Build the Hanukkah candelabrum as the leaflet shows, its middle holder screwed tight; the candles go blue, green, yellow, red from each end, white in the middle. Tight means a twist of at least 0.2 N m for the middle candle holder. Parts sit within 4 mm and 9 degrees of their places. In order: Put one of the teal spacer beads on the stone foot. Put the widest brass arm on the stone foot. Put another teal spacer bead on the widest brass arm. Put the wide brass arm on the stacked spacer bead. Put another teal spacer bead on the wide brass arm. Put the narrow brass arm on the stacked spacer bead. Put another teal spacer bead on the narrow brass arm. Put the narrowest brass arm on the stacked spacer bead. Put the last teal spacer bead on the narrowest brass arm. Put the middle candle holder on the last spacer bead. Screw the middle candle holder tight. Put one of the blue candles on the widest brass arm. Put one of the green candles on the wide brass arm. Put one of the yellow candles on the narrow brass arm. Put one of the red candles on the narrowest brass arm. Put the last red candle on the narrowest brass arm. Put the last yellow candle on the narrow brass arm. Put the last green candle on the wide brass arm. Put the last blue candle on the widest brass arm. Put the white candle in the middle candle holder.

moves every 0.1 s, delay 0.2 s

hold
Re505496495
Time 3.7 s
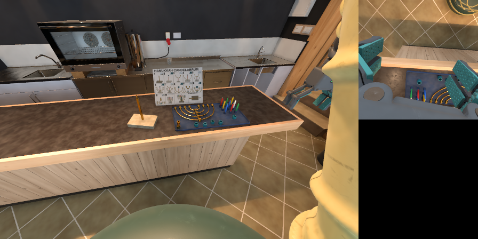C541 R623570350499600499400500505112e531462291

Re514491487
Re519488482
Re516491485
hold
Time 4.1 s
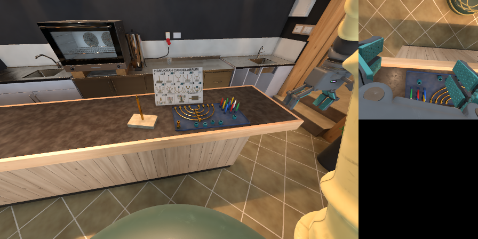C541 R623570350500600499400500505112e536459286

hold
hold
hold
hold
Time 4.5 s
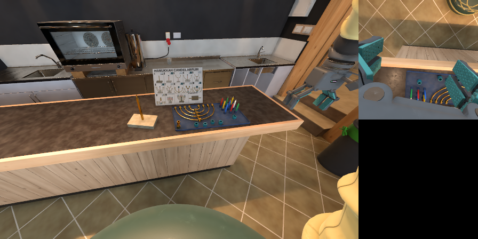C541 R623570350499600499400500505112e538458284

B496500500
B485500500
B470500500
B459500500
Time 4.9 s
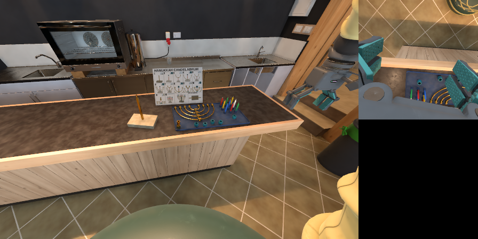C541 R623570350499600499400499505112e538458284

B456500500
B462500500
B476500500
hold
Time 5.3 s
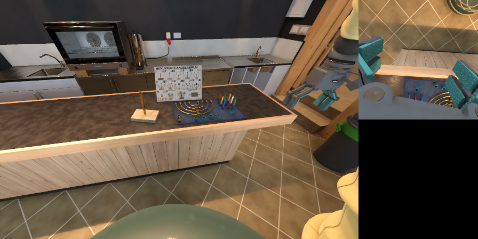C541 R623569350500600500400500505112e538458286

hold
hold
hold
hold
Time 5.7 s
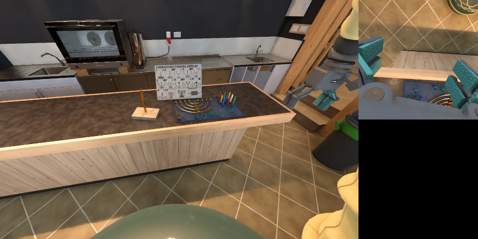C541 R623570350499600499400499505112e538458284

hold
hold
B500500502
B500500508
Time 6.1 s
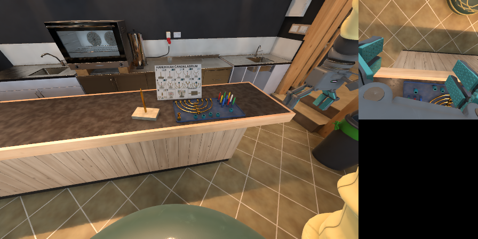C541 R623570350499600499400499505112e538458284

B500500517
B500500527
R498500501 B500500536
R498499501 B500500545
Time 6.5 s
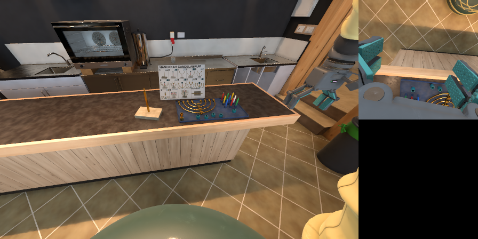C541 R623570350499600499400499505112e538458284

B500500553
B500500560
R499500501 B500500566
B500500572
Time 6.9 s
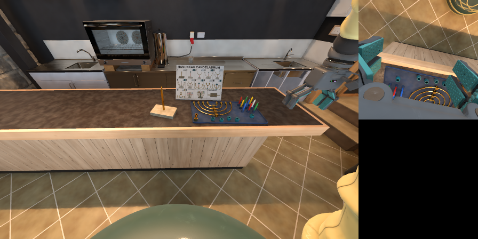C541 R623570350499600499400499505112e539458284

B500500577
B500500579
B500500581
R499500500 B500500583
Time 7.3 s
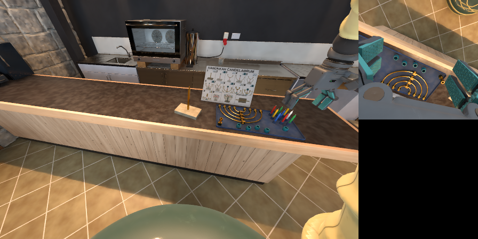C541 R623570350499600499400499505112e537458285

B500500581
B500500580
R499499499 B500500577
B500500574
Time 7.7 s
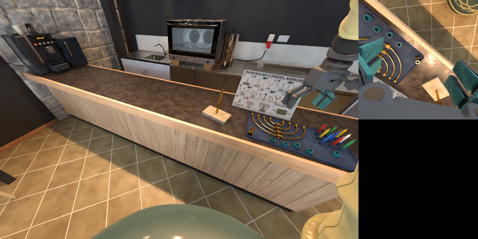C541 R623570351499600499400500505112e537458285

R500499499 B500500569
B500500562
B500500556
B500500548
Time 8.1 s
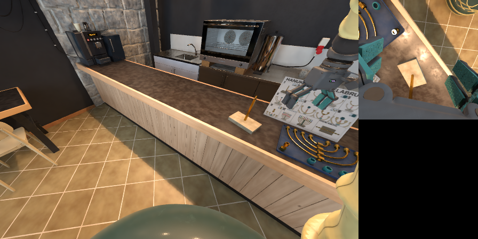C541 R623570350500600499400500505112e539458284

R500500499 B500500540
B500500531
R501500499 B500500521
B500500511
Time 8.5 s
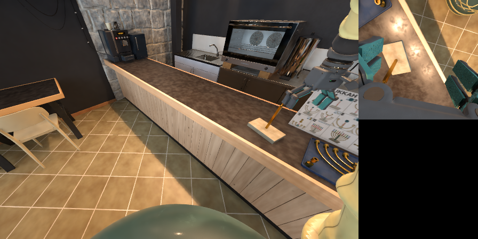C541 R623570350500600499400500505112e538458284

R502499498 B503500503
R501499498 B513500500
B527500499
B540500499
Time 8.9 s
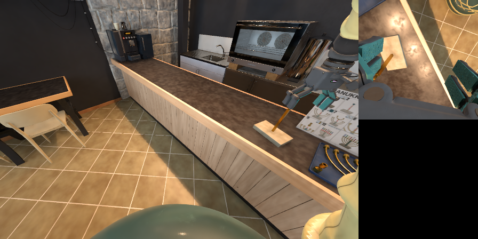C541 R623569350500600499400500505112e538458285

B550500500
R500501502 B556500500
B561500500
B562500500
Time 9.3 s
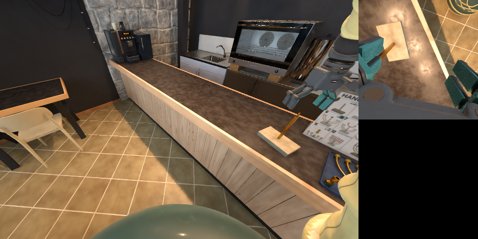C541 R623570350499600499400499505112e538458281

B558500500
B551500500
B540500501
B528500501
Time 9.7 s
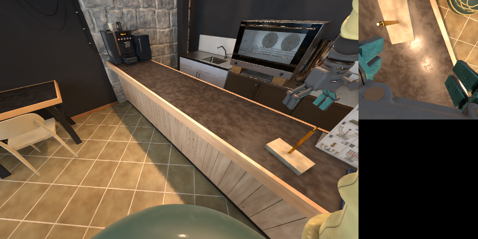C541 R623570350499600499400499505112e538458281

B514500500
B504500496
B500500489
B500500480
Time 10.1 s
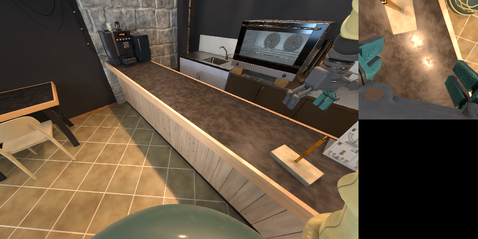C541 R623570350499600499400499505112e538458284

B499500471
R501501500 B499500462
B499500454
B500500446
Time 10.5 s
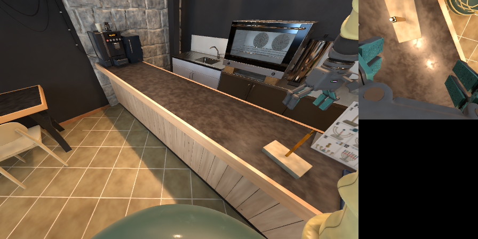C541 R623570350500600499400500505112e537458284

B500500439
R500500500 B500500432
B500500428
R501499498 B500500423
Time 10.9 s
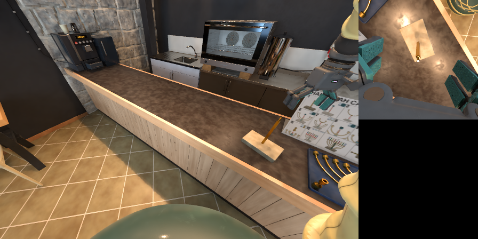C541 R624570350499600499400499505112e538458284

B500500421
B500500418
B500500417
B500500418
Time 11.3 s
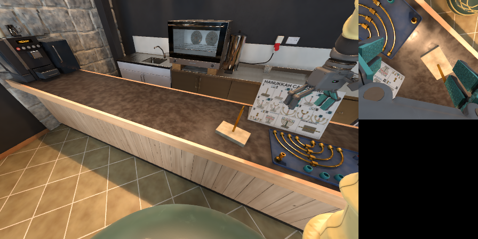C541 R624570349499600499400499505112e536458285

B500500417
B500500420
B500500424
B500500427
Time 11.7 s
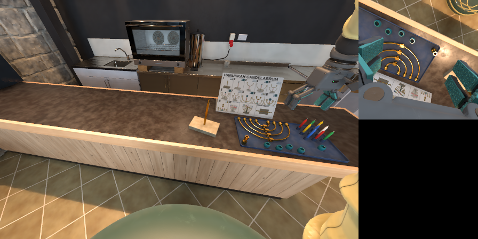C541 R624570349499600499400499505112e536458285

B500500432
B500500439
B500500446
R498500501 B500500454
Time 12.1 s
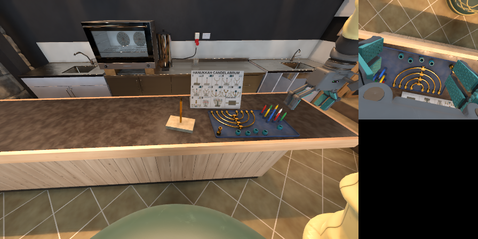C541 R624570349499600499400499505112e538458284

B500500461
B500500470
R499499500 B500500479
B500500489
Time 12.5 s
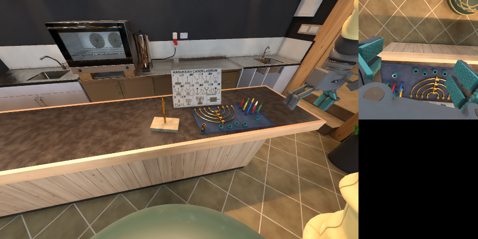C541 R624570350499600499400499505112e538458284

R498499501
R498500502
R499500501
hold
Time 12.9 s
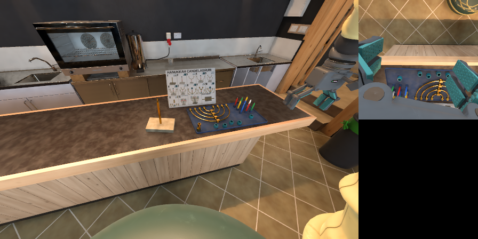C541 R623569350499600499400499505112e538458284

hold
hold
hold
R500500501
R499500504501500499500
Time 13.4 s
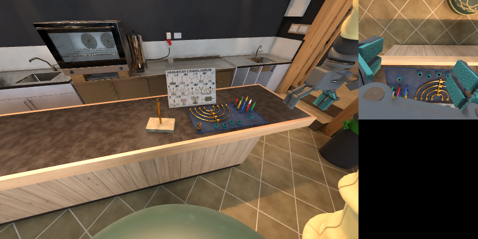C541 R623570350499600499400499505112e538458284

R499500508502501499500
R498500512503501498500
R498501517505501498500
R497501522506501497500
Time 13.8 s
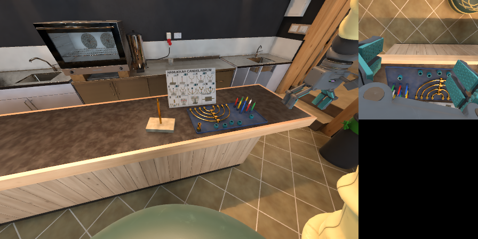C541 R623570352501600501400501506112e537458285

R497500526507502497500
R495500530509502496500
R494500534510503496500e501500500
R492499538511503496500
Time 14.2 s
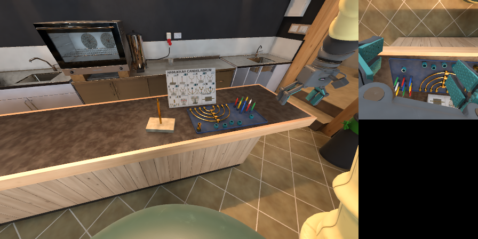C541 R622570362505599510400504508112e536459286

R492497541513504496500
R489495545515504496500
R487493547516505496500
R485492549516506497500
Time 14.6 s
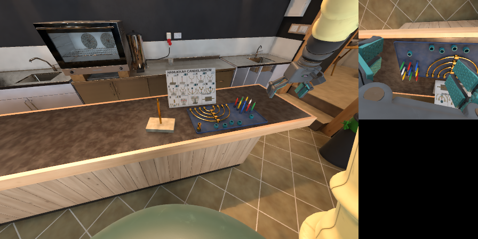C541 R619570377511597524401508513112e536460288

R483490551517507498500
R481488552519507498500e501500502
R479486551520508498500e502500501
R477483550521509499500
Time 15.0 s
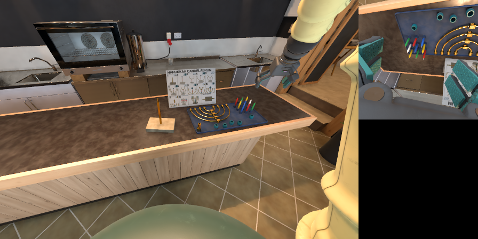C541 R614567398518588543403508524112e534461290

R474482550521510501500
R472480548522510502500
R471478544522511503500
R471476540523512504500
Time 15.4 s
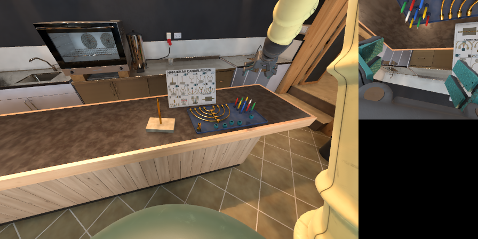C541 R604560420527573563408501539112e532463293

R469476536523512505500
R469477531522513506500e504501503
R470477526522514507500e501503505
R468478521522515508500e502502505
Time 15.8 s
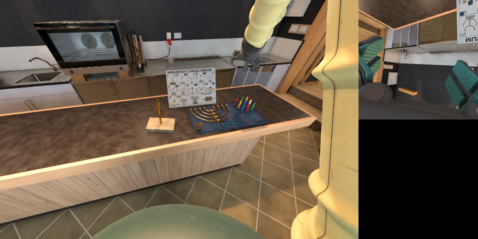C541 R592551438536552578416481551112e531464295

R468480515521516508500e504502505
R471481509519516508500e502503505
R477473505517514503500e501502503
R486450502513510490500e505497498
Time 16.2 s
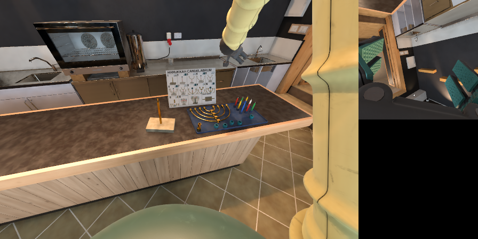C541 R579542447550532581433455559112e529466297

R497422499509507475500e511493492
R504406494506508468500e516491489
R500417494508510478500e522493494
R490458501514510503500e530500509
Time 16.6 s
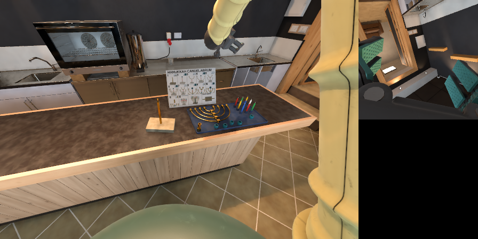C541 R573515448566503575434456560112e534464294

R483499509518509526500e536508522
R484522511519509537500e538514527
R487524506518511540500e539516526
R489522500516513540500e539516524
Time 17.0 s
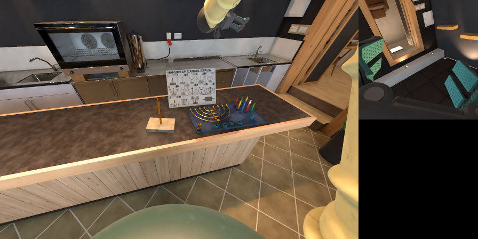C541 R569501449575497566445442560112e544464298

R491520496513514538500e538516522
R492522495509515537500e538517520
R493525496505514536500e538519519
R493527497502511534500e537520517
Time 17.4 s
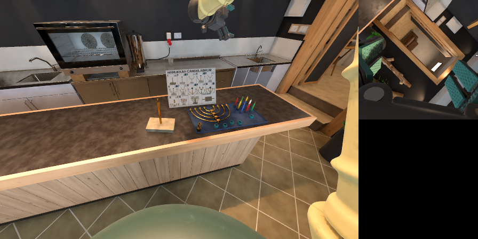C541 R564510449580528553500412547112e561471308

R492526496500509531500e536520515
R492522495498509530500e535520514
R493517495497508528500e532519512
R494514495497508526500e530519510
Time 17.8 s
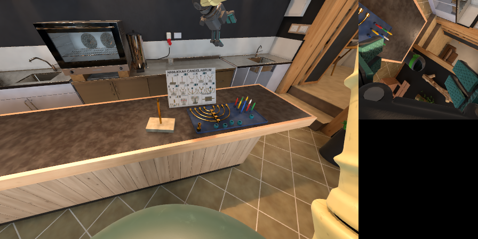C541 R560521447563567540555426538112e580481316

R495511494497508524500e529519509
R496506493496508523500e528519508
R498504493496507521500e525517506
R499502494496506519500e523516505
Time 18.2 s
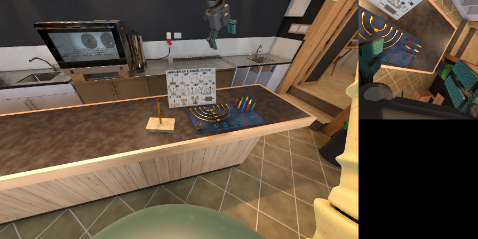C541 R558526445541585532580449533112e589487319

R500500494496505518500e521515504
R501499495496505516500e518514503
R501498495497505514500e516512503
R501497496497504511500e514510502
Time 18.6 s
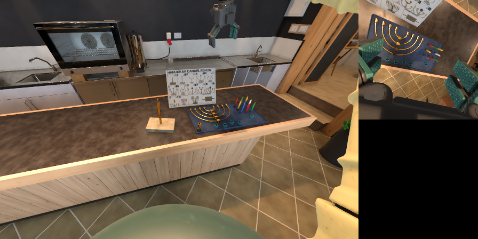C541 R558527442518595524593476526112e599493321

R501497496497503509500e511509502
R501498497498502508500
R502498497498501506500
R501498498499501503500
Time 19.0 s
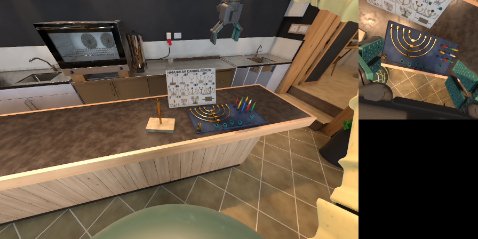C541 R559526440501598518598495521112e606498322

R499499499499501502500
hold
R500500500500500500500
hold
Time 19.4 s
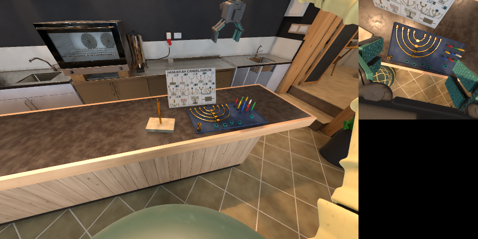C541 R559525439497598517598500519112e606499322

hold
hold
R499510496502500500460
R500521492504500501460
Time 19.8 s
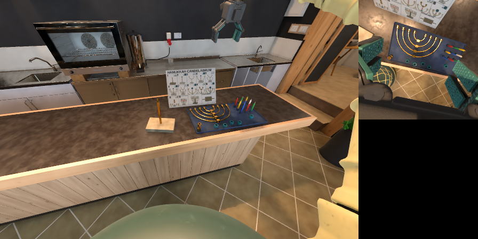C541 R560525439497598517598500519112e607499322

R503533487506500502460
R503541484508499502468
R502547481510499503500
R501547480510499503500
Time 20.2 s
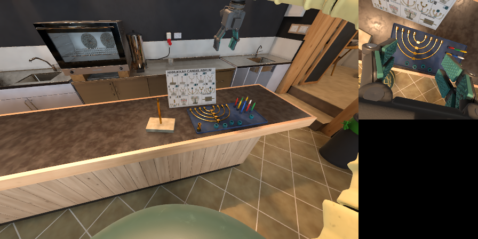C541 R560536435495597524598500519066e620502315

R502548480510500503500
R502549481510500503500
R502550481510499503500
R502550480509499502500e531523483
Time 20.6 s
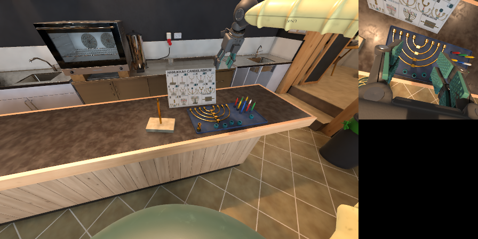C541 R561554428492593537598500520062e633507308

R502549481509499502500e528523485
R502549482510499503500
R502549481510499503500
R502549480509500502500
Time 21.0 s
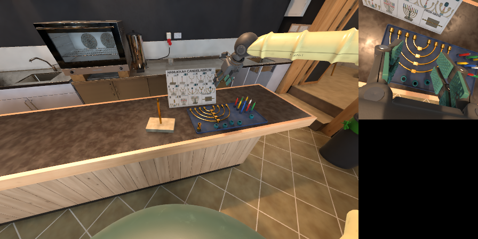C541 R561575420489586550598500521062e645515300

R502549481509500502500
R501549481510499502500e521531491
R501549480510499502500e522537492
R502550480510500503500
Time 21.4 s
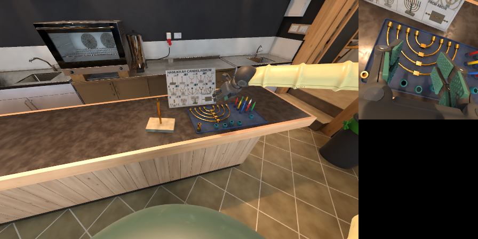C541 R562597412486577562598500521062e654525295

R502548484509500502500
R501546487507499501500
R500536492504499501500
R500526497
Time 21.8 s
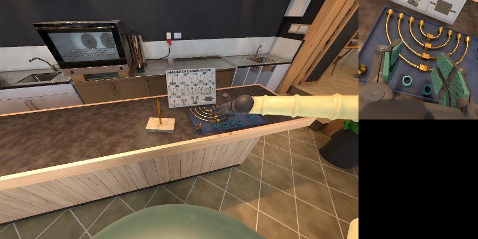C541 R563618404484567572598500522062e662541293

R499514499
hold
hold
hold
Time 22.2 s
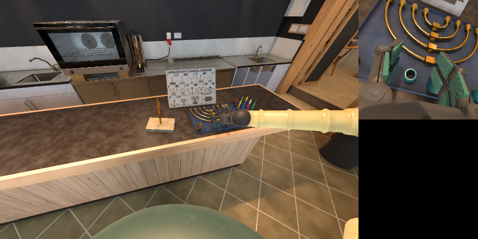C541 R563630402483564575597500523062e664549294

R499507499500500500477
R498514498
R498518498
R499518498
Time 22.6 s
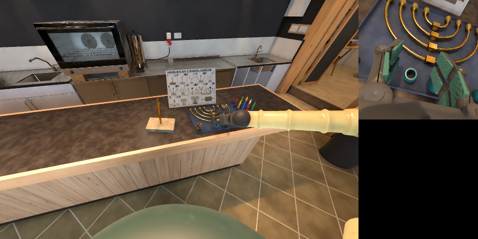C541 R563631402483564574597500523062e664550294

R499516499
R499513499
R499507500
R500502500
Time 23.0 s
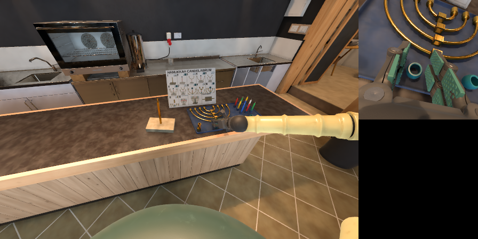C541 R563639401483564575597500523039e664554296

hold
R500500499500500500461
hold
R499500500
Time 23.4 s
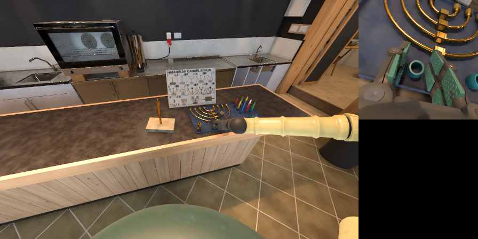C541 R563640401483564575597500523039e664555297

hold
hold
hold
R500488500
R498476500
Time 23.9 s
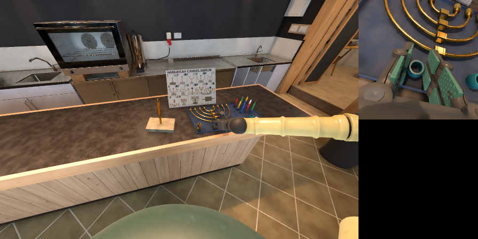C541 R563640401482564574597500523028e664555297

R489467498
R477464497
R464467496
R455471495
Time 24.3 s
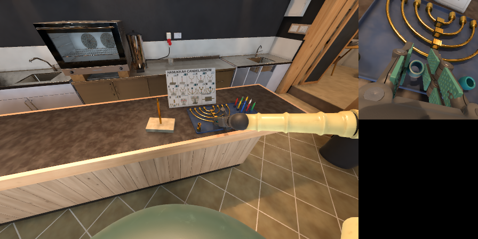C541 R561632401482564575597500523028e663550295

R450473494e471480531
R450474494
R451474494
R451474494
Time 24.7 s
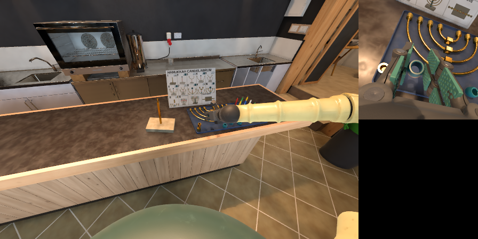C541 R543619399483564574597500523028e654540305

R450474493
R450474493
R450474494
R451474494
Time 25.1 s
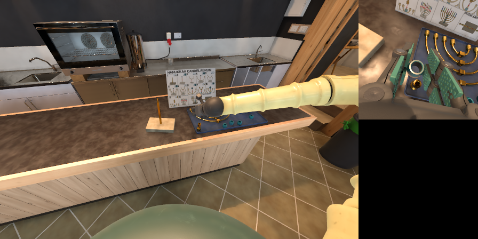C541 R520606396483564574597500523028e635527320

R451474494
R451474494e458479517
R451474494501500500500e457481516
R451474494e456481514
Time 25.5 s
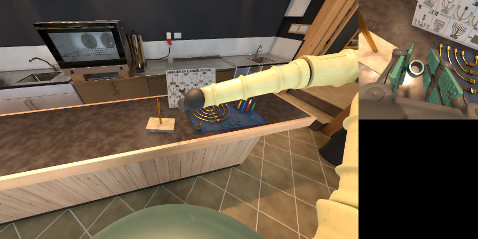C541 R501597393483565574597500523028e622519326

R453475494
R457478494
R467482495
R478488497
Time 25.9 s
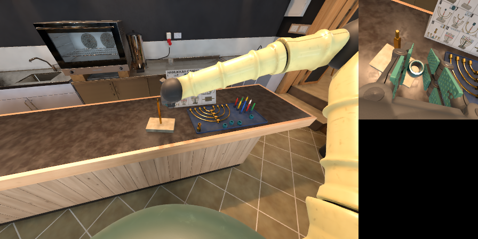C541 R478585391483564575597500522028e599509333

R490494499
R497498499
hold
hold
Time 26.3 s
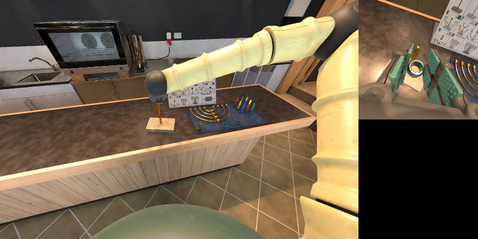C541 R470580390483564575597500522028e594507334

hold
R498502510
R496503520
R493504527
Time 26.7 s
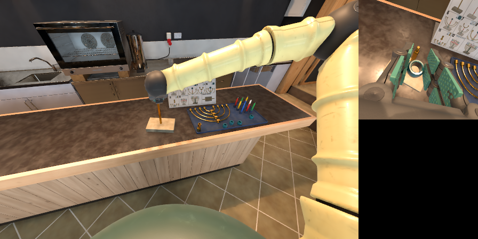C541 R470580390482564575597500523028e594507334

R493505528
R494506526
R495507520
R497511511
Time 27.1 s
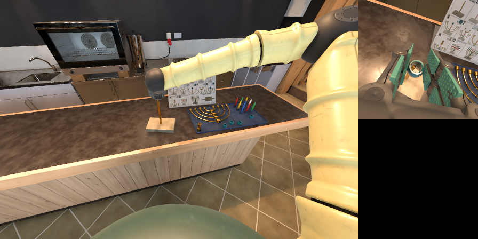C541 R468582401483564575597500522028e591510337

R499513504
R500514500
R500515499
R500518500
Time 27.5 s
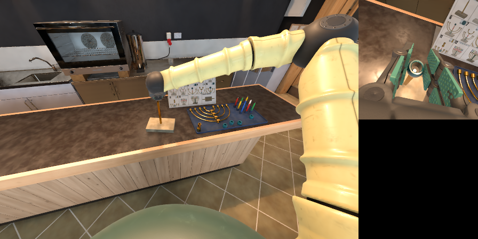C541 R467588406483564575597500523028e588514341

R500523500
R500534502
R500541502
R500547502
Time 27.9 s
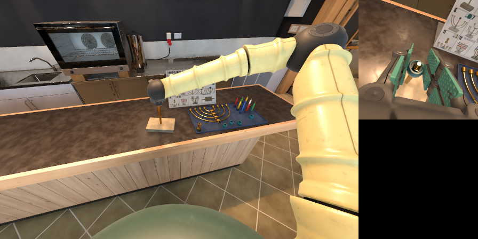C541 R467598405483564575597500523028e587519344

R500549502
R500549502
R500547502
R500542502
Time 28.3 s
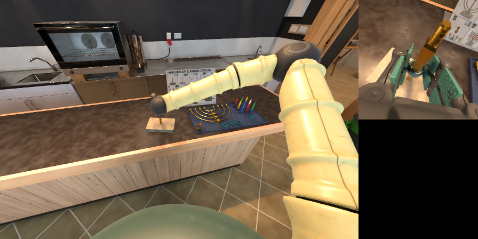C541 R467615405482564575597500523028e585527348

R500536502
R500526502
R500519502
R500509502
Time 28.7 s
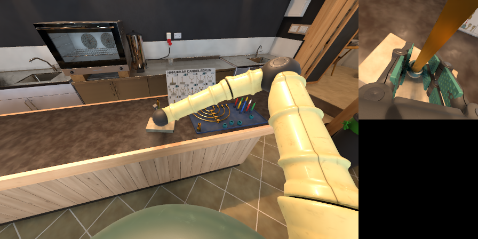C541 R466633405482564575597500523028e583540354

hold
hold
R500505502500500499513
hold
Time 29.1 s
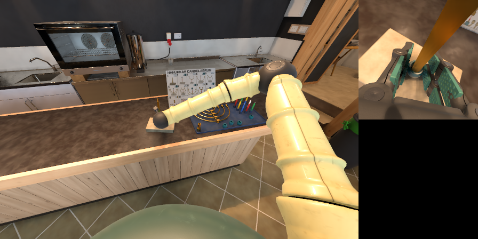C541 R466634406482564575597500523028e583541354

hold
hold
R500504501499500500497
hold
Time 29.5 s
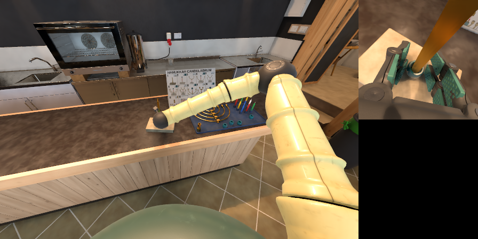C541 R466634406483564575597500523040e582541354

R500504501500500500496
hold
hold
hold
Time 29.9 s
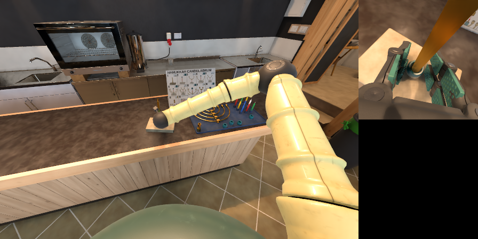C541 R467634406483564575597500523037e582541354

hold
R502500491
R505496479499500500508
R510490469499499499500
R515485467499498497500
R523487475497495493500
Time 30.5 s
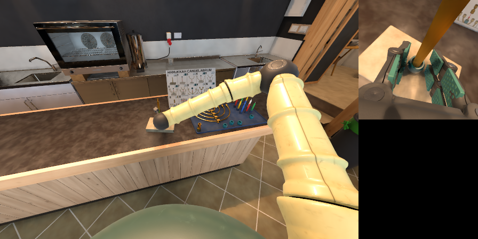C541 R468634401483564575597500523039e584540353

R531491485495491489500
R536492493494488487500
R538492497493488486500
R538492500493488486500
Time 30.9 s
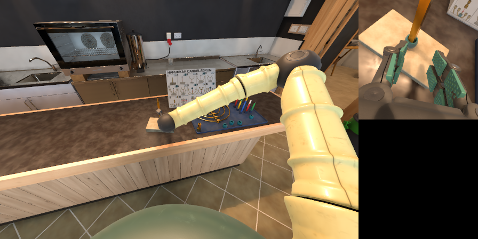C541 R479628390483569570594490533046e595528345

R538492502493487486500
R538493504493486487500
R538494506493486488500
R538494508493486488500
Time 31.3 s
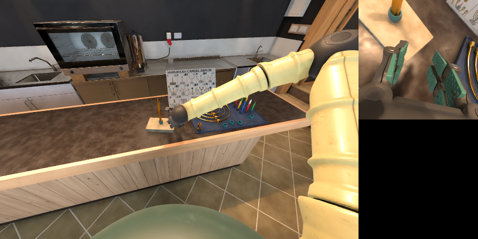C541 R495625390486579560582476551046e605516335

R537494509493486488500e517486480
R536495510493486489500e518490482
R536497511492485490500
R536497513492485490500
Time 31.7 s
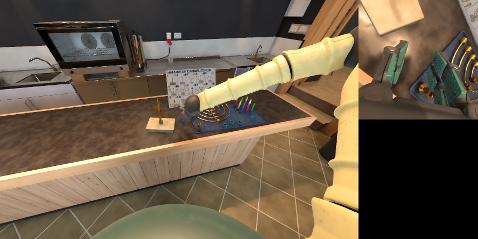C541 R511623393488586549564469570046e614509326

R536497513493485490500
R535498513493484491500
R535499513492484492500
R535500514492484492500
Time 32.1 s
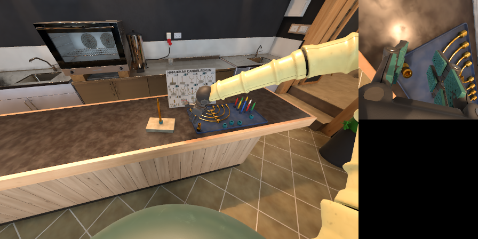C541 R525622398491592538545470584046e619509321

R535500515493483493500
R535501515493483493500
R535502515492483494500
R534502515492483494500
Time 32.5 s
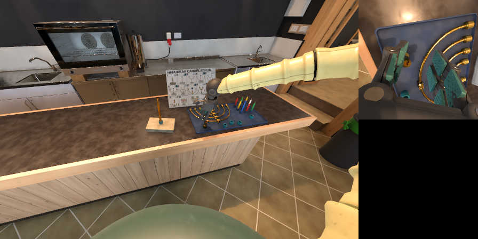C541 R543622405493597524517477596046e629516319

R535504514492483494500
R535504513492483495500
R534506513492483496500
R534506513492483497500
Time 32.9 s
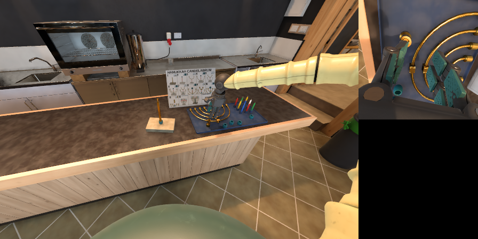C541 R558623411497599511490489599046e633523320

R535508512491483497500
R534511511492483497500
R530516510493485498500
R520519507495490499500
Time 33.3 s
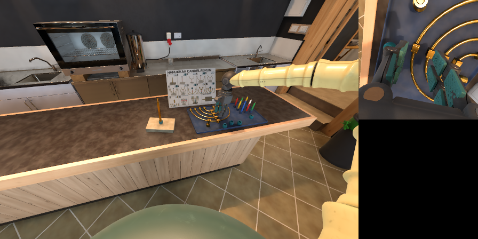C541 R571626416499600499468500595046e635529321

R510521503497495499500
R502514501499498499500
hold
R499499499
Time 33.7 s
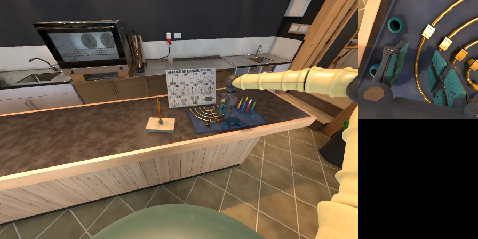C541 R581635418501600491453509588046e634536325

hold
hold
hold
R499506499500500500479
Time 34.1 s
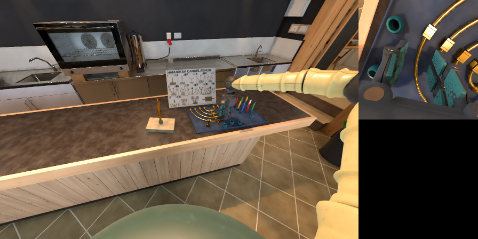C541 R581635419502600491453509588046e635536325

R499513498500501500500
R499517498
R499515499
R499513499
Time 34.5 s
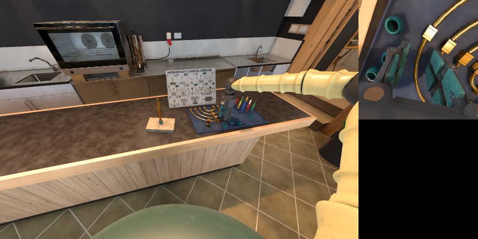C541 R581638418502600491454509588030e635537326

R499511499
hold
R500504499500501500475
hold
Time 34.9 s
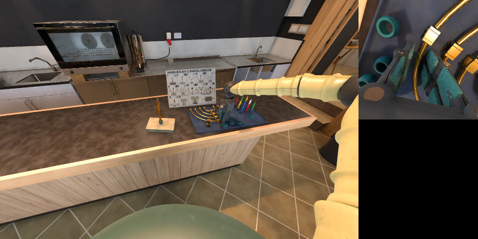C541 R580643418502600491454508588025e635540327

hold
hold
hold
hold
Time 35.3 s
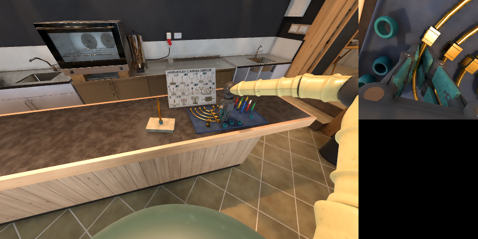C541 R580644418502600492455508589011e635539327

R499495498503500495500
R498487497506500489500
R496478497509500485500
R494474497510500483500
R493474497510499483500
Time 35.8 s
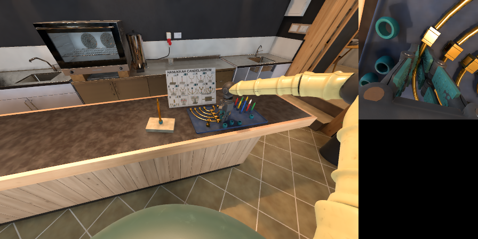C541 R580642417509600496455507589011e633535326

R492476496510499483500
R491477495510500483500
R490477494510500483500
R488478493510500483500
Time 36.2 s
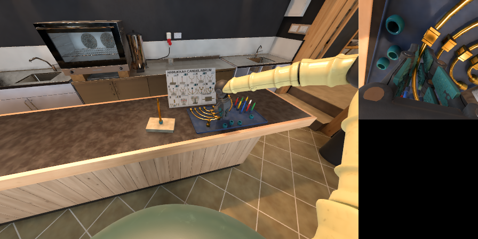C541 R577631416536593512457505590011e621518326

R487480492510500483500
R485481492510500484500
R484482491510499483500
R482483489510500483500
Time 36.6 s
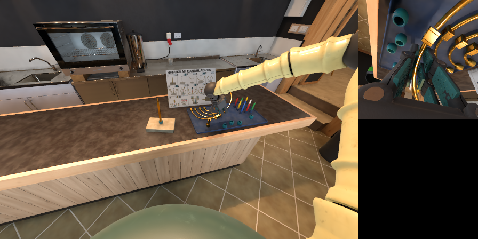C541 R573623413557578525458502591011e607507328

R481485489510500483500
R480487489509500483500
R479488488509500483500
R478490488509499483500
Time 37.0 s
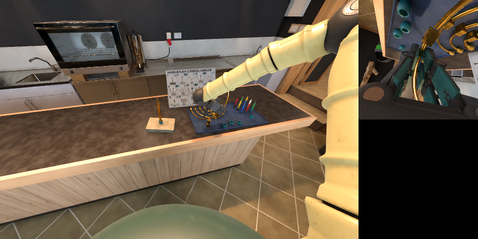C541 R566616409574557535458498591011e588500332

R477492487510499483500
R477494487510499484500
R477495487509500484500
R477497487509500484500e439507507
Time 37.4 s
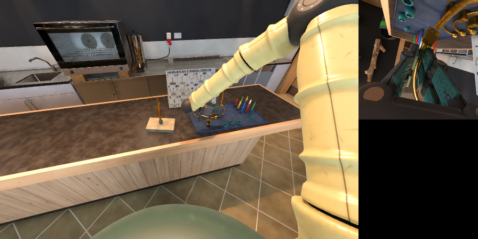C541 R557612403585531542457495590011e566499336

R479497488509500485500e432505502
R484493492506500490500e442497493
R491488496505500496500e459489487
R498486498508500503500e483487488
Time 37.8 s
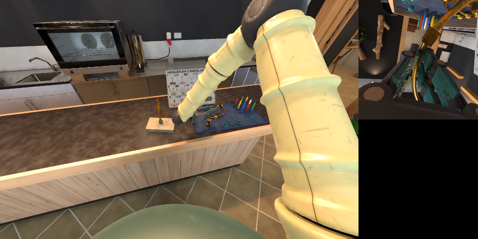C541 R549611398589508544456493590011e546501338

R500488499512498507500
R500491500512494509500
R500494500511490509500
R500494500511487508500
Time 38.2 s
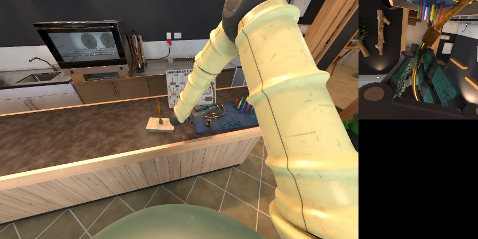C541 R547606398588504547454480587011e537495333

R499495500511486508500
R496493501510485509500
R492491501509486509500
R482484501509487509500
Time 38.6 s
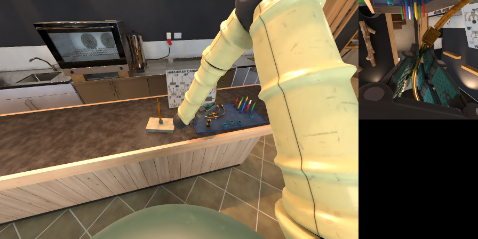C541 R547604398576506564442462572011e542490329

R470477501509489510500
R459472502509489512500
R454470502509488513500
R451471502508488513500
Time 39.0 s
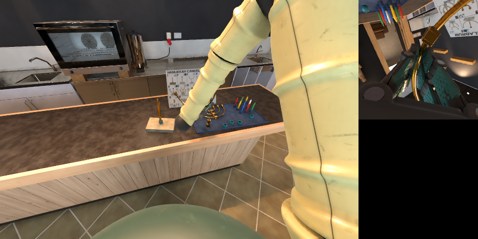C541 R537596399562507578437445555011e545483322

R450473503508488513500
R447476503507488514500
R447479503507488514500
R445482503506488514500
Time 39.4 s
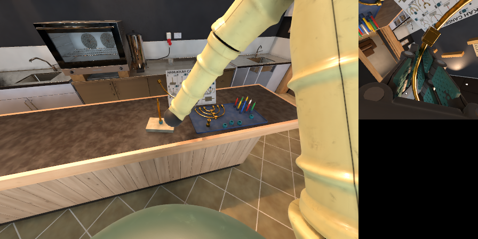C541 R516585400546508589442428537011e546478317

R445486503505488514500
R443489503504487515500
R443493503504487515500
R445496503503488515500
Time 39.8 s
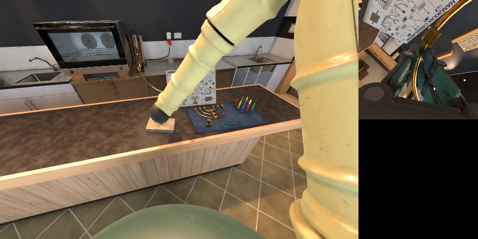C541 R495578401531509595451416523011e545478317

R450500503502489514500
R461501502502491511500
R473501501502494507500
R486501500
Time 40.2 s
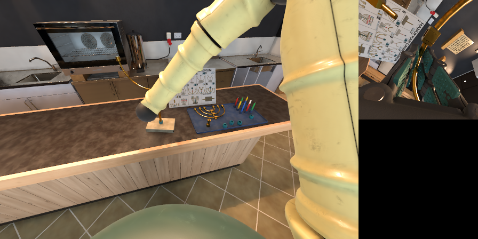C541 R470576402510509599469406512011e542483322

R496501500500499501500
R500499500
R501499500500500501500
hold
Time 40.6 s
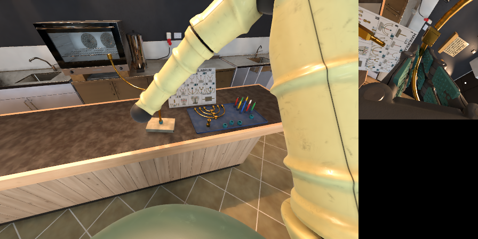C541 R465577403506508599472404510011e541484323

hold
R506504499
R514509498
R521514497
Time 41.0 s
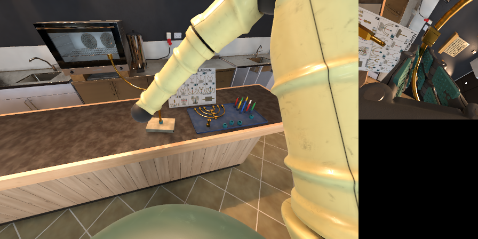C541 R465577403506509599473404510011e541484323

R524517497
R521515498
R514510499
R507505499
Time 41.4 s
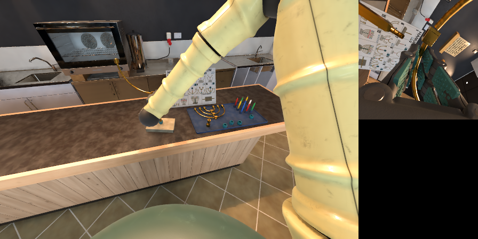C541 R473583402506509599473404510011e545486325

hold
hold
hold
hold
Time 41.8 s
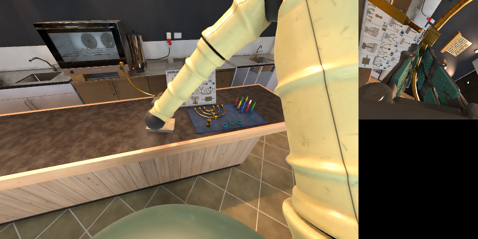C541 R477586402506509599473404510011e547487326

R500498499
hold
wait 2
R502502501503499501500
R503504501506498501500
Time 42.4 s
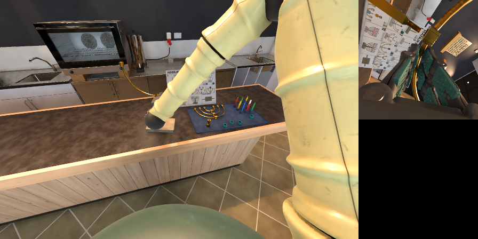C541 R477585401506509599473404510011e547487326

R502508500505498501500
R500512500
R500512499
R500511499
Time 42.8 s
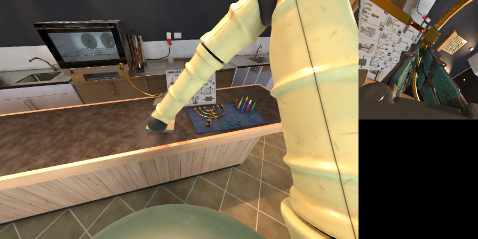C541 R478588402504503600473404504011e545489328

R500510500
R500509500
hold
R500501500
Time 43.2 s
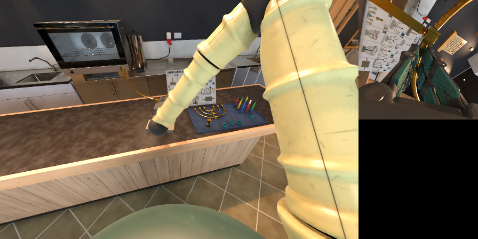C541 R478593402504503600473404504011e543493332

hold
hold
R500507500
R500518500
R500528500
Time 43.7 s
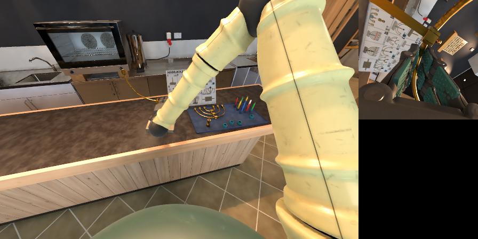C541 R478594402504503600473404504011e543494332

R500535500
R500538500
R500539500
R500539500500500500500
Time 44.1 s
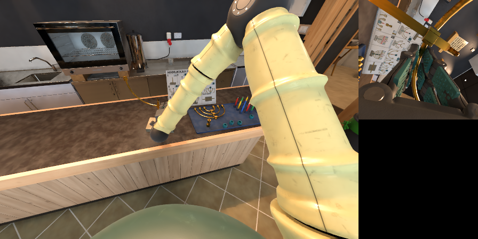C541 R478605402504503600474404504011e539502338

R500538500
R500532500
R500526499
R500518499
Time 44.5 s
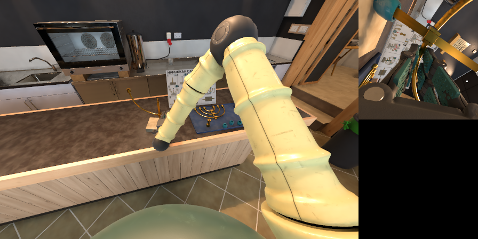C541 R478622402504503600473404504011e533515345

R500512500
R500506500
hold
hold
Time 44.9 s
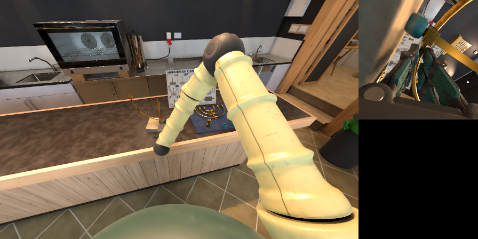C541 R478632402504503600473404504011e531523348

R500500499500500500514
hold
hold
hold
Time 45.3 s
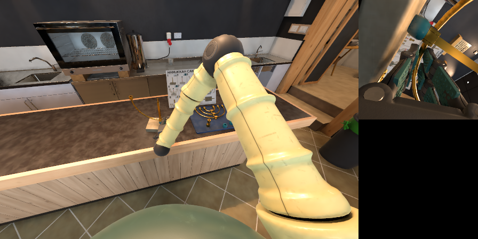C541 R478632402504503600473404504016e531523349

hold
hold
R499499489
R499497478
R500490473
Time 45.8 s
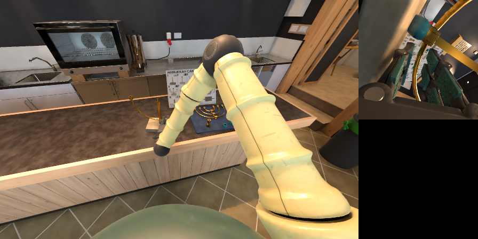C541 R478632401504503600473404504025e531523349

R503483474500500502537
R514484480498500508500
R526489487495500513500
R534491493494499516500e554488500
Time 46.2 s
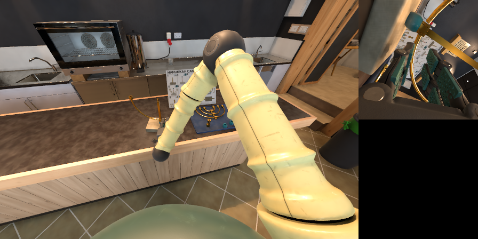C541 R478627390503504600476403505035e534519347

R537492496494499518500e558489498
R537493497493500518500
R537493499493501518500
R537493501493501518500
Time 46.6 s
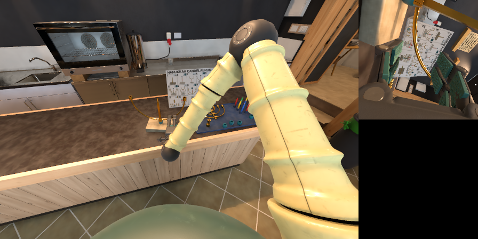C541 R493623387500513599500401513062e559514346

R538493502493501518500
R537493503493502518500
R537493504492503518500
R536494505492502517500
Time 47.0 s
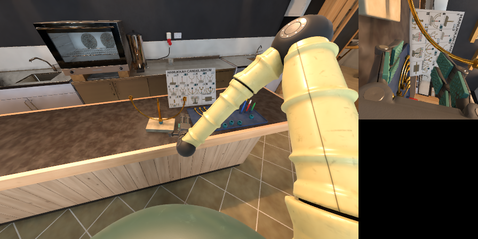C541 R506621387497522597523405522062e581513342

R536494507492503517500
R536495508492504517500
R536496508492504517500e560509465
R536497508492504517500e557509462
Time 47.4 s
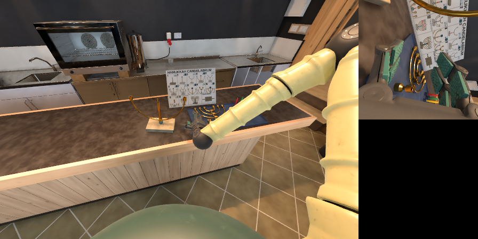C541 R522618389494532594548418531062e610514331

R536497508491504517500
R537498509491505517500
R537499510491506516500
R536501510491506516500
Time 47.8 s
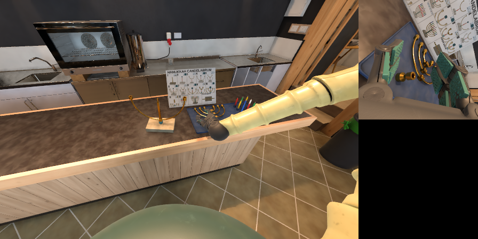C541 R540616393490543590571440537062e640520311

R535501509491506515500
R536501509491507515500
R536503509491508515500
R536505508490508515500
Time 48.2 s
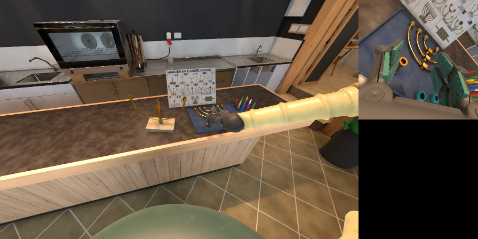C541 R554617397488551585584460536062e652525299

R535507507490508514500
R533511506491508513500
R529517506492507512500
R519521504494505508500
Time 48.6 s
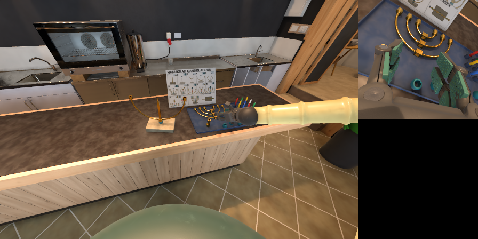C541 R569619400485560579595486529062e661529287

R509522502
R502514500499501501500
R500504499
hold
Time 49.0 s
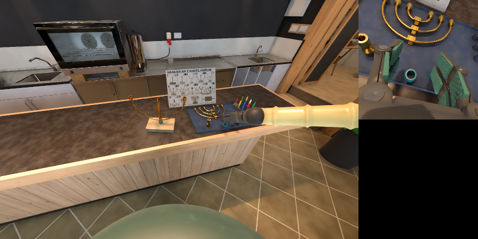C541 R579628402483564575597500523062e665535284

hold
hold
hold
R499500500
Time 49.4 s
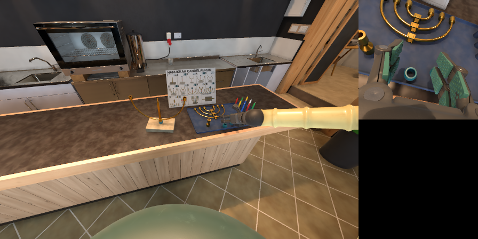C541 R579629402482564575597501523062e665535284

R498500500
hold
hold
hold
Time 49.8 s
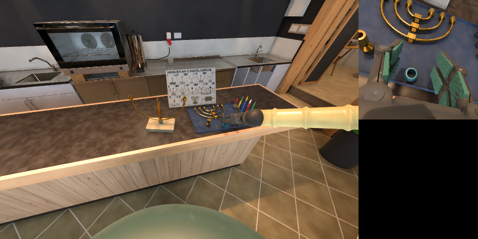C541 R578629402482564574597500523062e665535285

R499507500500500500477
R498515500
R498520500
R499519499
R499516499
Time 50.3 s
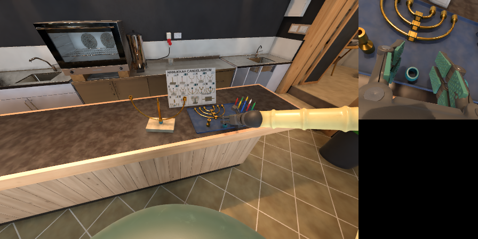C541 R578632402482564574597500523048e665538286

R500513499
R500508500
hold
hold
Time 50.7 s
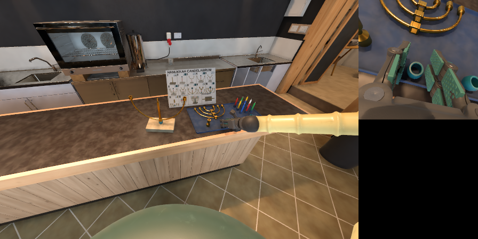C541 R578640402483564574597501522039e666543289

R499499500500500499461
hold
hold
hold
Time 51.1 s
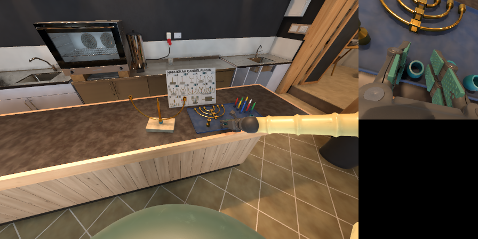C541 R578640402483565574597500522033e665543289

hold
hold
R499489500
R497477499
R490469494
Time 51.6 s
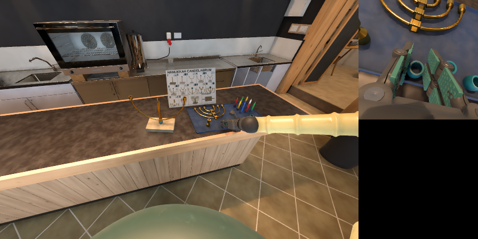C541 R578640402483565574597500522028e665543289

R480467489500500500500
R468471485
R459476482e485480513
R454479481e482480518
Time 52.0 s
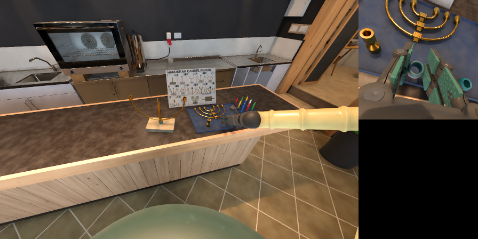C541 R574628400483564575597500523028e664536286

R453480482e479480521
R454480484e476479522
R453479485
R452479487
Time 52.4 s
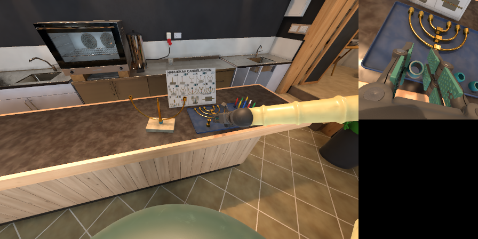C541 R555619392483564575597500522028e657527293

R451479489
R451479492
R451478493
R451478495
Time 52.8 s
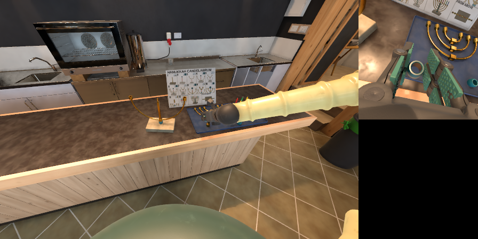C541 R535610386483564575597500522028e644517304

R451477497
R451477500
R451477503
R451478505
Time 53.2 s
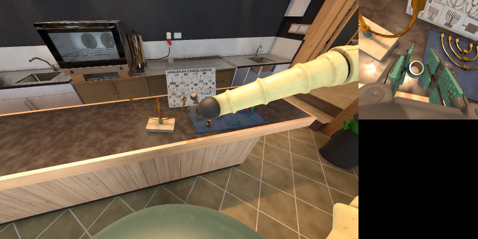C541 R514601384483565574597500522028e626506314

R452478506
R452478508
R453478510
R456480512
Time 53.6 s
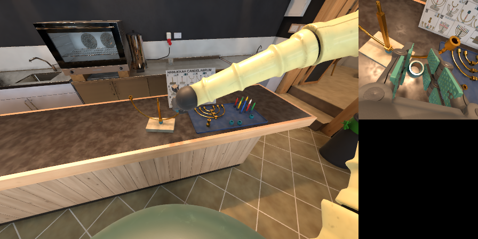C541 R493591386483565574597500522028e606497320

R461482512
R470486510
R480490507
R490494503
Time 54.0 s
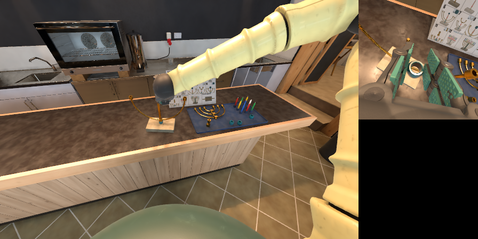C541 R473582392483565574597500522028e587491324

hold
R500500500501500500500
hold
R500500500
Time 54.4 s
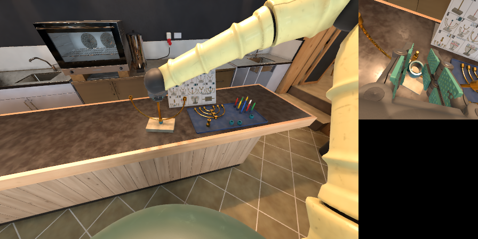C541 R469580393483564574597500523028e584491325

hold
hold
hold
R500500500
R501500500
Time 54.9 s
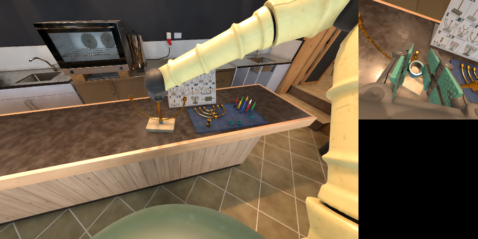C541 R469580393483564575597500523028e584491325

hold
hold
hold
R496501510
R494502520
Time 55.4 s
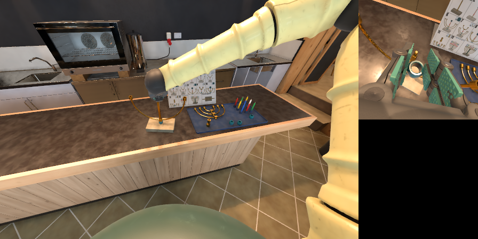C541 R470580393483564575597500523028e585491325

R492504527
R492506526
R494509517
R498512507
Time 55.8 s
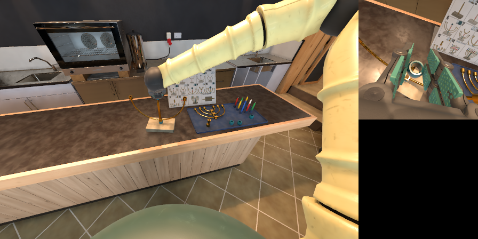C541 R467582403483564575597500522028e581494329

R500515502
R500516500
R500517499
R500521499
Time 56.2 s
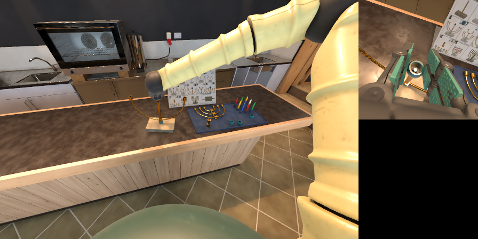C541 R466587405483564575597500523028e580497332

R500530500
R500539500
R499547500
R499548500
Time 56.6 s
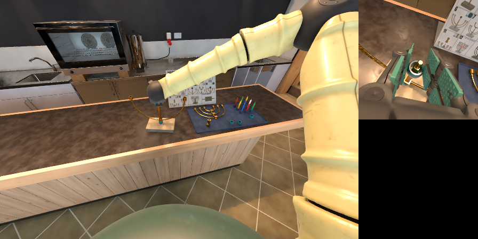C541 R466598405483564575597500522028e578502336

R500543499
R500537500
R500527500
R500518499
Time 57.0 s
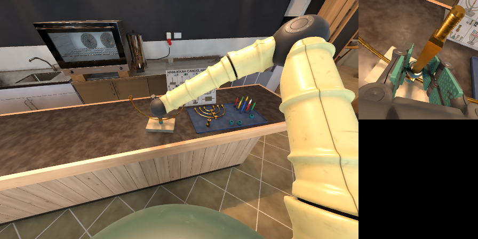C541 R466619405483564575597500522028e575516345

R500508499
R500503500
hold
R500501500
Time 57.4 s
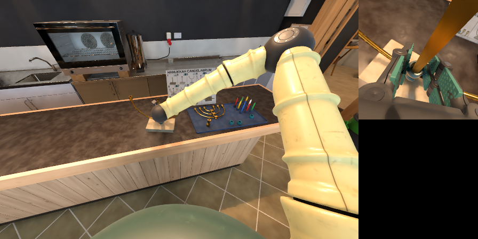C541 R466624405483564575597500523028e574519347

R500501500500500500513
hold
hold
hold
hold
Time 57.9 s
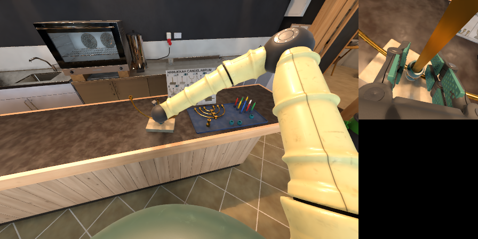C541 R466624405483564575597500523041e574519347

hold
R502496490e501492496
R505491479500500500505
R509487468500499499500
R513486462499498497500
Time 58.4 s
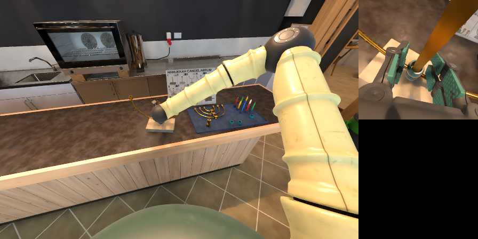C541 R466623403483564575597500523041e574518346

R518488463497494493500
R522491469495491488500
R526494476494489486500
R529495483494488486500
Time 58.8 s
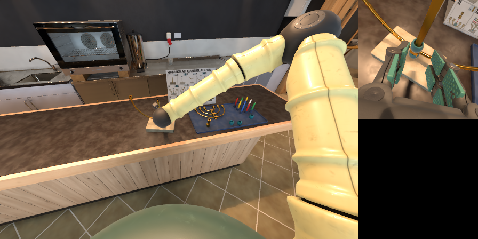C541 R472618389482566573596496527043e579510341

R534496491494487487500
R538497498493487487500
R539498504493487487500
R538498506493487488500
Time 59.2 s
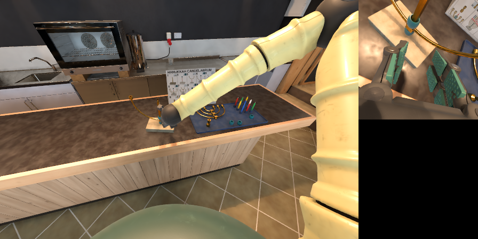C541 R484616381484575565587480544046e587498331

R538499509494487488500
R539499511494487489500
R538500512493486489500
R538500513493485489500
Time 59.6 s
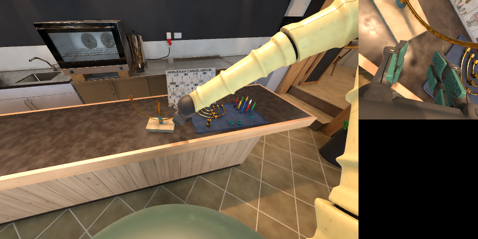C541 R503615384487584553570470565046e598489318

R538500515493485490500
R537501515493485490500
R537502516494485491500
R536503517494484491500
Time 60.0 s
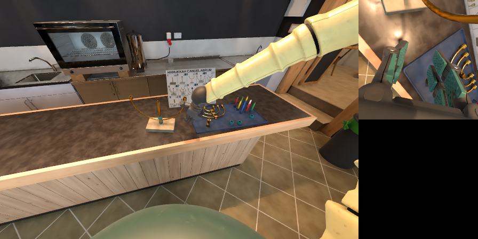C541 R520615390489590542549468581046e606490313

R536503517493484492500
R535502518493484492500
R534503518493484493500
R533504519493484493500
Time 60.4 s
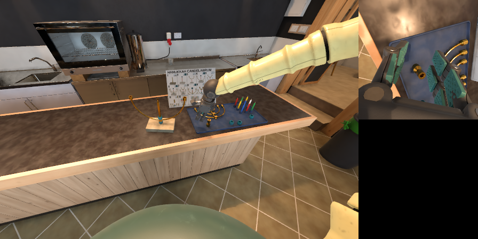C541 R536616397492595531525472593046e619499313

R533505520493484494500
R533505521493484494500
R533506521493483495500
R531506522493483496500
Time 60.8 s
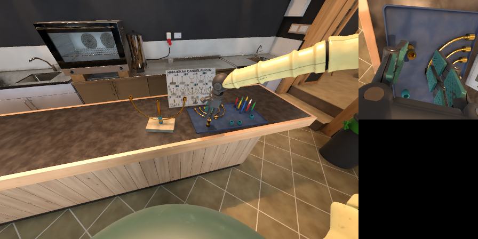C541 R548618404494598520503480598046e626507315

R531507523492483496500
R530508524492483496500
R528510525493483497500
R525512526493483497500
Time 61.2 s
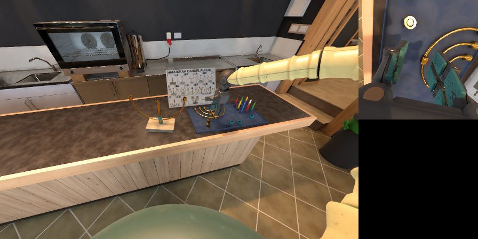C541 R563621413497600508477492597046e630517319

R523516526493484497500
R520520523493486498500e486520521
R513522515496491499500
R506521507499496499500
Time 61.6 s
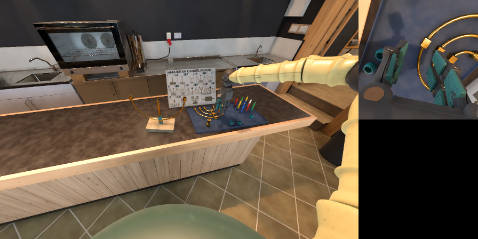C541 R576627426500600494451505587046e626530329

R502513502500498499500
hold
hold
hold
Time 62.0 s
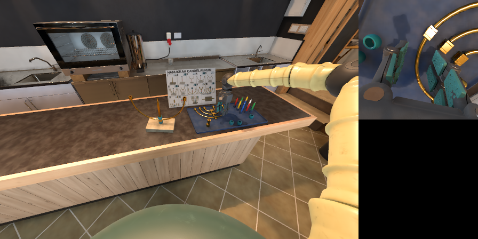C541 R578635429502600491445508583046e624533332

hold
hold
R499507499500501500479
R498514497
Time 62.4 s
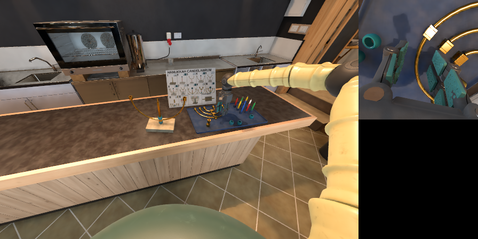C541 R578635429502600491445508583046e624533332

R498517498
R499515499
R500513499
R500511499
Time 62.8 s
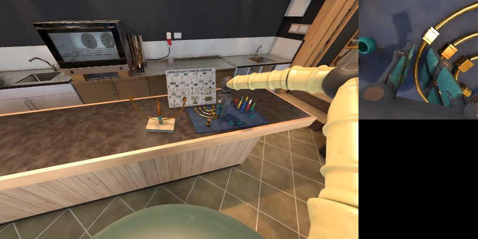C541 R578641428502600491446508584025e624536333

R499507500
hold
hold
R500503499
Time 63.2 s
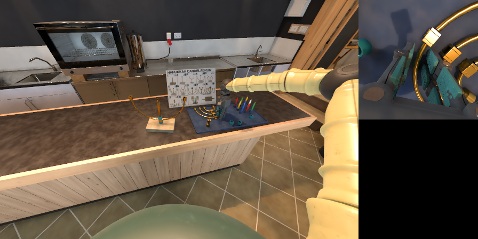C541 R578643428502600492446508584025e624537334

R500503499499500500475
hold
hold
hold
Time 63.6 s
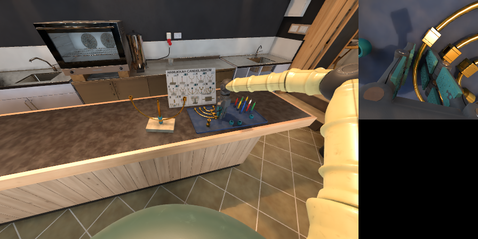C541 R578644428502600492446508584011e624537334

hold
hold
R499498498504499496500
R499493497509499491500
R497488496512500487500
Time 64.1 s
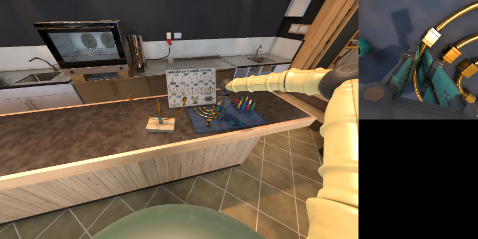C541 R578643428503600492446508584011e624537334

R495485495513500486500
R494484495513499485500
R494485495513499486500
R493485494513499486500
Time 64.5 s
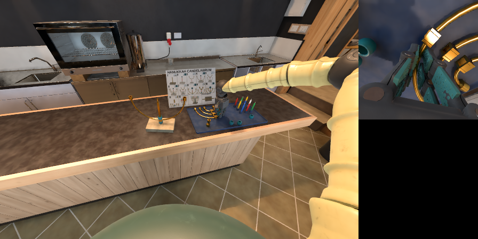C541 R577639427521597510447503585011e621527331

R492484494513500485500
R491485493513500485500
R490485492513499485500
R490486491513499485500
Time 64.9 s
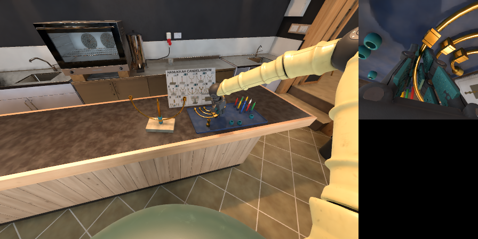C541 R574634424540587528448497585011e610513330

R490487491513499485500
R489489490513500485500
R488490490512500485500
R487491490512499485500
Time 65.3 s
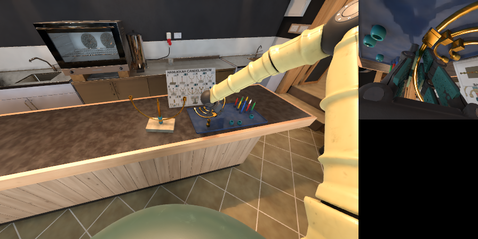C541 R570628421557570544446491584011e596504331

R487492489513499485500
R487491489513500486500
R486489489512500486500
R486483488513500485500
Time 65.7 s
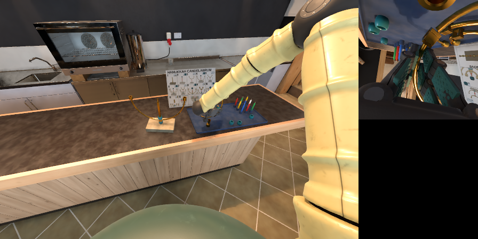C541 R565624416571543556444486582011e574500336

R486477487513500485500
R487470488514500486500
R488467489513500488500
R492470492510500492500
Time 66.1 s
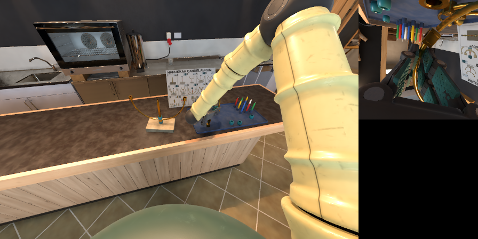C541 R560617411577520561441485579011e560500337

R496475496507501498500
R499483499508500505500
R500488500510497509500
R500492500511493511500
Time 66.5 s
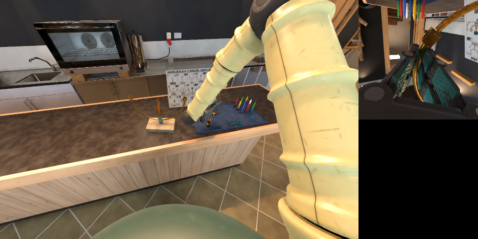C541 R557605409578505563440477576011e552495333

R499494500510489511500
R499495500508486511500e527492492
R499494500508486510500
R495489500508486511500
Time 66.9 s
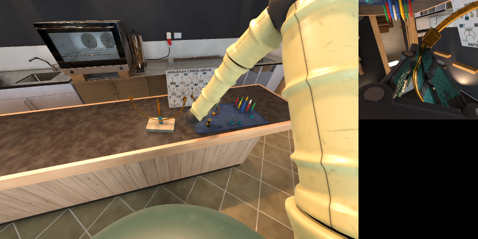C541 R557602409566507575435457562011e561491330

R488484499507487510500
R478474498506490509500
R469467497505493509500
R462464497505493509500
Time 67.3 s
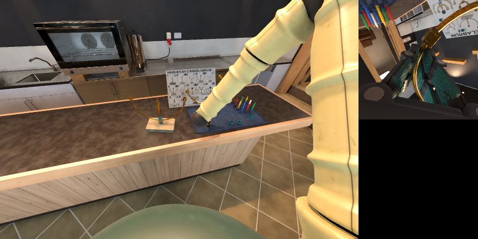C541 R553597409552508585432443546011e568487326

R457464496505493509500
R454467496504493509500
R451471496504493509500
R449478496504492509500
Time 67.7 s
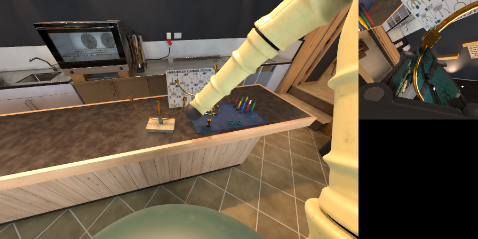C541 R534581407540508591437431534011e569478316

R446482495504492509500
R444488495503492509500
R443493495503492510500
R443499495503492510500
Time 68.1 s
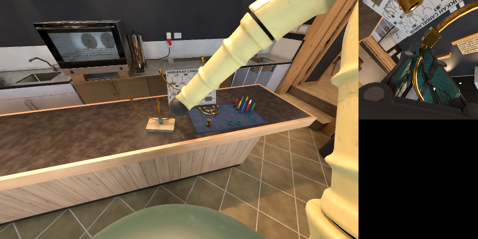C541 R514573405531508595442422525011e565476314

R444502495502493510500
R444505495502493510500
R444507495502492510500
R446509495502492509500
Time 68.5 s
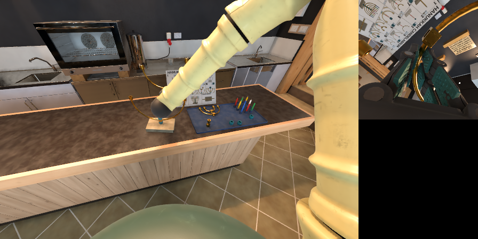C541 R487573403518509598454413517011e554480320

R452508495501493508500
R463506496501495506500
R475504497501496505500
R488501499
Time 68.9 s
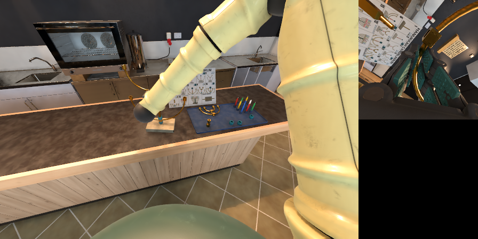C541 R468577401509509599462408512011e546485324

R496500500
hold
hold
hold
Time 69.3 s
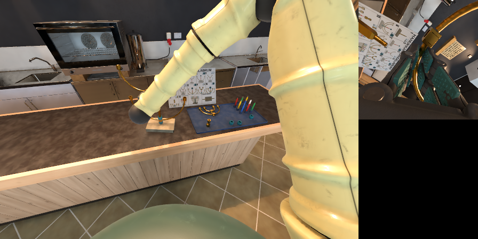C541 R463577401506509599464407510011e542487326

R501499499
R502500499
R507503499
R514507499e511504505
R521512499e515506506
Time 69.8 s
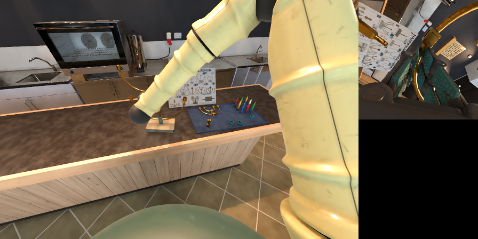C541 R464578401506509599464407510011e543487326

R524514500e515505505
R520512499
R513507499
R507504499
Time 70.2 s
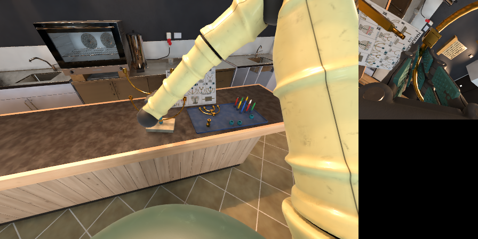C541 R472583401506508599464407510011e549489328

hold
hold
hold
hold
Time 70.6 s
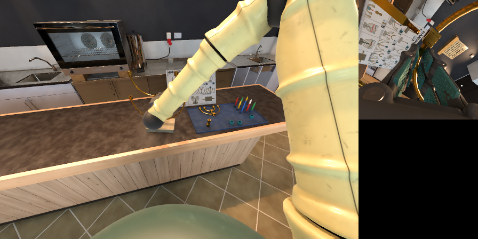C541 R475585401506509599464407510011e550489329

hold
R503504501503499501500
R506510501505498502500
R505515501
R502516501502500500500
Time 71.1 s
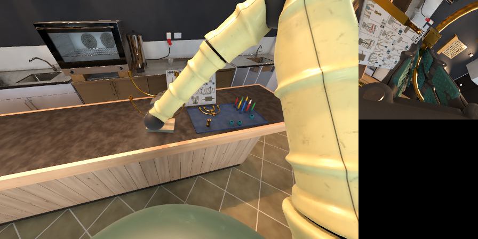C541 R476587401504505600465406506011e550491330

R500515499
R499511499
R500506500
R500504500
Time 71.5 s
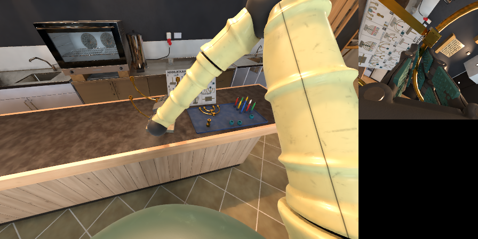C541 R477592401504503600465406504011e547495334

hold
R500503500498500499500
hold
hold
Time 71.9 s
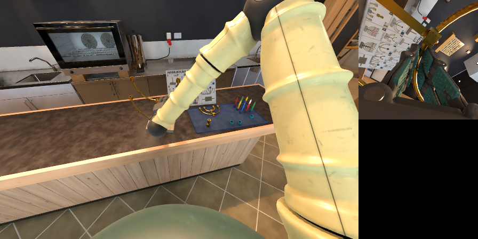C541 R477593401504502600467406504011e547496334

R500503501
R500503502
hold
hold
R500505502
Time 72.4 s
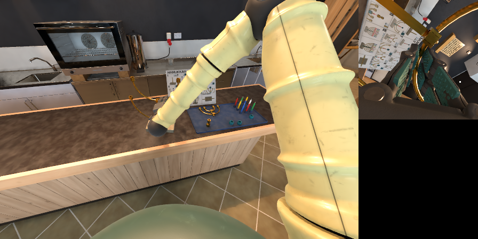C541 R477593401504503600467406504011e548496335

R500506501
hold
hold
R499504500
R499503498
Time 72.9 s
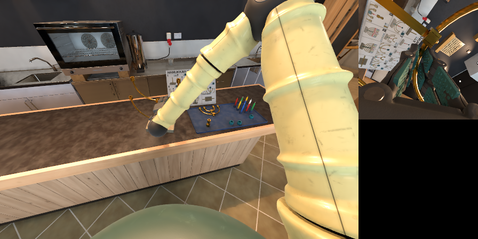C541 R477593401504502600468405503011e548496335

hold
hold
R500504498
R500505498
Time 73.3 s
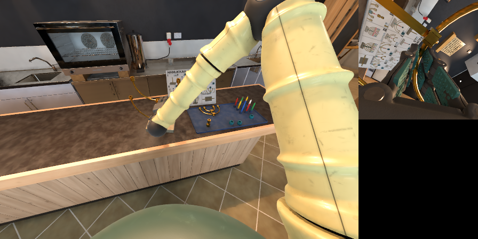C541 R477593401505503600467406504011e547496334

hold
R499502498
hold
hold
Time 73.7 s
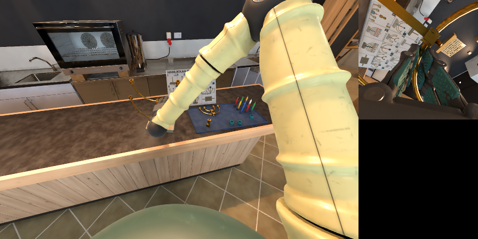C541 R477594401505504600466406505011e547496334

R499508498
R500517498
R500527498
R500535498
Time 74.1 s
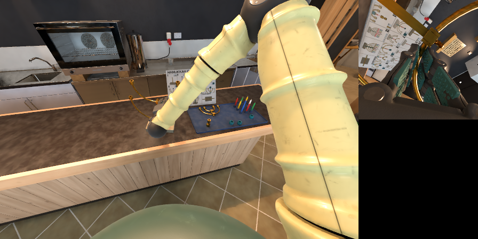C541 R477597401505503600466406505011e545499336

R499536498
R499535499
R500530499
R500524499
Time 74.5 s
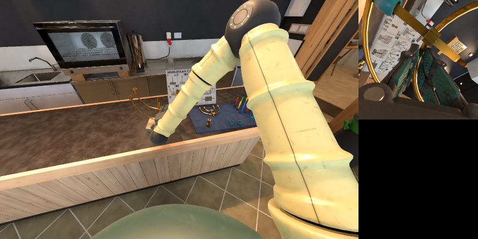C541 R477611401505504600465406505011e542507341

R500517499
R500512499
hold
R500501499
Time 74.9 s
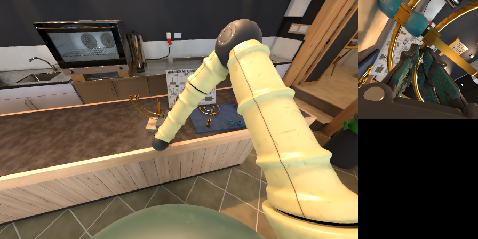C541 R477621401504504600465406505011e538516346

hold
hold
R500500499500500499514
hold
hold
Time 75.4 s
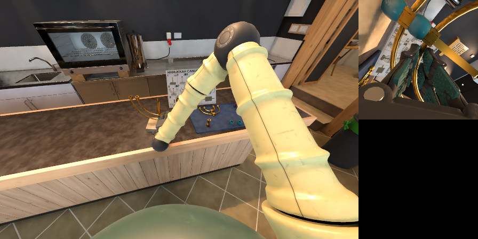C541 R477621401505504600465406505013e537516346

hold
hold
hold
hold
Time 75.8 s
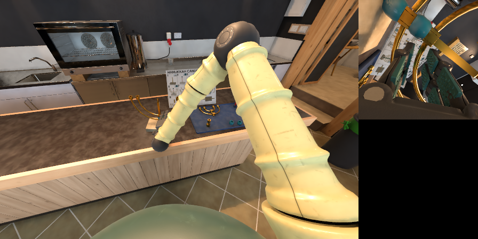C541 R477621401504504600465407505025e537516346

R499500489
R499498478
R500491472500500501500
R503484474500500502537
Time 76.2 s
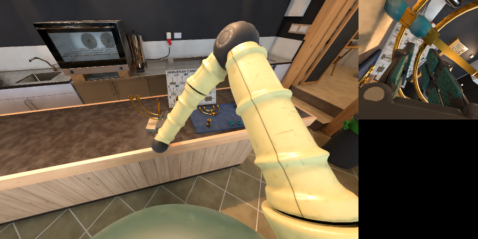C541 R477621396504504600465407505025e537516346

R514487481498500506500
R527494488497500511500
R537499494495499515500
R543501496494499517500
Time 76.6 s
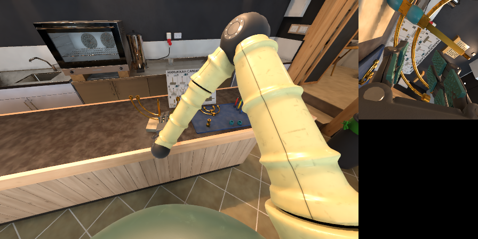C541 R483616388504507600474404508062e546512345

R545501498494500518500e565500497
R545502500494501518500e566502493
R545502502494501518500e570503489
R545502503493501518500
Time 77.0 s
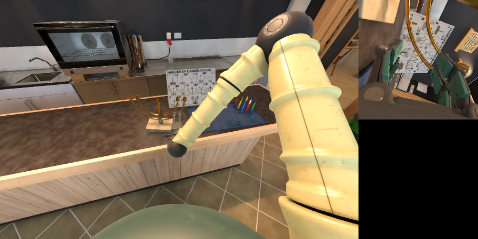C541 R499617386501515599496401515062e566512344

R546502505493502518500
R545502506493502517500
R544501508493502517500
R544501508493503517500
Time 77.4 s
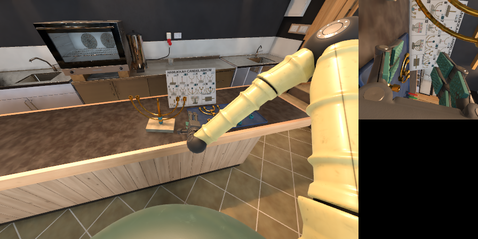C541 R521618388497526596526407526062e604515335

R544502509493503517500
R543502510493503517500
R543502511492504517500
R543501511492505517500
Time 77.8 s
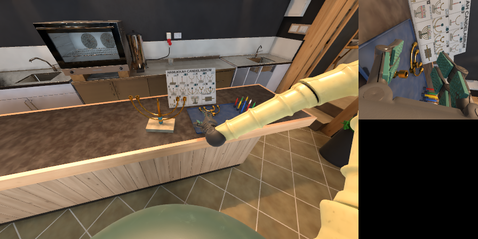C541 R540619392494535594550420533062e633521319

R543501512492505516500
R543502512492505516500
R543501513492505516500
R544501512491506516500
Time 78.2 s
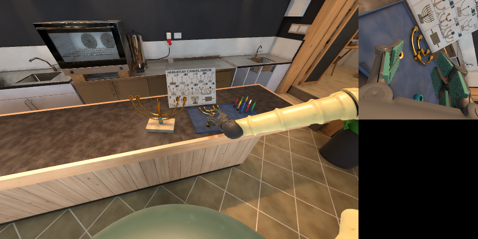C541 R558620397491544590570439537062e653528300

R543501512491507516500
R543501512491507515500
R543501512491507515500e514501472
R543500511491507515500
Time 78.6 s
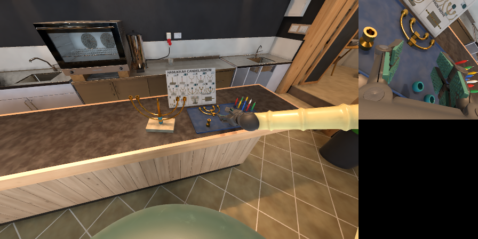C541 R577620403488553584585462536062e664533284

R543501510491508514500
R542502510491509513500
R538505509492508512500
R534510508493507511500
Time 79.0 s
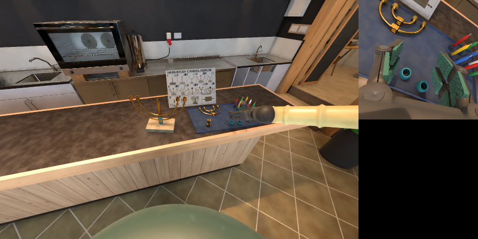C541 R594621406484559579594484530062e667532276

R522517504495505507500
R510519502497503503500
R503513500
R500505500
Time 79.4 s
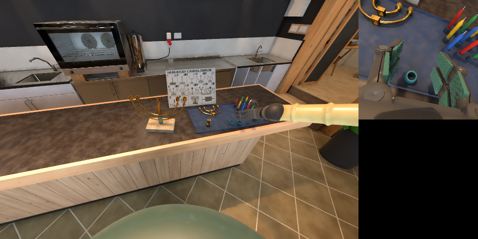C541 R606628409483564575597500522062e667531275

hold
hold
hold
hold
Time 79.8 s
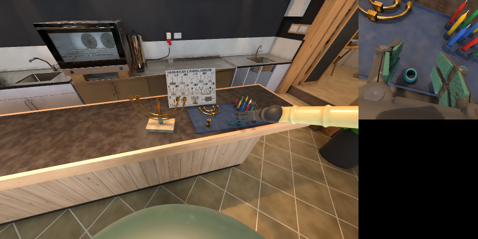C541 R607629409483564575598500522062e668532275

R499499499
R498499499
hold
hold
hold
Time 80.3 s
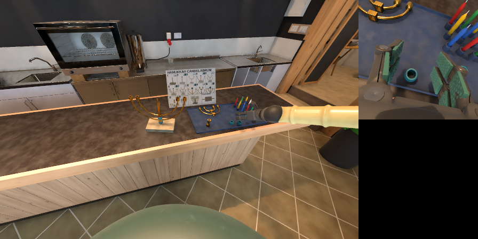C541 R606629409483564575598500522062e668532275

R499508499500500500477
R498516499
R499520499
R500519500
R499516499
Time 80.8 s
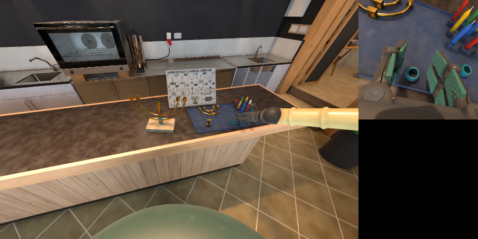C541 R606633409483564575598500522039e669537276

R499513499
R499508500
R500503500
hold
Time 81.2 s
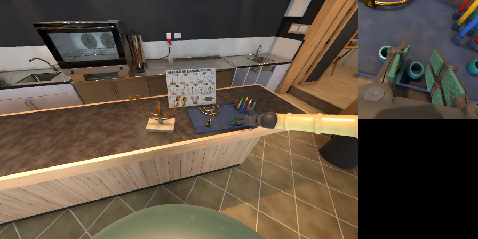C541 R606640409483564575598500522039e670542277

R500499500500500500461
hold
hold
hold
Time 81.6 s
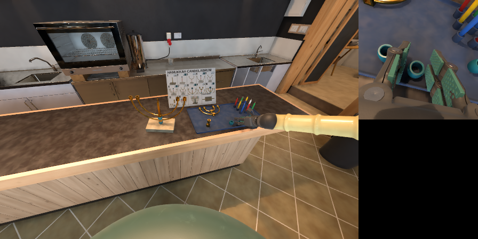C541 R606641409483564575598500522037e670543277

hold
hold
R498488499
R495476498
R486468493
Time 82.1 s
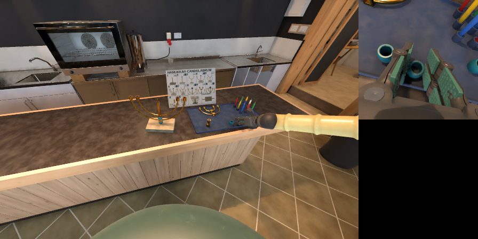C541 R606640409483564575598500522028e670542277

R474466489
R463470484
R456477481
R453481481
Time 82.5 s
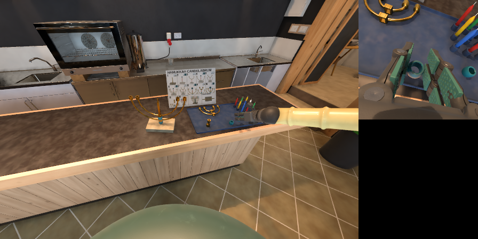C541 R599627405483564575598500522028e669534275

R452480482
R452479483500499500500
R452478484
R452477486
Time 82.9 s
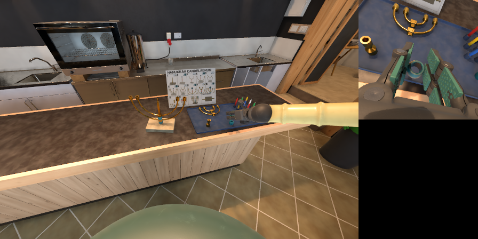C541 R576617396483564575598500522028e665528278

R452477487e477474520
R451477488e473472522
R451477489
R451477491
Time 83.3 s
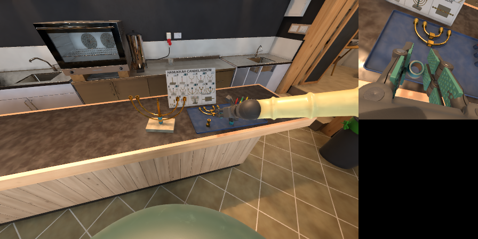C541 R558608391483564575597500522028e658520285

R451478492
R450478493
R450478494
R449478496
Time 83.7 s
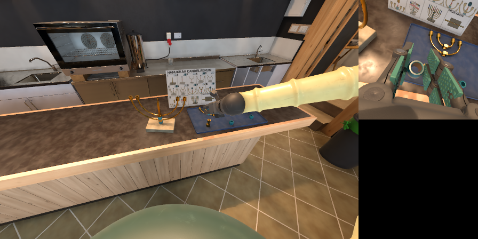C541 R538599388483564575597500522028e645508295

R449479498
R449481499
R448482500
R448483502
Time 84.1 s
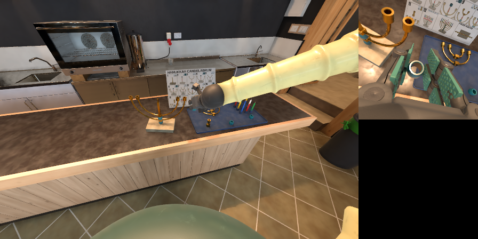C541 R516590386483564575597500522028e627497304

R447486504
R447489506
R448490507
R451493508
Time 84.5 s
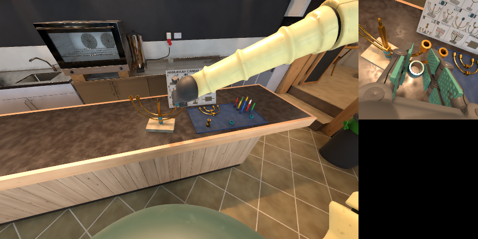C541 R494583388483565574597500522028e606488312

R455495508501500500500
R466497507
R477497504
R489498501
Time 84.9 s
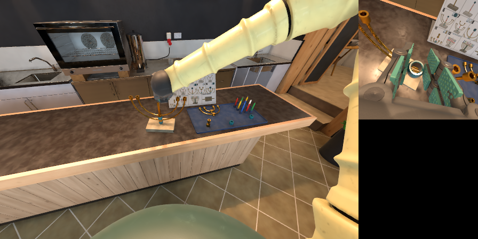C541 R473581391483564575598500522028e586485319

hold
hold
hold
hold
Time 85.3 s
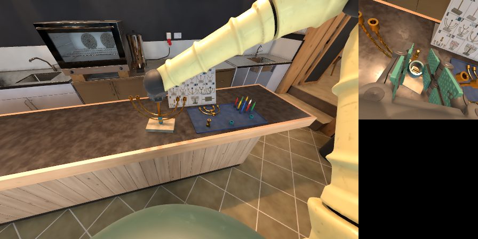C541 R469580392483564575597500522028e580485321

R500500500
hold
R501500501
hold
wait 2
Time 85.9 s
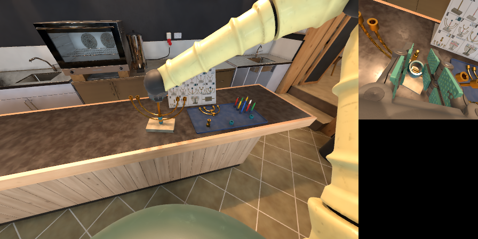C541 R469580392483564575597500522028e581485321

R497501510
R494503521
R493504528
R493505528
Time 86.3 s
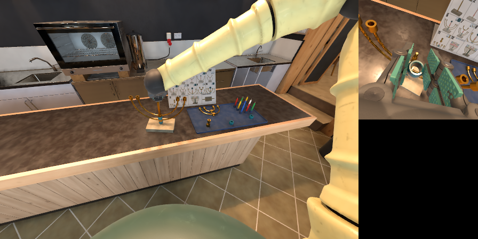C541 R468581397483564575597500522028e579487323

R495508518
R497512508e494506507
R499514502
R500516500
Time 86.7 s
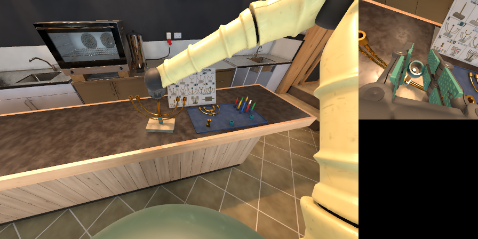C541 R466584405483564575597500522028e577490327

R500518499
R500521500
R500530500
R499540499
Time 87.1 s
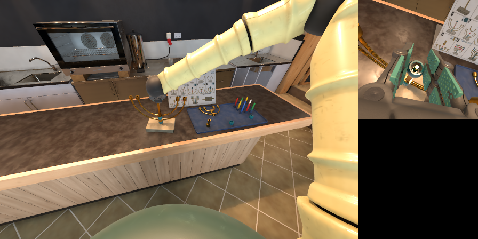C541 R466591405483564575597500522028e575493330

R500542500
R500538500
R500528499
R500518499
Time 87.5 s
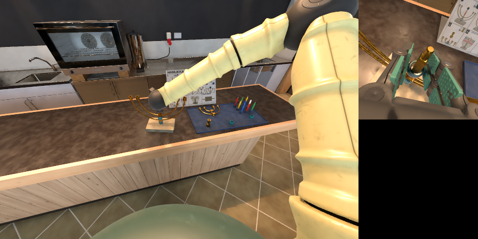C541 R466609405483564575597500522028e572504338

R500508499
hold
hold
hold
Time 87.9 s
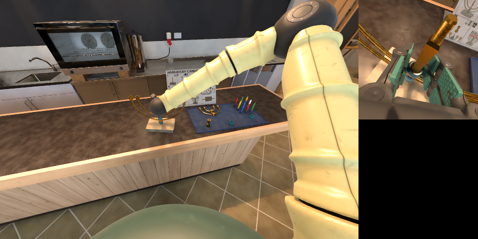C541 R466614405483564575597500522028e572507341

R500501500500500500513
hold
hold
hold
hold
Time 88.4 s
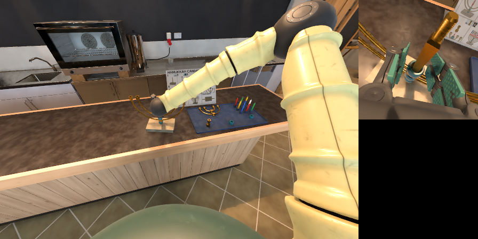C541 R466614405483564575597500522042e572507341

hold
R502495490
R505490478
R508483469e509481485
R510477467
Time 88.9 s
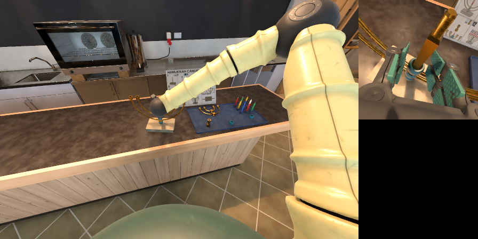C541 R467612400483564575597500522041e573505339

R513466476
R515455487
R516448494
R515446495
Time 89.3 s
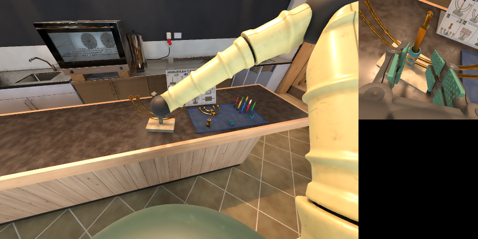C541 R473598390483564575597500522041e581494329

R515445496
R516446497
R515448497
R513453497
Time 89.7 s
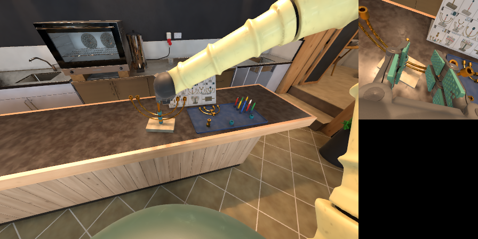C541 R479578388483564575597500523041e589485318

R510464498
R506477499
R503489500
R501496501
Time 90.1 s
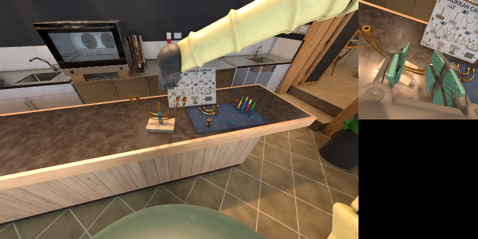C541 R484559387483564575597500523041e598478305

hold
hold
hold
R499500501500499500500
R497499504501498500500e498498500
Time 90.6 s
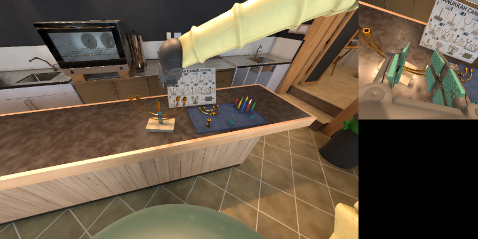C541 R484558387483564575597500522041e599478304

R495497508503495499500e497498500
R492494512504492497500e498500501
R491493516505490496500e499502503
R490492520507488496500e499502504
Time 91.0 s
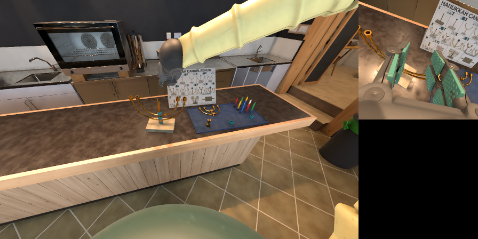C541 R483558390480562576596498528041e598478304

R488491523509485495500e498502505
R486489525511483493500e498503505
R486488527513481492500e498504506
R486488528514479490500e498505507
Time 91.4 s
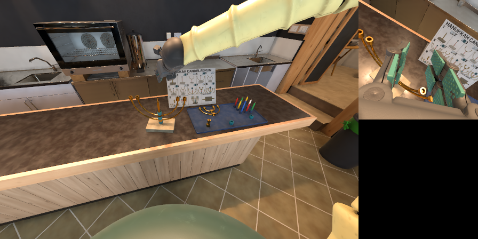C541 R478554399469556577589487545041e597478306

R487488528516477488500e498505508
R487488528518475486500e498506508
R488490527520474484500e498507509
R491493525522473482500
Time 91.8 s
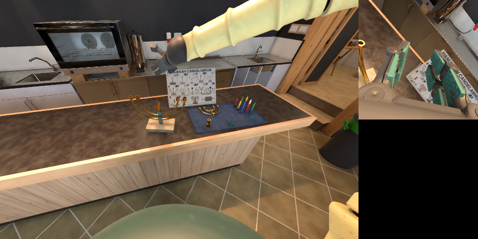C541 R472549411453546576567462564041e595480308

R494497523523472480500
R497501521523472478500
R500505519524471477500
R505510517524470475500
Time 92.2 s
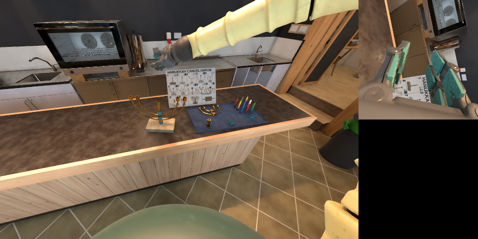C541 R469547423434539565517424562041e592482313

R512517515523470474500
R517521513523470473500e496507510
R522525511522469472500e494506509
R527528510520469472500e493505509
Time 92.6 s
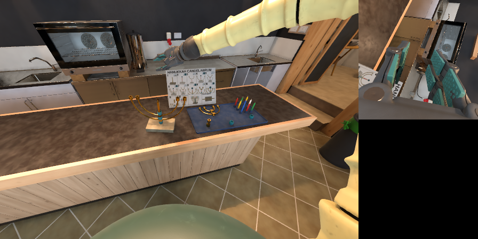C541 R472552429426545550469411533041e592485316

R535532509518469471500
R541531508515470472500
R546531507513470472500
R550529506511471473500
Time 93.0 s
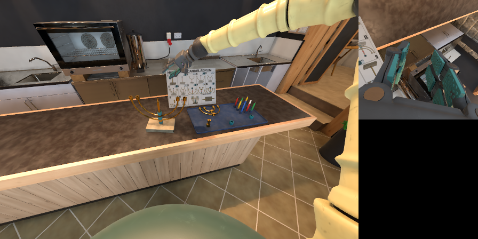C541 R486565433429564531430430484041e590488320

R554527506508472473500
R555523505505473474500
R556520504503475476500
R554516502501478478500
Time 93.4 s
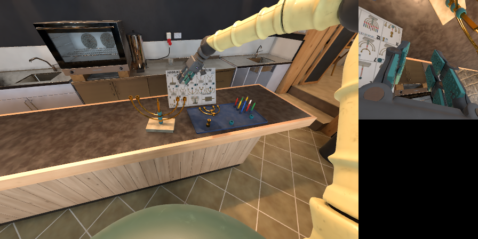C541 R508577435449585515425465443041e589491324

R554512501499480479500
R550507501498482481500
R544504501497484483500
R540502500496486485500
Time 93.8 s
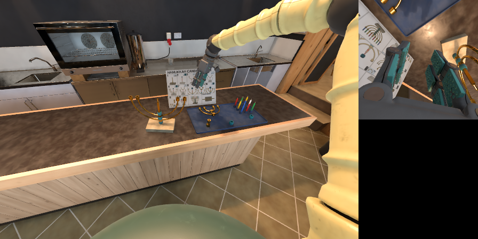C541 R532584436474597503441487420041e587493326

R534500499496489487500
R528499499497491490500
R521498499497493492500
R515498499498496494500e499503502
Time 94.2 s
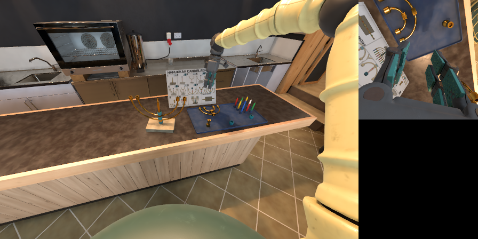C541 R550585436496600494457493410041e585494328

R507499500499498497500e500503502
R502500500e500501501
R500500500
hold
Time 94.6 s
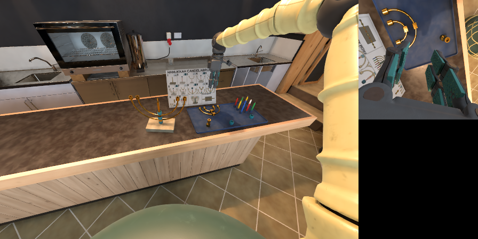C541 R555584436501600492461493408041e584495328

hold
R500510500500500499505
R499521500
R499534500
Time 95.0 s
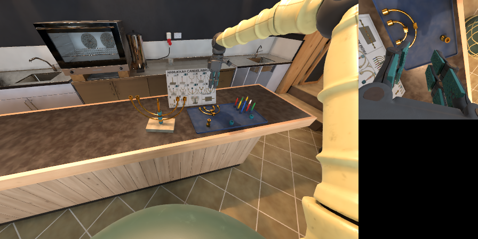C541 R555586436502600492461493408045e584495329

R500542500
R500548499
R500550500
R499550500e504521514
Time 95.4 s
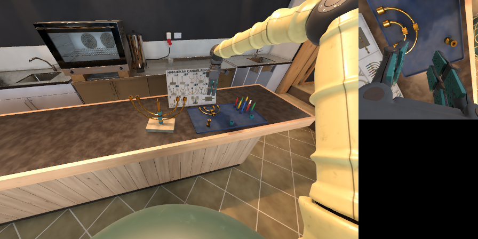C541 R555603436502600491461493408046e584501333

R499550500e504523514
R500547500e501521513
R500542500e499519512
R500531500e499514509
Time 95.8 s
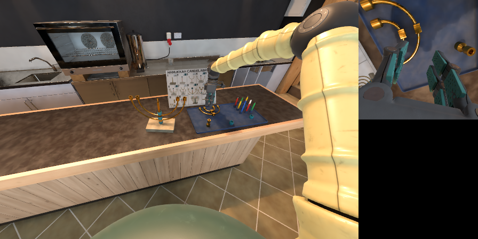C541 R554625436502600491461493408046e585510339

R500521499
R500510499
hold
hold
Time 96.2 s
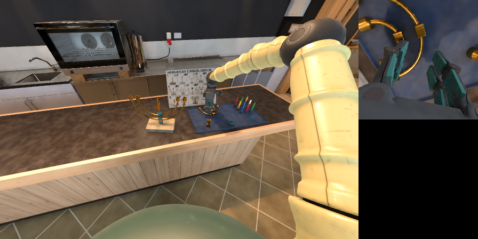C541 R555635436502600491461493408046e585515342

hold
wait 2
R498507499500500500479
R497513498
R497517498
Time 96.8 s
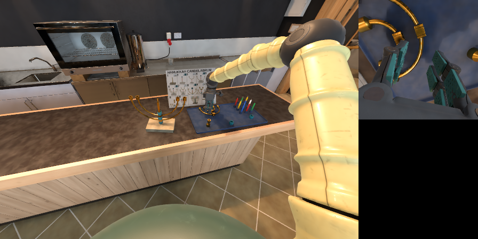C541 R555635436502600492461493408046e584515343

R498515499
R499513499
R499511499
R500507500
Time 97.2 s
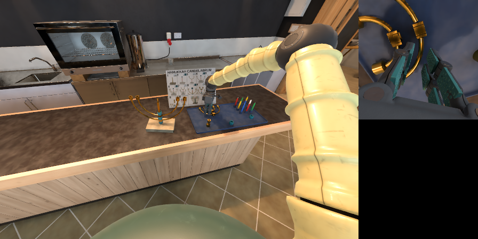C541 R554642435502600492461493408025e584518344

hold
R500502500499500500475
hold
hold
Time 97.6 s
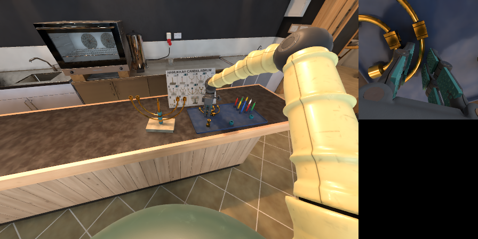C541 R554644435502600492461493408025e584519345

R499502499500500500500
hold
hold
hold
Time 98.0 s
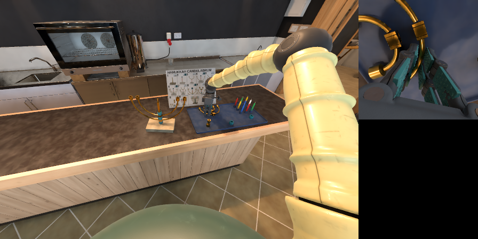C541 R554644435502600492461493408013e584519345

hold
R501497499501500506500
R502492499502500513500
R505487499502500518500
R507484499502501519500
R507484499502501520500
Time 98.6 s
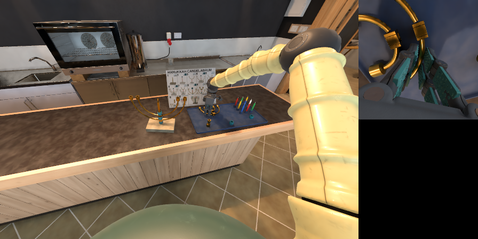C541 R554642435491599493462490408013e595520342

R508484499503500520500
R509484498503500520500
R510485498502501520500
R511485498502501519500
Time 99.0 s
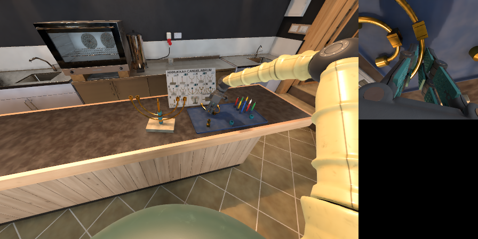C541 R557636434467594497465484408013e611525336

R512486498502500519500
R512487498503500520500
R513488498503500520500
R515489498502501520500
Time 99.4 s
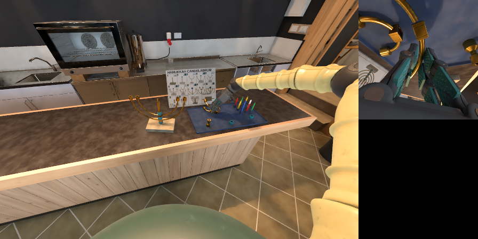C541 R561631434442581500470478407013e629535329

R515489499502501520500
R516486498502501519500
R516481498503501519500
R517474498503500519500
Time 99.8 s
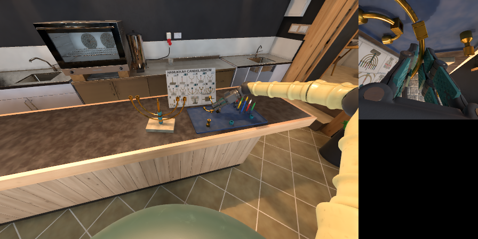C541 R567626433421561503477475406013e642549323

R517467497503500520500
R516464497503500520500
R516462498503500519500
R516462498503500519500
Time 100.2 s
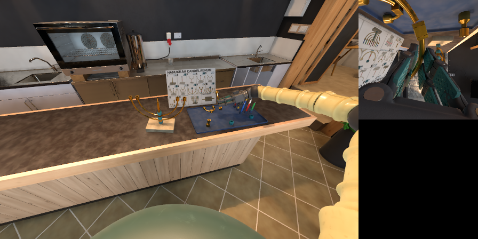C541 R575614432406533505485473405013e652561315

R515463497503500518500
R511468498503500513500
R505474499504500508500
R500481499508500503500
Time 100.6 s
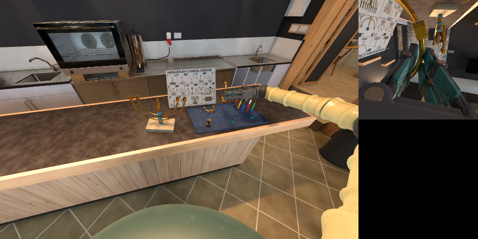C541 R581600431401510506491474404013e655565312

R499487499512502499500
R500491500513508497500
R501494500511513496500e518501475
R500496500510516496500
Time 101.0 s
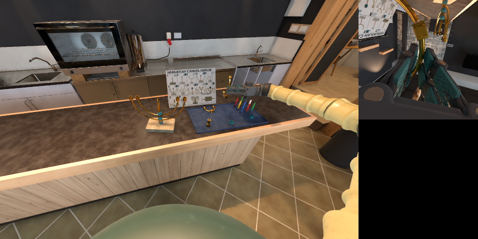C541 R583592431401504509490486401013e658565308

R500496500509517496500
R499497501509517496500
R499497500509517496500
R496495499509516496500
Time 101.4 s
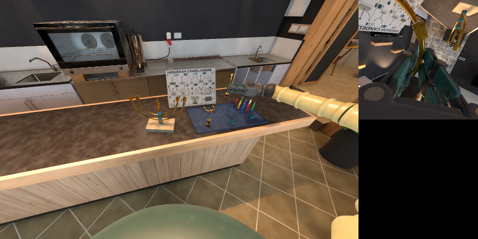C541 R583590431405507530470500405013e664565299

R490493497509516496500
R477489494509515495500
R465485490508514494500
R455482487508513493500
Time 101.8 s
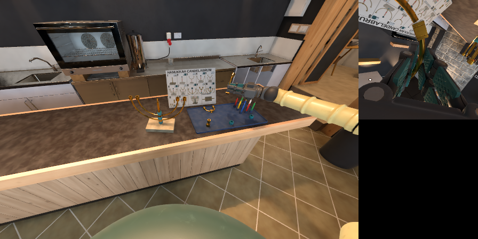C541 R580588431417506555446516417013e670567287

R450481486508513493500
R448483486507512492500
R448485485507512492500
R447485485507512491500
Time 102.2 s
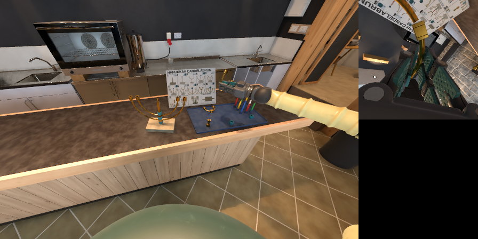C541 R565581427429507570434529430013e671567287

R446487485506512491500e482491530
R446488485506512491500
R446491485506512491500
R446492485505513490500e466480545
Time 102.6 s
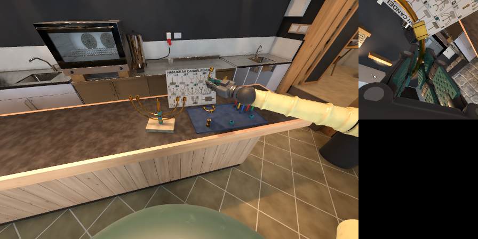C541 R543575421444508582427543446013e666564296

R446494486504513490500e458478549
R445495486504512489500e450476551
R445497486504512489500e444475551
R445499485503513489500e436474551
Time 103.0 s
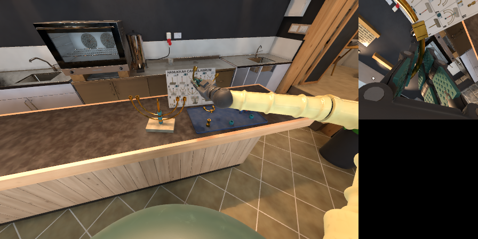C541 R518572414464508593426558466013e646553320

R445501485503513490500e428476549
R445503485502513489500e424477545
R447504486501512489500e420480539
R450504487501512490500e422484533
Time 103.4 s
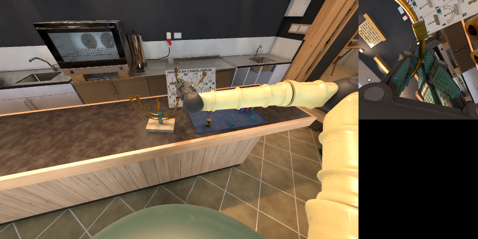C541 R495572408483508598431570482013e617544340

R453505487501511490500e424489527
R462506490500509492500
R473504493500506495500
R487502496500503497500
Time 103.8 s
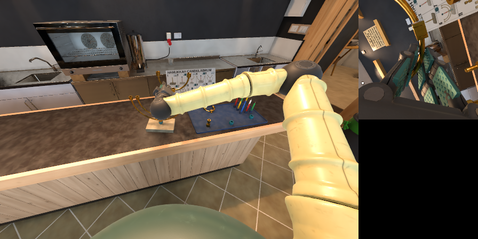C541 R477574403500509600439579493013e594539350

R496500499
hold
hold
hold
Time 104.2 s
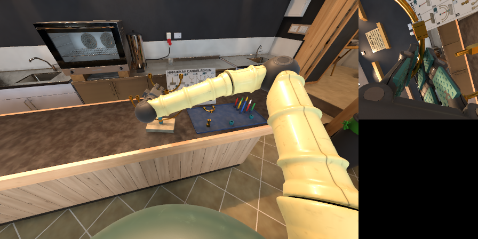C541 R470575401506509599442581496013e582538353

hold
hold
R494504500
R486509501
R480513501e479510507
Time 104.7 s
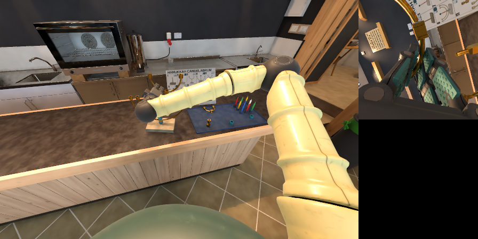C541 R469576401506509599442581496013e581538353

R478515501e477511507
R482513501e481510506
R487508500
R493504500
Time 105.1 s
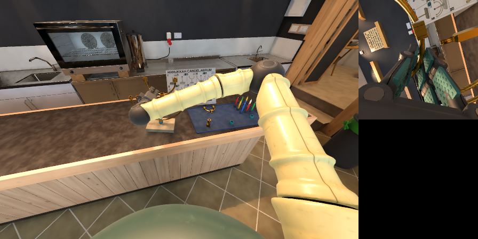C541 R462581402506509599442581496013e574541355

hold
hold
hold
hold
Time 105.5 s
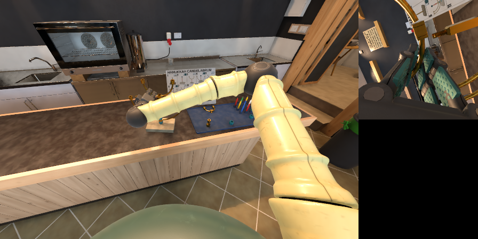C541 R459583402506509599442581496013e570543357

R493501499502500499500
R488503499
R490508499
R495511500501500500500
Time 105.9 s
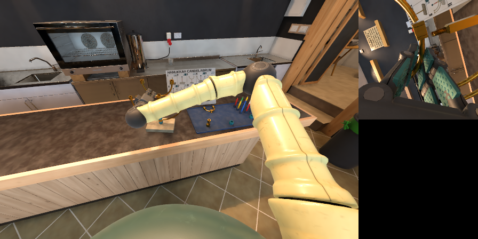C541 R456584402506507600442582497013e567543357

R500512500
R501512500e499508502
R500511499e500509502
R500509499
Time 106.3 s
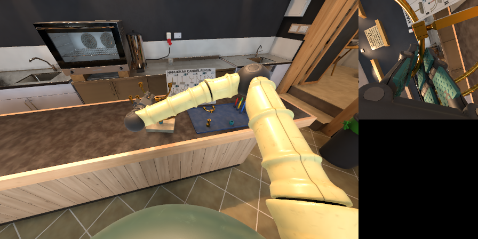C541 R455588402506506600442581498013e565545358

hold
hold
R500500499
hold
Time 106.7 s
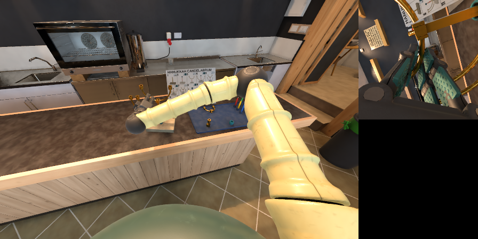C541 R455591402505506600442582498013e565547358

R500501499
R500507499
R500516499
R500524499e496515504
R500529499e494518504
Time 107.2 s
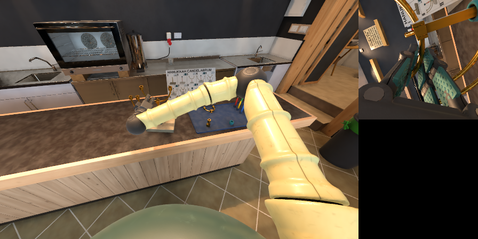C541 R455593402505506600442582498013e564548358

R500528499e496518504
R500522499
R500515499
R500511499
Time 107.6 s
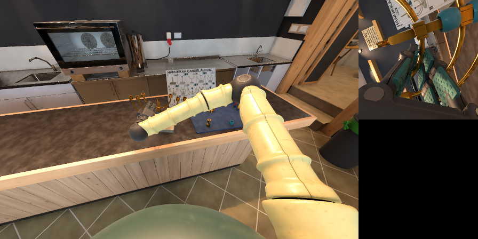C541 R455605402505506600442582498013e563555360

R500506499
hold
hold
R500500499500500500512
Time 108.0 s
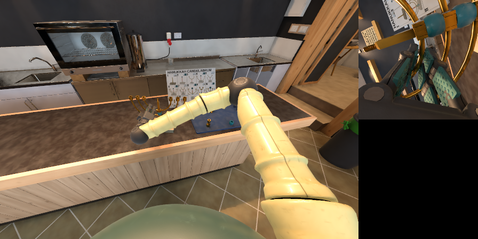C541 R455609402506506600442582498013e561558361

hold
hold
hold
hold
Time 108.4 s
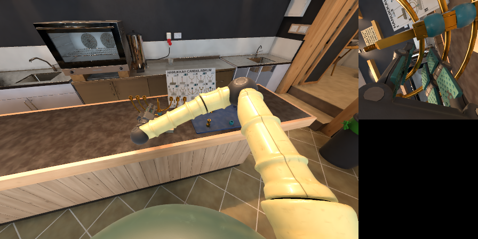C541 R455609402505506600442582498025e561558361

hold
R500499489
R499498478e496500500
R499491473e498498500
R502486474499500501537e501494499
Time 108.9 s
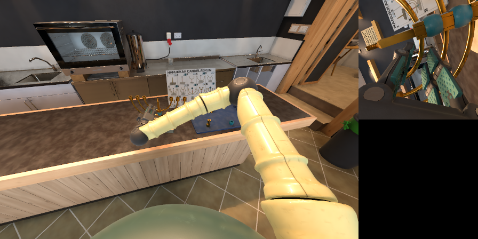C541 R455609398505506600442582498025e561558361

R513488480496501503500e516496499
R526496486492501505500e531504498
R539503491488502507500e548509496
R548507493486502508500e559512492
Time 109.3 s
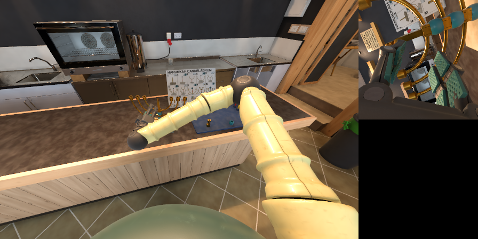C541 R459605389505511599440580494062e563556360

R552508494485503509500e565514488
R553508495485503510500e566513483
R554509496484504510500e568514479
R554509498484504509500e567515475
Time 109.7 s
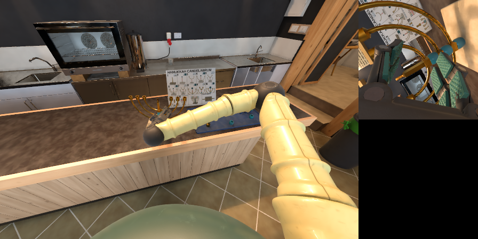C541 R479607386505532595430569481062e586561357

R554508500484504509500e565512470
R553509501484505509500e561510467
R553508503484506508500e557507465
R554507505484506508500e556506461
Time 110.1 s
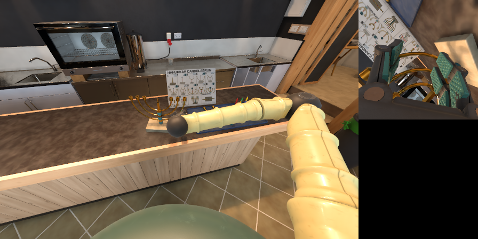C541 R502611385504554584420553471062e615567346

R553508506484506508500e551505460
R552508508484507507500e545506462
R551507510484507506500e536503465
R551508510483507506500e532502466
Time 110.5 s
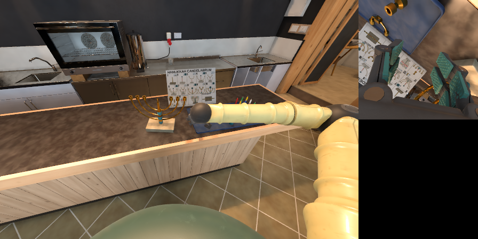C541 R525615387504572569412535468062e639570330

R551506512484508506500e529502468
R551507513484508505500e523504473
R550508515484508505500
R549507516484509504500
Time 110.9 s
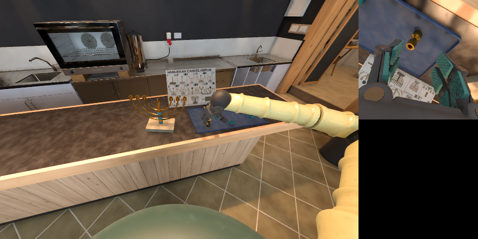C541 R548618392503587549406519472062e653570315

R549507517484509503500
R549505519484509503500e505502493
R548506520484509503500e501505499
R547507520484509502500
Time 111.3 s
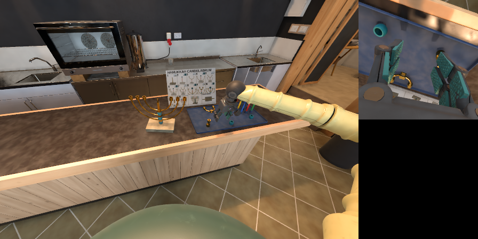C541 R572622400501597524402506482062e660572306

R541511519486508501500
R533515515489507500500
R520518509494504499500
R509520504497502499500
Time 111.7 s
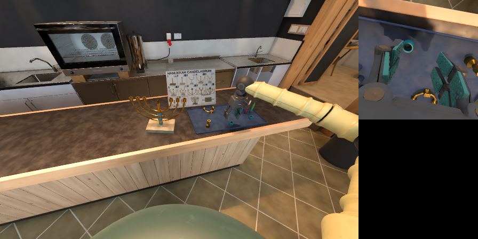C541 R590628407499600502400500493062e659575308

R502513501
R499504500
hold
hold
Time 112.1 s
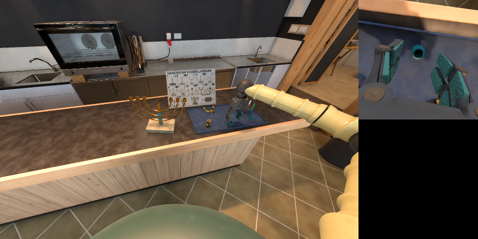C541 R593634409500600499400500495062e658576308

hold
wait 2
R498499499
hold
hold
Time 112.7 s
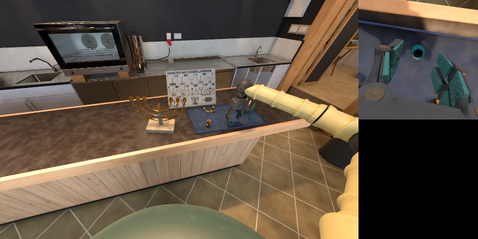C541 R593634409500600500400500495062e658576308

hold
R500507500500500500477e501507499
R501515500
R501520500
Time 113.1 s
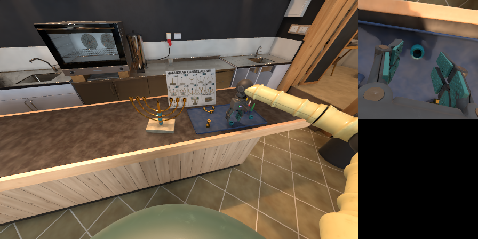C541 R592634408500600500400500495062e658576308

R500518501
R499516500
R499513500
R500508499
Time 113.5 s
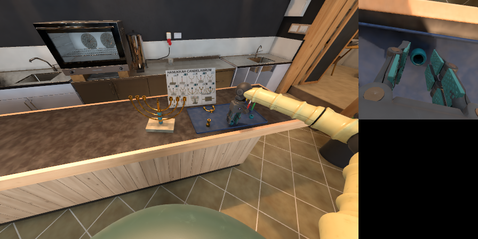C541 R593641409500600499400500495039e658578309

hold
hold
R499499500500500500461
hold
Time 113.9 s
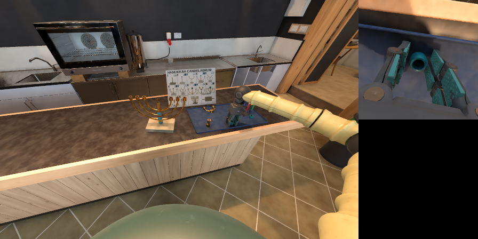C541 R593644409500600500400500495039e658579308

hold
hold
hold
hold
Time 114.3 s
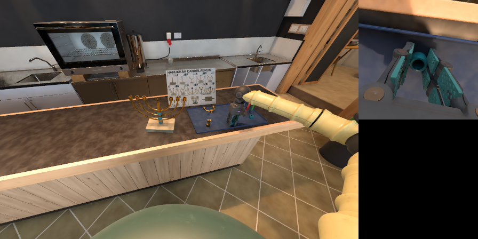C541 R593643409500600500400500495026e658579309

R499488500
R496475499501501500500
R487465498500505500500e497489504
R476462497500509500500e493488509
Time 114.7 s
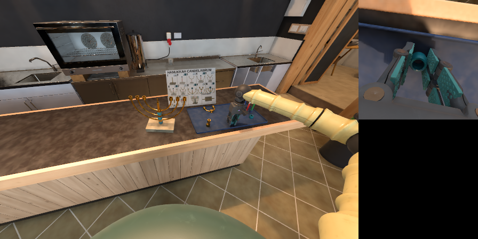C541 R592639408500600500400500496026e658577308

R465465497500514500500e489489514
R457468495500517500500e486489517
R455469493499518500500e483487520
R455467493499519500500e482485520
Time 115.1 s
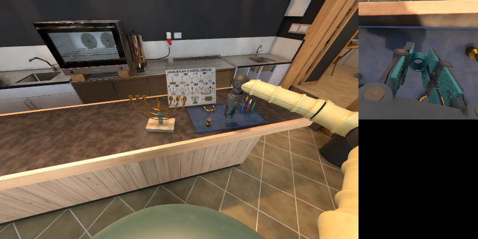C541 R581625407500600501401500511026e656573312

R457467493500519500500e482486519
R458468492500519500500
R458465492500519500500
R458465492500519500500
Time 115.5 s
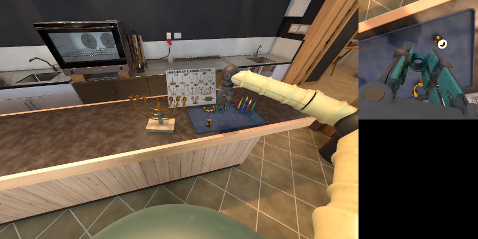C541 R560610404500600501409500542026e647566322

R458465492500518500500
R458466492499519501500
R457467493499519501500e474482518
R457468493500518500500e472482518
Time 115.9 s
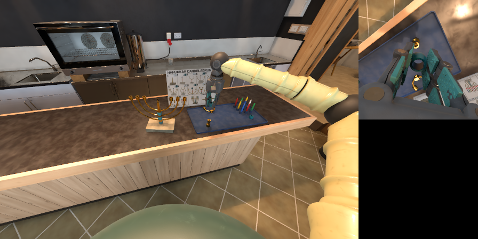C541 R542595401500600500425500566026e637557330

R455470494500519500500e470477517
R454471495500519500500e468464513
R452475495500519500500e465463512
R451478497501519500500
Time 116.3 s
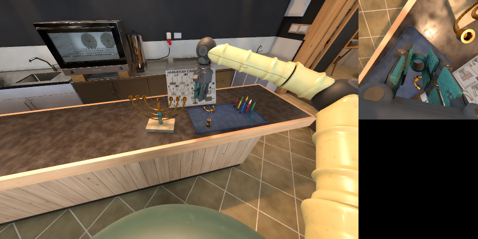C541 R523582398500600500446500584026e624545337

R450485499501518500500
R449490502500518500500
R448497504500518501500
R449504506501519501500e458496516
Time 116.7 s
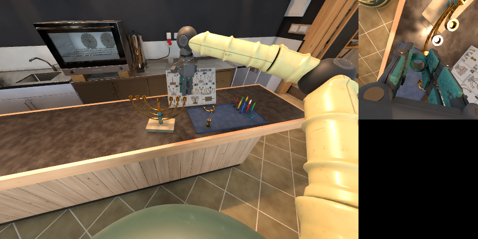C541 R505575398501600500468500595026e611536341

R453511508501518500500
R458515510501516500500
R467514508501513501500
R478511505501509501500
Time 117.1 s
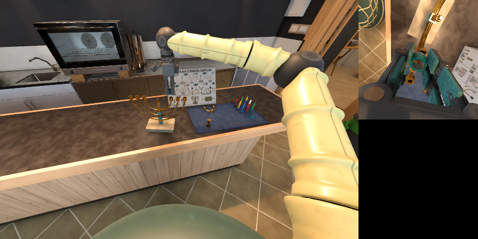C541 R484577401501600500495501600026e593533348

R491505503
hold
R500500500
hold
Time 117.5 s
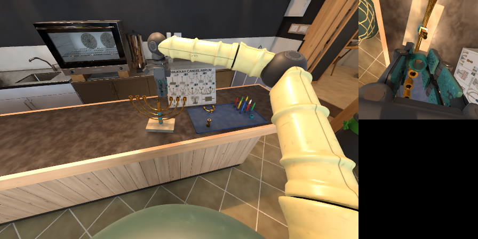C541 R476581403500600500506500600026e583534351

hold
hold
hold
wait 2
R501500500
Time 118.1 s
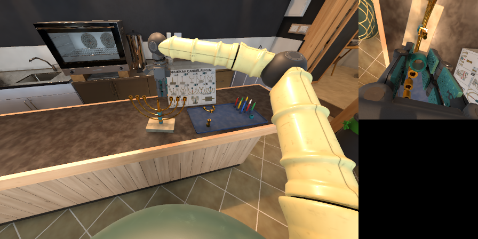C541 R476581403500600500506500600026e583534351

hold
hold
hold
R490503501
R481507502
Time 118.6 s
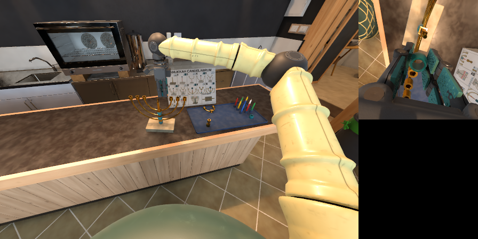C541 R476581403500600500506500600026e584534351

R477511502
R480512502
R489513501
R497514500
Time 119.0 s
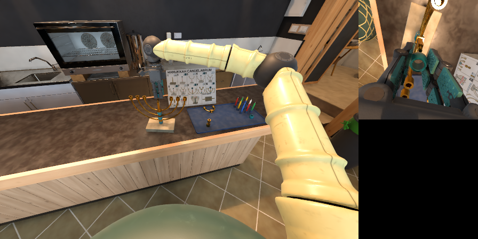C541 R468585404500600500506500600026e576535353

R500515500
R500516500
R500518500
R500521500
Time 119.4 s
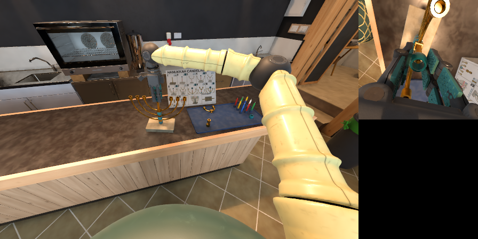C541 R467592404500600500506500600026e576538354

R500526500e503516504
R500529499
R500524500
R500516500
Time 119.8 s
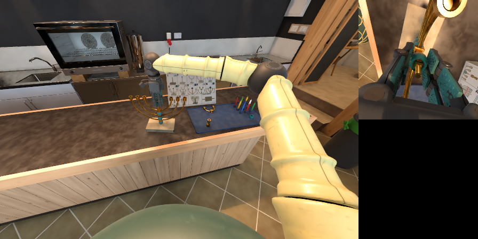C541 R467603404500600500506500600026e577544356

R500508499
hold
hold
R500501500500500500515
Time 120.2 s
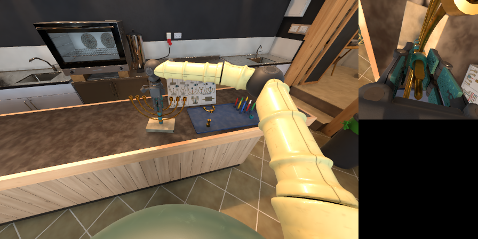C541 R467607404500600500506500600026e577546356

hold
hold
hold
hold
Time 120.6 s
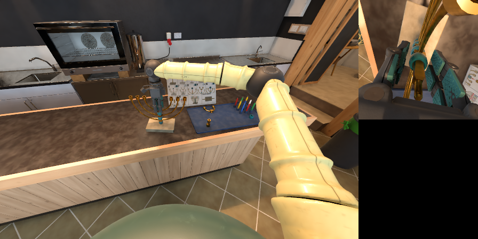C541 R467607404500600500506500600041e577547356

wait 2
R500489500
R500477500
R499464499
R500456499
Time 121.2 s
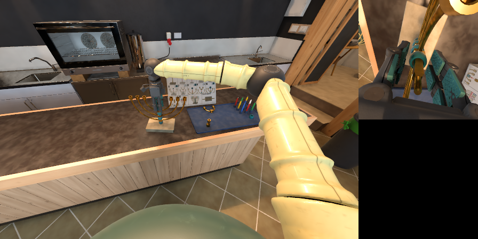C541 R467604404499600500506500600041e577546356

R502453501500501499500
R506457503499502499540
R516466509499506500540e506488495
R528478515499510500540e517494494
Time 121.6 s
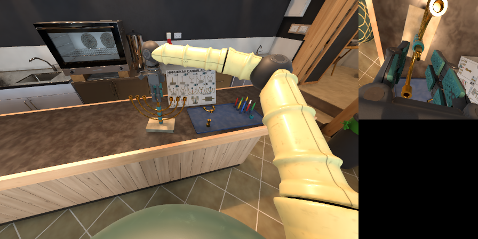C541 R468586405500600500507500600041e576537354

R540488520500514500540e524497494
R546495522499516500527
R547501523499516499500
R547507524499516499500
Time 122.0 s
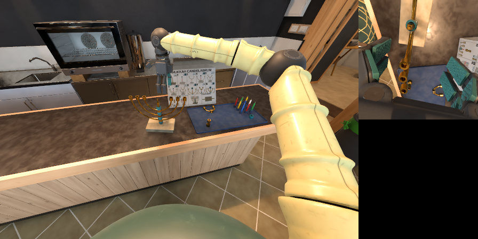C541 R484577413500600499526501597112e585533351

R546513523499516499500
R545518522500516499500
R543521522500516499500
R541523521500516499500
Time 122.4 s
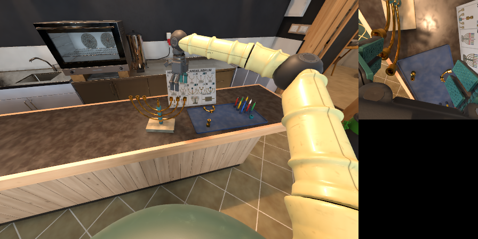C541 R501581421500600497546502589112e593535349

R541526521499516499500
R540529520499516499500e517518498
R539530520500516499500
R539532519500516499500
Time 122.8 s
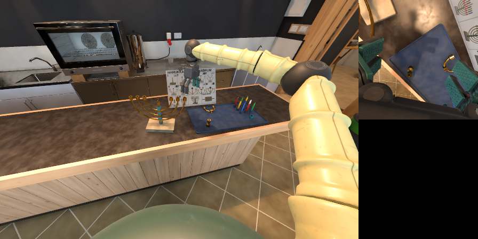C541 R520592430500600496566503575112e602540347

R538531518500516499500
R537533518500516499500
R536533519500516498500
R536534519500516498500
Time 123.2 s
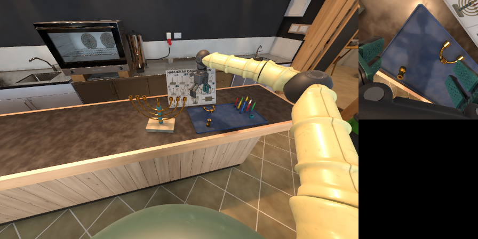C541 R538607440500600495584502554112e609548346

R536533518500516499500
R536533517500515499500
R533535516500514498500
R528535514500513498500
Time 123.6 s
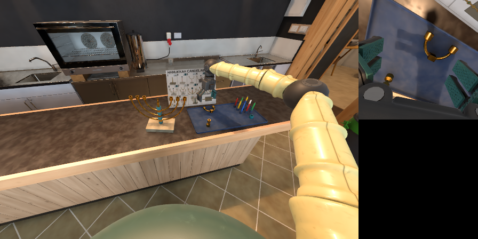C541 R552620446501600494593502536112e611554346

R516531509500508499500
R507524504
R501513500
R499504499501500500500
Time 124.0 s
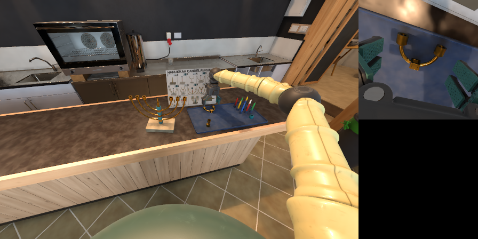C541 R562635451501600492598501521112e611561347

hold
R500499500
hold
hold
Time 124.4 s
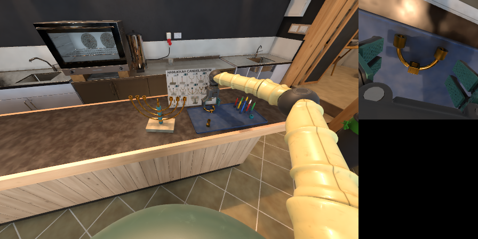C541 R563637451501600493598500521112e612563347

R499509498
R500519497500501500500
R500523498e502513500
R500518500e501512500
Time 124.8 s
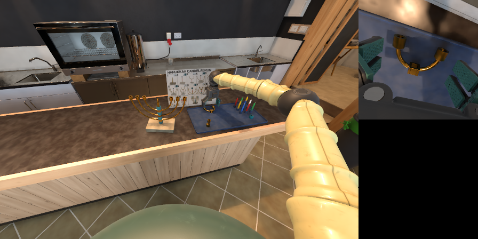C541 R563639451501600493598500521112e612564348

R499509500
R499503499
hold
R500499499500500500460
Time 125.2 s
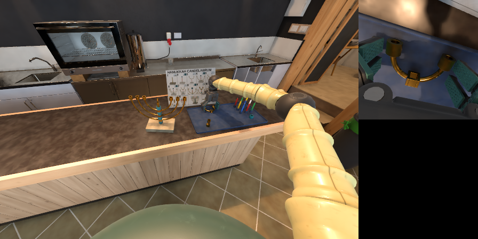C541 R563646451501600493598500520112e612568348

R500500500500500500460
R500500500500500500460
R499500500500500500490
R499500500500500500490
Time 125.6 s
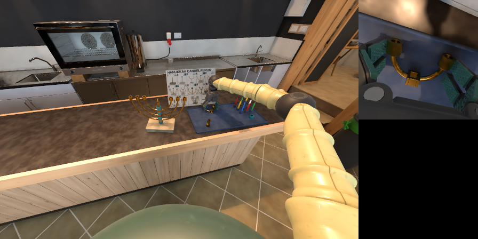C541 R563646451501600493598500520101e612568348

R499500500500500500490
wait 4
R500489500
R499477499
R494462497502501500500
R488455493504501499500
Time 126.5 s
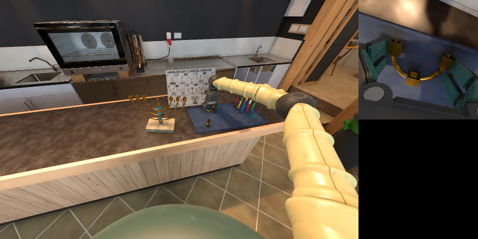C541 R563643451501600493598500520101e613566347

R480452489507502499500
R474456485508502500500
R471459483509503500500
R469460483510503500500
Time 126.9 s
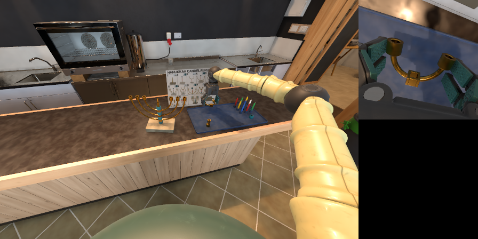C541 R556625448502600501598498518101e617554343

R467462482510502500500e506481492
R466463482510502500500e503481493
R465464481510503501500
R464465480509503501500
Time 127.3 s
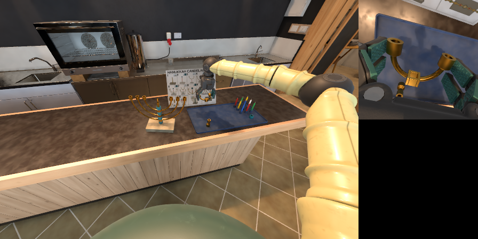C541 R545610441503599515599495514101e619547340

R463467479509503501500
R462468479510502500500
R461469479510502500500
R460470478510502501500
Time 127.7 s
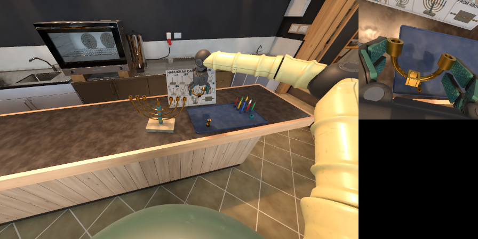C541 R529595433503596529600494508101e618537338

R460473477510503501500e487482500
R460475477510503501500
R457477477510502501500
R456480476511502501500
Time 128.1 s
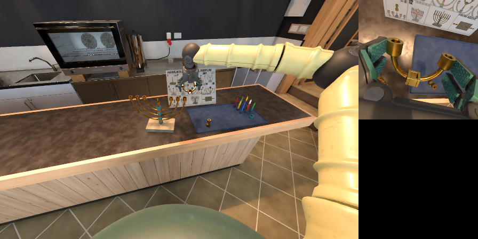C541 R511582422504589545600494503101e611526337

R455483475511502502500
R456487475510502502500
R456493475510502501500e468486506
R455500475511502501500
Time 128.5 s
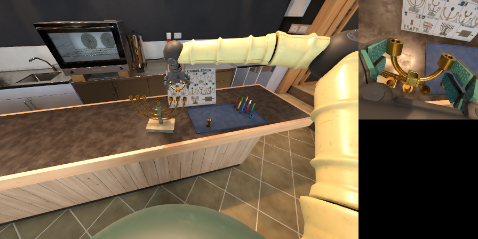C541 R492574412504581559600496499101e600517338

R457508477510501502500
R463514480509501502500
R474515484507501501500
R483511490505501501500
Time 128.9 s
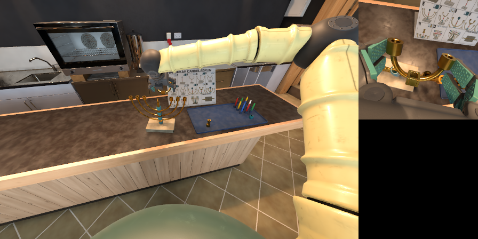C541 R475574403504573569600498496101e589514340

R491505495
R497501498501500500500
hold
hold
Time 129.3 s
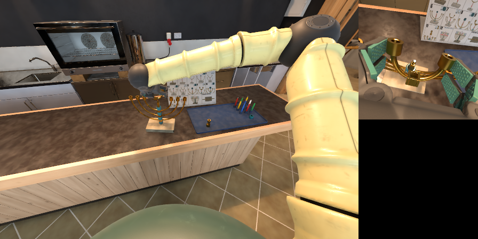C541 R467580399504567574600500494101e580513343

R500499501505500500500
R500500503510500499500
R500500503513499499500
R500501503514499499500
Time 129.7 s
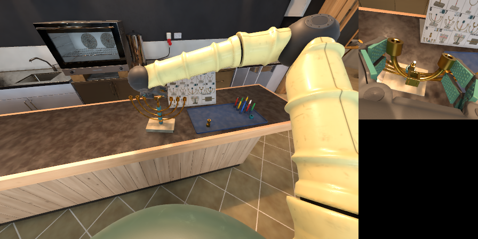C541 R467579399504563577600500494101e580513342

R500500504514499500500
R500501504514499500500
R500500504515500499500
R500500504515500499500
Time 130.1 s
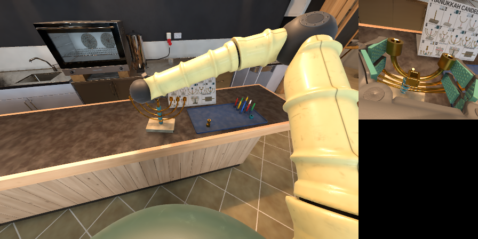C541 R467580401503544590600501496101e577512343

R499500504515500499500
R500501504514499499500
R500501503514499499500
R500501503514500500500
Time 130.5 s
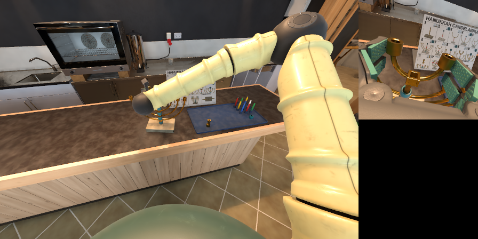C541 R467580403503524597600500496101e572512344

R499504502510500500500
R500509502506500499500
R501513501
R500514500501500500500
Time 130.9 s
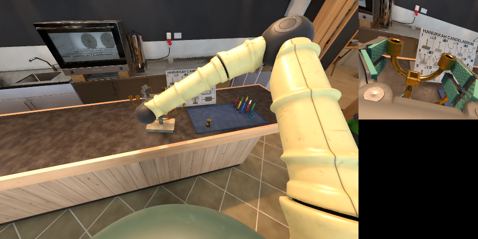C541 R467582404503510599600500497101e568514345

R499512499
R500510499
R500506500
hold
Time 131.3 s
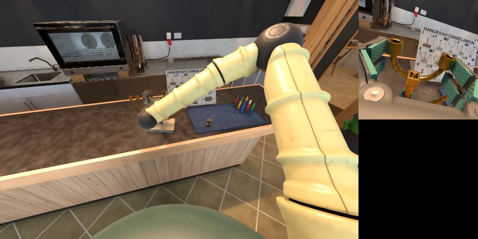C541 R467587404503508600600500497101e566517347

hold
R500499499
R500501499
R500509500
R500517500
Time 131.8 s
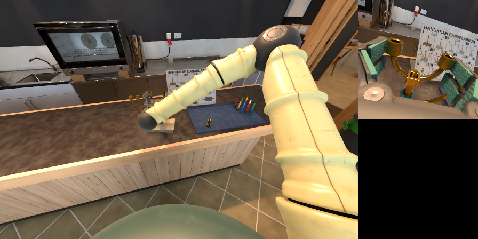C541 R467589404503508600600500497101e566518348

R500518500
R500514500
R500508500
hold
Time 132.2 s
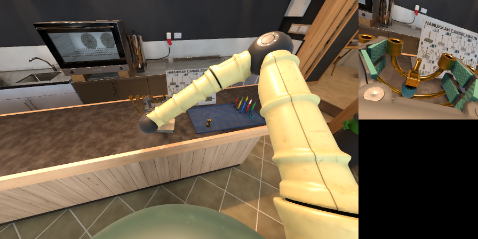C541 R467595404503508600600500497101e564523350

hold
R500500500500500500510
R500500500500500500507
hold
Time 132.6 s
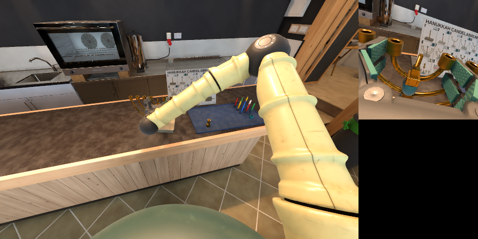C541 R467596404503508600600500497102e564523350

hold
hold
hold
R499490494
R500481489500500500460
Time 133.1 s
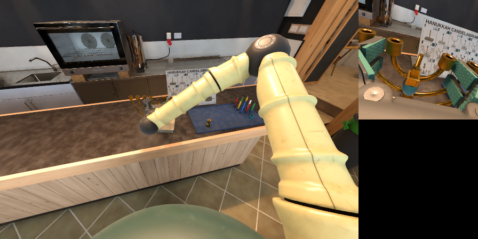C541 R467596404503508600600500497108e564523350

R504476484499500499460
R509478480496500497460e513478487
R520488477493499494467e522477484
R532498474490498491500e532480483
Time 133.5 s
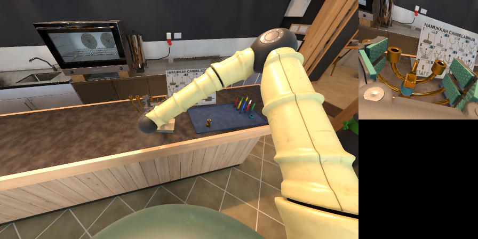C541 R467590400503508600600500497095e566519348

R542505475487498490500e543482481
R548508480486498489500
R551511489486498489500
R553511496486497490500
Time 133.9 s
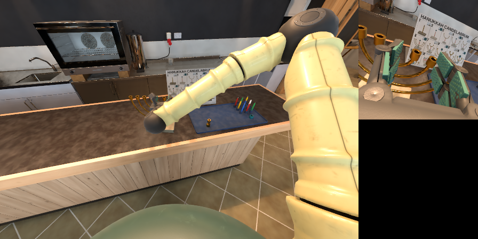C541 R479587390502522598599488500062e579509341

R553512502486496490500
R554513504486496490500
R552513506487496491500
R551512508487495491500
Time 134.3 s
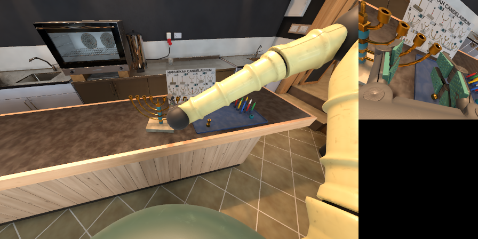C541 R504593387502542591595472511062e608506326

R551512510487494491500
R552512510487494492500
R551512510487494492500
R551512511487494492500
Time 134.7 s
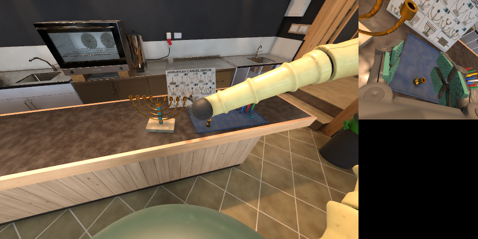C541 R527598391502558581589462525062e629507312

R550512513487493492500
R550512513487493493500
R550512513487493493500
R550512514487492493500
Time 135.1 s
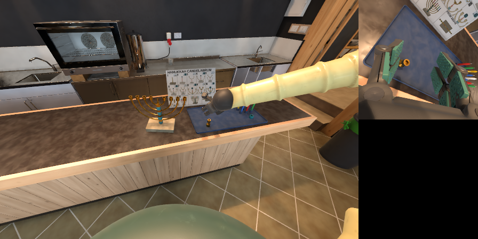C541 R546603395502571571582459539062e638507302

R549512515487491494500
R549512515487491494500
R550511516487491494500e512512495
R549511516488491495500
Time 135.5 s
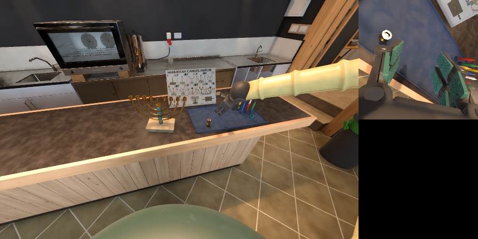C541 R571609402501584554572462558062e646509293

R549512516488490495500
R549512517488490495500
R548512518487490496500
R547511518488490496500
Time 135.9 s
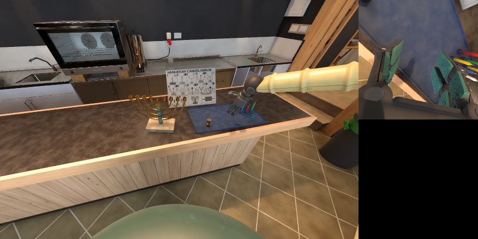C541 R592615409500592538559469574062e651516293

R548511518488490497500
R548511519488490497500
R547511520488489498500
R546511520489489498500
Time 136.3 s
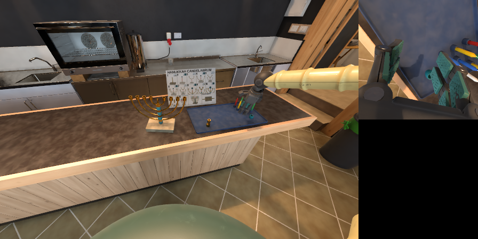C541 R614620416500598520546483587062e652525299

R541514517490491499500
R533517514492493499500
R520520509495495498500
R508520504
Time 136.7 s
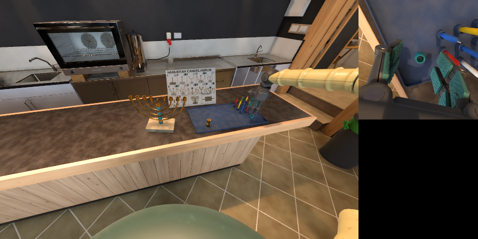C541 R633626424498600503533497594062e649534309

R501513501
hold
R499499499500500500500
hold
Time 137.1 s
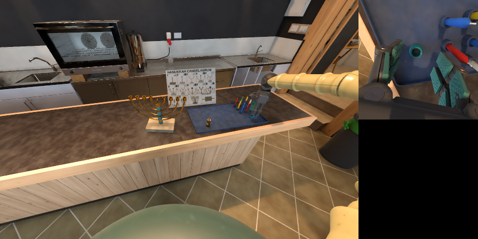C541 R637633426500600500529500596062e648537312

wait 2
R499499500
R498499500
R498499500
hold
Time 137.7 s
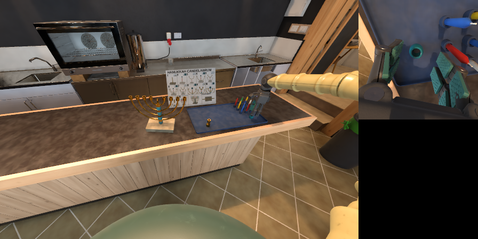C541 R637633426500600500529500596062e648537312

hold
R499506498500500500477
R498514497
R498519497
R499518498
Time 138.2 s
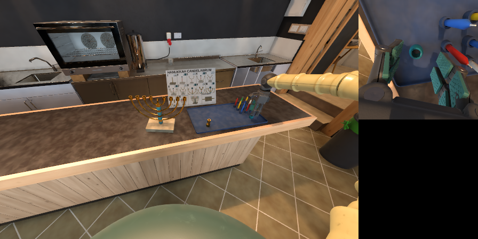C541 R636634425500600500530500596048e648538312

R499515498
R499512499
R499507500
hold
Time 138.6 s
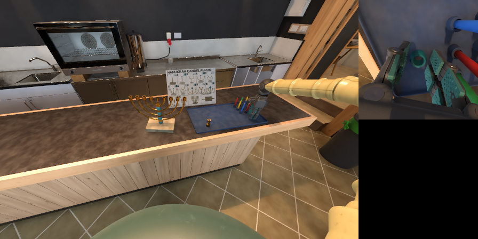C541 R636642425500600500529500596039e648541313

hold
R499498499500500500461
hold
hold
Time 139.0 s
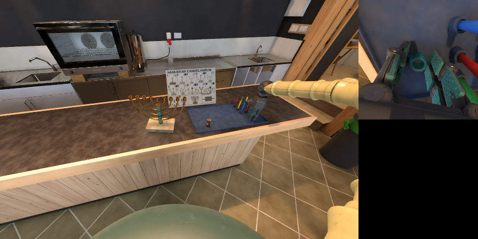C541 R636643425500600500529500596039e648541313

hold
hold
hold
R498488500
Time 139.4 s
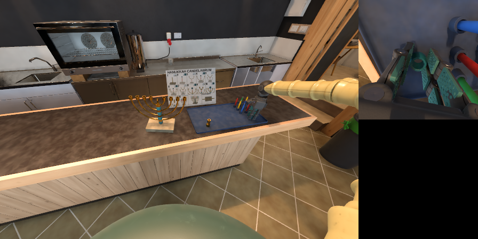C541 R636643425499600500529500596027e648541313

R495475499
R485464498
R475461496500499499500
R463464495500498499500e492475497
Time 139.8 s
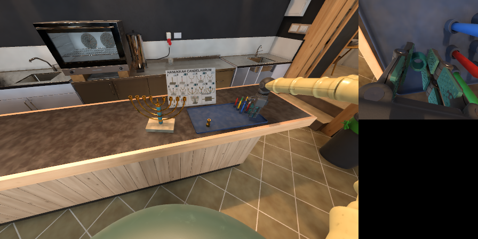C541 R633634424499600500530500596026e648537311

R456469494500498500500e489475499
R453472493499498500500e488479501
R453473493499498500500e488482502
R452473493499498501500e487482503
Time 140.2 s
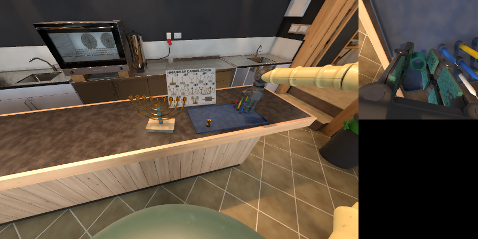C541 R619622422500600501527499596026e646529310

R452473493500498501500
R452474493500497500500
R453474494
R452475494499498501500
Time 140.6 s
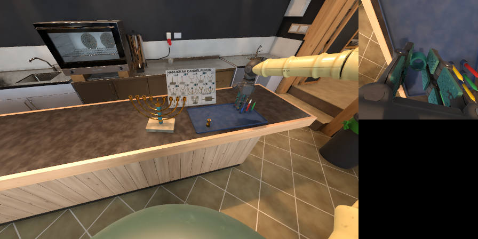C541 R596609419500600501523499597026e639519311

R452475494499498501500
R452475493500498500500
R451476493500498500500
R450477493500498500500
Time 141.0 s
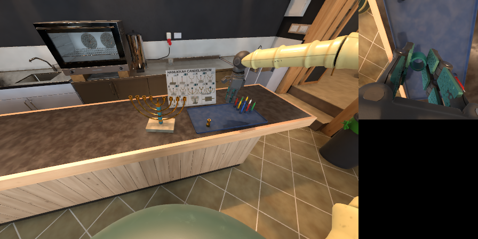C541 R575598417500600500520500598026e631511314

R451478493500498501500e475482507
R450479493500498501500e474483507
R450480493500497500500
R449482493
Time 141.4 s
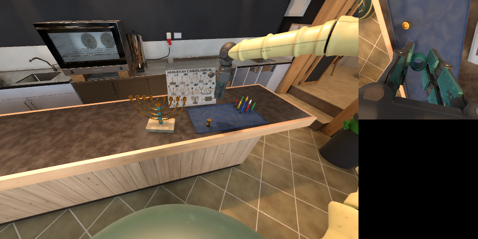C541 R557590414500600500518500598026e623506316

R448483493500498501500
R448485493500498501500
R449487493500498500500
R448490493500498500500
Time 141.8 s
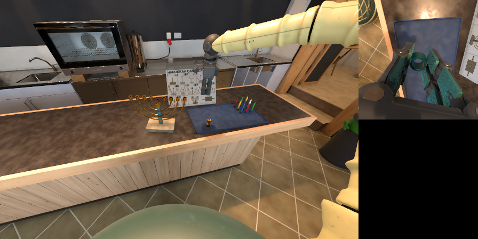C541 R535582411500600501514499599026e611500320

R446491493500497500500e466491510
R446494492e464492510
R446497492500498501500e464494510
R447501492500498501500
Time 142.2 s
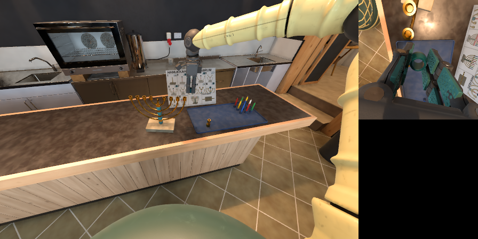C541 R509578408501600500511500599026e593495326

R448502493500498501500
R451505493500498500500
R455507494500498500500
R465506495500498501500
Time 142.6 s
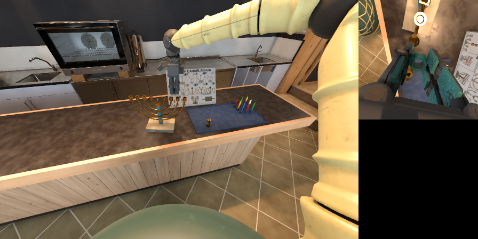C541 R487579405501600500508500600026e577495331

R477503496
R490501498
hold
hold
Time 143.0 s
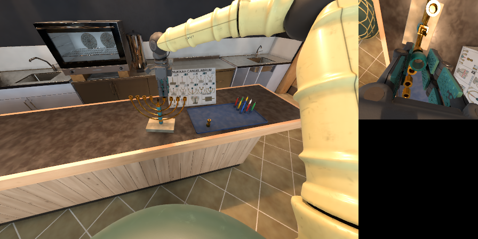C541 R477581404500600500506500600026e570496333

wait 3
R500500500
hold
hold
R491503500e490499501
R482506501
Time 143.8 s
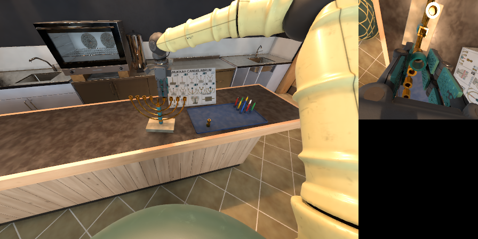C541 R476581404500600500506500600026e570496333

R477509502
R479511501
R488512501
R495512500501500500500
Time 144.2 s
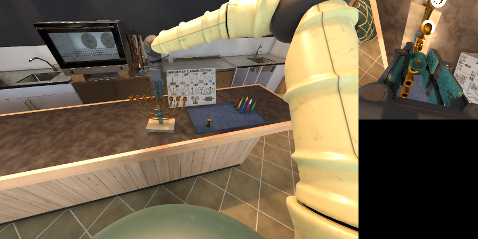C541 R468585404500600500506500600026e563498336

R499513499
R500514499
R500515500
R500515500
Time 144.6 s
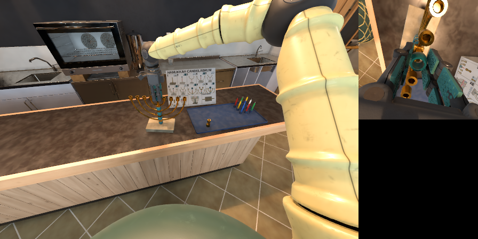C541 R467590404500600500506500600026e561499337

R500514500
R500512500
R500507500
hold
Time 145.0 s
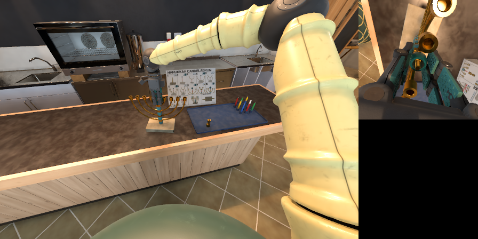C541 R467597404500600500506500600026e561502339

hold
R500502500500500500515
hold
hold
hold
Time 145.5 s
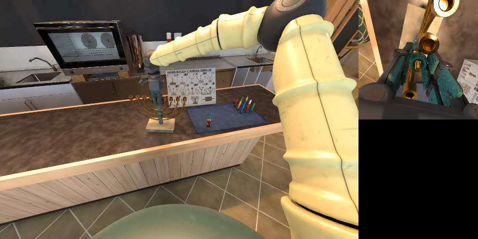C541 R467597404500600500506500600028e561503339

hold
hold
hold
R500488500e499494496
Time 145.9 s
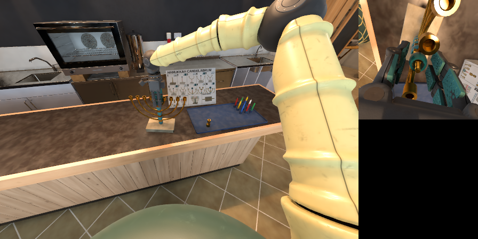C541 R467597404500600500506500600042e561503339

R500476500e500489492
R502465499e503487490
R507463499500500500505e507487490
R520471499e517488489
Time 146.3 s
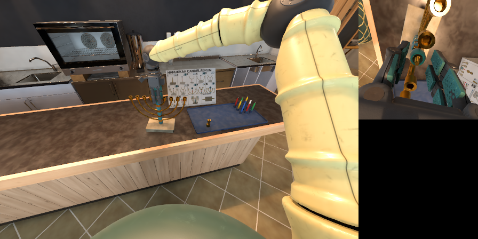C541 R467590404500600500506500600042e561500337

R534483498e528491490
R547493497499499500500e538495490
R553497498
R552499498
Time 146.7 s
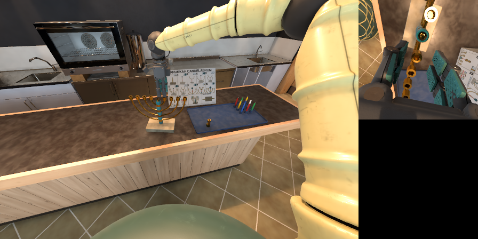C541 R481580404500600500505500600047e573495331

R546500497
R533508498
R519516499
R507521500
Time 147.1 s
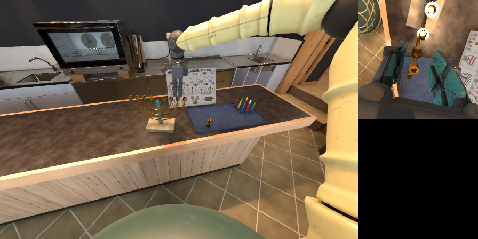C541 R500580403499600500505500600047e589495327

R502519500
R500512499
R500504499
hold
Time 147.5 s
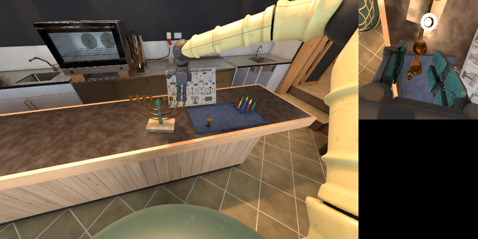C541 R502588402500600500505500600047e591497328

R498499500500500500460
R499500500500500500460
R500500500500500500460
R500500500500500500479
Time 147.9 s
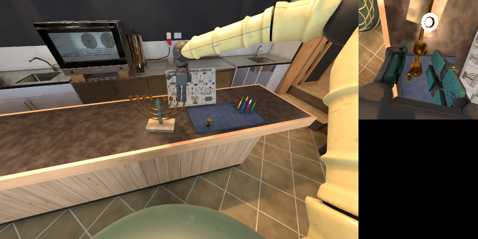C541 R502588402500600500505500600032e591498328

hold
hold
R499500499500500500516
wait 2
R500499500
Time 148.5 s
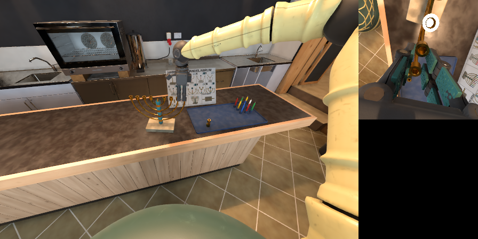C541 R502588402500600500505500600024e591498329

hold
hold
hold
R500490500e498493496
R501480500500500500532e498490493
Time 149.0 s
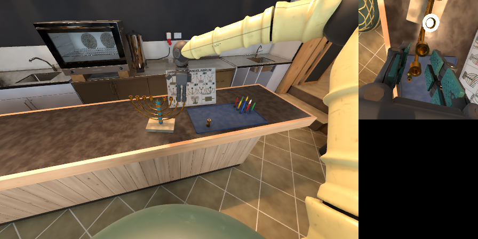C541 R502588402500600500505500600038e591498329

R505478499500501500500e503492492
R513484500500503500500
R525493501500506500500
R536504501500508500500
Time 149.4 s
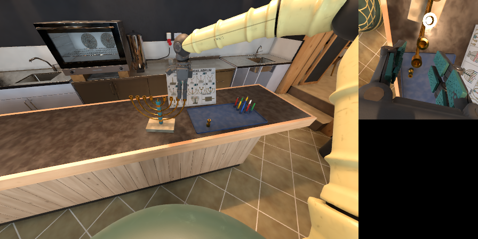C541 R505580402500600500507500600070e593494325

R542514500500509500500
R544521501500510500500
R543527501500511499500
R540530500500511499500
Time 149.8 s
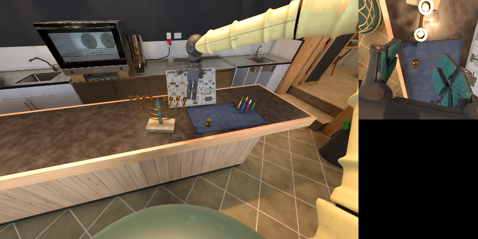C541 R519584403499600500518500598070e601495322

R537533500500511500500e519508495
R536536500500511500500
R533538501500511499500
R531540501500511499500
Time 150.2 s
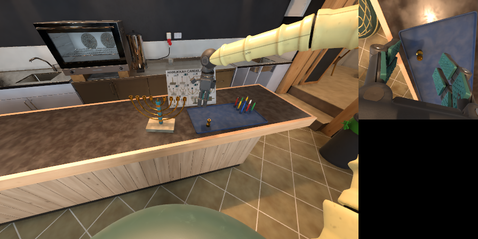C541 R536598403499600500534500594070e611499319

R524539500500509500500
R518537500500507500500
R509530500
R502521500
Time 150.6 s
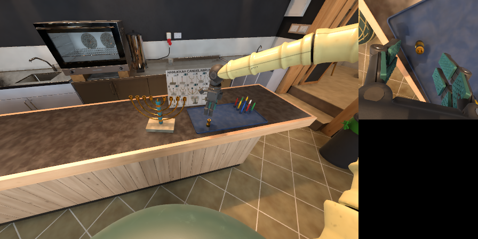C541 R549616403500600500549501587070e618506320

R499510500
R499503499
hold
hold
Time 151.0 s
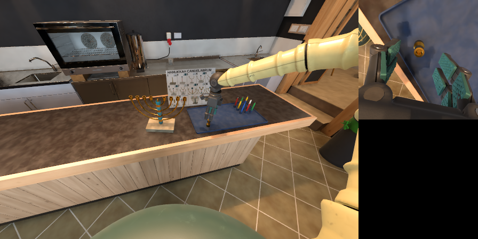C541 R550622403500600500549500587070e618508322

R500507501500500500468
R500514501
R500519501
R499519501
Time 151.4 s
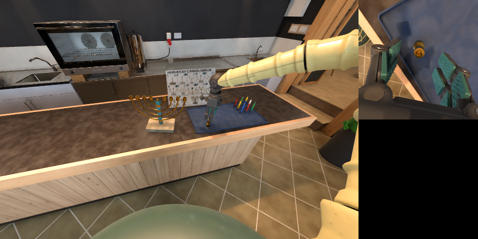C541 R550624403500600500549500587060e618509322

R499517500
R499513500e496502504
R500507500e497500502
hold
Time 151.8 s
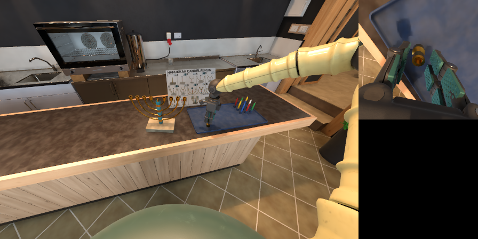C541 R550632403500600499549500587038e617512325

R500500499
R500500499501500500462
hold
hold
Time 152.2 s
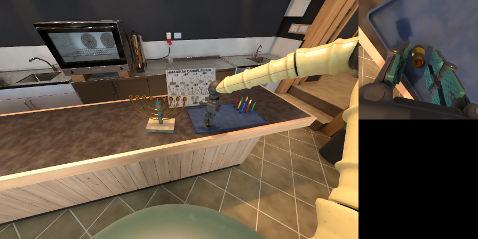C541 R550634403500600500549500587038e617512326

hold
hold
hold
R499489500
R499476500500499500500
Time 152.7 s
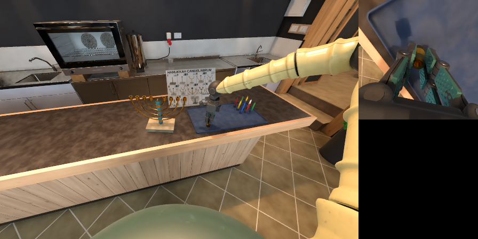C541 R550634403500600500549500587018e617512326

R496462500500495500500
R493455499499491500500
R490456499499487500500
R488461499500483500500
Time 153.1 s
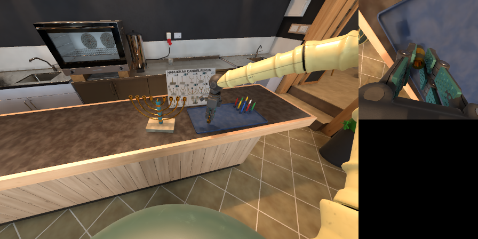C541 R549622403500600501545500589018e618509323

R485463499500482500500
R484463499500482500500
R482465499500482500500e493490497
R481466498500481500500
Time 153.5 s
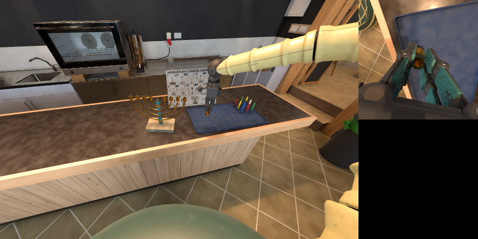C541 R543603403500600500519500598018e618504318

R480466498500482500500
R479466498500482500500
R477467498499482500500
R476469499499482500500
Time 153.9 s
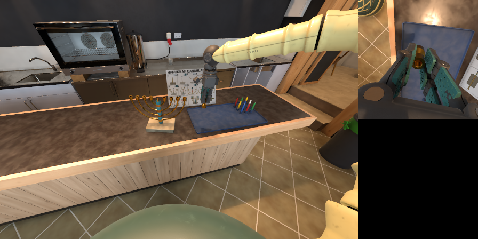C541 R534588402500600501491499600018e615500318

R474470499500481500500
R473472499500481500500
R472473499500482500500
R469475500500482500500
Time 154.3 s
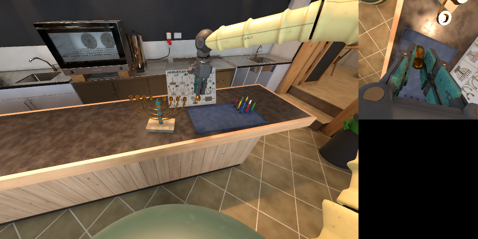C541 R525577402500600500467500594018e611499319

R468478500500482500500
R466481501500482500500
R465484502500482500500e475497510
R464487503500482500500
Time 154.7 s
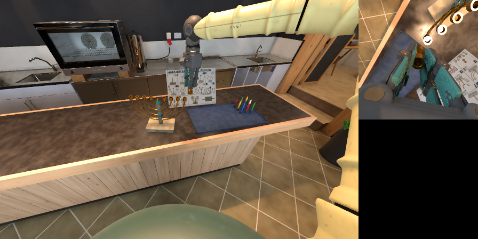C541 R512567402500600500443500582018e603498323

R462491504500482500500
R462495505500482500500
R463500506501482500500
R462504507501482501500
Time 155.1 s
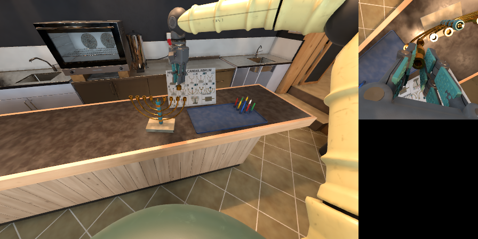C541 R495562404500600499421501561018e589498330

R463508507500482501500
R465511508500482500500
R466514509501482500500
R468516509501483500500e472513513
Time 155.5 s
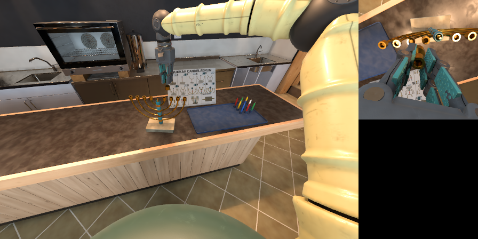C541 R481564407500600500409500540018e579502336

R476517506500487500500e479511510
R486517504500492500500
R495510502
R499503500
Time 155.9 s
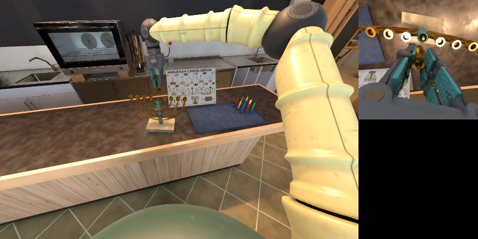C541 R469571410501600500402501519018e568508342

hold
hold
hold
hold
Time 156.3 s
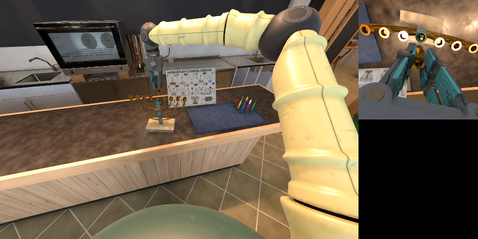C541 R468573410500600500402500518018e567509343

R499501491
R497503483
R497505484
R499507489
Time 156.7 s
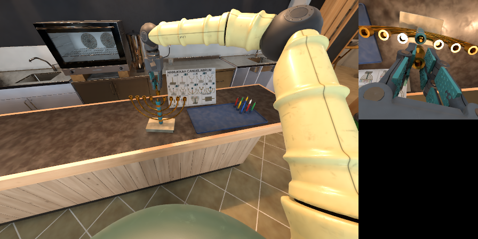C541 R468574408500600500402500518018e567509342

R499509496
R500510499
R500506499
hold
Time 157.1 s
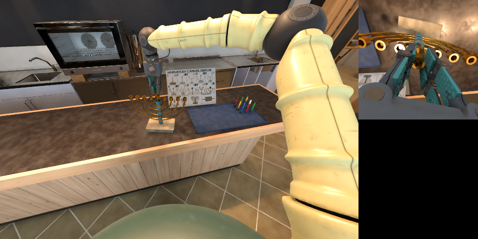C541 R467578404500600500402500518018e569509342

hold
hold
R500504500
R500507500
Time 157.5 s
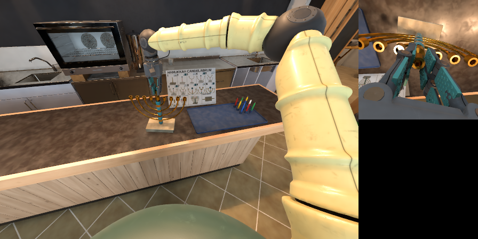C541 R467578404500600500402500518018e569509343

R500506500
hold
hold
R500502500500521500500
R500502500500543500500e492483491
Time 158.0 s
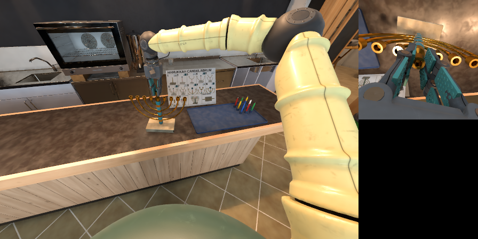C541 R467580404500600500402500518018e569510343

R500502500500552500500
R500502500500552500500
R500502500500553499500e486479486
R500502500500553499500
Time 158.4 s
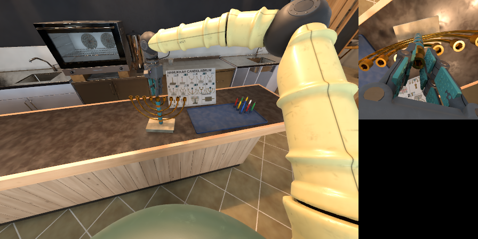C541 R467580404499600500429500570018e566503339

R500501500501552499500
R501501500501552499500e482479484
R501501501500552499500
R501501501500552499500e478479483
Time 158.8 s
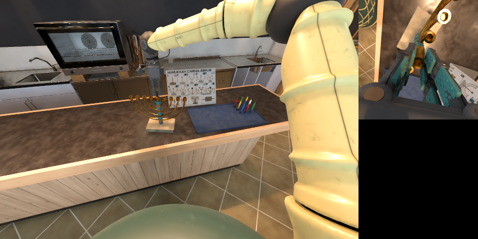C541 R467580404500600500498500600018e559494333

R500501500501552499500
R500501500501553499500
R501501501501553499500e473481481
R501501501501553499500
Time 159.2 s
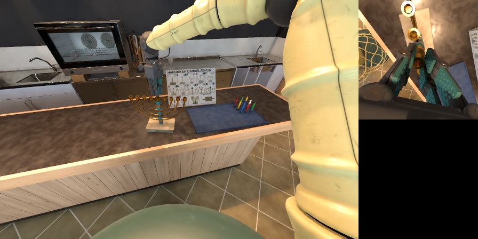C541 R467580404499600500561501579018e553488328

R501501501501552499500e469484479
R501501501500552499500
R501500501500552499500
R501500501501552499500e475491485
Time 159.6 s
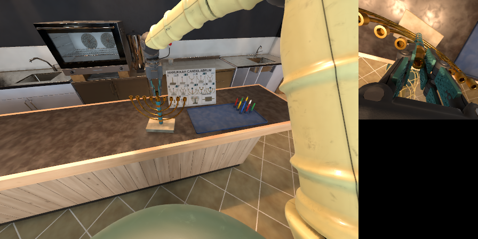C541 R467580404499600500600501502018e539480318

R501500501501552499500e486495492
R501500501500552499500e494499498
R501500501500551499500e498500500
R501500501500552499500e499501501
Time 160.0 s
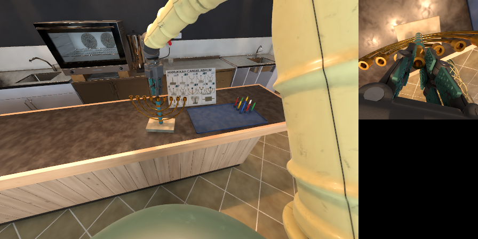C541 R467580404499600500579501439018e534477315

R501500501500552500500e499501501
R501500501500552500500e499500500
R501500501500552500500e500500501
R501500501500549500500e501501501
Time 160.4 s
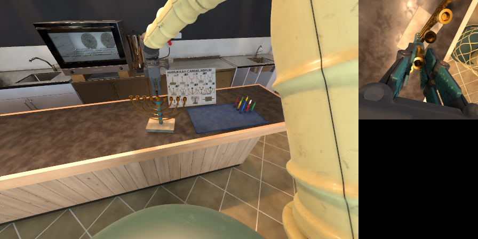C541 R467580404500600500504500400018e533477314

R501500501500531500500
hold
Re502501502
R501500501500500500500
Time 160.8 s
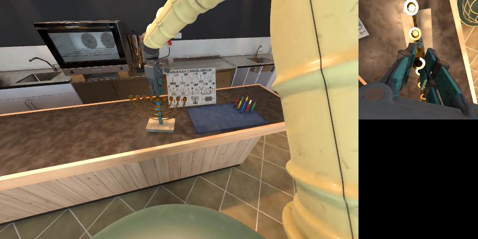C541 R467580404500600500450500413018e533477314

hold
hold
R501501501500499500515
hold
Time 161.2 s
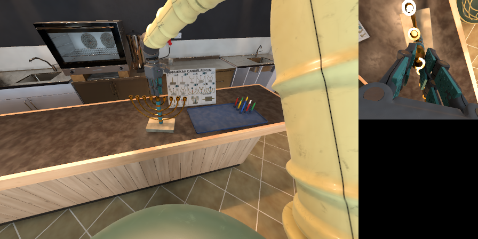C541 R467580404500600500449500414018e533477314

hold
hold
R499499499500496500500e505501503
R499500499500479499500e532512521
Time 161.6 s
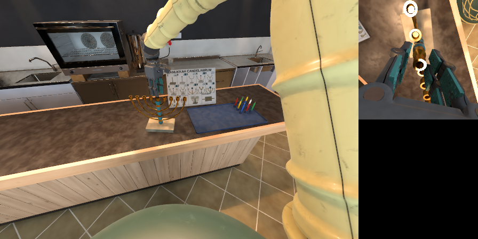C541 R467581404500600500450500414034e533478314

R500501500500461500500e550523533
R502501502500451500500e552530536
R501500500500448500500
R498499499500447500500
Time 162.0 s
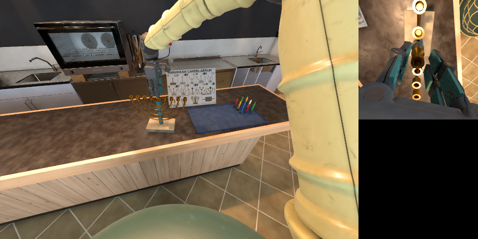C541 R467581404500600500487500401034e550486325

R498500498499447500500
R500501500499448500500
R501501501500448500500
R500501499500447500500
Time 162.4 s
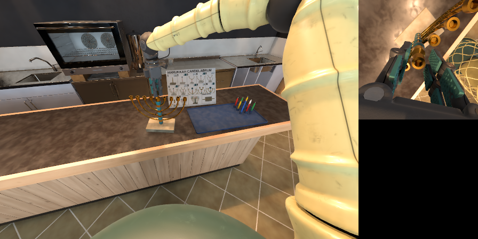C541 R467581404500600500553500415034e558493332

R499500499500448500500
R499500499499448500500
R500500500499448500500
R500501500500450500500e505512507
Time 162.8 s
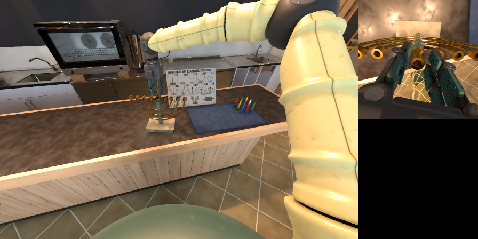C541 R467581404500600500599500487034e567504340

R499501500500453500500
R499499499500452500500
R500500500500450500500
R501501501500448500500
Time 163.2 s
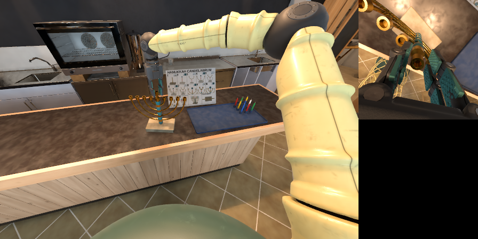C541 R467581404500600500582500557034e570511343

R500501499500448500500
R498500499500447500500
R499500499500447499500
R500500500500448499500
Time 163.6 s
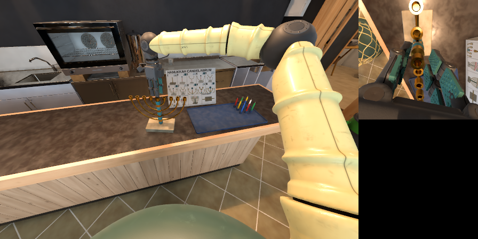C541 R467581404500600500529500596034e572517346

R500500500499447500500
R500500500499447500500
R500501500500448500500
R499501499500447500500
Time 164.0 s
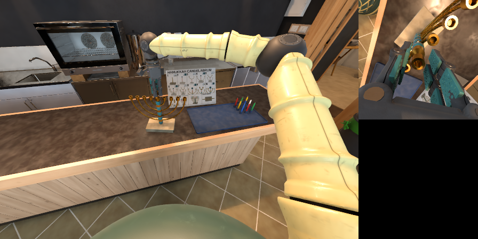C541 R467581404500600500444500583034e574526350

R499500499500448500500
R499500500500448500500
R500500500500447499500
R500500500500461499500
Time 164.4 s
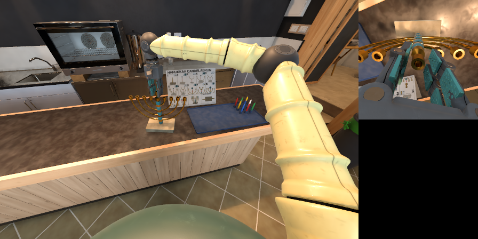C541 R467581404500600500402500519034e575532352

R499500499500482500500
hold
R500500500500500500467
R500500500
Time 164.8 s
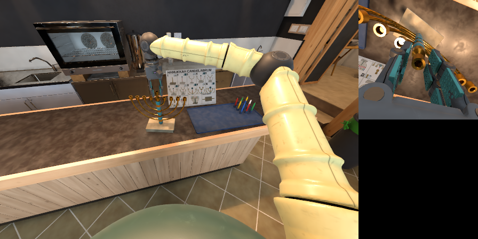C541 R467581404500600500403500474034e575534353

hold
hold
hold
R500500500500514500500
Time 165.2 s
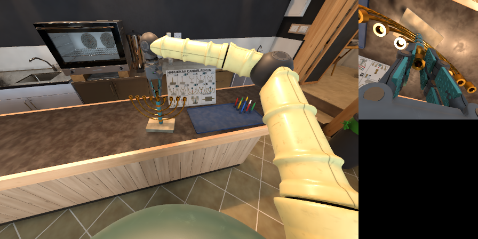C541 R467581404500600500403500474019e575534353

R500500500500535500500
R500500500500548500500
R500500500500552500500
R500500500500553500500
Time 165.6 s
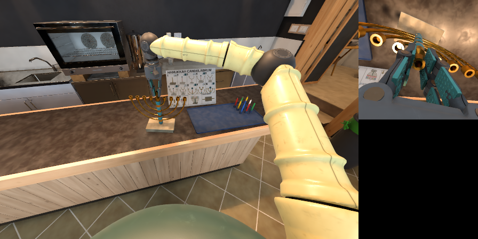C541 R467581404500600500401500517019e575531352

R500500500500552500500
R500500500500553500500
R500500500500553500500
R500500500500553499500
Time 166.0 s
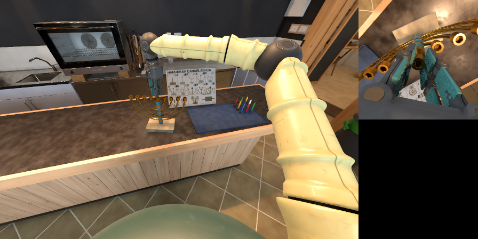C541 R467581404500600500442500582019e574525350

R500499500500553499500
R500499500501552500500
R500499500501553500500
R500499500500553500500
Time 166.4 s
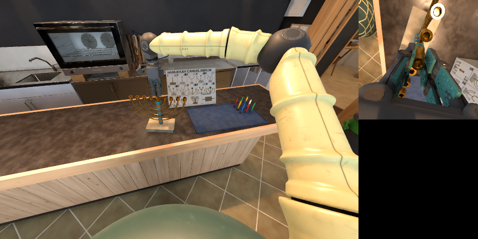C541 R467581404500600500508500600019e573520348

R500499500500552499500
R500499500500552499500
R500499500501553499500
R500499500501553499500
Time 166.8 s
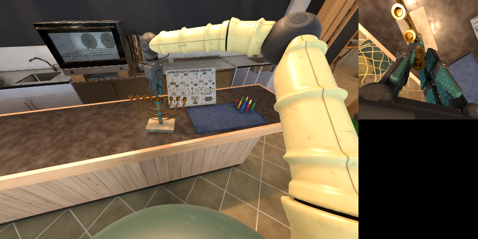C541 R467581404500600499575501566019e570512344

R500499500501553499500
R500499500501552499500
R500499500501553499500
R500499500500552500500
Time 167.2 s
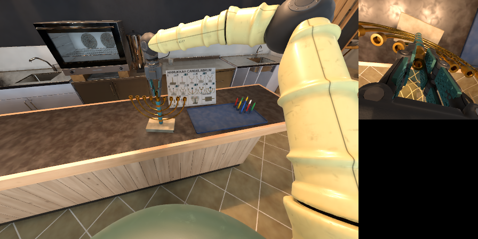C541 R467581404500600500600500492019e566504339

R500499500500552500500
R500499500501553499500
R501499500501553499500
R500499501500553499500
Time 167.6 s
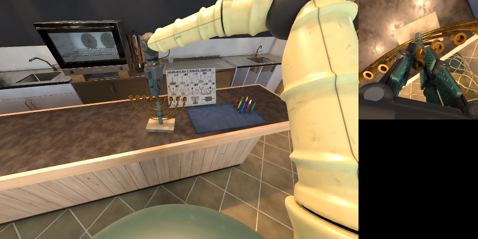C541 R467581404499600500558500418019e558493332

R501499501500552499500e474480481
R501499501500553499500
R500499501500553499500
R501498501501539499500
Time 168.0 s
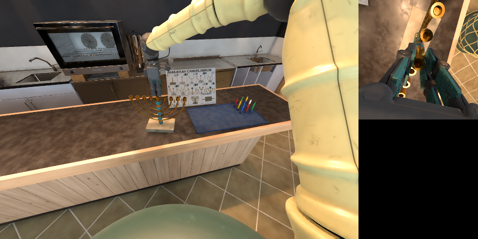C541 R467581404499600500483499402019e549485325

R501498501501517499500
hold
hold
R501498501501500500514
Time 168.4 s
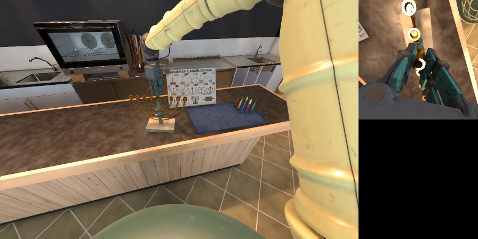C541 R467581404500600500450500414019e544482321

hold
hold
R499500499500499499500
R499500499500494499500
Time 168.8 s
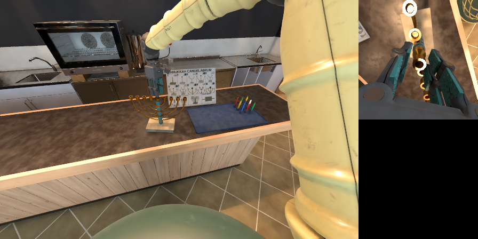C541 R467581405499600500449500414033e543482321

R499500499500475500500
R500500500500457500500
R501501501499449500500
R500501500499448500500
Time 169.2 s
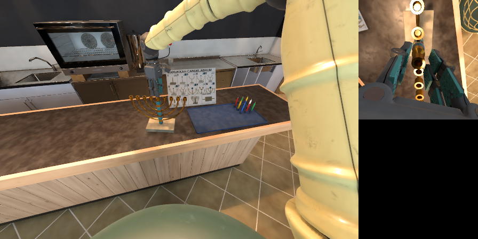C541 R467581404500600500481500402033e548485324

R499501500500448500500
R500500499500448500500
R500500499500447500500e517518514
R500500500500447500500
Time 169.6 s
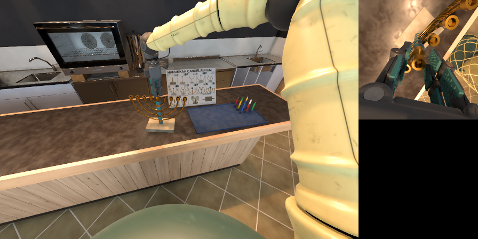C541 R467581404500600500548500412033e556491330

R499500499500447500500
R499500500499448500500
R500501500499448500500
R500501500500447500500
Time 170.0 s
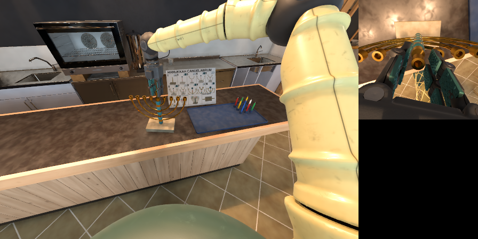C541 R467581404500600500596500472033e563499336

R500500500500448500500
R499500499500448500500
R499500500500447500500
R500501500500447500500
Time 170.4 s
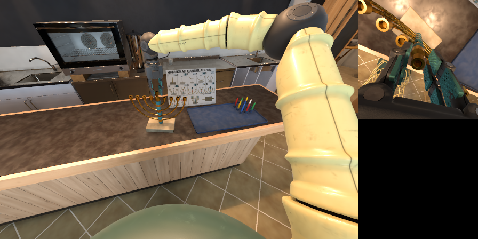C541 R467581404500600500583500556033e570510343

R500500499500448500500
R499500499499448500500
R499500500499448499500
R500501500500448500500
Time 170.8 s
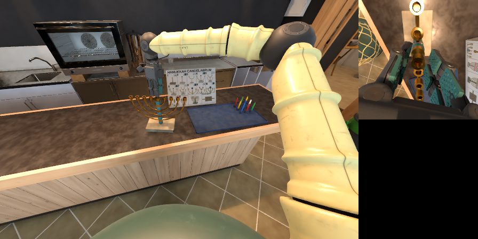C541 R467581404500600500519500598033e572519347

R500501500500447500500
R500500500500447500500
R499500499500448500500
R499500499500447500500
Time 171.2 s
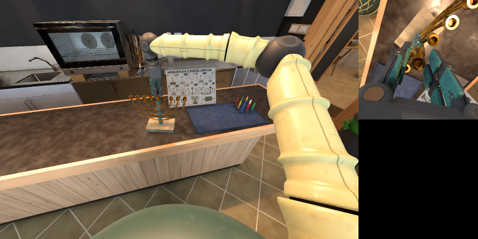C541 R467581405500600500444500583033e574526350

R500500500500447500500
R500500500500447500500
R499500500500447499500
R499500499500453499500
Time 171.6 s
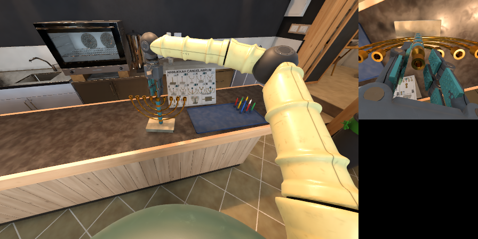C541 R467581404499600500404499529033e575530352

R499500499500472500500
R500500500500490500500
hold
R500500499500500500467
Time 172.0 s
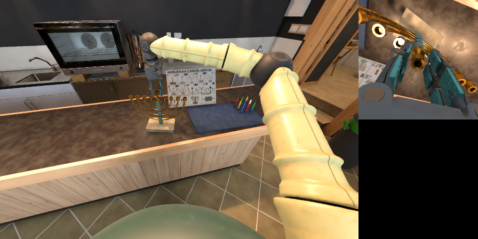C541 R467581404500600500403500474033e575535353

hold
R500500500
hold
R499500500500505500500
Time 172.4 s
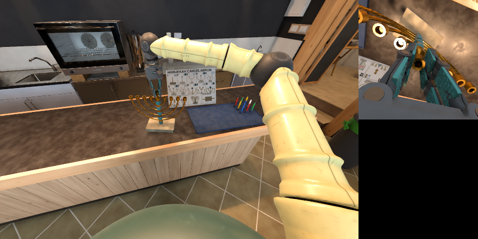C541 R467581404500600500403500474019e575535353

R500500500500524500500
R500500500500543500500
R500500500500551500500
R500500500500553500500
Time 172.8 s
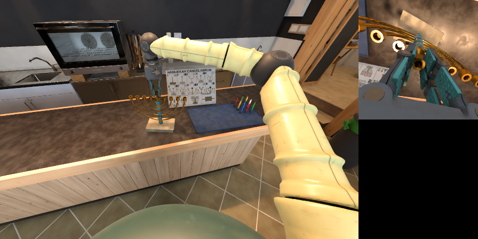C541 R467581404500600500400500507018e575532353

R500500500500553500500
R500500500500553500500
R500500500500553499500
R500500500500553499500
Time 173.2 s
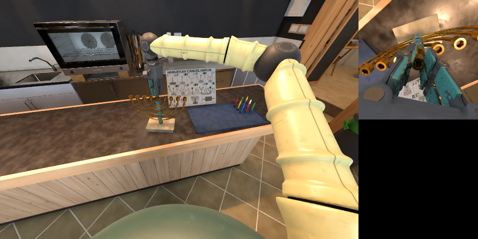C541 R467581404499600500434500576018e574526350

R500500500500553499500
R500500500501552500500
R500500500501552500500
R500500500500552500500
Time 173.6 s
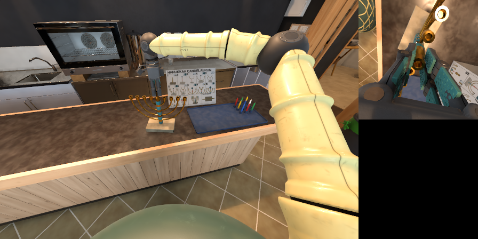C541 R467581404500600500498500600018e573521348

R500500500500553499500
R500500500500553499500
R500500500501552499500
R500499500501553499500
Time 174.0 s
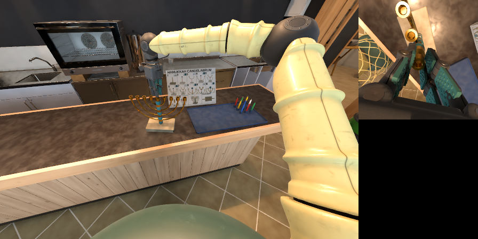C541 R467581404499600499576501565018e570512344

R500499500501553499500
R500499500500553499500
R500499500500553499500
R500499500501552499500
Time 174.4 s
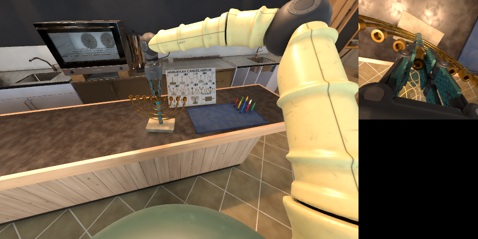C541 R467581404499600500600501503018e567505340

R500499500501552499500
R500499500500553499500
R500499500500553499500
R501499500500553499500
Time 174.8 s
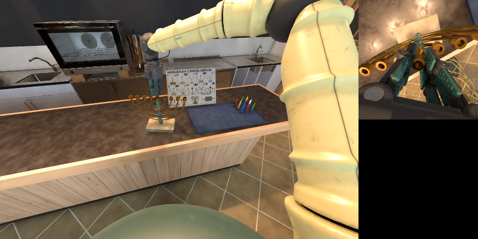C541 R467581404499600500573500431018e561497335

R501499501501553499500
R501499501501553499500
R500499501501552499500
R500499501500548499500
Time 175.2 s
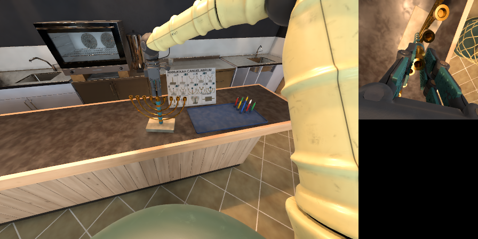C541 R467582404499600500493500400018e551487327

R501498501500528499500
R501498501501510499500
hold
hold
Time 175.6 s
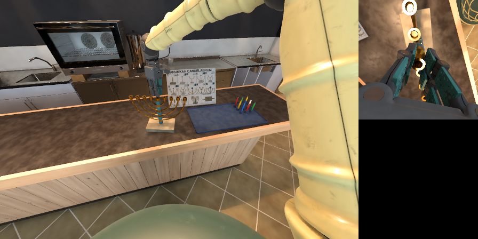C541 R467582404500600499450499413018e545483323

R501498501501499500515
hold
hold
hold
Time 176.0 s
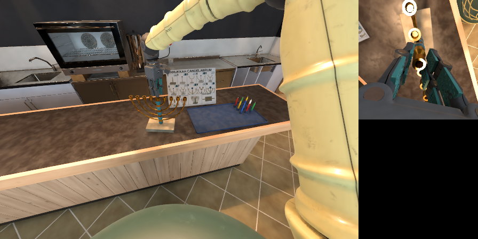C541 R467581404500600500449500414033e545483322

R499500499500495500500
R499501499500476500500e509506507
R500501500500457500500
R500501500499448499500
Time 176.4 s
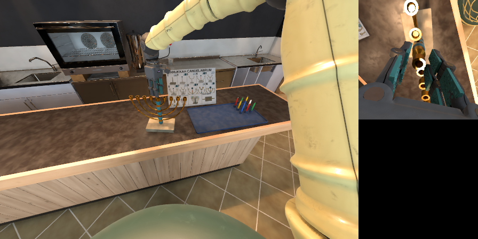C541 R467581404500600500463500407033e547483323

R500500500500447500500
R500500500500448500500
R500500500500448500500
R499500500499448500500
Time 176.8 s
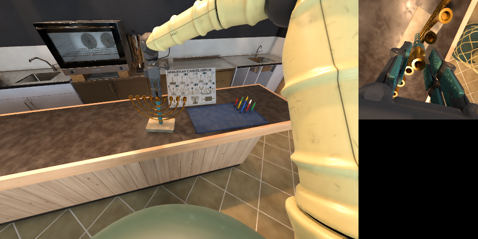C541 R467581404500600500530500405033e554489329

R499500500500447500500
R500501499500447500500
R500500499500448500500
R500500500499448500500
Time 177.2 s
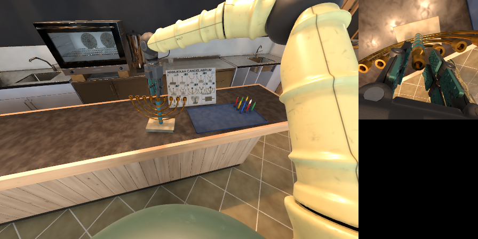C541 R467581404500600500589500454033e562498336

R500501500499447500500e509518511
R499501499500447500500
R499500499500447500500
R500500500500448500500
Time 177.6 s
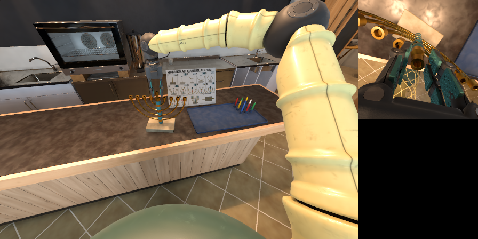C541 R467581404500600500595500530033e568507341

R500501501500448500500
R500500500500448500500
R499499499500448500500
R499500499500447500500
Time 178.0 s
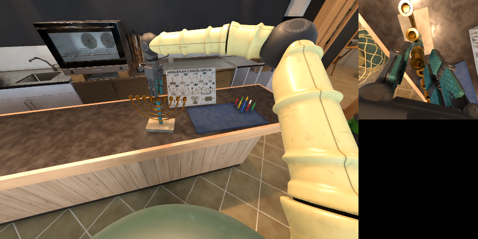C541 R467581404500600500547500588033e571515345

R500501500500447500500
R500501500499448499500
R500500499500448499500
R499500499500447500500
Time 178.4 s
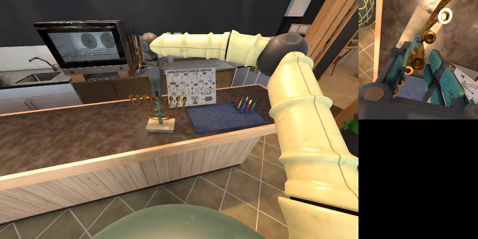C541 R467581404500600500461500592033e574524349

R499500499499447500500
R500500500500447500500
R499500500500448500500
R500500500500448500500
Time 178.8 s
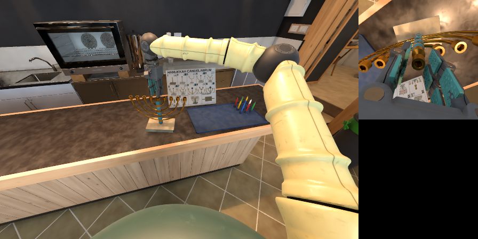C541 R467581404500600500407500538033e575531352

R499500500500453500500
R500501500500471499500
hold
R499500499500499500500
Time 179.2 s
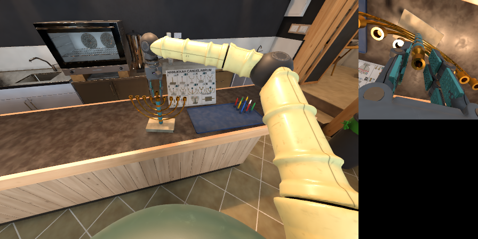C541 R467581404500600500403500478033e575535353

R499499499500500500467
hold
R500500500
hold
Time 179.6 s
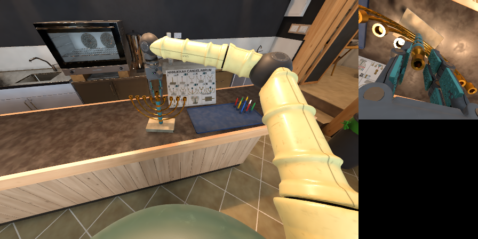C541 R467581404500600500403500474025e575535353

R500500500500505500500
R500500500500524500500
R500500500500543500500
R500500500500551500500
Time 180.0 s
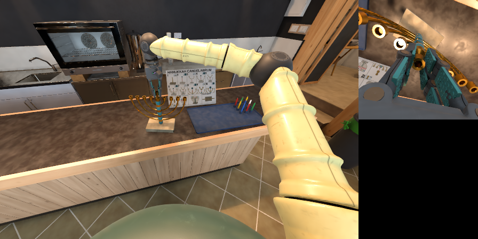C541 R467581404500600500402500481019e575535353

R500500500501553500500
R500500500501552500500
R500500500501553500500
R500500500500553500500
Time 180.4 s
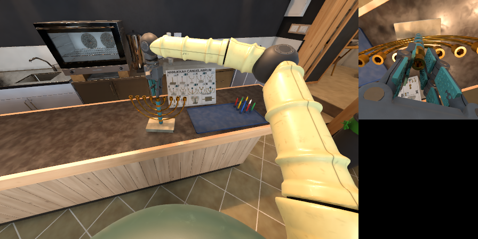C541 R467581404500600500421500561019e574528351

R500500500500553500500
R500500500500553500500
R500500500500552500500
R500500500500553499500
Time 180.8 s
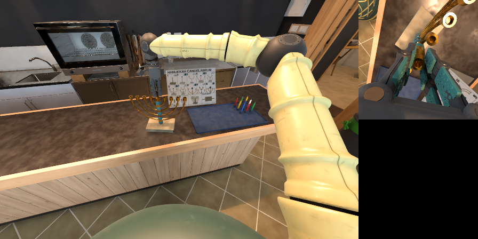C541 R467581404499600500488500599019e573521348

R500500500500553499500e495484493
R500500500501552499500
R500500500501552499500
R500500500501553500500
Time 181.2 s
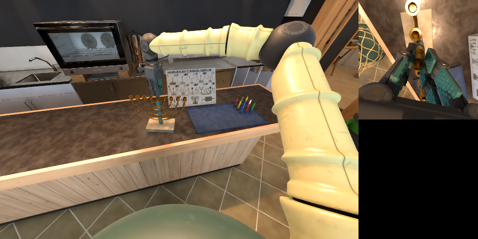C541 R467582404500600500553501585019e572516346

R500500500501553500500
R500500500500552499500
R500500500500553499500
R500500500500553499500
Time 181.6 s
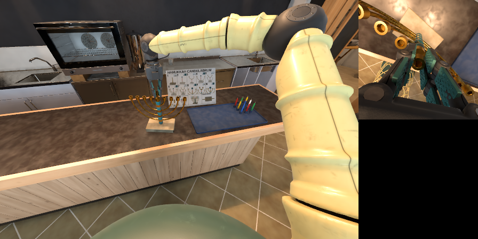C541 R467582404499600500599501512019e567507341

R500500500501553499500
R500500500501552499500
R500500500500553499500
R500499500500552499500
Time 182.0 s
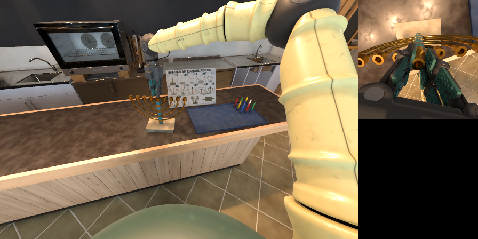C541 R467582404499600500584501446019e564500337

R500499500500552499500
R500499500500552499500
R501499501500553499500
R501499501500552499500
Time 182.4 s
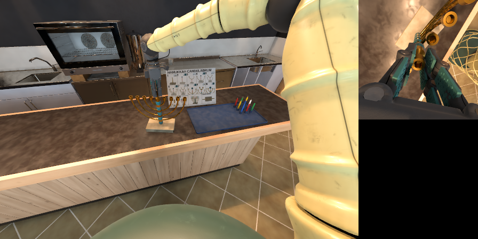C541 R467582404499600500512500401019e555490329

R501499501500547499500
R501499501501529499500
R501499501501510499500
hold
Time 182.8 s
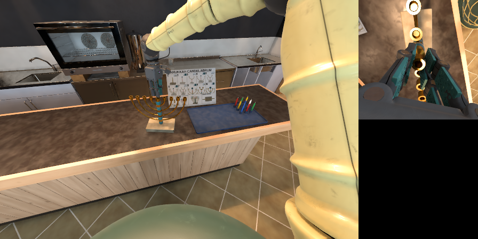C541 R467582404499600500453499412019e548485324

hold
R501499501500499500514
hold
hold
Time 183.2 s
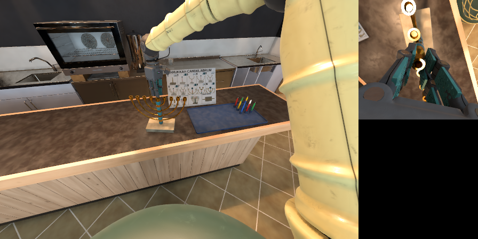C541 R467582404500600500450500414019e546483323

hold
R499499499500495499500
R499500499500476499500
R500501500500457500500e518512512
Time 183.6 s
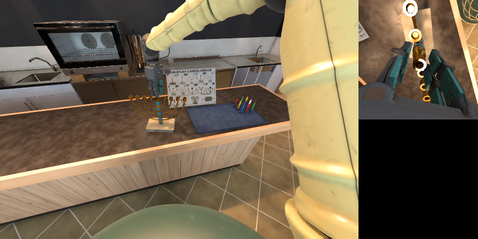C541 R467582404500600500452500412033e546484324

R500501500500449500500
R500500500500448500500
R499500500500448500500
R500500500499448500500
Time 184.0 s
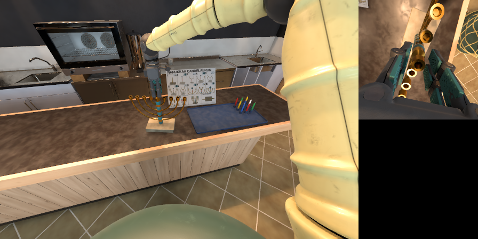C541 R467582404500600500511500401033e552488328

R500500500499448500500
R500500500500448500500
R499500499500447500500
R499500499500447500500
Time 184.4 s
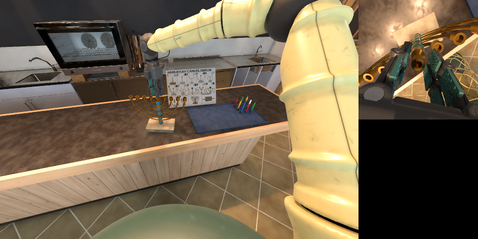C541 R467582404500600500583500445033e563499336

R500501500499448500500
R500501500499448500500
R499501499500448500500
R499500499500447500500
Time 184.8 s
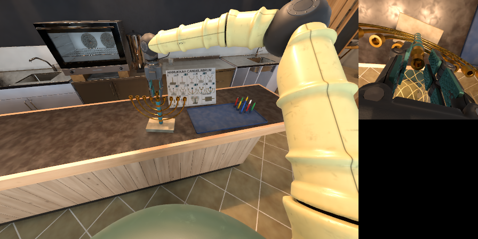C541 R467582404500600500599500510033e567506341

R500500500500448500500
R500500500499447500500
R500501500499447500500
R499501500500447500500
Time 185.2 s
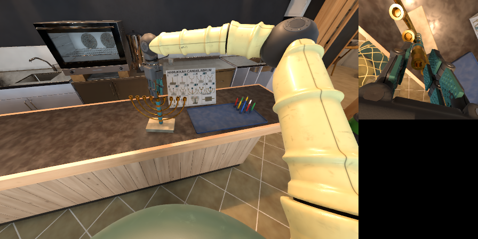C541 R467582404500600500555500583033e572516346

R499500499500448500500
R500500499500447500500
R500500500500447500500
R500500500500447500500
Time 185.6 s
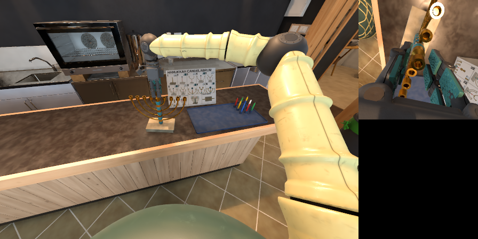C541 R467582404500600500490500599033e573522349

R499500499500447500500
R499500499500448499500
R499500500500448499500
R499501500499448500500
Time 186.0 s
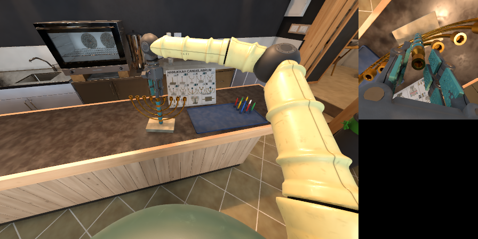C541 R467582404500600500416499555033e575530352

R500500500499448500500
R500500500500452500500
R500499499500471500500
R499500499500491500500
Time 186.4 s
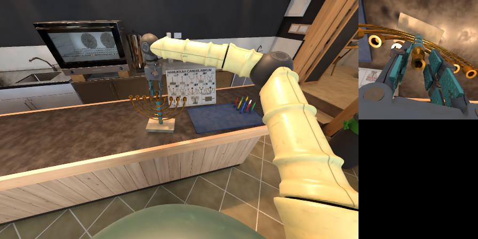C541 R467582404500600500400500490033e575535353

hold
R500500500500500500467
hold
hold
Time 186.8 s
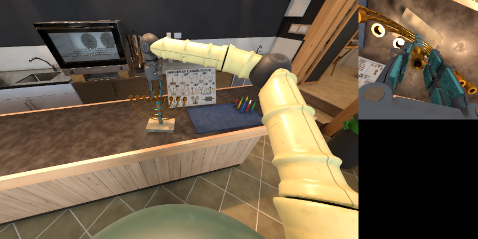C541 R467582404500600500403500474033e575536354

hold
R500500500500505500500
R500500500500524500500
R500500500500543500500
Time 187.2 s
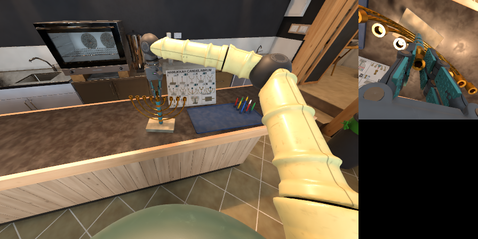C541 R467582404500600500403500477018e575536354

R500500500500551499500
R500500500500553499500
R500500500500553499500
R500500500501553499500
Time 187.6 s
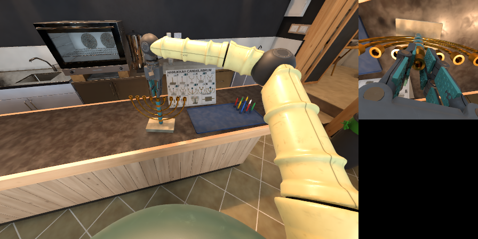C541 R467582404500600500411500545018e575531352

R500500500501553500500
R500500500501553500500
R500500500500552500500
R500500500500552500500
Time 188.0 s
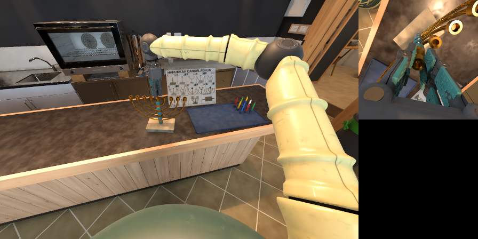C541 R467582404500600500469500595018e574524349

R500500500500553500500
R500500500500553499500
R500500500500553499500
R500500500501552499500
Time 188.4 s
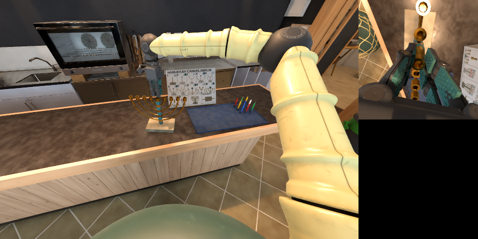C541 R467582404499600500536500593018e573519347

R500500500501553499500
R500500500501553499500
R500500500500553500500
R500500500500553500500
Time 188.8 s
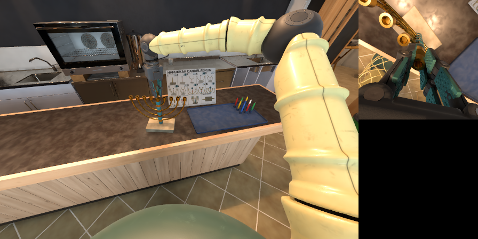C541 R467582404500600500595500531018e568509342

R500500500500553499500
R500499500500552499500
R500499500501553499500
R500499500501553499500
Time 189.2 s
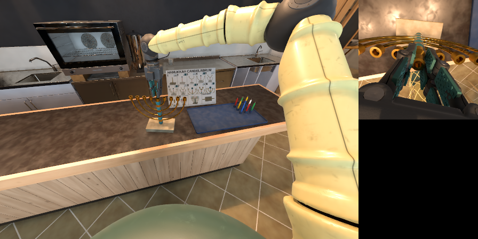C541 R467582404499600500593500464018e565503339

R500499500500553500500
R501499501500554500500
R501499501500554499500
R501499501501554499500
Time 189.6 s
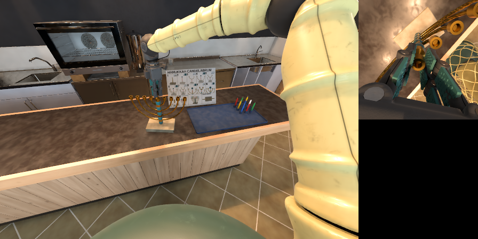C541 R467582404499600500542500409019e559494333

R500499501501554499500
R500499501500551500500
R501499501500530500500
hold
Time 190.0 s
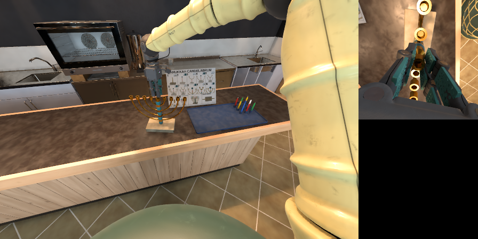C541 R467582404499600500459499409019e548485325

hold
R501499501501501499517
hold
hold
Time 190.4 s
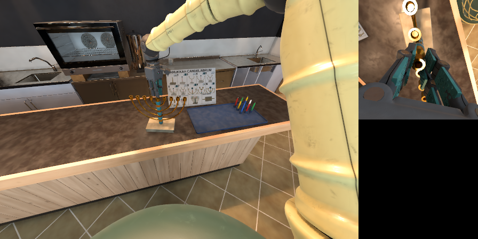C541 R467582404500600500450500413025e546484323

hold
hold
hold
R500488499
R501478499500499500500
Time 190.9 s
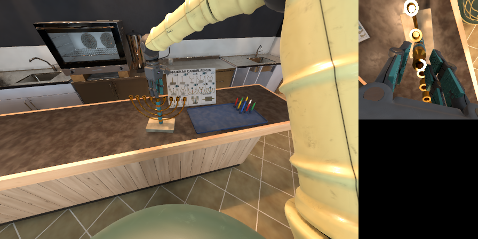C541 R467582404500600500450500413036e546484323

R509477499500496500500
R519483498500492500500
R532490498499488500500
R542495498499484500500
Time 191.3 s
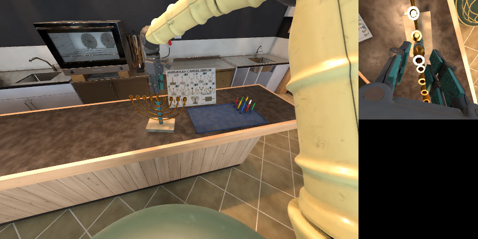C541 R470575404500600501453501412036e548482321

R547500498500481500500
R547502500500481500500
R546504502500481500500
R546506505499481499500
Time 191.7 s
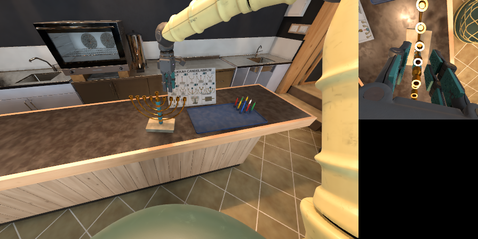C541 R487573403500600501477501403036e564481320

R546508506499481499500
R545509507500482500500
R545510508500482500500
R545510510500481499500
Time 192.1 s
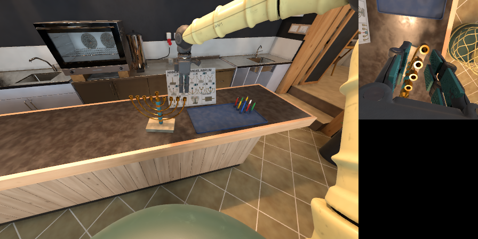C541 R510576406500600500508500400036e587486319

R544511511500481499500
R543512511500482500500
R544512511500482500500
R544512512500481500500
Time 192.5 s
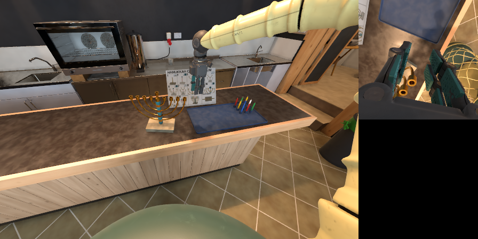C541 R529581410500600500535500406036e602493319

R543513512500481499500
R543513513500482499500
R543514513500482500500
R543514513500481500500
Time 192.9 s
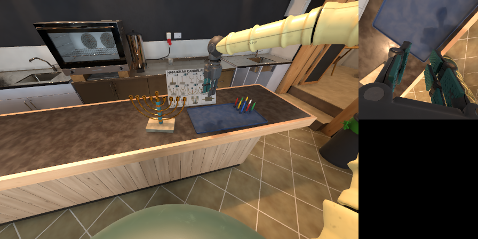C541 R546586414500600500557500418036e612500319

R543513513500481499500
R542513513500481499500
R541513513501481500500
R542514513501482500500
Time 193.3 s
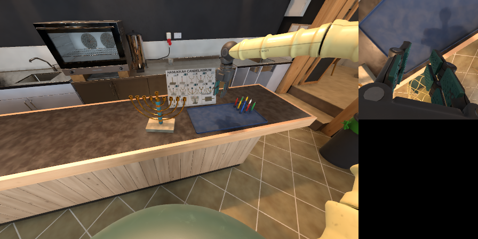C541 R567593421500600500580500440036e625511319

R543514513500482499500
R542514513500481499500
R541512513500481500500
R542512512500481500500
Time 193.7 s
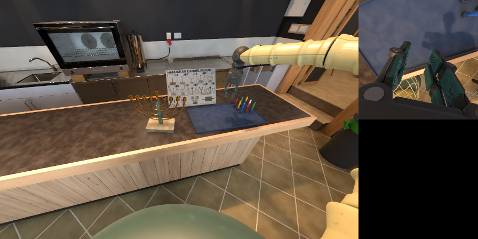C541 R585599427500600500594500465036e632519318

R544513512501482500500
R544514512501482499500
R543512511500481499500
R542512511500481499500
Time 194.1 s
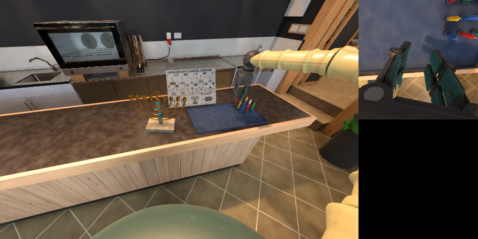C541 R602604431499600500599501488036e637526318

R538515510501483500500
R532519508501486500500
R520522505500491499500
R508520502
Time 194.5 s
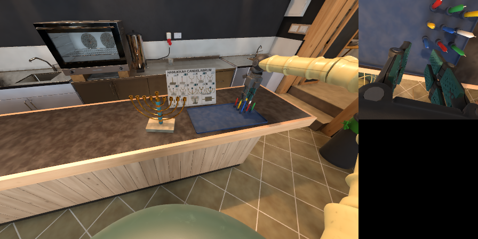C541 R621611436499600500599501517036e641535319

R501512500
R499503499501500500500
hold
hold
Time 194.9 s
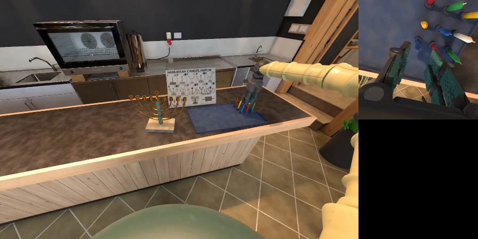C541 R624617436500600500598500520036e641538319

hold
hold
hold
R498499500
hold
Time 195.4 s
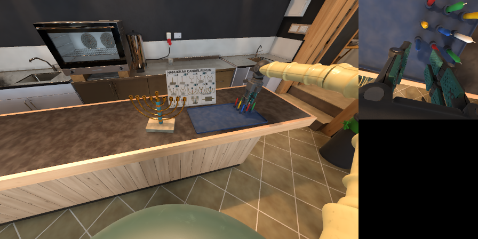C541 R624617436500600500598500520036e642538319

hold
hold
R499507497500500500489
R498516496
R498521497
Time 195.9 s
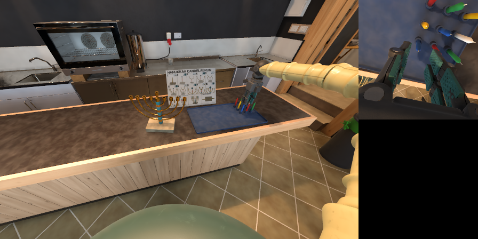C541 R623617437500600500598500520036e642538319

R499521498
R499518499
R499514499
R499507500
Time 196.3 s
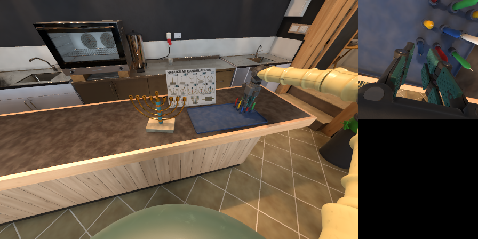C541 R623626435500600500598500520025e642542320

hold
hold
R499499499500500500475
hold
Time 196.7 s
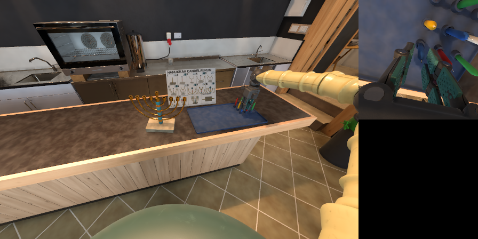C541 R623629435500600500598500520025e642543320

hold
hold
hold
hold
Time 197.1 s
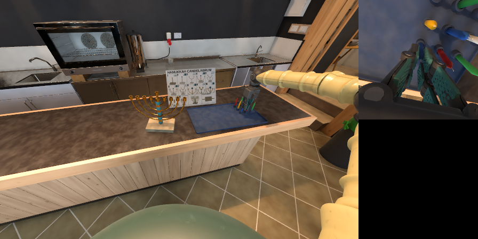C541 R623629435500600500598500520010e643543320

R500488500
R500475500
R499461500
R497453499
R490449498
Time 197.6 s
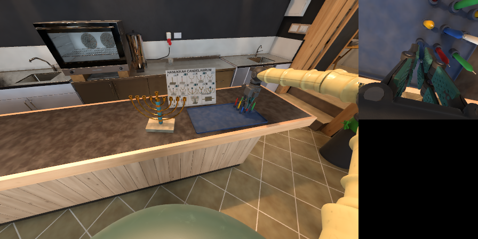C541 R623622435500600500598500520010e642539319

R482449496500501499500
R470455493499502499500
R460461491499502500500
R454467491
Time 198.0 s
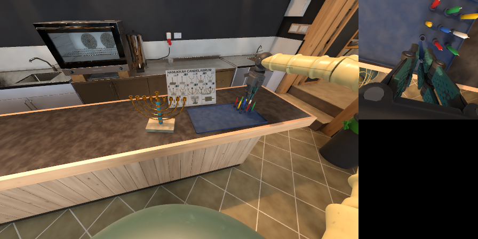C541 R619604435500600501598500520010e641532317

R453470491500502500500
R451473490500503500500
R450475489
R448477489499502501500
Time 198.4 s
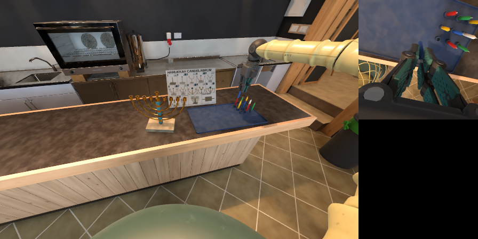C541 R601589431500600501599499517010e636522316

R448479489499502501500
R448481489500502500500
R447481489500502500500
R446483489500502500500
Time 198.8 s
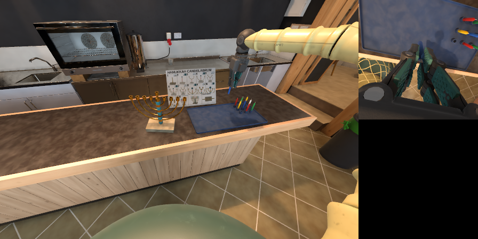C541 R579579427500600500599500514010e629515317

R446484489500502501500
R447485489500502501500
R447485489500502500500
R446486488499502500500
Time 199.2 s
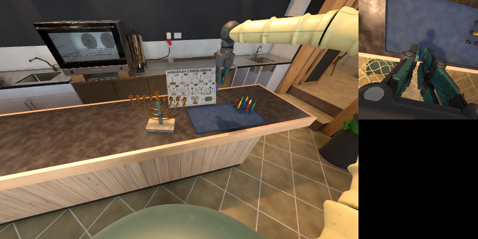C541 R556572422500600501599500511010e620507320

R445487489500502500500
R446488489500502501500
R447488489500502501500
R446489488500502501500
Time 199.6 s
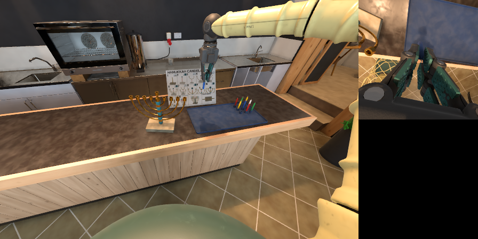C541 R533566417501600500600499508010e608501323

R445490488500502500500
R445491488500502500500
R445492489500502500500
R446493489500502501500
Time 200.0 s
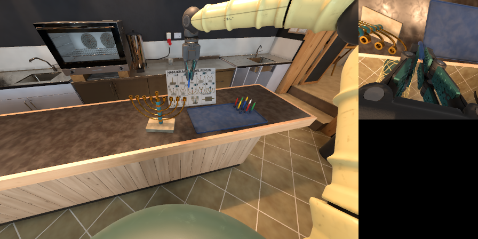C541 R510561413500600500600500505010e593496326

R446494489500502501500
R445494488500502500500
R444495488500502500500
R445497488500502500500
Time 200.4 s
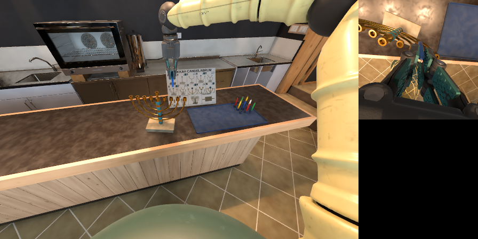C541 R483557407500600500600500501010e572492330

R445499489500502501500
R445502489501502501500
R445505488501502500500
R445509488500502500500
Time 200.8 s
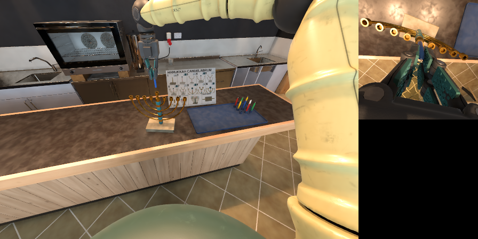C541 R460556403500600500600500498010e554492332

R447512489500502501500
R451514490501502501500
R458513491
R471515496500501500500
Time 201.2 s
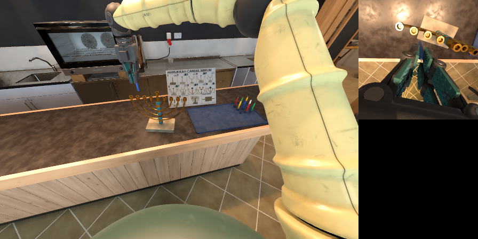C541 R437561398500600500600500495010e535496333

R485516501
R496512503
R501503502501500501500
hold
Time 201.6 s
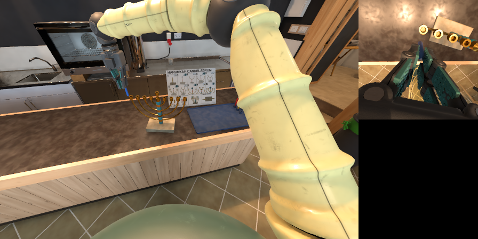C541 R426567397501600499600499494010e527500334

hold
hold
hold
hold
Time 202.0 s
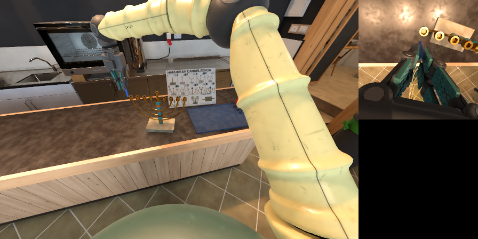C541 R426567397500600500600500494010e528500334

hold
hold
R501500500
hold
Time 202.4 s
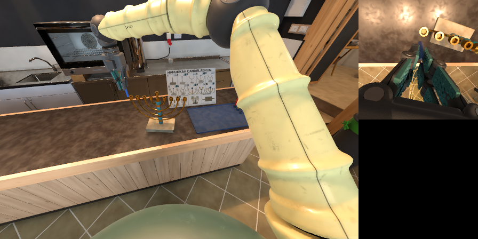C541 R426567397500600500600500494010e528500334

hold
hold
R501501508
R501502516
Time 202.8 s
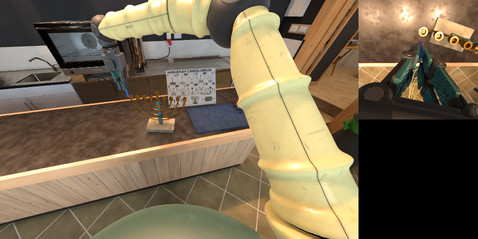C541 R426567397500600500600500494010e528499334

R501504516
R500507510
R500508504
R500508500
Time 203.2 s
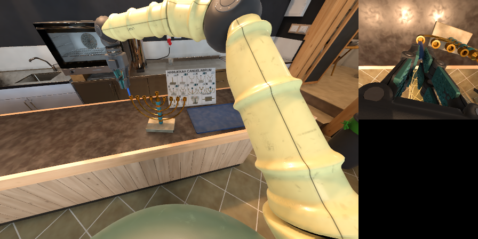C541 R427569403500600500600500494010e526503336

R500505500
hold
hold
hold
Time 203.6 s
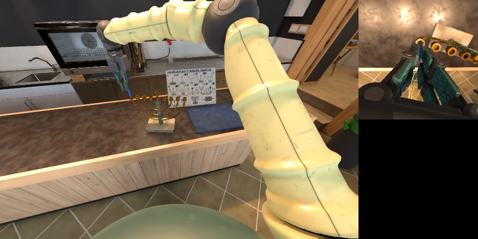C541 R427571403500600500600500494010e526504337

R500505499e499499499
R500509500500500500513e499500500
R500507500
hold
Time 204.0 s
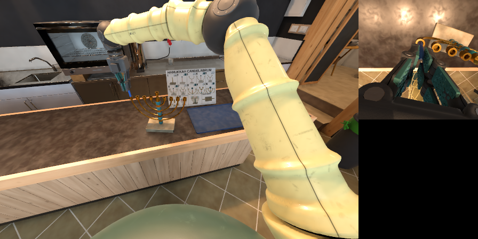C541 R427573403500600500600500494013e526504337

hold
hold
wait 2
R500488500
R501476500500500500513
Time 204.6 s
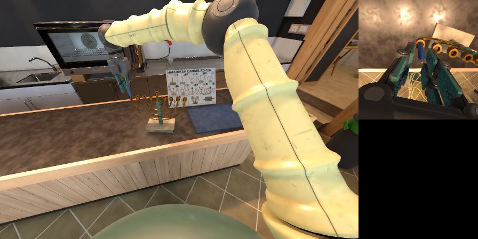C541 R427574403500600500600500494023e526504337

R505471501
R512475502
R526482508500499500500
R540490512
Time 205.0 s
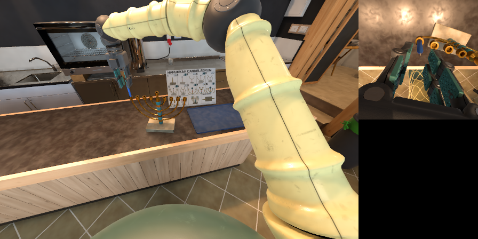C541 R427566403500600500600500494036e527502336

R549493514499498500500
R553494515499498500500
R554497515500498500500
R554499515500498500500e540496499
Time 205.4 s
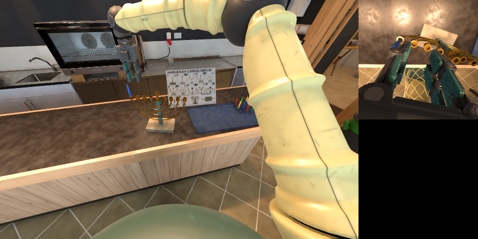C541 R442560408500600500600500496036e539499336

R554501515500498499500
R554503515500498499500
R554505515500498500500
R554507516500498500500
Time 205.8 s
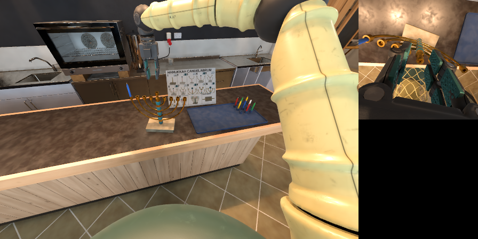C541 R466560414500600500600500499036e557497335

R554509516499498500500
R553511515499498499500
R552512515500498499500
R552513515500498500500
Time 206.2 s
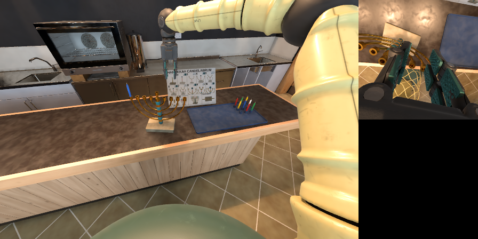C541 R492563422499600500600501502036e578501335

R552514514500498500500
R553516514500498499500
R552516515500498499500
R551517515500498500500
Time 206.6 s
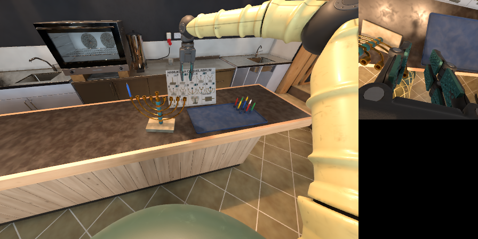C541 R515569428499600500600501505036e592505334

R550518515500498500500
R551518514
R551518514500498499500
R550519514
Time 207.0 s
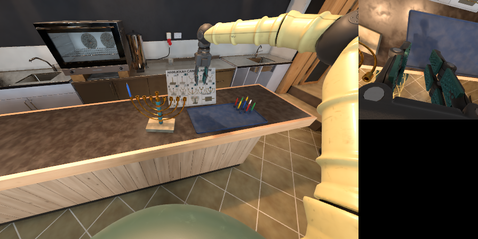C541 R535576433499600500600501508036e601510333

R551519515501498500500
R550519515501498500500
R551519514500498500500
R550519514500498500500
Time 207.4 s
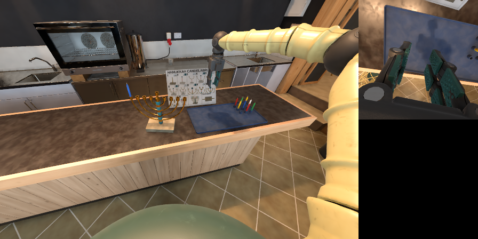C541 R557584439500600500599500511036e611517332

R550519515500498499500
R550518515501498499500
R550518514501498499500
R551518514500498500500
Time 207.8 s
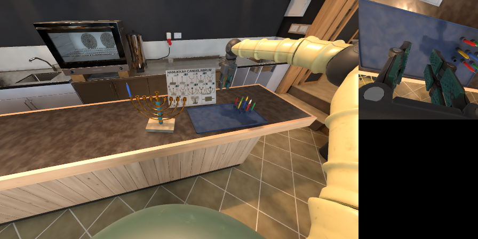C541 R579593446499600500599501514036e618525333

R551518514500498500500
R551517515501498499500
R551515515501498499500
R551514515500498499500
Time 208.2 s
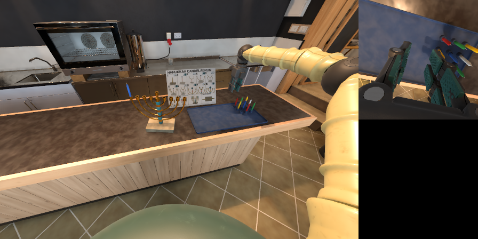C541 R604602452499600500599501517036e622536334

R545517513500498499500
R537521511501498499500
R522523507
R509521503
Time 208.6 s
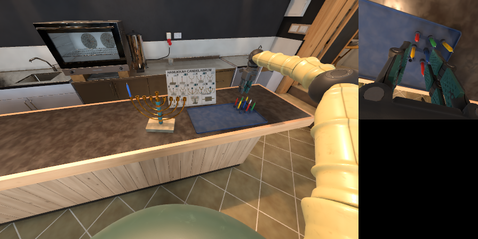C541 R625609458499600499598501520036e621546339

R501512501
R499504500
hold
hold
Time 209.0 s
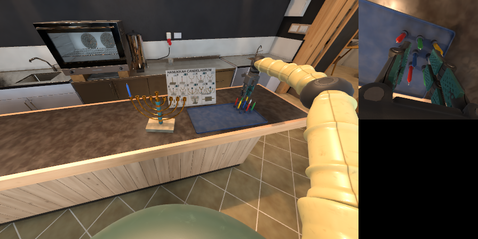C541 R630617460500600500598500521036e621550340

hold
hold
R498499500
hold
hold
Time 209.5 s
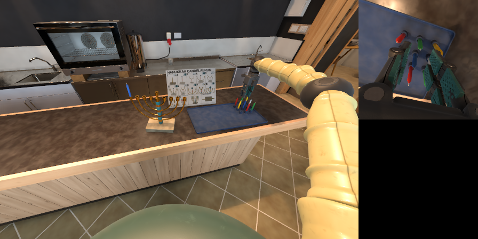C541 R629617460500600500598500520036e621550340

hold
R500507499500500500489
R501516499
R501522500
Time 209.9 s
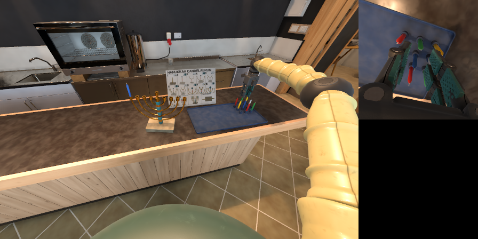C541 R629618460500600500598500521033e621550340

R500521500
R499518499
R499513499
R499507500
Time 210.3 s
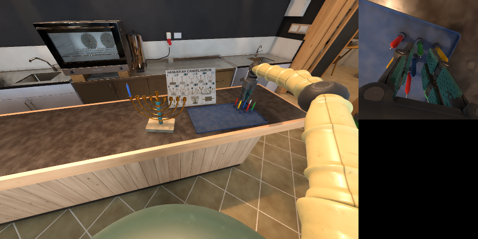C541 R630626460500600500598500521025e621554340

hold
hold
R499499499500500500475
hold
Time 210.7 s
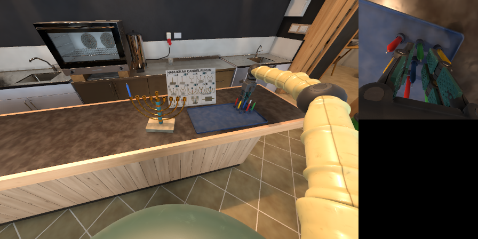C541 R630629460500600500598500521025e622555340

hold
hold
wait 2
R499488500
R499475500
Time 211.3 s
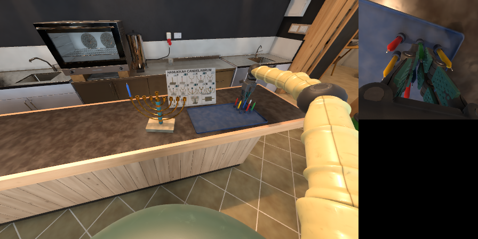C541 R630629460500600500598500520010e622555340

R499460499
R497452499e494477498
R490451496e495472496
R480455493
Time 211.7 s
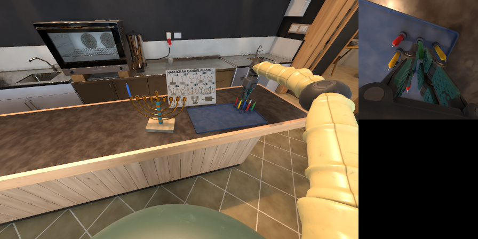C541 R629617460500600500598500520010e621548339

R467465488499502500500
R456473485
R450479483500502500500
R448480482500502500500
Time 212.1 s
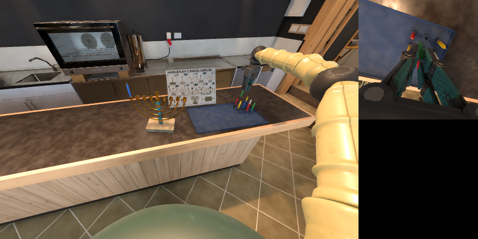C541 R619600456500600500598500519010e621536335

R448480482499502501500
R449481483499502501500
R448482483499502501500
R448482483500502501500
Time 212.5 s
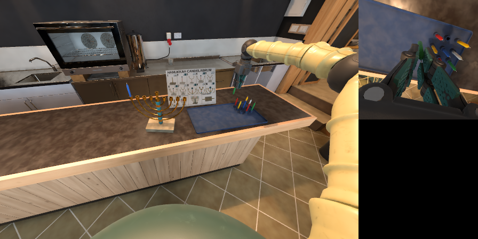C541 R600592450501600501599499517010e622528332

R448482482500502500500
R449482482500502500500
R449482483499502501500
R448483483499502501500
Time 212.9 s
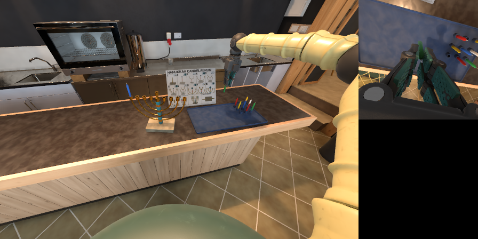C541 R575584442501600501599499513010e617518329

R448483482499502500500
R448483482500502500500
R448483482500502500500
R449484483500502501500
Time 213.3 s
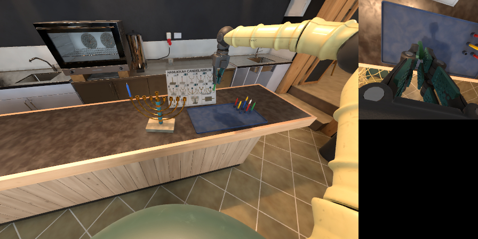C541 R553576434501600500599499510010e610511329

R449485483500502501500
R448485482500502500500
R448485482499502500500
R448486482499502500500
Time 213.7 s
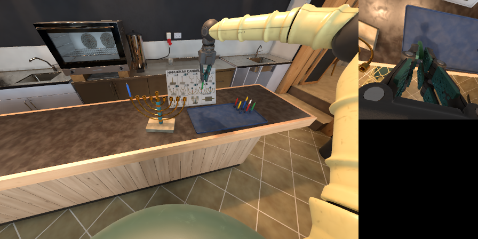C541 R531569427500600501600500507010e600504329

R448487483500502501500
R448488482500502501500
R448488482500502500500
R447489482500502500500
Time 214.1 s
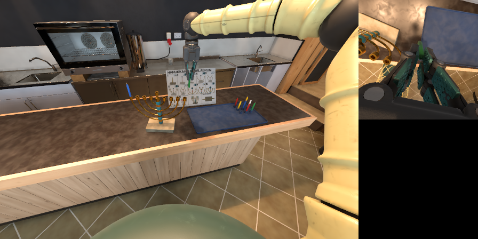C541 R511564420500600500600500504010e591500330

R447490482500502500500
R448491482500502501500
R447492482500502501500
R447495481500502500500
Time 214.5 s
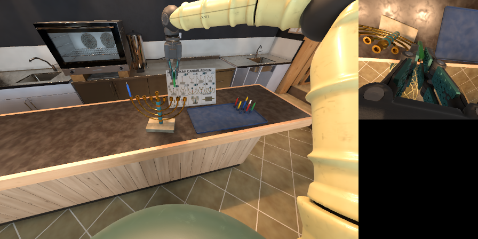C541 R489560413501600500600499501010e577495331

R447498482500502500500e461493498
R446501482500502501500
R447506482500502501500
R448511482500502500500
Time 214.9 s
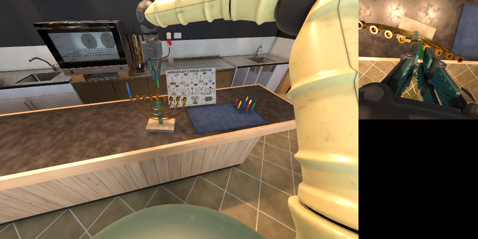C541 R466557405501600500600499498010e560492331

R453513484500502500500
R459514486501502501500
R472515492
R486516499
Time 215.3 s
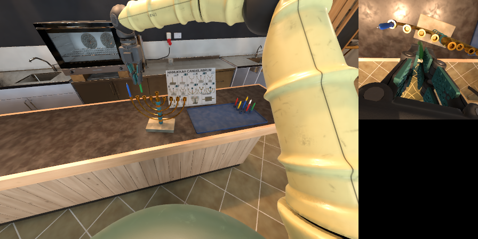C541 R444561398501600500600499495010e544493332

R496510502
hold
R500499499500500500500
hold
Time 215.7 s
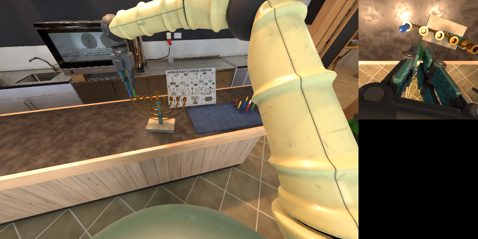C541 R436567396500600500600500494010e538496333

hold
hold
hold
hold
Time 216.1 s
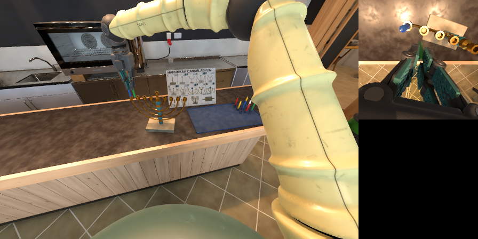C541 R436567396500600500600500494010e538496333

R501500500
hold
hold
hold
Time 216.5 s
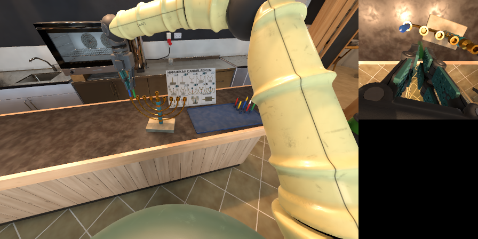C541 R436567396500600500600500494010e538496333

hold
R501501508
R501502516
R501505517
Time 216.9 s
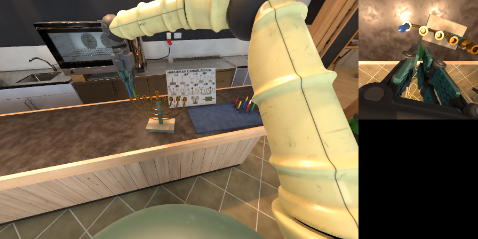C541 R436567397500600500600500494010e538496333

R501507512
R500507506
R500507501
R500506500
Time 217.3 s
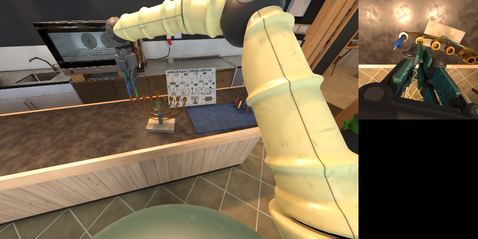C541 R437569403500600500600500494010e536499336

hold
hold
hold
R500504499
R500509500500500500513
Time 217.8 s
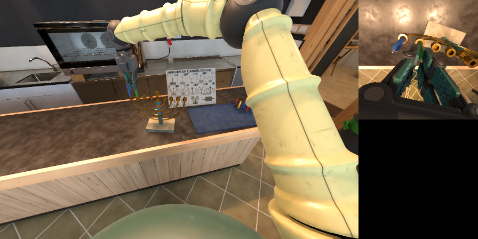C541 R437571403500600500600500494010e536500336

R500507500
hold
hold
hold
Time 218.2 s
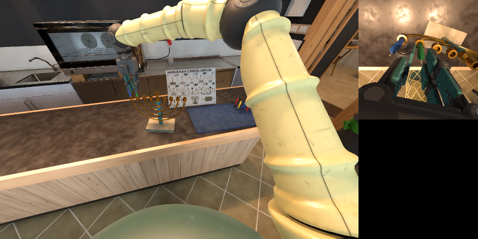C541 R437574403500600500600500494023e536501337

hold
hold
hold
hold
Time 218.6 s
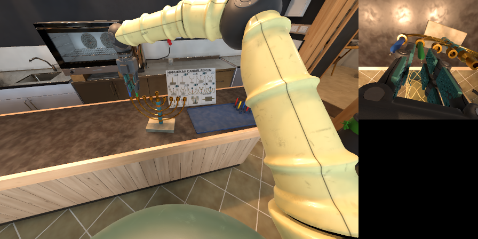C541 R437574403500600500600500494023e536501337

R500489500
R501478500500500500513
R504472499
R510475499
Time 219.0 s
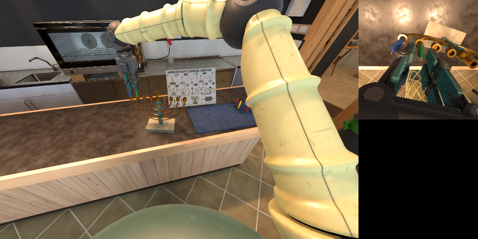C541 R437569403500600500600500494029e536500336

R523485499
R536495499500499500500e531489495
R547500500500498500500e540489495
R553501500499498500500
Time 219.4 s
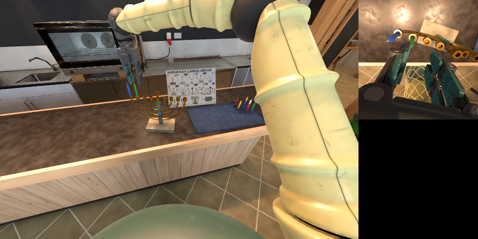C541 R444562402500600500600500494036e541497334

R554503502499498500500
R554506505500497499500
R553509508
R552510509499498500500
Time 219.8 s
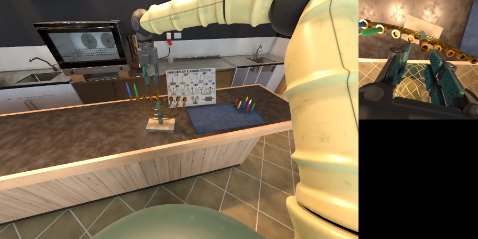C541 R469564403500600501600500498036e565493331

R552512511499498500500
R552513513500498500500
R551513513500498499500
R551513513500498499500
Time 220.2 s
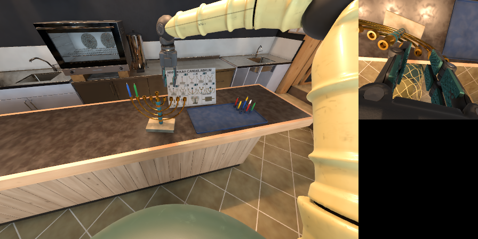C541 R489568407499600500600501501036e578495331

R550514514500498499500
R550515515500498500500
R549515515500498500500
R550515515500498500500
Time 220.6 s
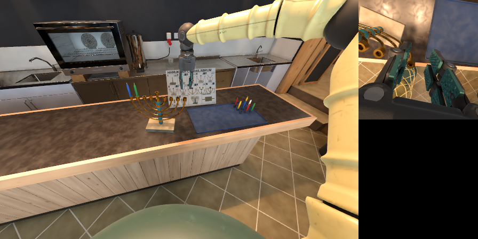C541 R513575414500600500600500504036e597501329

R549515515500498499500
R550516516500498499500
R549516516500498500500
R549516516500498500500
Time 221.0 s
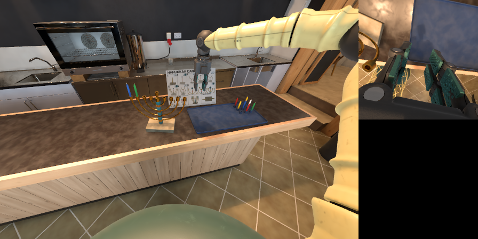C541 R535582420500600500600500507036e609507327

R549516516500497499500
R549516516
R548516516500498500500
R548516516500498500500
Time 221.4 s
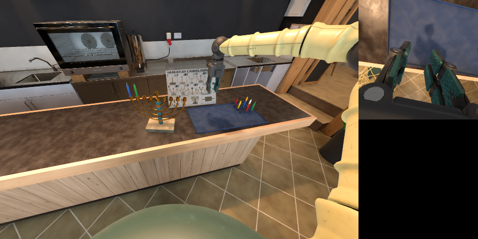C541 R557589427500600500599500511036e619514326

R549516516501498500500
R549516516501498499500
R549515515500498499500
R548515515500498499500
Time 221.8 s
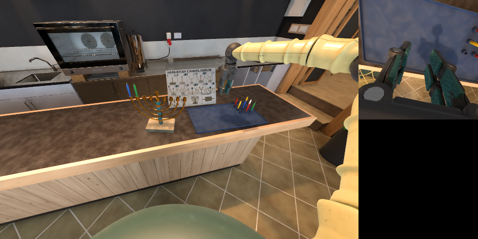C541 R578596434499600500599501514036e626522325

R550515515501498500500
R550515514501498500500
R549514514500498499500
R548515514500498499500
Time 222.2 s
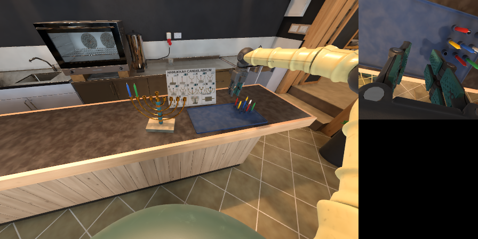C541 R597602440499600500599501517036e630528325

R542517513501498499500
R536520510501498500500
R521521506
R508521502
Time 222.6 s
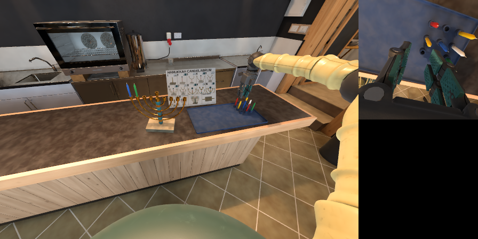C541 R619611446499600500598501520036e632537327

R500513500
hold
R499498500500500499500
hold
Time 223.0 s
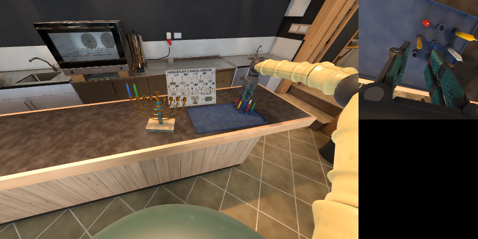C541 R621617446499600500598501520036e633540328

R498501500500500500489
R498508499
R499515499
R499521500
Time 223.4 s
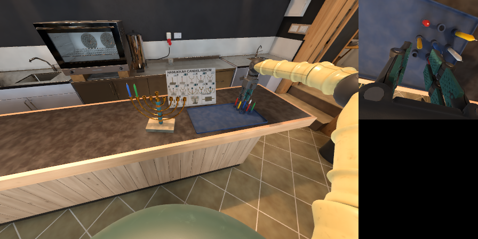C541 R621617446500600500598500520027e633540328

R499522500
R499519500
R500513500
R499507500
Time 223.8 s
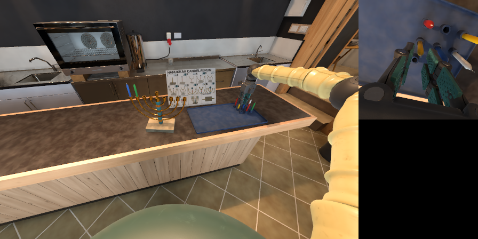C541 R621627446500600500598500520025e633545329

hold
R499500499
R500499499500500500475
hold
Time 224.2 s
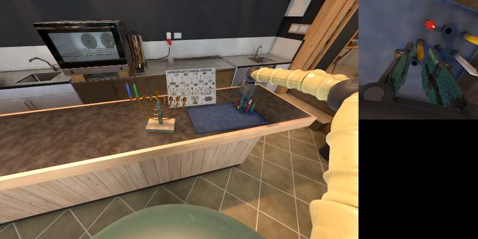C541 R621629447500600500598500520025e633546330

hold
hold
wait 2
R499489500
R499476500
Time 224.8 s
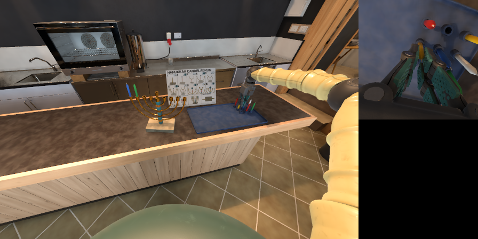C541 R621629446500600500598500520010e633546330

R499462499
R498455498
R492452496
R484454492500501499500
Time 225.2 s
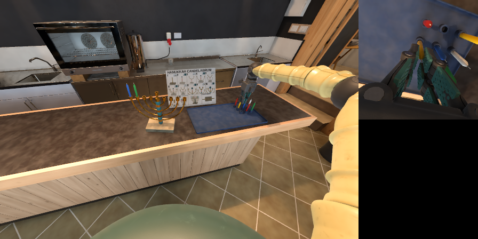C541 R621620446500600500598500520010e633542328

R472462485
R461470480499502500500
R456476478499502501500e498476489
R455479478499502501500e497477490
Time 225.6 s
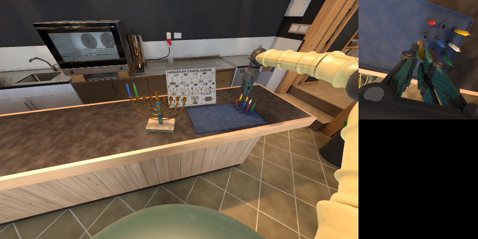C541 R614601443500600501598499519010e633532324

R453479478499502500500
R452479479500503500500
R451479481
R451480481499502501500
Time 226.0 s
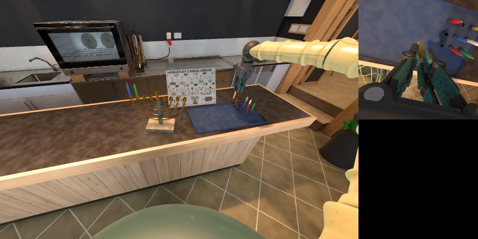C541 R595592434500600500599499516010e632522320

R451480482499502501500
R451481482499502501500
R451480483500502500500
R451481484500503500500
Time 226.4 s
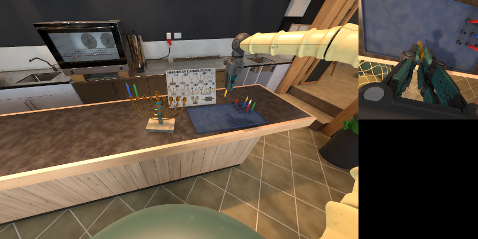C541 R572582425500600501599500513010e626512318

R450482485
R450483485499502500500
R450483485499502500500
R450483486500502501500
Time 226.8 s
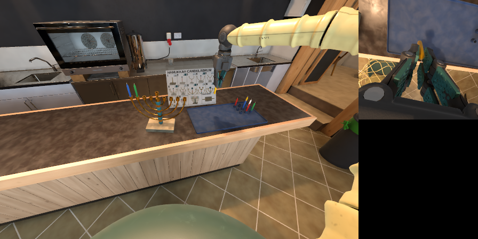C541 R551574418500600501600499509010e617504320

R449484486500502501500
R449485486500502500500
R448485487500502500500
R448485488500502501500
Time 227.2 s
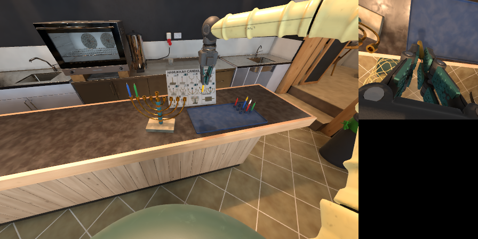C541 R532568413500600500600500507010e609499321

R449487488500503501500
R449488488
R448489488500502500500
R447491489500502500500
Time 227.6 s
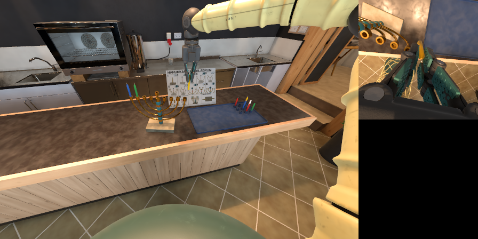C541 R507561407500600500600500502010e591493324

R446492488500502500500
R447494489500502500500
R447497489500502501500
R446501489500502501500
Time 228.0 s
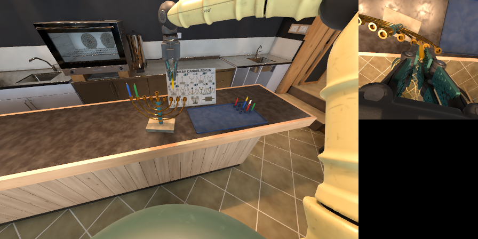C541 R484557402501600500600499500010e574489327

R448506489500503500500
R449511489
R453514490501502501500
R459516492501502501500
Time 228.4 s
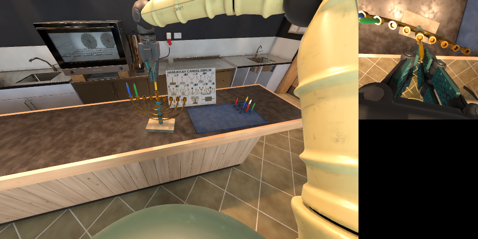C541 R461558398501600499600499496010e556490329

R473517496
R487517501
R497510503
R500503501
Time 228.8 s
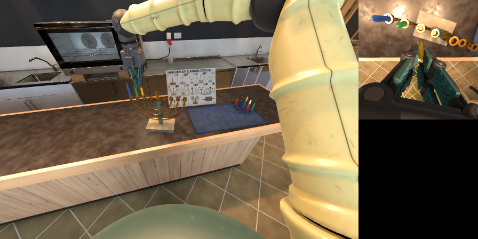C541 R447564395501600500600499494010e547492331

hold
hold
hold
hold
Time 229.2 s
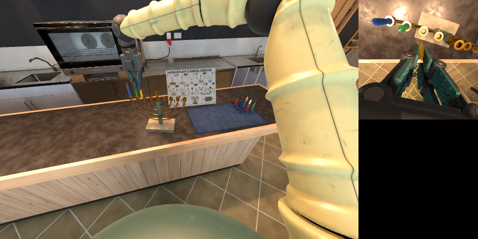C541 R446567396500600500600500494010e546493332

hold
hold
R501500508
R502501516
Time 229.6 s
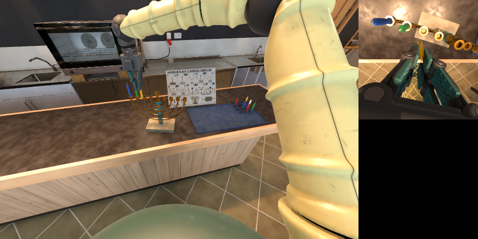C541 R446567396500600500600500494010e547493332

R502504517
R501507511
R500508505
R500508501
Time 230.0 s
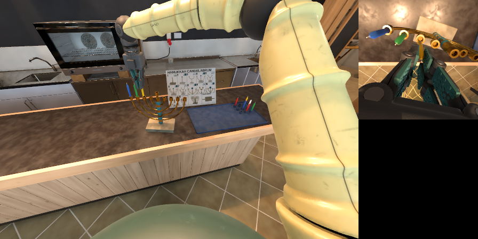C541 R447568401500600500600500494010e545496334

R500506500
hold
hold
hold
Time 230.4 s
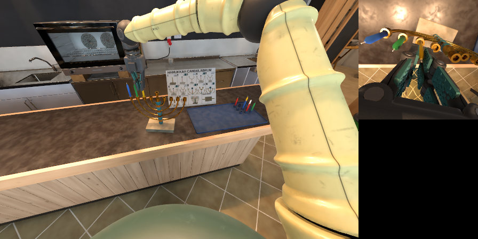C541 R447571402500600500600500494010e545497335

R500504500
R500509500500500500513
hold
R500502500
hold
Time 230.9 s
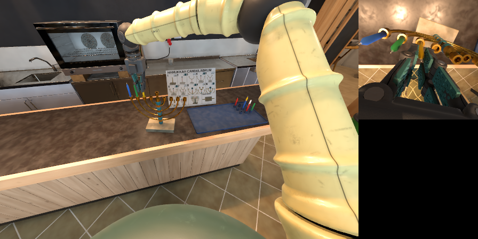C541 R447574402500600500600500494019e545498336

hold
hold
hold
hold
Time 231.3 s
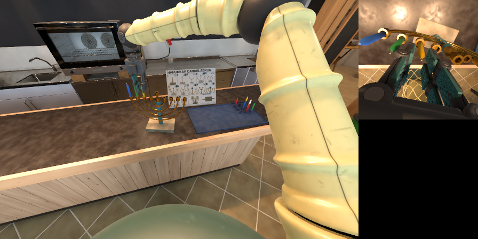C541 R447574402500600500600500494023e545498336

R500488499
R501477500500500500513
R505472499
R510476499
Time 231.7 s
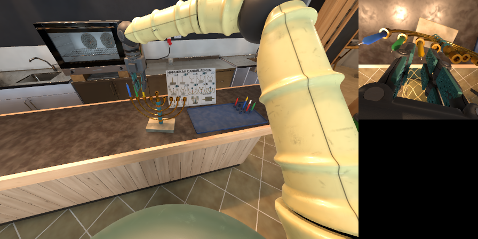C541 R447569402500600500600500494024e546496334

R523485500500499500500e518490493
R537494500e531491493
R548500501500498500500e541494494
R554503503499498500500
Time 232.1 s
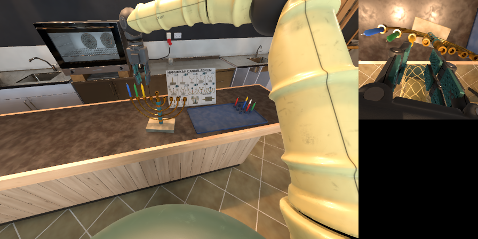C541 R454562402500600501600500495036e550493332

R556505506499498500500
R554507509500497500500
R553509512
R552511514500498499500
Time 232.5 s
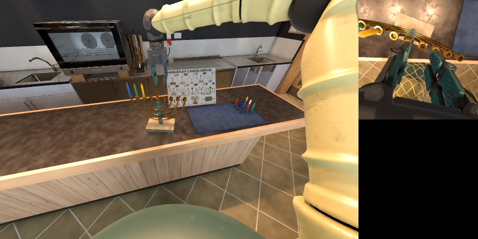C541 R480564404499600501600501499036e573492329

R551513515499498499500
R550514516499497499500
R550515518
R550515518500498500500
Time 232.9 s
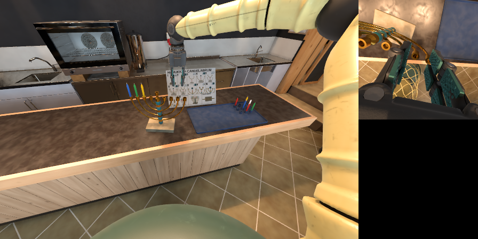C541 R499568410500600500600500501036e585495329

R549515519500498500500
R549516519500497500500
R548517520
R548516520501498499500
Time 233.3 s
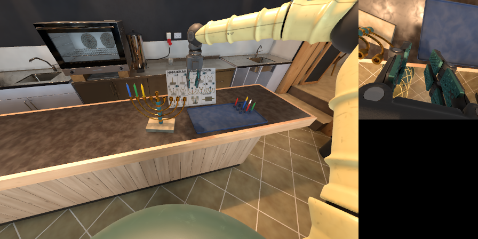C541 R521575418499600500600501505036e598501328

R548517521501498499500
R548517521500498500500
R548517521500498500500
R548517521500497499500
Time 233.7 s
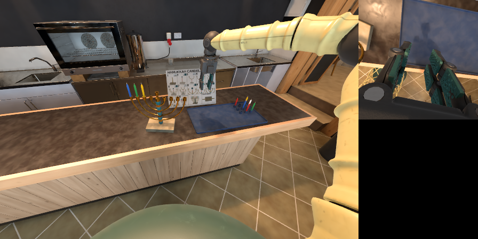C541 R545584428499600500600501508036e611511328

R548517521
R546517520501498500500
R547517521501497500500
R548516521
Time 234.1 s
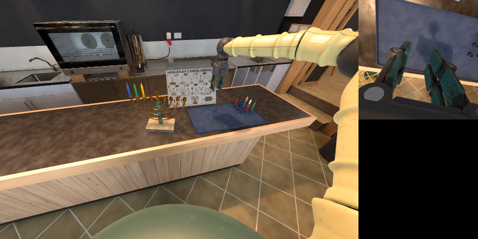C541 R566591437499600500599501512036e618519329

R548516521500498499500
R547517520500498499500
R548516520501498499500
R549516519501498500500
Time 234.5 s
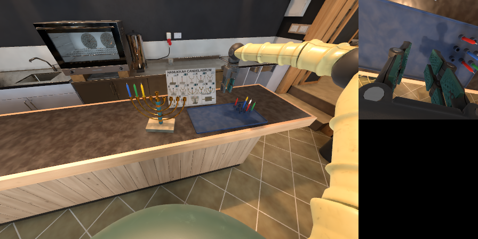C541 R587599445500600499599501515036e621527331

R548515519501497500500
R547515519
R542518517501498499500
R534521513500498499500
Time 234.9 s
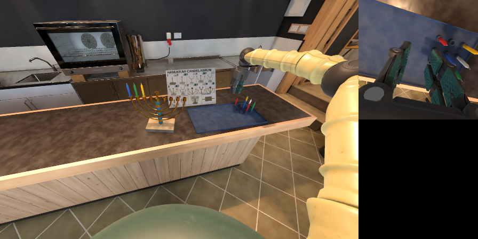C541 R605605453499600500598501519036e622534334

R521522508
R508521504
R500512501
R498503500
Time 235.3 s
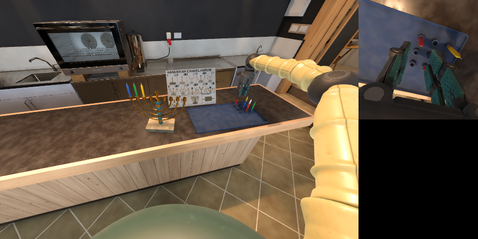C541 R619615457499600499598501520036e621545338

hold
hold
hold
hold
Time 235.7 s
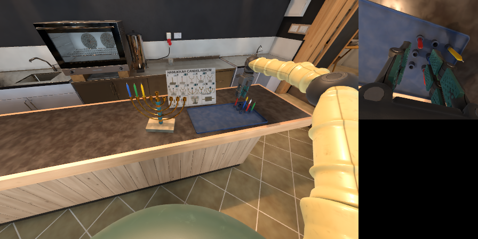C541 R618616457500600500598500520036e622545338

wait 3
R499507500501500500489
R499516500
R499522499
R499522500
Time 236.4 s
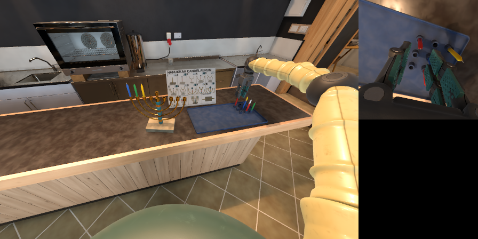C541 R618618458500600501598500520030e622546338

R499519500
R499514499
R499508499
R500502500
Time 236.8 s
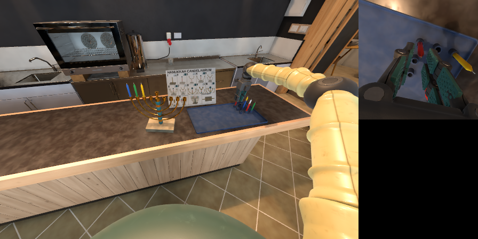C541 R618627458500600500598500520025e622549339

hold
hold
R499499499500500500475
hold
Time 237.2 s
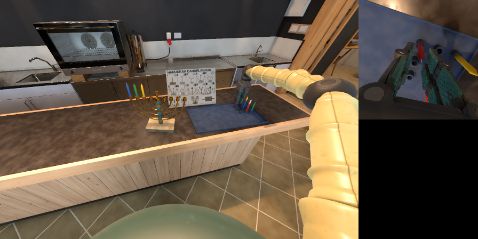C541 R618629458500600500598500520025e623550339

hold
hold
hold
hold
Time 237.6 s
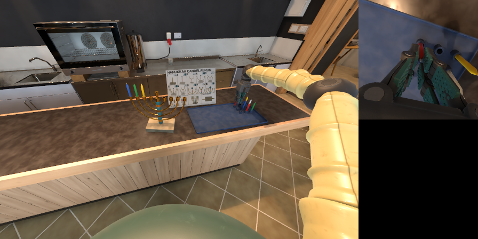C541 R618629457500600500598500520010e623550339

R499488500
R499475500
R499461500
R498453499e494478498
R492448496e495473496
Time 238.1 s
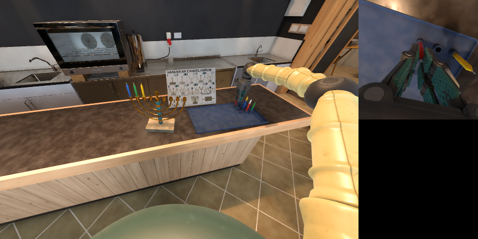C541 R618624457500600501598500520010e623548338

R484450492499501500500e496472493
R474455487
R466461483499502500500
R460467480500502500500
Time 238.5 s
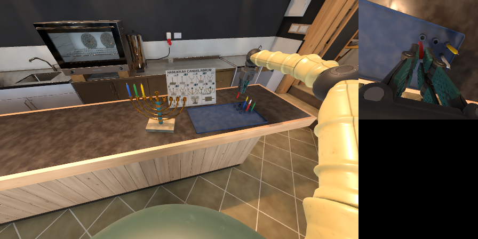C541 R615603456500600501598500520010e621538336

R457470479500503500500
R455474478
R454478477499502500500
R453480477499503501500
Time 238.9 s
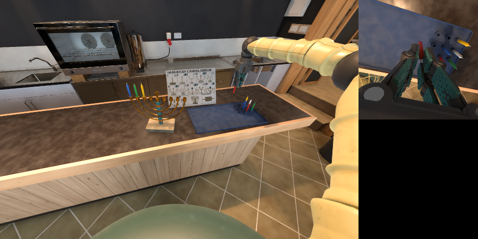C541 R596587447500600501599499516010e622523329

R452481476499503501500
R451483476499502501500
R450484476499502500500
R450485476500502500500
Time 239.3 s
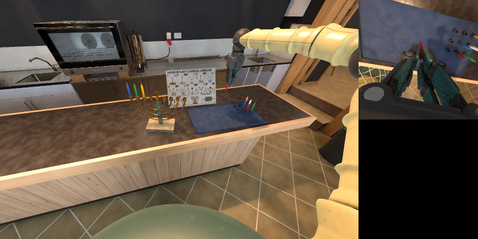C541 R577579437500600501599500513010e620514325

R450486476500502500500
R450486476499503501500
R450488476499503501500
R451489477
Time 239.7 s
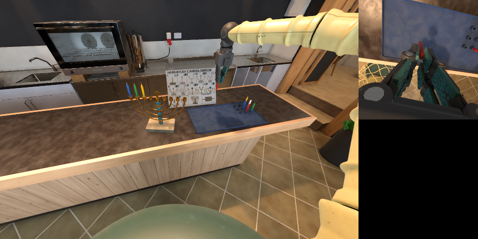C541 R558573428501600501599499510010e616508323

R450489477500502500500
R450489477500503500500
R449490477500503501500
R449491478499502501500
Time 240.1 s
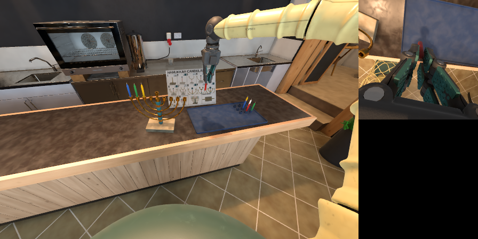C541 R534567417501600501600499506010e606499323

R449492478499502500500
R449493478500502500500
R448493479500502501500
R448493480500502501500
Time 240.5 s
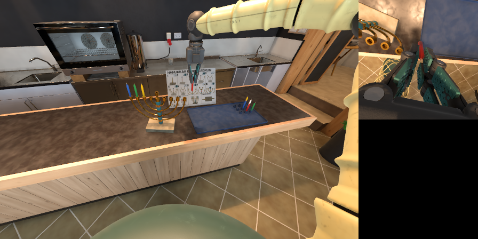C541 R512564408501600500600499502010e595493323

R448495481500503500500
R447497482500503500500
R446498484500502501500
R446501487500502501500
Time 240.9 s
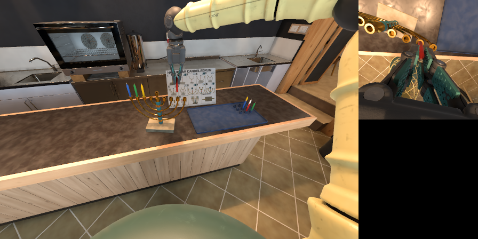C541 R493562400501600500600499499010e584490324

R446504491500502501500
R449505495500502500500
R455507497500502500500
R470511500
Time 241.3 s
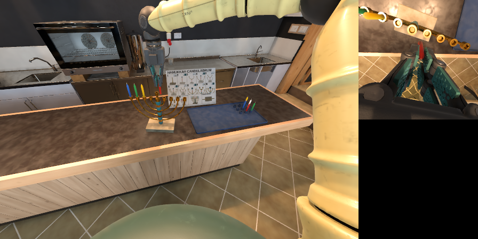C541 R470562395500600500600500496010e567488327

R486513503
R497509503
hold
R500500500
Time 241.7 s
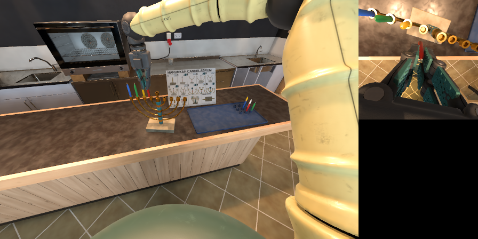C541 R456566395501600500600499494010e556491330

hold
hold
hold
hold
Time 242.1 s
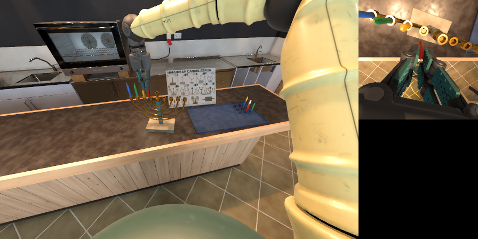C541 R456567395500600500600500494010e555491331

hold
R501500508
R502502515e495504503
R502505515
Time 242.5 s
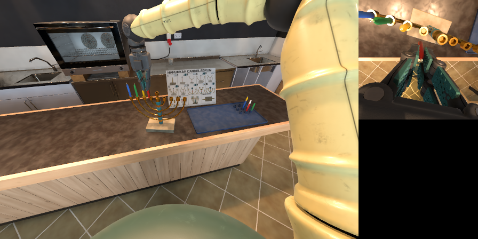C541 R456567396500600500600500494010e555491331

R501507509
R500507504
R500508501
R500506500
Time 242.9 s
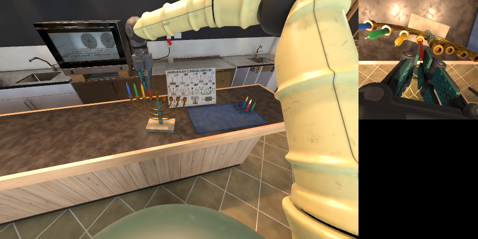C541 R457569401500600500600500494010e554494333

hold
hold
R500501501
R500498501
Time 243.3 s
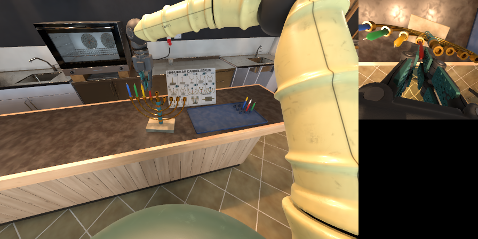C541 R457570401500600500600500494010e554494333

R500501501
R500504500
R500504499
hold
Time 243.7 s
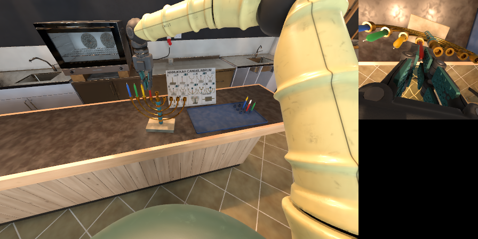C541 R457570401500600500600500494010e554494333

hold
R500500499
R499497498
R499500498
R500504498
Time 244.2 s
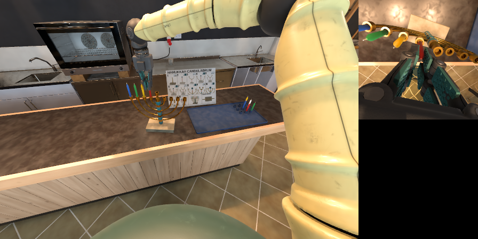C541 R457570401500600500600500494010e554494333

R500505499
hold
hold
R499500501
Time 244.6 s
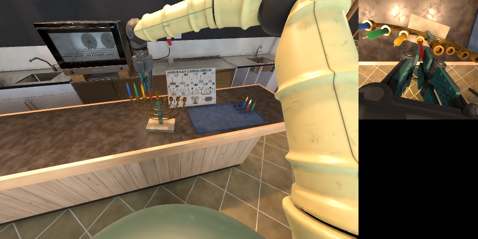C541 R457570401500600501600500494010e554494333

R498498502
R499500501
R500504500
R500504500
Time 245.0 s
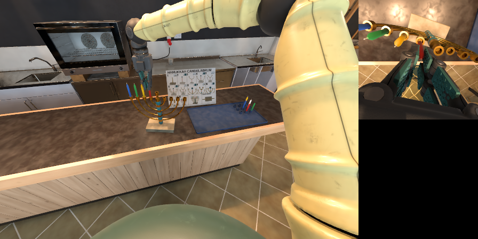C541 R456569401500600500600500494010e554494333

R500504500
hold
hold
R501500500
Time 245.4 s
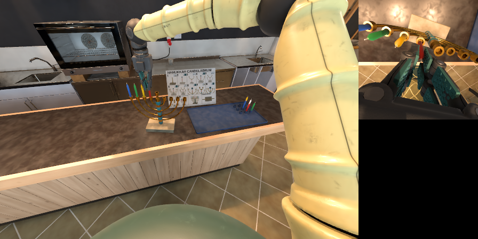C541 R456570401500600500600500494010e554494333

R502497500
R502500500
R501504499
R500505500
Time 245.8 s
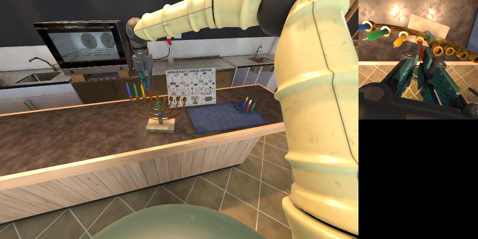C541 R457569401500600500600500494010e554494333

R500504500
hold
hold
R499500501
R499498502
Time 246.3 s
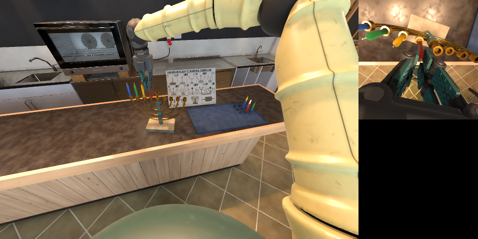C541 R457570401500600500600500494010e554494333

R499500501
R499504500
R500504499
R500502500
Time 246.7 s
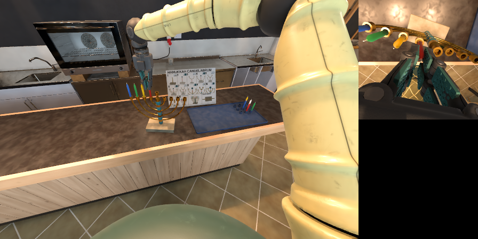C541 R457570401500600500600500494010e554494333

hold
hold
R500505500
R500509500500501500513
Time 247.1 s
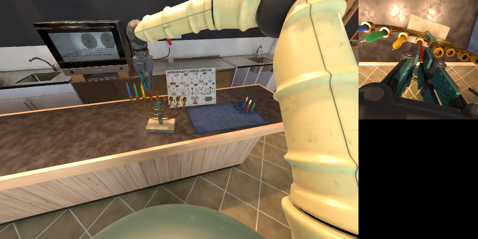C541 R457571401500600500600500494010e554494333

R500507500
hold
R500500499
hold
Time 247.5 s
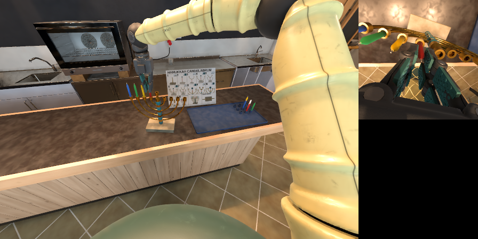C541 R457573402500600500600500493021e554495334

hold
hold
hold
hold
R500500500
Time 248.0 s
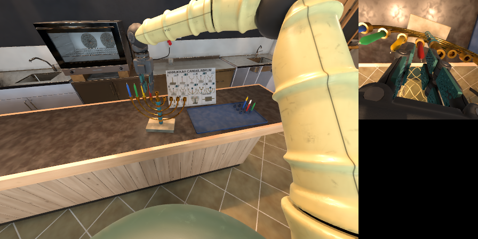C541 R457573401500600500600500493023e554495334

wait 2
R500489500
R501478500500500500513
R504472499
R510475498500499500500
R524485498
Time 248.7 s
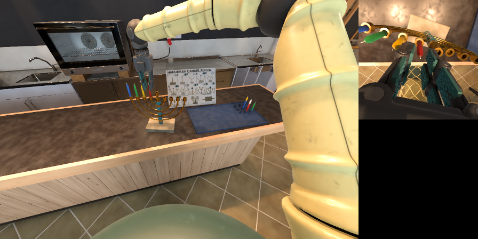C541 R457569402500600500600500493023e554494333

R538495498500498500500
R549500499500498500500
R554501500500498500500
R555504502500498500500
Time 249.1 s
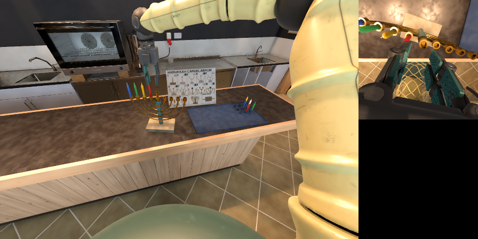C541 R469562401500600500600500496036e568490329

R553508504499497500500e541502491
R554511507e539505492
R553511509500498499500
R553512510500498499500
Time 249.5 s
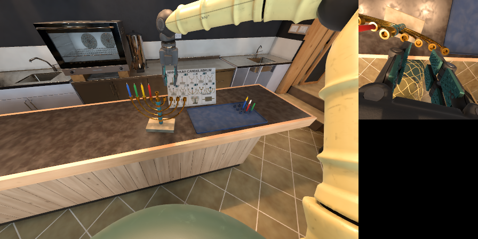C541 R490564402499600500600501499036e582491326

R552513510500498500500
R552514512500498500500
R552515513500497499500
R551516513
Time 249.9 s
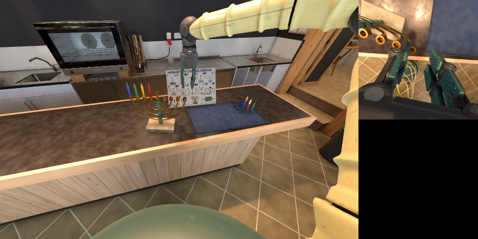C541 R516570406499600501600501502036e603496322

R550516513500498499500
R551516513500498500500
R551516514500497500500
R551518515
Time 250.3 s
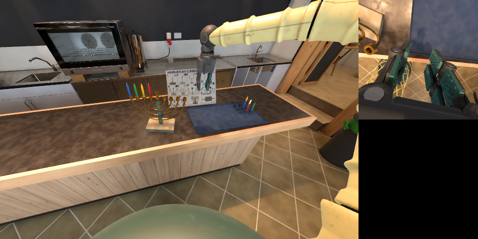C541 R535576411500600500600500505036e612501320

R550517515500498499500
R549516515500498499500
R550517514500498499500
R550518515500498500500
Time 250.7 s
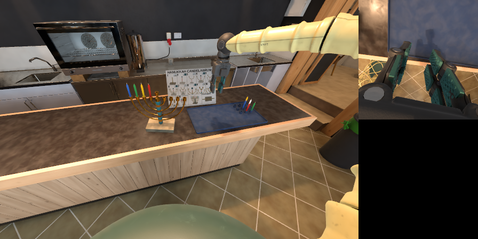C541 R557584417499600500600501508036e623508318

R550517515500497500500
R549517515
R549517514501498499500
R550517514501498499500
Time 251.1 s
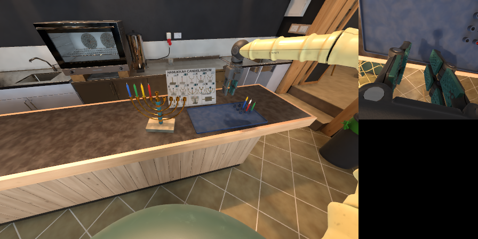C541 R582592424499600499599501513036e633518317

R550516514501498500500
R550516514500498500500
R550516513500497499500
R550515513
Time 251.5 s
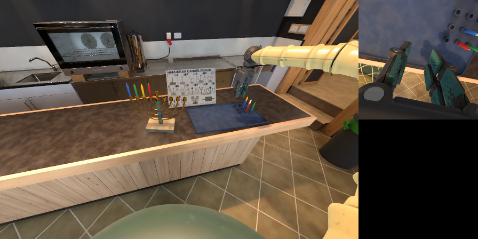C541 R601598430499600500599501515036e637524316

R549515513501498499500
R544518511501498500500
R537521509
R522523505500499499500
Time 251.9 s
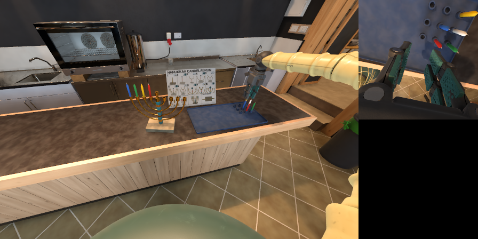C541 R626607436499600500598501519036e641534318

R508521502
R500513500
hold
hold
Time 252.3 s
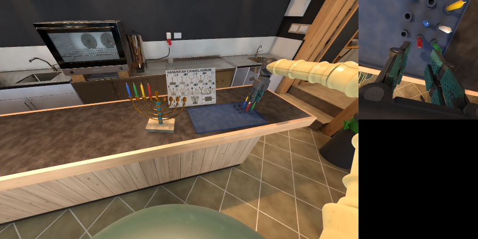C541 R634616438499600499598501520036e641538319

hold
hold
hold
R498499500
hold
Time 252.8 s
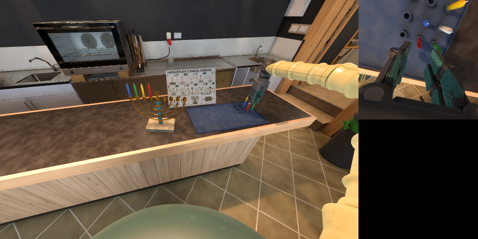C541 R634616438500600500598500520036e642538319

R498499500
hold
hold
R499507499500500500489
R499516499
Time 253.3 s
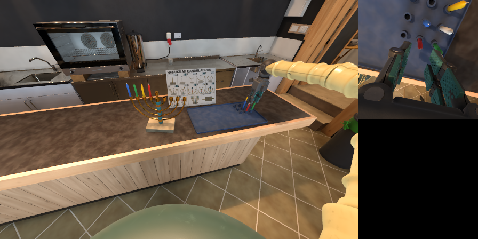C541 R634616438500600500598500520036e641538320

R500522500
R500522500
R499518500
R499514500
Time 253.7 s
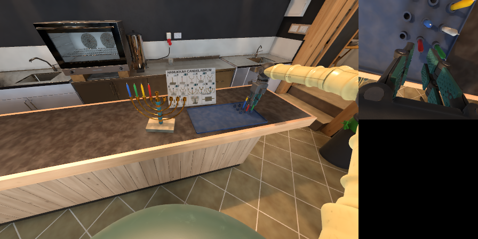C541 R634624438500600500598500520025e642542320

R499508500
hold
hold
R499498499501500500475
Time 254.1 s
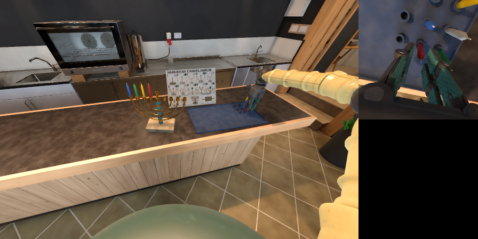C541 R634629438500600500598500520025e642543321

hold
R499499499500500500500
hold
R499500500
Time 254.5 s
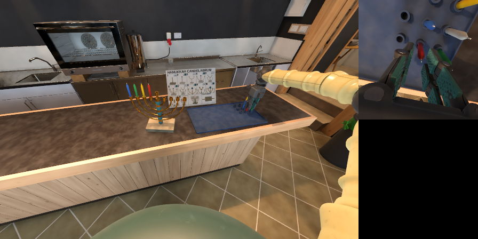C541 R634629438500600500598500520025e642543321

hold
hold
hold
hold
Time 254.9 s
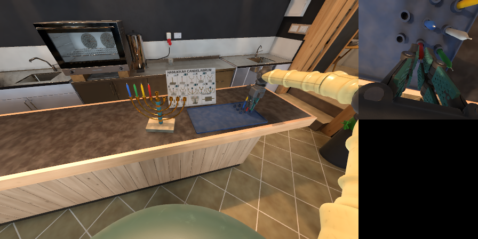C541 R634629438500600500598500520010e642543321

hold
R500488500
R500475500
R499461499
R497454499
R490453497
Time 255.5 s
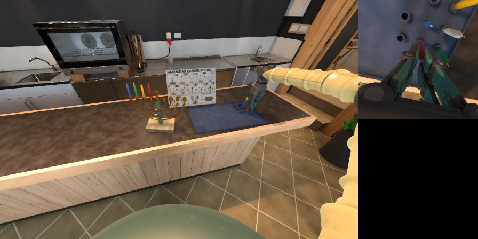C541 R634622438500600500598500520010e642540319

R481457494
R468468489499502500500
R456477485499503500500
R450483483500503500500
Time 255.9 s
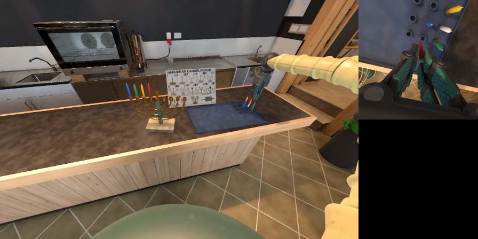C541 R628603436500600501598500520010e641531316

R449484482500502500500
R449484481499502500500
R449483481499503501500
R450483480500503501500
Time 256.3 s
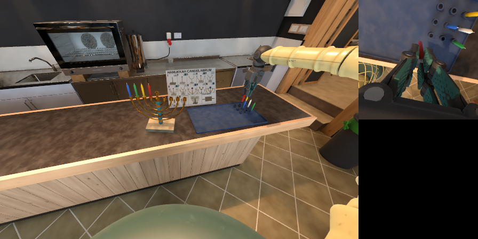C541 R607596429501600501599499516010e639523313

R450483480500502501500
R450483480499502500500
R450483480499503500500
R450482480
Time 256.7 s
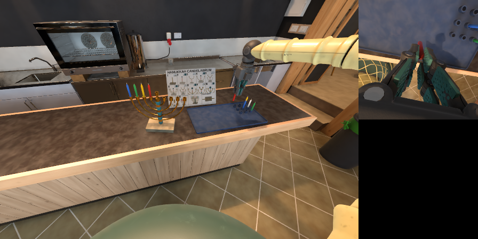C541 R586588421500600501599500512010e635515312

R450483480500502501500
R451483480500503501500
R450483481499503501500
R449483481499503500500
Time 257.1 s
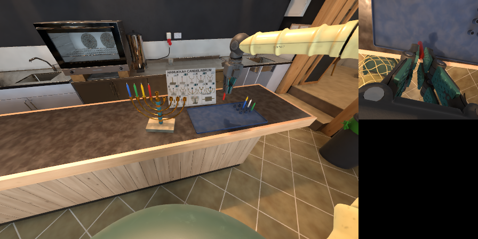C541 R565581412500600501600500509010e629507312

R449483481500502500500
R450484481500502501500
R450484482500502501500
R449485483499503500500
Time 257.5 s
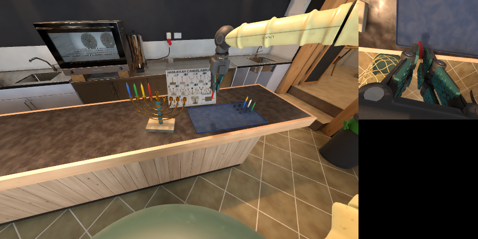C541 R543574404500600501600499505010e619499313

R448486484500503500500
R447487485500502500500
R448488487500502501500
R447489489500503501500
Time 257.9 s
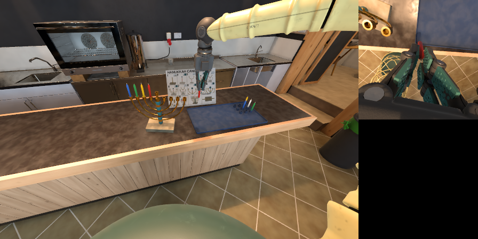C541 R524568397501600500600499501010e610494315

R446492491
R444495494500502500500
R445497497500503500500
R450500500
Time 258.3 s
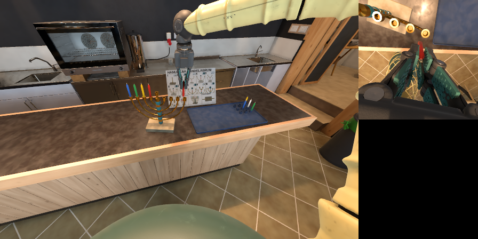C541 R498563392500600500600500498010e589487320

R458502502500502501500
R472507504
R486511505
R496509503
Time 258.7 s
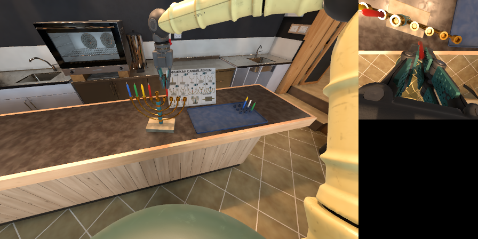C541 R480563393501600500600499494010e576487324

hold
hold
hold
R499500500
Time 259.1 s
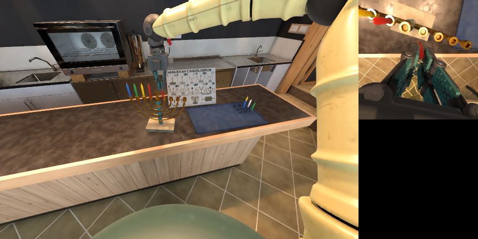C541 R476567394500600500600500494010e573489326

hold
R500500500
hold
R501500500
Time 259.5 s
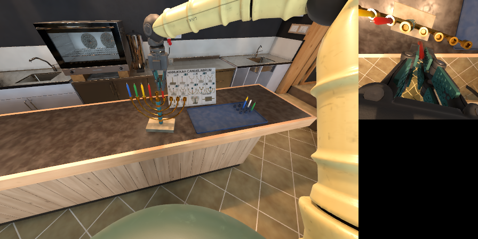C541 R476567394500600500600500494010e573489326

hold
R501500500
hold
hold
hold
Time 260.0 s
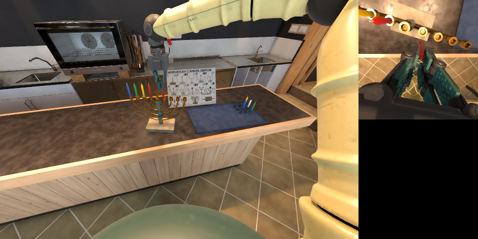C541 R476567394500600500600500494010e573489326

R500501508
R501502515
R501505514
R500507509
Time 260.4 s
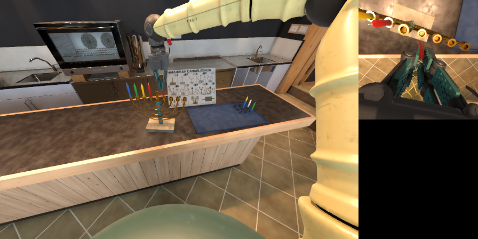C541 R477567397500600500600500494010e572490328

R500508503
R500507500
R500505500
hold
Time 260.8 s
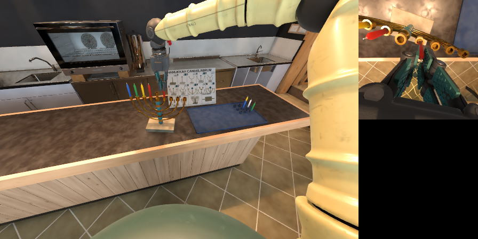C541 R477570400500600500600500494010e572491329

hold
R500501500
R499498500
R499501500
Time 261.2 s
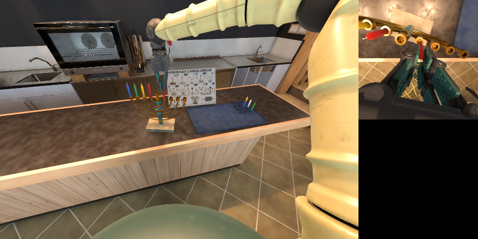C541 R477570400500600500600500494010e572492329

R500504500
R500504500
hold
hold
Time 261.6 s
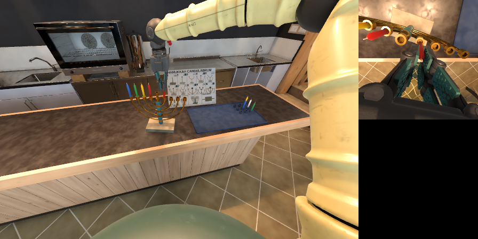C541 R477570400500600501600500494010e572492329

R500500499
R500498498
R500500498
R500504499
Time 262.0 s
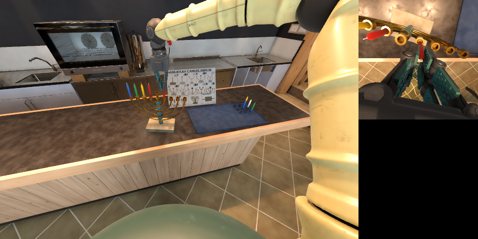C541 R477570399500600500600500494010e572491329

R500505499
hold
hold
R499500501
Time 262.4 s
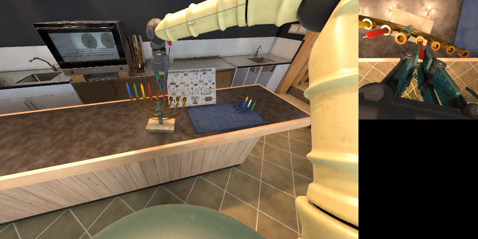C541 R477570399500600501600500494010e572491329

R498498502
R499500501
R499504500
R500504500
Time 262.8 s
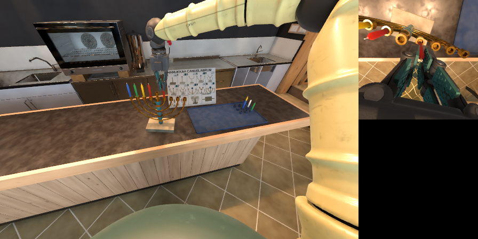C541 R476569399500600500600500494010e572492329

R500504500
hold
hold
R501500500
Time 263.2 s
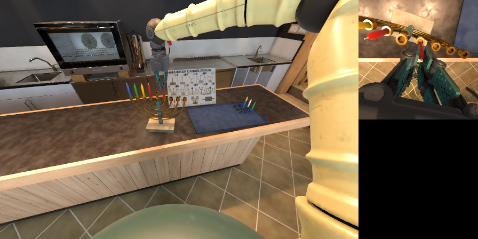C541 R476570400500600500600500494010e572492329

R502497500
R502500500
R501504499
R500505499
R500504500
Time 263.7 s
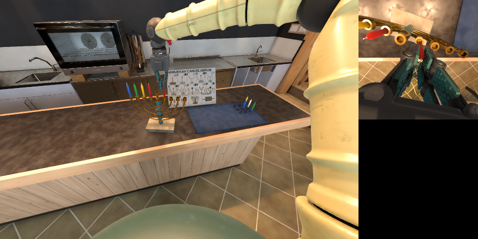C541 R477569399500600500600500494010e572492329

hold
hold
R499500501
R499498502
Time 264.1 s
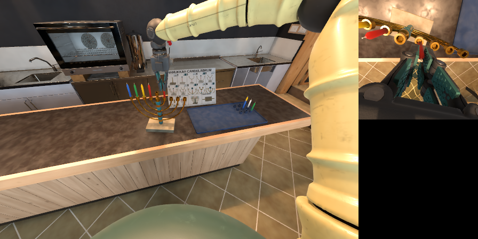C541 R477570399500600500600500494010e572492329

R499500501
R499504500
hold
R500504500
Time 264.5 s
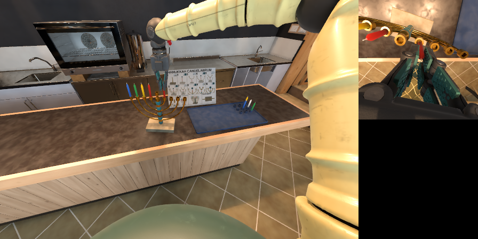C541 R477570400500600500600500494010e572492329

hold
hold
R499500499
R498497498
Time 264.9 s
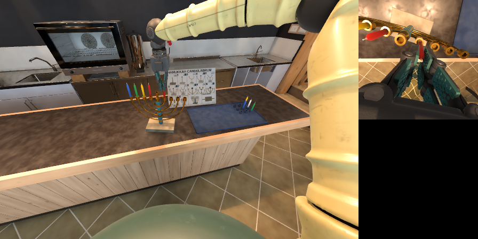C541 R477570400500600500600500494010e572492329

R498500498
R499504498
R500505499
hold
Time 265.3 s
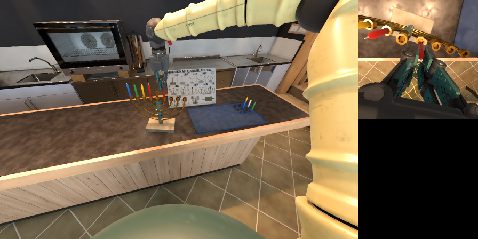C541 R476570399500600500600500494010e572492329

hold
R501500500
R502497500
R502500500
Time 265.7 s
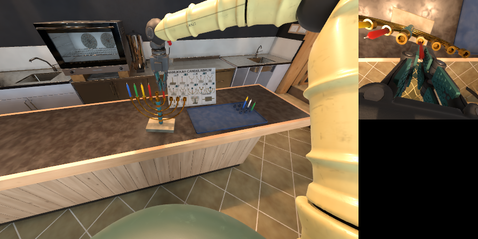C541 R476570399500600500600500494010e572491329

R501504499
R500505499
R500504500
hold
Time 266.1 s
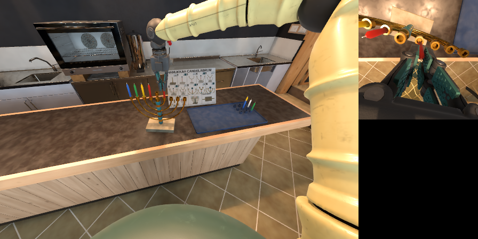C541 R477570399500600500600500494010e572492329

hold
R499500501
R498497502
R498500502
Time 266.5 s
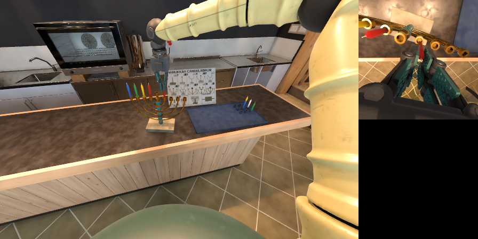C541 R477570399500600500600500494010e573492329

R499505501
hold
hold
R501500501
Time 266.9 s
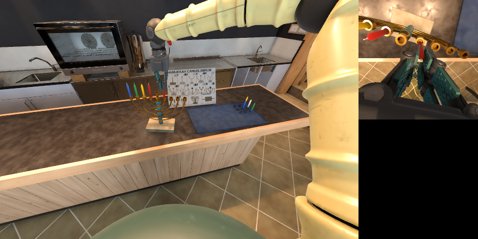C541 R476570400500600500600500494010e572492330

R502497501
R502500500
R501504499
hold
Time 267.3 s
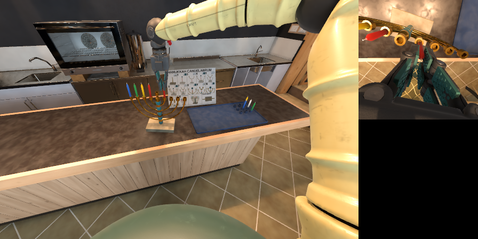C541 R477569400500600500600500494010e572492329

R499504500
hold
hold
R499500501
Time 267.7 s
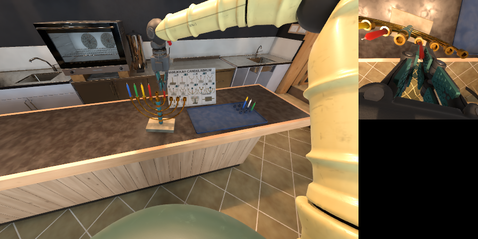C541 R477570400500600500600500494010e572492329

R498497502
R498500502
R499504501
R500505500
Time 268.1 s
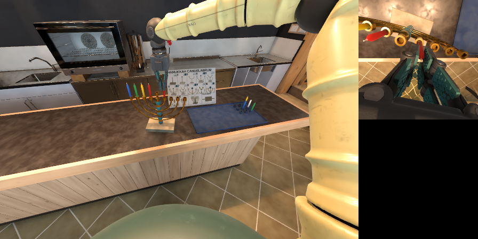C541 R477569400500600500600500494010e572492329

hold
hold
hold
R500504500
R500509500500500500513
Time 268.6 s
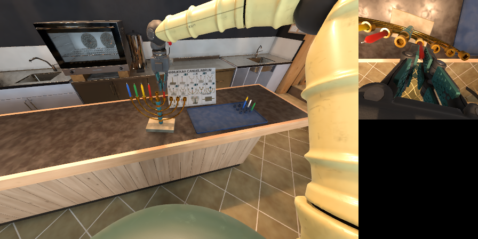C541 R477571400500600500600500494010e572493330

hold
R499502500
R499500499e497496498
Re497497498
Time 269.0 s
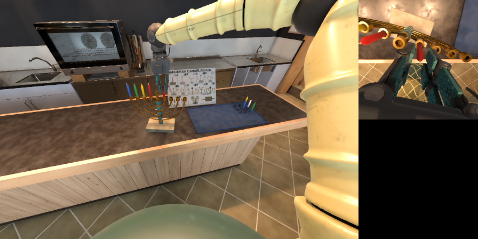C541 R477573400500600500600500494023e572493330

hold
hold
hold
hold
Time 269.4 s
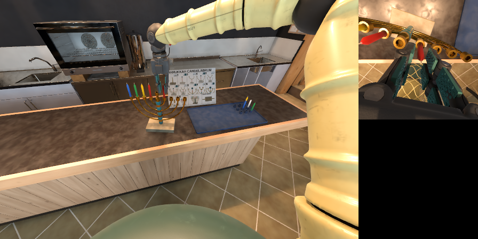C541 R477573400500600500600500494023e571493330

hold
hold
R500489500
R501478500500500500513
R504471501
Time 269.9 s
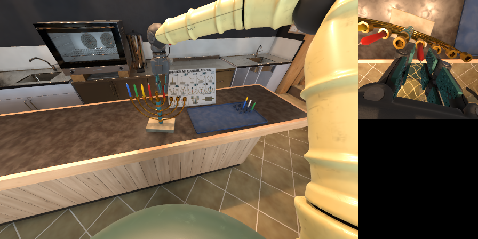C541 R477573400500600500600500494023e571492330

R509473503
R521481508500499500500
R534489514
R545493517500498500500
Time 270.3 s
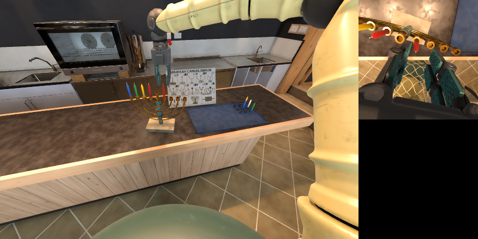C541 R479562401500600500600500494036e572490328

R550495518500497500500
R550498519
R550501520500498499500
R549504519500497499500
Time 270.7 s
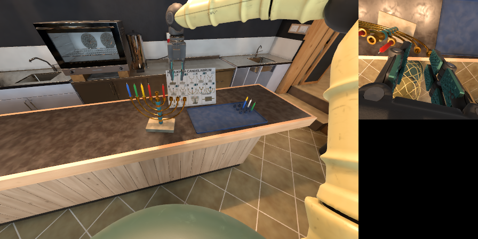C541 R502559410499600500600501497036e587492326

R550506519
R550508519500498500500
R549510519500498500500
R548513519500498499500
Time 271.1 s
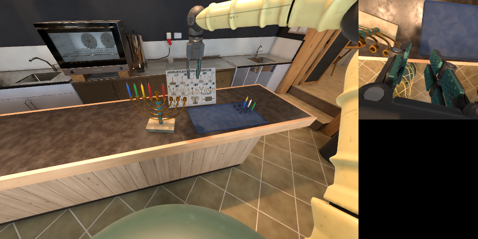C541 R523561418499600500600501501036e599498325

R548515518500498499500
R548516518500497499500
R547517518501497500500
R547518518501498500500
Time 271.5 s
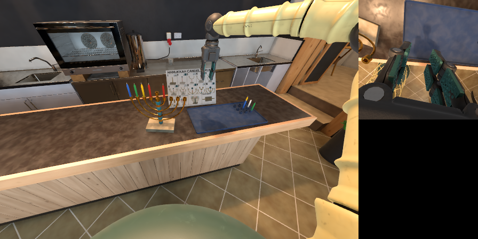C541 R544568426500600500600500505036e609504325

R546519518500498499500
R546520518500498499500
R546521518500498500500
R546521517500498500500
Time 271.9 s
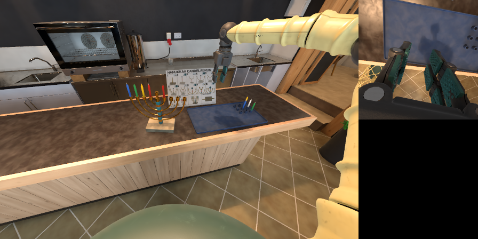C541 R562575433500600500600500508036e615510325

R546521517501497499500
R545521518501497499500
R545521517
R545522517500498500500
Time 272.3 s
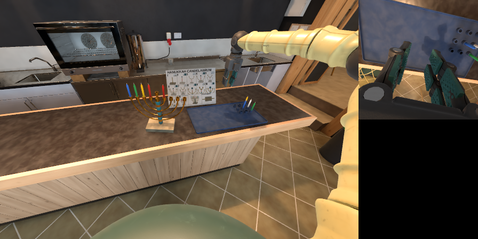C541 R582584440500600500599500511036e621518327

R546522518501497500500
R546521518501498499500
R546520518501498499500
R545519518500498499500
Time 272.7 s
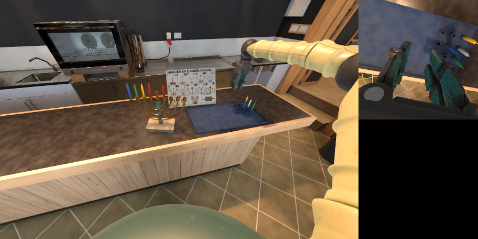C541 R605595449499600500599501515036e624530330

R546519518500498499500
R546518518501498499500
R546518518501497499500
R540519516
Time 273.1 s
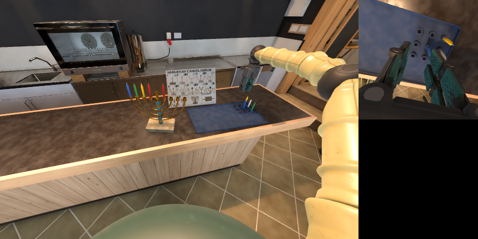C541 R623602455500600499598501518036e623538335

R531522514501498499500
R519523509501499499500
R508521504
R501512501
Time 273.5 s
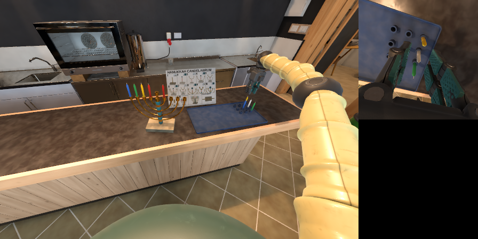C541 R640613461499600500598501521036e615554344

hold
hold
hold
hold
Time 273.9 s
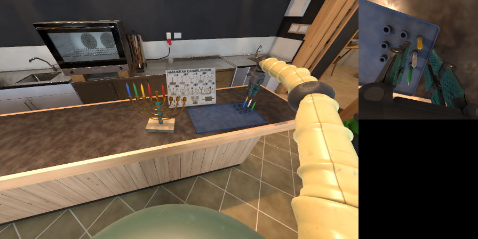C541 R641616462500600500598500521036e615555344

hold
hold
R498499500
hold
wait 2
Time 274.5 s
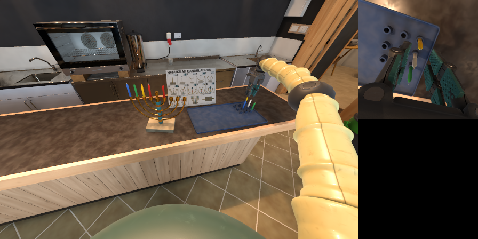C541 R640616462500600500598500521036e615555344

R500508499500500500489
R500517499
R500522499
R500521500
R500518499
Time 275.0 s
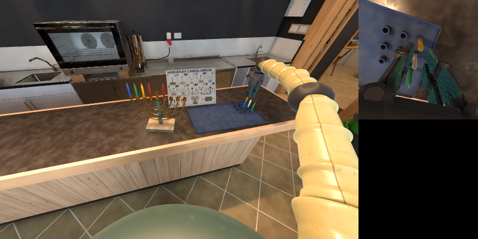C541 R640620462500600500598500521025e616557344

R500514499
R500508500
R499502500
hold
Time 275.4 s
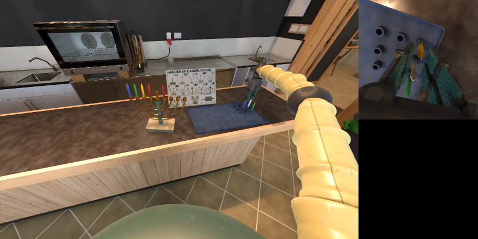C541 R641628462500600500598500521025e617560344

hold
R499499500500500500475
hold
hold
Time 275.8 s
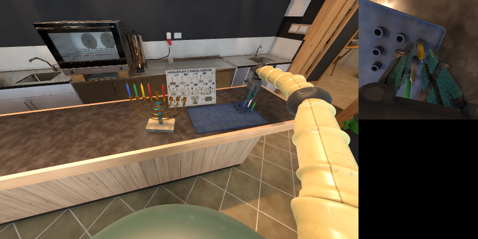C541 R641629462500600500598500521025e617561344

hold
hold
hold
R500488499
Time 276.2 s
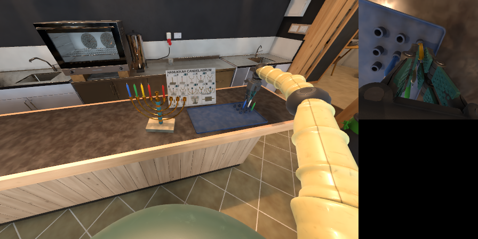C541 R640629462500600500598500521010e617561344

R500476499
R499463499
R497457499
R492453497
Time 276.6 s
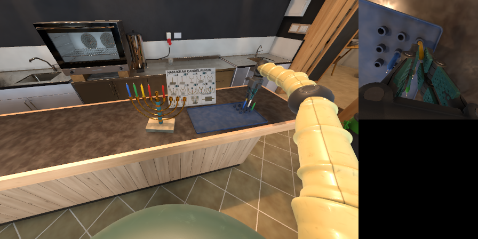C541 R641620462500600500598500521010e617557344

R485457492e504467490
R473466485500502500500e516462481
R461476479
R455482477499502501500
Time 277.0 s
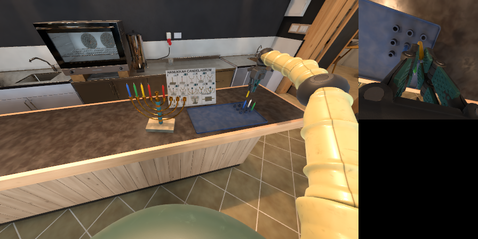C541 R634603459501600501598499519010e619543339

R453484476499503501500
R453485476
R453484475499502501500
R454483474499503501500
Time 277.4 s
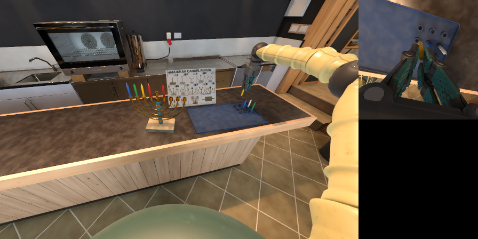C541 R617597450501600501599499516010e625533331

R454484474
R453484474500502501500
R454483475499503501500
R454483475499503501500
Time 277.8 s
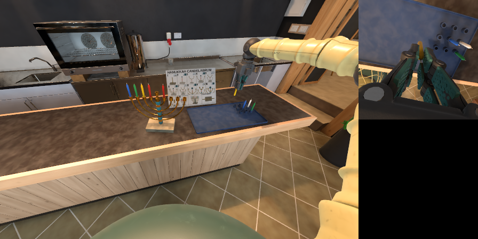C541 R598590439501600501599499514010e629524324

R453483475499502500500
R453484475500502500500
R453484475500503500500
R453484475499503501500
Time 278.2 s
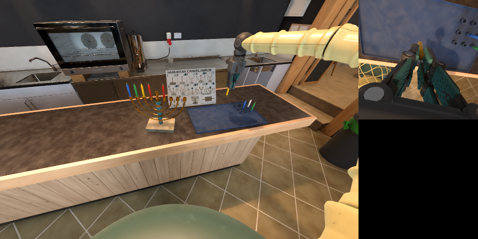C541 R576582427501600501600499509010e627513319

R454484476499502501500
R453484476499502501500
R453485476499502500500
R452485476500503500500
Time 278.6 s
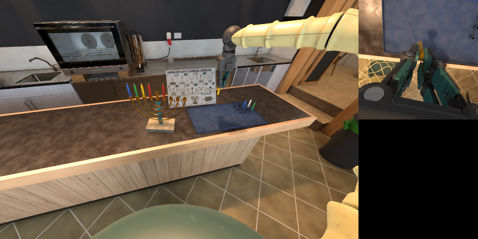C541 R559576418500600501600500506010e624508317

R452487477
R452487478500502501500
R451488479499503501500
R451489480
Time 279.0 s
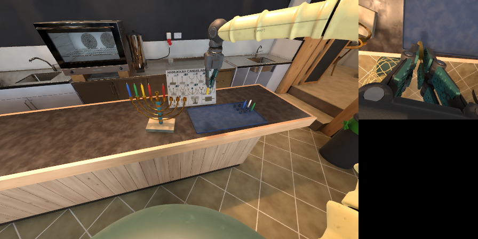C541 R536569407500600501600500502010e614498317

R450490480500502500500
R449492482500503500500
R449493483
R448496485500502501500
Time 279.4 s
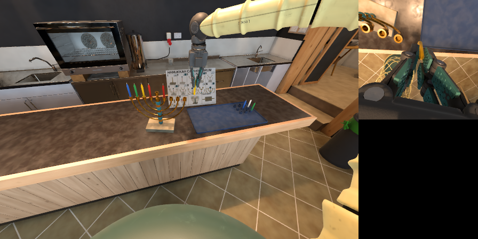C541 R515565399501600500600499498010e602492318

R448497487500503501500
R454498490
R462500492500502500500
R475507497
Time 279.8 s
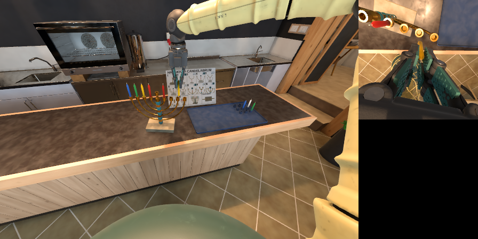C541 R495563394500600500600500495010e591489321

R487511501
R496509502
R499503501
hold
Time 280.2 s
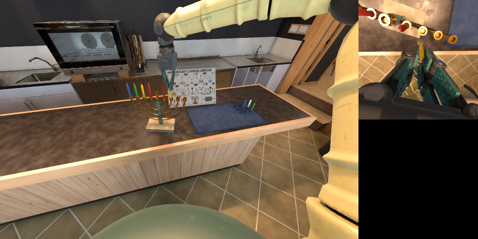C541 R486566393500600500600500494010e582488323

hold
hold
hold
hold
hold
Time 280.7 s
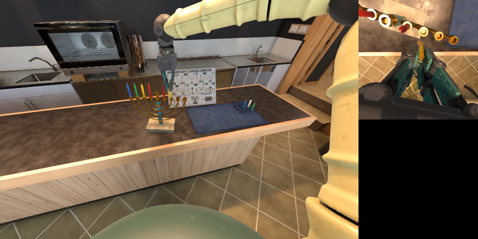C541 R486567393500600500600500494010e582488324

R501501508
R502502516
R501505516
R500507511
R500507505
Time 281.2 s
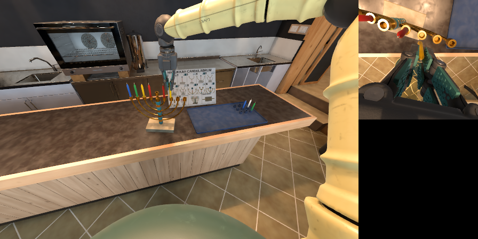C541 R486567396500600500600500494010e581490325

R500508501
hold
hold
R500500499
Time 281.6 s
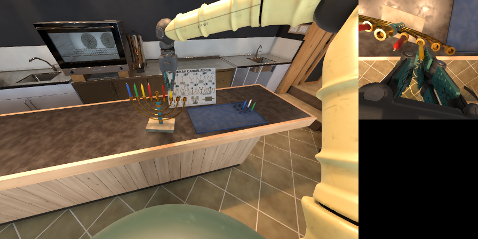C541 R486571399500600500600500494010e580492327

hold
hold
R500504500
R500508500500500500513
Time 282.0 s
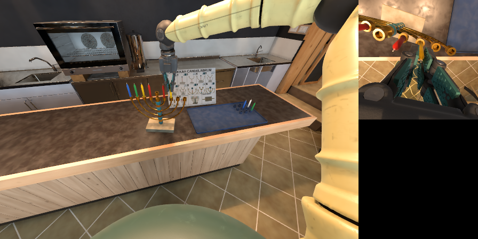C541 R486571399500600500600500494010e580492327

R500507500
hold
hold
hold
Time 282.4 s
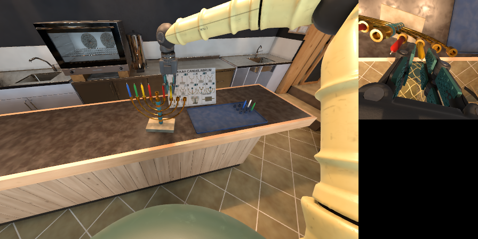C541 R486573399500600500600500494023e580493328

hold
hold
hold
hold
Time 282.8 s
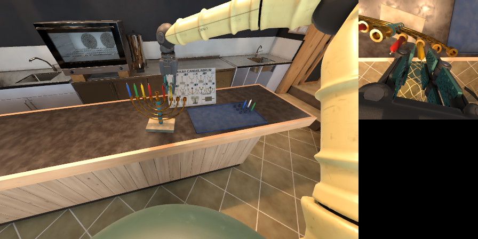C541 R486573399500600500600500494023e580493328

R500489500
R500478500500500500513
R503472500
R510473502
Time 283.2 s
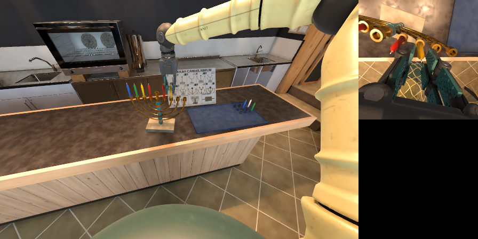C541 R487572399500600500600500494023e580492327

R523481506500499500500
R536488510500498500500
R547493512500498500500
R551495513500498500500
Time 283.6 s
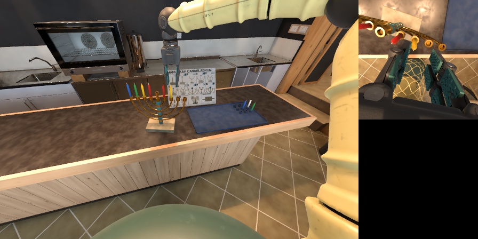C541 R494561401500600500600500495036e587490324

R551499513499497500500
R552502514
R553505515500498499500
R552507514500497500500
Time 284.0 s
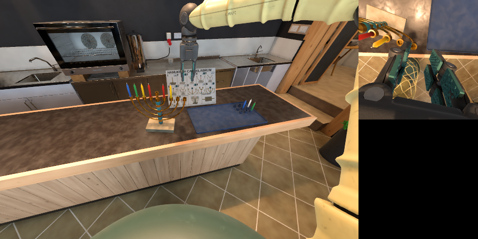C541 R515559407500600500600500498036e601494321

R551510513500497500500
R550513513500498499500
R550516513500498499500
R549517512500498500500
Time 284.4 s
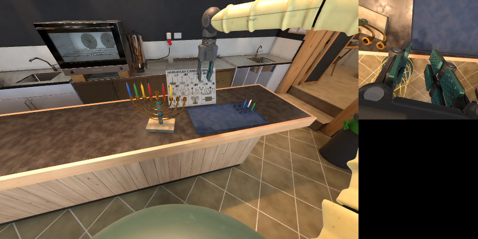C541 R535562412499600500600501502036e611498319

R549518513500497500500
R549519513501497499500
R548521513501498499500
R548521512500498499500
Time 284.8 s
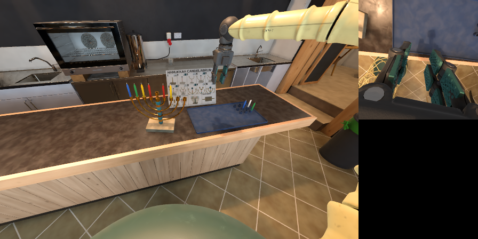C541 R559571418499600500600501506036e624507316

R547521512500498500500
R546522512500498500500
R547523512500497499500
R547523513
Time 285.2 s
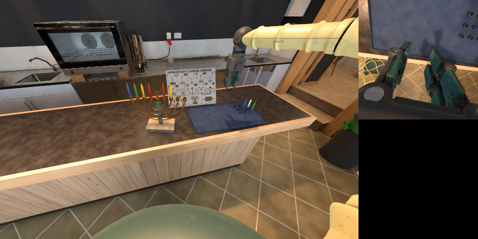C541 R578579423499600500600501509036e631513315

R547523512501498500500
R547522512501497500500
R547522512
R547522513500498499500
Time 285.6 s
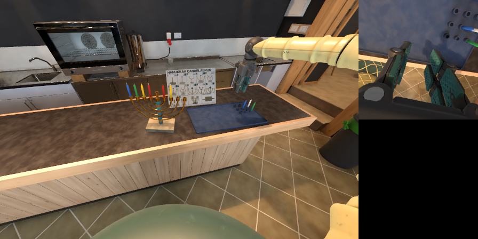C541 R601590428499600500599501513036e638523314

R547522513500497499500
R547520512
R548519512501498500500
R547519512501497499500
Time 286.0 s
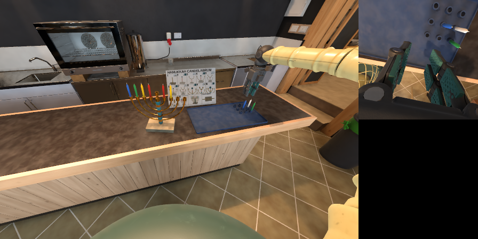C541 R619599433500600499599501516036e641529316

R542520512
R534522510500498499500
R521523506
R507521502
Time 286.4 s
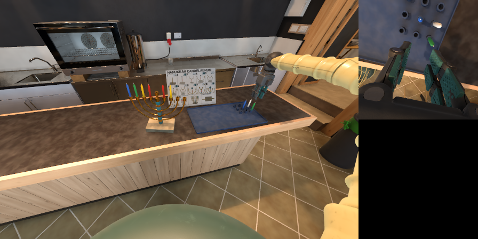C541 R639608438500600500598500519036e641537319

R500512501
R498503500
R498499500501500500500
hold
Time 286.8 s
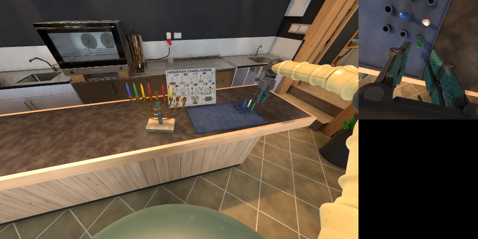C541 R645616440500600499598500520036e641542321

hold
R499508500500500500489
R498516500
R499522499
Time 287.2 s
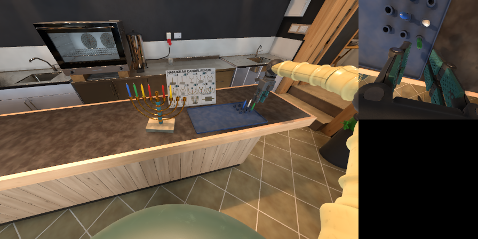C541 R645616440500600500598500520036e642542321

R500521500
R499519499
R498514500
R499507500
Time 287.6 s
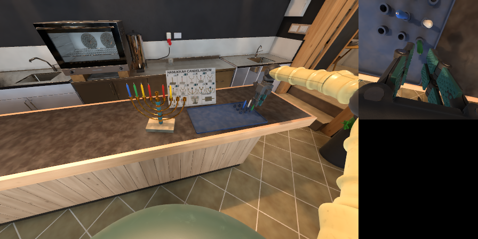C541 R645626440500600500598500520025e642546322

hold
R499499499
R499499499500500500475
hold
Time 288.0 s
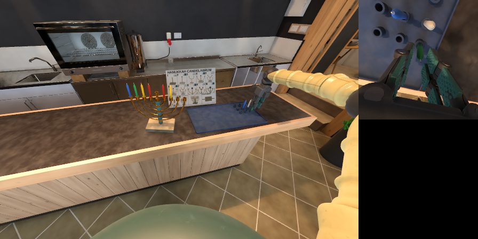C541 R645629440500600500598500520025e642547322

hold
hold
hold
hold
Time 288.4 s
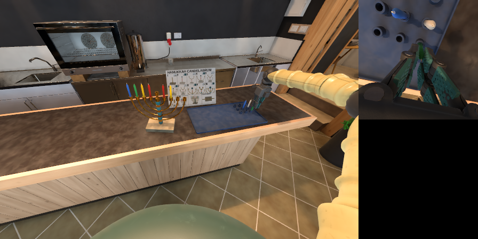C541 R645629440500600500598500520010e642547322

R499488500
R499474500
R499460499
R497453498
R489453496
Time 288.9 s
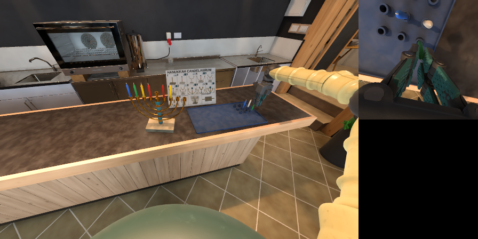C541 R645622440500600500598500520010e642545321

R479458493500501500500
R466467489500502499500
R455476485499503500500
R449482483499503500500
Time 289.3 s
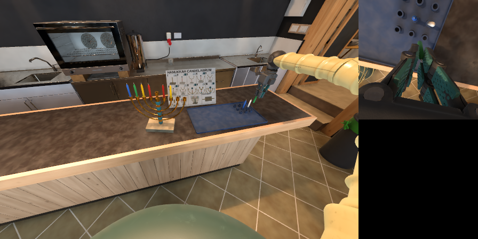C541 R639603438500600501598500519010e642536318

R448483483499503501500
R448483483499502501500e495480493
R448482483500502501500
R447482483500503500500
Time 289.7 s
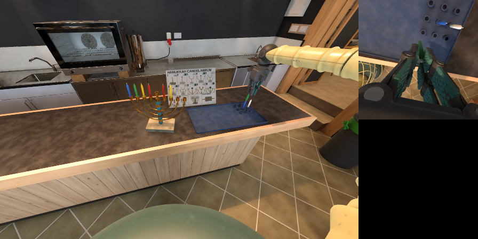C541 R615594430500600500599500515010e641526313

R448482483499503500500
R448482483499503501500
R448482483500503501500
R448482483500503501500
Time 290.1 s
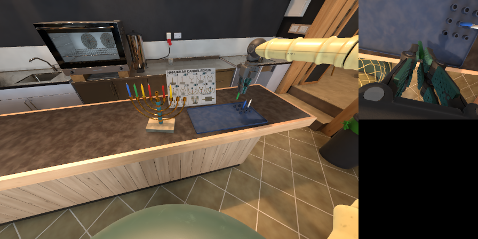C541 R596588424501600500599499511010e639519312

R449482483499502500500
R448482483499502500500
R448483483500503501500
R448483483500503501500
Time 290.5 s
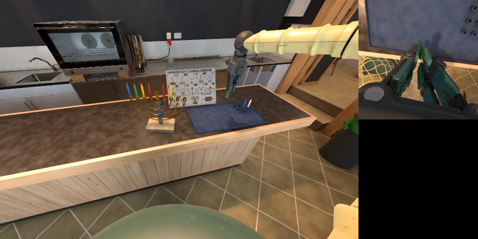C541 R573580416501600500600499508010e633511312

R448484483499503500500
R447485483500503500500
R447486483500502501500
R448486482500502501500
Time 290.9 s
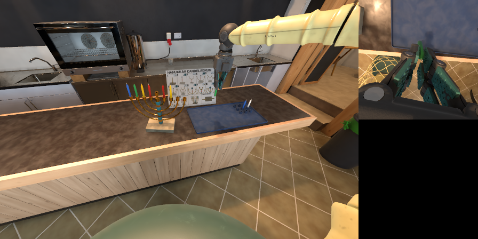C541 R548572408501600500600499502010e621502314

R448487483500503501500
R447489483500503500500
R447491482499502500500
R447492482500502500500
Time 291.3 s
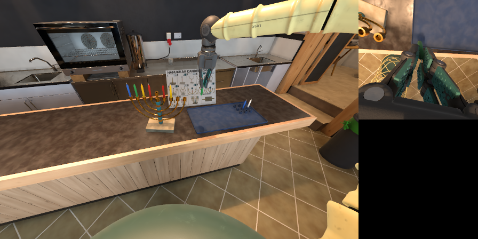C541 R525567401500600501600500498010e609494316

R448493483500503501500
R453495485500503501500
R460498487
R473505493500501500500
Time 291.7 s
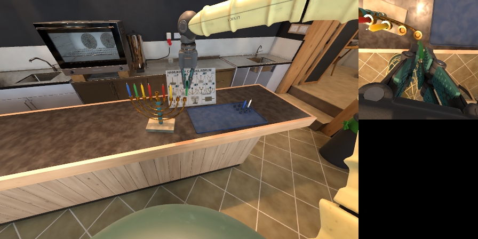C541 R504564394500600500600500495010e596489319

R486510499
R496508502
hold
R500500500
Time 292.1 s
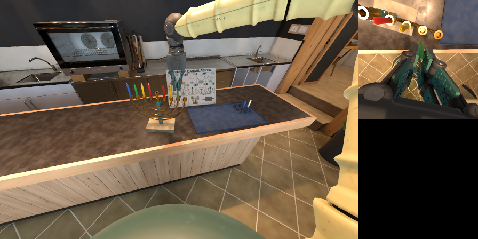C541 R496567392501600500600499494010e590488321

hold
hold
hold
hold
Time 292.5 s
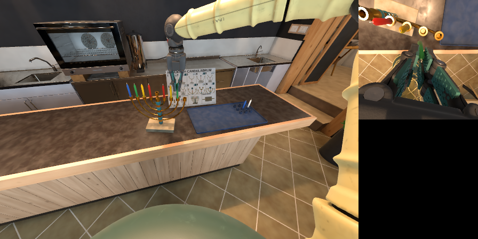C541 R496567393500600500600500494010e590489321

hold
R500500508
R501502516
R501505516
R501507511
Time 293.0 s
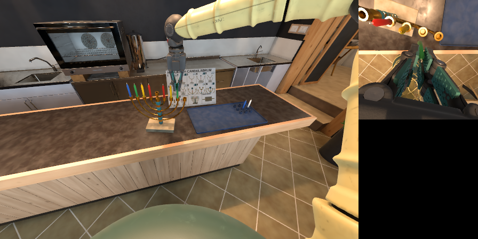C541 R496567394500600500600500494010e590489322

R500508504
R500507501
R500505500
hold
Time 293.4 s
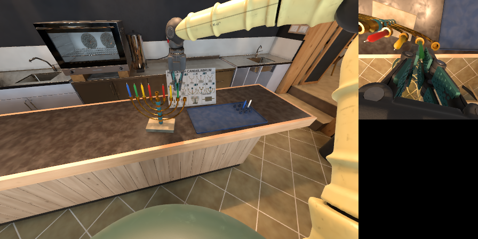C541 R496570399500600500600500494010e588492325

hold
hold
R500504500
R500509500500500500513
hold
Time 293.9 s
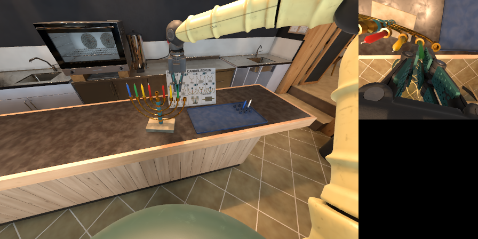C541 R496571399500600500600500494010e588492325

R499502500
R499500499
hold
R500500500
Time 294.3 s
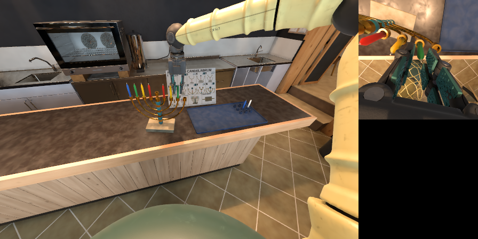C541 R496573399500600500600500494023e588493325

hold
hold
hold
R500489500
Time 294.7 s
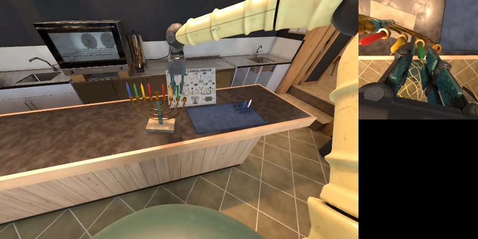C541 R496573399500600500600500494023e589493325

R500477500500500500513
R504471501
R511472504
R525480509500499500500
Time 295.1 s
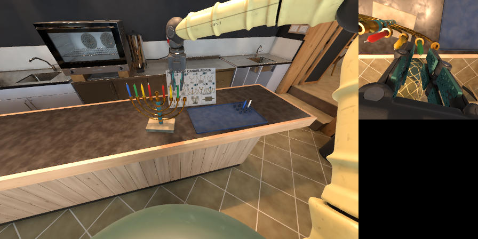C541 R497567399500600500600500494031e588491324

R537489514500498500500
R547494518499497500500
R551497519500497500500
R551502519500497500500
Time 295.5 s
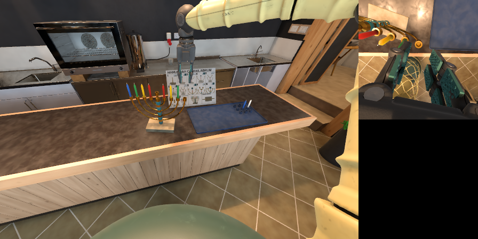C541 R509560403500600500600500496036e594491321

R551505519500497500500
R551509519
R551513519500498499500
R550516519500497499500
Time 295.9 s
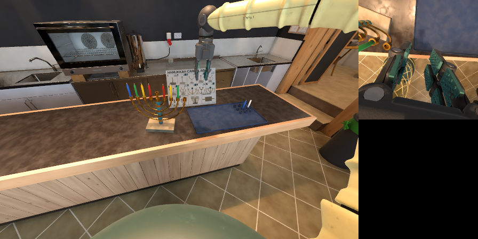C541 R534562412499600500600501500036e610498319

R549518518500497499500
R548520518500497500500
R547521518501497500500
R546523517501497499500
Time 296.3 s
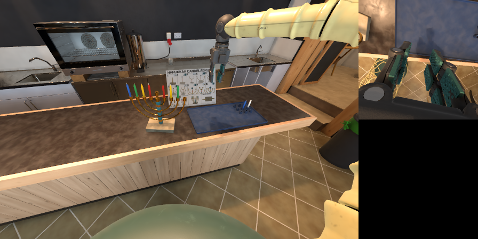C541 R553568419500600500600500504036e617503319

R546524517500497499500
R545525517500498500500
R545526518501498500500
R546527517500497499500
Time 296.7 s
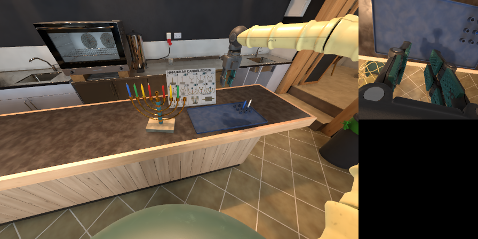C541 R573578427500600500600500509036e625511319

R546526517500497499500
R545526517501497500500
R545525517501497500500
R545524517501498499500
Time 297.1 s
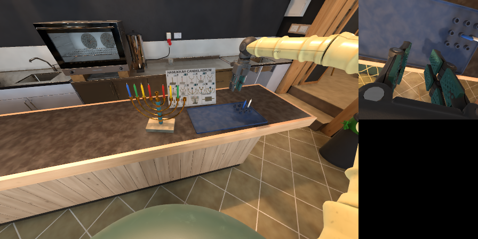C541 R596592435499600500599501513036e632523321

R545524517501497499500
R546523518500497499500
R546522518500497500500
R541523516501498500500
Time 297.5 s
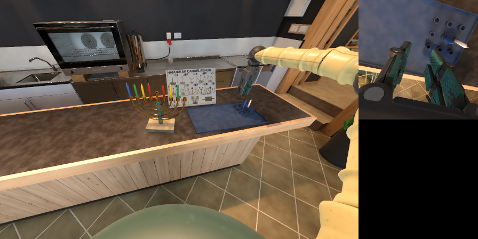C541 R614601442500600500599500517036e633530323

R535525513501498499500
R521524508
R508522504
R500512501
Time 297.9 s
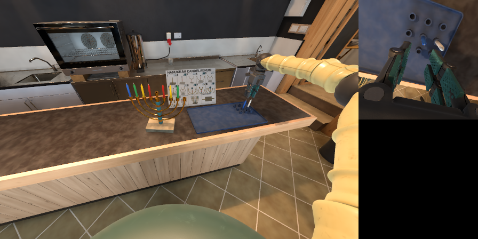C541 R632613448499600499598501520036e632541329

R498503500
hold
hold
hold
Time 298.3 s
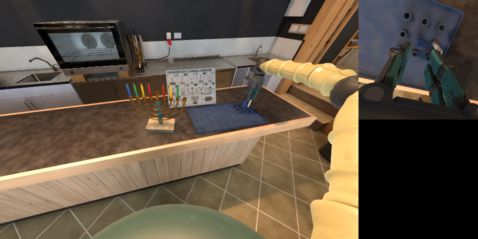C541 R632616449500600500598500520036e633543329

hold
R499508500500500500489
R499516500
R499522501
R500522501
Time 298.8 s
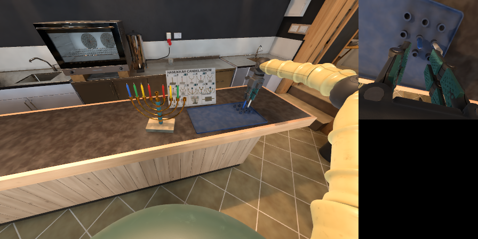C541 R632619449500600500598500520027e633544330

R499519499
R499514499
R499507500
hold
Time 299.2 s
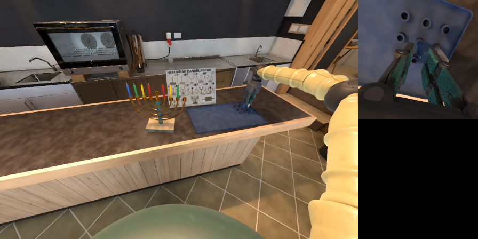C541 R632628449500600500598500520025e633548330

hold
R499499499500500500475
hold
hold
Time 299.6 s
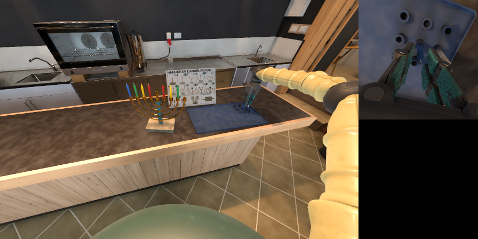C541 R632629449500600500598500520025e633548331

hold
hold
hold
R500488500
R500475500
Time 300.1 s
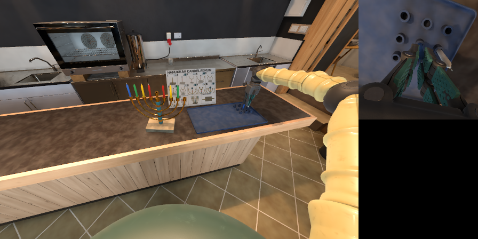C541 R632629449500600500598500520010e633548331

R499462499
R497455498
R491453496
R483456492500501500500
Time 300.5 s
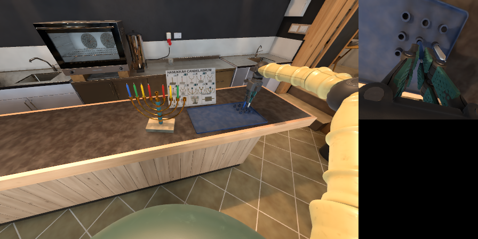C541 R632620449500600500598500520010e633545330

R470466486500502500500
R459476480500503500500
R453483478499503500500
R451484477499503501500
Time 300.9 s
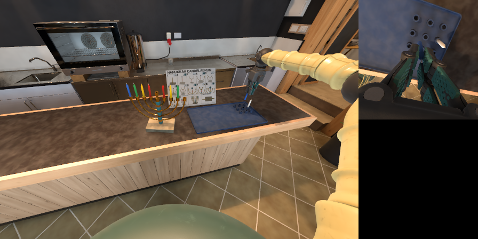C541 R624602445500600501598500519010e633535325

R451484477499503501500
R452484477499503501500
R451484478499503500500
R451485478499503500500
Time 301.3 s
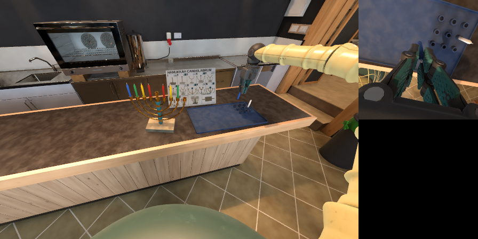C541 R602594435500600501599500514010e634524319

R450485477500503501500
R450485477500503501500
R452484477499503501500
R451485478499503500500
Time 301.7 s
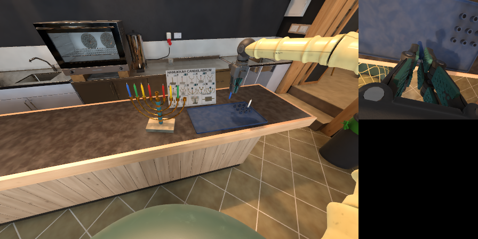C541 R584588426500600501599499510010e633518317

R450485478499503500500
R450484477500503501500
R451484477500503501500
R452484477499503500500
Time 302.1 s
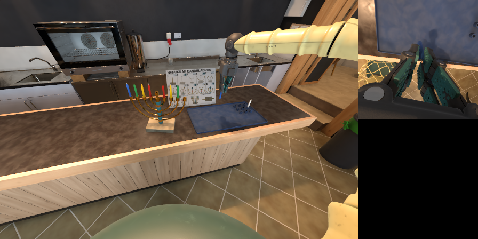C541 R560581416501600500600499505010e626508316

R451484478499503500500
R451485478500503501500
R452484478500503501500
R452484477500503500500
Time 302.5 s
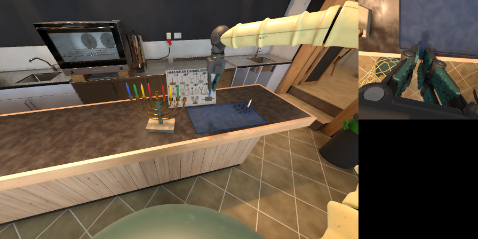C541 R539574406500600500600500501010e617501316

R452485478500503500500
R453485479500503500500
R458487481499502501500
R466491485499502501500
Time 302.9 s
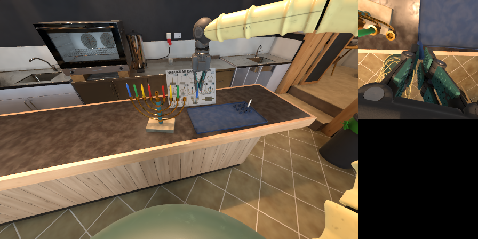C541 R519568397501600501600499496010e606493317

R479500493
R490508499
R497508501
hold
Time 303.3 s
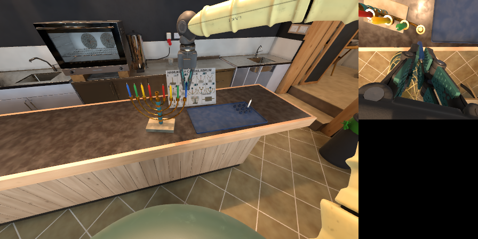C541 R506566392500600500600500494010e600491319

hold
hold
hold
hold
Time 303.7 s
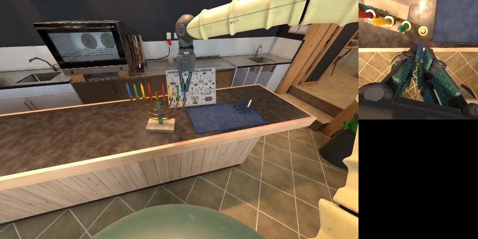C541 R506567392500600500600500494010e599491319

hold
R500500509
R500501517
R501504517
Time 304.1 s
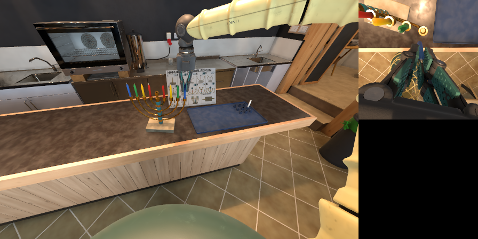C541 R506567392500600500600500494010e599491319

R501507512
R500508505
R499508501
hold
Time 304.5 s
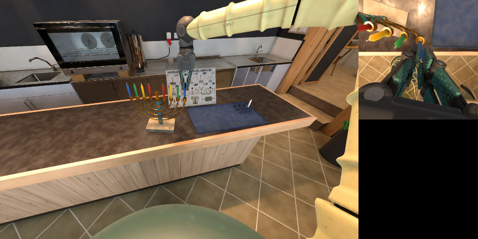C541 R507569398500600499600500494010e597493322

R500502500
R500500500
hold
hold
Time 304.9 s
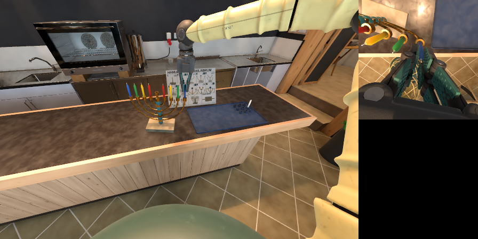C541 R506571399500600500600500494010e597494323

R499505500
R500509500500500500513
R500507500
hold
hold
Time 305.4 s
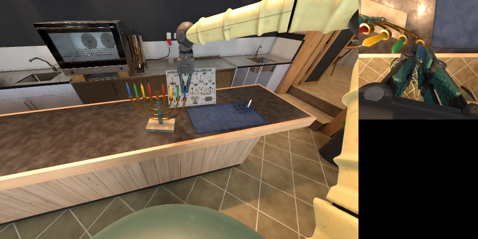C541 R506573399500600500600500494016e597495323

hold
hold
hold
R500488499
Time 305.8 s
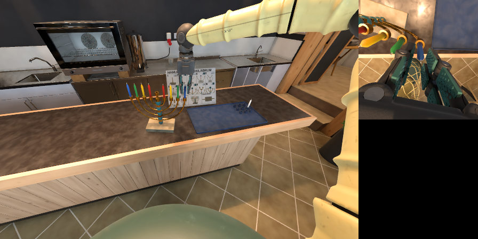C541 R506573399500600500600500494023e597495323

R500476500500500500513
R504471501
R511473504
R525481510500499500500
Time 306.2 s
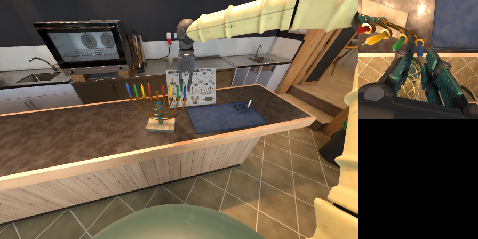C541 R507567399500600500600500494026e598493321

R538489515500498500500
R547494519500497500500
R551497520500497500500
R552501520500497500500
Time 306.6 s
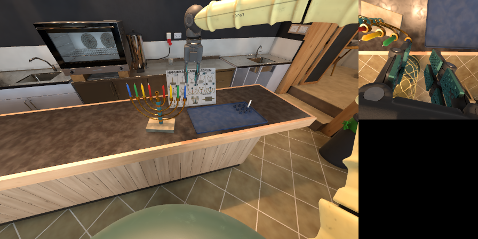C541 R519560404500600500600500496036e605494318

R551505519500497499500
R551509520500497499500
R550513520
R550516520500498500500
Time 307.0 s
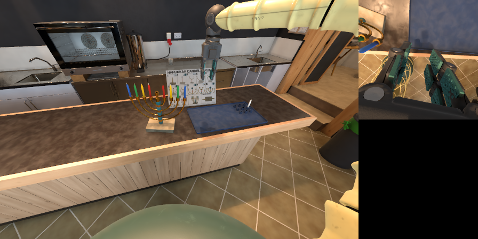C541 R539560411499600500600501500036e614498317

R549518519501497499500
R549521519501497499500
R547522518500497499500
R546523518500497500500
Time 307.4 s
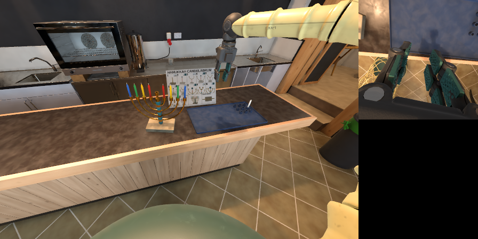C541 R561567420499600500600501503036e622506316

R547525518501497500500
R547525518501497499500
R546525518500498499500
R544525518500498500500
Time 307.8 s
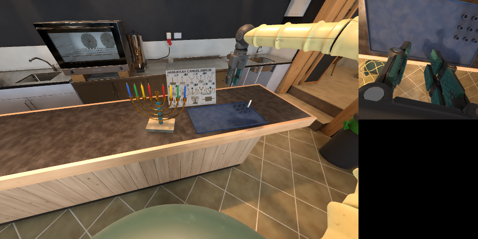C541 R584579428499600500600501509036e631516318

R545527518501497500500
R546526518501497499500
R546525518501497499500
R545525518501497499500
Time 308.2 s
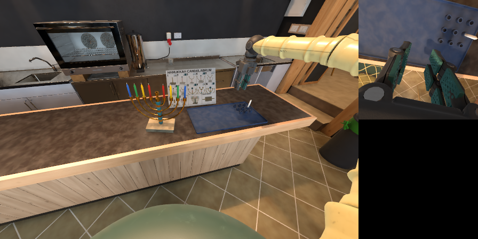C541 R602588435499600500599501512036e634523319

R546524518501497499500
R546522519500497500500
R545522519500498500500
R542524518501498499500
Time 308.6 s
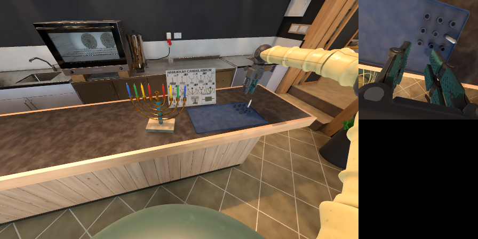C541 R622600443500600500599500516036e635533323

R535525514501498499500
R521524509
R507522504
R500513501
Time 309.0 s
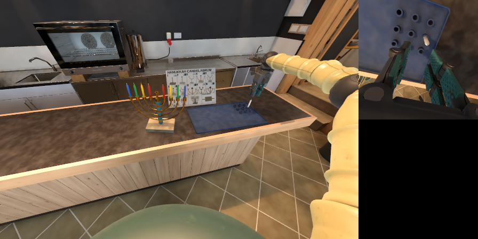C541 R641610450499600499598501520036e632544330

hold
hold
hold
R499508500500500500489
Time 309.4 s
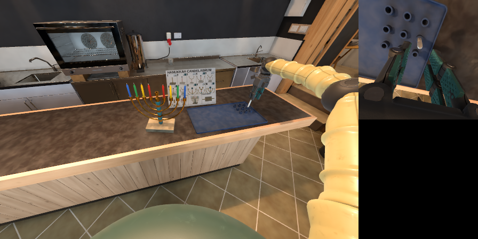C541 R643617451500600500598501520036e631547332

R499517500
R499522500
R499521500
R499518500
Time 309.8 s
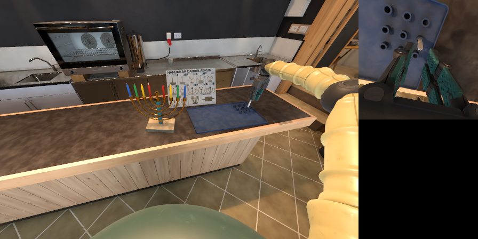C541 R643620451500600500598500520025e632549332

R499514499
R499508499
hold
hold
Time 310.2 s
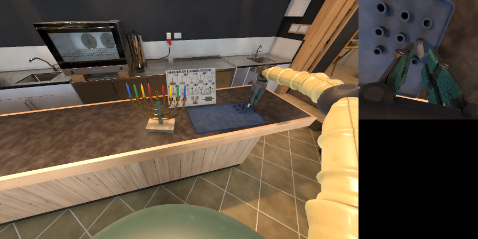C541 R643629451500600500598501520025e632553332

R499498500500499500475
hold
hold
hold
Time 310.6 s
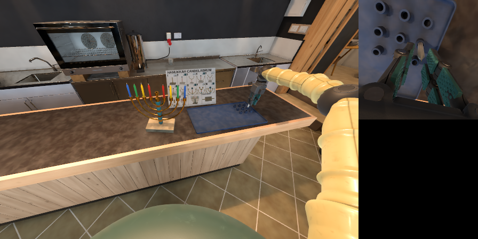C541 R643629451500600500598501520024e632553332

hold
hold
R499488500
R499475500
R499460499
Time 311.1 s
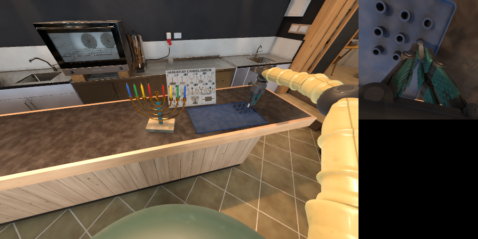C541 R643629451499600500598501521010e632552332

R497453498
R490451496500501499500
R481457492
R467467486500501500500
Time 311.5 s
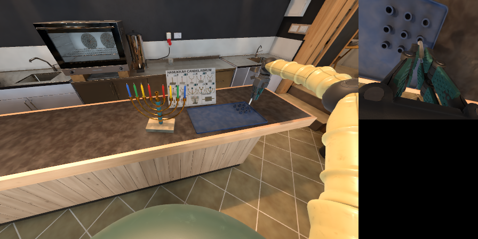C541 R642612450500600500598500520010e632544330

R456475481500502501500
R452480478500503500500e507474483
R451481477e504475484
R451481476499502501500
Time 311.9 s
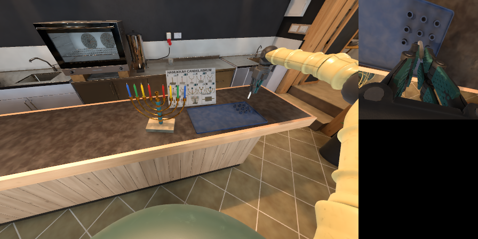C541 R627598444501600501598499518010e635532323

R452481475499502501500
R453480474499502501500
R453480474499502501500
R453479473499503501500
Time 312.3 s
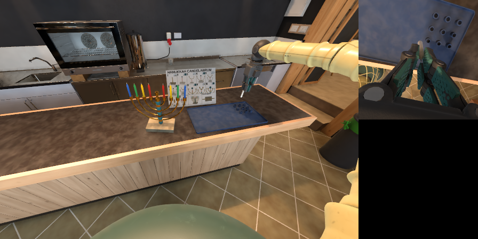C541 R607590434501600501599499515010e636523317

R454479473
R454479473499502501500
R454479474499502501500
R454479474499502500500
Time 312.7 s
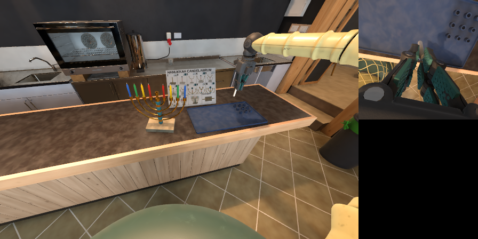C541 R587581423500600501599500512010e635514312

R454480474499503500500
R453479474
R452480474500502501500
R452481476500502501500
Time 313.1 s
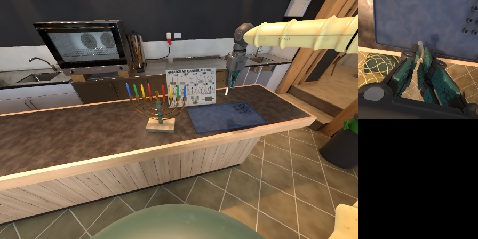C541 R567572412501600500600499508010e630506310

R451481477499502500500
R450482479499503500500
R449484480
R449485481500502501500
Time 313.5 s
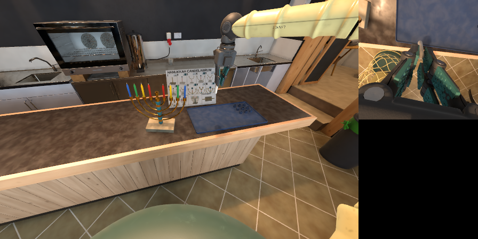C541 R547564402501600500600499505010e622498310

R448486483500502501500
R446487485500502501500
R445489488499502500500
R444491491500502500500
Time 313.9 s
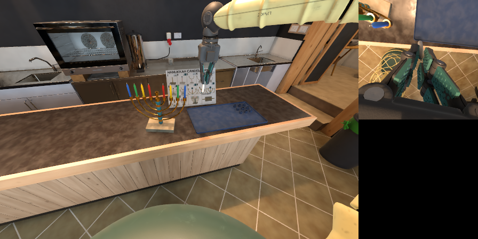C541 R525557394500600501600500502010e609490312

R444494493500503500500
R444496496
R444498499500502501500
R444500502500502501500
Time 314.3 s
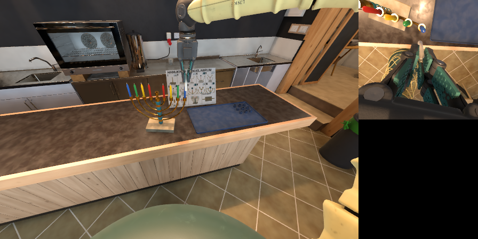C541 R504554391501600500600499498010e596486315

R445502505501502501500
R448503506501502501500
R455505507500502500500
R471510507
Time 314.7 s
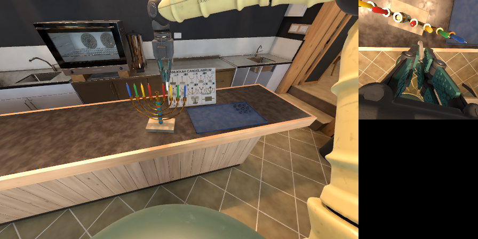C541 R477554392500600500600500495010e572485323

R485513507
R496510504501500501500
hold
hold
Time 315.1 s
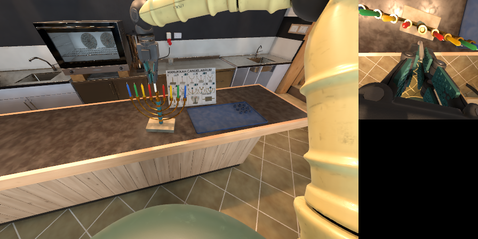C541 R466558394501600499600499494010e564487326

hold
hold
hold
hold
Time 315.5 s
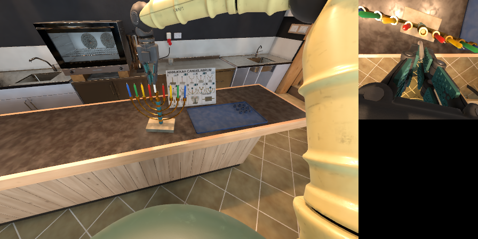C541 R466559395500600500600500494010e564487327

hold
R500500508
R501501516
R501504515
R500507510
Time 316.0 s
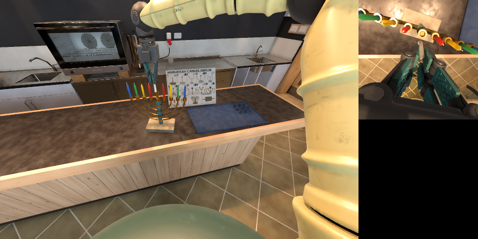C541 R466559398500600500600500494010e563489328

R500508504
R500508501
R500506500
hold
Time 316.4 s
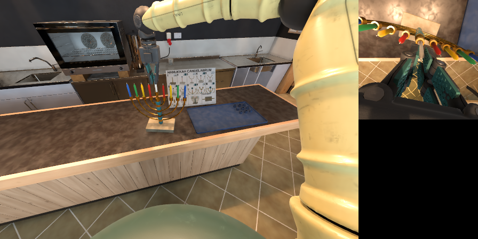C541 R466562401500600500600500494010e562491330

hold
hold
R499504499
R500508500500500500513
R500507500
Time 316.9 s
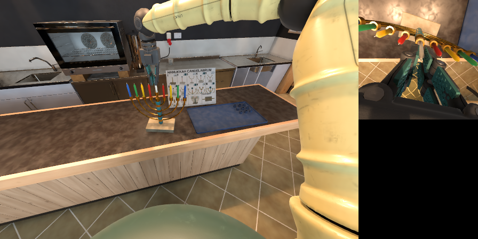C541 R466563401500600500600500494010e562491330

hold
hold
hold
hold
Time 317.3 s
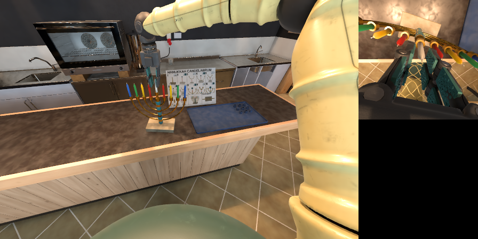C541 R466565401500600500600500494023e563492331

hold
hold
R500489500
R500478499500500500540
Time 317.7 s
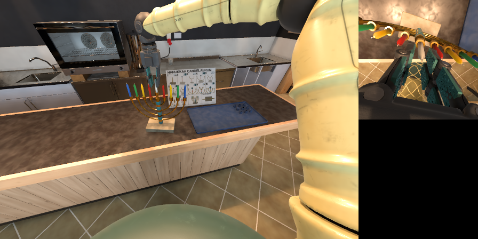C541 R466565401500600500600500494023e563492330

R499472493500500500540
R499474484500500500540
R498478471500500500540
R497481459500500500540
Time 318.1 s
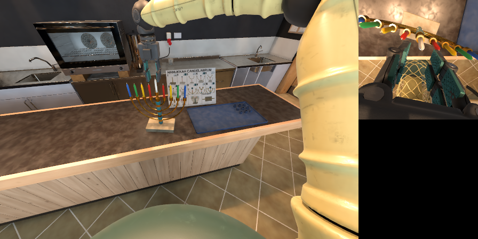C541 R466555398500600500600500494063e563488327

R497482451500500500535
R497482450
R497482453
R497484458
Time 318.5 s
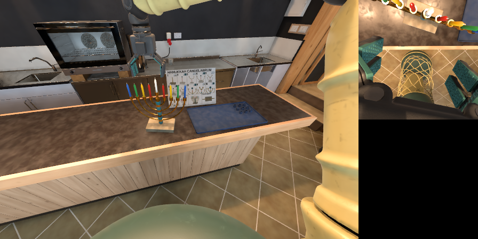C541 R465548381500600501600500494112e567481320

R498489468
R498492478
R499496490
R500499497
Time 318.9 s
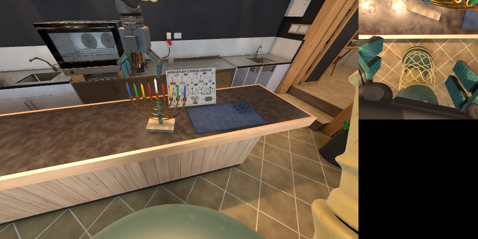C541 R464542364500600501600500494112e571474310

hold
hold
hold
hold
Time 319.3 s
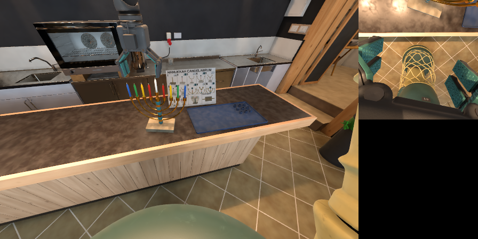C541 R464541363500600501600500494112e571474310

hold
hold
hold
hold
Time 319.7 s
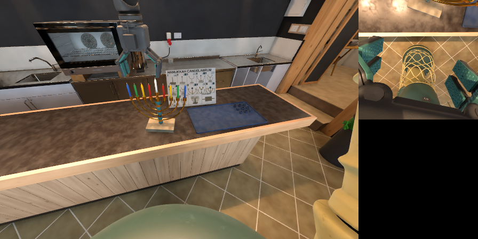C541 R464541363500600500600500494112e571474310

hold
hold
hold
hold
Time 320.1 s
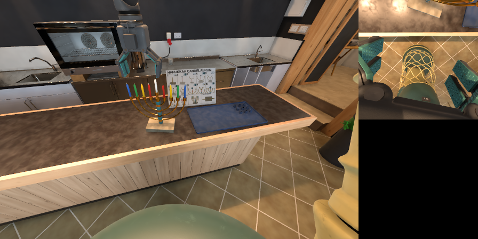C541 R464541363500600500600500494112e571474310

done
